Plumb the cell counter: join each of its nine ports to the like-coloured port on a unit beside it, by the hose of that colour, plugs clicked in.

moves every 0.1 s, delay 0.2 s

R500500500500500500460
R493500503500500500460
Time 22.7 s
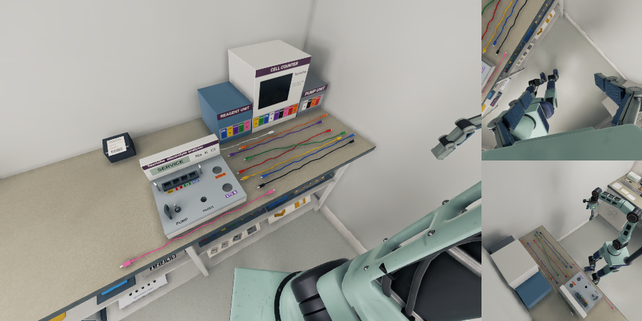C549 R623571312500600500599500489138e553499261

R482500508500500500460
R469500514500500500460
R460500518500500500460
R462500518500500500460
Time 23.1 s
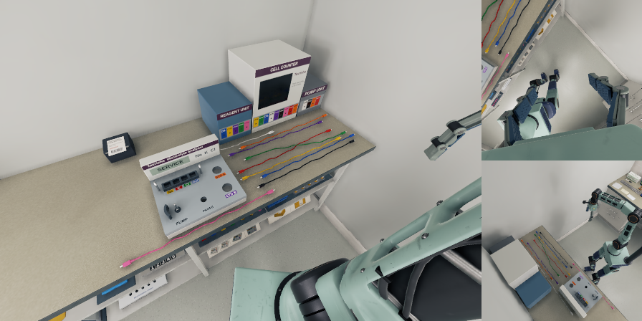C549 R616571316500600500599500489105e548498260

R470500514500500500460
R482500508500500501460
R493500503500500501463
hold
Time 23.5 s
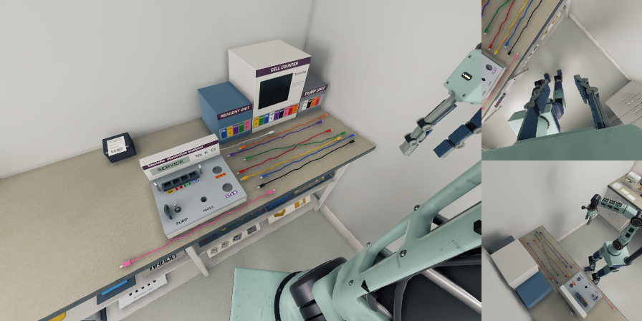C549 R604571321501600499599499489054e543498259

hold
hold
B500499501
R500500500 B502497502
B503494504
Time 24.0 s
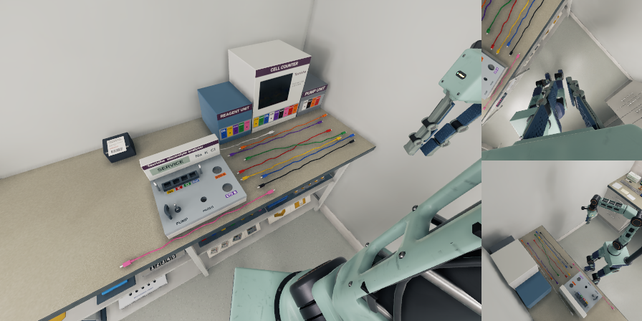C549 R603571322500600500599500489025e542498259

B505491507
B506488509
B508485511
B510482513
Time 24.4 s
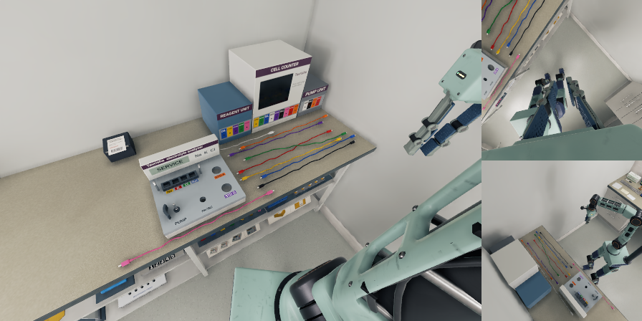C549 R603571322500600500599500489025e542498259

B511480516
B512477518
B514475519
B515473520
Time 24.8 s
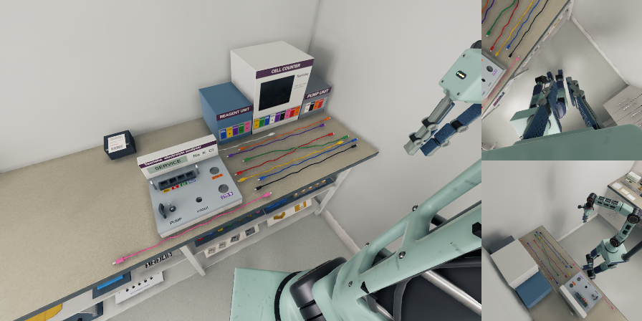C549 R603571322500600500599500489025e542498259

B516470522
B517468524
B518467526
B519466527
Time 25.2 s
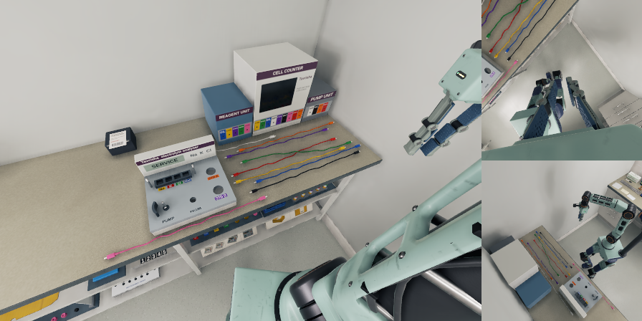C549 R603571322500600499599500489025e543498259

B520465527
B521463528
B521462529
B521461529
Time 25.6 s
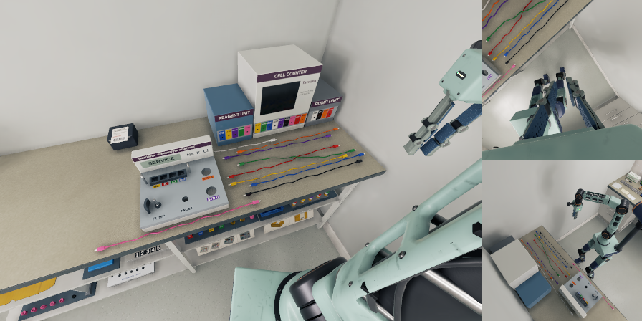C549 R603571322500600500599500489025e545498260

B522461530
B522461530
B521461529
B521461529
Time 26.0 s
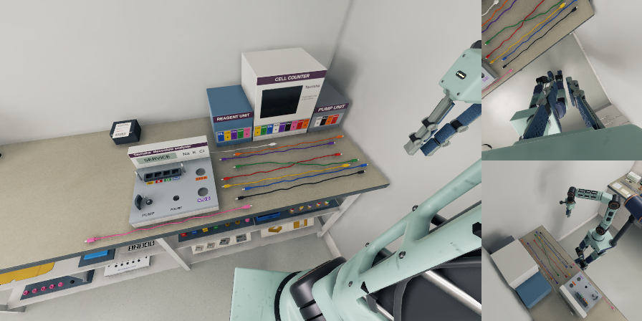C549 R603571322500600499599500489025e544498260

B521462529
B521463529
B521463528
B520464527
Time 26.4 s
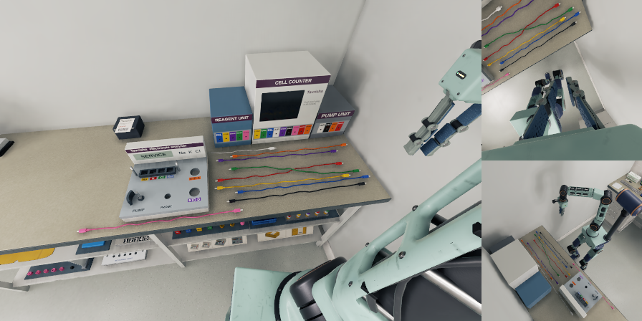C549 R603571322500600499599500489025e542498259

B519465527
B518467526
B517469524
B516471522
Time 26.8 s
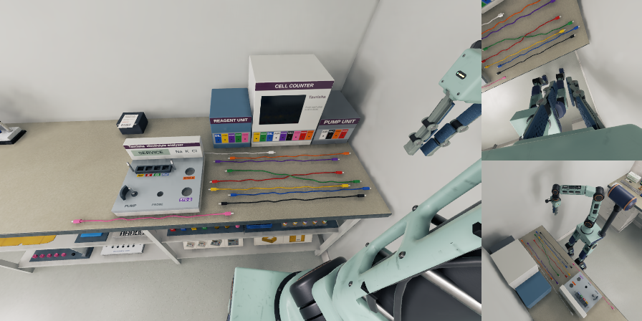C549 R603571322500600499599500489025e542498259

B515473521
B514475519
B512477517
B511479515
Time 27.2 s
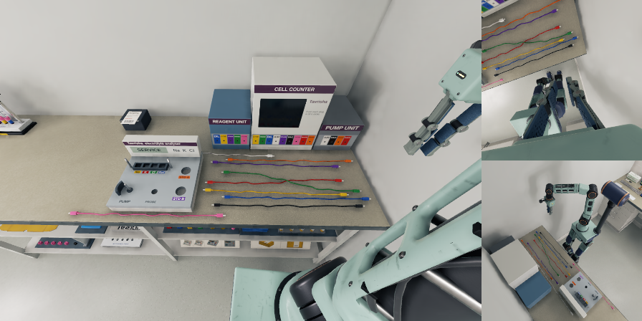C549 R603571322500600499599500489025e542498259

B509482513
B508485511
B506489509
B505491507
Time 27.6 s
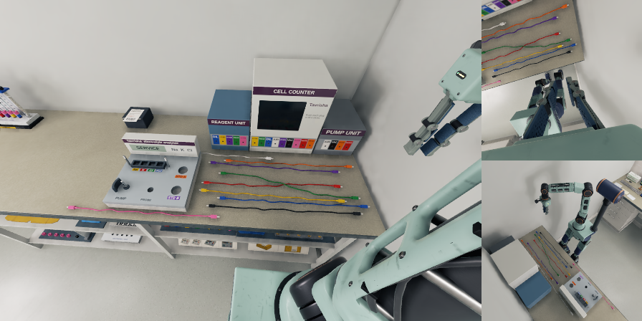C549 R603571322500600499599500489025e542498259

B503494505
hold
hold
hold
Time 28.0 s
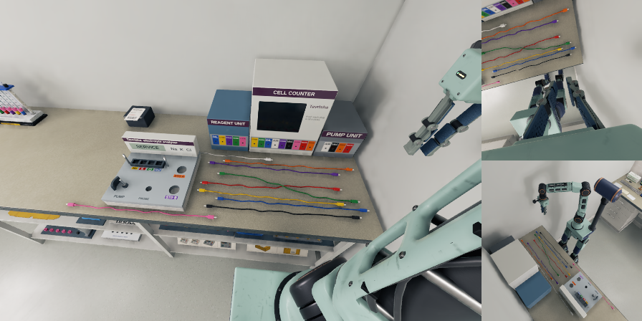C549 R603571322500600499599500489025e542498259

R500502500
R500506500e500506500
R500512500e500513500
R500517500e500519500
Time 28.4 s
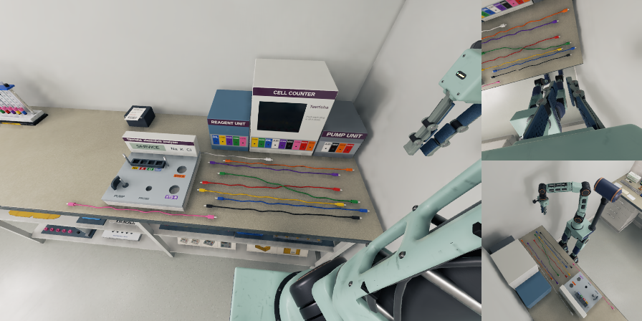C549 R603572322500600499599500489025e542498259

R500521500e500521500
R500526500e500521500
R500526500e500521500
R500522501e500520500
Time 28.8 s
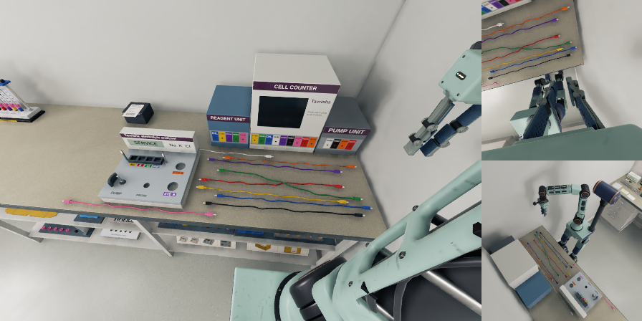C549 R603572322500600499599500489025e542498259

R500520500e500520500
R500519500e500520500
R500520500e500521500
R500520500e500521500
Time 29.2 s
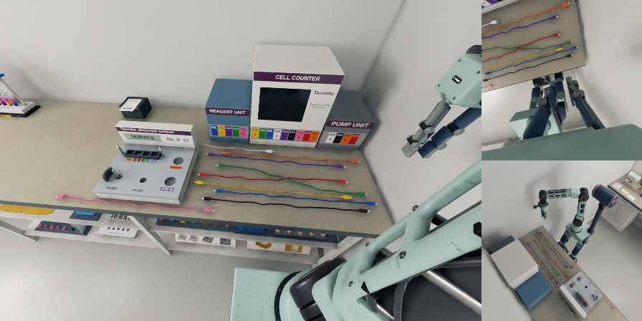C549 R603573322500600500599500489025e543498259

R500521500e500521500
R500521500e500521500
R500520500e500521500
R500521500e500521500
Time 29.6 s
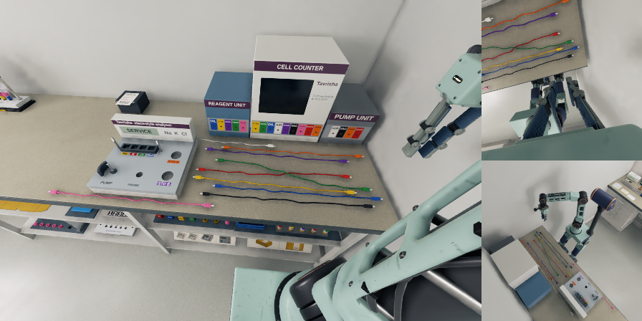C549 R603573322500600500599500489025e543498259

R500521500e500521500
R500520500e500521500
R500520500e500521500
R500519500e500521500
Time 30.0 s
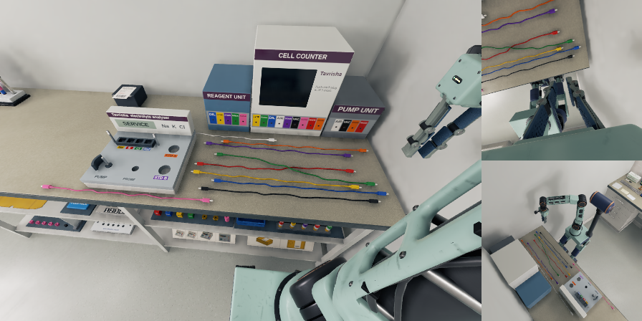C549 R603573322500600500599500489025e543498259

R500516500e500521500
R500510500e500516500
R500505500e500508500
hold
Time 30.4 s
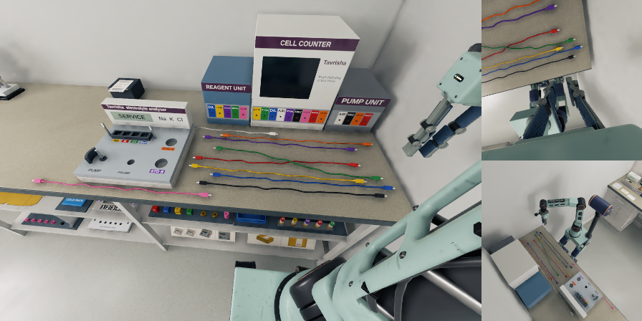C549 R603572322500600499599500489025e542499259

hold
R494503507501504500500
R487506516502508500500
R479509526503513500500
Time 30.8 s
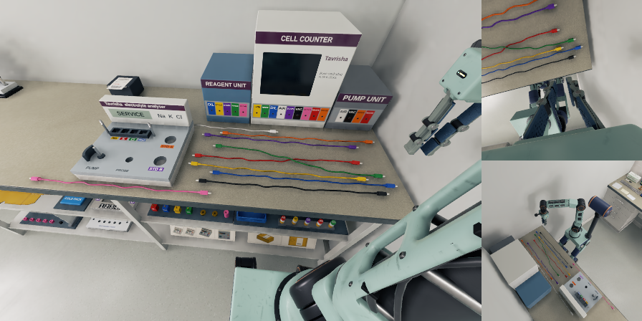C549 R603571322500600500599500488025e542498259

R474511533505517500500
R471512536505518499500
R470512536505518499500
R470511536505519499500
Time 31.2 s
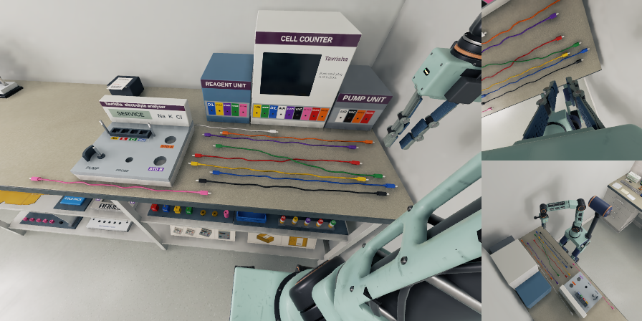C549 R595575332500600504596501471025e542498259

R470511536506519499500
R471512535505518498500
R471512534505518498500
R470512536505518498500
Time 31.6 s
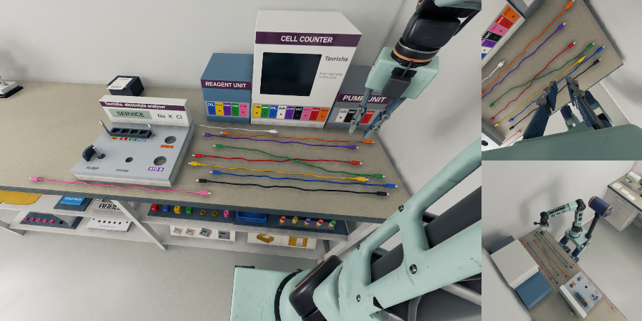C549 R582580348505599510584501446025e543498262

R470511535505518497500
R470511535504519497500
R469511535504519497500
R469512535504518497500e513510534
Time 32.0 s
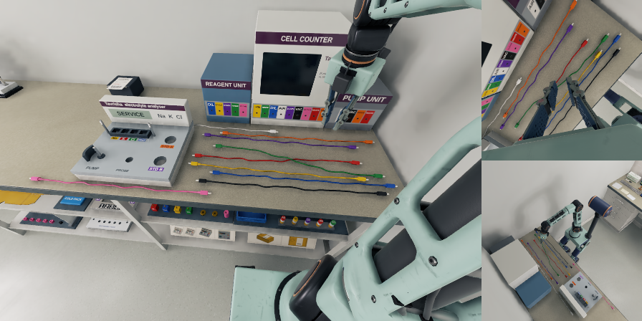C549 R570585363513598514567502426025e547499268

R470512534504518497500
R470512535504519496500
R469513535503519496500
R470517534503518496500
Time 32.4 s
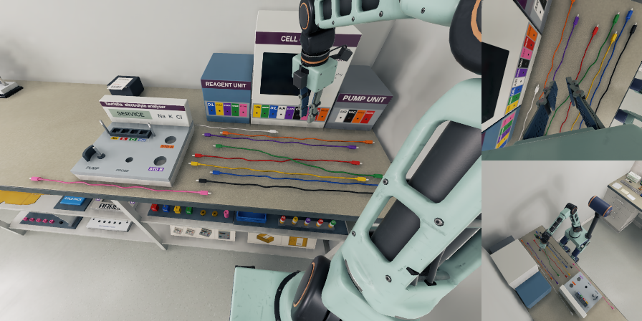C549 R555590381523596513541503409025e552506289

R473522532503518496500
R475529528502518496500
R478535524502518496500
R485535517502515496500
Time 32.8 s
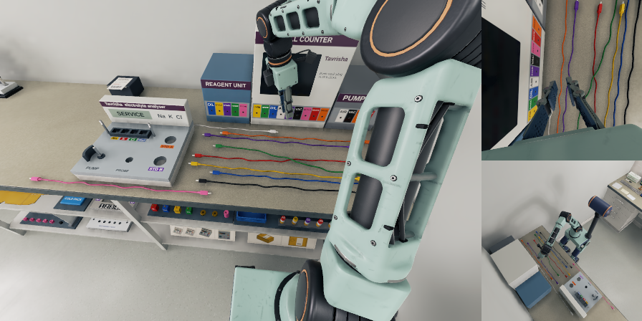C549 R544597393532594510518504402025e548514305

R491530511501511497500
R495521505501506498500
R497514503e501507506
R499506501e504503502
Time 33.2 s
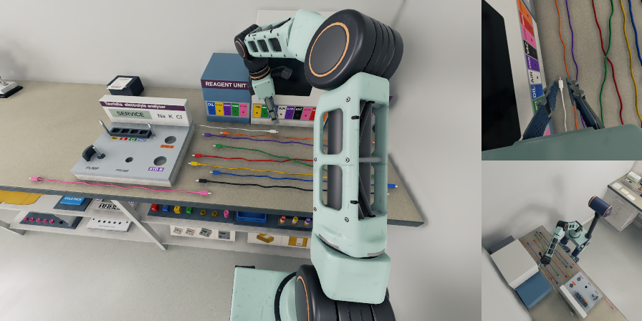C549 R537611401539592503496505400025e540526320

Re502500500
R500500500
hold
hold
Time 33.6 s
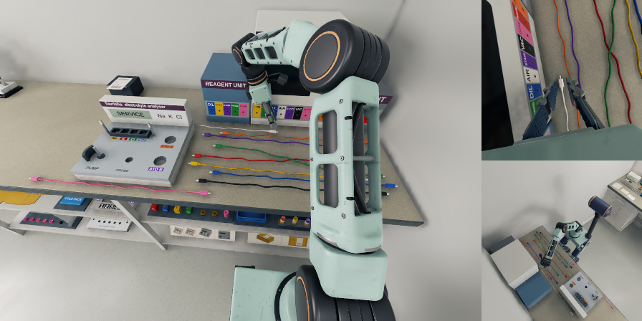C549 R536615402539592503494505400025e540528321

hold
R502510502500500501497
R504520505
R506526506500499501500
R504524504500499501500
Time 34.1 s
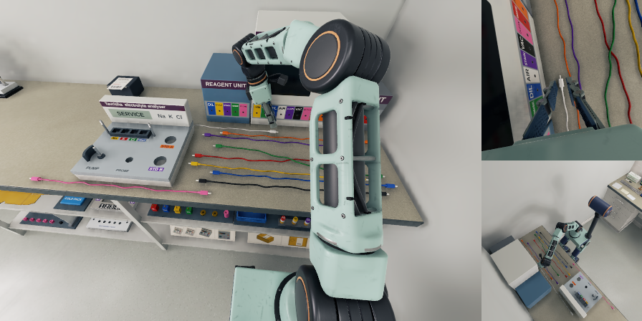C549 R537616403539592503494506400022e541528322

R502518502
R500513501
R496506499497500501500
R494503497495500501500
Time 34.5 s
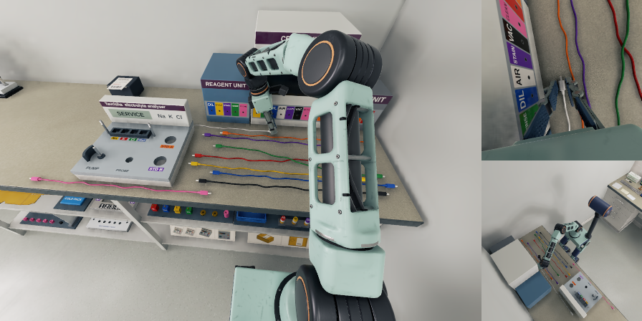C549 R538626404538593503495505400022e541532325

R495504498496500500500
hold
R497504499
hold
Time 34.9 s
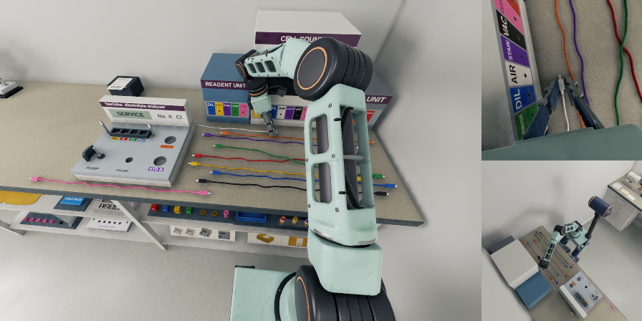C549 R537627404538593498495500400021e540535327

hold
R497504500500500501490
R497504500500500501490
R497504499499499501490
R498504500500499501484
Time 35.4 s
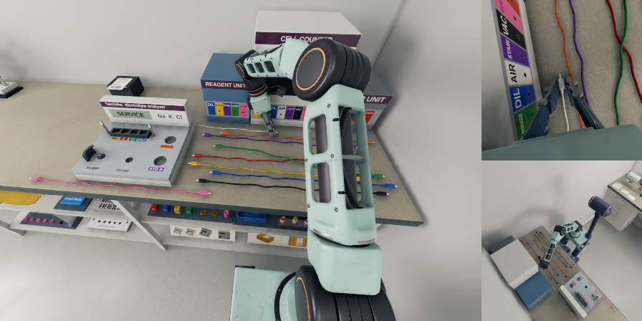C549 R537628404538593498495500400016e540535327

hold
hold
R499499500
R500490499
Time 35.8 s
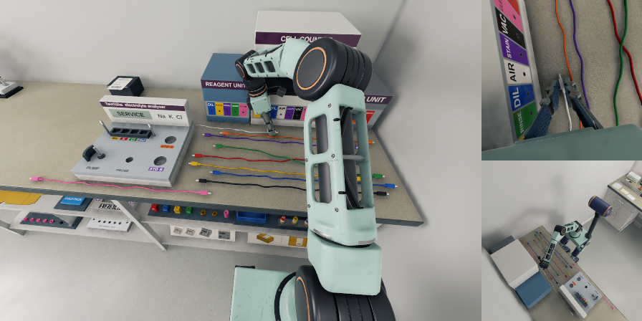C549 R537628404538593499495500400013e540535327

R503477498500496500500
R507465495500488500500e510479483
R510461493500483500500
R512461493500482500500
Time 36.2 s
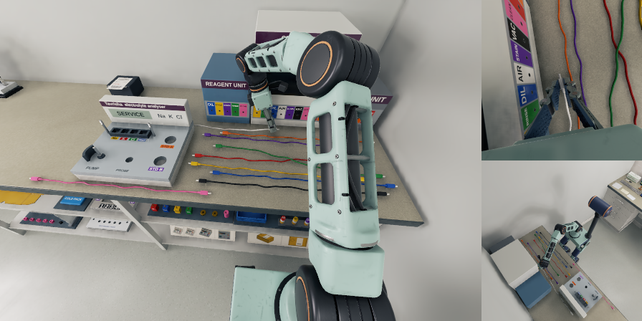C549 R538621403537593500500500400013e541532325

R514461493499481499500
R519463492499481499500
R525469492500481500500
R530473493500481500500
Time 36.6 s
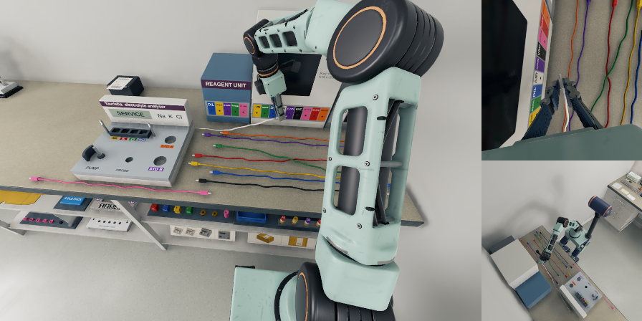C549 R543604400536593511528500404013e546520313

R534479493500481500500
R537485493499481500500e519486472
R539490493499482500500e520490474
R541493495500482500500
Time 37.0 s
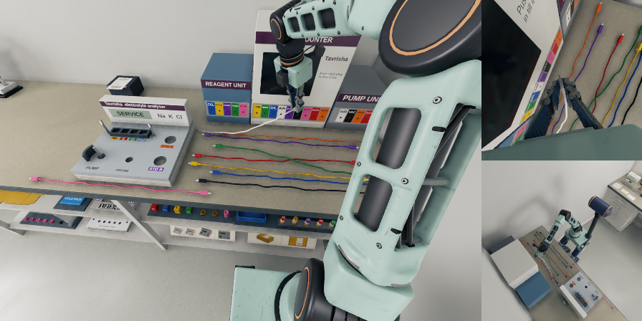C549 R557594396531593520554500416013e553511300

R541497495500481500500
R541500495500481500500
R540504496500481499500
R541508497500481499500
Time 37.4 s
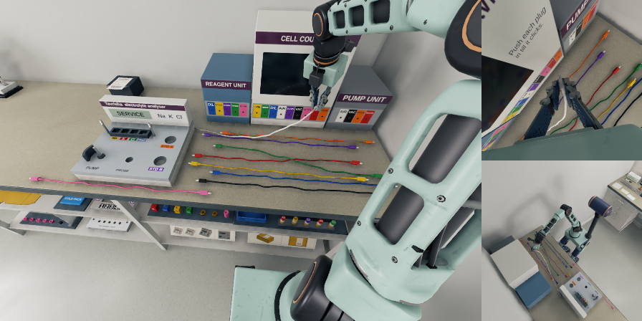C549 R574591394524593528575500434013e560508289

R539515499500481500500
R536520500500481500500e532511496
R532525502501480500500
R530528503501481500500
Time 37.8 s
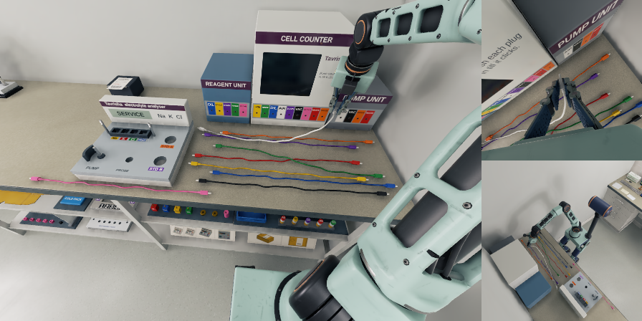C549 R593597392514593534592500461013e573510284

R526528505500483499500
R521525506500486499500
R514519506500491499500
R509514504500496500500
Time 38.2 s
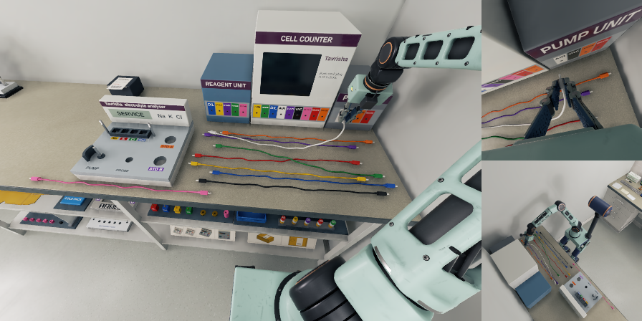C549 R603608394506593537599500484013e584516285

R505508503
R502503502
hold
hold
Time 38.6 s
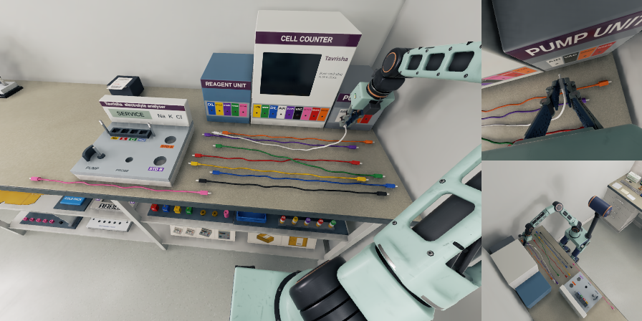C549 R607613396504593537599500490013e590521287

hold
hold
R501502508499499500500
R502504516499498500500
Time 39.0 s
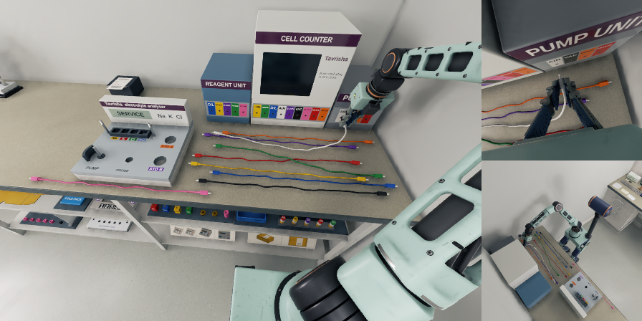C549 R607613396504593537599500489013e590521287

R502504516
R501501510
R500499508
R500500508
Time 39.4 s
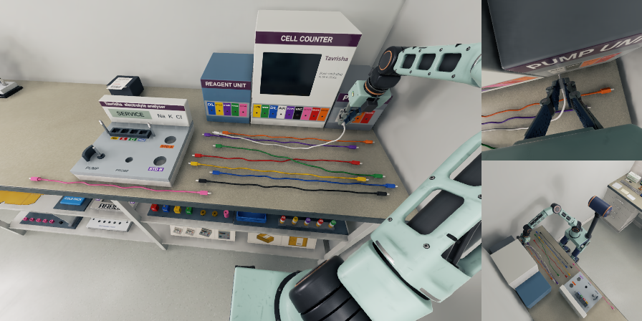C549 R607614402503593536600500491013e591525293

R500499508501500500500
R500499509
R500500509
R499500506502500500500
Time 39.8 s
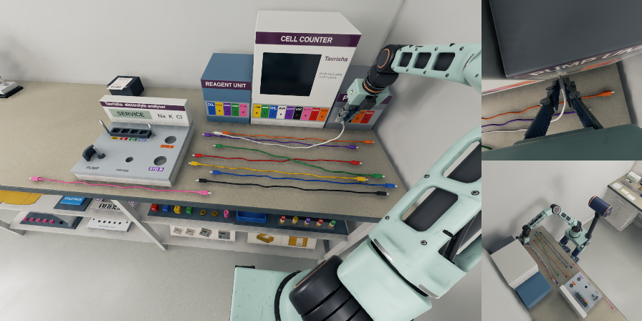C549 R607614404503593536600500491013e591527295

hold
hold
R499499510503500500500
R499499514504500499500
R498498518505500499500
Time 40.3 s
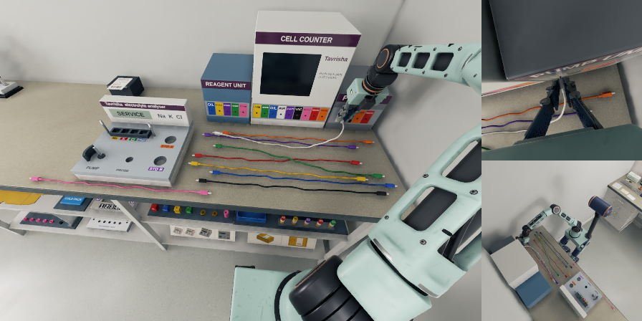C549 R607614404503593536600500491013e591527295

R497498520506499500500
R497498517505499500500
hold
R498499512503499500500e504503499
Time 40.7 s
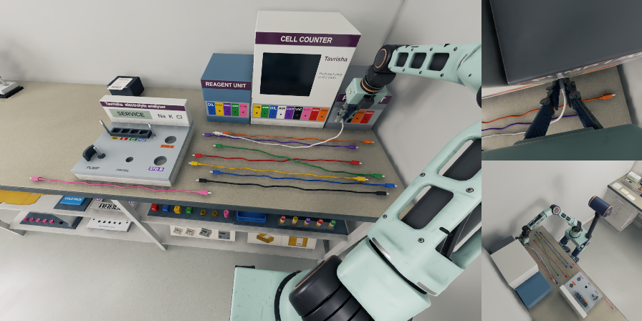C549 R608614406504593537600499491013e591527297

R499499506502499500500
R500500501501499501500
R501500497500499501500
R500500496
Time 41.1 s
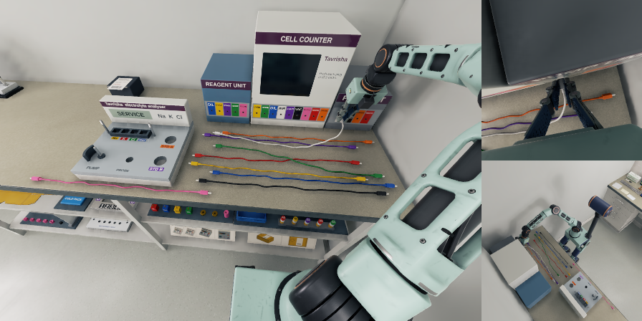C549 R607614405504593536600499491013e592528296

R500500497499500500500
hold
hold
hold
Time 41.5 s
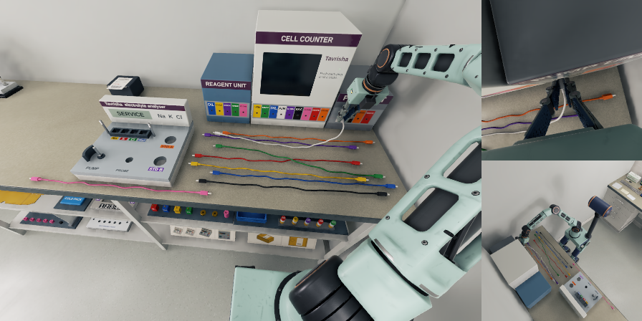C549 R608614405503593536600500491013e592528295

R500501496499500500510
R500500496499500500507
R501500497
hold
R499495499
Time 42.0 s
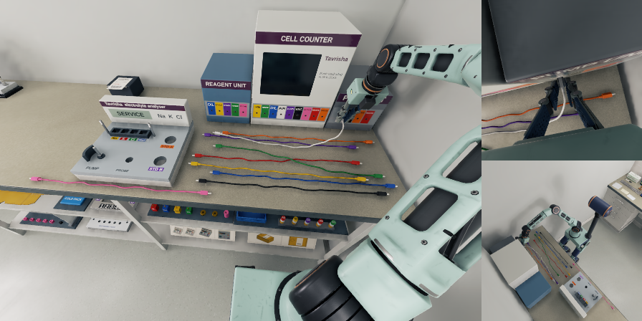C549 R608614404503593536600500491021e592527295

R496484497
R485479494500496500504
R467482491500490500500
R453490491500486500500
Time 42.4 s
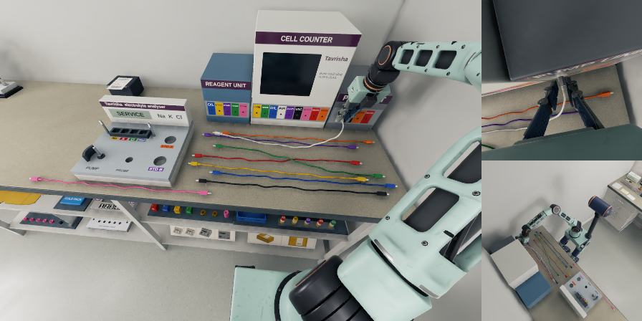C549 R606610403503593536600500492021e590525293

R447495494500484500500e493491493
R446498497500483500500e496496498
R445499499500482500500
R444499500500482501500
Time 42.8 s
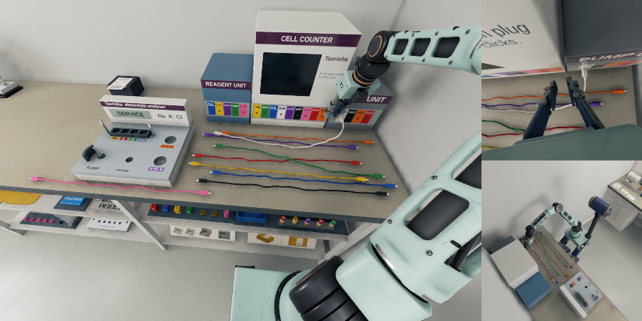C549 R589606400497593536600500510025e587520290

R445499501500483501500
R446499500500483501500
R445499500500482500500
R445499500500482500500e496506515
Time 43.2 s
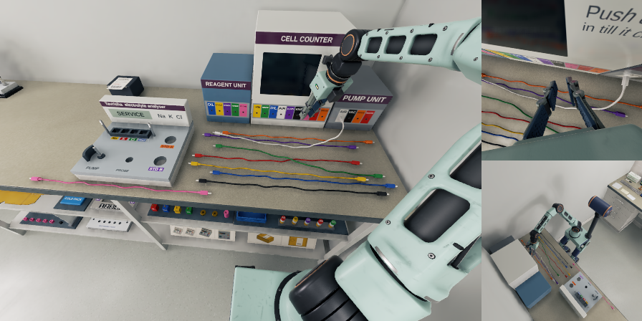C549 R563605400487593533592500538025e584520293

R445499501500483501500
R446499500500483501500
R445499500500482501500
R446499500500483500500
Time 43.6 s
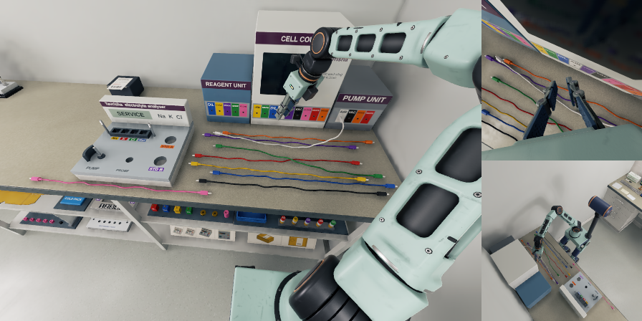C549 R542605401479593530581500558025e582522298

R446499501501483501500
R445499500501483501500e487514524
R447500500500483501500
R446503500500483500500
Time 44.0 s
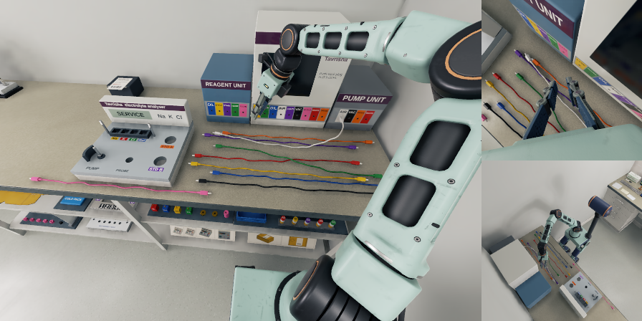C549 R518604401472593523563500577025e576525307

R446507500501483500500
R452513499501484501500
R465518500500488501500
R477519500500492501500
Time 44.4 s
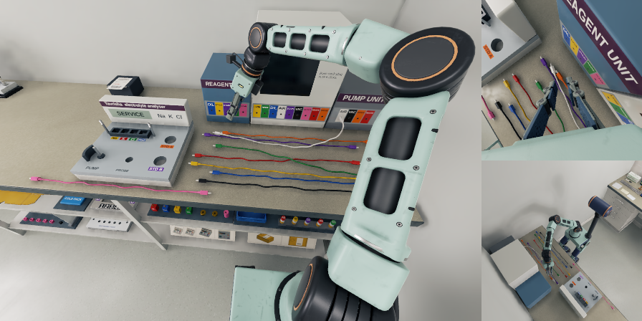C549 R494606401467593515541500591025e567532319

R488515500
R495509499
hold
hold
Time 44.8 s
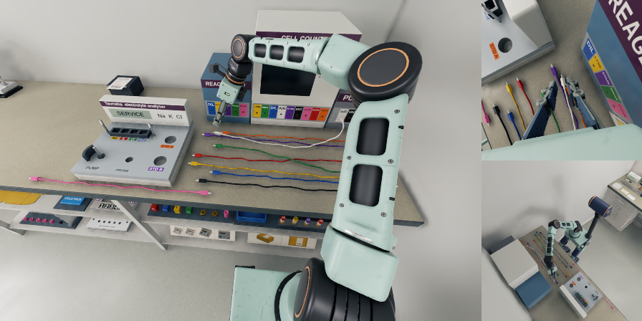C549 R483613401464593511529500596025e562538325

hold
R500500501
hold
hold
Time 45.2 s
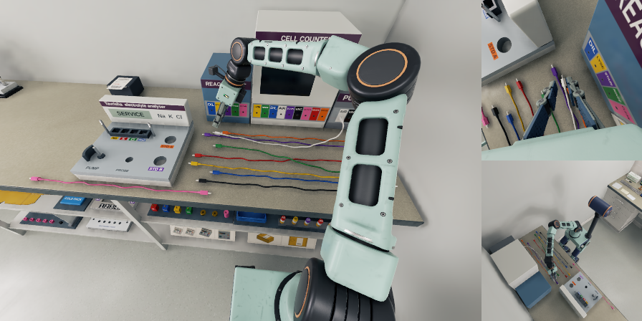C549 R483614401464593511529500596025e562538325

hold
R495505504500500500496e497506505
R489511508500501500500e491511510
R483519513e484515514
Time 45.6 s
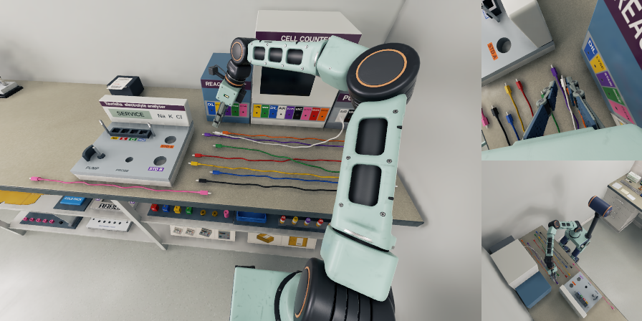C549 R483614402464593511529500596025e562538325

R480522516500502499500e480518516
R484523513e484516513
R490520508501501500500
R496514504
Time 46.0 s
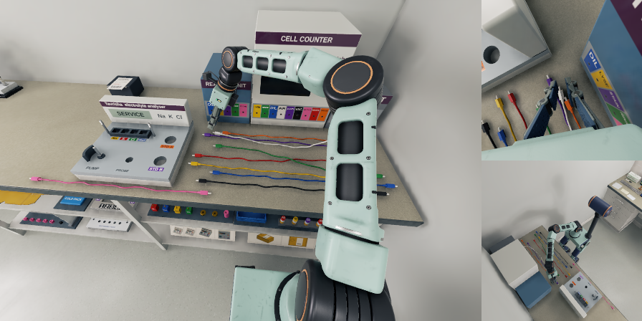C549 R475624407465593511531501595021e554546332

R499509500500500500507
R498504493500500500500
R496501488
R497502489
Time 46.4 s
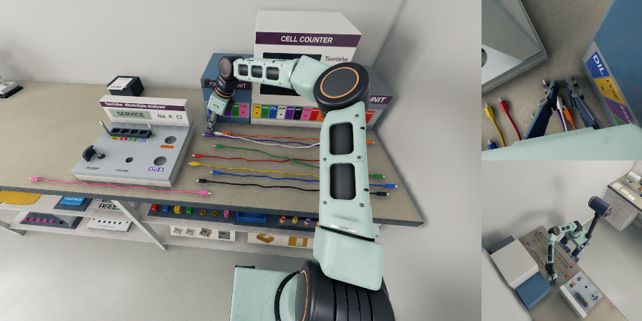C549 R473628408465593512532500595023e553548334

R499502495500500500493
R500501499
hold
R503501499
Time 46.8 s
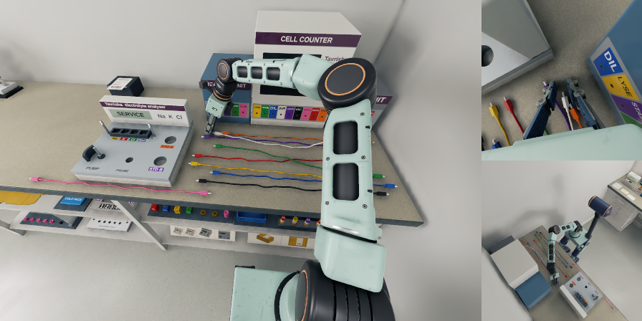C549 R472628405465593512532499595022e554546332

R506500498
R511501497
R514500496
R517500495
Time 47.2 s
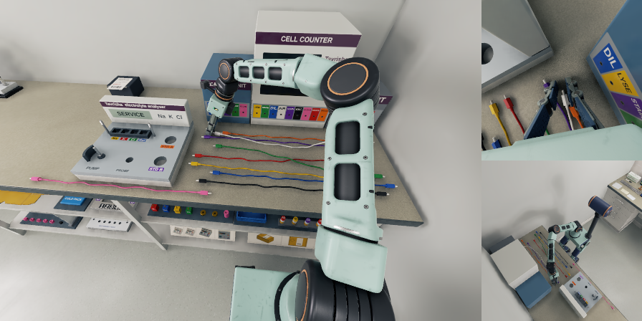C549 R474628405465593512532500595021e555545332

R516501495
R516501495
R516501495
R514501495
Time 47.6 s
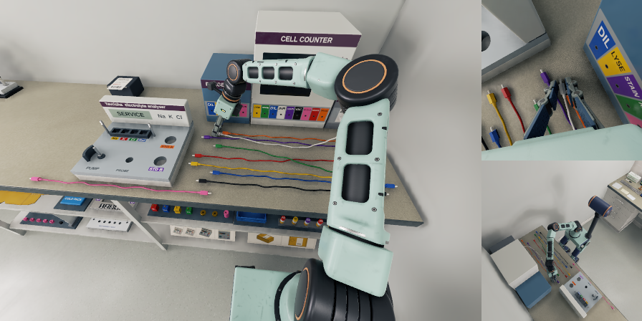C549 R480628402465593512532500595021e560543329

R509501497
R500501500
R493502503
R492502503
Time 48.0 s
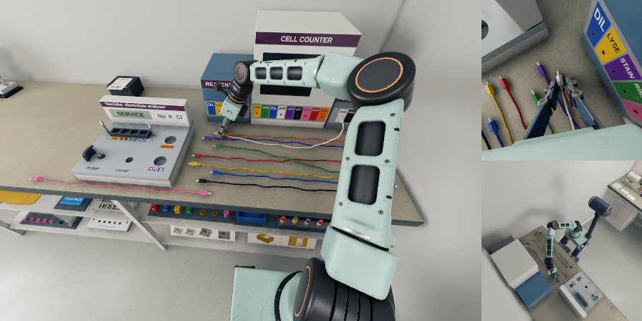C549 R485628401465593512532500595021e565541327

R495503501
hold
hold
hold
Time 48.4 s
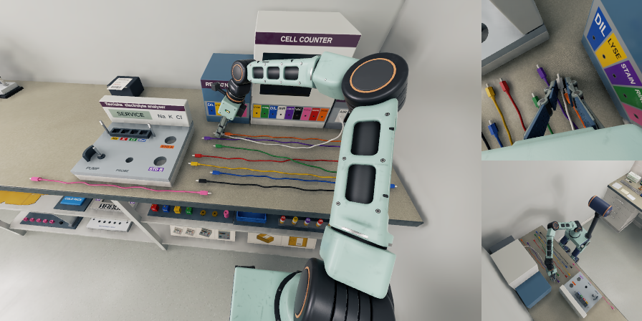C549 R483628402465593512531500595021e563542328

R499501499
R500500498
hold
R500501499
R500502499
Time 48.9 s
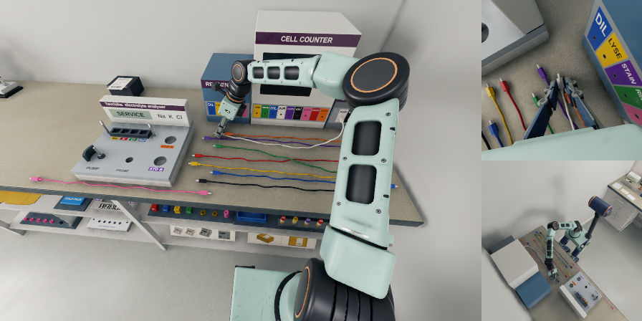C549 R484628401465593512532500595020e563542328

hold
hold
R500502500500500500480
hold
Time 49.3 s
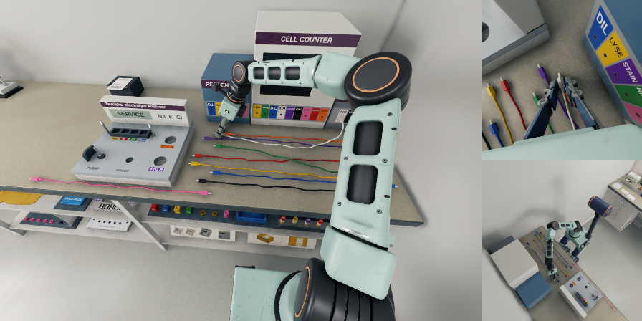C549 R484628401465593512532500595020e564542327

hold
hold
hold
hold
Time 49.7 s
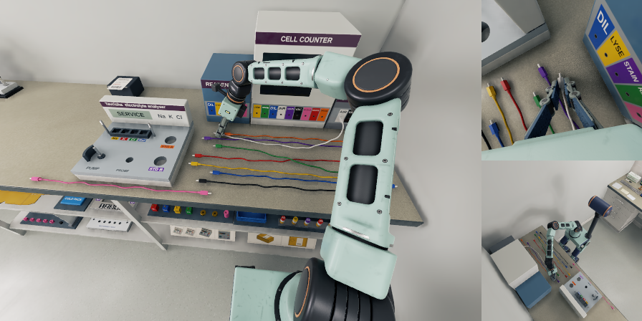C549 R484628401465593512532500595013e564542327

R500500501
R501493501
R502484501500502500500e502496496
R506473500500508500500
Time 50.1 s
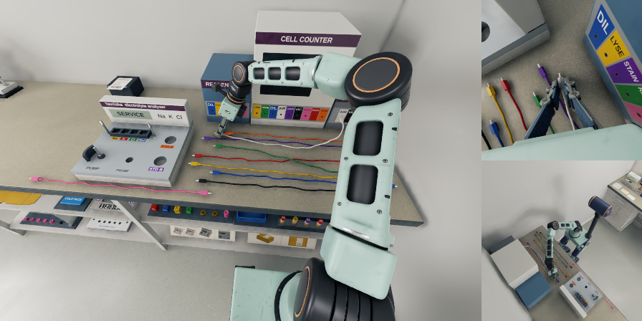C549 R484628401465593512532500595012e564541327

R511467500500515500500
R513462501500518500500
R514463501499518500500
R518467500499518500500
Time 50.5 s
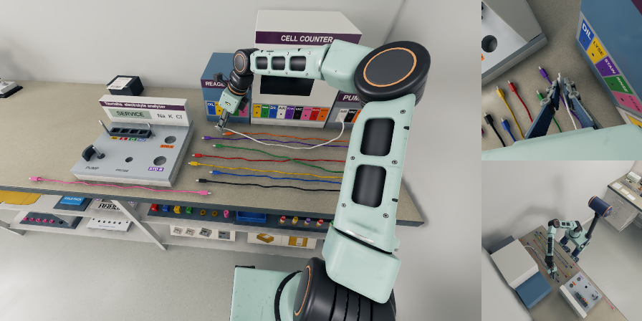C549 R487615401467593518546499589012e564532320

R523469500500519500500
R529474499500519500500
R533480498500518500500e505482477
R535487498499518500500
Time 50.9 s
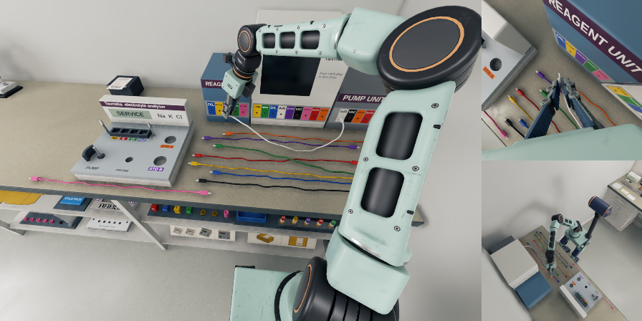C549 R494602401472593525566500575012e563523312

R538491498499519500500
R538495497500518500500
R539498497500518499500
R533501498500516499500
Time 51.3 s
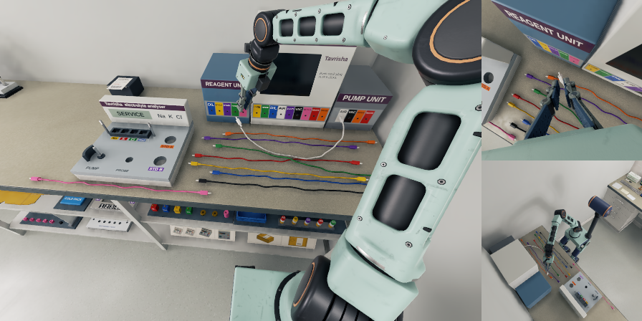C549 R509596400480593531585500553009e565516302

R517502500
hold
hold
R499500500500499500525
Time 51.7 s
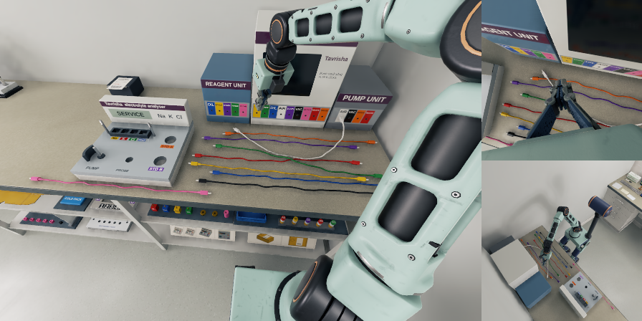C549 R522596399487593535594500535000e564512295

R492500503500496500500
R483501506499493500500
R472507509498488499500
R467513511499484499500
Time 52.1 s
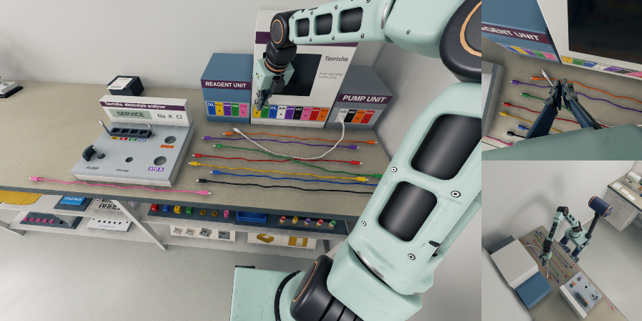C549 R521596399486593535593500537009e564512296

R469522510499483499500
R474528508499483499500
R482530505499486500500
R489527503500490500500
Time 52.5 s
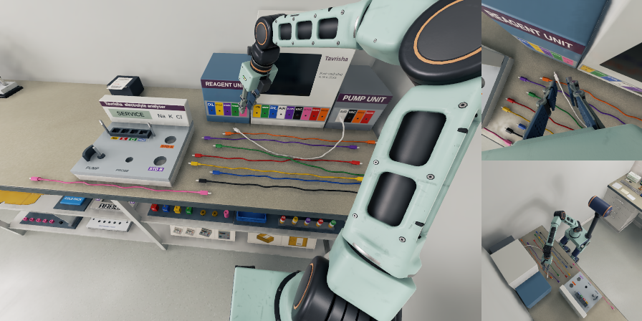C549 R509601403481594529583500556025e564519307

R494519502500494500500
R496512501
R499506501
hold
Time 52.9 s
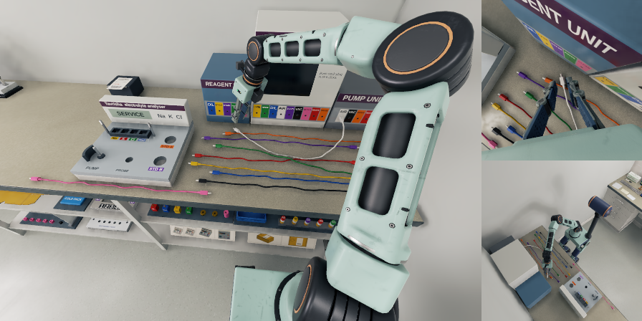C549 R503612405477594524573500569025e564527315

hold
hold
hold
R496510504500501499496e497507508
R492520508499502498500
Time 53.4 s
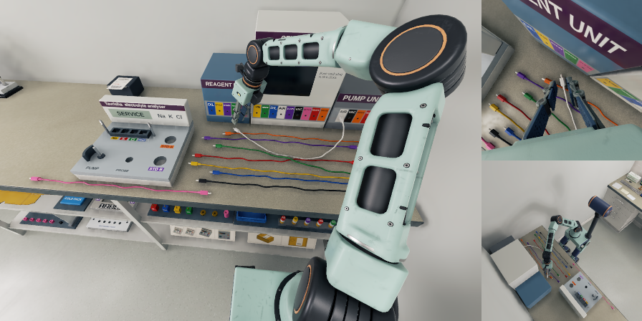C549 R503614405477594524573500569025e564527316

R490527509498503499500
R493526507499502499500
R496521503500501499500
R499514501
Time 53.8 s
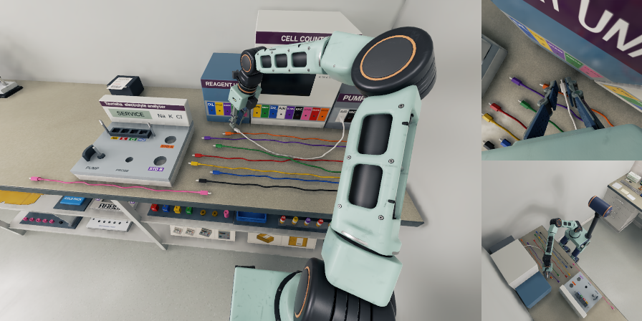C549 R499624409479595523575500566021e560533322

R501506498
R504501496
R507499493
R508499491
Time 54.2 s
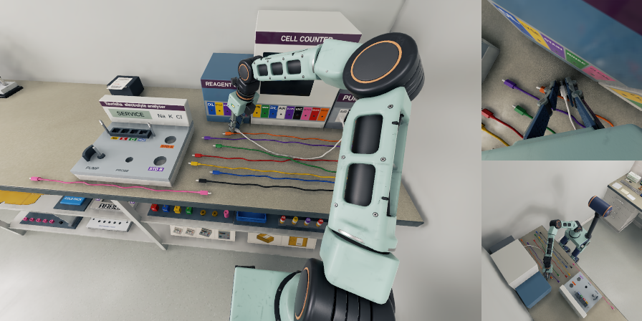C549 R499628408480595523575500566021e559534323

R508500491
R506500493
hold
R500501501
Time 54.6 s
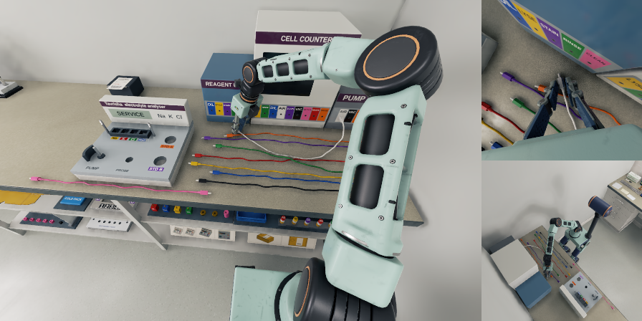C549 R503627405480595524575499566021e562530320

hold
hold
hold
R499500500500500500479
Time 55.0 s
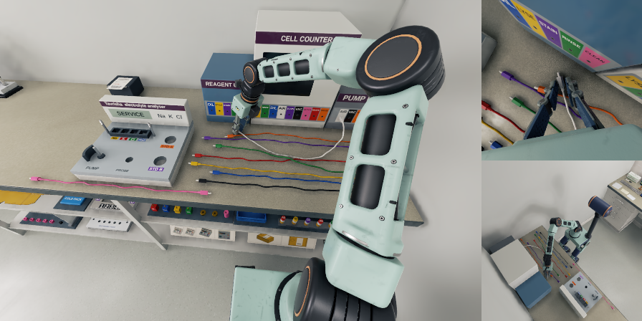C549 R503628405480595523575500566021e562531320

hold
hold
hold
hold
hold
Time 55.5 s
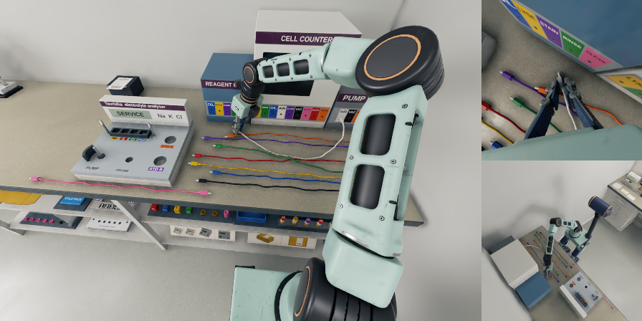C549 R502628405480595523575500566014e562531320

R501496500
R502490500
R505480499500504500500
R510470497500510501500
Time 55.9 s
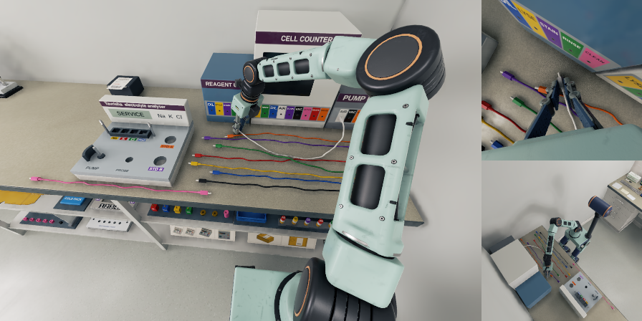C549 R503626405480595523575500566013e562530319

R515465495501515501500e501478478
R519465494501517501500
R522470495501517501500
R527473494501517500500
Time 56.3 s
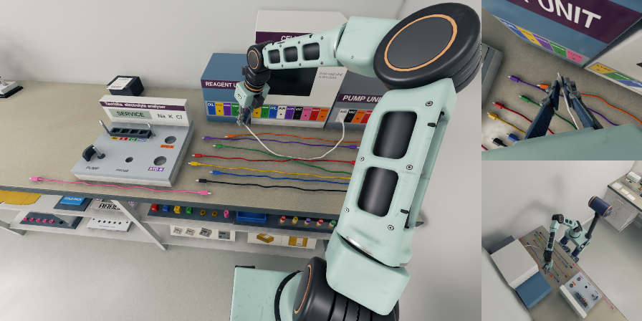C549 R508614403483595528585500553013e562524313

R533479494501517500500
R537486495501517500500
R539494496501516500500
R539499496501516500500
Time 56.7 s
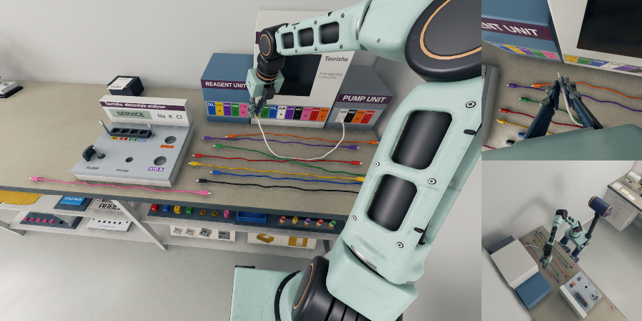C549 R520603401490594533596500529013e562515302

R538506497501517500500
R535515499501517500500e502499496
R529520503501515500500
R523520505501512500500
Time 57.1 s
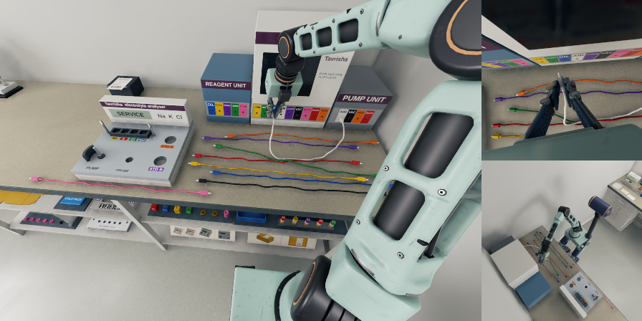C549 R538605399499593537600500502013e562510294

R515517506501508500500
R508513505
R504508503
hold
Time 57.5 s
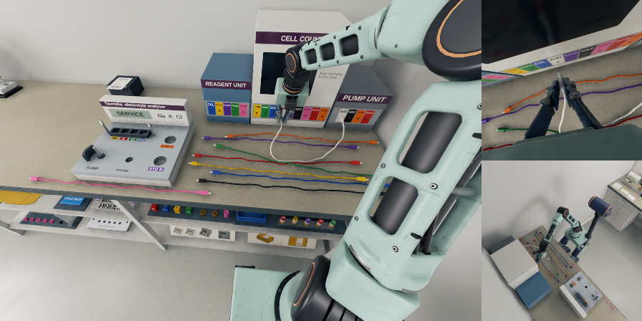C549 R546613401504593537599500489013e563512297

hold
hold
R500500500
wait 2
R500501508500501500500
R500502515500502500500
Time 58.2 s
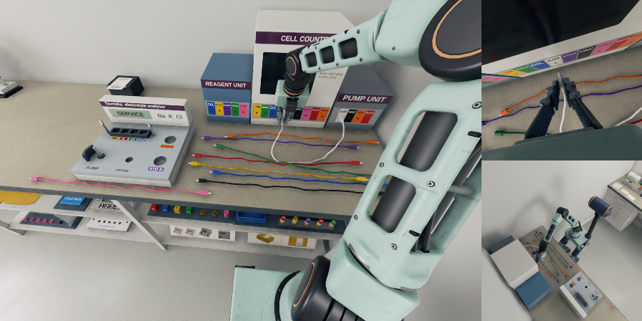C549 R546613402504593538599500489013e563513298

R500503515
R501501510
R501499508
R501499508
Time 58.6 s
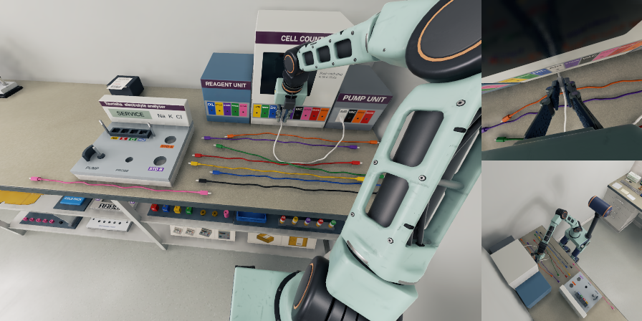C549 R546614406505593537599500488013e563515302

R501500507501500500500
R501499509502500499500
hold
R501499507502500500500
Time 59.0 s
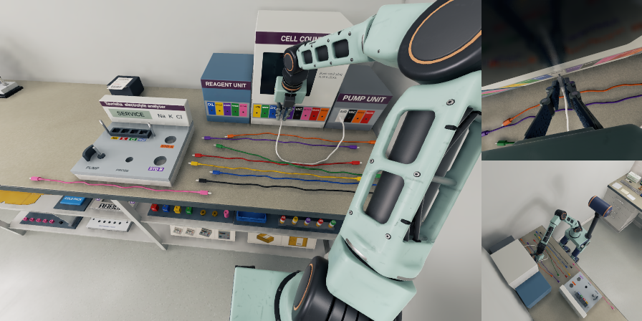C549 R547614409504593537599500488013e563517304

hold
hold
R502499510503500500500
R502498515504500500500
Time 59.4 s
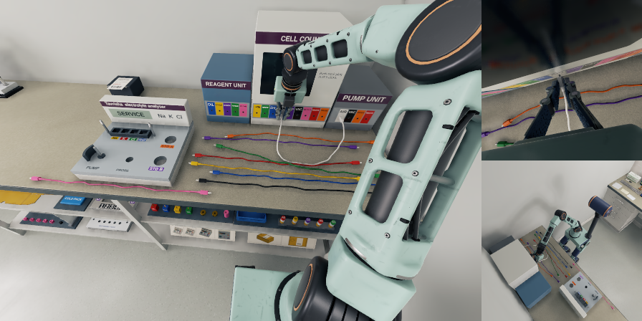C549 R547614410505593537599500488013e563517305

R503498518505500499500
R503498521506500499500
R503497518
hold
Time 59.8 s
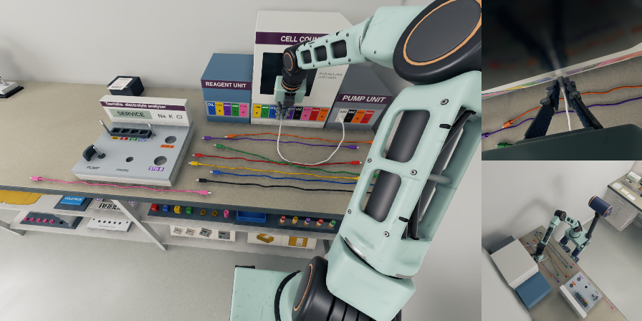C549 R547614411505593537599499488013e563518306

R502498512504500500500
R501499507502500500500
R500499501501500500500
R500500497499500500500
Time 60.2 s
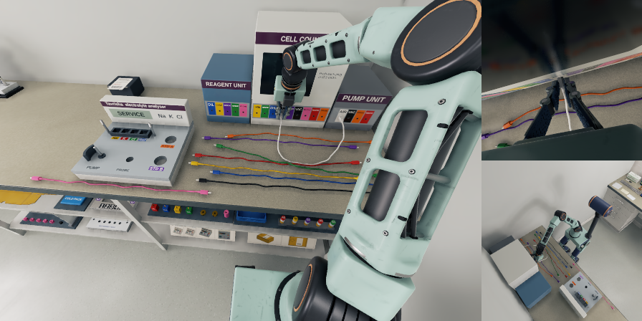C549 R547614411505593537599500488013e563518306

R500500497
R500500497
hold
hold
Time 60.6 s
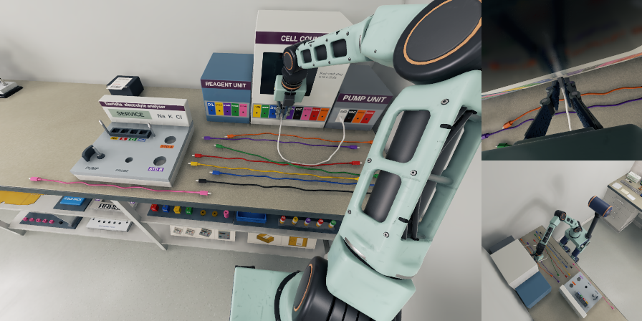C549 R547614410505593537599500488013e563517305

hold
R500500496499500500510
R500500496499500500507
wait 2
R499494499
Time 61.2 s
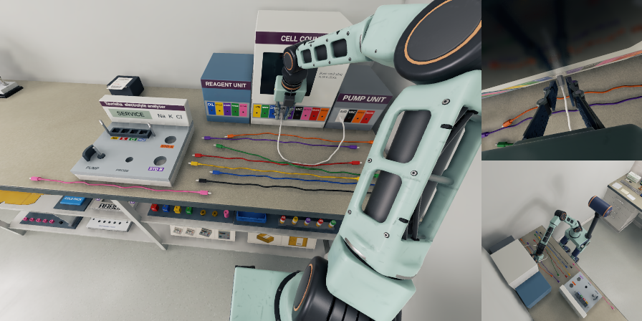C549 R547614410505593537599500488021e563517305

R497484497
R493479495500497500504e502494491
R489483493500490500500
R487490493500484500500
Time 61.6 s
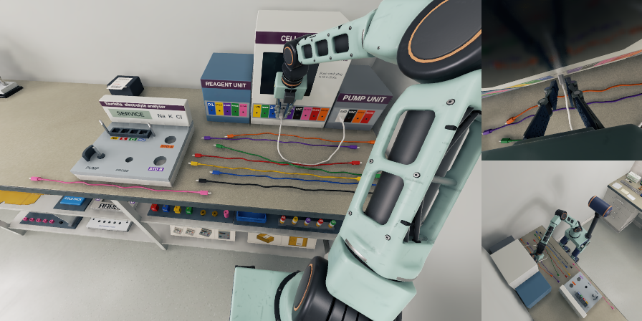C549 R546610409505593537599500488021e562516303

R484495493500482500500
R483498493500482500500
R483499494500481500500
R484499495500481500500
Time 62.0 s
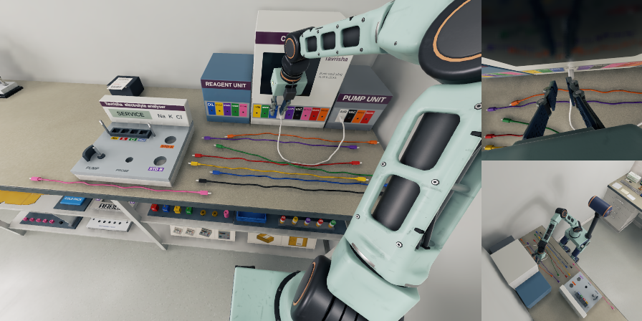C549 R540606406496593537599499511025e565515300

R483500496500481500500
R483500496500482501500
R483499497500482501500
R484499497500481500500
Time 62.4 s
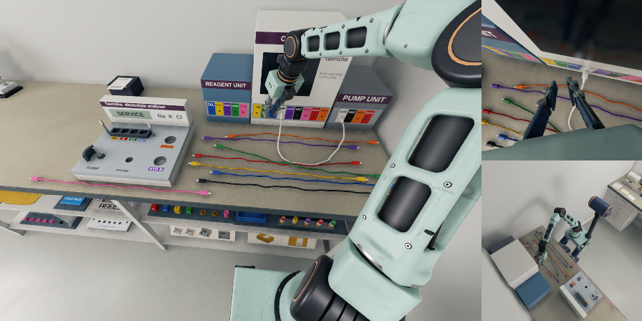C549 R532606404486593534592499539025e569516300

R483499497500481500500
R482499497500482500500e511514510
R483499497500482500500e510514511
R483499497500481500500
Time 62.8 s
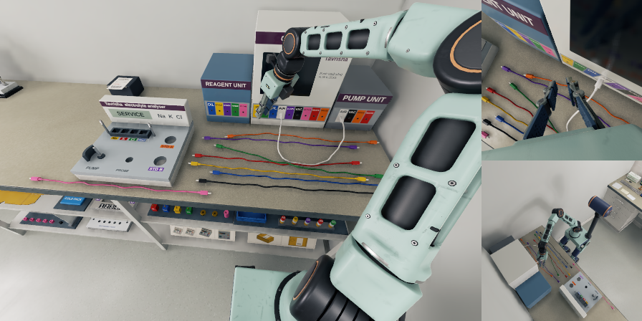C549 R525605402477593529578499563025e574520302

R483499498500481501500
R483500498500481501500
R483500498500482500500
R482500497500482500500
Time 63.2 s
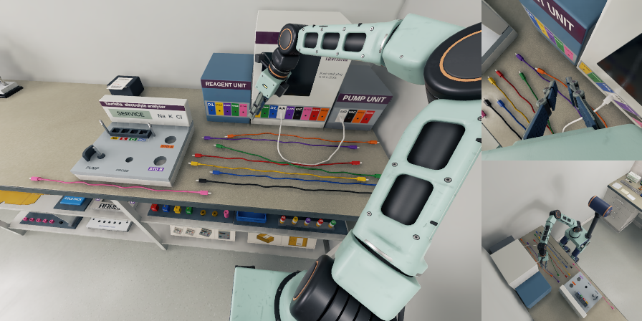C549 R517605401469593522557500582025e577526308

R482501497500481500500
R483502497500481500500
R483502498500482500500
R483503498500482500500
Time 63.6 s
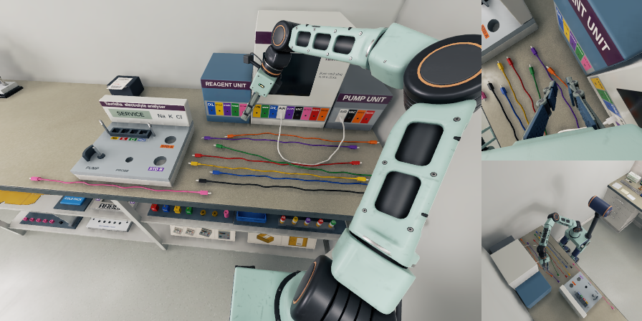C549 R510605400465593512532500595025e577532314

R484506497500482500500
R485507497500482501500
R486508497500482501500
R487510498500483500500e492518515
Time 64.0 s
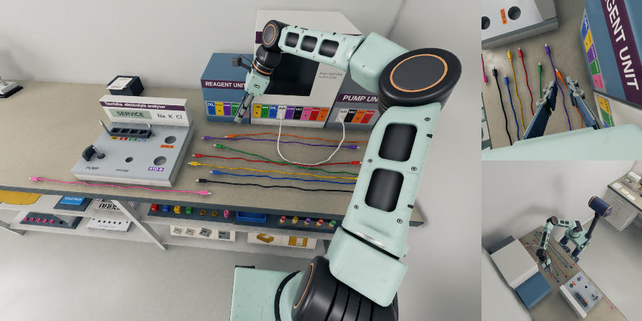C549 R503607399463593502505500600025e573538321

R489512498501486500500
R492512499500492500500
R494510498500497500500
R496508499
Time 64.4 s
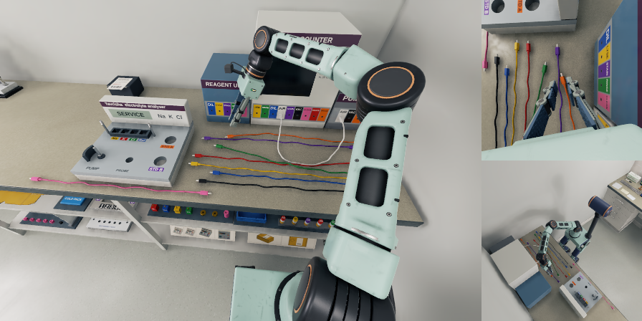C549 R498611398463593494482500598025e570546327

hold
hold
hold
hold
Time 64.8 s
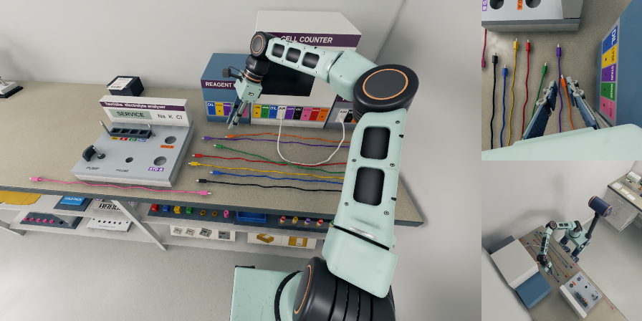C549 R496614398463593493481500598025e569547329

hold
R502504501501500497500
R504508502501500493500
R506512504502500488500
R508514505503500485500
R508516505503500484500
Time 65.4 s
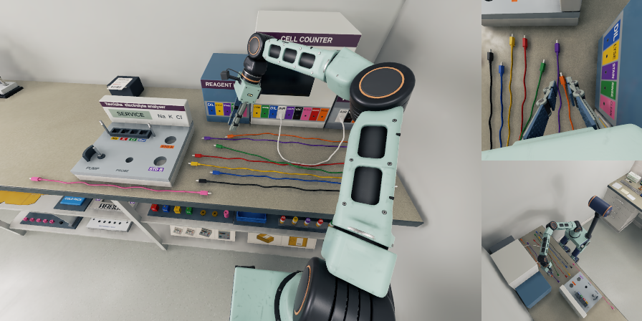C549 R498617399472596495481500598025e565546329

R508517505503500484500
R507517504503500488500
R505516503502500493500
R503514501501500497500
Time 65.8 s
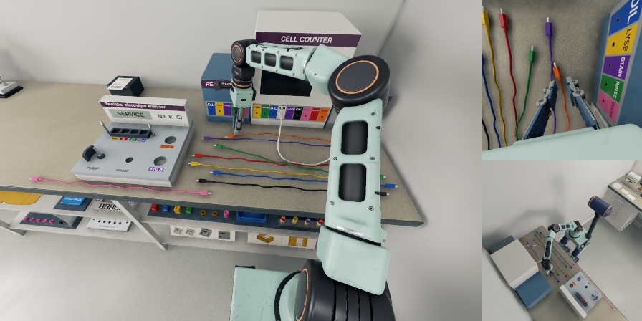C549 R501623401492600498481500598025e558544330

R501511500500500499503
R501506496
R501502494
R501502494500500500500
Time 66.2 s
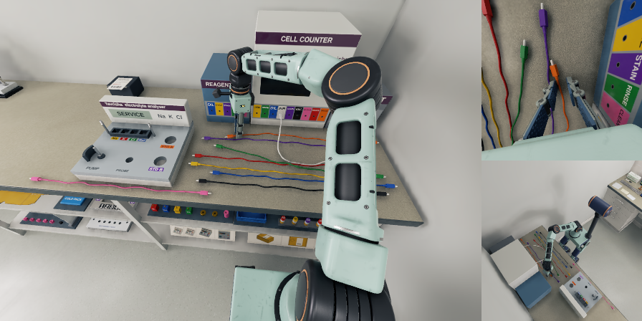C549 R502628401496600500481500598027e556545331

R501502497500500500494
R500501499
hold
R498500499e500504502
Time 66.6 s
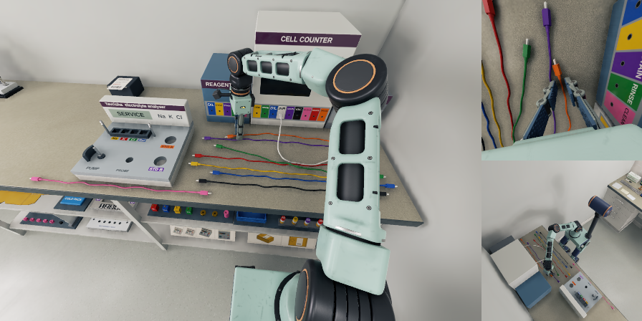C549 R503628400497600500481499598021e557543330

R495500498
R491501498
R487501497
R486501497
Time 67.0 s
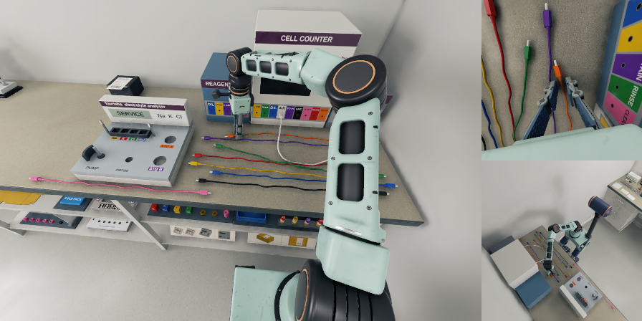C549 R501628399497600500481500598022e557544331

R487501497
R488501498
R491501499499500502500
R496500500498500508500
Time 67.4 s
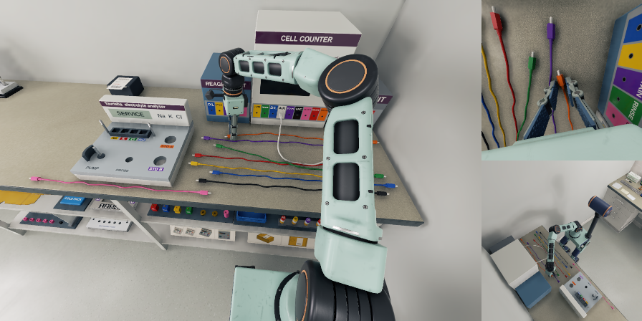C549 R496628398497600500481500598022e554544331

R501500500497500514500
R505500501497500517500
R506500502497500517500
R505500502497500515500
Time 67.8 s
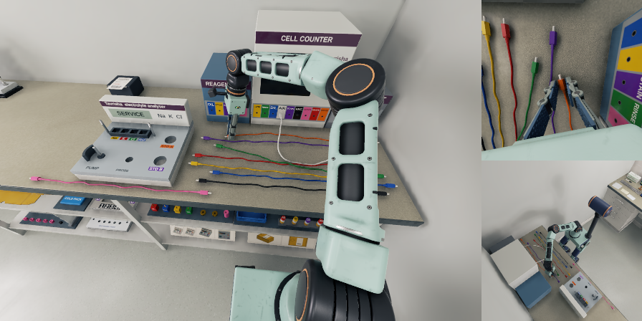C549 R495628398483599496481500598022e557546332

R504501502498500511500
R502501501499500506500
hold
hold
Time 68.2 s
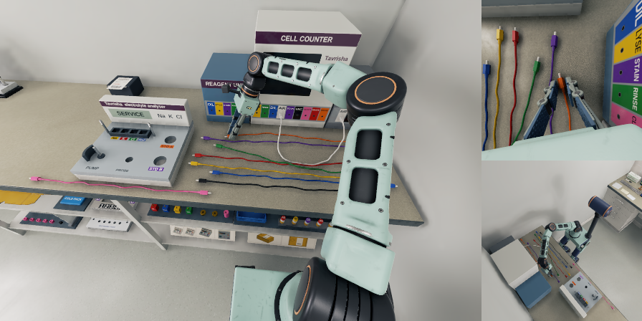C549 R496627398464593493481500598022e569551331

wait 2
R501502500501500500490
R501502500500500500490
R501501501500500500480
hold
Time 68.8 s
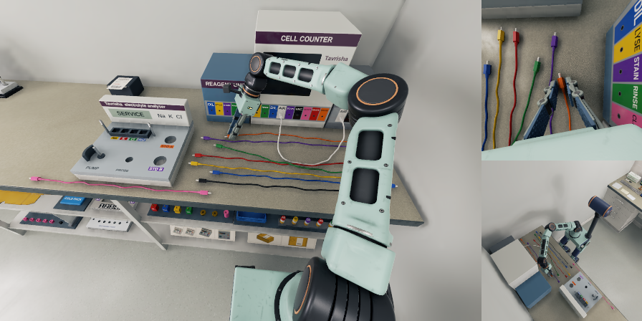C549 R496628398463593493481500598020e570552331

hold
hold
R501497501
R501490501e501498499
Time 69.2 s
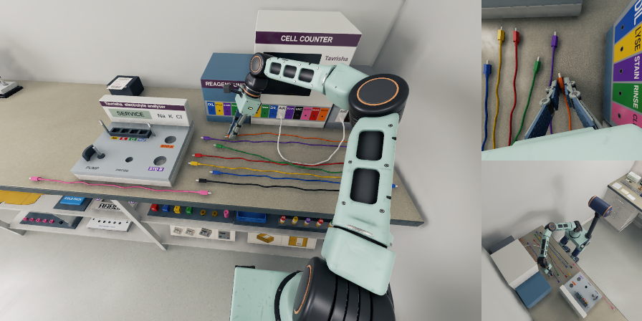C549 R496628398463593493481500598014e570552331

R503478500500504500500e503490494
R506467500500512500500e506479487
R509460500500517500500e507473482
R510459500500518500500e506472480
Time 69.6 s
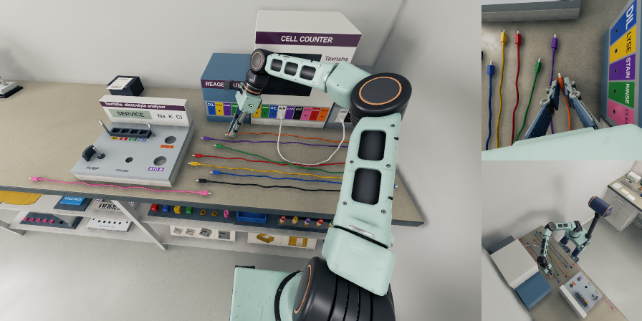C549 R497623398463593494483500599013e571550329

R512459500499518500500
R514461499499518500500
R519464500500518500500
R524468499500518500500
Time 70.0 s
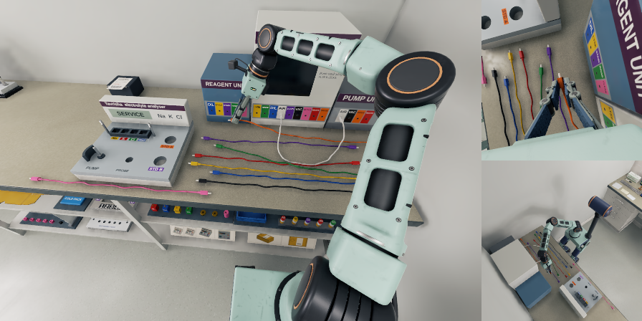C549 R502604398463593505513500599013e574535319

R530473498499518500500
R534478497500517500500
R537482497500518500500e511484473
R539486496499518500500
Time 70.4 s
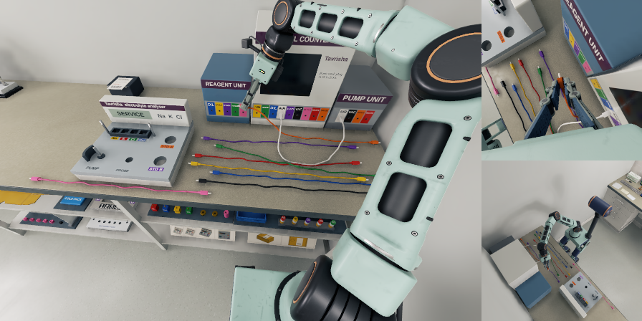C549 R513591398466593515539500592013e577525307

R540491497499518500500
R541494497500518500500
R541497496500518499500
R542499496500518499500
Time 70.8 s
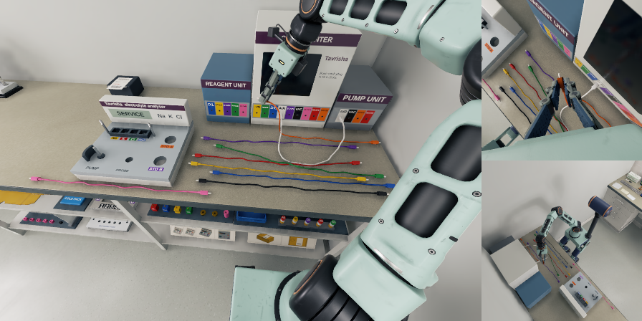C549 R528585396470593523560500580013e580520298

R541501497500518500500
R542503497499518500500e504494483
R541506498499518499500
R541510499500518499500
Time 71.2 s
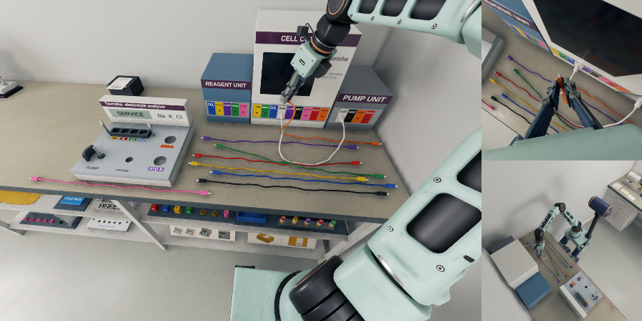C549 R546585394477593530580500560013e581515288

R540514500500518499500
R538519500500518500500
R534523501500518500500
R532527502500518499500
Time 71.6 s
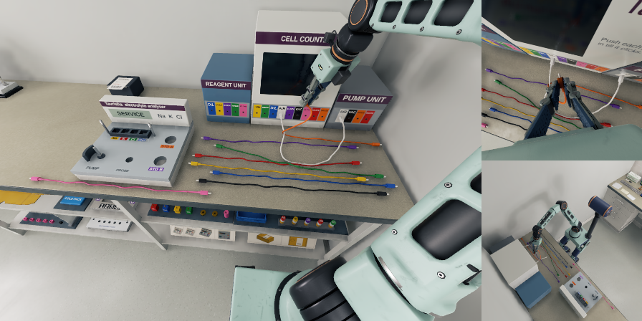C549 R564589394486593535593500537013e581513283

R529529504500518499500
R528530505500518500500e502505509
R525529506500517500500e503506511
R521525506501513500500
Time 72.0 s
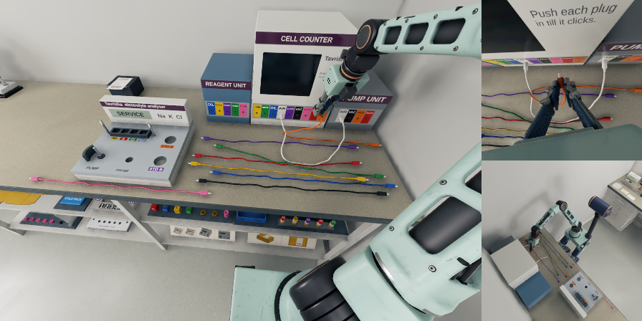C549 R578600395496593537599500510013e581514284

R515519506501509499500
R510513505
R505507503
R502503501
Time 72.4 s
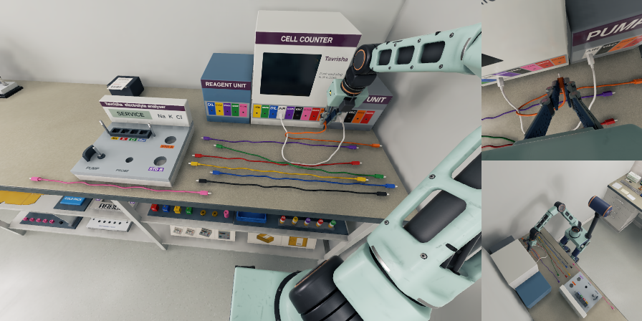C549 R587611397504593537600500490013e582516288

hold
hold
hold
hold
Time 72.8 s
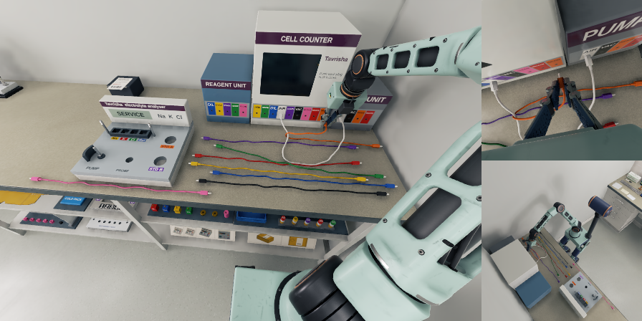C549 R588613398504593538599500489013e583517289

hold
hold
R500501507500501501500
R500502514
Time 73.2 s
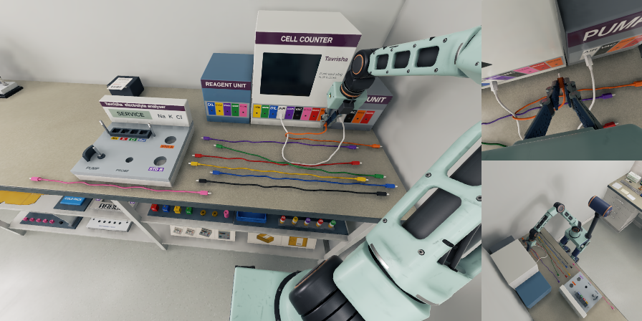C549 R588613398504593537599500489013e583517289

R500503514499501500500
R501501510
R500499508501500500500
R501499508
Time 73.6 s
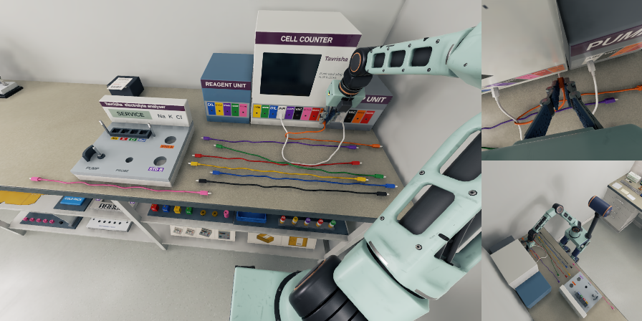C549 R588614402504593537599500488013e583520293

R500499508501500500500
R500499509502500499500
R500499508
R500499507
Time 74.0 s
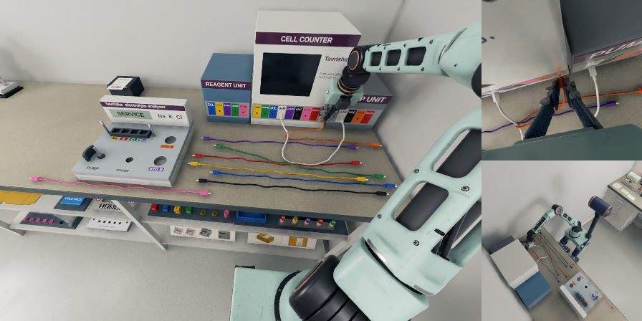C549 R589614405504593536599500488013e583522296

hold
hold
R500499511504500500500
R499498515
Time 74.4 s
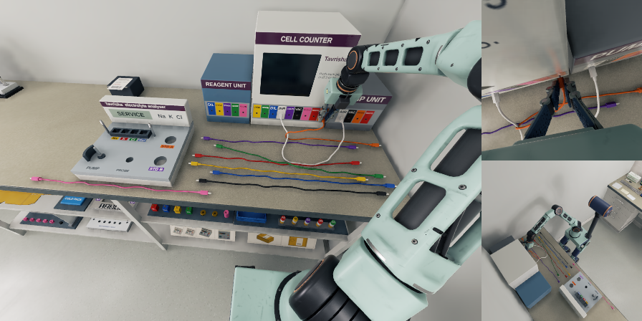C549 R589614405505593536599500488013e583522297

R499498519505499500500
R499497522507499499500
R498497518
R499497518
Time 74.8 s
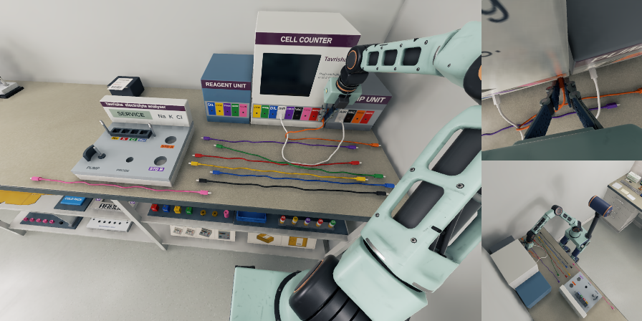C549 R589614407505593537599500488014e583522298

R499498513504500500500
R500498507502500500500
R500499502500500500500
R500500497499500501500
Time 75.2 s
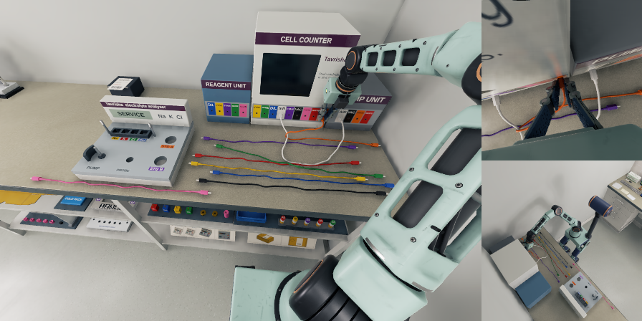C549 R589614407505593537599500488013e583522298

R500500497
R500500497
hold
hold
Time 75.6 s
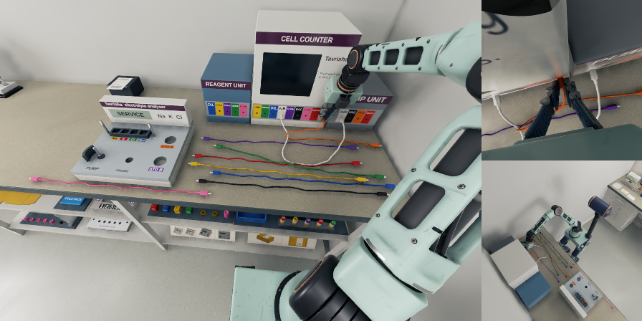C549 R589614406504593537599500488013e583522297

hold
R500500496499500500510
R500500496499500500507
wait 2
R500494499
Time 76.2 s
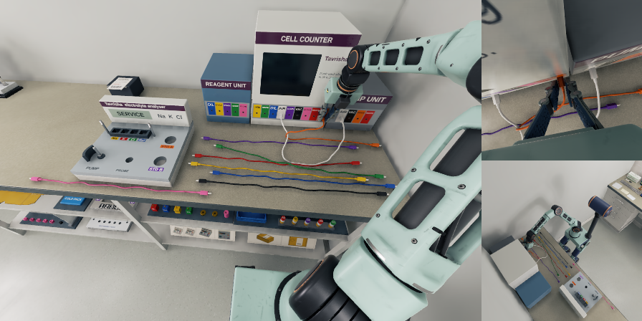C549 R589614406504593536599500488021e583522297

R501484497e501497493
R503480493500503500504
R506484490500510500500
R506490490500515500500
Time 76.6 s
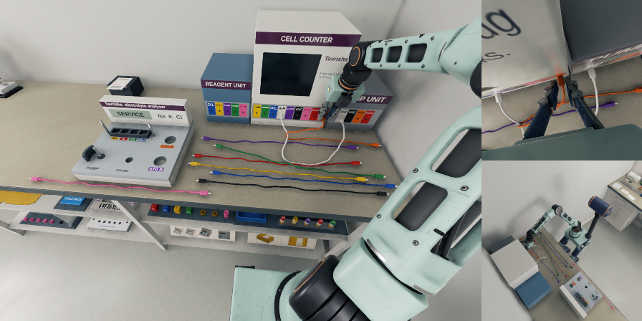C549 R589611405504593536599500488021e583521295

R507494490500518500500
R507498490500518500500
R507499490500518500500
R508499491500519500500
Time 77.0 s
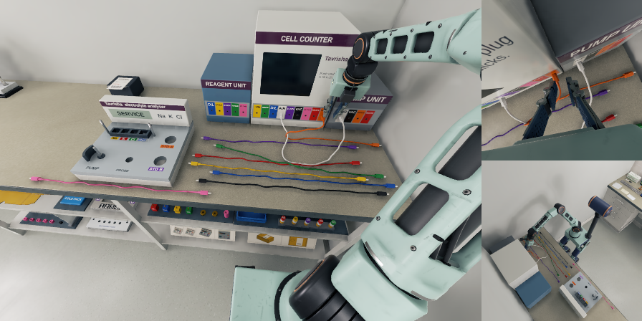C549 R592606401511593535595500469025e578516292

R509499490499519500500
R508499491499518500500
R509499491500518500500
R509499491500518499500
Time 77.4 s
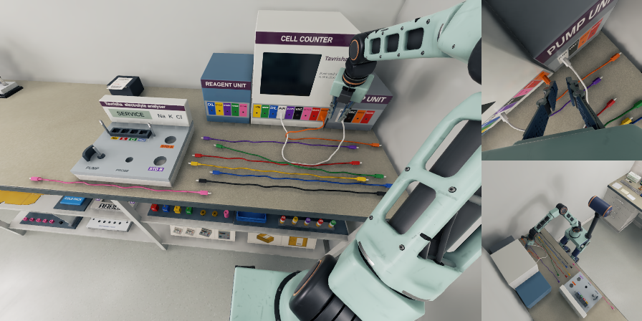C549 R596605396521593530581500441025e571513292

R509499491500518500500
R509499492500518500500e497502505
R510499492500518500500e499503506
R510500492499519500500
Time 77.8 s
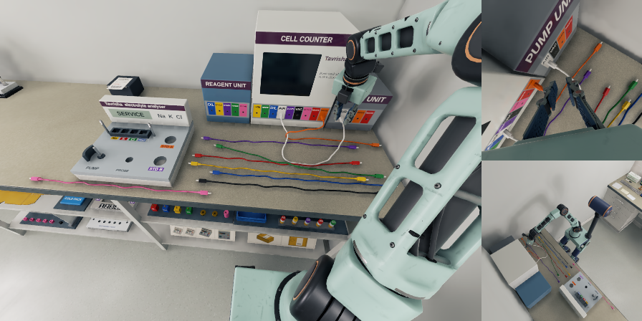C549 R599605392528593524564501423025e568512293

R510500492499519500500
R510500493500518500500
R510500492500518499500
R509501492500518499500
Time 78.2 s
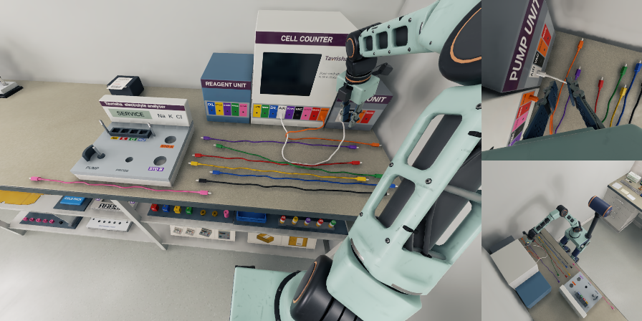C549 R603604389533593515540500409025e567513295

R509503493500518500500
R509504493500518500500
R509504492500518500500
R508505493500516500500
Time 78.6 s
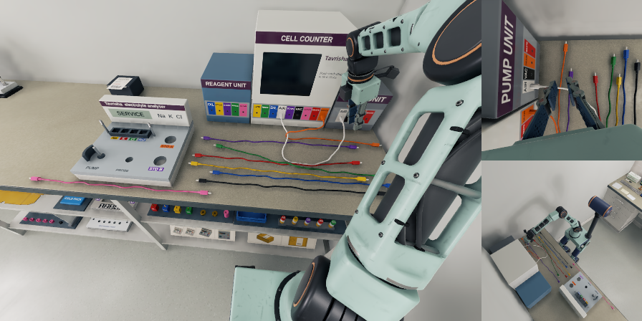C549 R608605385537593504510500401025e566515300

R508507493500513500500
R507508493500509500500
R506508494
R504507496
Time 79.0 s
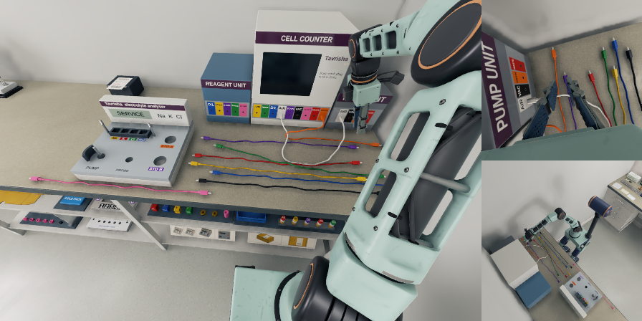C549 R611607382537593496488500401025e567517302

R502504498
hold
hold
hold
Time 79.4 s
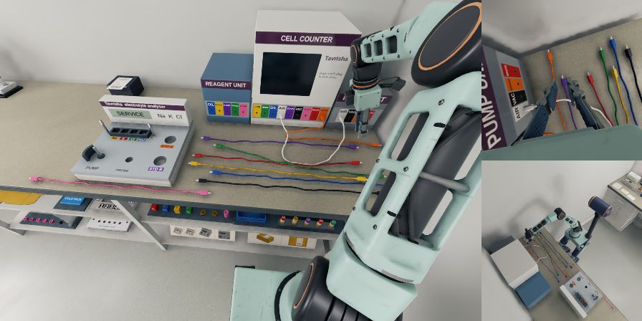C549 R613610380537593495487500401025e567517302

hold
R500507500
R499516501499501500500
R499527501e506508509
R499532501500501500500e507509509
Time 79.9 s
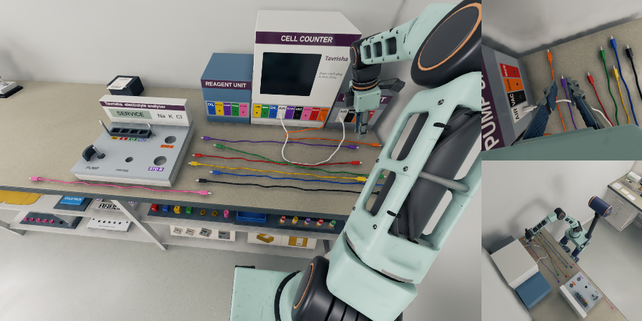C549 R613612380537593495486500401025e568517303

R500530499e505508508
R499523500e503507506
R499514500
R500508500
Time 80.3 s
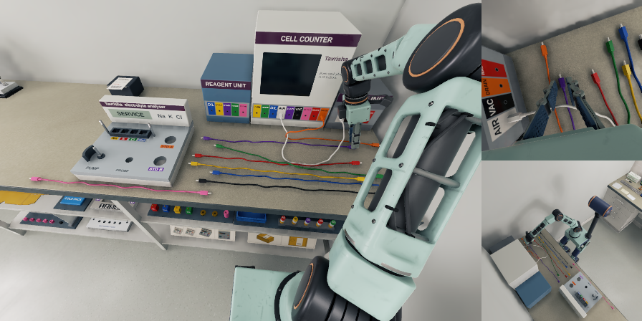C549 R612624381537593494485500401025e570521307

R501504500
hold
R500501500500500500497
R500501500500500500476
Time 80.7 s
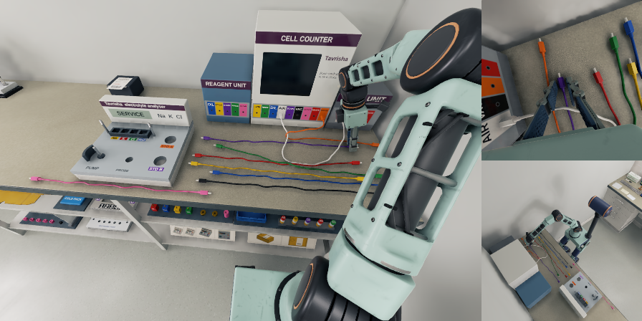C549 R612627381537593494485500401025e571523308

hold
hold
hold
hold
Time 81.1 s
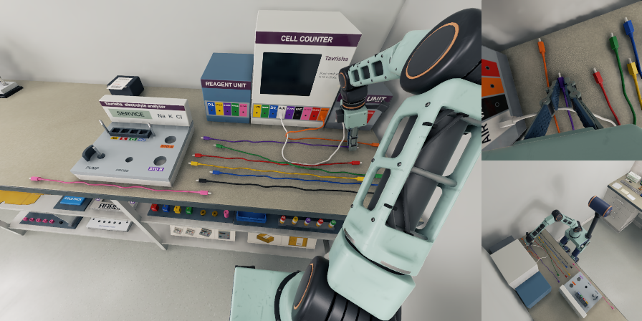C549 R612627381537593494485500401014e570523308

hold
R500496500
R499488501
R497480502500496500500
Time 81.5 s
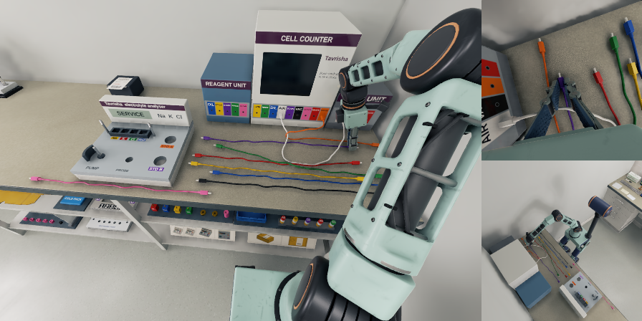C549 R612627381537593494485500401013e570523308

R494473503500489500500
R491470502500483500500
R490470503500481500500
R489471504500482500500
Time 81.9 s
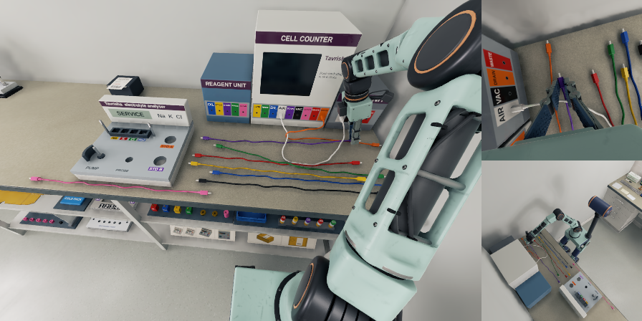C549 R611618381537593499496500400013e569519304

R487471505500482500500
R484473505500482500500
R480476505500482500500
R476480506500481500500
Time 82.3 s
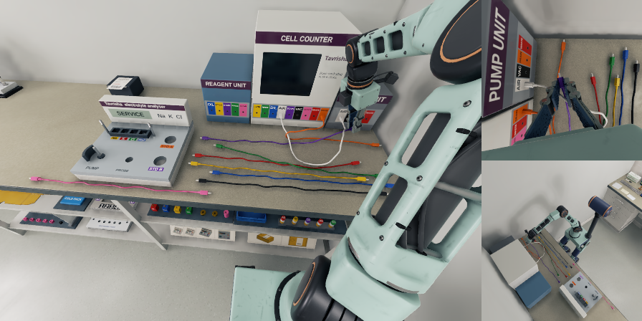C549 R604604384536593510527500404013e565511294

R474484507500481500500
R472488507500482500500e497494490
R470491507499482500500
R470494507500482501500
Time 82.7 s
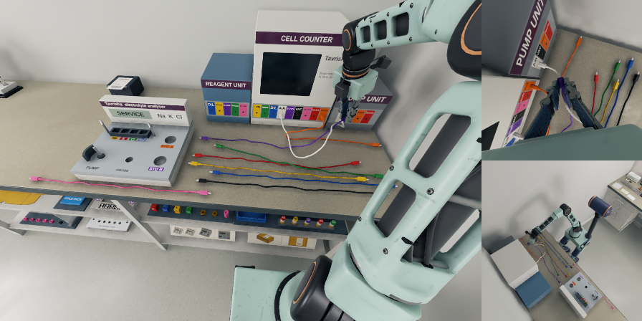C549 R595597386533593519550500413013e562508290

R468497508500481501500
R469499507500481500500
R469501508500482500500
R470504508500482501500
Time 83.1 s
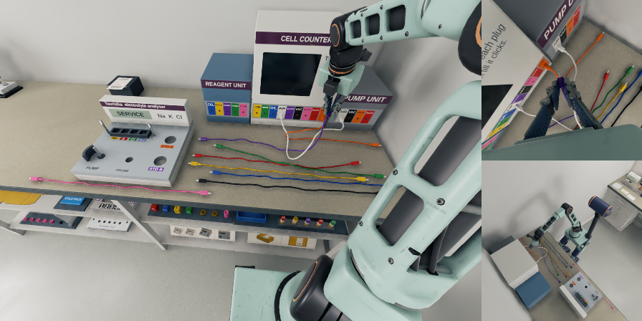C549 R581595389526593527572500431013e561506286

R470508508500482501500
R472512509500481501500
R474515509500481500500
R476519510500482500500e511507509
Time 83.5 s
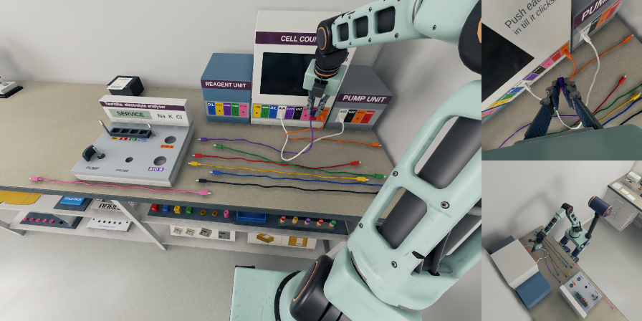C549 R568597393518593533588500453013e560506286

R478521510501482500500
R482521510501483501500
R485519510500486501500
R489515509500492500500
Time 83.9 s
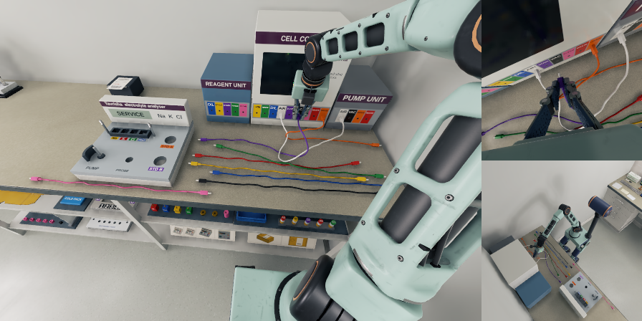C549 R558606397508593536598500479013e564509290

R492512507500497500500
R495507504
hold
hold
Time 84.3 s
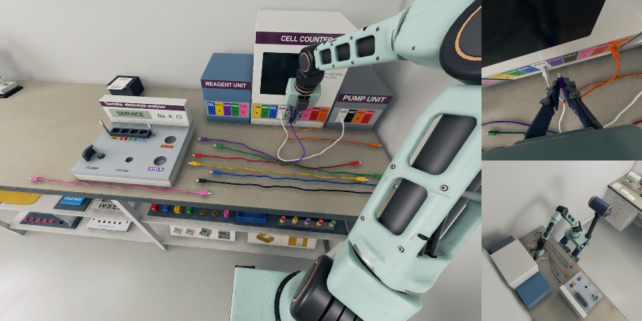C549 R554612401504593537599500489013e567513296

hold
hold
hold
R502503508
R503505515499499500500
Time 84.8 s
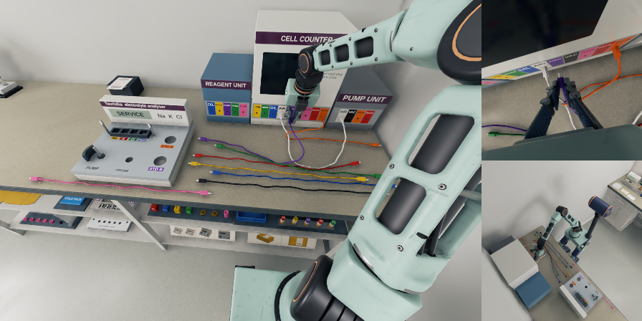C549 R554612401504593537599500489013e567513296

R502504515
R501501510
R500499508501500499500
R501499508
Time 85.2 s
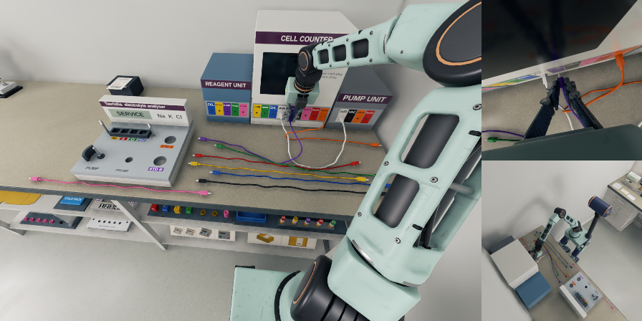C549 R555614406503593536600500490013e568516300

R501499507502500500500
R501499508
R501499507
hold
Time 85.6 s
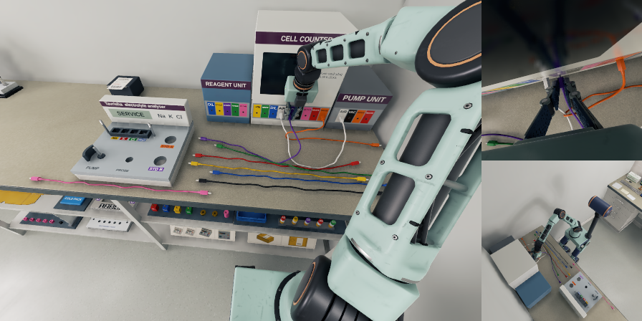C549 R555614409504593536600500490013e568518303

hold
R501498510503501500500
R502498514504501500500
R502498517505500499500
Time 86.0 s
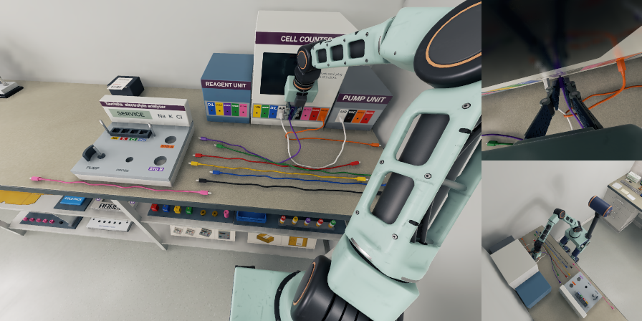C549 R555614409504593536600500490013e568518303

R502497518506500499500
hold
hold
R502498512504500500500
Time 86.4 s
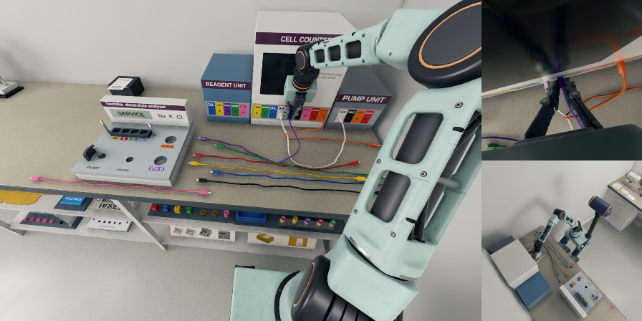C549 R555614411504593537599499489013e568519305

R501498506502500500500
R501499501500500500500e504500498
R500499497499500500500
R500500497
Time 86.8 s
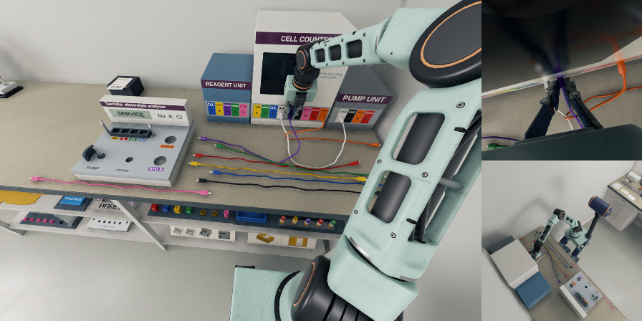C549 R555614410504593536599499489013e568518304

hold
R500500497
hold
hold
R500500496499500500510
R500500496499500500507
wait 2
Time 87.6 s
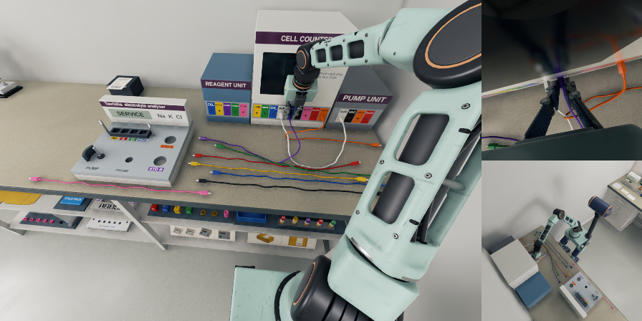C549 R555614410504593536599499490013e569518303

hold
R500499500
R501494499
R502484497
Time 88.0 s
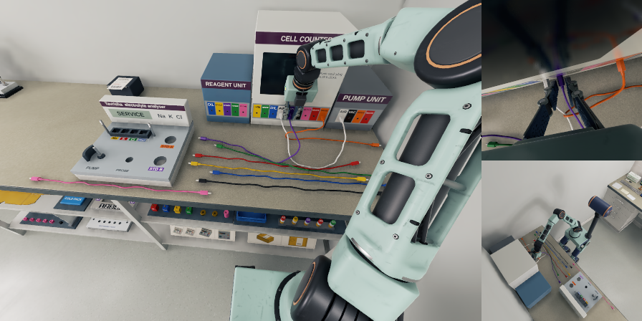C549 R555614409504593536599499490021e569518303

R509479493500503500504
R519483487500510500500
R526490485500516500500
R530495487500518501500
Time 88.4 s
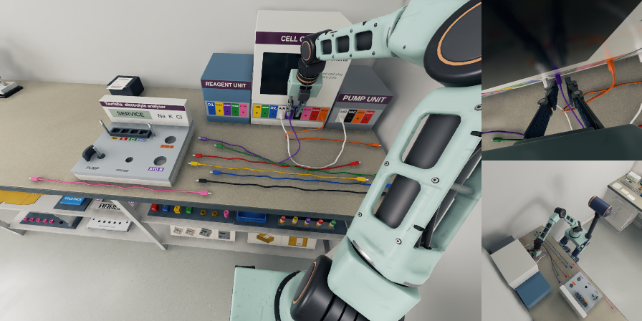C549 R558607407506593536599499486023e568516300

R532499489500518500500
R534500489499519500500
R532499491500519500500
R533499492500519500500
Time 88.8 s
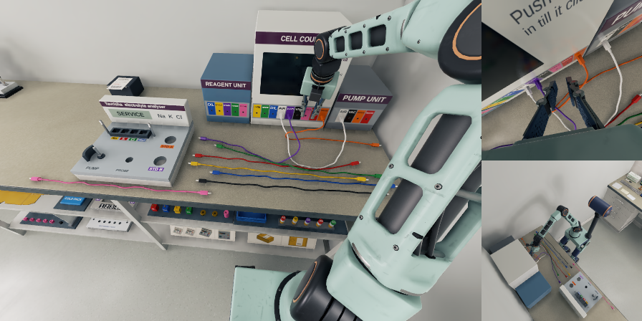C549 R573605400515593532590500457025e566512294

R533499492500518499500e503501500
R533499492500518499500
R533500491500519500500
R533499492500519500500
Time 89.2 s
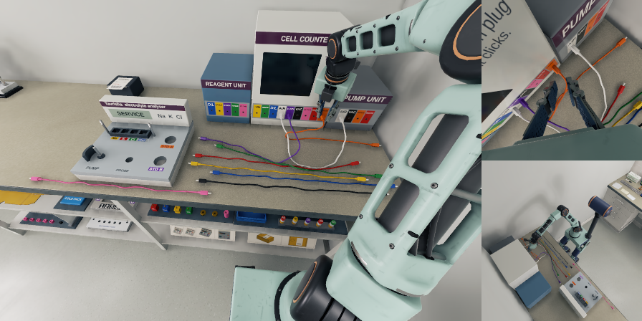C549 R585605397523593528577500436025e566512294

R533499492499518500500
R533499493500518500500
R532499492500519499500
R533499491500519499500
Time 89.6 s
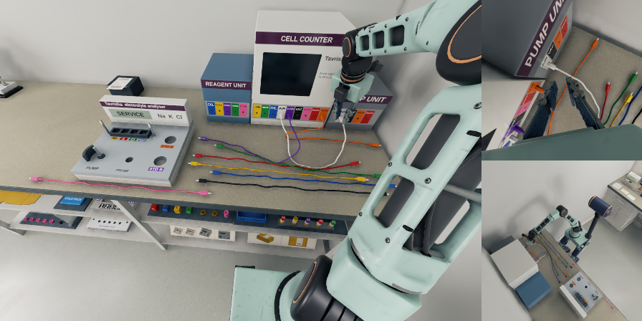C549 R600604393529593520556500417025e567513296

R532500492500518500500
R534500492500519500500
R533501492500519499500
R532502492500518499500e511512510
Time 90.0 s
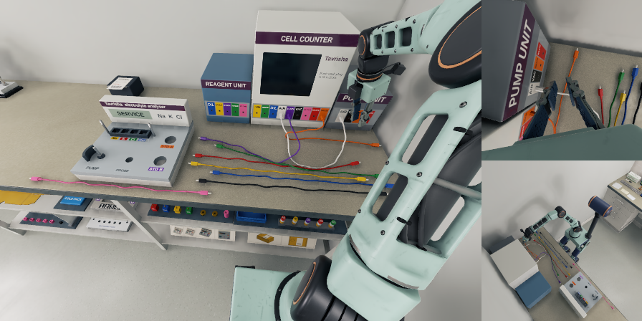C549 R614604389534593511531500405025e569516299

R532505492500518500500
R532510492500518500500
R527514493500517499500
R520516495500514499500
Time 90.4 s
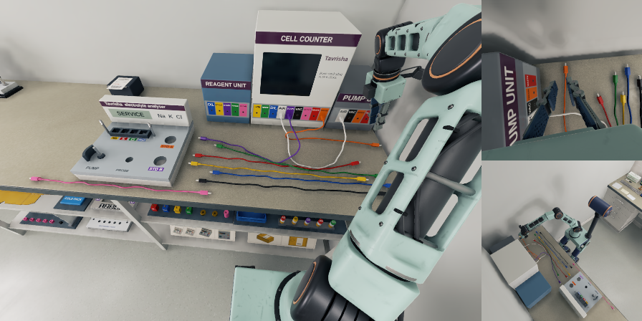C549 R628606386536593501503500400025e574521303

R514515497500509499500
R509513497
R504508499
R501504499
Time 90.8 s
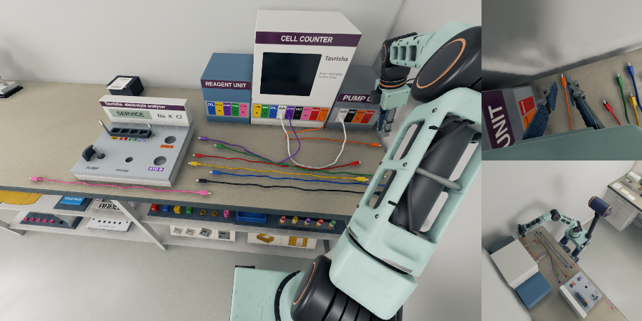C549 R636612384536593494485500401025e577527308

hold
hold
hold
hold
R499510501500501500500
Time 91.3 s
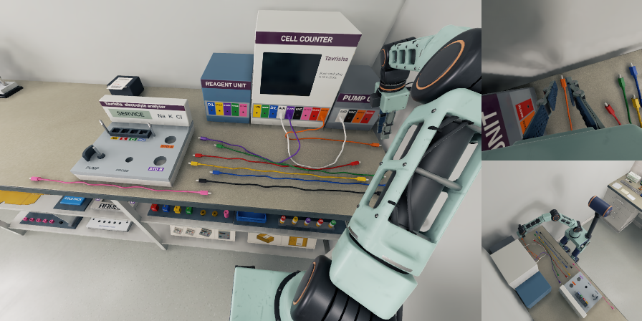C549 R637614383537593495486500401025e578528309

R498521501500502500500
R499527500
R499526500500501500500
R499522500
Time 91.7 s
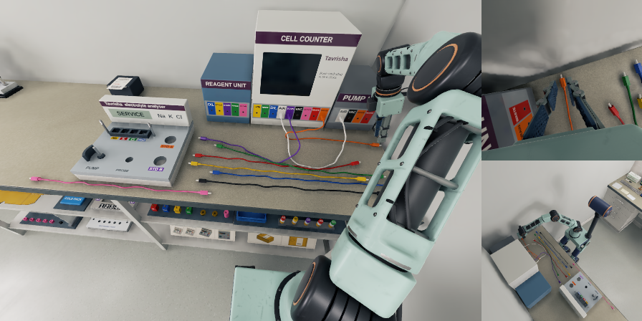C549 R636621383537593494484500401025e578530310

R500514501
R501507499
hold
R500502500500500500497
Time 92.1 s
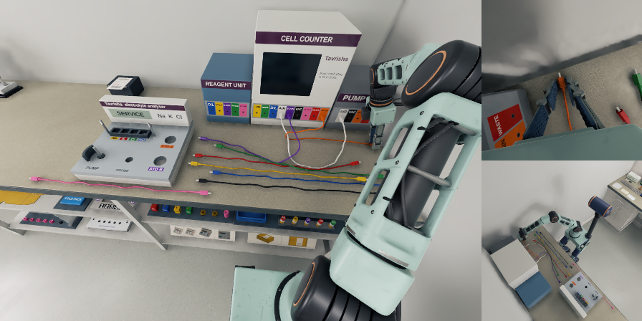C549 R636627384537593493483500401025e579532312

hold
hold
hold
hold
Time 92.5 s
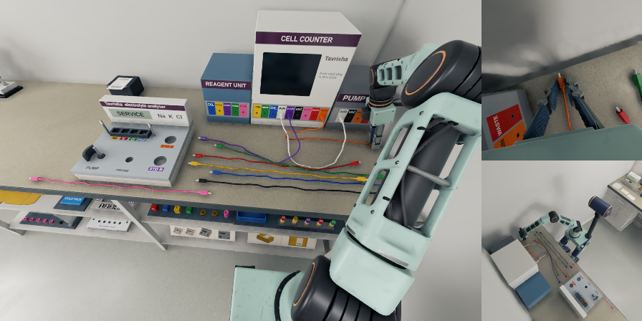C549 R636627384537593493483500401022e579532312

R500502500500500500490
R500502500500500500490
R501501500500500500492
R501501500500500500493
R501501500500500500493
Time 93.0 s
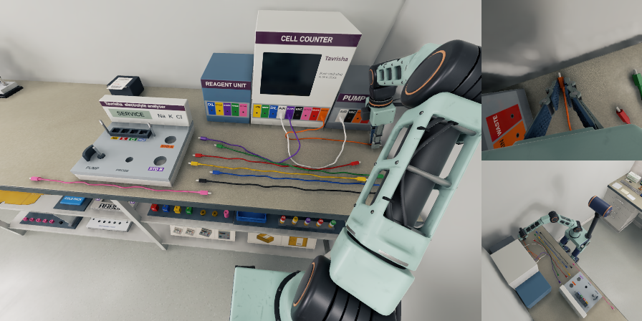C549 R636627384537593493483500401014e579532312

R500501500500500500493
R500497500
R500489501e502497496
R500484501500496500500
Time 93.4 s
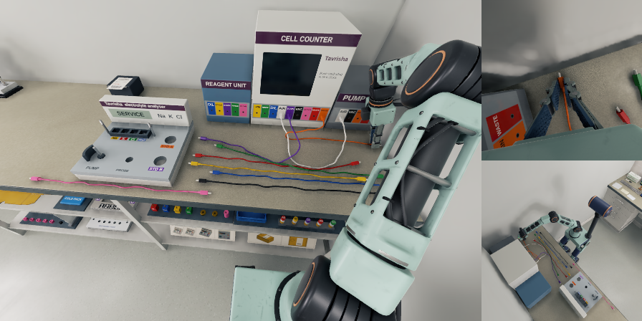C549 R636627384537593493483500401013e579532312

R499486501500489500500
R498490501500483500500
R498490502500481500500
R499489502500481500500
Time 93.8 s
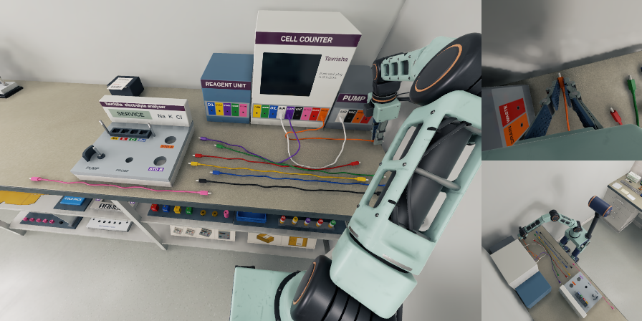C549 R636622384538593497494500400013e579529309

R498490502500481500500
R498490502500481500500
R498491502500482501500
R498491502500482501500
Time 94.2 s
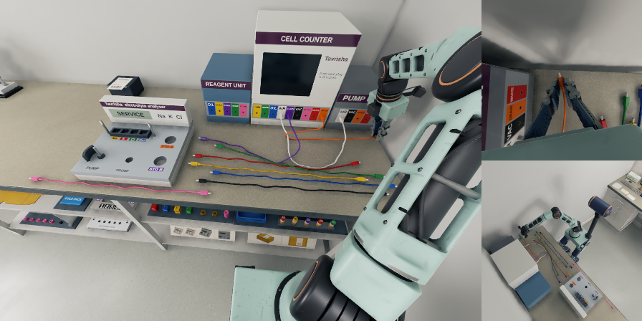C549 R635618385537593508523499403013e579524303

R498491502501481500500
R496490502501481500500
R496490502500481500500
R496491503500481500500e510499486
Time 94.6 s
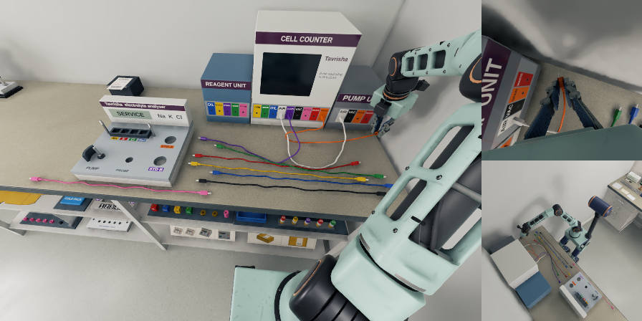C549 R634613386532593520552500415013e581519295

R496492503500482500500
R495493503500482500500
R493493504500481500500
R493495504500481500500
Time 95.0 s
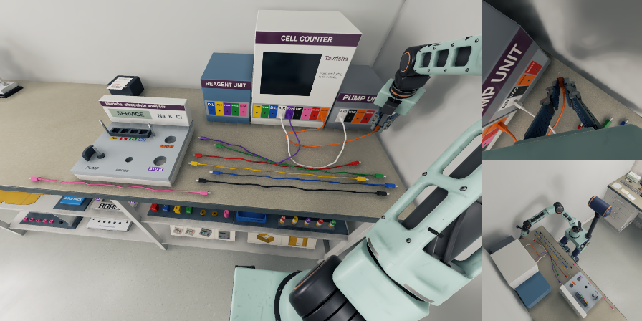C549 R632610387526593527571500430013e584519290

R492496504500481500500
R492497505500481500500
R491498505500481500500
R492501505500481501500
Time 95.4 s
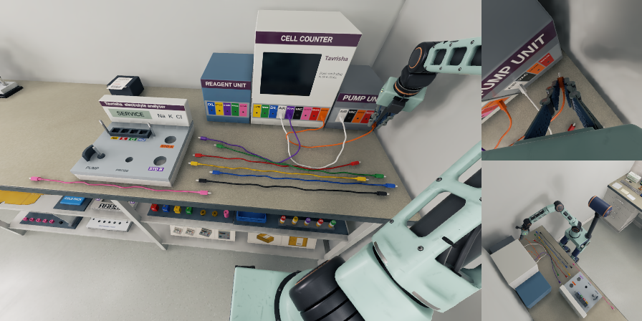C549 R629608389518593533588500453013e587519286

R492503505500482501500
R494505505500484500500
R494506506500486500500
R495507506500491500500e511510502
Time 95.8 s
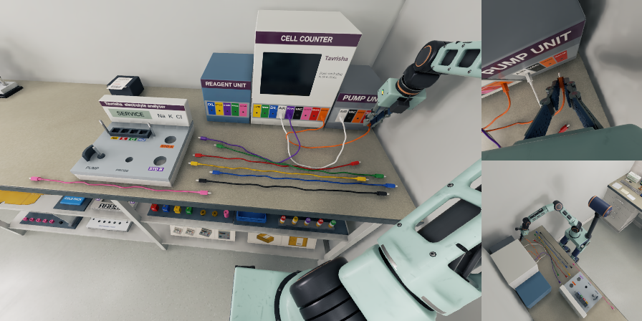C549 R625608391508593536598500479013e593522284

R496509505500496500500
R497508504
hold
hold
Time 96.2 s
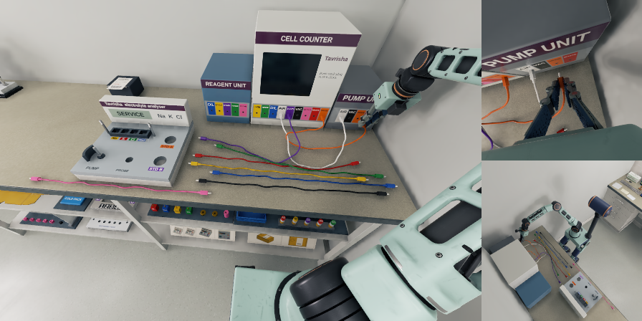C549 R623612394504593537600500490013e597526286

hold
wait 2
R501503508
R502505515499500500500
R502505515
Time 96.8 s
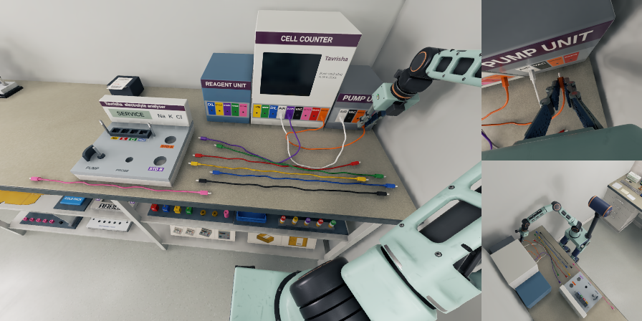C549 R623612394504593537600500490013e597526286

R502501511
R501499508
R500499507501500499500
R500499507
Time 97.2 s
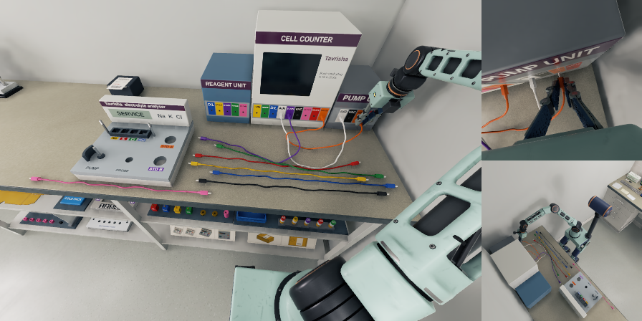C549 R624614399503593536600500490013e598530291

R499499509502499500500
R499499509
hold
hold
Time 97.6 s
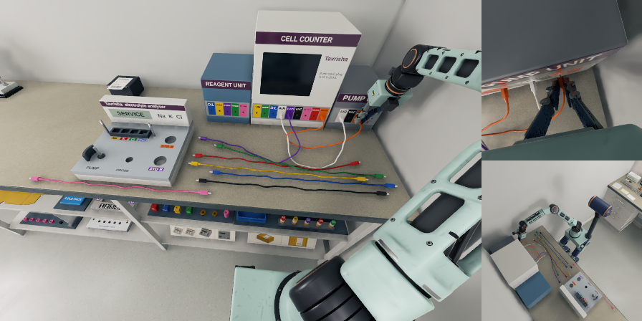C549 R624614401504593536600499491013e598532294

R499499510503500500500
R498498515504500500500
R497498519506500499500
R496497521507500499500
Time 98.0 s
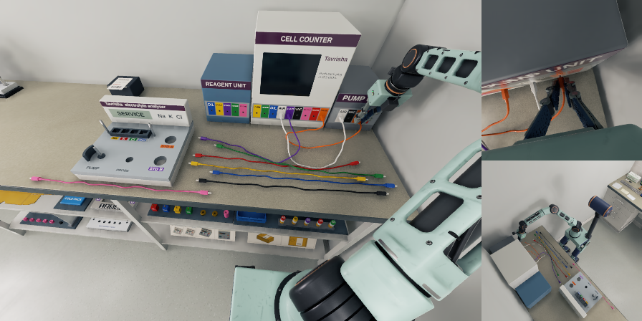C549 R624614402504593536600500490013e598532294

R496497519
R497497518505499500500
R498498513503499500500
R499498507502499500500
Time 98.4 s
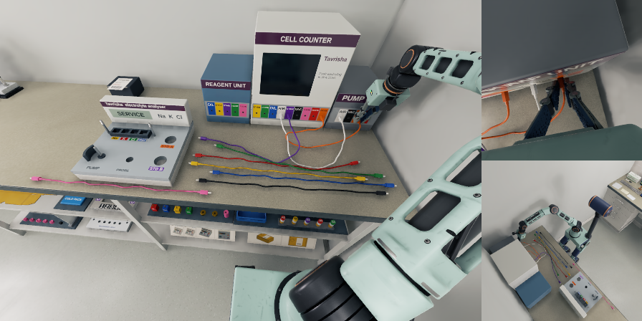C549 R624614404504593537599499490013e597533296

R500499502501499500500
R500499497500500501500
R500500497
R500500497
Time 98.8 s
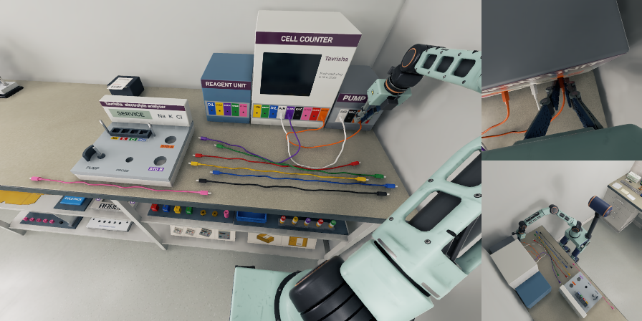C549 R624614402504593536600499490013e597532295

R500500497499499500500
hold
hold
R500500497499500500510
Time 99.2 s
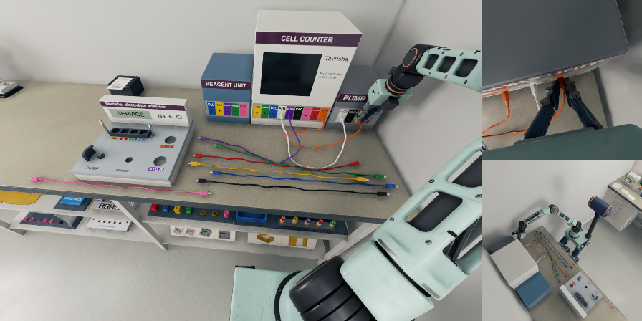C549 R624614402503593536600500491013e597532294

R500500496499500500507
hold
hold
R500498500
R500489497
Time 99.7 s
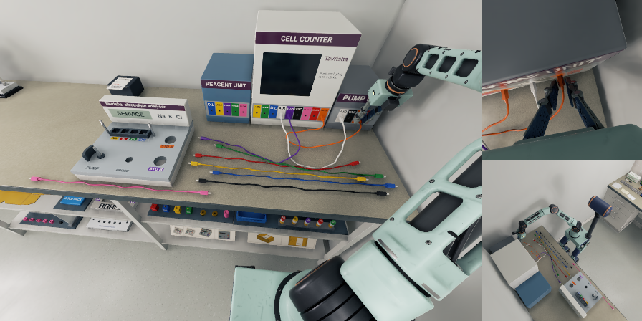C549 R624614402503593536600500491021e597532294

R500481493500501500504
R500481487500507500500
R499486482500514500500e489480484
R499493480500518500500
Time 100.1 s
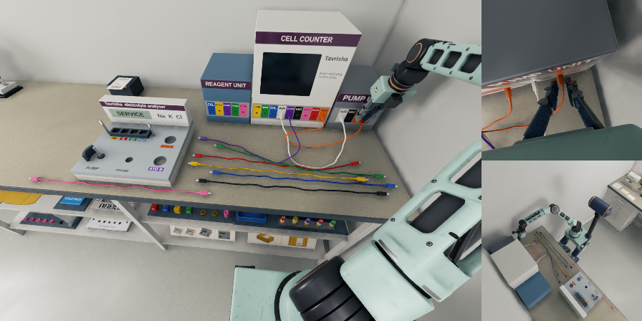C549 R625608399504593536599500489024e595528291

R499498479500518500500
R499500479500519500500
R499499479500519500500
R499500480500518500500
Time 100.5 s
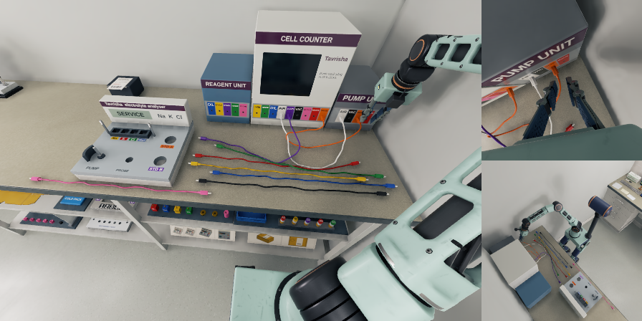C549 R624606392512593534594500467025e590521286

R499500479500518500500
R500500479500519500500
R499500479500519500500
R499500479499519500500
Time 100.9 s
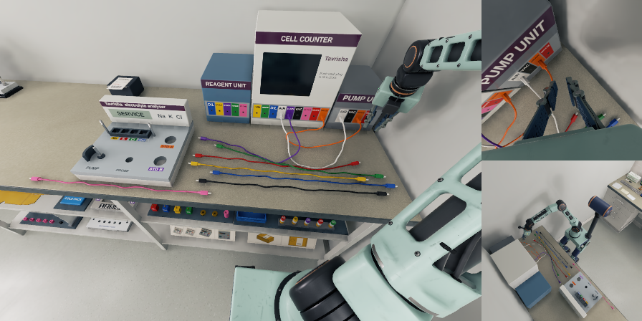C549 R624606381523593529579500439025e579512282

R499500479499519500500
R499501479500519500500
R499501479500518500500
R499501479500518500500
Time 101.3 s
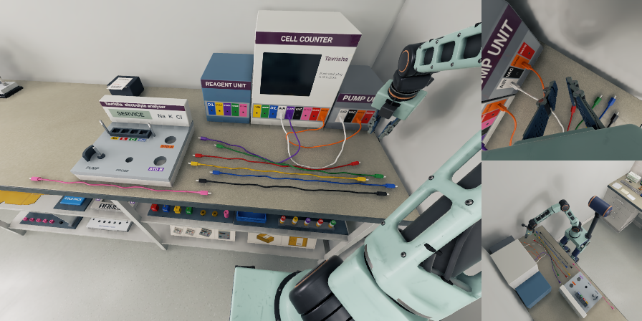C549 R623606374529593523561500421025e573509281

R499502479500519500500
R499503479499519500500
R499505479499519500500e496499499
R499505480500519500500
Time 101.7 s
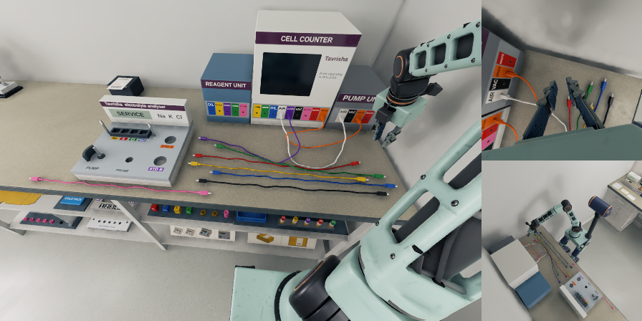C549 R623606365535593514537500407025e568506280

R500506479500519500500
R499507481499518500500
R499508481499518500500
R499509482500516500500
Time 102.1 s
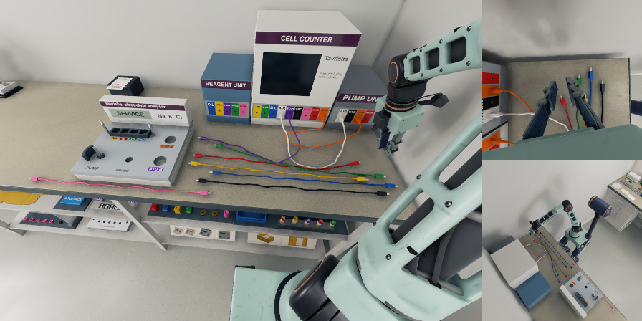C549 R622608355537593504510500400025e565505280

R499508485500511500500
R499508488500506500500
R499507490
hold
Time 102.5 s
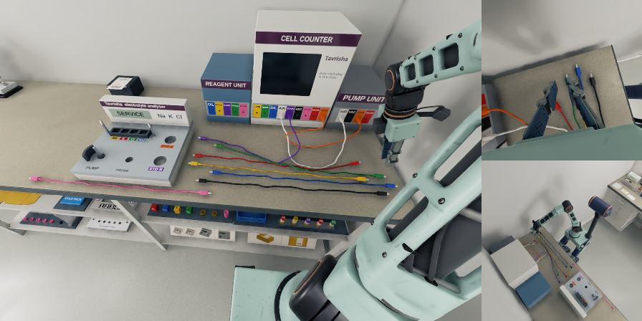C549 R622612348538593495487500401025e564505280

R500501498
hold
hold
hold
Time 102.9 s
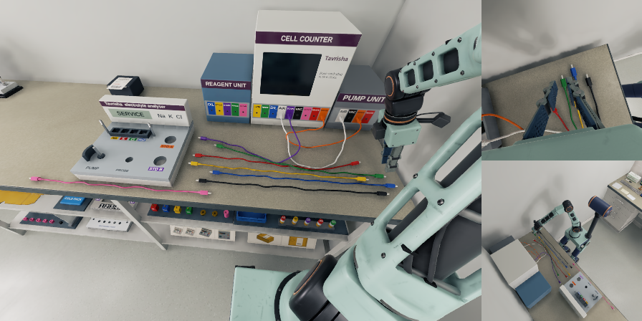C549 R621614345537593495485500401025e564505280

R499510500
R499521500
R499528500500501500500
R499527500
R499520500
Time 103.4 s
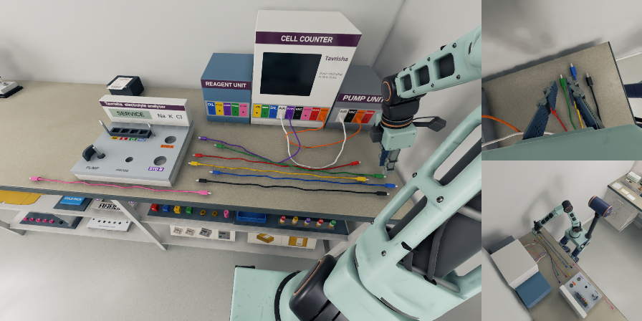C549 R621618345537593494485500401025e565506281

R500513500
R500506500500500501500
hold
R500501500500500500475
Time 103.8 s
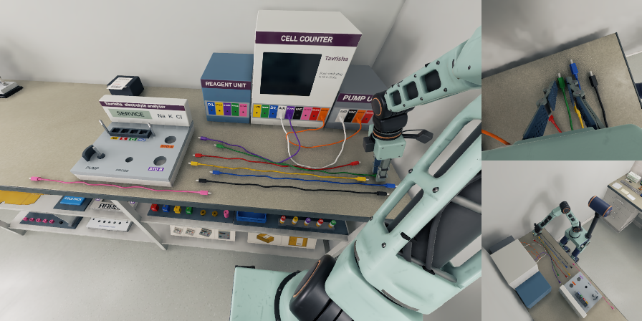C549 R621627345537593494484500401025e568508286

hold
hold
R500501501
hold
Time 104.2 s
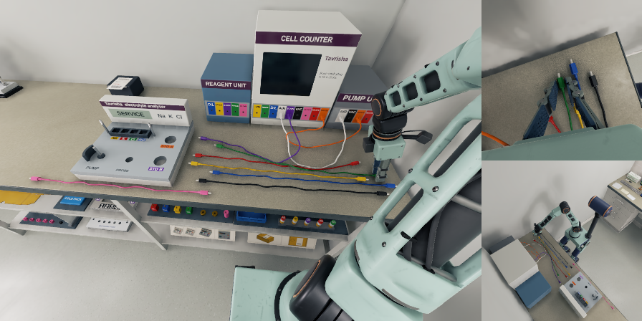C549 R621627345537593494484500401017e568508286

hold
R500496501
R499489501
R497474503500496500500e493492486
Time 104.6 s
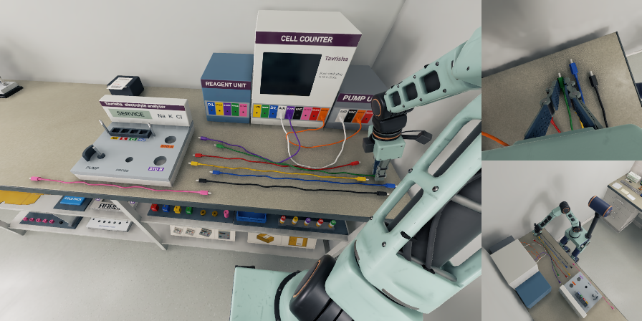C549 R621627345537593494484500401013e568509286

R493459505500488500500e486487477
R490449506500483500500e479485472
R487447508500482500500
R483450511500482500500
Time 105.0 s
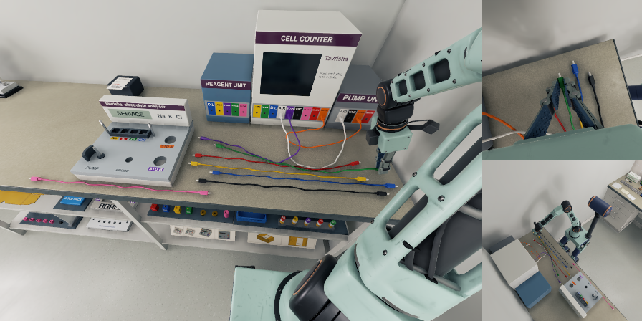C549 R619614347538593498496500400013e561504277

R475455515499481500500
R467463518499481500500
R460471522500481500500
R457480524500482500500
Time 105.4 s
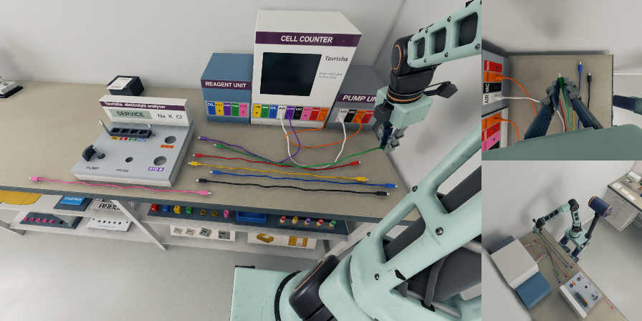C549 R612595351537593508520500402013e554500270

R454487525500482500500
R452491526500481501500
R451494526500481501500
R452497526500482500500
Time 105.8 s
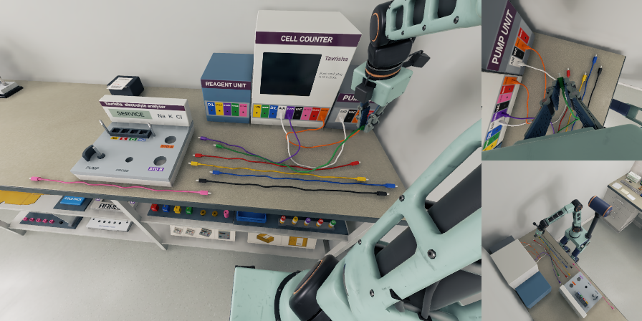C549 R594586361534593517546499411013e547499267

R452500526500482500500
R452502527500481501500
R453506527501481501500
R454511527501481501500e510505518
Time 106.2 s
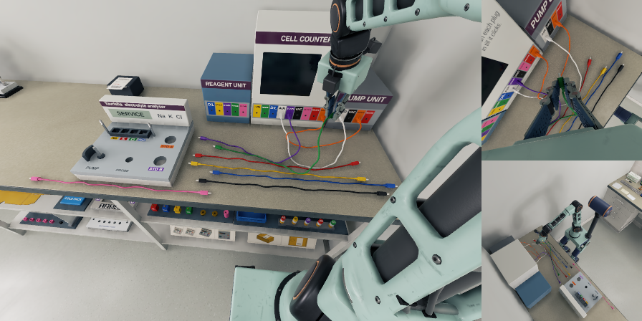C549 R572584373528593525569499428013e547499270

R456516527500482500500
R459522527500482500500
R460528527501481501500
R464532526501481501500
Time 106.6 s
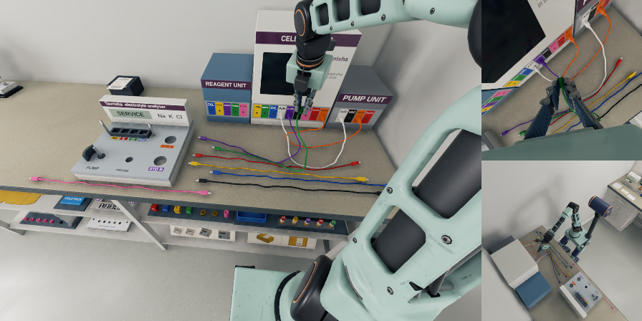C549 R553588385520593532586499449013e551502278

R467535526501481501500
R471533524501483500500
R477529520501487500500
R484522514500491500500
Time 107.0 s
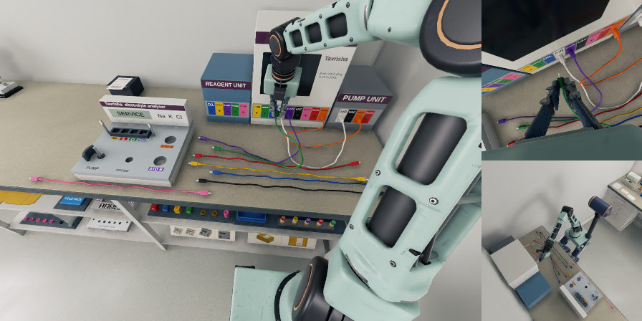C549 R535604398508593536598500479013e555510296

R491515509e505510514
R495508505
hold
hold
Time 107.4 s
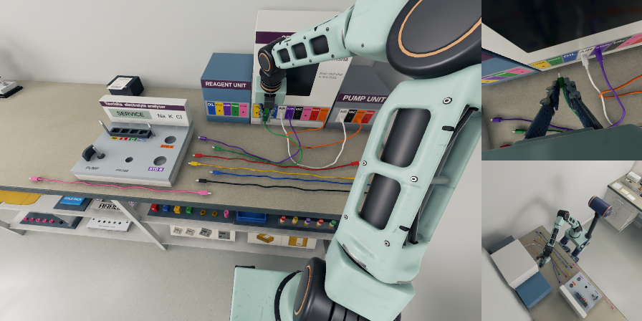C549 R529612403504593537599499490013e557514302

hold
hold
hold
R503502508
R504504515
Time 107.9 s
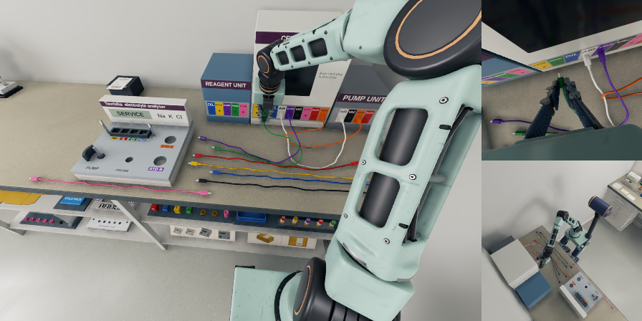C549 R528613404504593537599499490013e557514303

R503504514500499501500
R501500510
R501498508
R501500507
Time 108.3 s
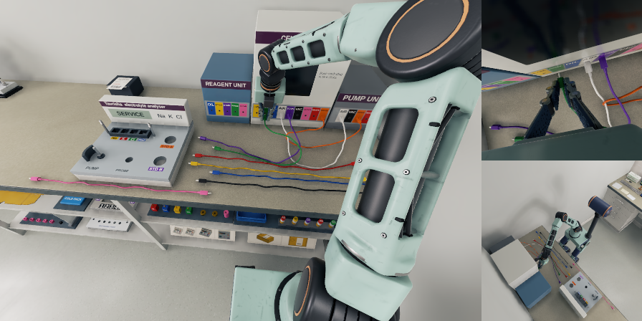C549 R530614408504593536600500490013e558517306

R501500507501500499500
R502499509
R502499508502501500500
hold
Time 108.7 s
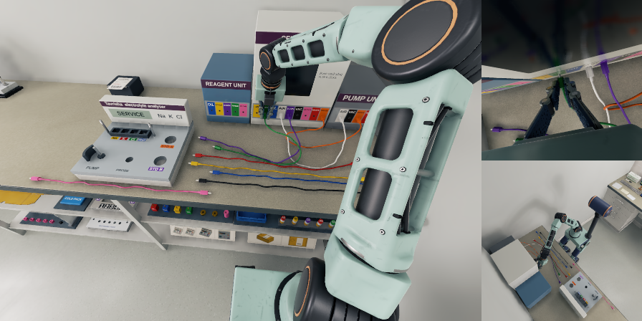C549 R530614411504593537600500491013e558519309

hold
hold
R503498510503500500500
R504498514504500500500
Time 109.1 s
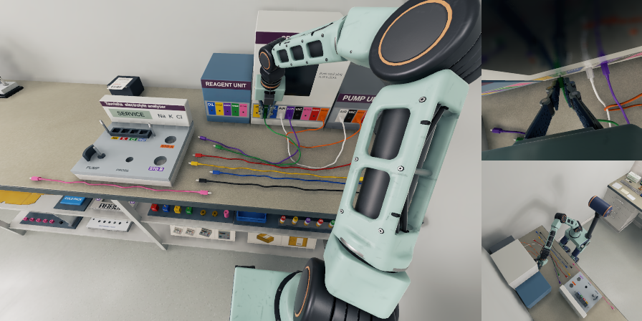C549 R530614412504593536599500490013e558519309

R505498518505500499500
R506497520506500499500
R506497520
R505497516
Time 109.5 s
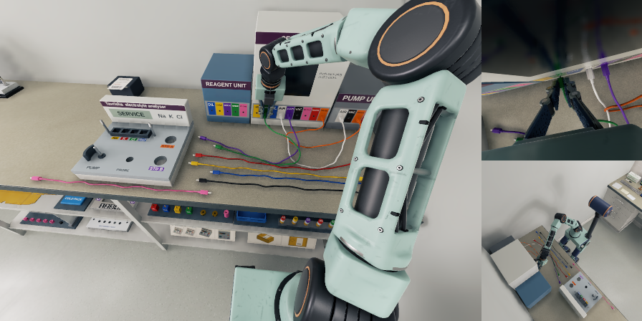C549 R530614413504593537600500491013e558520311

R504498511504501500500
R502498506502501500500
R501499501501501500500
R500499497500500500500
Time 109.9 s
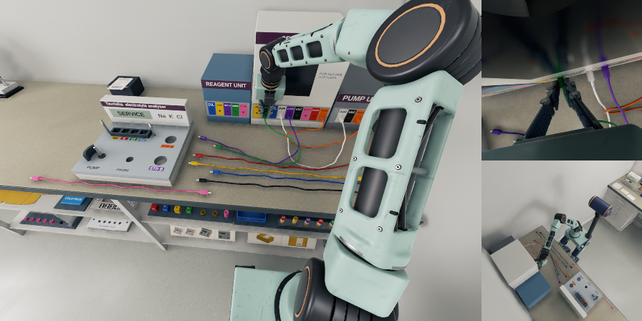C549 R530614413503593537600500491013e558520311

R500500496
hold
hold
hold
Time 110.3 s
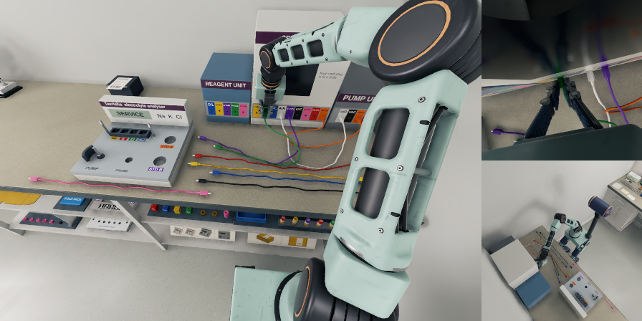C549 R530614412503593537600500491013e558519309

hold
R500499496498501500510
R500499496498501500507
hold
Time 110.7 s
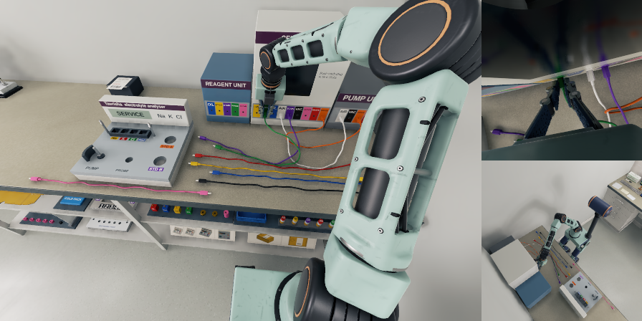C549 R530614412503593537600500491013e558519309

hold
R499495499
R497485497
R492479493500496500504
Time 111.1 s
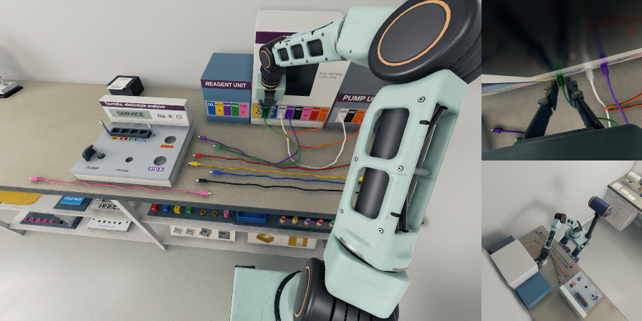C549 R530613411503593536599500490021e558519309

R483482489501490500500
R476489487501485500500e504494491
R471494488500482500500e505498495
R472498490500482500500e504501499
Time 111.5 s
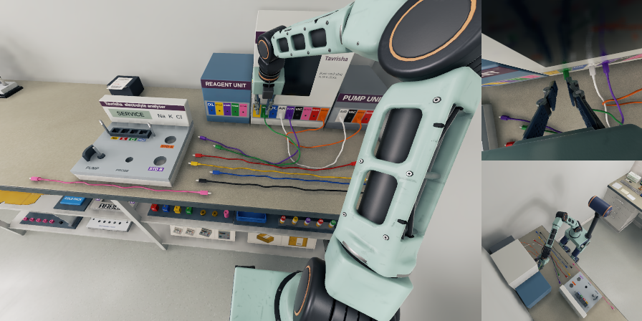C549 R523606407499593537600500503025e558516305

R471500491500482500500e504502501
R471499491500482500500e504503504
R471499492500482500500e504505505
R470499493501482500500e504506507
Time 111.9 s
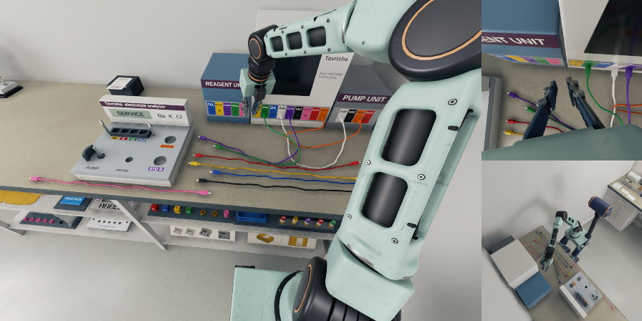C549 R512605404490593536596500527025e559516304

R469499493501482501500e503507509
R470499494500482501500
R471499494500482501500
R471499494500482500500
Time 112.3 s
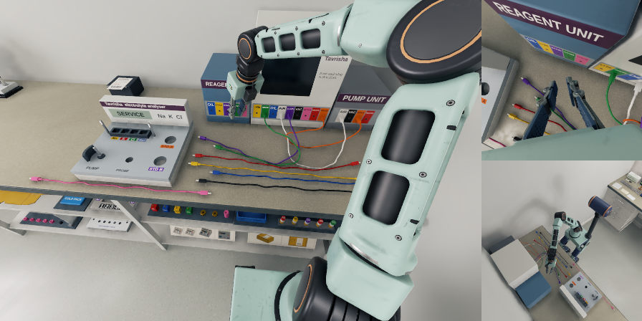C549 R497604400480593532584500555025e560519308

R470499493500482500500
R470501493501482501500
R471503493501482501500
R472506494500482501500
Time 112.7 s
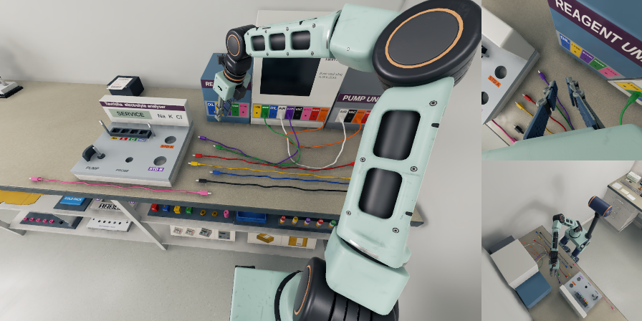C549 R484604398472592525566500575025e560524314

R472509494500482501500
R476513494500484500500e497519518
R481515495500488500500
R487515496500492501500
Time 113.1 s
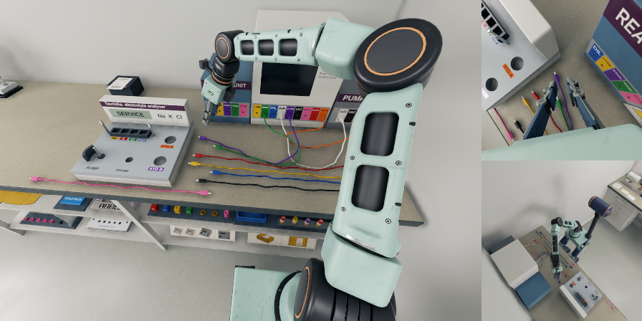C549 R474607395466592518546500589025e558529319

R492513498
R496508499
hold
hold
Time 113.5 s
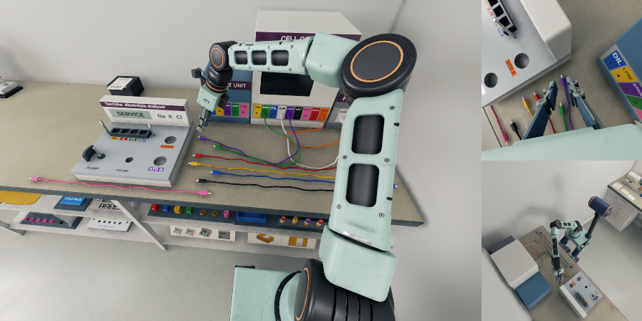C549 R469613394464592514537500593025e557534324

hold
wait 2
R500511500500501499500
R500522500
R500529500500501499500
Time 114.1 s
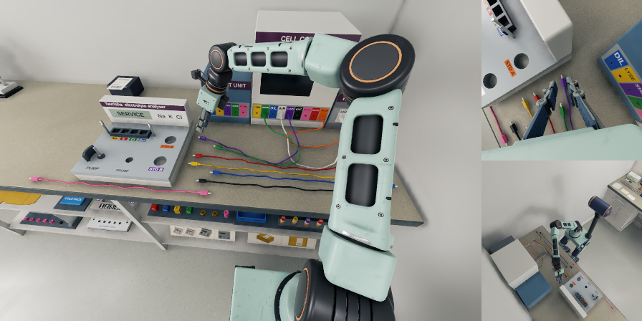C549 R469614394464592515538500593025e557535324

R501527501500501499500
R500521500
R500514500
R500506500
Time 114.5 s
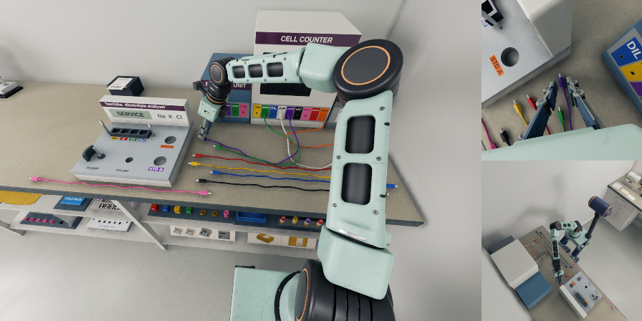C549 R469624394465593515539500592025e556537327

hold
R500501500500500500476
hold
hold
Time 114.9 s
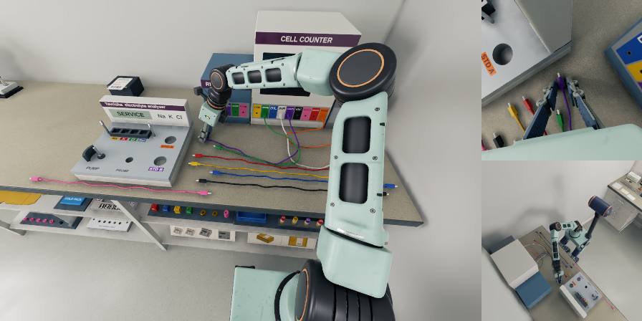C549 R469628394465593515539500592025e556538328

hold
hold
hold
R500496500
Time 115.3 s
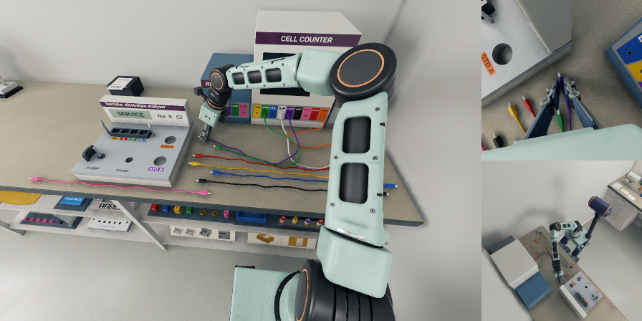C549 R469628394465593515539500592012e556538327

R501489500
R502484501500504500500
R503484503500511500500e497488492
R503486503500516500500
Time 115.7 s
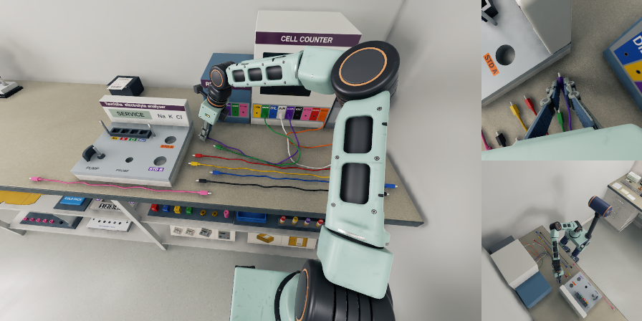C549 R469625394465593515540500592012e556537327

R504486503500517500500
R505485503500517500500
R505486504499517500500
R506487504499518500500
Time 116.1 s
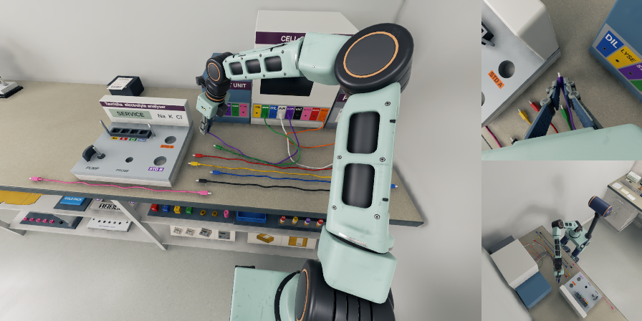C549 R471619396470593523560500580012e554531322

R507488505500518500500
R508489505500518499500
R509490506500517499500
R510491507500518500500
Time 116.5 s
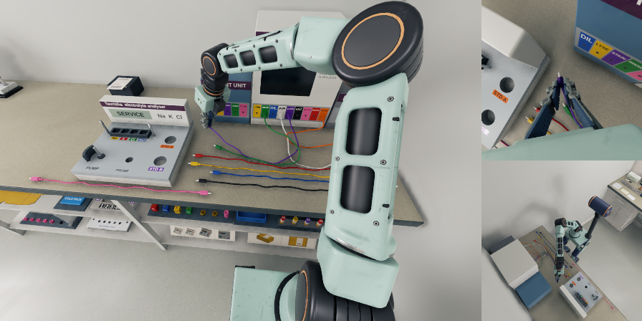C549 R473613397477593530579500561012e549524317

R512493507500518500500e493494494
R512495507500518500500
R512496508500517500500
R512497508500517500500
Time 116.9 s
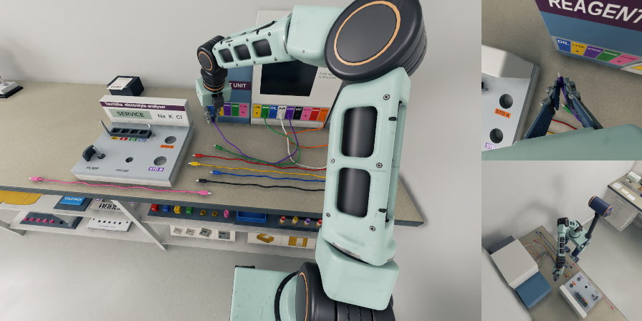C549 R478610400486593534592500538012e544520313

R513499508500517499500
R513502508500518499500
R512503508500518500500
R512505508500516500500
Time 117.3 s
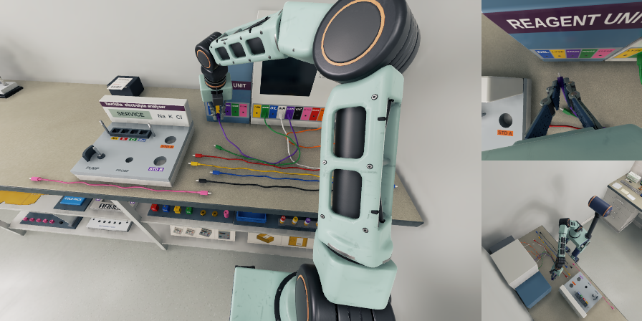C549 R483609404495593537599500513012e540519312

R510507507500512500500
R508508506501508500500
R506509505
R504507503
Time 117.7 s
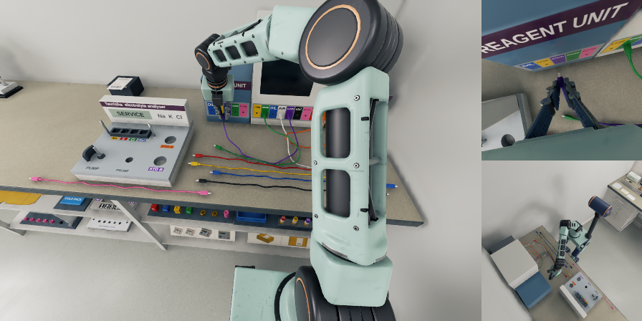C549 R488611407503593537600500491012e537520313

hold
hold
hold
hold
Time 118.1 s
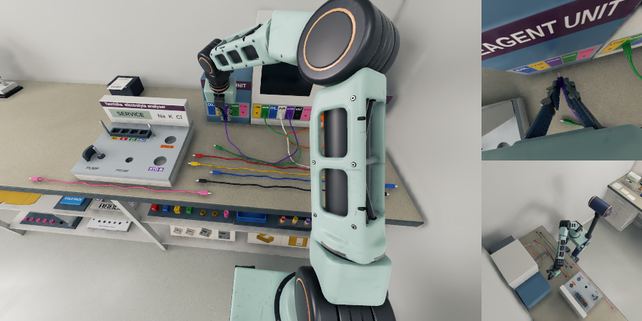C549 R490613408504593538599500490012e536521314

hold
R499502507
R499503514
R500503514501501500500
R501501510
R501499508501500500500
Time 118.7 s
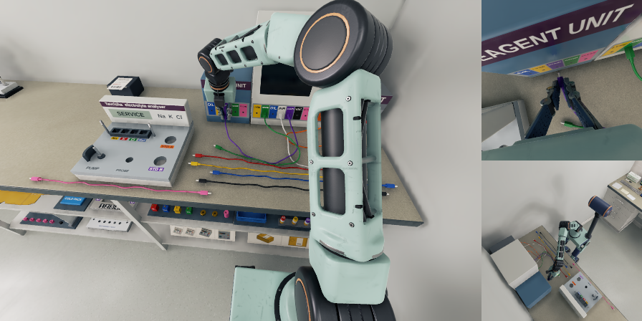C549 R490614412504593537599500490012e535524317

R501500508
R501500508501500500500
R502499509
R503499508502500500500
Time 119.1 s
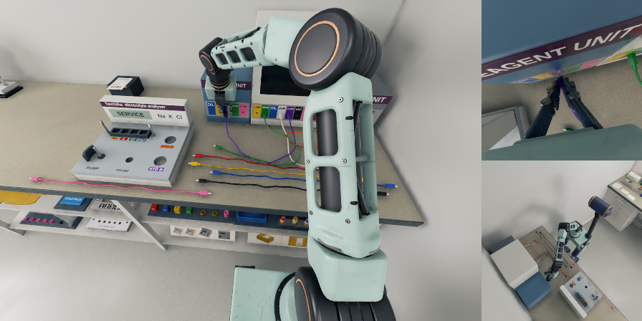C549 R490614414504592538599500489012e535525319

hold
hold
R504499511503500500500
R505499515504500500500
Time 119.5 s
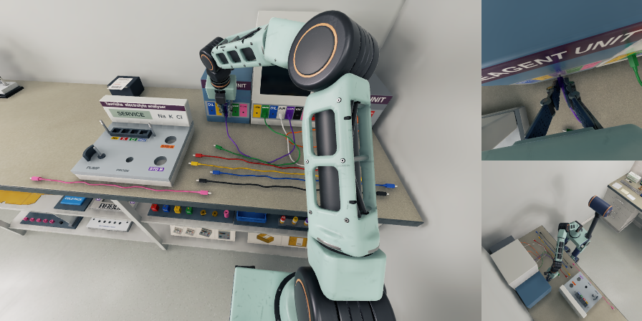C549 R490614415504592538599500489012e535526319

R507498519505500499500e503504503
R508498522506501499500
R508498520
hold
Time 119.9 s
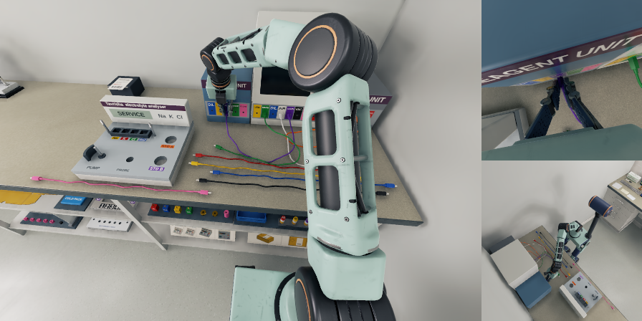C549 R490614417504592539599500490012e536527321

R505498513504501500500
R503499507502501500500
R501499502500500500500
R499500498499500500500
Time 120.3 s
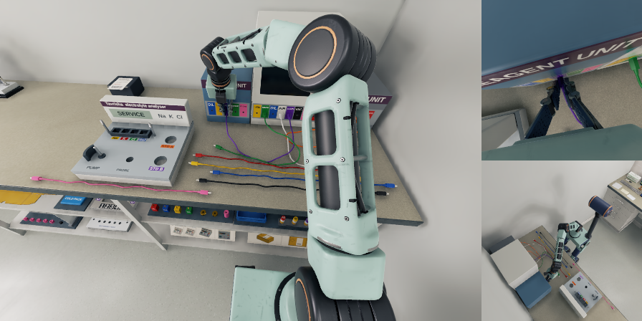C549 R490614417504592539599500490012e536527321

R499500497
hold
hold
hold
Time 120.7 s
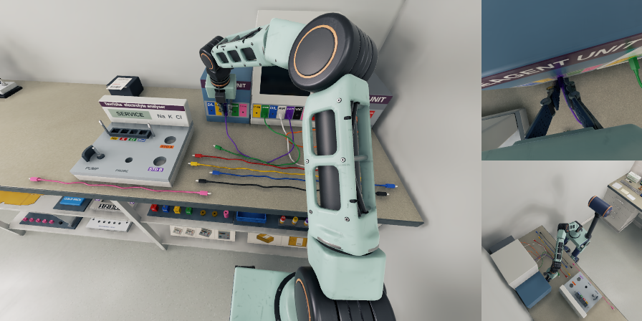C549 R490614416504592538599500490012e535526320

hold
R499500497499500500510
R499500497499500500508
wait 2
R500495498
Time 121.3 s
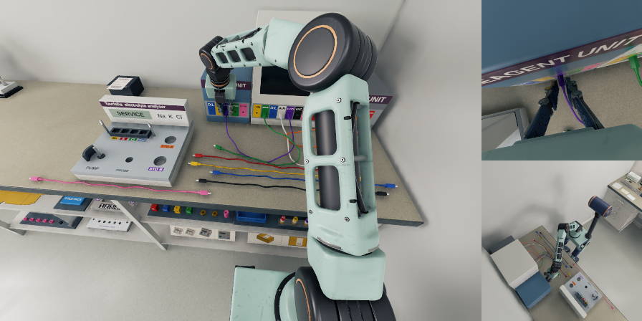C549 R490614416504593538599500490021e535526320

R500485496
R499479492500497500505
R498483487500490500500
R498490483500485500500
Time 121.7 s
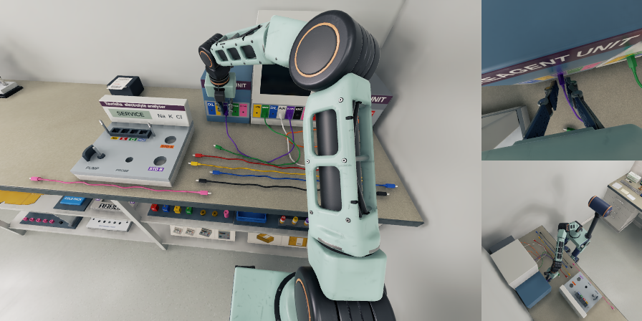C549 R490611415504593538599500490020e536525319

R499495483500483500500
R498499483500482500500
R497500483500481500500
R497500483500482500500e520495492
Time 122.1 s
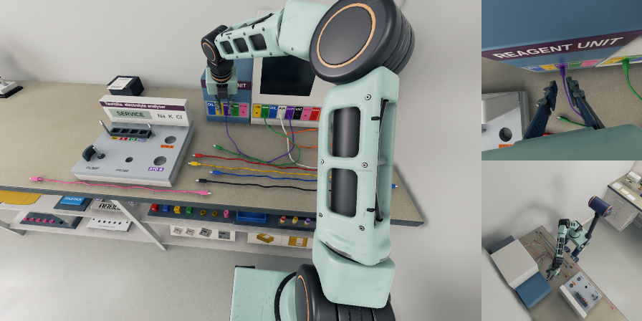C549 R489606408495592538599500512025e543519312

R498500483500482500500
R498501483500482500500
R497501483500481500500
R498501483500482501500
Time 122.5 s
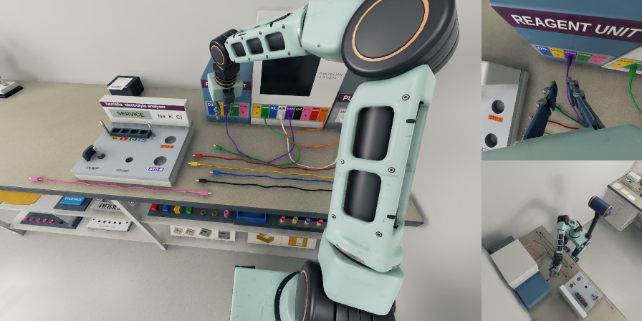C549 R488606400485592536592499539025e550517308

R498503483499482501500
R498505484500482500500
R498507484500482500500
R498507484500482500500
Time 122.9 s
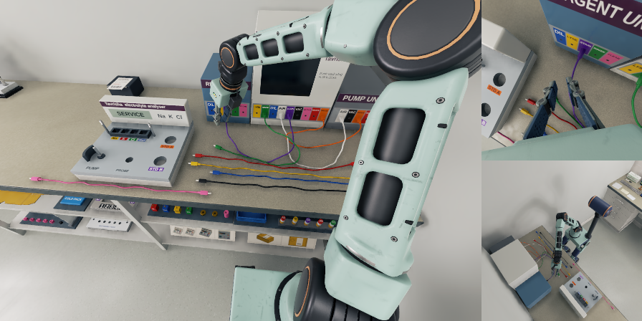C549 R487607394477592531580500560025e556517307

R499508484500481500500
R498508485499483500500
R499508486499487500500
R498507488500492500500e510506502
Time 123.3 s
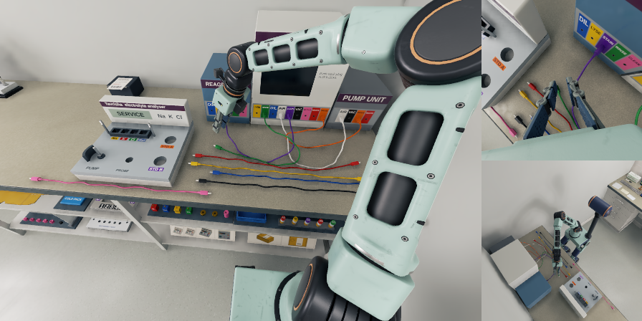C549 R486610386468592523558499582025e565520308

R499506489
R499505492
hold
hold
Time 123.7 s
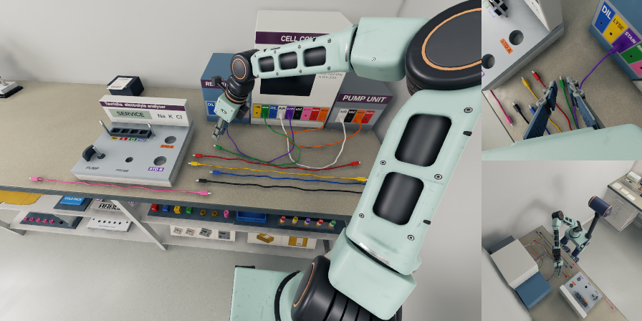C549 R485613381466592520549499587025e568522308

hold
hold
hold
R500511500499500500500
R500523501499501499500
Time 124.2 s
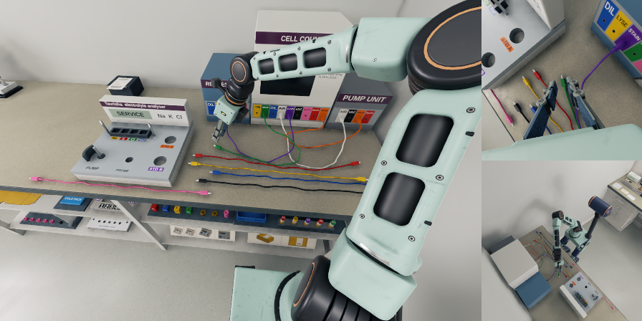C549 R485613380466592520550500587025e568521308

R500529501
R500527500500501499500
R500520500
R500513500
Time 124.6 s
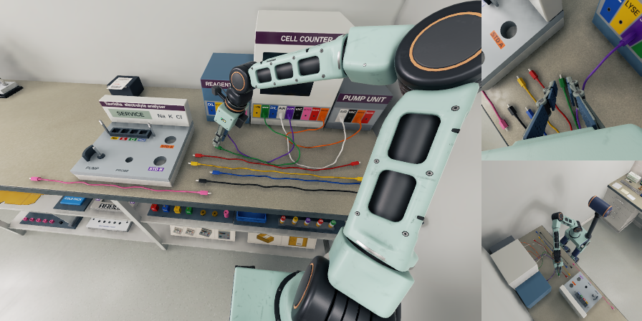C549 R485622381467593519550500586025e566523311

R500506500
R500502500
R500501500500500500475
hold
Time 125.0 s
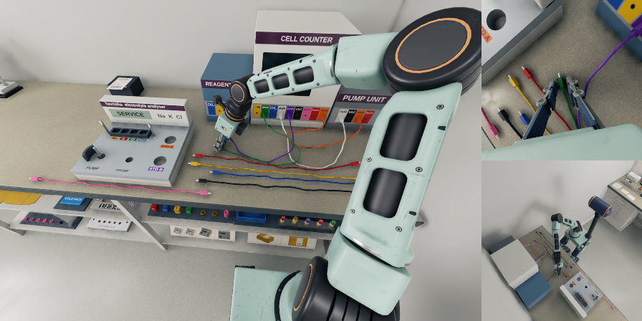C549 R485628381468593519551500586025e565525313

hold
hold
hold
hold
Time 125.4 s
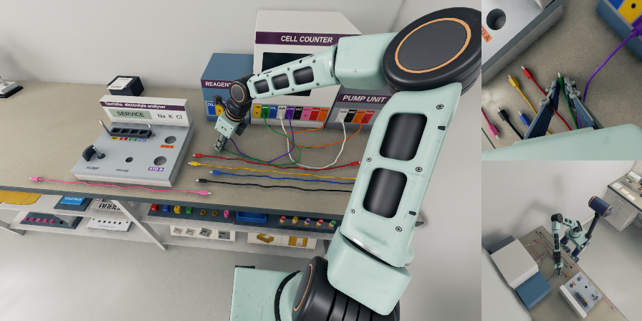C549 R485628380468593519551500586014e565525313

R500497501
R500490502
R501483503500504500500
R502481504500511500500
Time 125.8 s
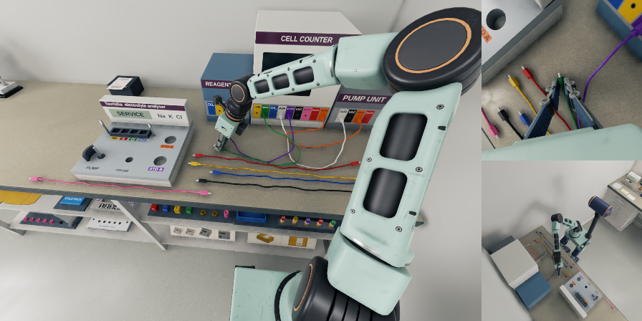C549 R485627381468593519551500586013e565525313

R503482506500516500500
R503483507500517500500
R504483509500517500500e487488489
R504484509500518500500
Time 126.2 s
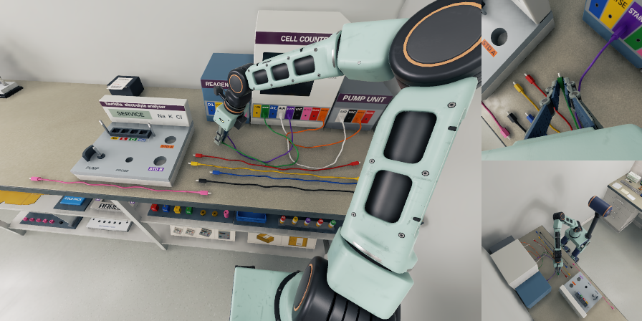C549 R486619383471593524565500576013e560518307

R505486511500518500500
R505487513500518500500
R506489514500517500500
R507491515500517500500
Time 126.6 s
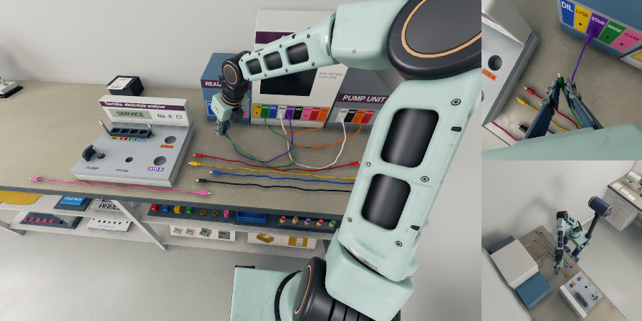C549 R488613387478593530581500559013e556514304

R508493516500518500500
R508496517500518500500
R507498517500518499500
R508499517500518499500
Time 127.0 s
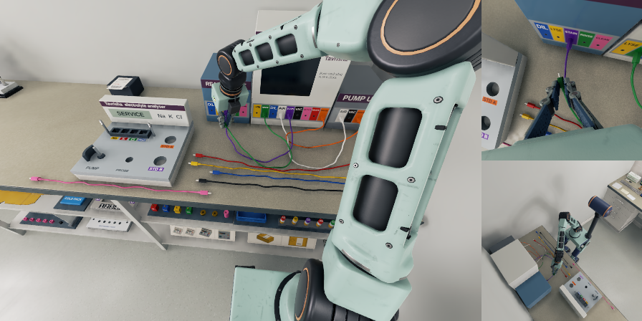C549 R491609393486593535593501535013e550513303

R508500518501518500500
R508502517501517500500
R507505515500515500500
R507507513500512500500
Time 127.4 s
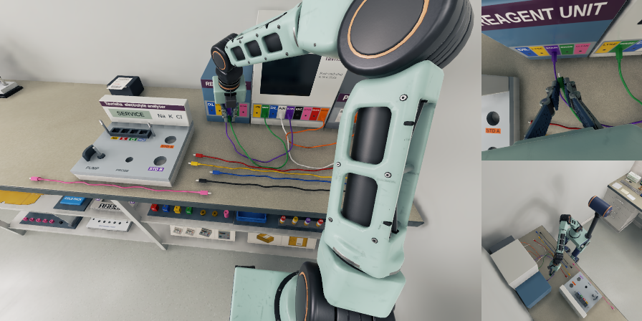C549 R494608401497593537600500509013e544514306

R506508511501508500500e498508510
R504509507500504500500
R503507505
hold
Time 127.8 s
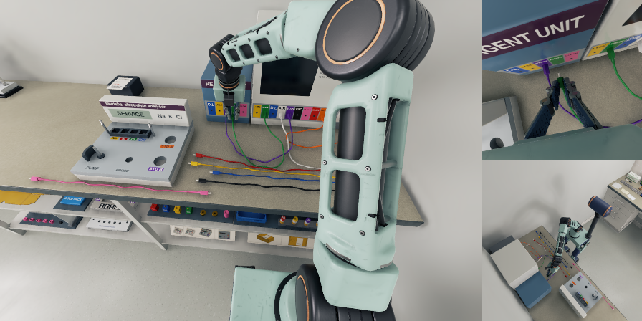C549 R497611406503593537600500491013e541518311

hold
hold
hold
hold
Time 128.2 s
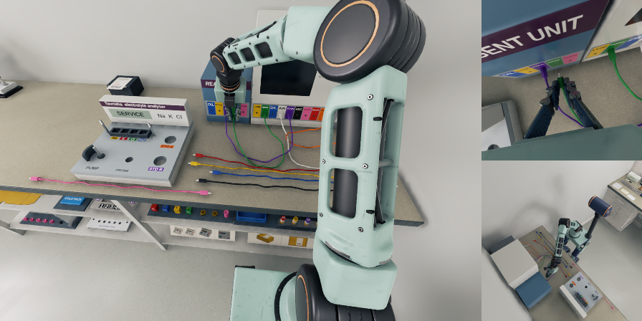C549 R498613408504593537599500489013e541519312

R500501506
R500502513
R500502514
R500501510
R501500507501501500500
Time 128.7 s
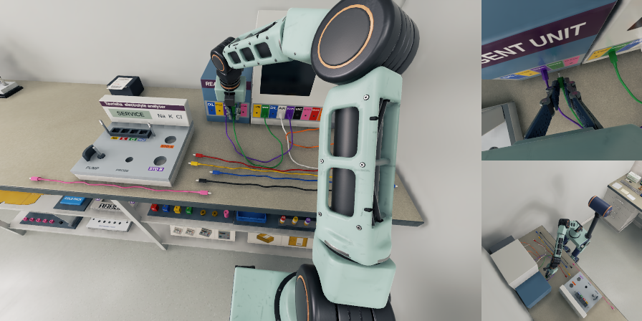C549 R498613411504593537599500489013e540522315

R502500507
R502500507501500500500
R502499509502500500500
R502499508
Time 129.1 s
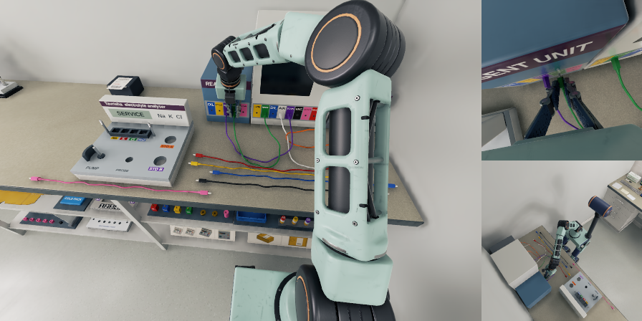C549 R498614414504593537599500489013e540523317

hold
hold
R503498510503500500500
R505498514504500500500
R506498517505500499500
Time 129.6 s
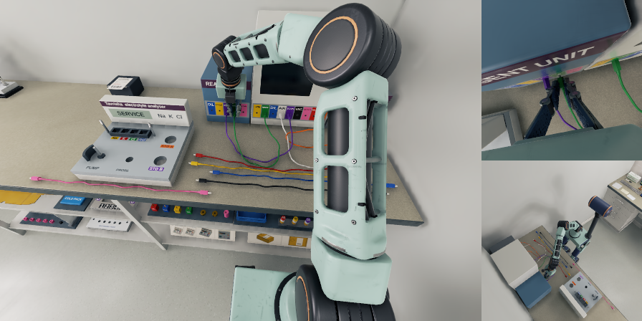C549 R498614415504593537599500489013e540524318

R507497520506500499500
R507497519
R506497516
R504498511503501500500
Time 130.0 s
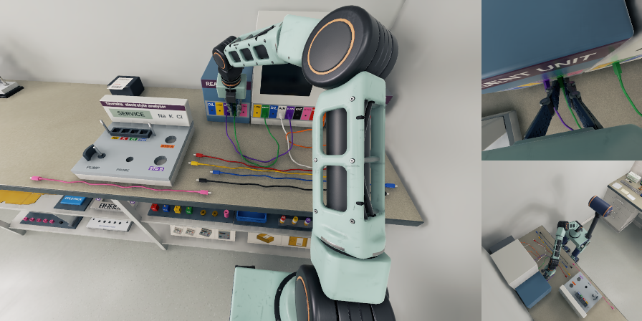C549 R499614417504593538599500490013e540525319

R502498506502501500500
R500499501500500500500
R499499497499500500500
R499500496
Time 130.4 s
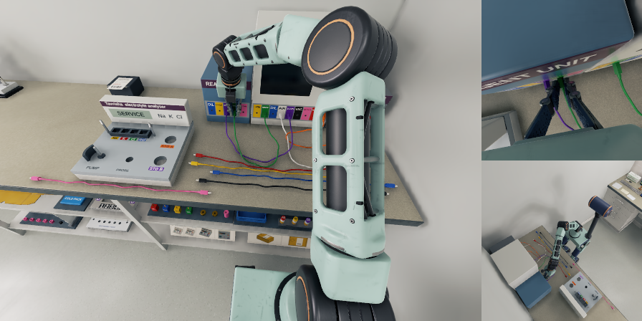C549 R499614416504593537599500489013e540524318

hold
hold
hold
hold
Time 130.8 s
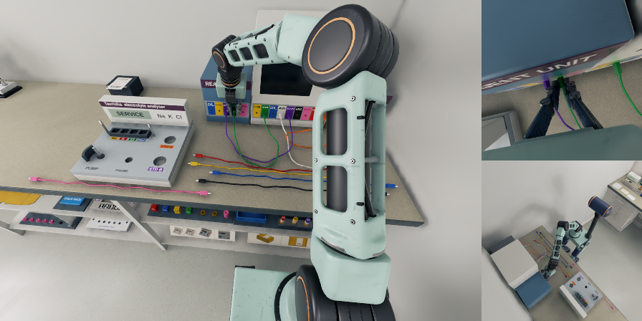C549 R498614416504593537599500489013e539524317

R499499496499500500510
R499499496499500500507
hold
hold
R499495499
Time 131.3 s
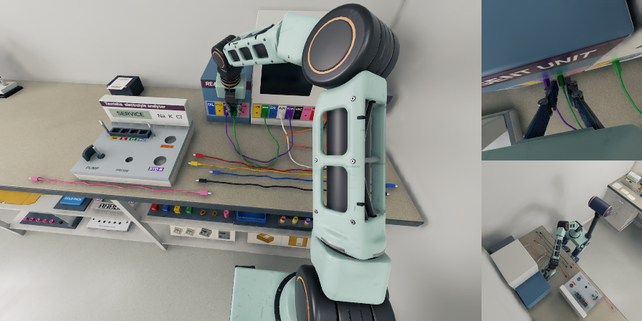C549 R498613415504593537599500489021e539524318

R498484496
R496480490500496500504
R494483485500489500500
R491491482500484500500
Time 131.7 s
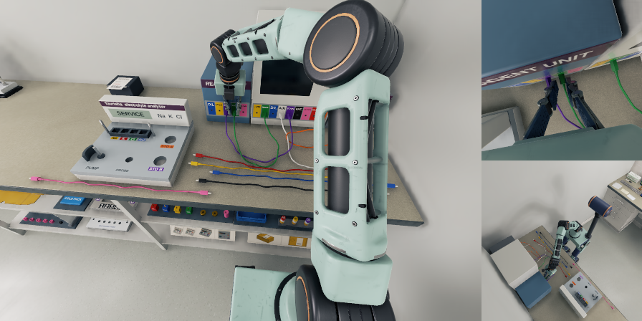C549 R497609414504593537599500490021e539523316

R489496481500482500500
R488499481500481500500e515494492
R488500481500481500500
R488500482500481500500
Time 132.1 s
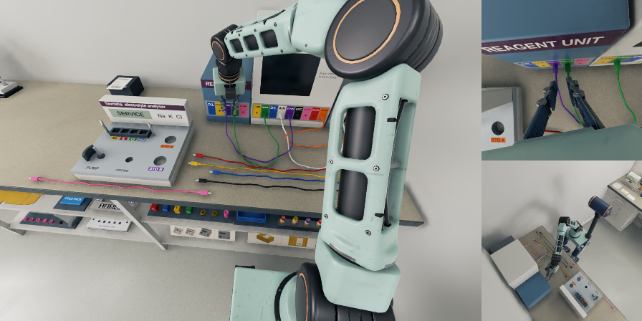C549 R493606406495593537599500514025e543518310

R487500482500481500500
R487500482499481500500
R487500483499481501500
R486500482500481501500
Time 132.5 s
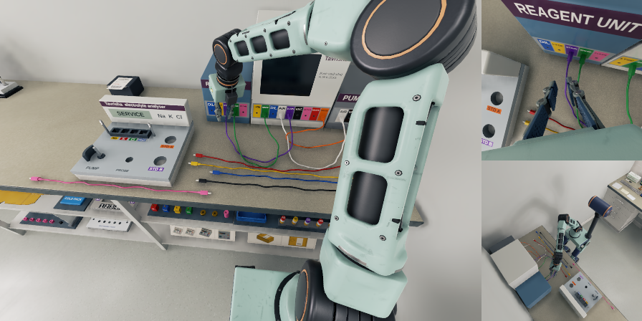C549 R488606398485593534591499541025e549516307

R487500483500481500500
R487501482500481500500
R487502483500481500500
R487502482500481500500e513508507
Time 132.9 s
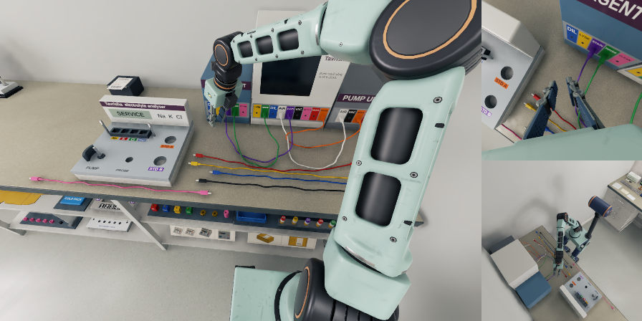C549 R482606390476593528576500566025e554516307

R487503482500481500500
R488505483500481501500
R487506482499481501500
R488507483499481500500
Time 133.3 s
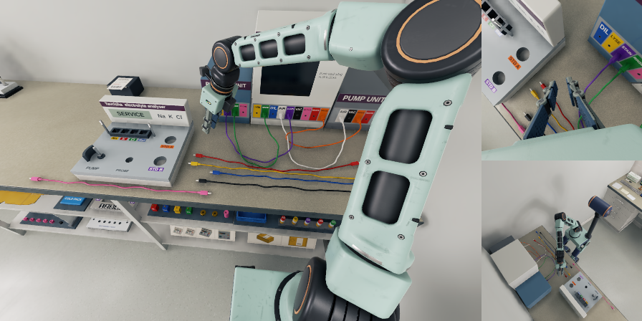C549 R476607382468593520551499586025e560520309

R489508483500481500500
R489509484500483500500
R490508486500487501500
R492508488500491501500
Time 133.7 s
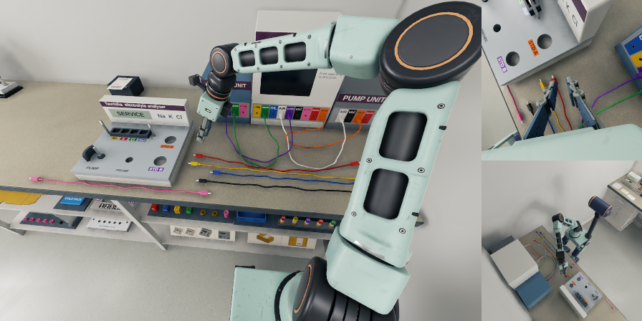C549 R471610375464593511528500596025e562524313

R494507490
R495505493
hold
hold
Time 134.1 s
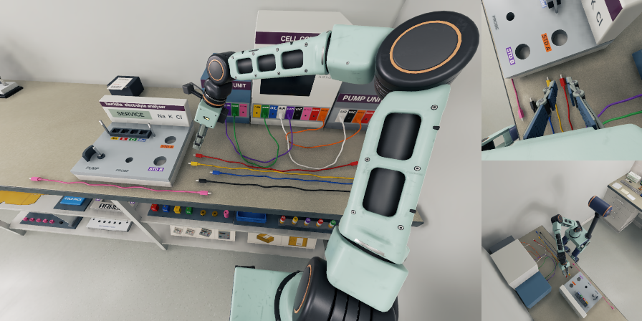C549 R468613370462592507517500599025e563526315

hold
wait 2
R500511501500500499500
R500523501
R499529501499501499500
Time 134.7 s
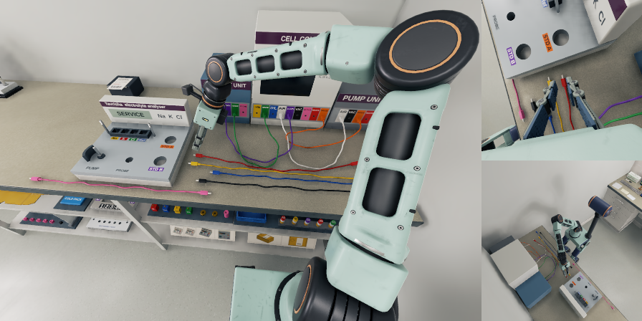C549 R467614370462592507517500598025e563526315

R500528501e498511510
R500521501e500509508
R501513500
R500506500
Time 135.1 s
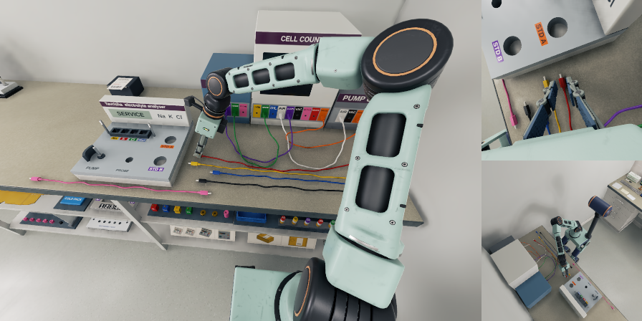C549 R467624370463593506518501598025e561529319

hold
hold
R500502500500500500490
R500502500500500500490
R500502500500500500490
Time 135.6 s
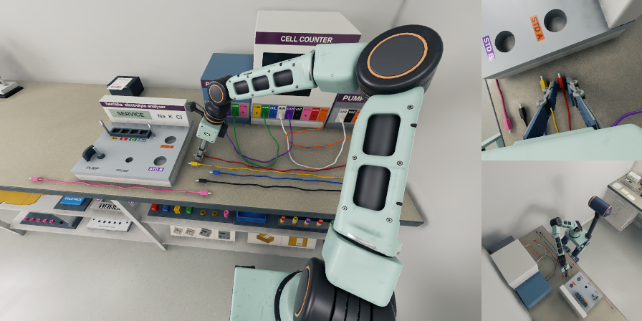C549 R467628371463593507518500598025e561531320

R500501500500500500480
R500501500
hold
hold
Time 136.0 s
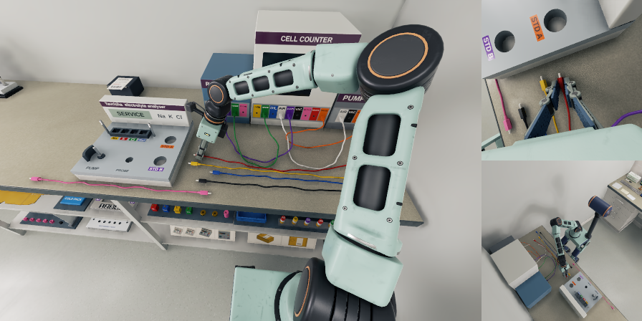C549 R467628371463593507518500598014e561531320

hold
R500500500
R501493500
R502483501500501500500
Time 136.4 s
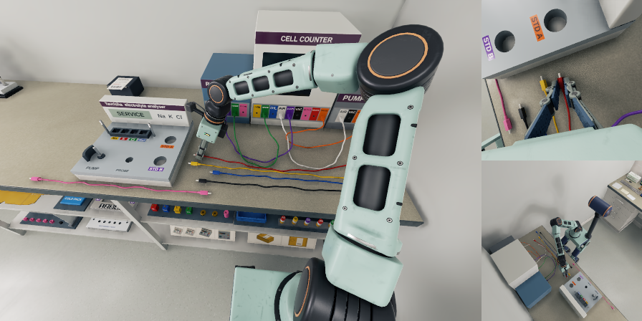C549 R467628371463593507518500598013e561531320

R506467502500506500500
R510455503500512500500
R513448503500516500500
R515450504499516500500e501476470
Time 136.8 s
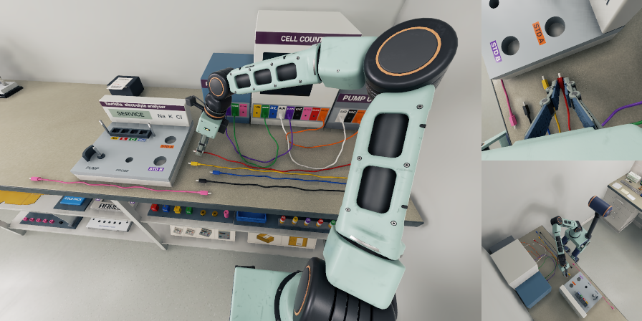C549 R469621371463593508522500598013e562527316

R521454505499515500500e504480471
R529459507500515500500e506482470
R537466508500516500500
R544474510500516500500
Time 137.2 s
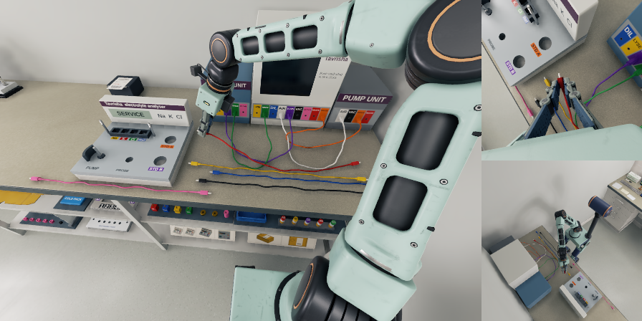C549 R476599373466593516544500590013e562516303

R549482511499515500500
R550488510499515499500
R551493510500516499500
R552496510500516499500e507495480
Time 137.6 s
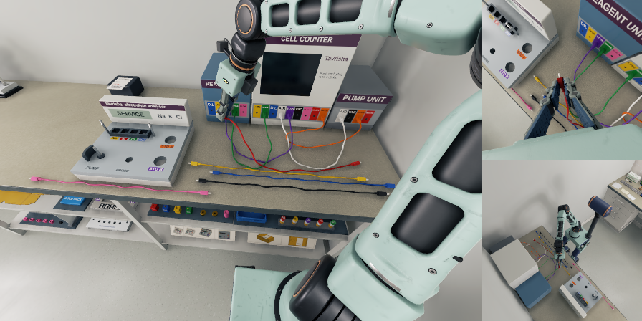C549 R494587376471593524564501577013e566510290

R553497511500516500500e508497484
R552498511500516500500e506497486
R552500511500516499500
R552503511500515499500
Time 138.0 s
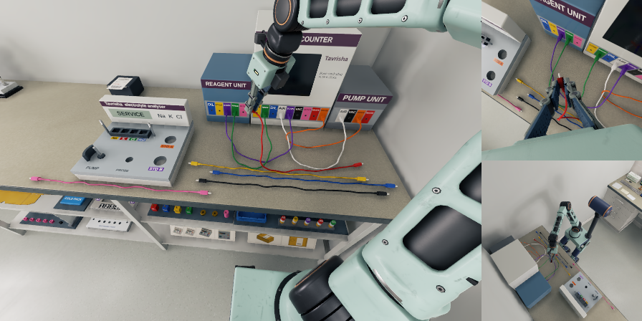C549 R517584381477593530580501560013e569507281

R551506512500515500500
R550510512500516500500
R549515513500516499500
R547520514500516499500e508506507
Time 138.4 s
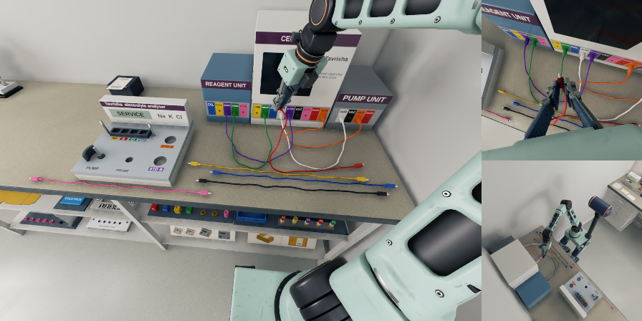C549 R539585385484593534592501539013e571507277

R544525514500516499500e510508510
R542530514500516499500
R539532515501516499500
R537533515501515500500
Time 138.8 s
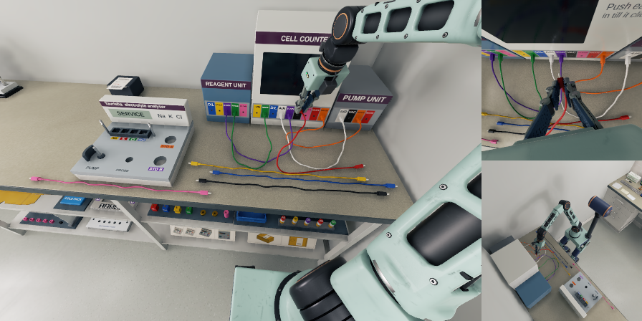C549 R560594391493593536599501516013e575509280

R531530513501513500500
R524525511500510500500
R515517508500506499500
R508511506
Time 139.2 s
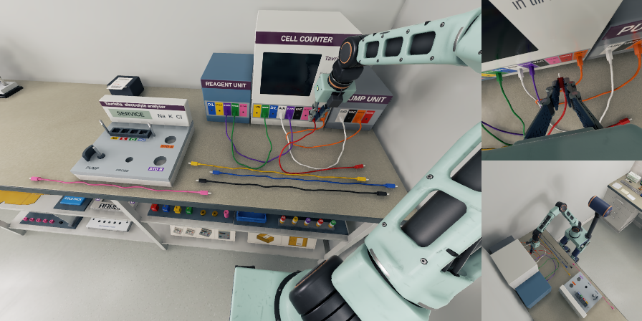C549 R577609397502593537600501493013e579515289

R503505503
hold
hold
hold
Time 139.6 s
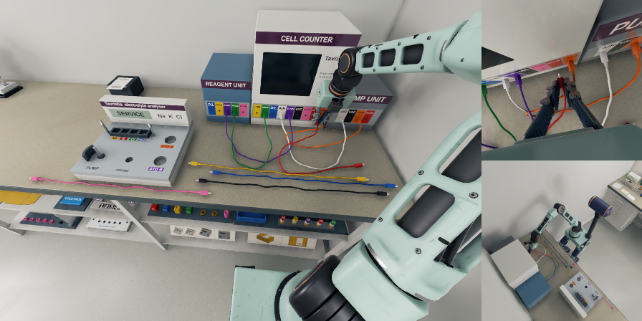C549 R580613399504593537599500489013e580517291

hold
R500502506
R499503512
R500503512
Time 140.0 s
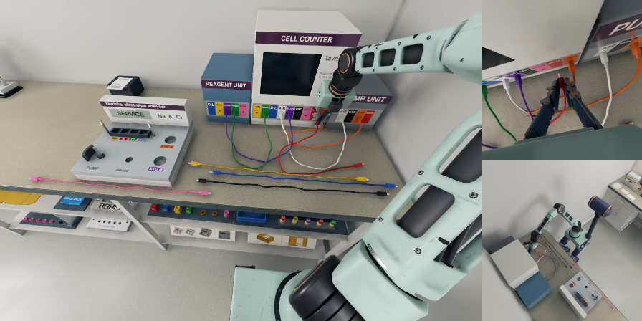C549 R580613400504593537599500489013e580517292

R500501509
R501499508501500500500
R500499508
R500499508501500500500
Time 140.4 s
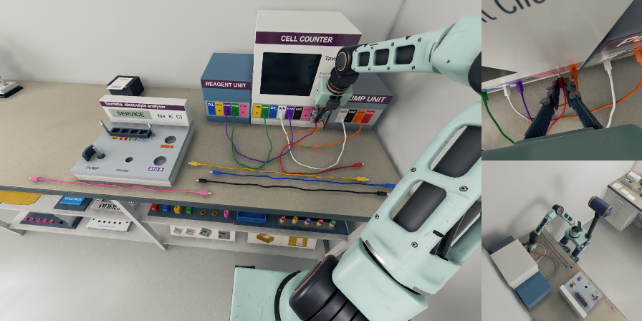C549 R580614404504593537599500489013e580519295

R500499509502500500500
R500499508
hold
hold
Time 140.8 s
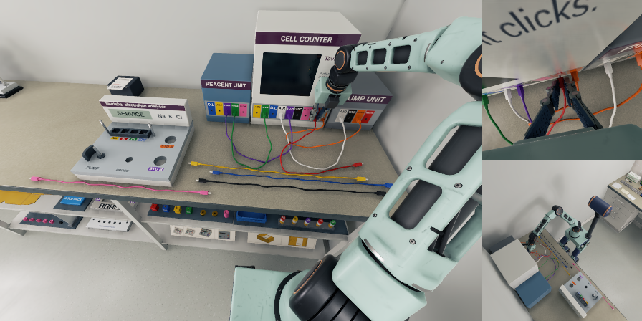C549 R580614406504593537599500489013e581521298

R499499510503500500500
R499498514504500500500
R499498518506499500500e503504504
R499498521507499499500e503504504
R499497518
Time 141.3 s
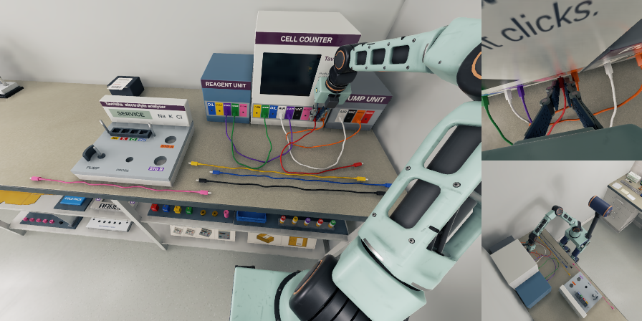C549 R580614408504593537599500489013e581521299

R499497517505500500500
R499498512504500501500
R499499506502499501500
R499499501501499500500
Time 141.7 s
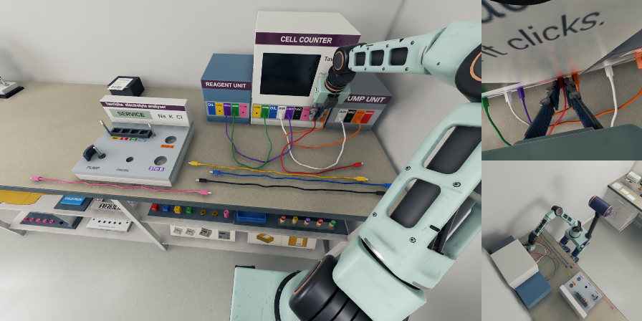C549 R580614408505593537599500489013e581522299

R500500497499500500500
R500500496
hold
hold
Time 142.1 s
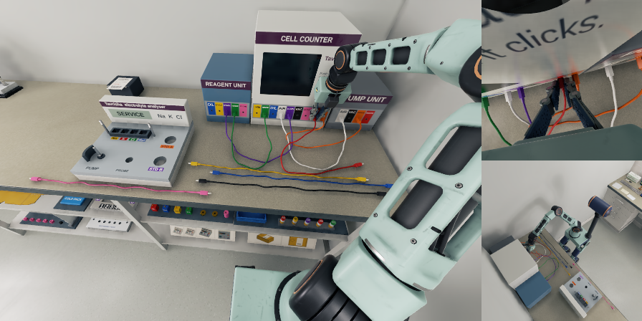C549 R581614407504593537599500489013e581521298

hold
hold
R500500496499500500510
R500500496499500500507
R500499498
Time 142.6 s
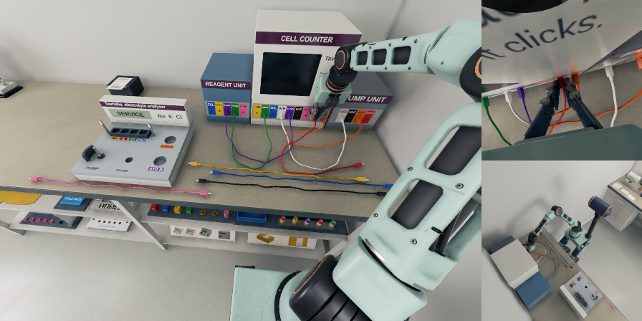C549 R580614407504593537599500489017e581521298

hold
R500494498
R501484495
R504480489500504500504
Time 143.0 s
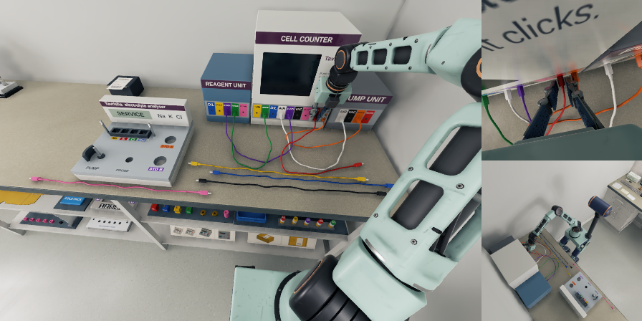C549 R580614406504593536599500489021e581521297

R507483482500511500500
R510490476500516500500
R512496474500518500500
R514500474500519500500
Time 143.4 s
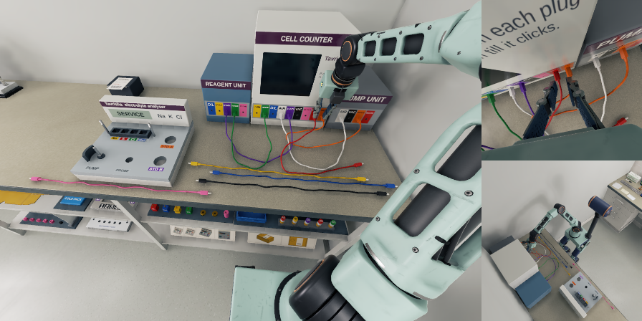C549 R582606400508593536598500479025e578516292

R515500476500519500500
R515500476499519500500
R515500476499519500500
R515500477500519500500
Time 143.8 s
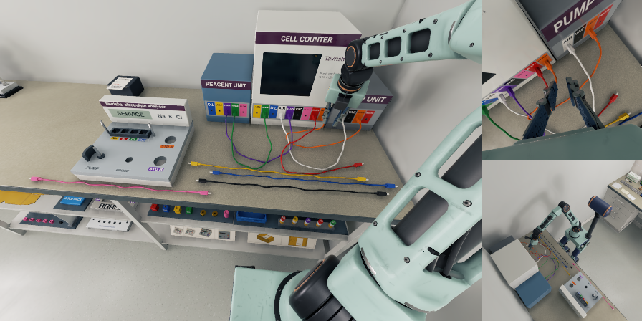C549 R589606389518593533588500452025e571509285

R516500476500519500500e492494491
R516501475500519500500
R517503476499519500500
R515504477499519500500
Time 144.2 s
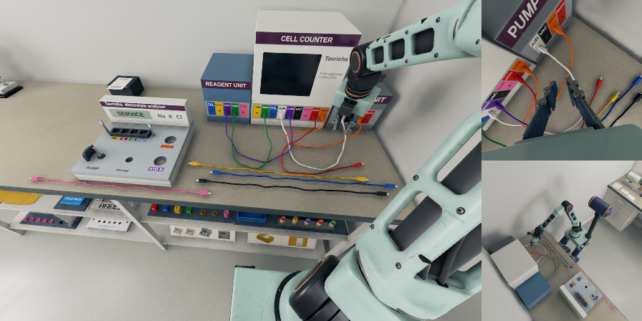C549 R595606379526593527571501429025e565506281

R515505477500519500500
R515507476500519500500
R514508477500519500500
R513510479499517500500
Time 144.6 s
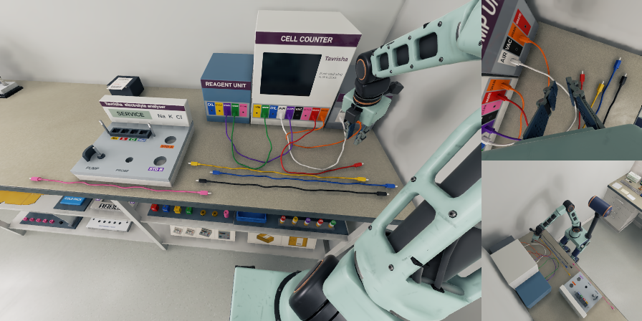C549 R602608368533593518547501412025e562504279

R512510481499513499500
R509510485500509500500
R506508489500504500500
R504505493
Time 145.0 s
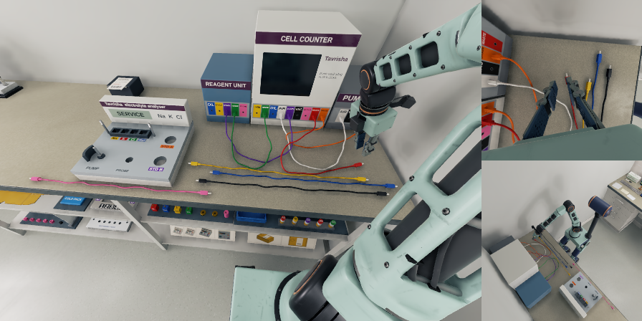C549 R607612359536593510526500404025e561504279

R502502497
hold
hold
hold
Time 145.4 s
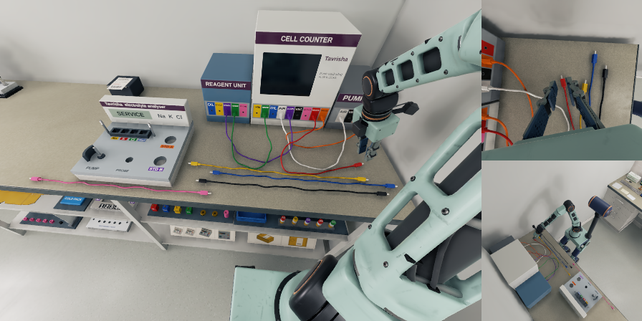C549 R609614357536593509524500403025e561504278

hold
R499511500
R499522500500501500500
R499528500
R500526500
R499521500e510507509
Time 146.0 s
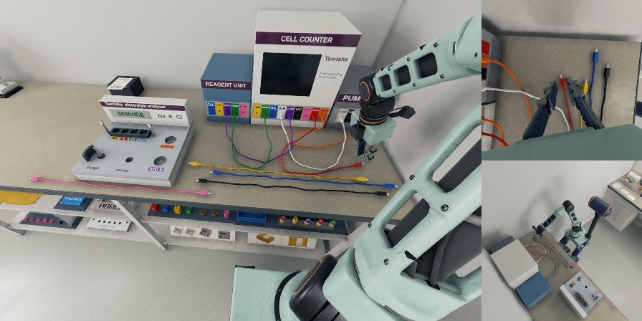C549 R608618357536593509524500403025e563505280

R500513500
R501506500
hold
hold
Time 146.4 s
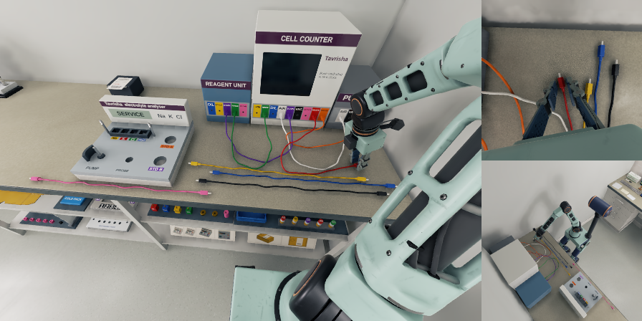C549 R608627357537593509523500403025e566507284

R500501500500500500475
hold
hold
hold
hold
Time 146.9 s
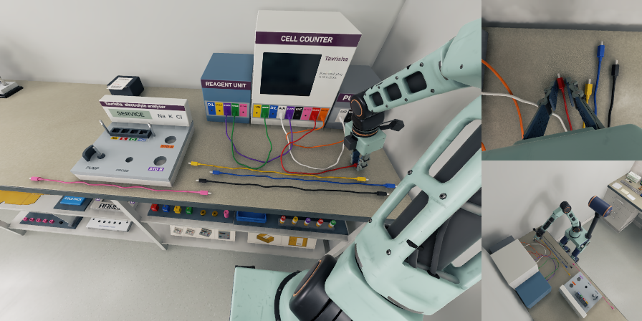C549 R609627357537593509523500403014e566507284

hold
R500499501
R500493501
R501485503500499500500
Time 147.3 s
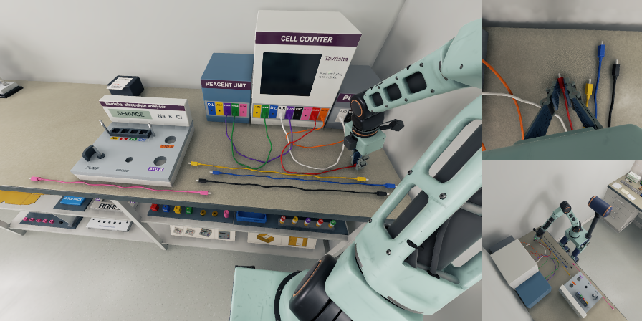C549 R608627357537593509523500403013e566507284

R504480506500492500500
R506478509500485500500
R508479510500482500500
R508480512500481500500
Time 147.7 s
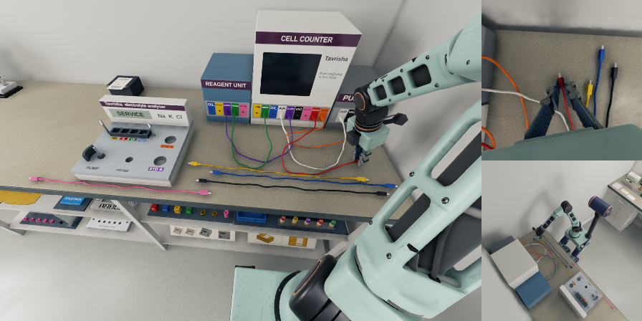C549 R609622358536593511528500404013e565506282

R509482516500480500500
R511485518500481500500
R512488519500481500500
R512491520500481500500
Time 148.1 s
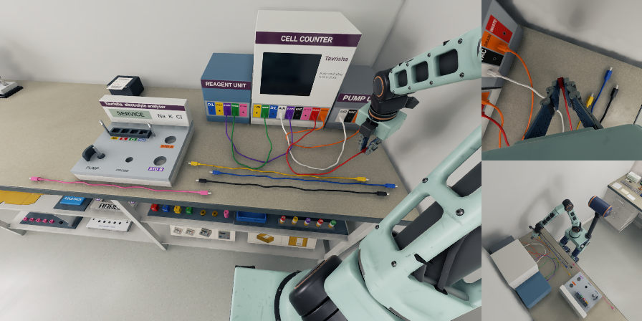C549 R613613365531593521557500418013e568506277

R512493521501481500500
R512495521501481500500e527512500
R513497521500480500500
R513498521500481500500
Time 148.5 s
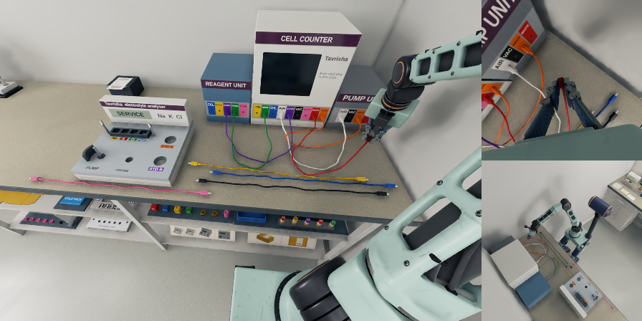C549 R618609372524593528575500434013e574508277

R513499522501481500500
R513500521501481499500
R513502521501481499500
R513504520500482500500
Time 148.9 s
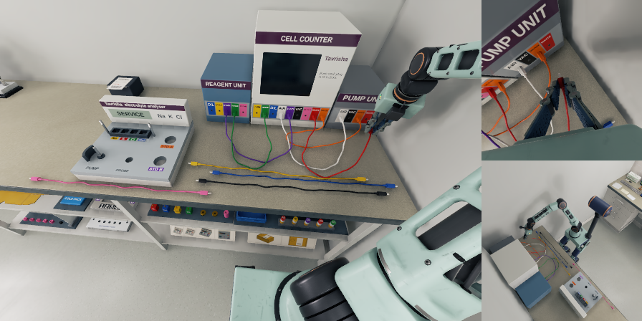C549 R623608381515593534591500458013e587515279

R512506517500484500500
R510507514501488500500
R508508510501493499500
R506508506
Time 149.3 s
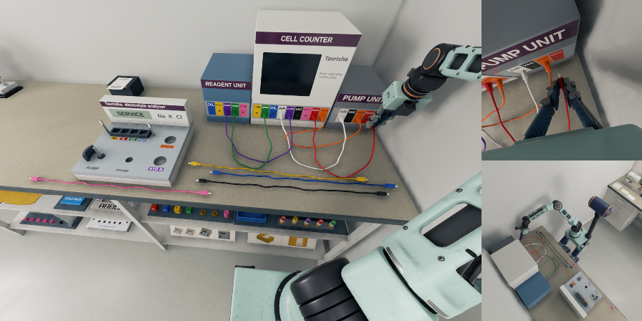C549 R629610390505593536599501484013e598526283

R503506504
hold
hold
hold
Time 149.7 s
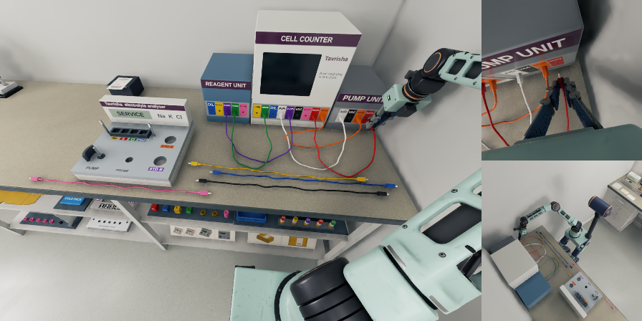C549 R632613393504593537600500490013e601530286

hold
R501502507500501500500
R502504515500502500500
R502504515
R501501510
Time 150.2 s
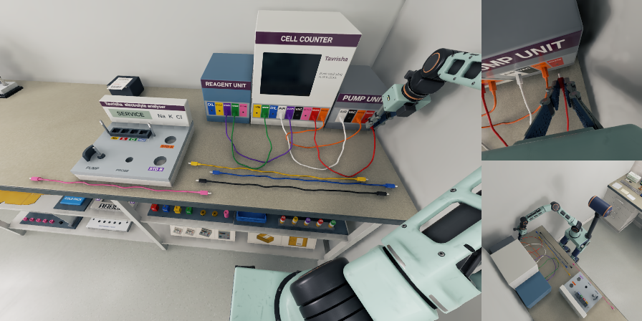C549 R632613395504593537599500489013e601532289

R500499508
R500500508501500500500
R500500508
R499499508502500500500
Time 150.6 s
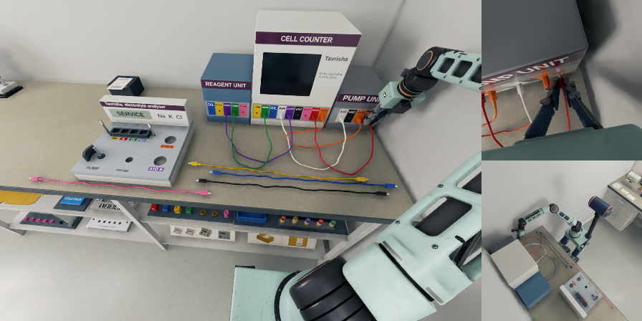C549 R633614400505593537599500488013e601534292

R499499508
hold
hold
R498499510
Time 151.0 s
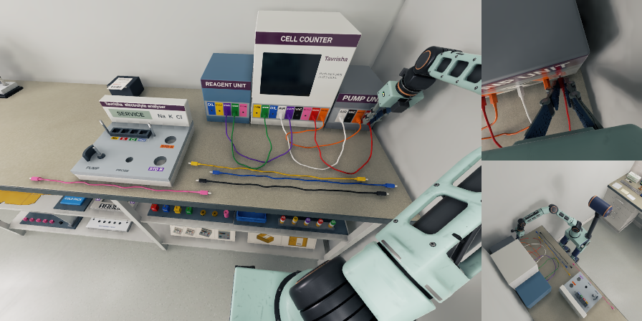C549 R633614401504593537599500488013e601535293

R498498514504500500500
R497498518505499499500
R496497521506499499500
hold
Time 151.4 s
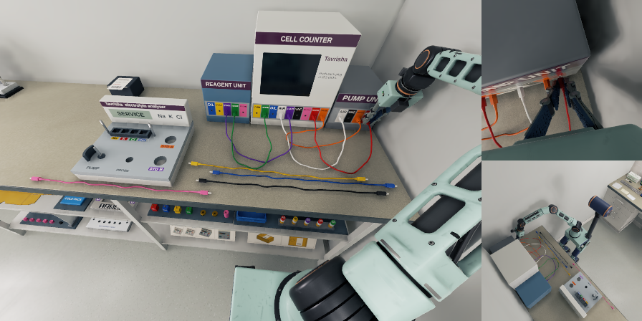C549 R633614402505593537599500488013e601535294

hold
R498498512504499500500e504503499
R499499507502499500500
R500499501500499500500
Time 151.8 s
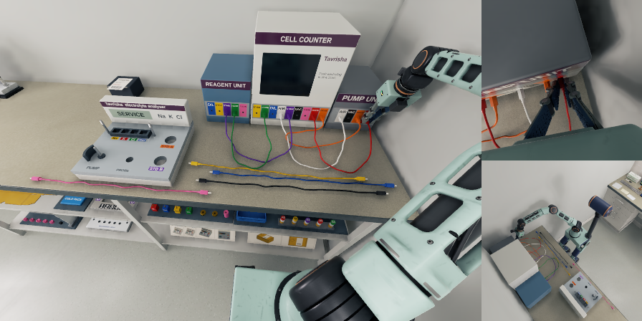C549 R633614403505592538599500488013e600536295

R501500497499499500500
R500500497
R500500497
hold
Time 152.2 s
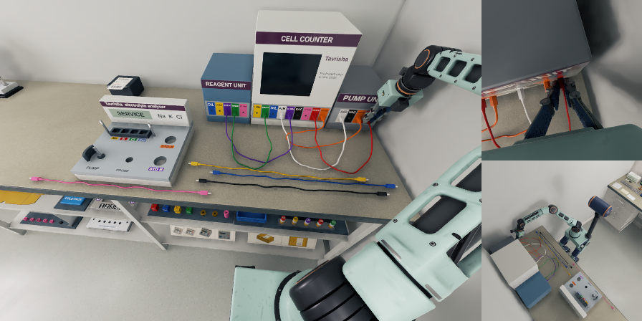C549 R633614402505593537599500488013e601536293

hold
hold
R501500496499500501510
R501500496499500501507
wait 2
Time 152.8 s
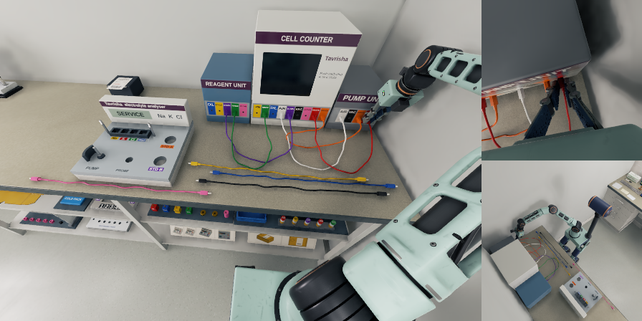C549 R633614401504593537599500489016e601536293

R499495499
R499485496
R499479490500504500505
R499482482500510500500
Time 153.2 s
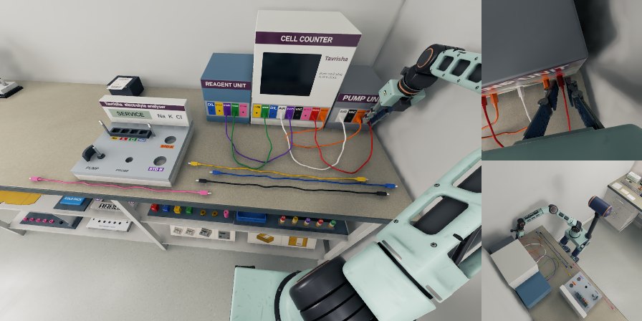C549 R633613400504593537599500489020e601535293

R497489477500514500500
R498496475499517500500
R498500475499518500500
R498500475500518500500
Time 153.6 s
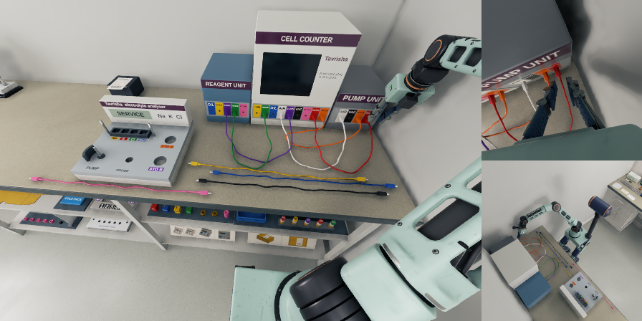C549 R632606393510593536596500473025e597527287

R498500475500518500500e483482487
R498500475500518500500
R497500476500518500500
R497500476499518501500
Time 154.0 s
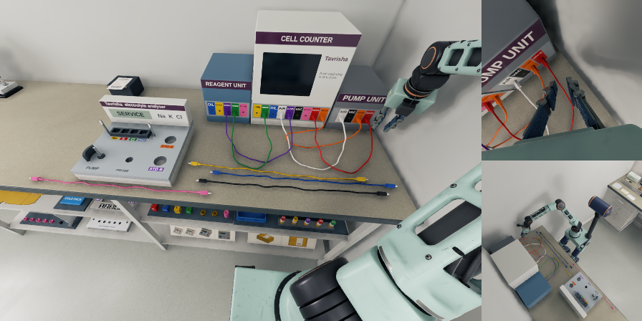C549 R631606380521593531583500445025e586516280

R497500476499518501500
R498500475500518500500
R498500475500518500500
R498500475499518500500
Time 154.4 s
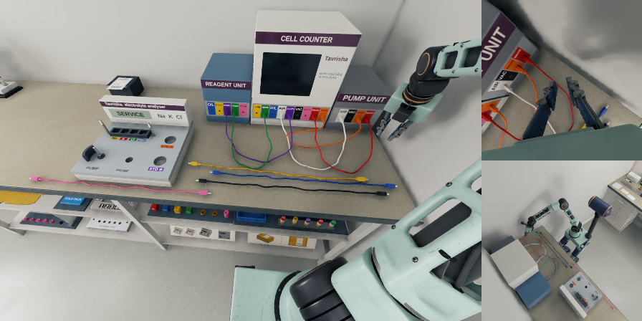C549 R630606371527593526568500427025e580511278

R498501475499518500500
R497501475500518500500
R497502475500518500500
R497503475499518500500
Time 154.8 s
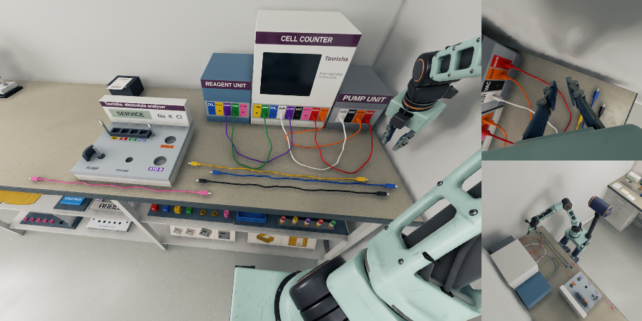C549 R629606360533593518546500411025e571506276

R497505476499518500500
R498505476500518500500
R498507476500518500500
R498508476499518500500
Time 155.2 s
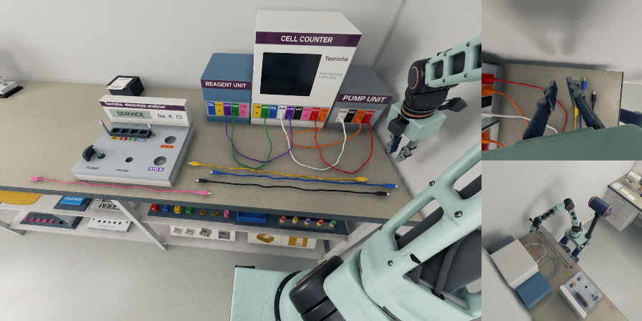C549 R628608349537593508520500402025e565504274

R497509478499516500500
R497509481500513500500
R498508485500508500500
R499507488
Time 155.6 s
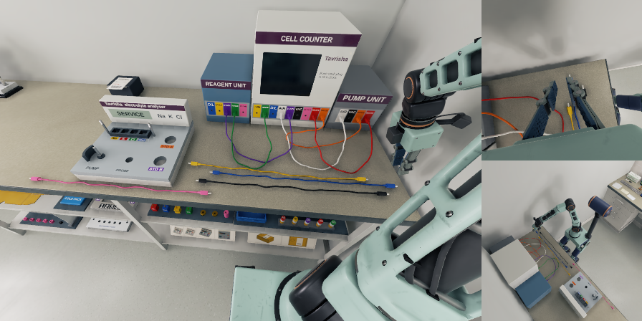C549 R626611339538592498495500400025e563503274

R500505492
hold
R500500499
hold
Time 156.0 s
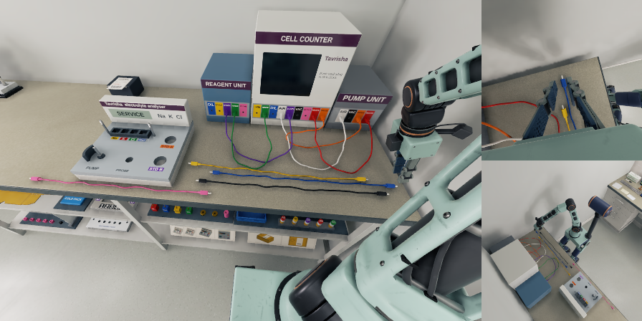C549 R626614335538592496490500401025e562503273

hold
hold
R499511500500501501497e509503502
R499522500500501501497
R500528501
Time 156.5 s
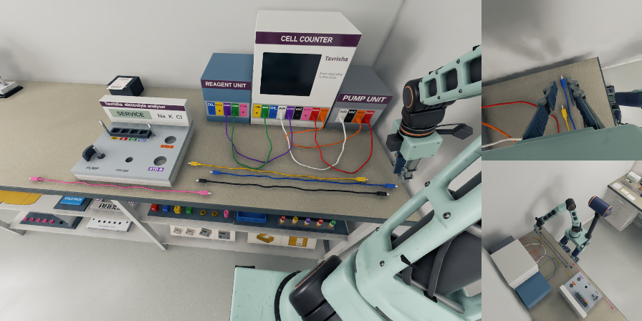C549 R626614335538592496490500401025e562503273

R498526501500501500500
R499520500500501500500
R500513500
R500506500
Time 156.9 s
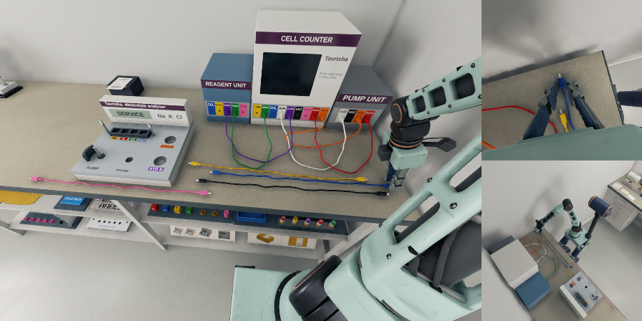C549 R626625335537593495488500401022e567505277

R500502500
hold
R500501500500500500478
hold
hold
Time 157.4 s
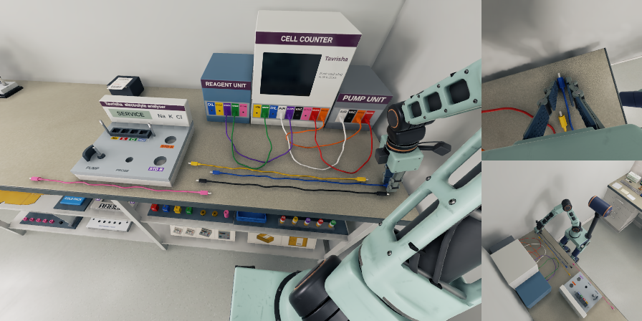C549 R626627335537593495488500401022e569506278

hold
hold
hold
R500499500
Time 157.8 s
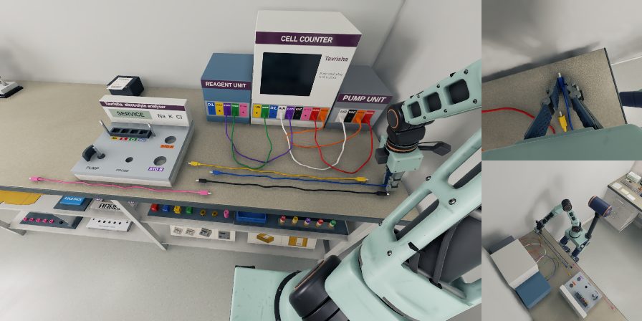C549 R626628335537593495488500401014e569506278

R499493501
R498483501500499500500
R496468504500493500500
R493457506500487500500
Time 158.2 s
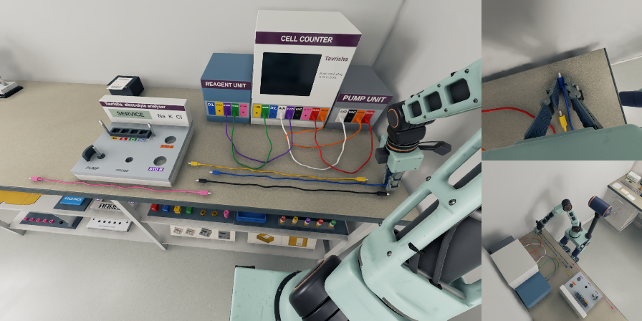C549 R625625335537593496489500401013e567505277

R490450508500484500500
R488451509500483500500
R484454513500483500500
R478458516499483500500
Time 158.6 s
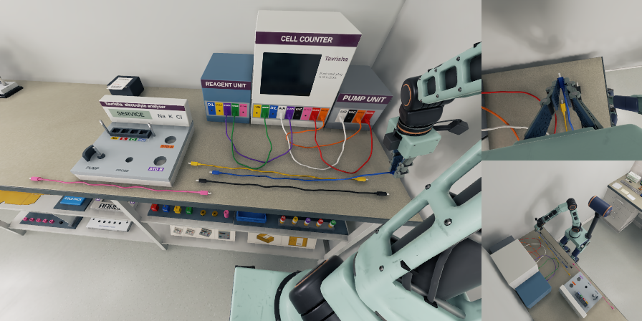C549 R623610337538593502504500400013e558501270

R471466520499483500500
R465472525500483500500
R461480527500484500500
R459487527500484501500
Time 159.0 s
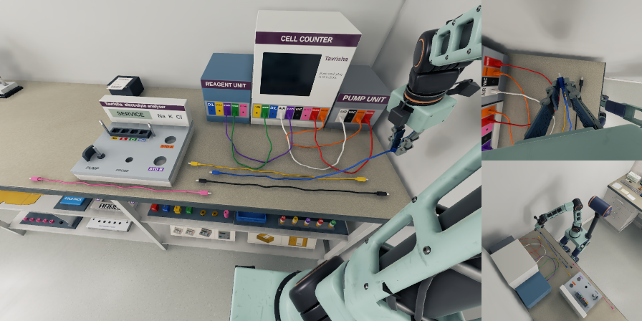C549 R611590346536593512533500406013e546498263

R458492528500483501500
R457495529500483501500
R458497528500483500500
R457498528500483500500
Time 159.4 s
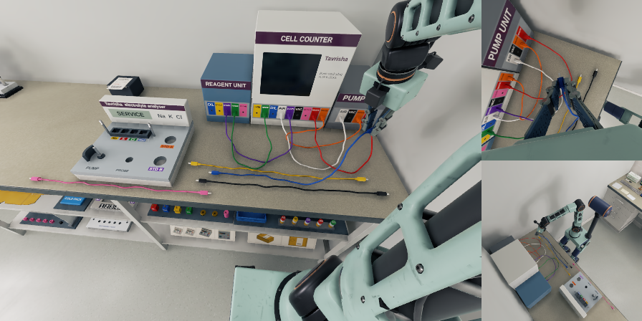C549 R596585356532593519553500415013e544498263

R457500529501483500500
R458503530501484501500
R458507530500483501500e515504516
R459511529500483501500
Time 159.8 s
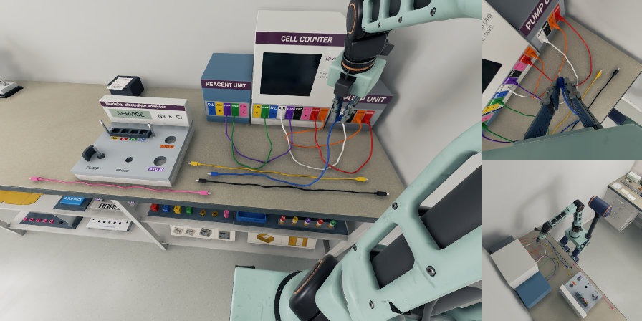C549 R577584369527593527572499431013e545499266

R462516529501484501500
R463520529501484500500
R466525528500483500500
R469529527501483501500
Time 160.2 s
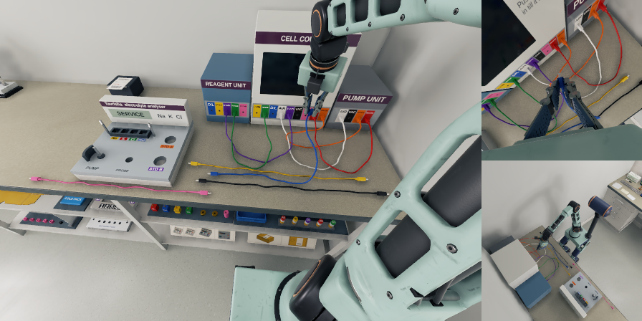C549 R560588382518593532587500451013e551501275

R470532527501483501500
R471532526501484500500
R475529523501486500500
R482524518501490500500e510516525
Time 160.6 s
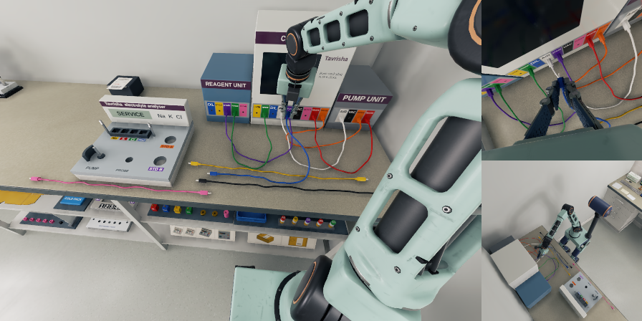C549 R546601394510593535596500474013e558507288

R489517512500494500500e507512517
R495511507
R497505502
R500501500
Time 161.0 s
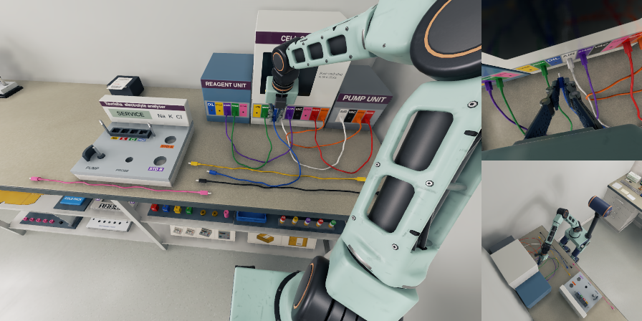C549 R537611402504593537599499489013e561513299

hold
hold
hold
R502502508
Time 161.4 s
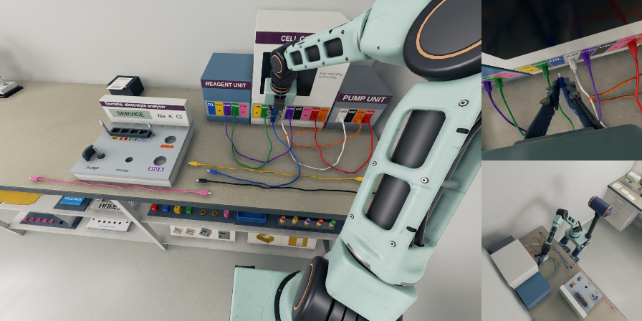C549 R537613403504593537599500490013e561514301

R504503515500500501500
R504504515
R502501510
R500499507
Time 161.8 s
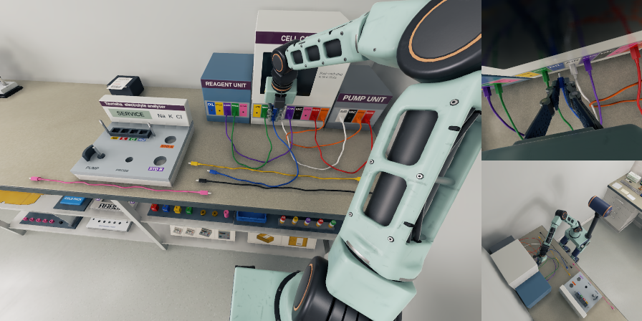C549 R538613407503593536599500490013e562516303

R501499508501500499500
R501500508
R502499509502500500500
R502499508
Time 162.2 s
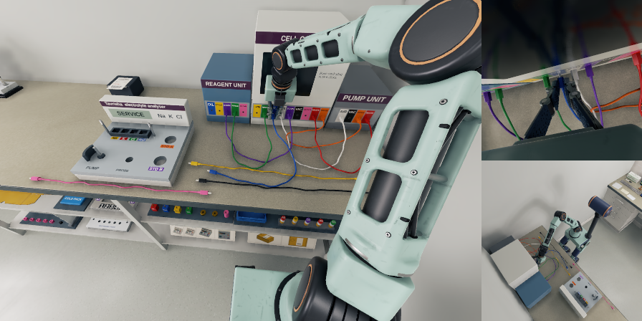C549 R538614410504593536599500490013e562518306

hold
hold
R503498510503500500500
R504498514504500499500
R504498518506500499500
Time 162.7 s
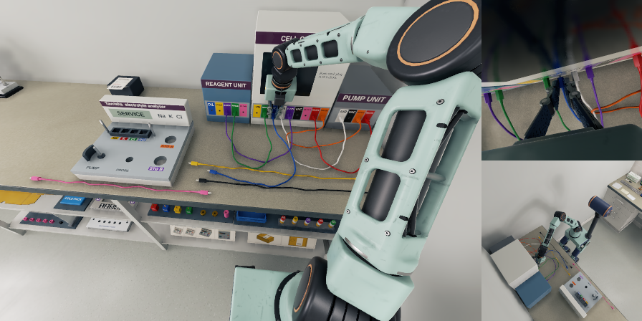C549 R538614411503593536600500490013e562519308

R505497521507501499500
R505497521
hold
R503498512504500500500
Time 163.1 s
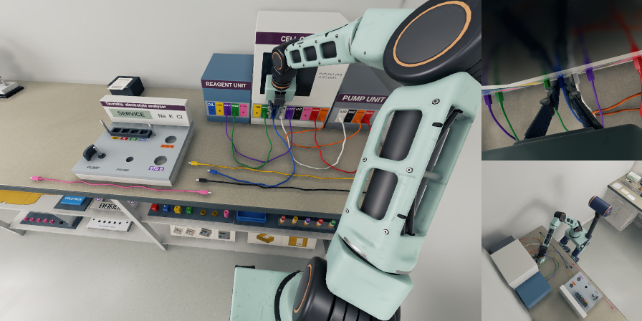C549 R539614413504593537600500490014e562519309

R502498506502500500500
R501499501500500500500
R500499497499500500500
R500500496
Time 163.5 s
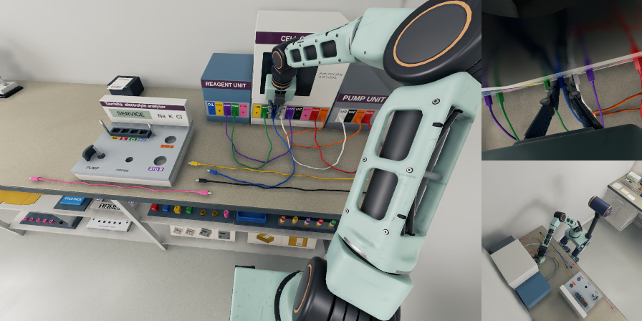C549 R538614412503593537600500490013e562519308

hold
hold
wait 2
R500500496499500500510
R500500496499500500507
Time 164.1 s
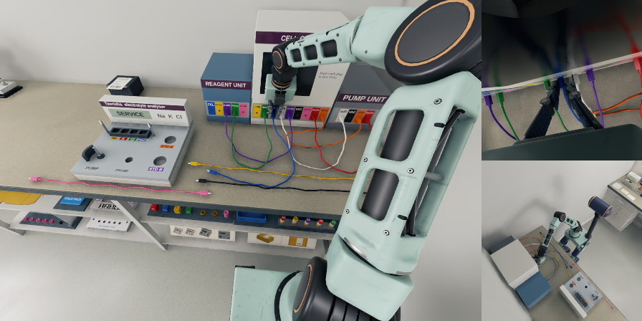C549 R538614411503593537600500490013e562519307

hold
hold
R499494498
R498484496
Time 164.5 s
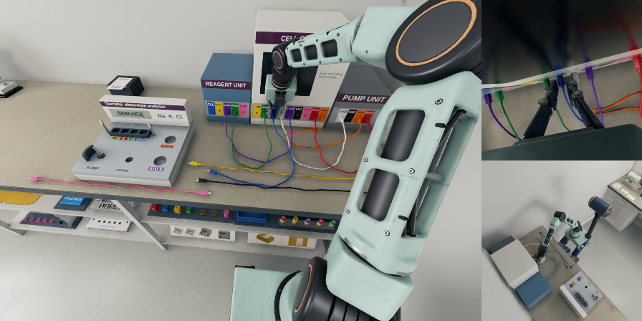C549 R538614411503593536600500490021e562519307

R494479489500497500504e502491487
R487484479500490500500
R481490471500485500500
R476495470500482500500
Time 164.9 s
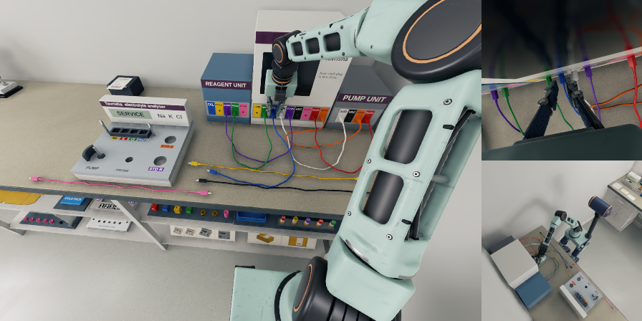C549 R537608408503593536600500492023e562516304

R475499471500481500500
R474501471500481500500
R474500471500482500500
R473500472500482501500e508496487
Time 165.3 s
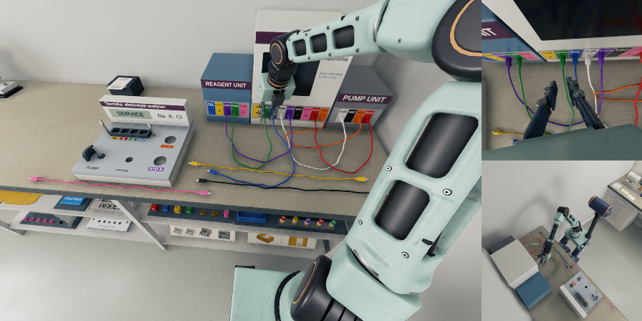C549 R526606395493593536598500520025e563510292

R474500473500482501500e510499490
R473500473500481501500
R473500473500481500500
R473500472500481500500
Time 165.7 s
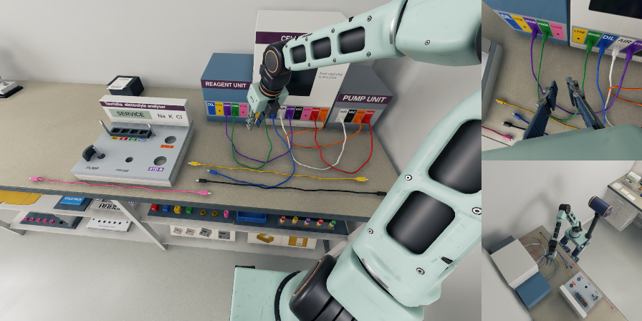C549 R514606383483593534589500546025e566508287

R473501472500481501500
R474501473499482501500
R474502473499482501500
R474504472500482500500
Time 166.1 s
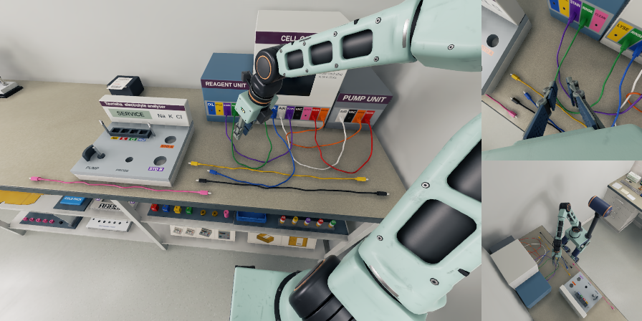C549 R503606371474592528572500569025e569508285

R475507472500481501500
R475509473500481501500
R477511475500484501500e508510514
R481512479500487500500
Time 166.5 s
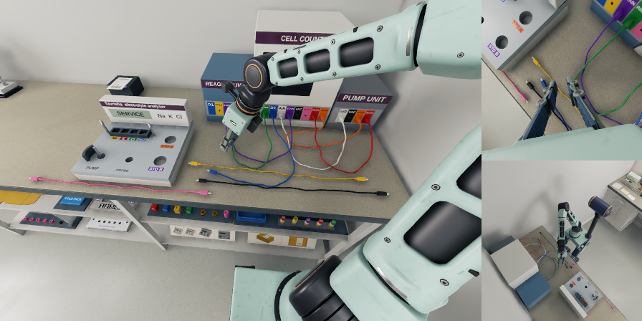C549 R493607360467592521554500584025e572510286

R486511484499491500500
R490508490
R494505494
R498502497
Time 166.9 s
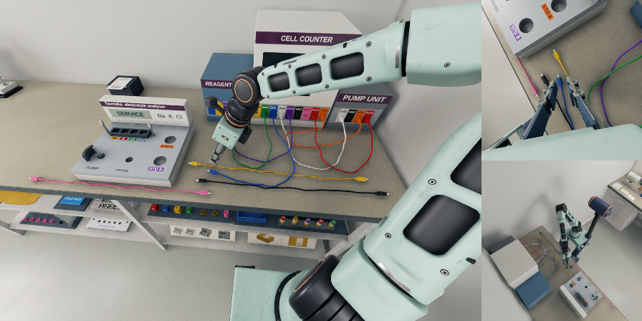C549 R484612351464592514536500593025e573513291

hold
hold
hold
hold
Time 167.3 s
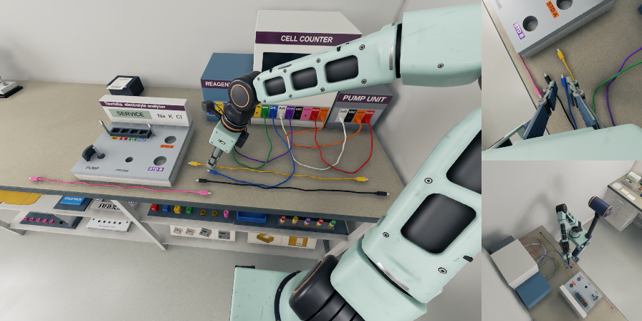C549 R483613349463592513535500594025e572513292

R500511501
R499523501500501499500
R498529501
R499527501500501499500
R500520501
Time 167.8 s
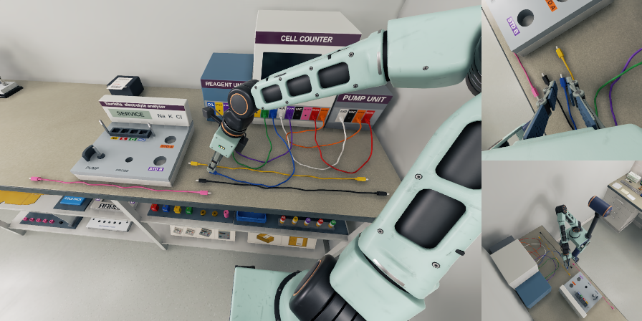C549 R482620350464592514536500593025e570513294

R500513501
hold
hold
R501502500500500500476
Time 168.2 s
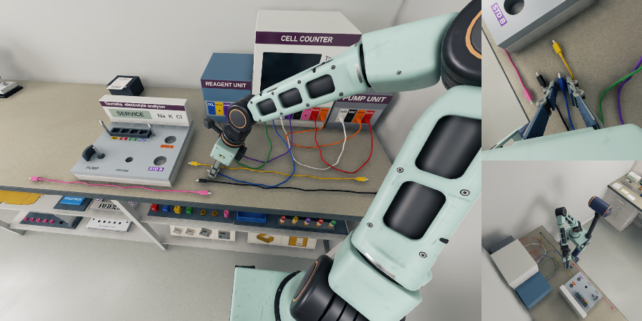C549 R482627350465593514537500593025e567515299

hold
hold
hold
hold
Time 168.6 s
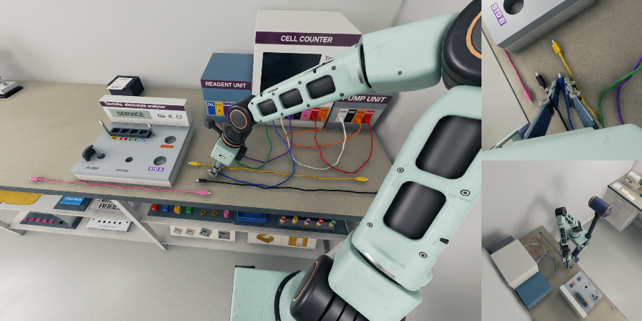C549 R482628350465592514537500593014e567515298

hold
R500497500
R499490501
R499481505500504500500
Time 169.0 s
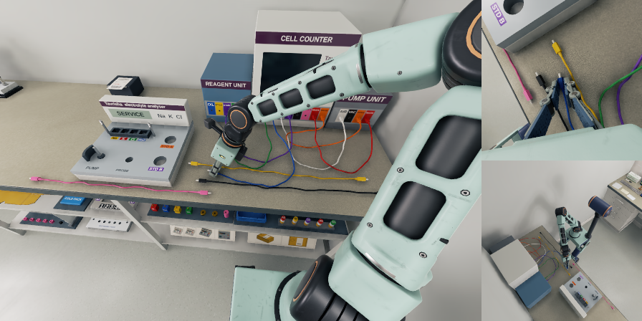C549 R482628350465592514537500593013e567515298

R498475511500511500500
R497474515500516500500
R496475519500518500500
R496479522500518500500
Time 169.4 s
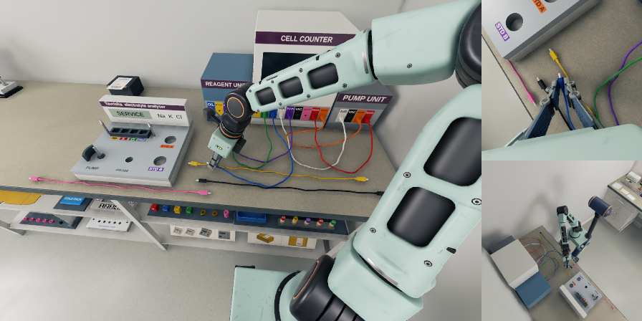C549 R482619353466593517546500589013e566512294

R496484526500518500500
R496488529500519500500e480497505
R496491531500519500500e481500509
R496495531501518500500e481503512
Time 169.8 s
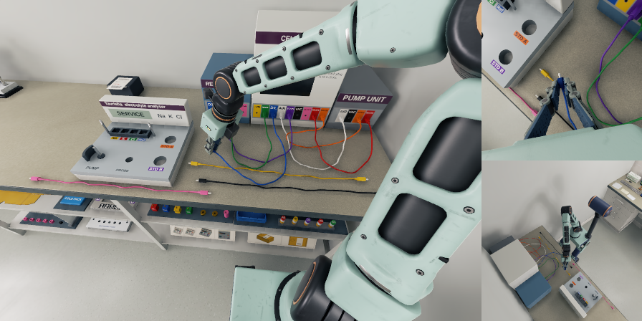C549 R480611363472593525568500573013e557507290

R495497531501518500500e481504513
R496498531501518500500
R496498530500518500500
R496499531500518500500
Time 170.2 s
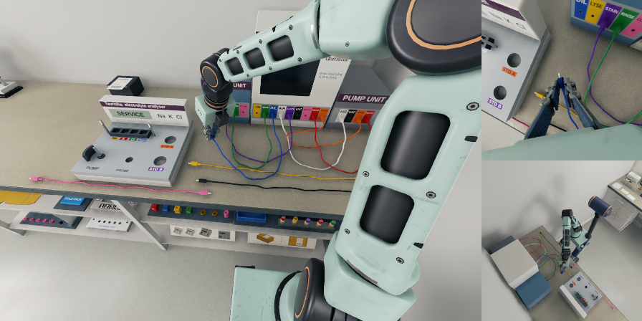C549 R479609377480593532586500551013e549509296

R496499531501518500500
R496499531501518500500
R496499531501518500500
R495501531501518500500
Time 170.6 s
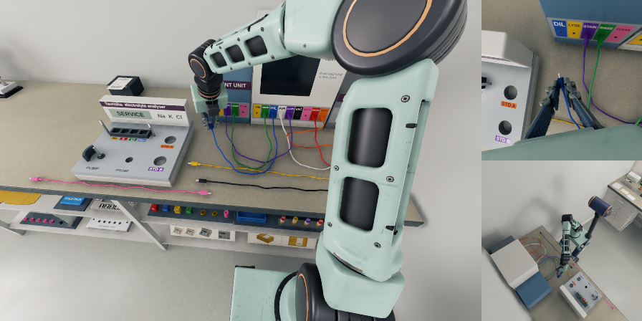C549 R477608392491593536597500523013e539514306

R494503530501518500500
R494505528500516500500
R494507523500512500500
R495509516501508500500
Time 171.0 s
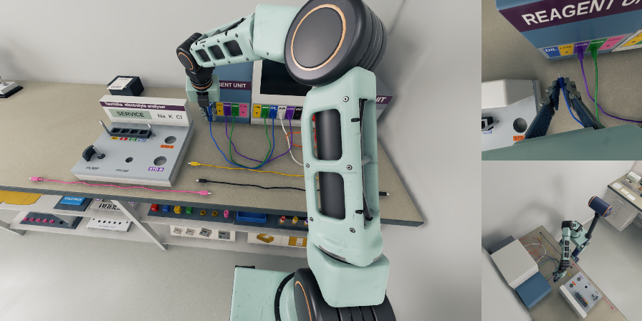C549 R475609404500593537600500499013e532520313

R495509510
R496506505501501500500
R499503502
hold
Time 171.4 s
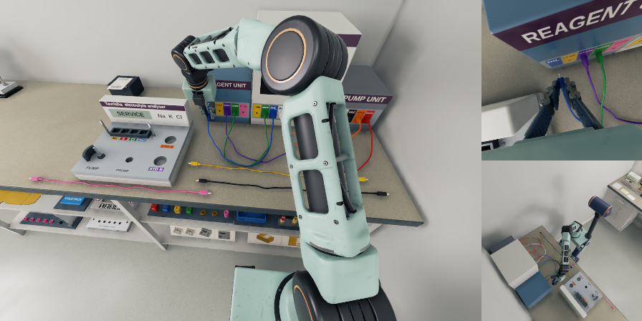C549 R473613410504593537599500489013e525526319

hold
hold
hold
R500501507499499500500e502508507
R500502514
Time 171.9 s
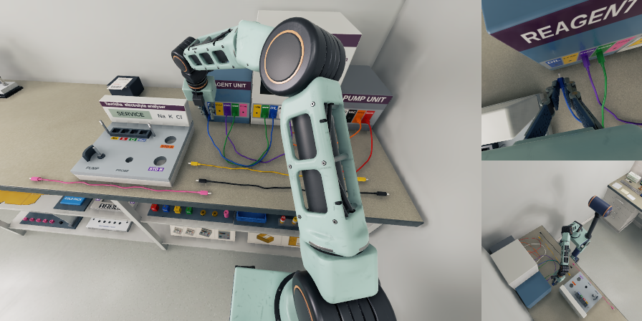C549 R473613410504593537599500489013e525527319

R501503514
R501501510
R501499508
R502500508501500500500
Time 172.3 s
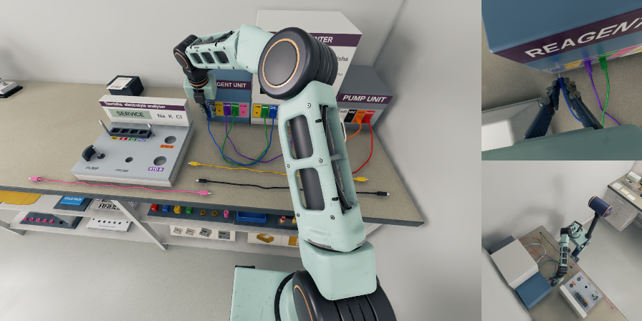C549 R473614414504593536599500490013e525531322

R502500507
R503499509502500500500
R503499509
hold
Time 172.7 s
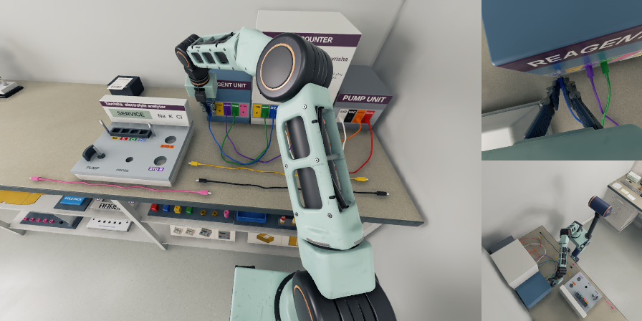C549 R473614417504593536600500490013e524533324

hold
R504499510503500500500
R506498514504500500500
R508498518505501499500
R509497521506501499500
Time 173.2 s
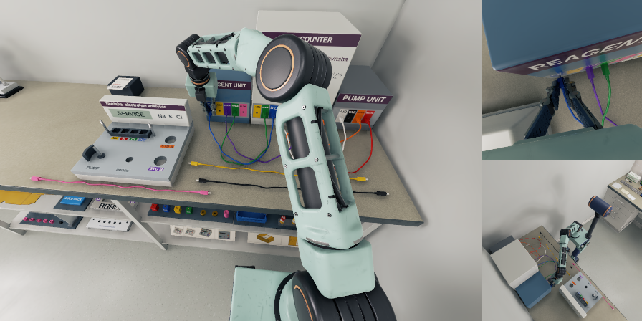C549 R473614418503593536600500491013e524533325

R509497521
hold
R506499513504501500500
R503500507502502500500
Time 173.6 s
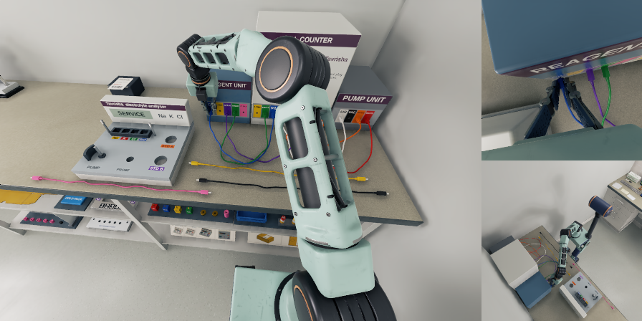C549 R474613420503593537600500491013e524534325

R501500502500502500500
R500501498499501500500
R500501497
hold
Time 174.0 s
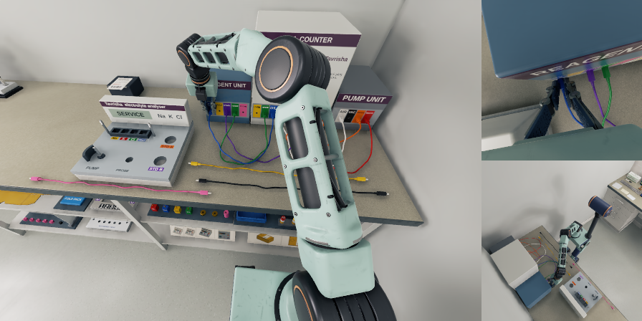C549 R473613419503593537600501490013e524533324

hold
hold
hold
R500501497498500499510
R499501497498500499507
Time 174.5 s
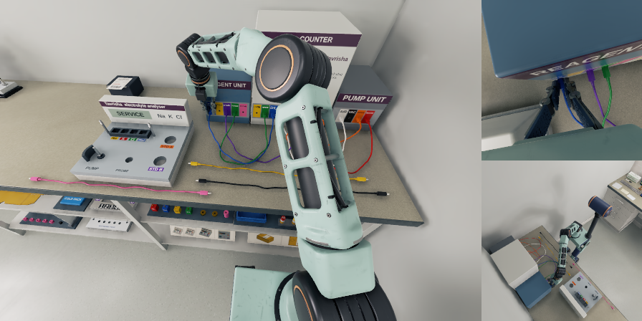C549 R473613419503593537600501490013e524533324

R499500498
hold
R500501494500501500500
R499503485501501500500
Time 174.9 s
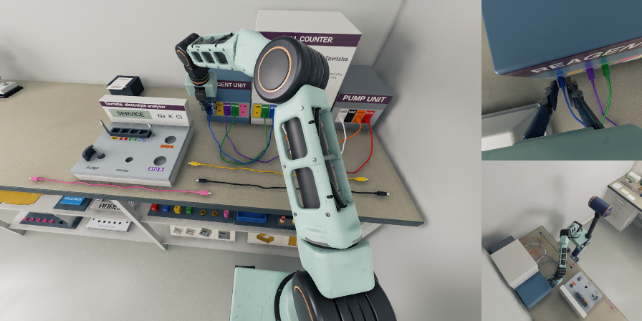C549 R473614418504593536600500490020e523534324

R499502484502501500500
R499501491
hold
hold
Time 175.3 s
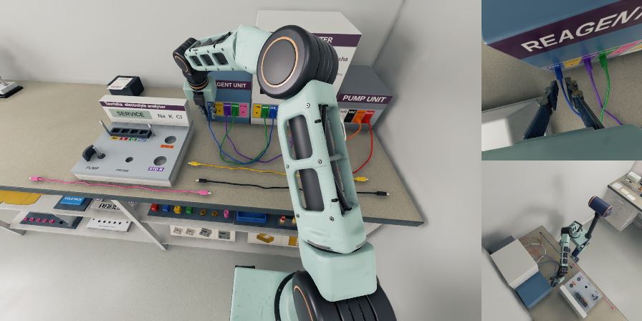C549 R473614413504592538599500489020e524529321

hold
hold
R500500500500500500480
hold
hold
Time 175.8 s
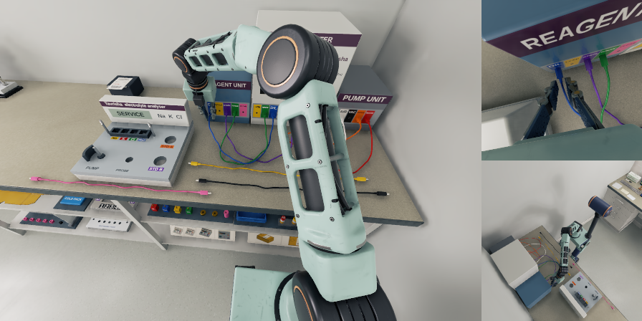C549 R472615413504593537599500489020e524529321

hold
hold
hold
hold
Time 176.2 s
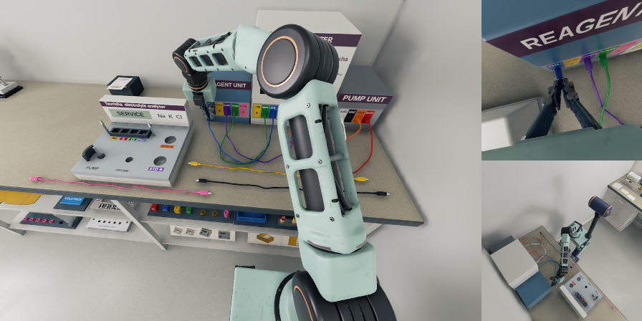C549 R473615413504593537599500489006e524529321

hold
R501500501
R503500505501500500500
R504501508502500500500
R505501511503500500500
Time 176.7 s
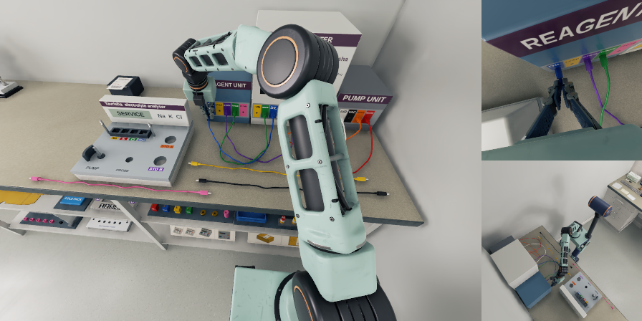C549 R473615413504593537599500489006e524529321

R506501513504500500500
R507501516504501499500
R508501518504501499500
R509499519
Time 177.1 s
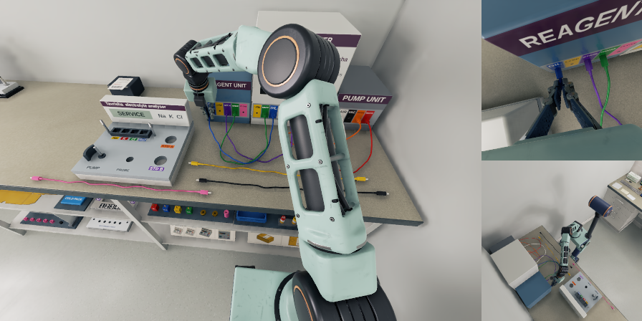C549 R473615414504592539599500490006e524529322

R509497519504501500500
R509496519
R507496516504501500500
R504496511502501500500e503502503
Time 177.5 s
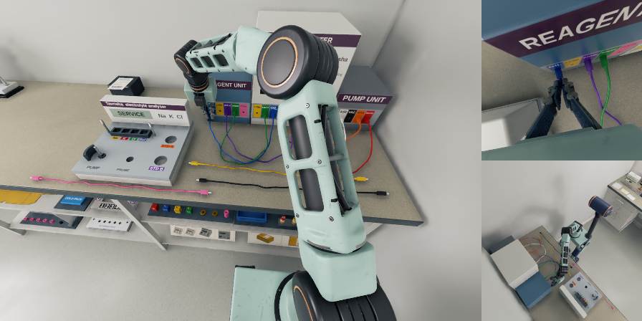C549 R473615414504592538599500489006e524530322

R502497506500501500500
R500498501500501500500
R499499499500500500500
R500499499500500500500
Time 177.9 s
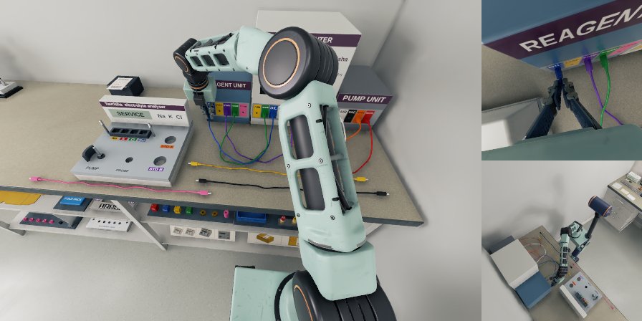C549 R473615413504593537599500489006e525530322

R500499499
hold
R499499498500500500514
R499499498
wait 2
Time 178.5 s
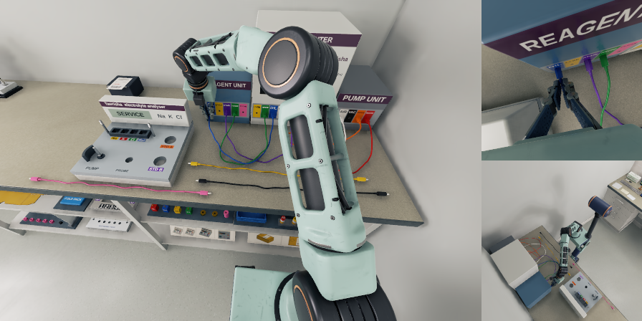C549 R472615413504593537599500489010e525530322

hold
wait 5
R502489498
R505479493500501500505
R519479483500506500500
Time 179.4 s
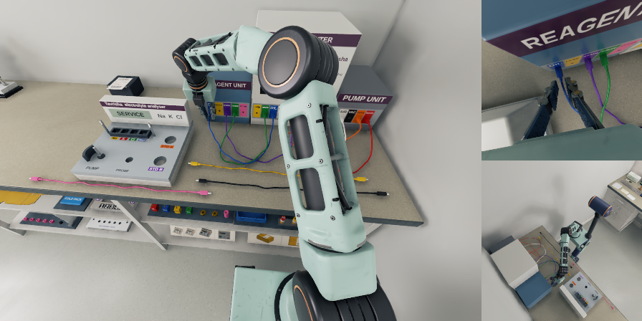C549 R472615413504593537599500489020e525530322

R533487474500512500500
R543493472500516500500
R547497473499517500500
R548500475499516500500
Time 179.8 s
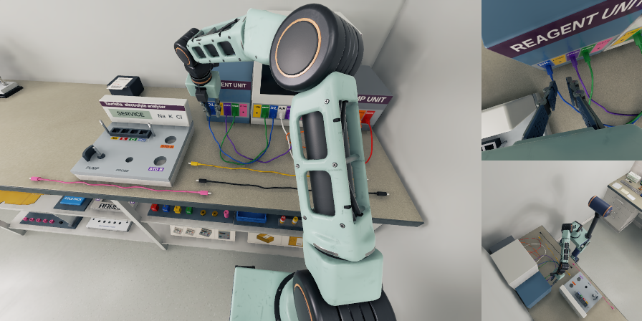C549 R480608406507593537598500480025e529522314

R549500476499516500500e515483476
R549500476499517499500e514485477
R549501477499517499500
R549500477499517500500
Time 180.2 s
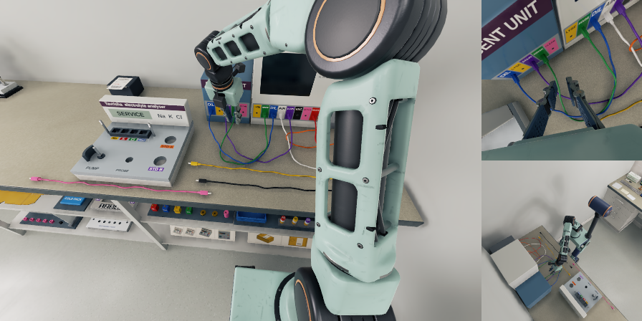C549 R500607395515593534590501457025e535512302

R550500477499517500500
R549500477499516499500
R549500476500516499500
R548500477500517499500
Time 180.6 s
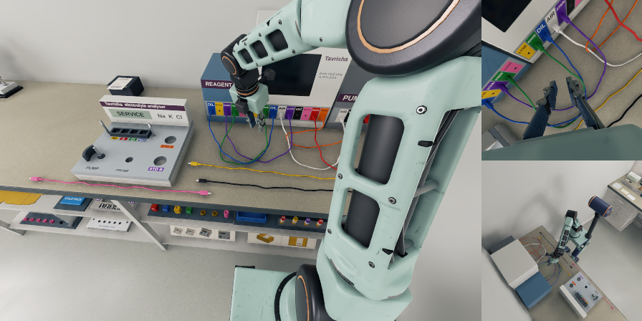C549 R522607384523593529577501436025e539506291

R549500477499517500500
R549500477499517500500
R549500476499517499500
R549500476499516499500
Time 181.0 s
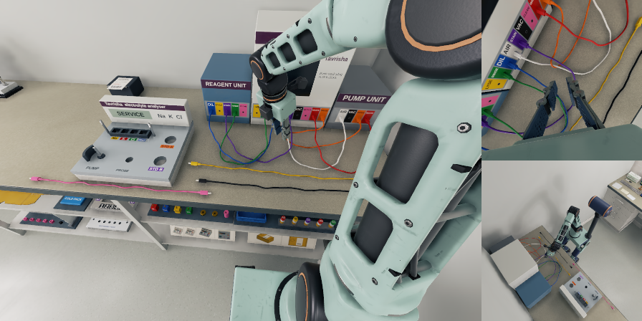C549 R543607374530593522559501419025e542502282

R549500476500516500500
R548499477500516500500
R549500477500517499500
R549502476499517499500
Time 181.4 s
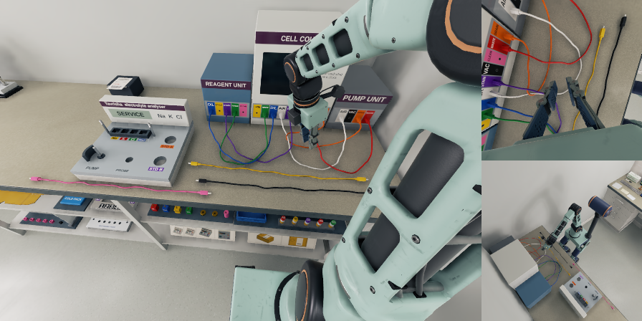C549 R564607363534593514537501407025e543500276

R548502476499516499500
R548505477500516499500
R547509478500516499500
R540512481500514500500
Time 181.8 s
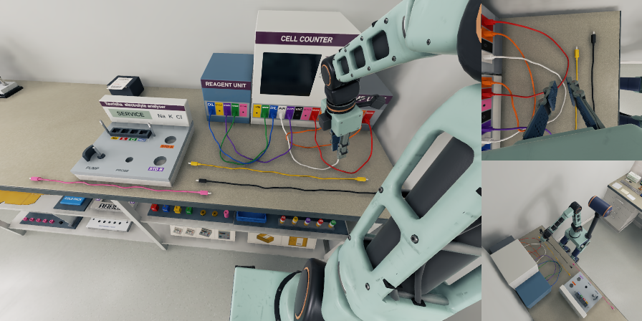C549 R585607353537593505513500401025e545500273

R531512485500510500500
R520510489500505499500
R511507493
R505503497
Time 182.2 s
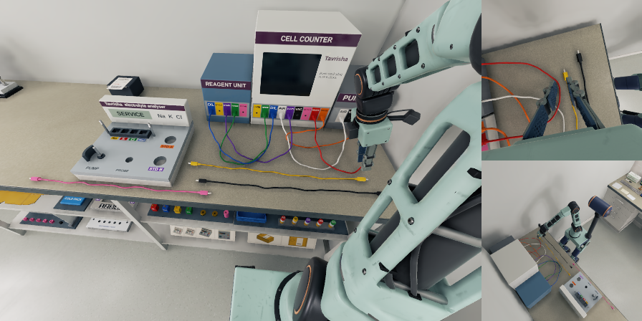C549 R602612344537593498493500400025e549501276

hold
hold
hold
hold
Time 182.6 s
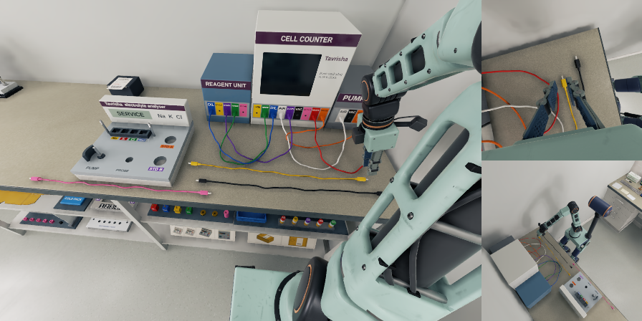C549 R605614342537593497492500400025e550501276

R499511500e506502504
R498522500
R499527500
R498526500
R499521499
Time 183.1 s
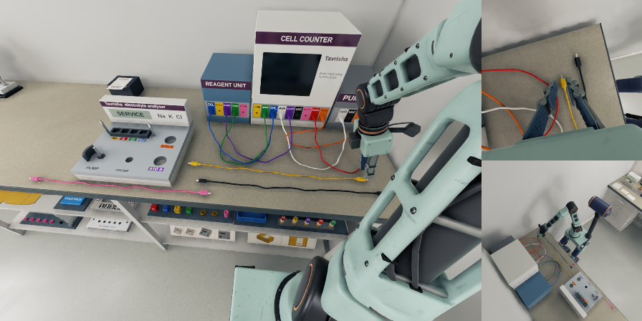C549 R605620342537593497492500400025e552502278

R499513500
R500506500
hold
R500501500500500500475
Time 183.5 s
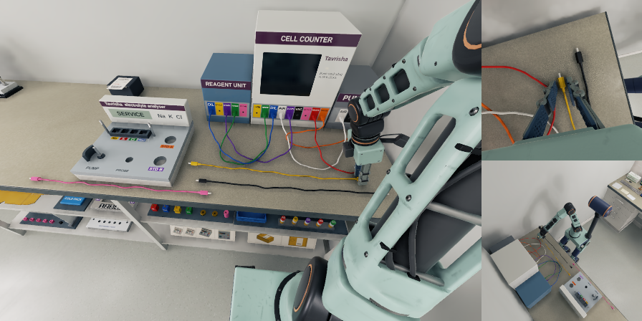C549 R605627342538593497492500400025e554504283

hold
hold
hold
hold
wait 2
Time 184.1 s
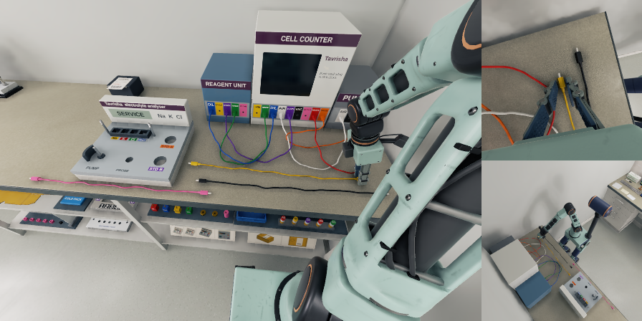C549 R605627342538593497492500400018e555504283

hold
R500499500
R500492501
R499482501500499500500
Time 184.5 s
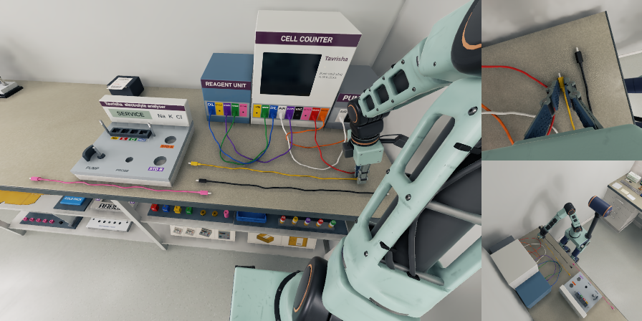C549 R605627342538593497492500400013e555504283

R495467504500492500500
R491455506500486500500
R489449508499483500500
R488450510499482500500
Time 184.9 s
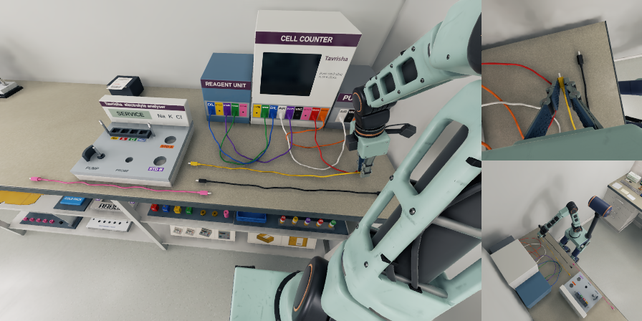C549 R603617343538593500500500400013e552502278

R482455513499483500500
R475458517500483500500
R468467522500482500500
R462474525500482500500
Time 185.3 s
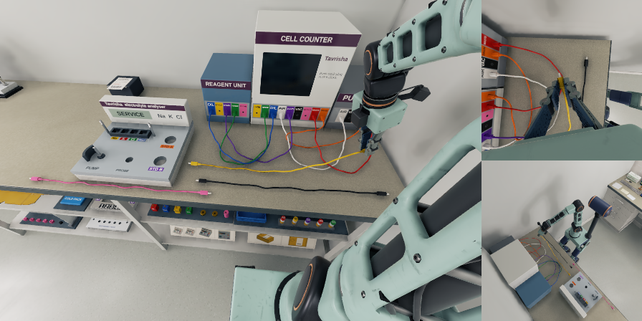C549 R596596348536593510526500403013e544499266

R458482527500482500500
R457489527500483500500
R456493528500482501500
R456496529500482501500
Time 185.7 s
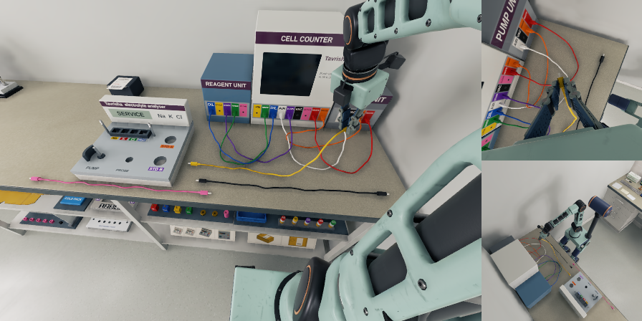C549 R577585361532592520553499415013e541498263

R455498529500482501500
R455501529501483500500
R455505530501482500500
R456508530500482501500
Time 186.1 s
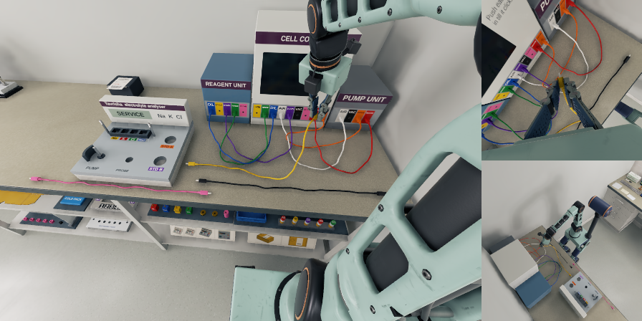C549 R560584372526593526571499430013e541499267

R459513530500482501500
R461519530501482501500
R463526529501482500500e506510530
R466530528501482500500
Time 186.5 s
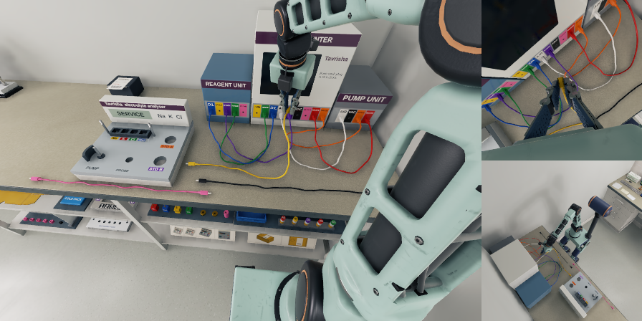C549 R542588385518593532587499452013e542501277

R469533527501483501500
R471534526501483501500
R476532522500485500500
R481526518500489500500
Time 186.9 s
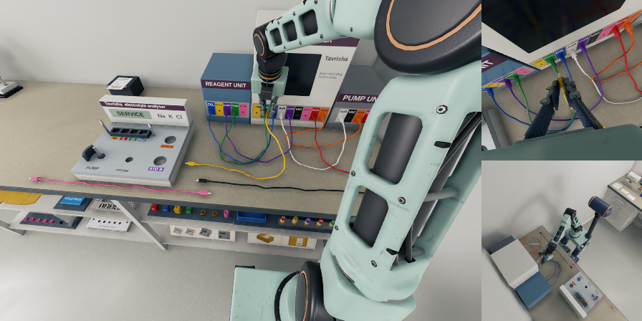C549 R527601397509593536597500476013e544506291

R488518512501494501500
R494511507
R498505503
hold
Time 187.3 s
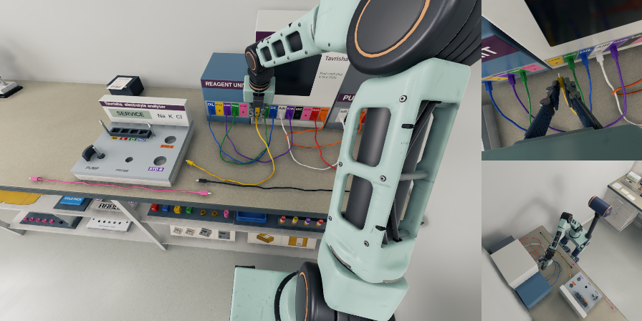C549 R520612404504593537599500489013e545512302

hold
hold
hold
R502502507499500500500
R503504514
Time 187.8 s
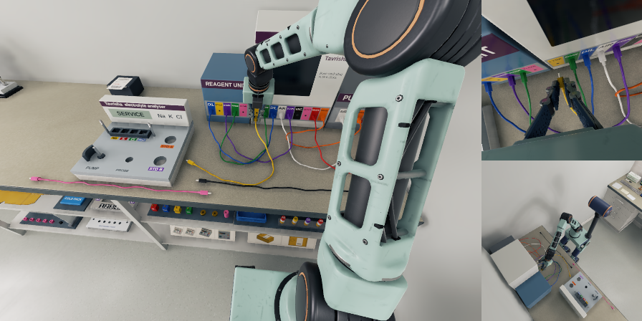C549 R520612405504593537599500489013e545512303

R503504515499501500500
R502502511
R501500508501500499500
R502500507
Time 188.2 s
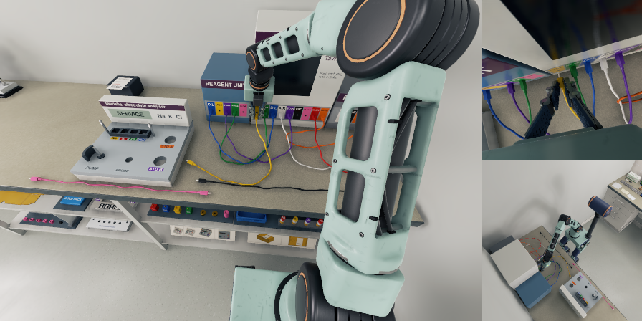C549 R521614410504593536599500489013e545515307

R502499507501500500500
R502499509502500500500
R502499507
R502499506
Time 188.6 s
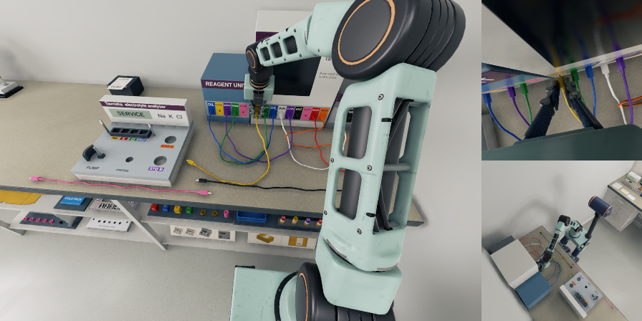C549 R521614412504593536599500489013e545517310

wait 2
R503499510503501500500
R504498514504501500500
R506498517505500500500
R506497520506500500500
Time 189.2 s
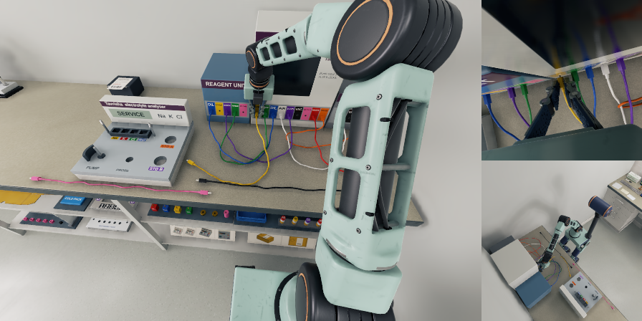C549 R521614413505593536599500489013e545517310

R506497517
hold
R504498512504500499500
R502498506502500500500
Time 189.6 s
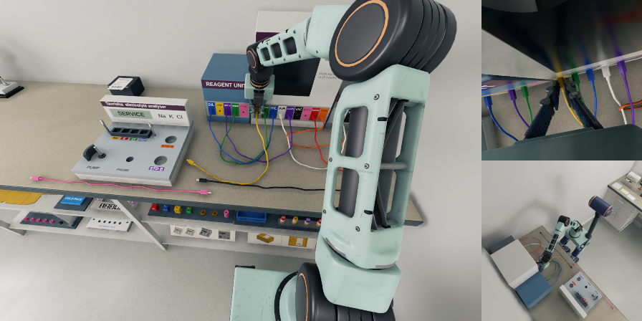C549 R522614415504593537599500489013e546518312

R501499501500501500500
R500500498499501500500
R500500497
R500500497
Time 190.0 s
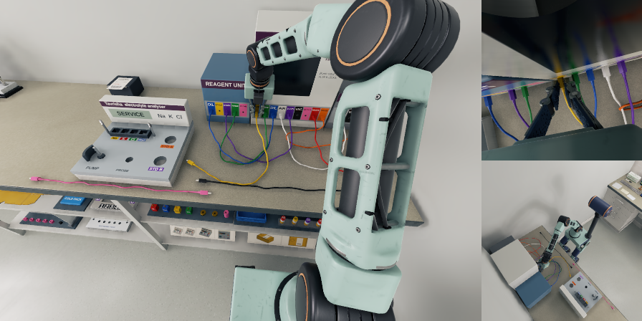C549 R521614414504593537599500489013e545518310

hold
R500500497499500500500
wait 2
R500500496499500500510
R500500496499500500507
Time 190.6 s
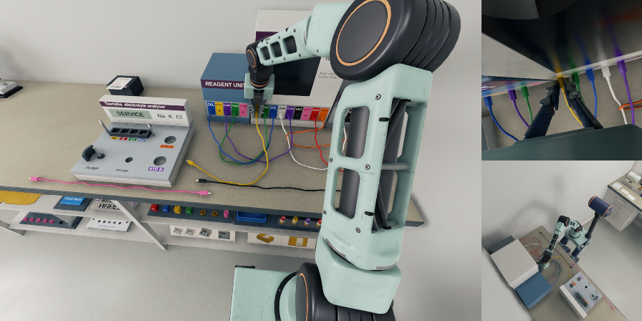C549 R521614413504593536599500489013e545517310

hold
R499500500
R499494499
R498484496
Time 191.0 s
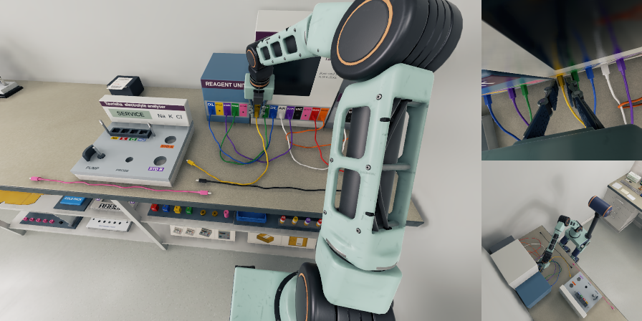C549 R521614413504593536599500489021e545517310

R492479488500496500504e503490487
R481483476500489500500e504486480
R472490469500484500500e502485477
R467496468501482500500e500487479
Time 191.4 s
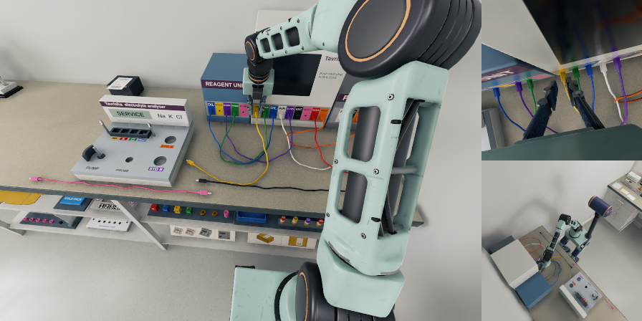C549 R519607409502593536600500493025e546515306

R465500468501481500500
R465500469500481500500
R464500470500481500500
R463500471500481500500
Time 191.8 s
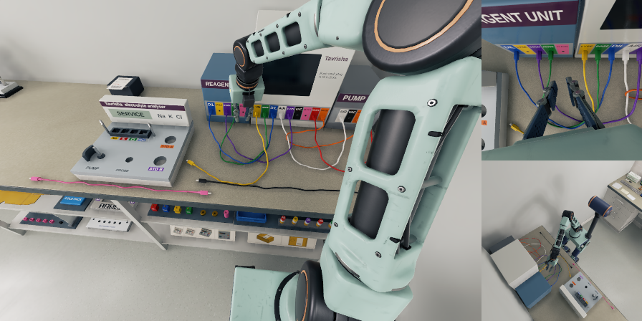C549 R504606395493593537598500521025e546509297

R463500471500481500500
R464500471500481501500
R464501470500481501500
R464503470500481501500
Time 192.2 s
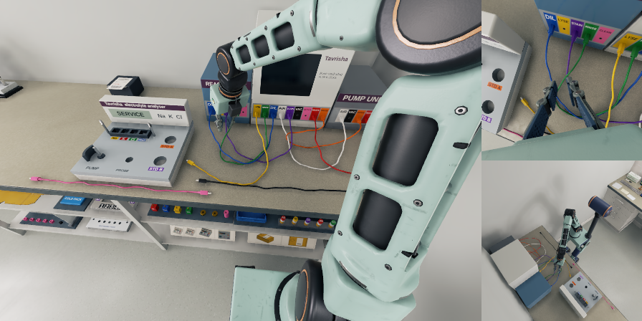C549 R488606382483592534588499547025e545506292

R464506470500481501500
R465509471500481501500
R468511474500483501500e502505512
R474513478500486500500e501506513
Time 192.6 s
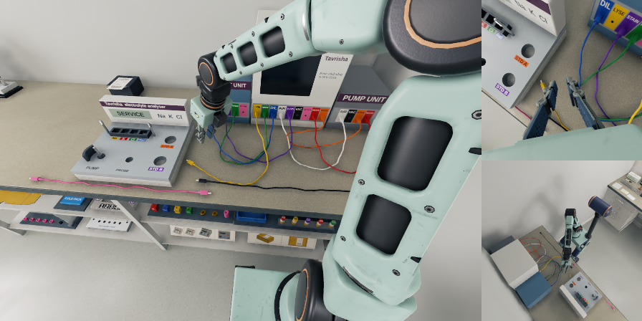C549 R471608368472592527569499573025e544506291

R481512483500491500500e499505509
R487509489499496501500e497503505
R493505494
hold
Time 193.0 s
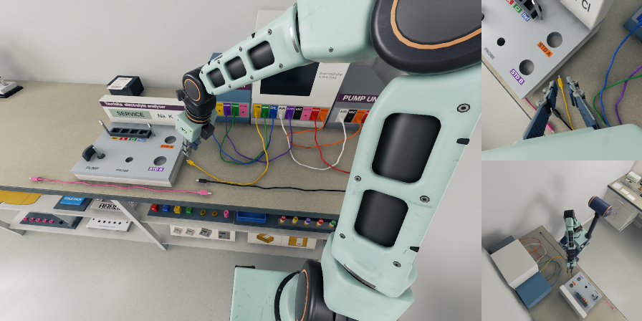C549 R462613361468592523557500582025e544507295

R500501500500500500500
hold
hold
hold
R500511501
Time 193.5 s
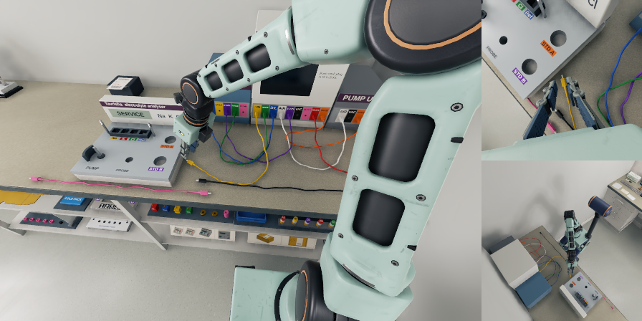C549 R461614360468592522557500582025e543508295

R500522502499501499500
R500528501
R500527501500501499500
R500521500500501499500
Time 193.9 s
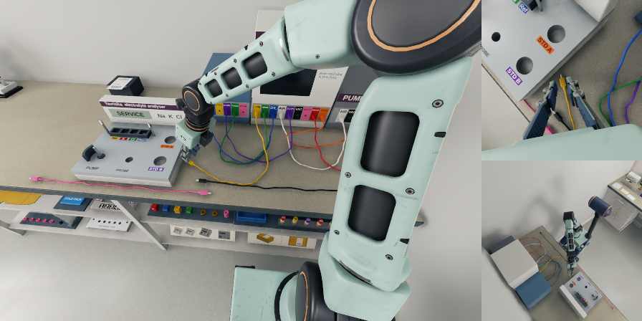C549 R461621361469592522558500582025e541510299

R500513500
R501506500
hold
R500501500500500500497
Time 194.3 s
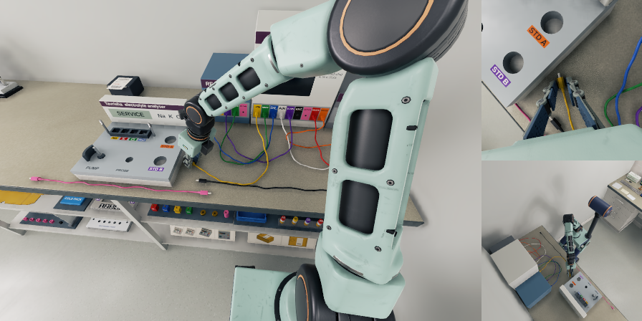C549 R461628361470593522559500581025e539511302

R500501500500500500490
R500501500500500500490
R500501500500500500485
hold
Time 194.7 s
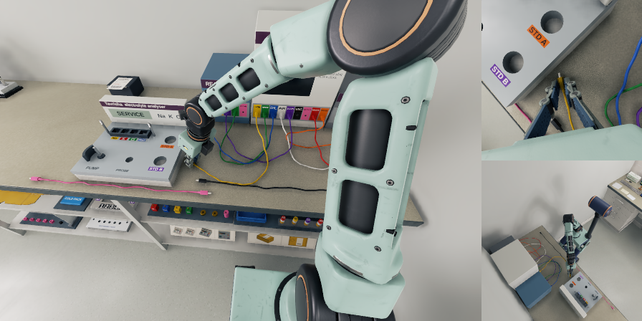C549 R461628361470593522558500581015e539511302

hold
hold
R500499501
R501493502
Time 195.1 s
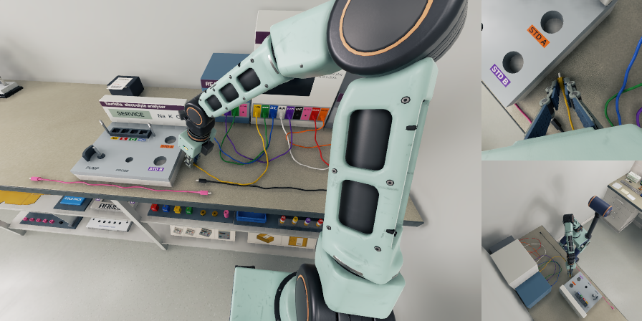C549 R461628361469593522558500581014e539511302

R501485504500501500500
R503477508500508500500
R505472513500515500500
R507472518500518500500
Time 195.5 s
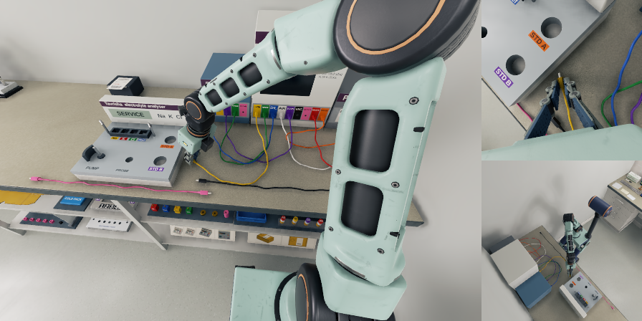C549 R461623362470593523560500580013e540511301

R509476523500518500500
R510482527500518500500
R511486530500518500500
R511491531500518500500
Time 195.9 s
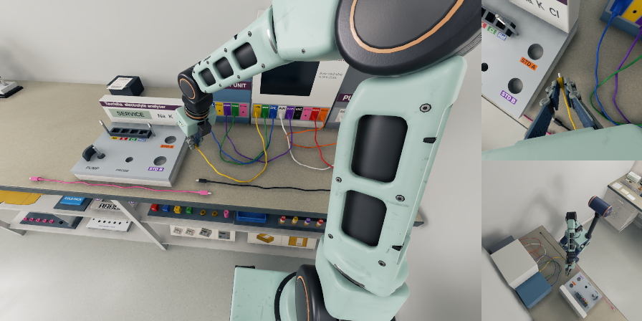C549 R466611372478593530581500558013e536508295

R512494532500519500500
R511497532501518499500e492509514
R511498532501518499500
R512499532500519500500
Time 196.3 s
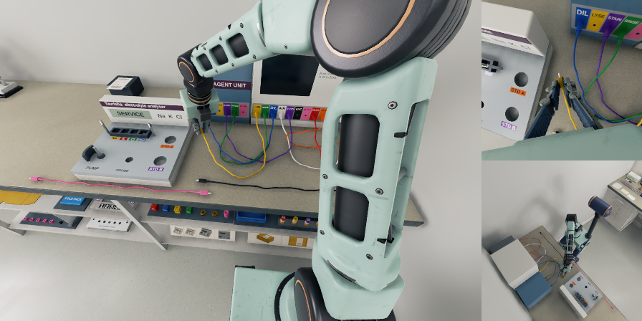C549 R470608384486593534593500537013e534509298

R513499533500519500500
R513501532501518500500
R512503530501517500500
R511506526501515500500
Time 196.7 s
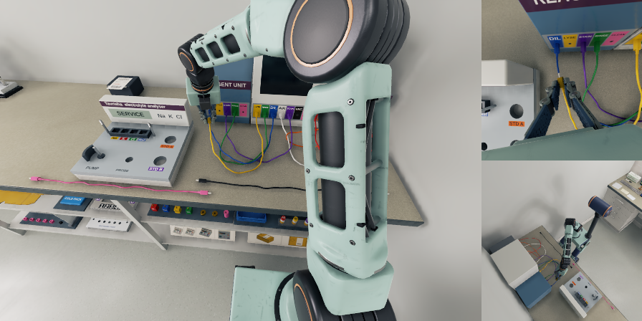C549 R475608398496593536599500510013e529515305

R510509521501511500500
R508510514501506500500
R506508508
R503505503
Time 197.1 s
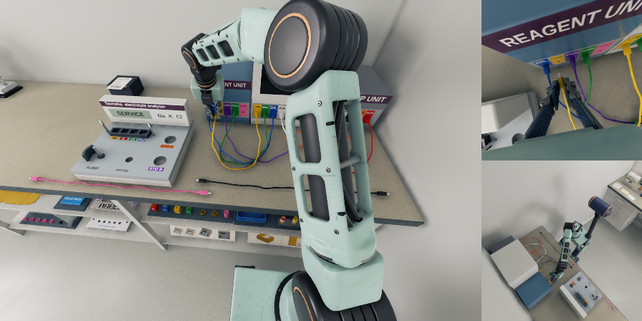C549 R480611408504593537600500490013e525520312

hold
hold
hold
hold
R499501507
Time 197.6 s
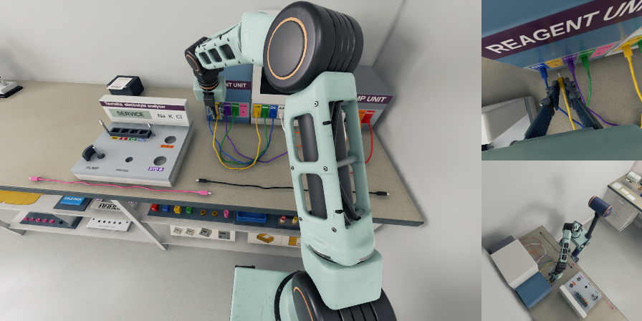C549 R481613410504593537599500490013e525522314

R499503513499501500500
R500504512
R500501509
R501499508501499500500
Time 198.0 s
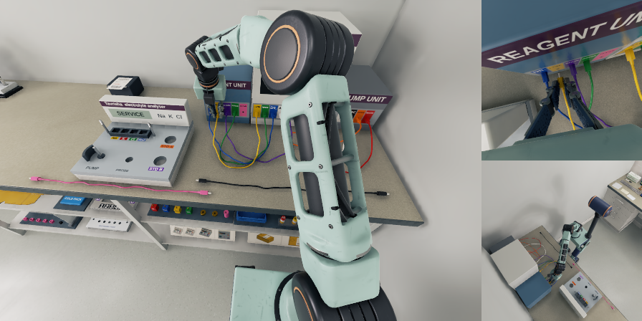C549 R481614413504593536599500489013e524525317

R502499508
R502500507502500500500
R503499509
R503499508
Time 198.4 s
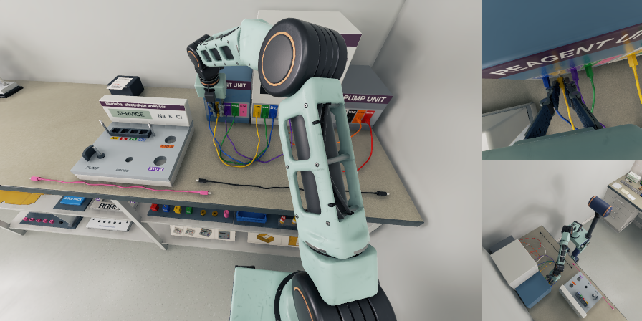C549 R482614416504593536599500490013e524526318

hold
hold
R504499510503500500500
R505499514504500500500
R507498518505501499500
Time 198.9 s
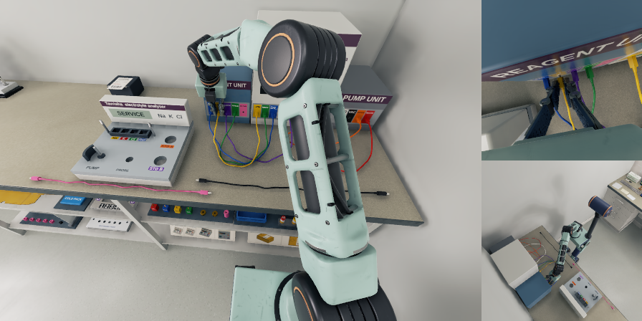C549 R482614417504593537599500490013e524527319

R509498521506501499500
R509498521
R508498518
R505498512504501499500
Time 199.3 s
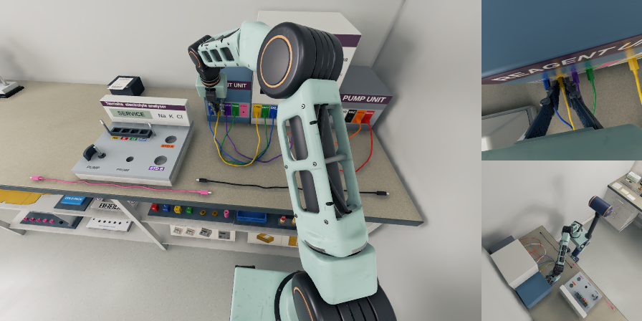C549 R482614419504593538600500490013e524528320

R503499507502501500500
R501499502500501500500
R499500498499500500500
R499500497
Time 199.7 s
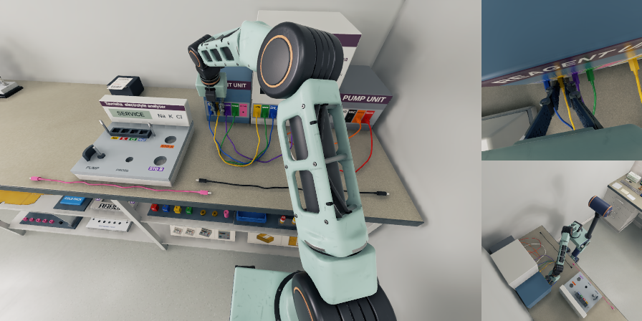C549 R482614418504593537599500490013e524528319

hold
hold
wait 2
R499500497499500500510
R499500497499500500507
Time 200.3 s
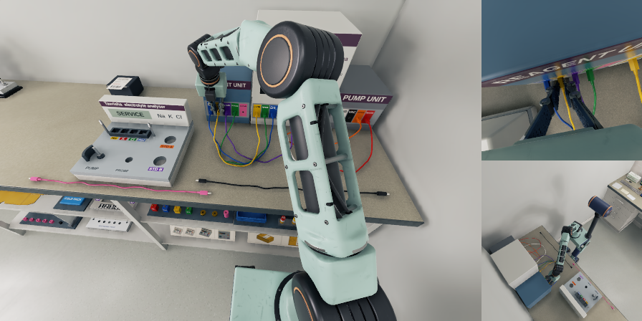C549 R482614417504593537599500490013e524527319

hold
hold
R500494498
R500485495
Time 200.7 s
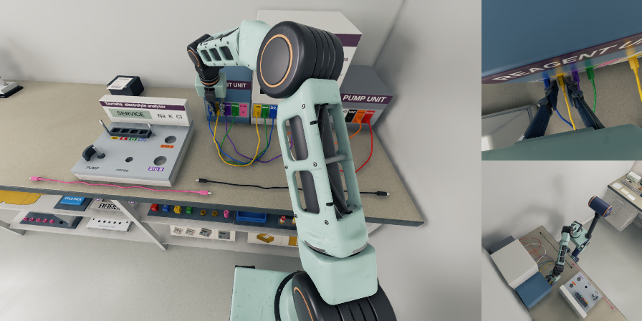C549 R481614417504593536599500490021e524527319

R499480489500497500504
R498483480500490500500
R497489473500485500500e519479482
R498495472500483500500
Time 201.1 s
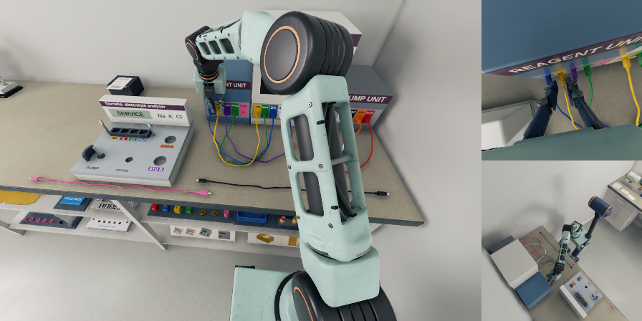C549 R481608413502593537600500494024e525524316

R498500472500482500500
R497500471500482500500
R497500471500482500500
R498500472499482500500
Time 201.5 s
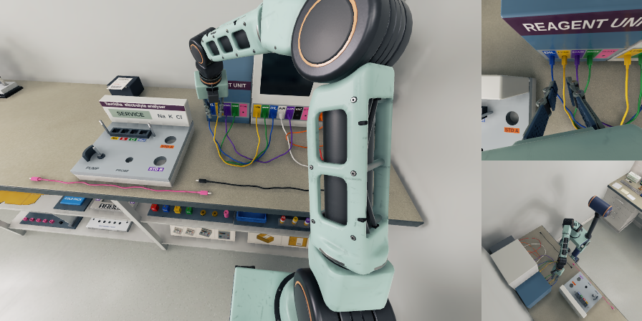C549 R480606401493593537598500519025e532516308

R498500472499481500500
R498500471500481500500
R497500471500482500500
R497500472499482500500
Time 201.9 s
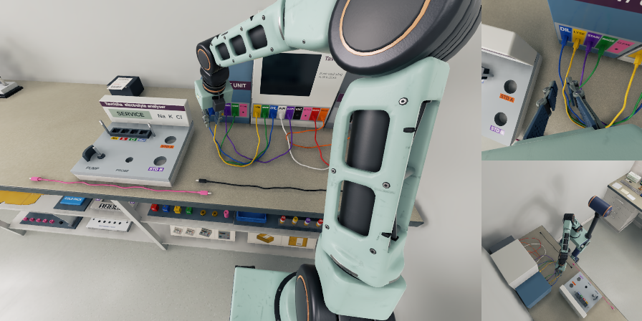C549 R479606389483593534589500546025e539511300

R498500472499482500500
R498500472500482500500
R497500471500482500500
R498501471499481500500
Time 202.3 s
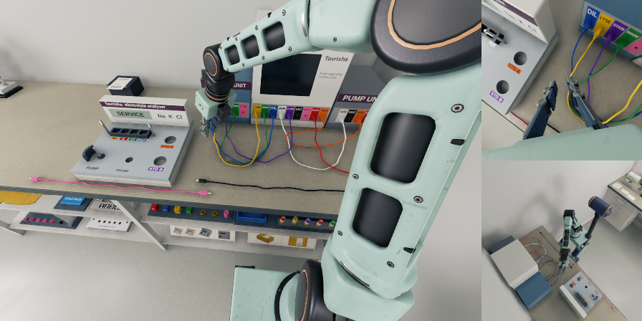C549 R477606376475593528573499568025e544507294

R498501472499482500500
R498503471500482500500e516500494
R498504471500482500500e516501497
R499505472499481501500e515502499
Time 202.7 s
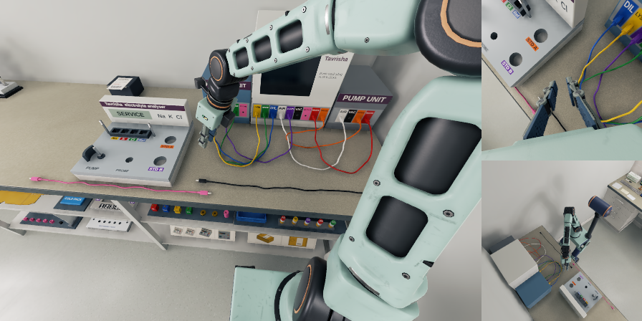C549 R476606364468593520552499585025e549505289

R498507472499481501500e514503501
R498509473500482500500e514505504
R498510474500484500500e513505505
R498510478499487500500
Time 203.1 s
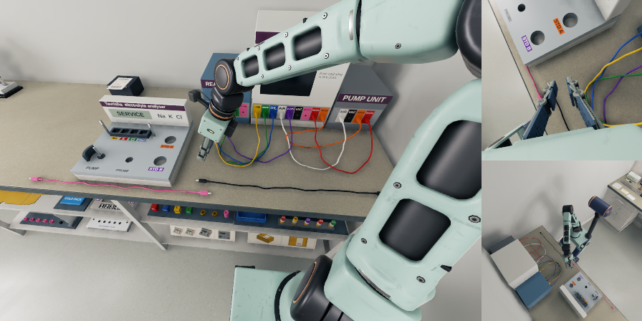C549 R475609350463592510524499597025e557506287

R499509483499491500500
R499508487
R500505492
R500502496
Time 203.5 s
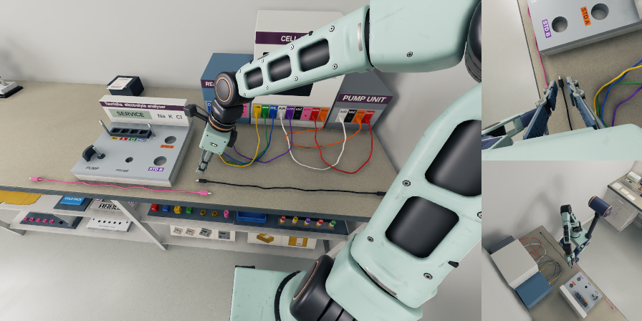C549 R475613343462592504510500599025e560507289

hold
hold
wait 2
R499511501
R499523501500501499500
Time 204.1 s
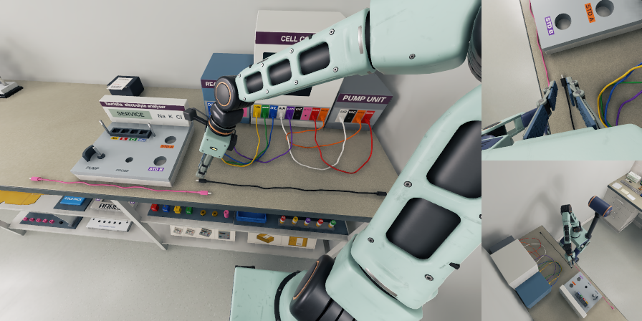C549 R475614341462592504510500599025e560507288

R499528501
R499527500
R500521500500501500500
R500513500
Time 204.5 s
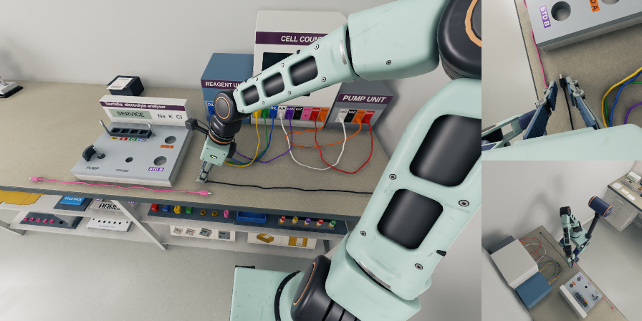C549 R474623342463593504511500599025e558509293

R500506500
hold
R500502500500500499490
R500502500500500500490
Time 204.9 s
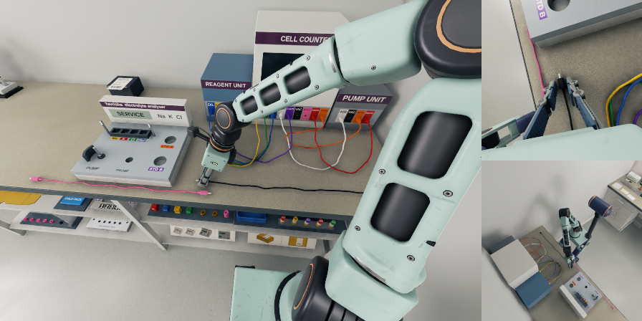C549 R474628342462593504512500599025e557511297

R500502500500500500490
R501501501500500500483
hold
hold
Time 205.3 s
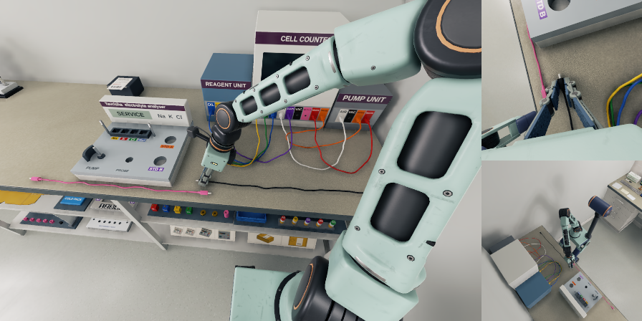C549 R474628341463593504511500599015e557511297

R500501500
hold
R501497500
R501490501
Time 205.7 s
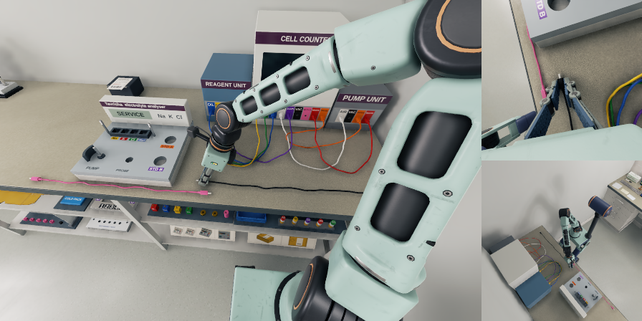C549 R474628342463593504512500599013e557511297

R503475503500504500500
R507460506500511500500
R511452507500516500500
R513450509500518500500
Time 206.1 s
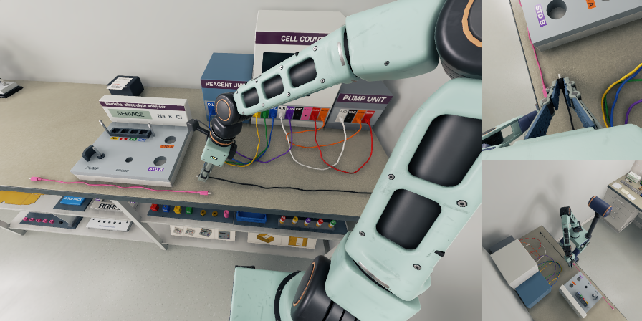C549 R475620342463593506516500599013e557509293

R518454512500518500500
R524460515499517500500e495492466
R532465520499518500500e504497478
R538473524500518500500e508499486
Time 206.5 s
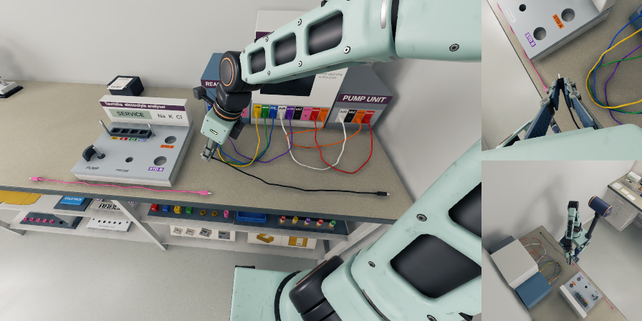C549 R482600347466593516541499591013e553501272

R541481526500518500500e505500491
R543488527500518500500e500500494
R544493528500518500500
R545496528500518499500
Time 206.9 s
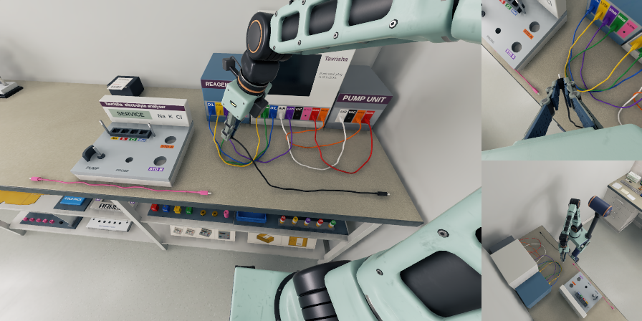C549 R501589358472593525567500575013e555500264

R545497529500518499500
R544498529501518499500
R544501529501518500500
R544505529501518500500
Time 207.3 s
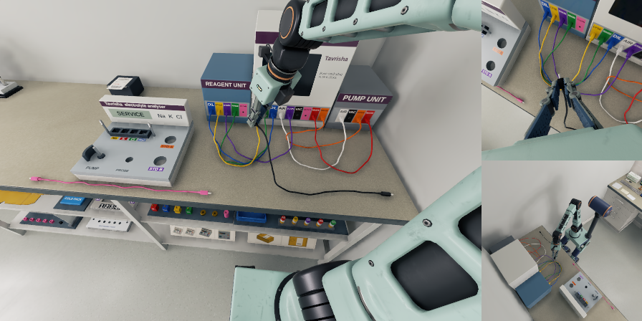C549 R518587369478593530582501557013e553499265

R542510529500518500500
R542514529500518499500
R539519528500518499500
R536524527501518499500
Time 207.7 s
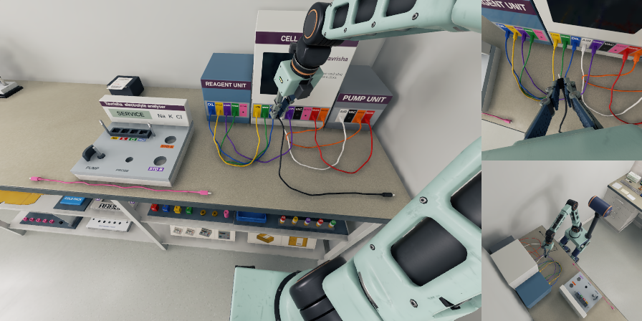C549 R537590381487593535594501533013e558501272

R534529527501518499500
R533531527501518500500
R529529524501516500500
R524526519501513500500
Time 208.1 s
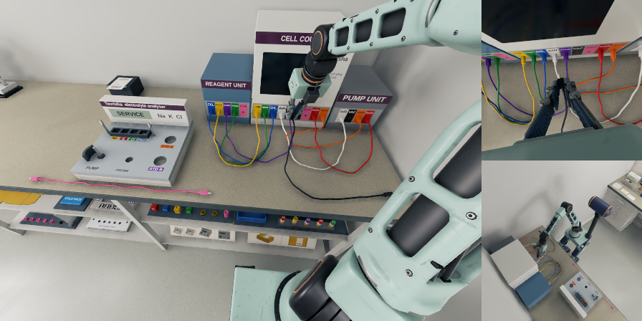C549 R553601393497593537600500507013e564506283

R516520513501509499500e507510517
R510514508e507508511
R505508504500501500500e503505506
R501503502
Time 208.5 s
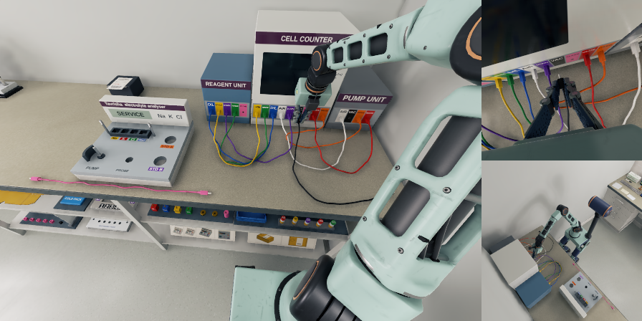C549 R562612400504593537599500489013e568513294

hold
hold
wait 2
R500501507
R501502514
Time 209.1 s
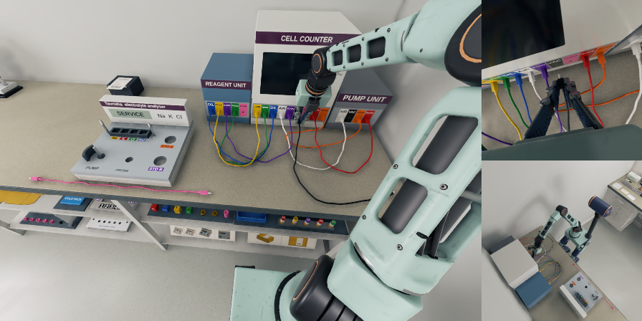C549 R563613401504593537599500489013e568513295

R501503514500501500500
R501501509
R500499508
R500499508501500500500
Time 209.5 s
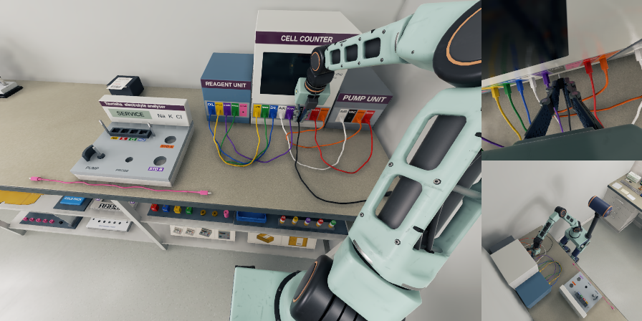C549 R563614405504593537599500489013e569516298

R501500508
R500499508502500500500
R500499507
hold
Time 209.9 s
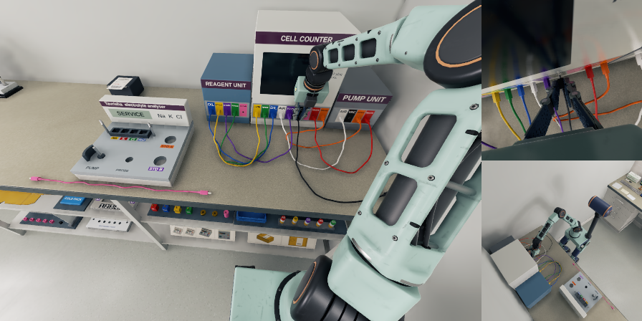C549 R563614408504593537599500488013e569517301

hold
R500499510503499500500
R501498513504499499500
R501498517505500499500
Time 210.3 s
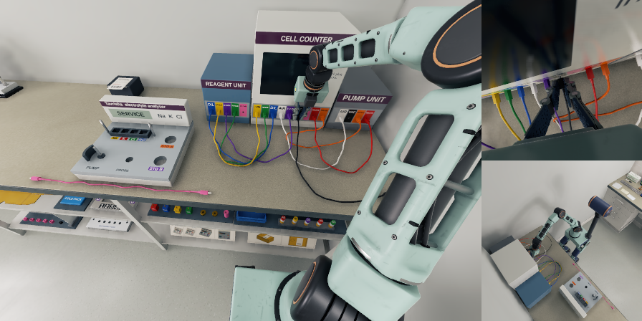C549 R563614409504593537599500488013e569517302

R501497518506500500500
R501497517
R501497516505500500500
R500498512503500500500
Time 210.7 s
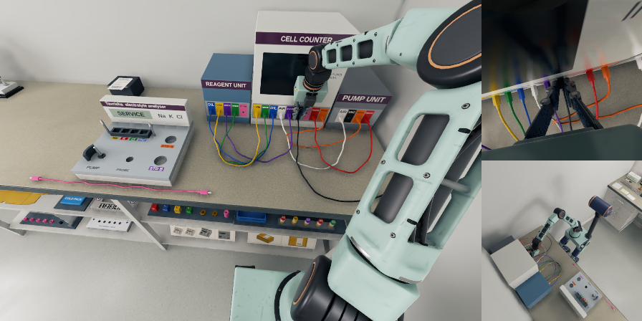C549 R564614411505592538599500489013e569518303

R500499506502500500500
R500499501501500500500
R500500497500500500500
R499500497
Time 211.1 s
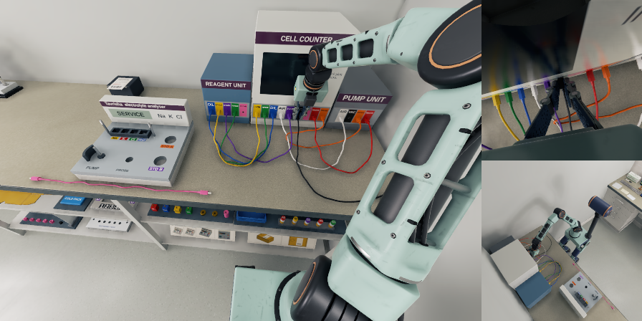C549 R564614410504593537599500489013e569518302

R499500497499500500500
hold
hold
hold
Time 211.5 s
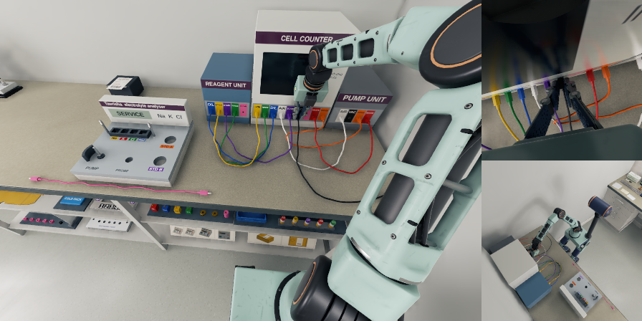C549 R564614409505593537599500489013e569517301

R499500496499500500510
R499500496499500500507
hold
hold
R501494499
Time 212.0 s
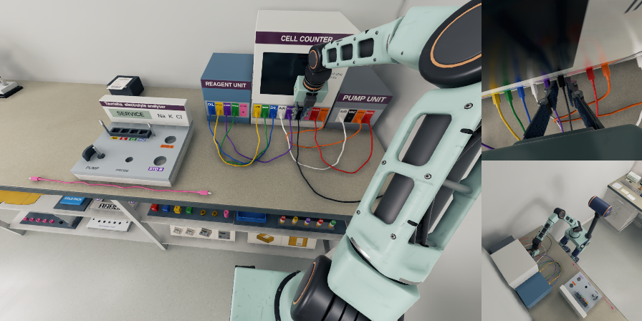C549 R563614409505593537599499489021e569517302

R501484496
R505480488500503500504
R510483477500510500500
R515490470500515500500e491482474
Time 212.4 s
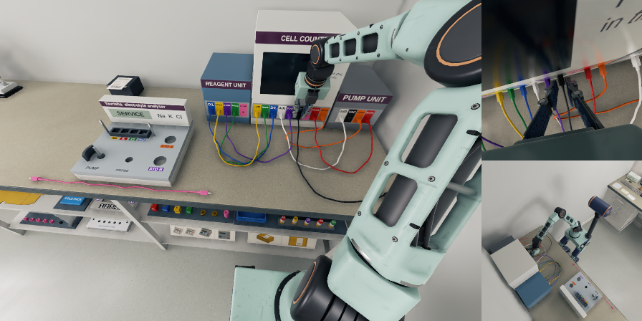C549 R564608406505593536599499487021e568515298

R518495468500517500500
R520500469500518501500
R519500469500518500500
R521500469499518500500
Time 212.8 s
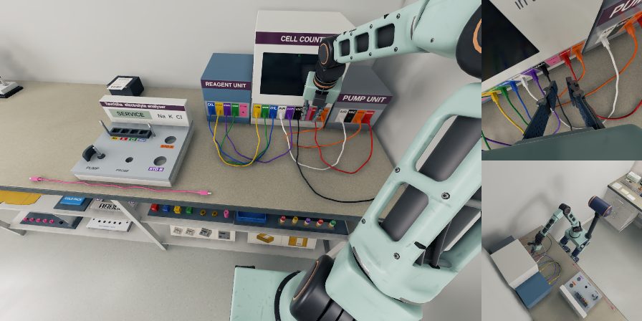C549 R570606395512593535594500467025e564509290

R521500470499518500500
R521501470499518500500
R521500470500518500500
R522500470500518500500
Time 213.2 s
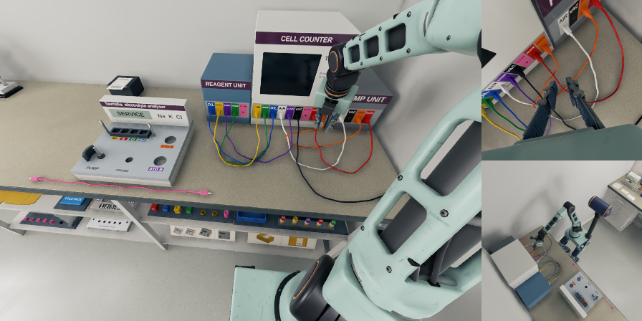C549 R579606381521593531582500443025e558504281

R522500469499518500500
R521500470499518499500
R522500469500519499500
R521500470500518500500
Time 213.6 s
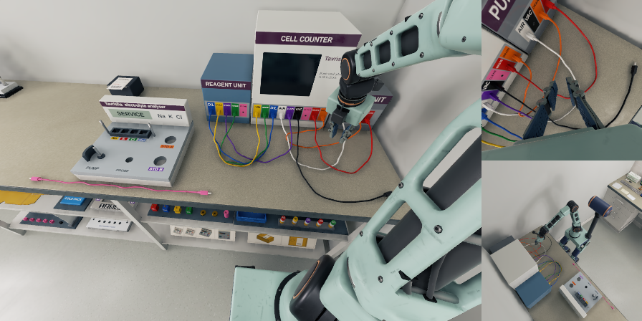C549 R588606368529593524563500423025e553501275

R522500469499518500500
R522500469499519500500
R521501470500518500500
R521503470500518500500
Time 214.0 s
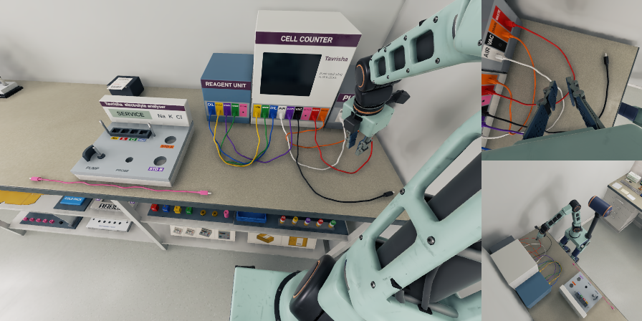C549 R599606353535593514537500407025e550500269

R521504470499518499500
R521506470499518499500
R520509470500518500500
R518511473500516500500
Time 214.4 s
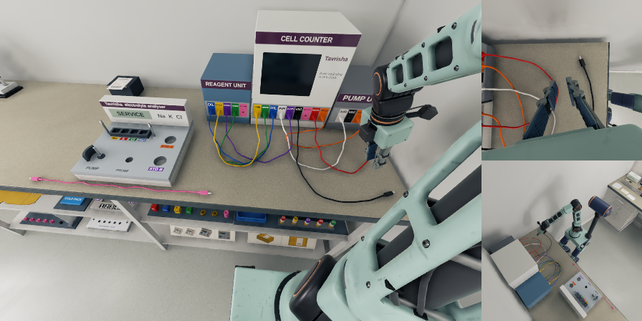C549 R608608340538593504510500401025e549499267

R515512477499513500500
R511511483499509500500
R507508489
R505505493
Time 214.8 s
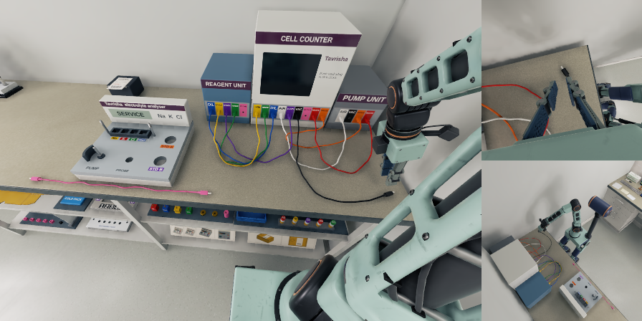C549 R614612330538593497492500400025e551499268

hold
hold
hold
hold
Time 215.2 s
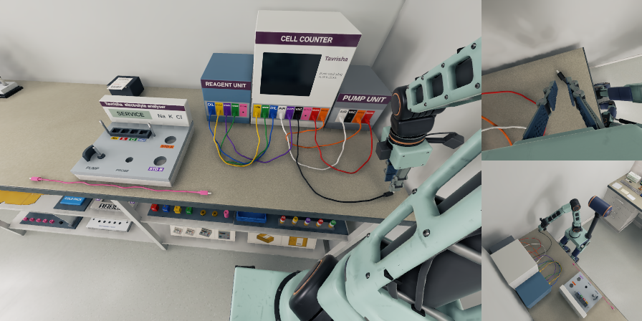C549 R615614328538593496490500401025e552500268

hold
R502503499500496500500
R504507499500492500500
R506511499500487500500
R507513499500483500500
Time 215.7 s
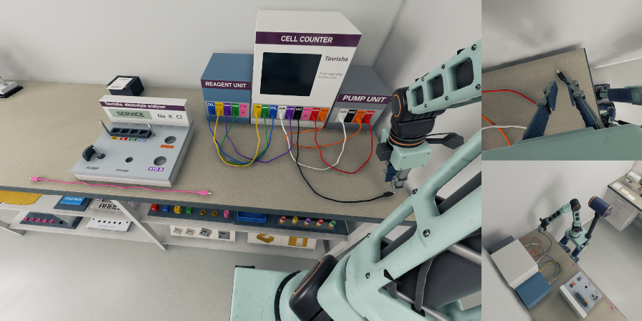C549 R616615327538593497494500400025e552500268

R507515498501482500500
R507515498501483500500
R506515498500487500500
R504515499500492500500
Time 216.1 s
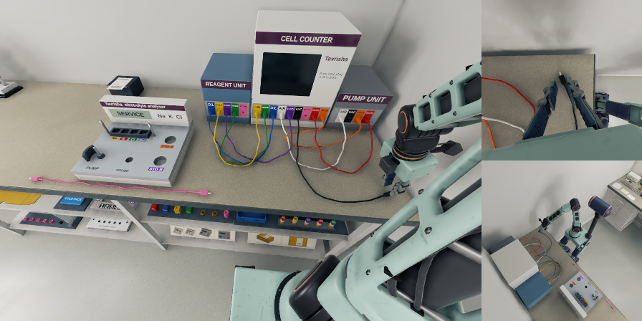C549 R619621327537593507518500402025e553500267

R502514500500496500500
R500511500
R500506500
hold
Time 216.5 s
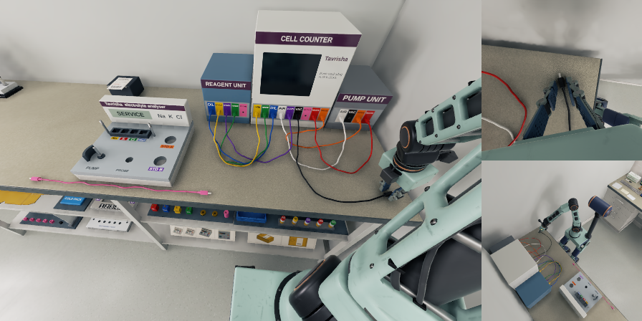C549 R620627327536593511529500404025e556501269

hold
R500501500500500500476
hold
R500501500
hold
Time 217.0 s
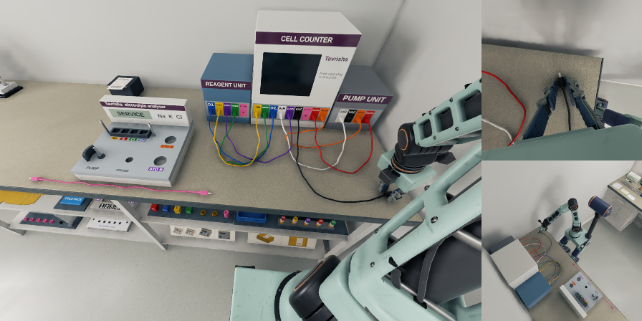C549 R620628327536593511529500404018e557501270

hold
hold
R500499500
R500493501
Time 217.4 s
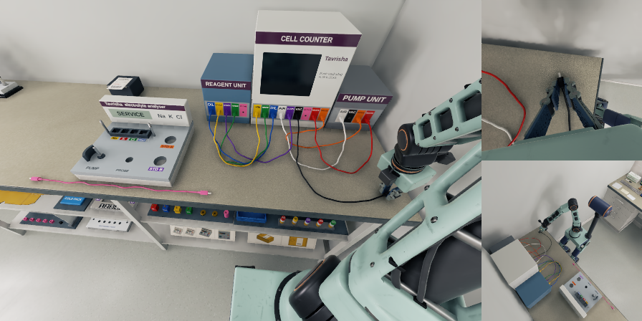C549 R620628327536593511529500404014e557501269

R500484504500499500500
R500475510500493500500
R499470517500486500500
R499470524500482500500
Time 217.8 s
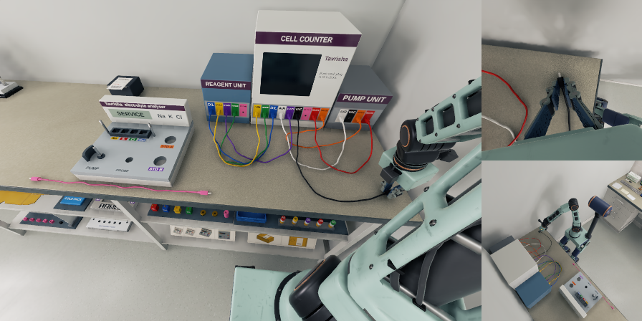C549 R620623328536593512531500405013e554500267

R498475529500481500500
R498482534500481500500
R498488537500482500500e515504506
R498494538500482500500e520505508
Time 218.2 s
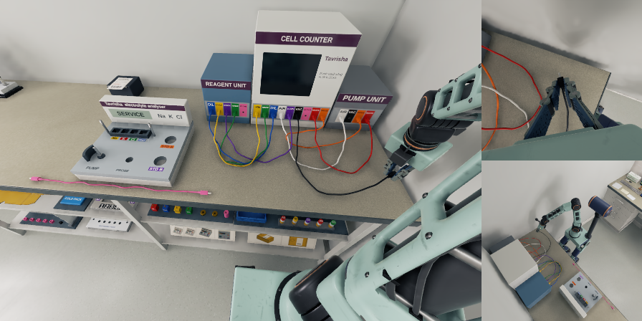C549 R620612337532593519551500414013e552499265

R498496539501481500500
R497498540501481500500
R498499539501482500500
R498499539501482500500
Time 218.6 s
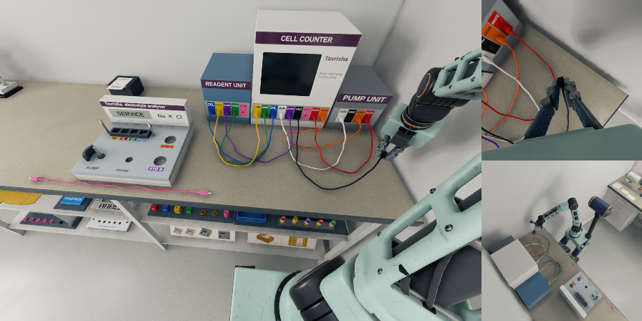C549 R619608355524593528575500434013e562502271

R498498539501482500500
R497498539501482500500
R497499538500482499500
R497501539500481499500e528519518
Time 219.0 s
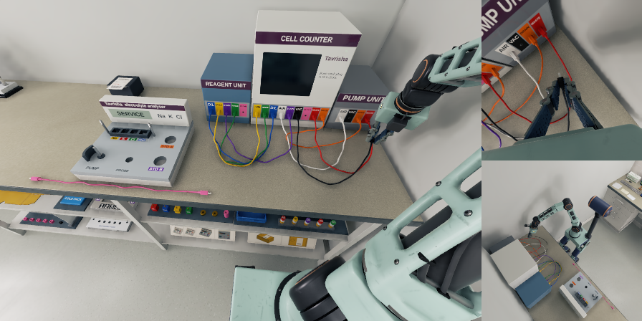C549 R618608372516593534590500457013e573508277

R497503538501482500500
R497507532501486500500
R496509525501489500500
R495510517501494500500
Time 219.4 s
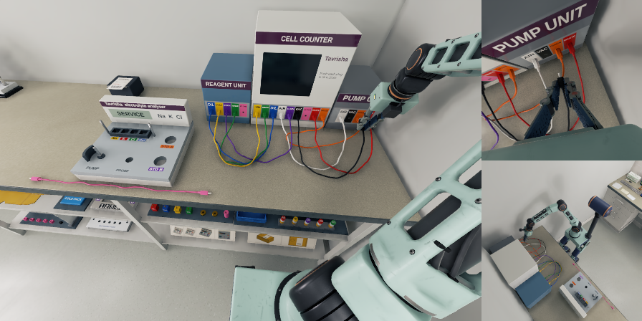C549 R617608387508593536598500480013e582514284

R497508509
R498505504
hold
hold
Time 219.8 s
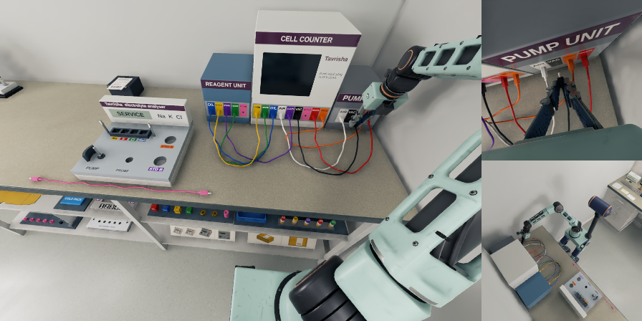C549 R615613395504593537599500490013e586520290

hold
hold
R500502506
R500504513
R500504514
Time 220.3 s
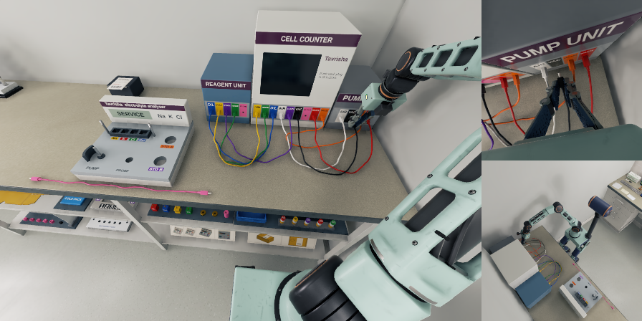C549 R615613395504593537599500490013e586520290

R501501510
R501500507
R501500507501499499500
R500499508
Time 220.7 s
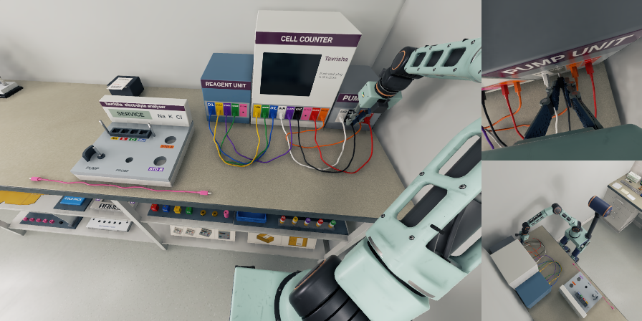C549 R615614400504593537599500490013e587523294

R499499510502500500500
hold
hold
R498499510503500500500
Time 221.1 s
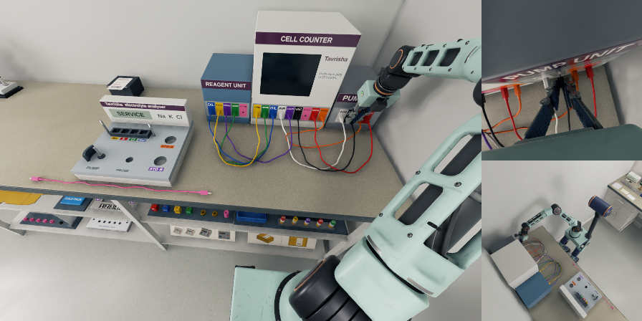C549 R616614402504593537600500490013e587524296

R498499515504500500500
R497498519505499500500
R496498522506499499500
R496498522
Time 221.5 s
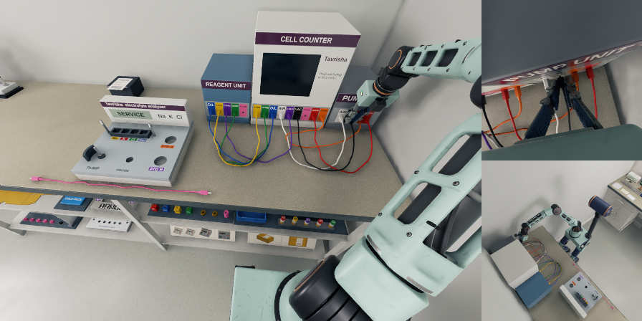C549 R616614403504593538599500490013e588525297

R496498517
R498499512504499501500
R499499507502499501500
R499500501500500500500
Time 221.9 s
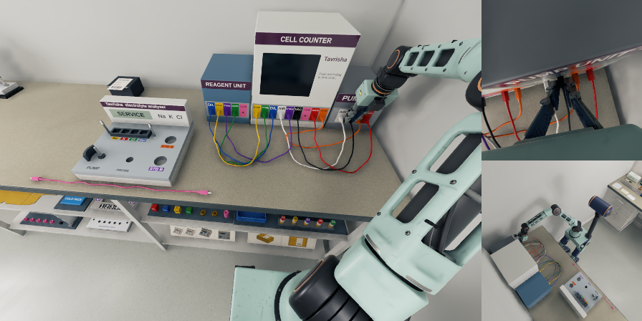C549 R616614404505592538599499490013e587525298

R500500497499500500500
R500501496
hold
hold
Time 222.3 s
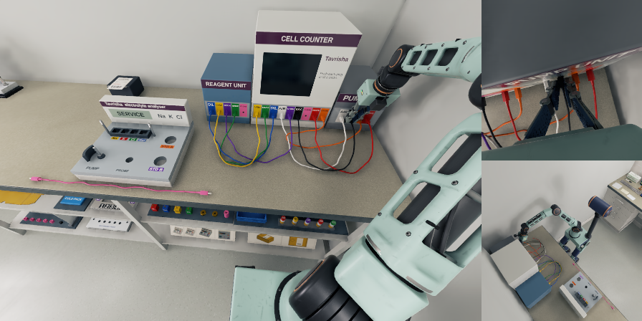C549 R616614403504593537599500490013e587525296

hold
hold
R500501496498500500510
R500501496498500500507
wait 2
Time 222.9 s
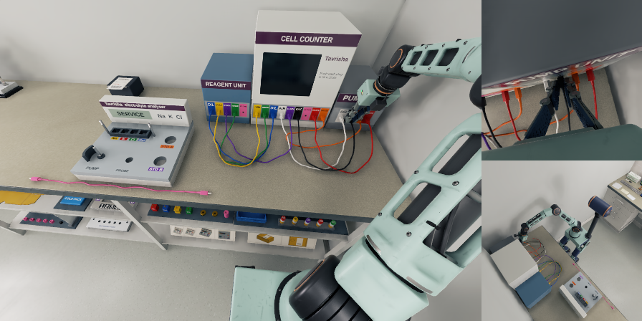C549 R616614403504593537600500490014e587525296

R499494499
R497484496
R488479489500503500504
R474483478500508500500
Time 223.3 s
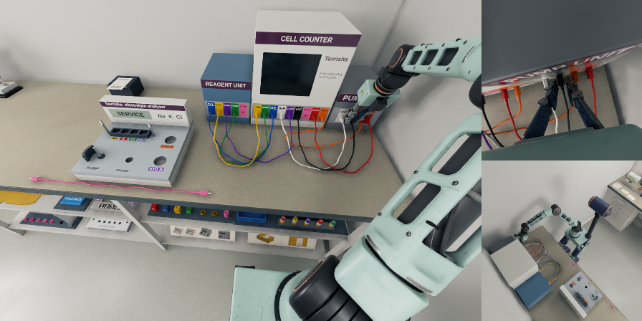C549 R616614402504593536599500490021e587524296

R461489473500513500500
R455496472500515500500e463472479
R452500474500516501500
R452500475500516501500
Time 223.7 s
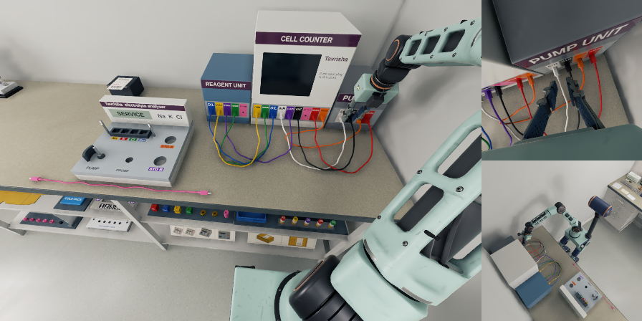C549 R606606394508593536598500479025e577514289

R451500476499515501500
R452500477499515500500
R453500477499515500500
R452500477499515501500
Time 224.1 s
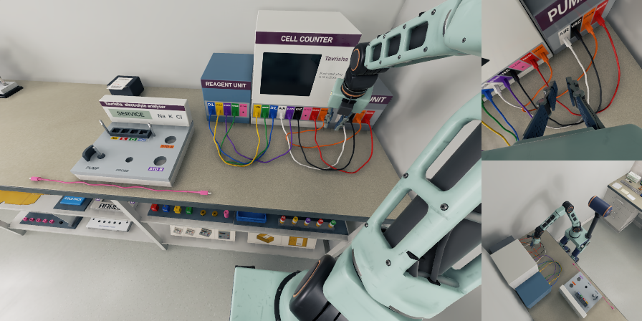C549 R585606383516593534590500457025e560504281

R452501476499516501500
R451501476499516501500
R451500476500516501500
R452500477500516501500
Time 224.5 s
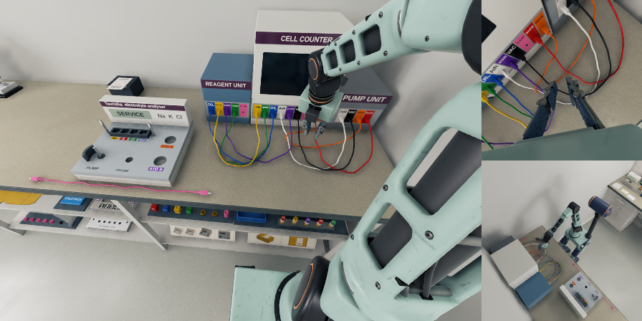C549 R561606372525593528576500435025e545500274

R452501477499516500500
R452501477499515500500
R451501476499515501500
R452500476499516501500
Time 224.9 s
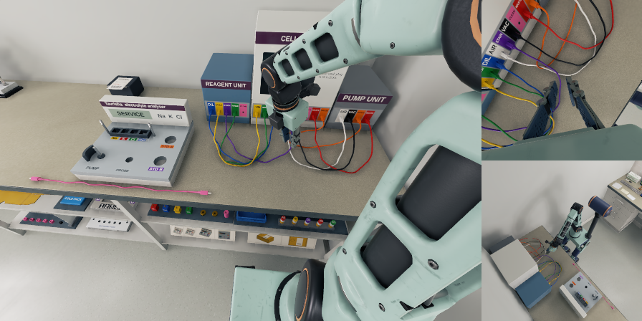C549 R543606363530593523561500421025e541500272

R451500477500516501500
R452501477500516501500
R452500477499516501500e493506520
R451501476499516500500
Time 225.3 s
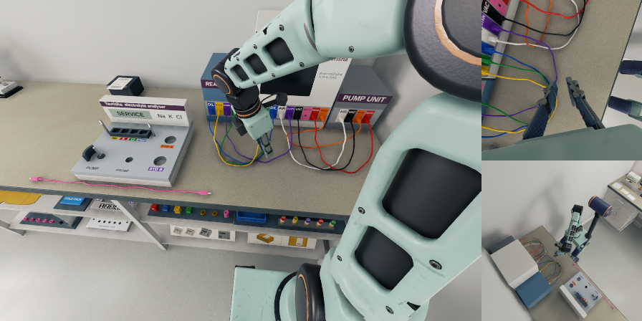C549 R521606353534593516541500409025e537500275

R451501476499516500500
R451502476500515501500
R452505477500516501500
R453509476499516500500
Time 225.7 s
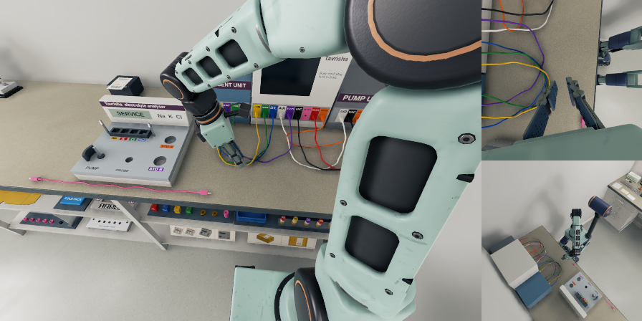C549 R498606342537593506516500401025e530504286

R457513478499514500500
R464515482500511501500
R476513488500507501500
R484510492e492507510
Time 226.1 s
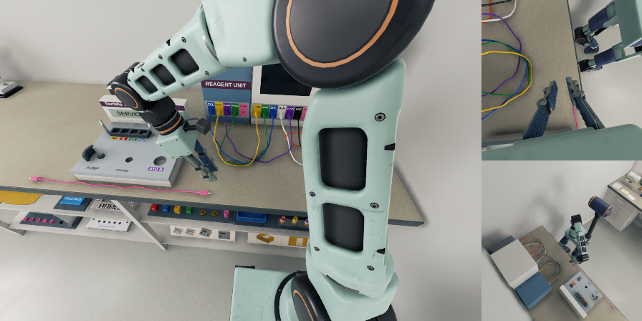C549 R480609333538592499496500400025e522509294

R492506496500501501500
R498502499
hold
hold
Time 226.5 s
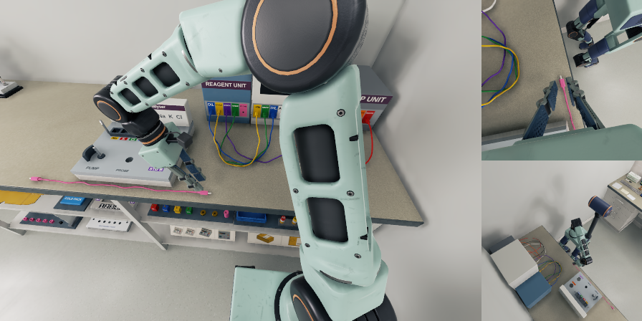C549 R472614330538593496490500401025e518512298

R500500500
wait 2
R500510501
R500521502
R500527503500501500500
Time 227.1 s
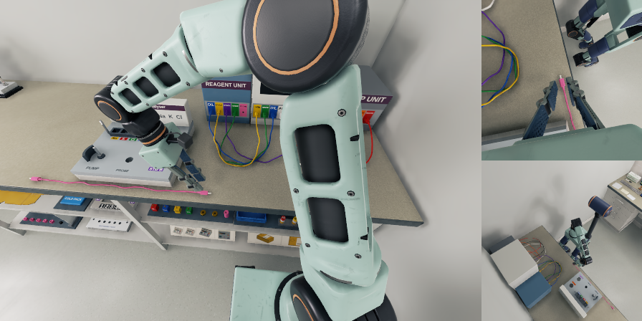C549 R472614330537593496490500401025e518512298

R500526502
R500521501
R500514500500500500500
R500507500
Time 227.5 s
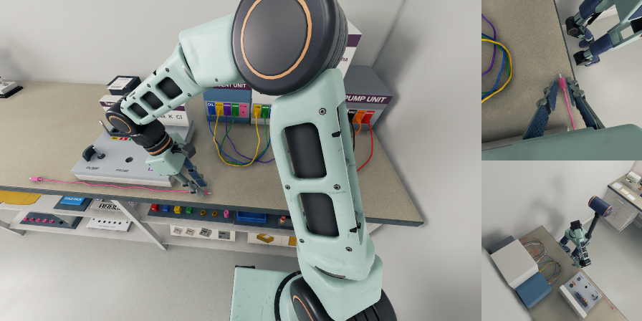C549 R472624330537593496489500401025e515515302

hold
R500503500500500500497
hold
hold
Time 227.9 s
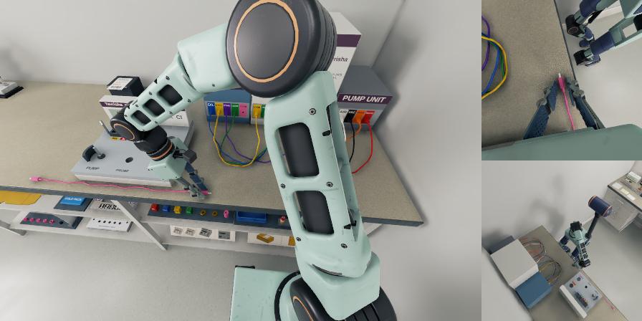C549 R472627331538593496489500401024e514517303

hold
R500502501500500500490
R500502501500500500490
R500502500500500500492
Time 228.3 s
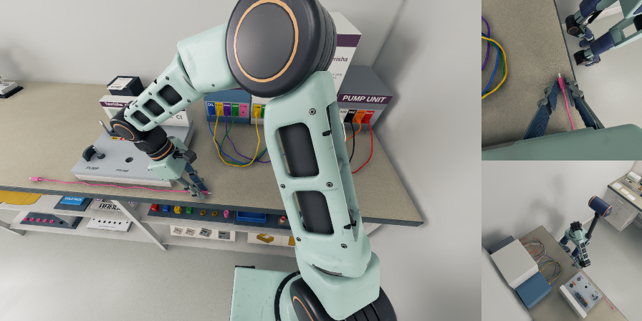C549 R472627330538593496489500401022e514517303

R500502500500500500493
R500502500500500500493
R500502500500500500493
Re496498495
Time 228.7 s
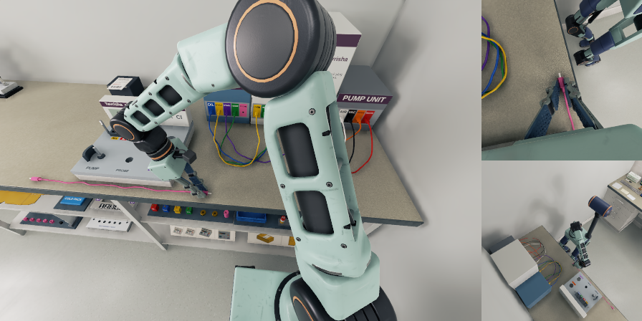C549 R472628330538593496489500401014e514517303

Re491496488
Re488495484
R500502501e488495483
Re487496484
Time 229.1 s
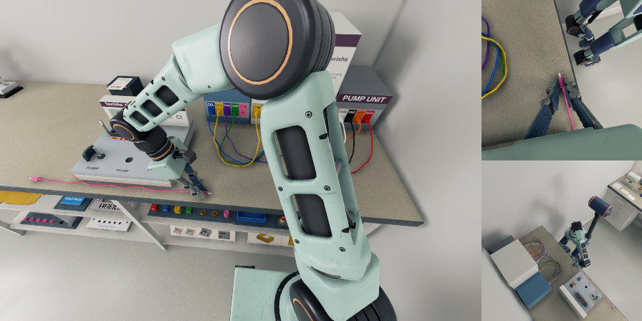C549 R472628331538593496489500401013e512516301

Re487496484
Re488497484
Re488498485
R502497500
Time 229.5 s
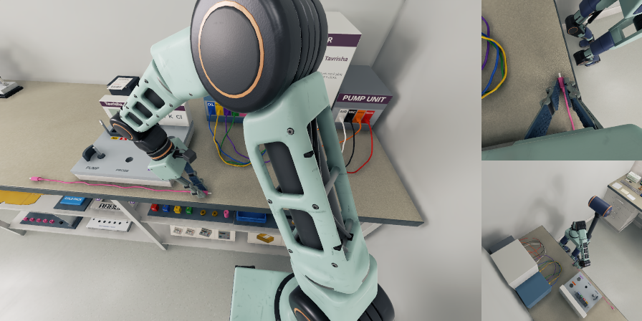C549 R472627331538593496489500401013e507514294

R505489500
R519482498
R536481496
R548486495
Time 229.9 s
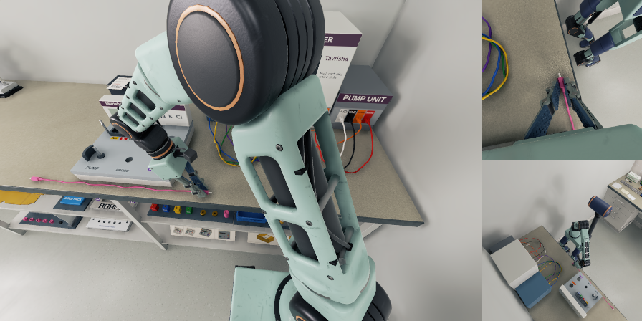C549 R473625330538593496489500401013e505512289

R552491495
R552494495
R552495496
R553495497
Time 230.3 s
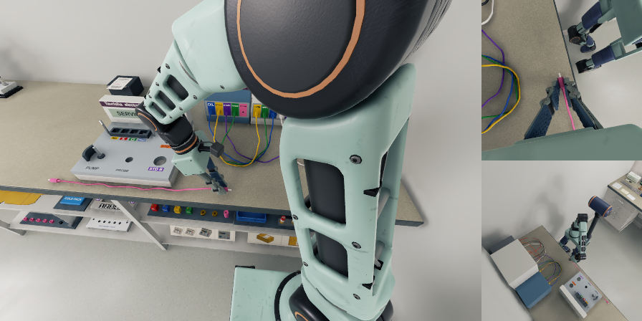C549 R492619328537593496489500401013e517504280

R552494500
R552492504
R551490510
R547488514500496499500
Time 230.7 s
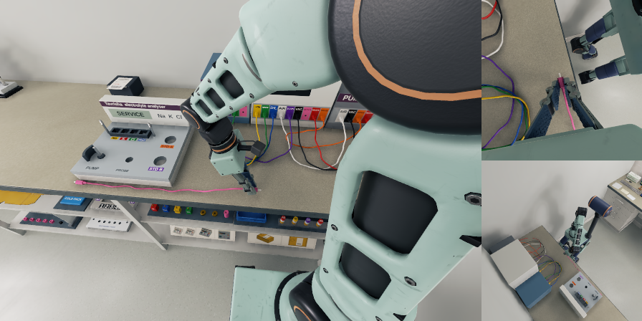C549 R514617327537593496489500401013e528500271

R543486516500491499500
R539484519500486499500
R536484521500483499500
R535484523501481499500
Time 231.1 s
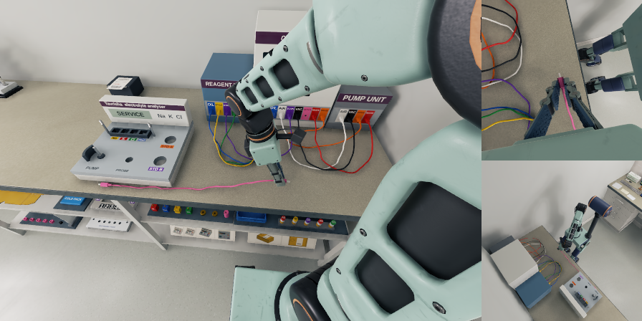C549 R535612332537593498495499400013e535498265

R534483524501481499500
R533483524500481500500
R533483524500481499500
R533483524501482499500
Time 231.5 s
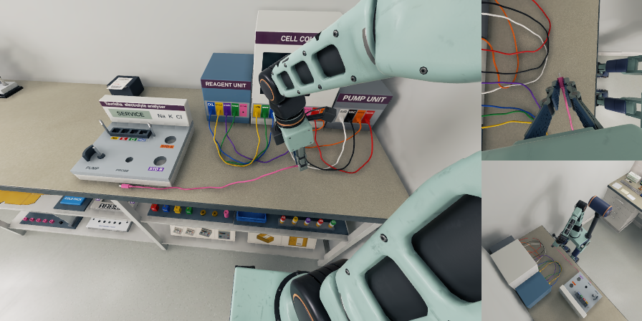C549 R550605341536593508522500402013e538498260

R532483524501481499500
R533483525500481500500
R533483525500481500500
R532484526501481499500
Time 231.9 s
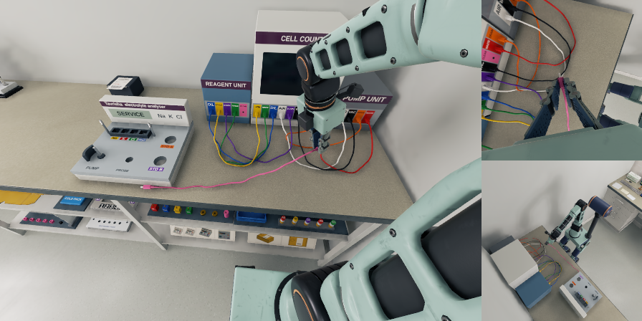C549 R565598352533593517548500412013e540498259

R531486528501481499500
R526491533501481499500
R521497537500481499500
R510506539500481499500
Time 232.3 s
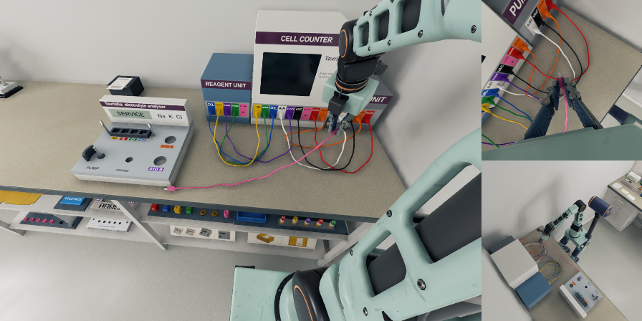C549 R579591363526593526570500429013e541498264

R498514539501481500500
R488520536501481500500
R482524532501481499500
R479526530501481499500
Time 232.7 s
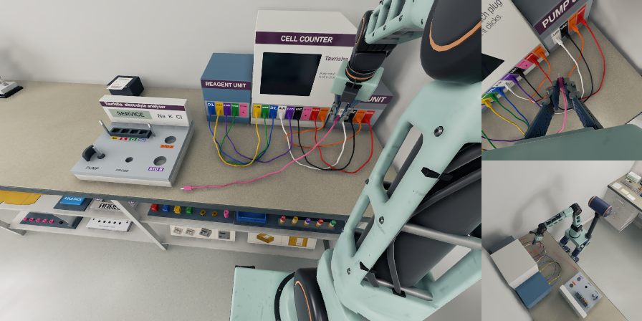C549 R584593379518593532587500451013e542501278

R478527529501481500500
R481525525500484501500
R485522521500487501500
R489518514501492500500
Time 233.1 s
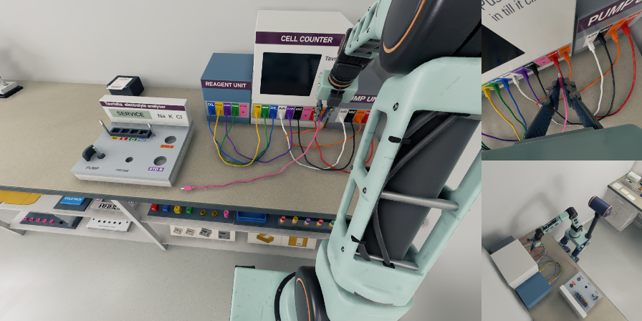C549 R576604393509593536597499477013e543506290

R494513508501497500500e498505510
R497507504
hold
hold
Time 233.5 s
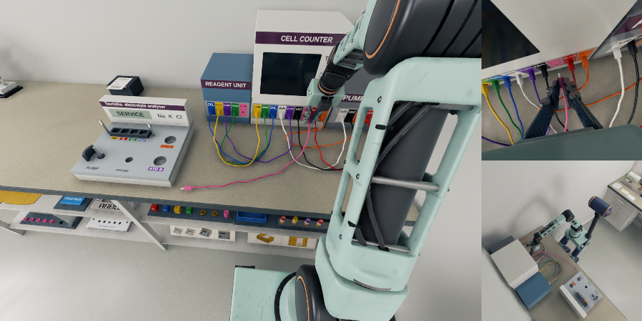C549 R571612400504593537599500490013e544509298

hold
hold
R500502506499499500500
R501504512
R501504513
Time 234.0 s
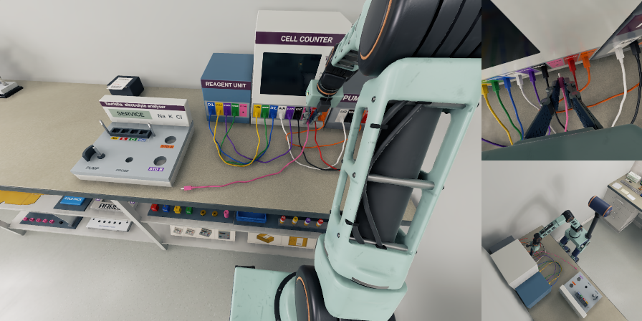C549 R571612400504593537599500490013e544510298

R501501510500500500500
R501499507
R501500507
R500500507501500500500
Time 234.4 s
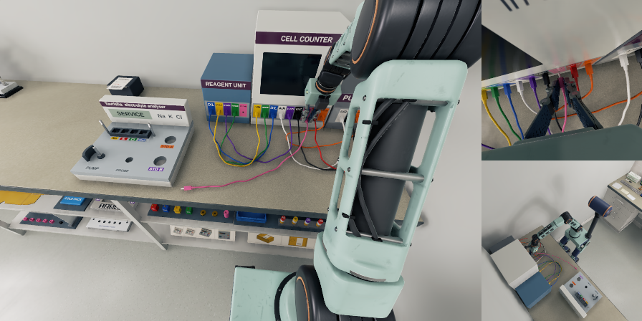C549 R571614405504593536600500491013e545512303

R500499509502500500500
hold
hold
hold
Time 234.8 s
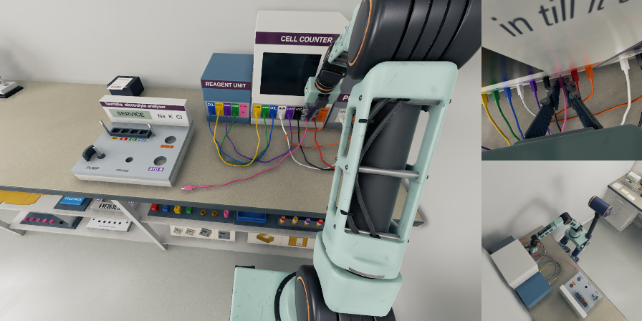C549 R572614407503593536600500490013e545514305

R500499510503500499500
R500498514504500499500
R500498518505500500500
R500497520506500500500
R500497518
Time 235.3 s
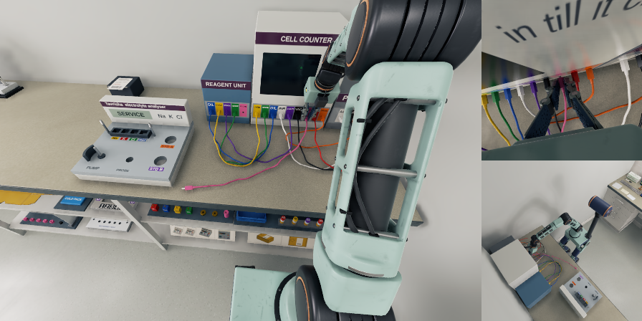C549 R572614408504593536600499490013e545514306

R500497517
R500498512504500499500
R500499506502500500500
R500499501501499500500
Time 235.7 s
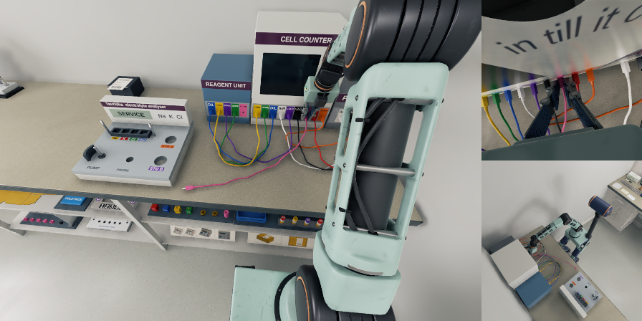C549 R572614409504593536600500490013e545515307

R500500497499499500500
R499500496
hold
hold
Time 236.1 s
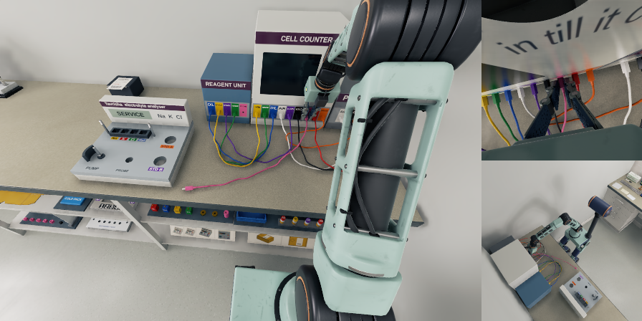C549 R572614408504593536600500491013e545514305

hold
hold
R500500496499500500510
R500500496499500500507
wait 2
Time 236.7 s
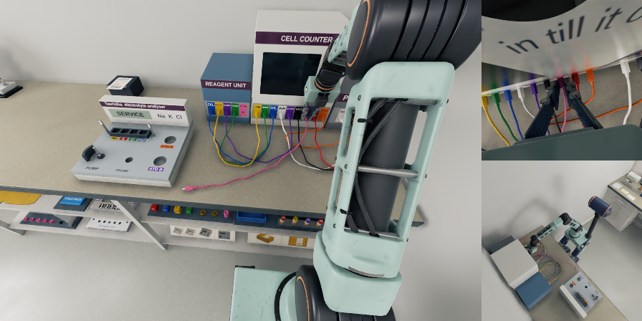C549 R572614408504593536600500491014e545514305

R499495499
R498485496
R491480489500497500504
R480482480500490500500
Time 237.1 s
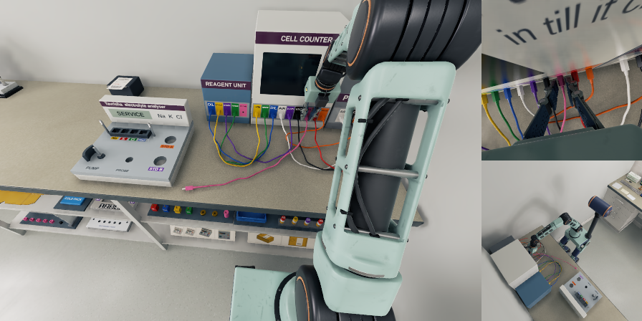C549 R572613407504593536600500491021e545514304

R471489474500485500500
R468495473500483500500
R465499475500482501500
R464501476500482501500
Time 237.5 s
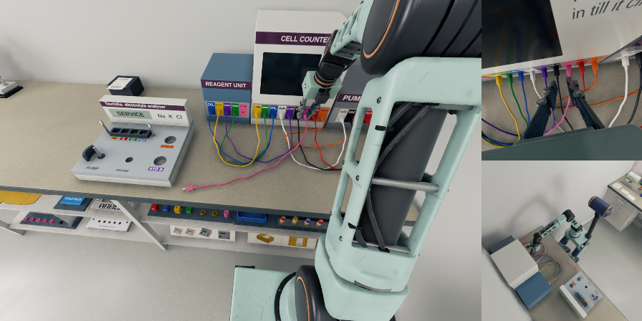C549 R564606399499593536600499504025e544508295

R465500476500482500500
R463500476500482500500
R463500477500482500500
R463500477500482501500
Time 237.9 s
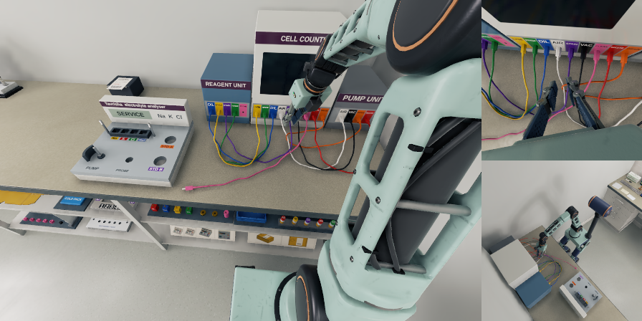C549 R549606389489593536595499530025e543503285

R464500477499482501500
R464500476499481501500
R464500476500482501500
R464500477500482501500
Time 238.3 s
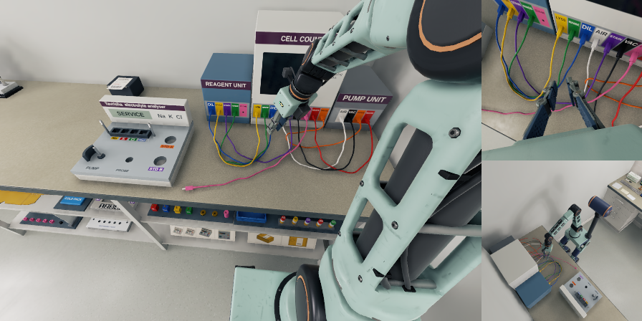C549 R531606377479593531582499558025e541501277

R463500476500482500500
R464501477500482500500
R464500477500482501500
R464500476499482501500
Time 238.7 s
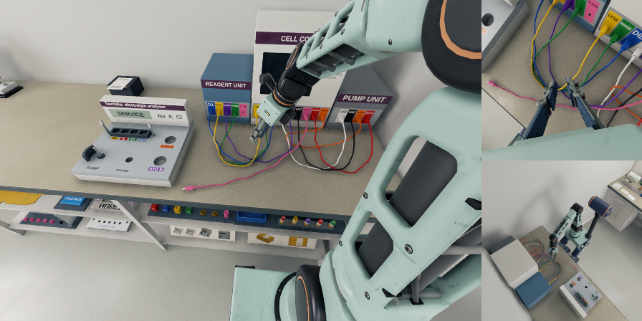C549 R517606368472593525566499575025e540500273

R463500476500482501500
R464500477500482501500
R464500476500482501500
R464500476500482501500
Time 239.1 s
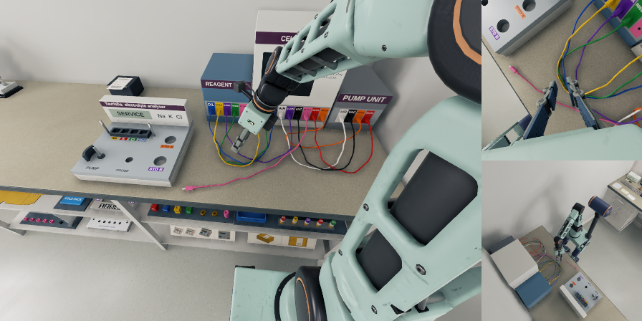C549 R501606358466592517543499590025e538499270

R464501476500482501500
R464503477499482501500
R465506477500482501500
R466509477500482501500
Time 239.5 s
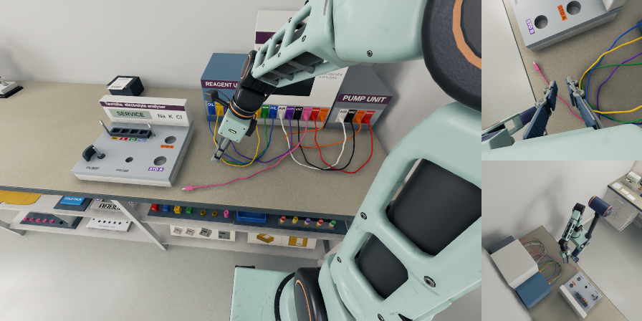C549 R485606348461592507517499598025e536499270

R469512479500484500500
R474513483500487500500
R481511487500492501500
R487508491500496501500
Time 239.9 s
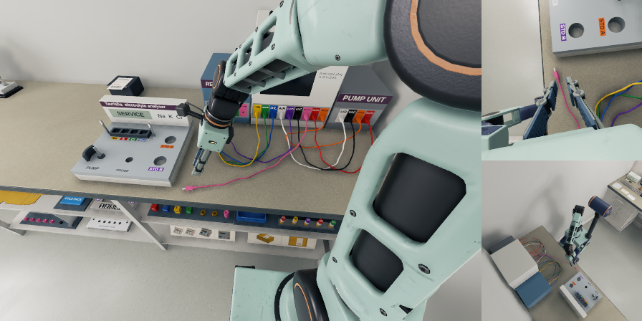C549 R470610338461592497491500600025e534500274

R493505496
hold
hold
hold
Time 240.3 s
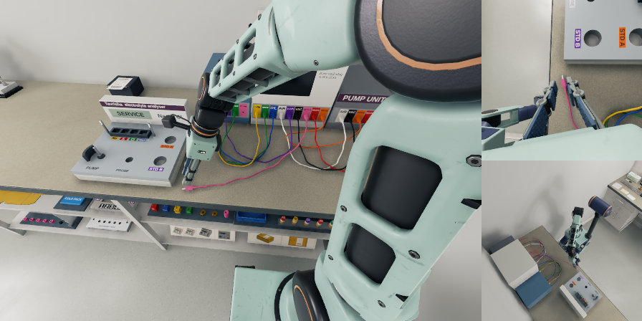C549 R464614335461592494483499599025e532501278

hold
hold
R500511500500501499500
R500523500500502498500
R500529501500502498500
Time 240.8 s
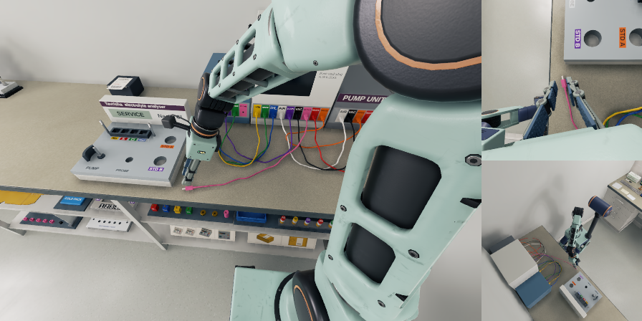C549 R464615335461592494484500599025e532501279

R500527501
R501521501500501499500
R500513500
R500505500
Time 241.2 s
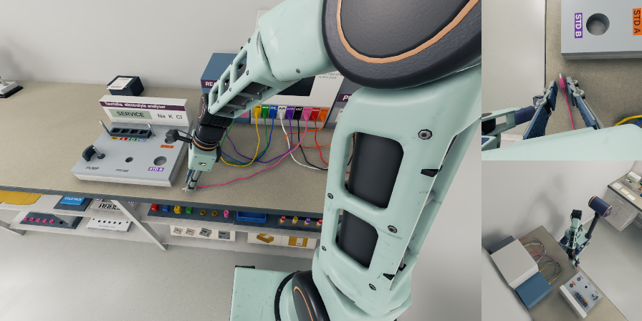C549 R464626335463593494486500599025e530504286

R500502500
R500502500500500500476
hold
hold
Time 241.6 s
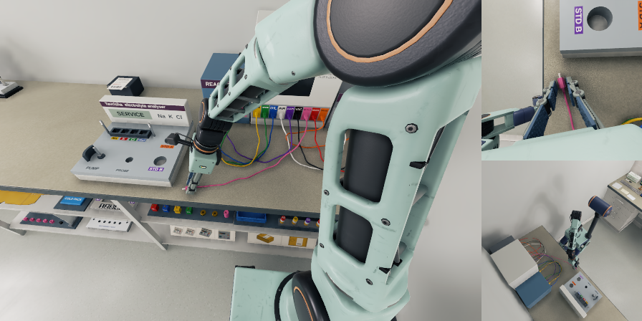C549 R464628335463593495486500599025e530504287

hold
hold
hold
R500497501
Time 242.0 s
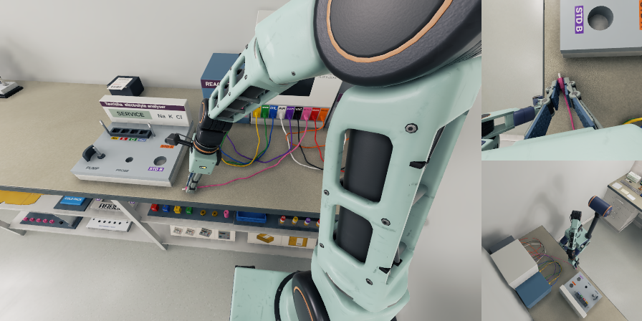C549 R464628335463593495486500599014e530504287

R501489502
R503480505500504500500
R505473509500512500500
R507472512500518500500
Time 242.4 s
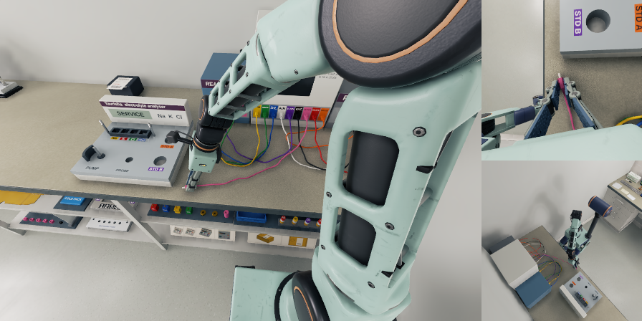C549 R464625335463593495487500599013e530504285

R508472515500519500500
R509476518500519500500
R511480522500519500500
R513484525500519500500
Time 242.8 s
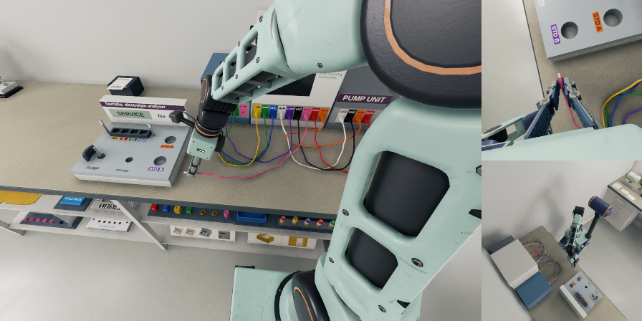C549 R468613341463593505512500599013e532501276

R515489527500519500500
R515492528500519500500
R515495528500519500500
R516497530500519500500
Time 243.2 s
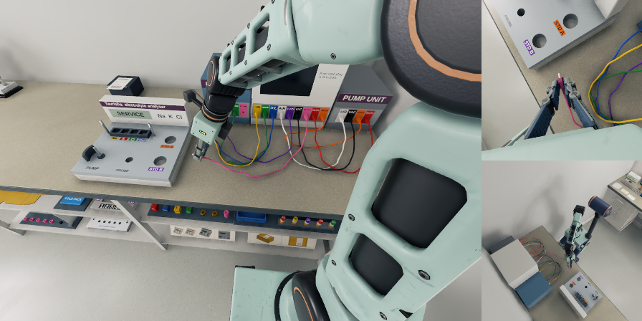C549 R474606353466593516543500590013e533500273

R516498529500519500500
R516499529501519500500
R516499528501519500500
R516498530500519500500
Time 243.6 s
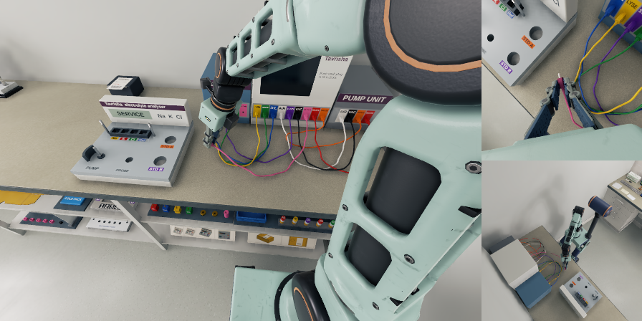C549 R480605364471593523564501577013e533501276

R516499529500519500500
R516499529500519500500
R516500529501520500500
R516501529501520499500
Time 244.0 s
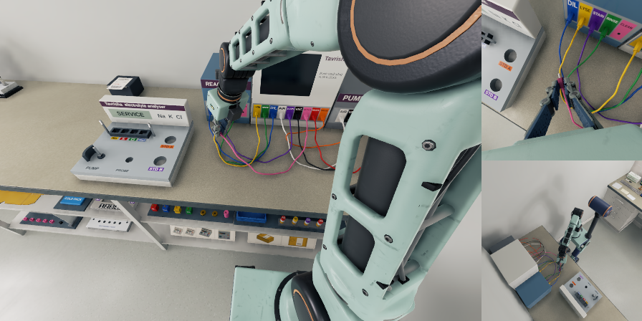C549 R488605377479593531583501555013e532502280

R515501528501519499500
R515502528500519500500
R516504529500519500500
R516506528500519500500
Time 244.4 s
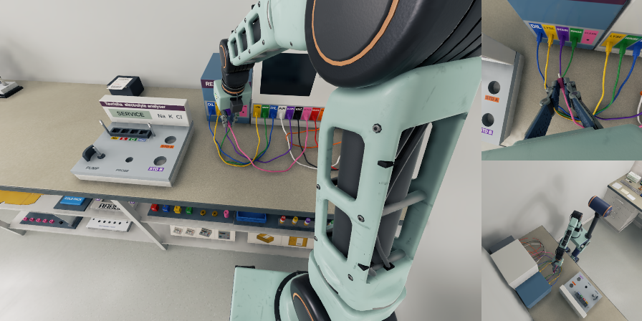C549 R494605389489593536596500529013e528505287

R516507527501519500500e485512517
R515509524501517500500e485512516
R513512519501514500500
R511512513500509500500
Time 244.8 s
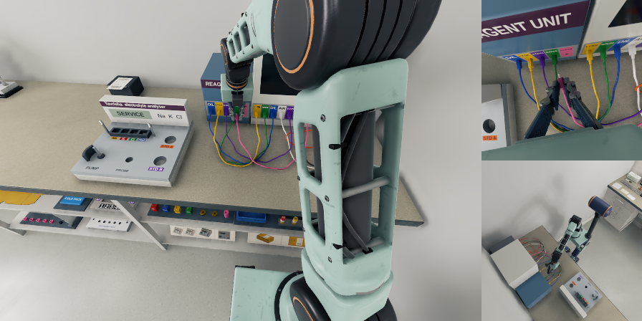C549 R502608402501593537600500498013e522511297

R508510508500504500500
R505507504
R502503502
hold
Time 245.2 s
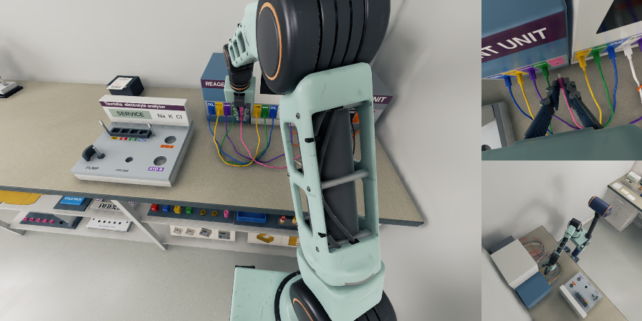C549 R506612406504593537599500489013e520513301

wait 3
R501502507500501500500
R501503514500502500500
R501503514
R500501510
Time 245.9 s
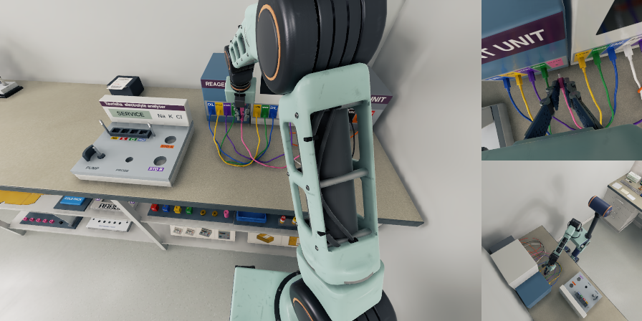C549 R506613408504593537599500489013e520514302

R500499508
R501499508501500500500
R502500507
R503500509502500500500
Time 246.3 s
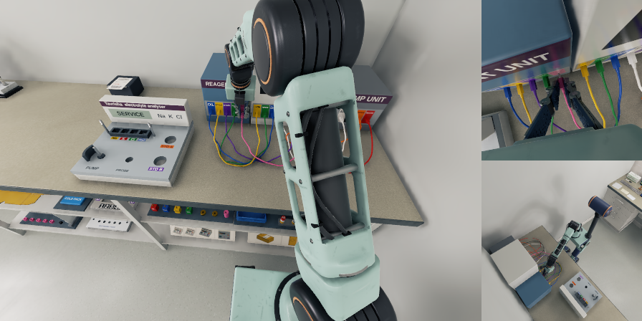C549 R507614413505593537599500488013e519517306

hold
hold
R502499506
hold
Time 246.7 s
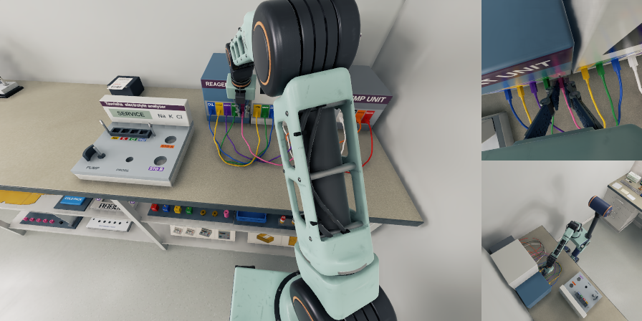C549 R507614414504593537599500488013e519518308

R502499507
R503499510503500500500
R505499514504500500500
R506498519505501499500
R507498522506501499500
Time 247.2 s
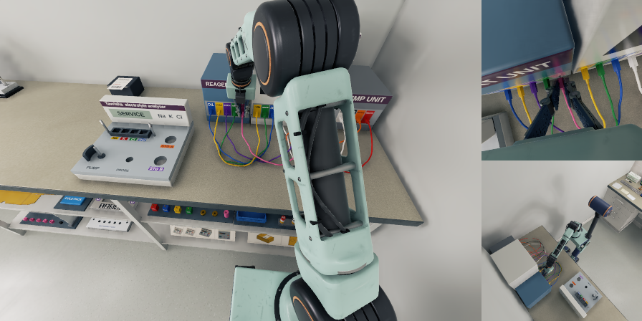C549 R507614415504593537599500488013e520518309

hold
hold
R505498512504501499500
R503499506502501500500
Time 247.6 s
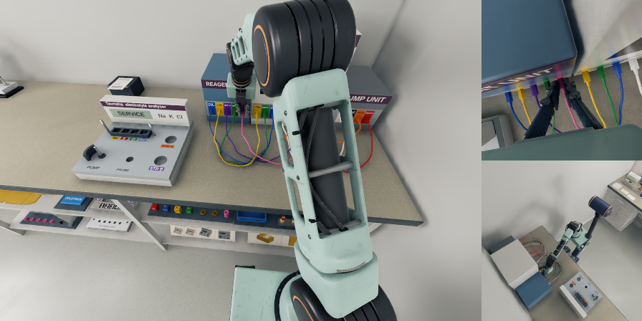C549 R507614416504593537599500488013e520519310

R501500501501501500500
R499500497500500500500
R499500496499500500500
hold
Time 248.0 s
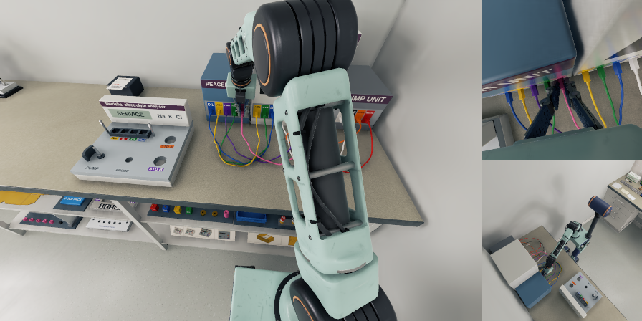C549 R507614415504593537599500488013e520519308

hold
hold
hold
R499500496499500500510
R499500496499500500507
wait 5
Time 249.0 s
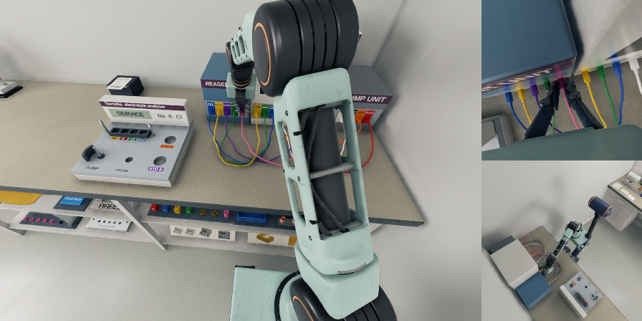C549 R507614415504593537599500488013e519518308

hold
R500495499
R500486497
R499476490500500500510
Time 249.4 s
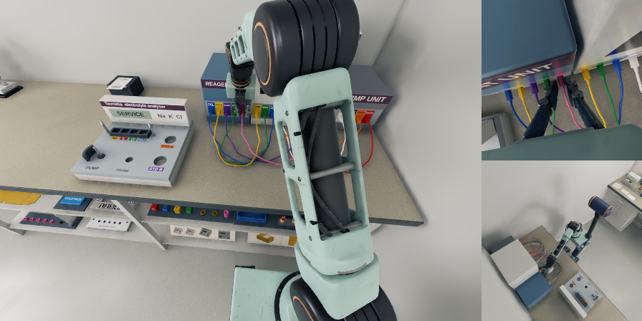C549 R507614414504593536599500488021e519518308

R498470479
R497468470500500500540
R497470465500499499540
R496472464500499499540
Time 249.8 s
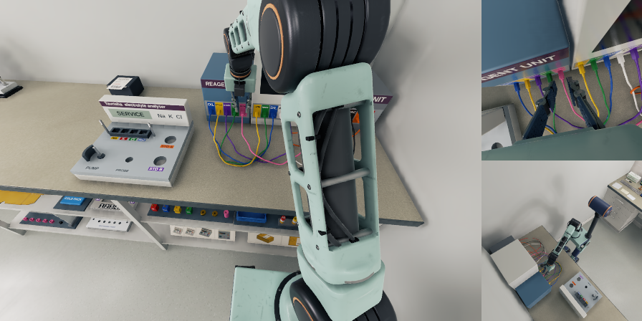C549 R506603408504593537599500488033e521514302

R497474463500499500540
R497476466500499500540
R497479471500500500540
R498485479499500500540
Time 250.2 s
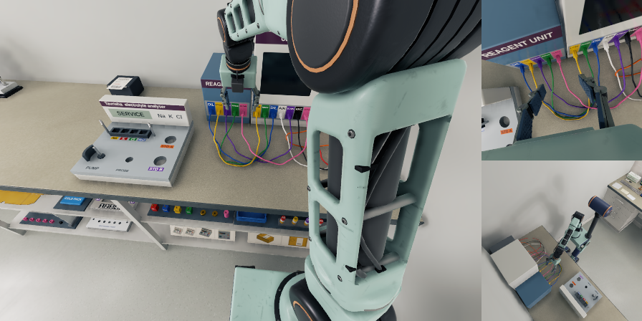C549 R505591392504593538599500489089e525505286

R499491486499500500528
R499495493
hold
hold
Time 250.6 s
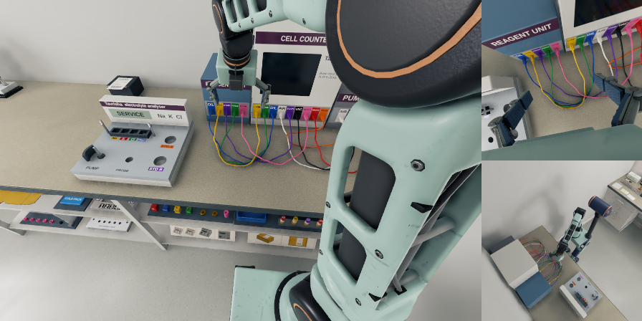C549 R504585384504592538599500490138e528501277

hold
hold
hold
hold
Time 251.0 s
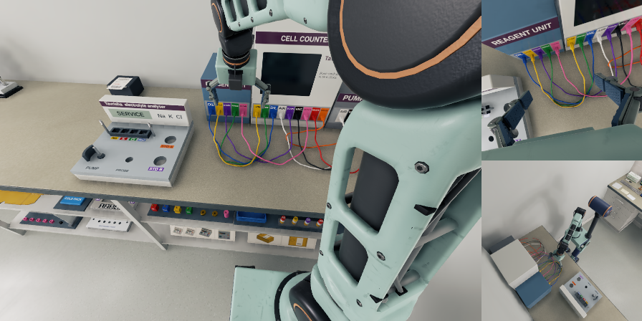C549 R503585384504593538599500489138e528501276

hold
hold
hold
hold
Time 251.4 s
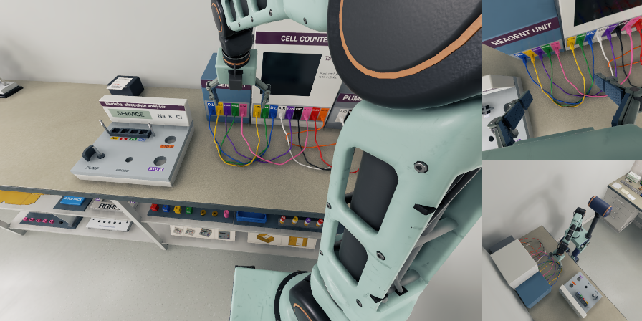C549 R503585384504593538599500489138e528501276

hold
hold
hold
hold
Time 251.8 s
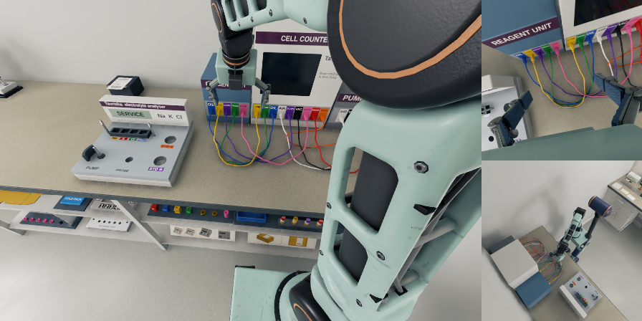C549 R503585384504593538599500489138e528501276

done
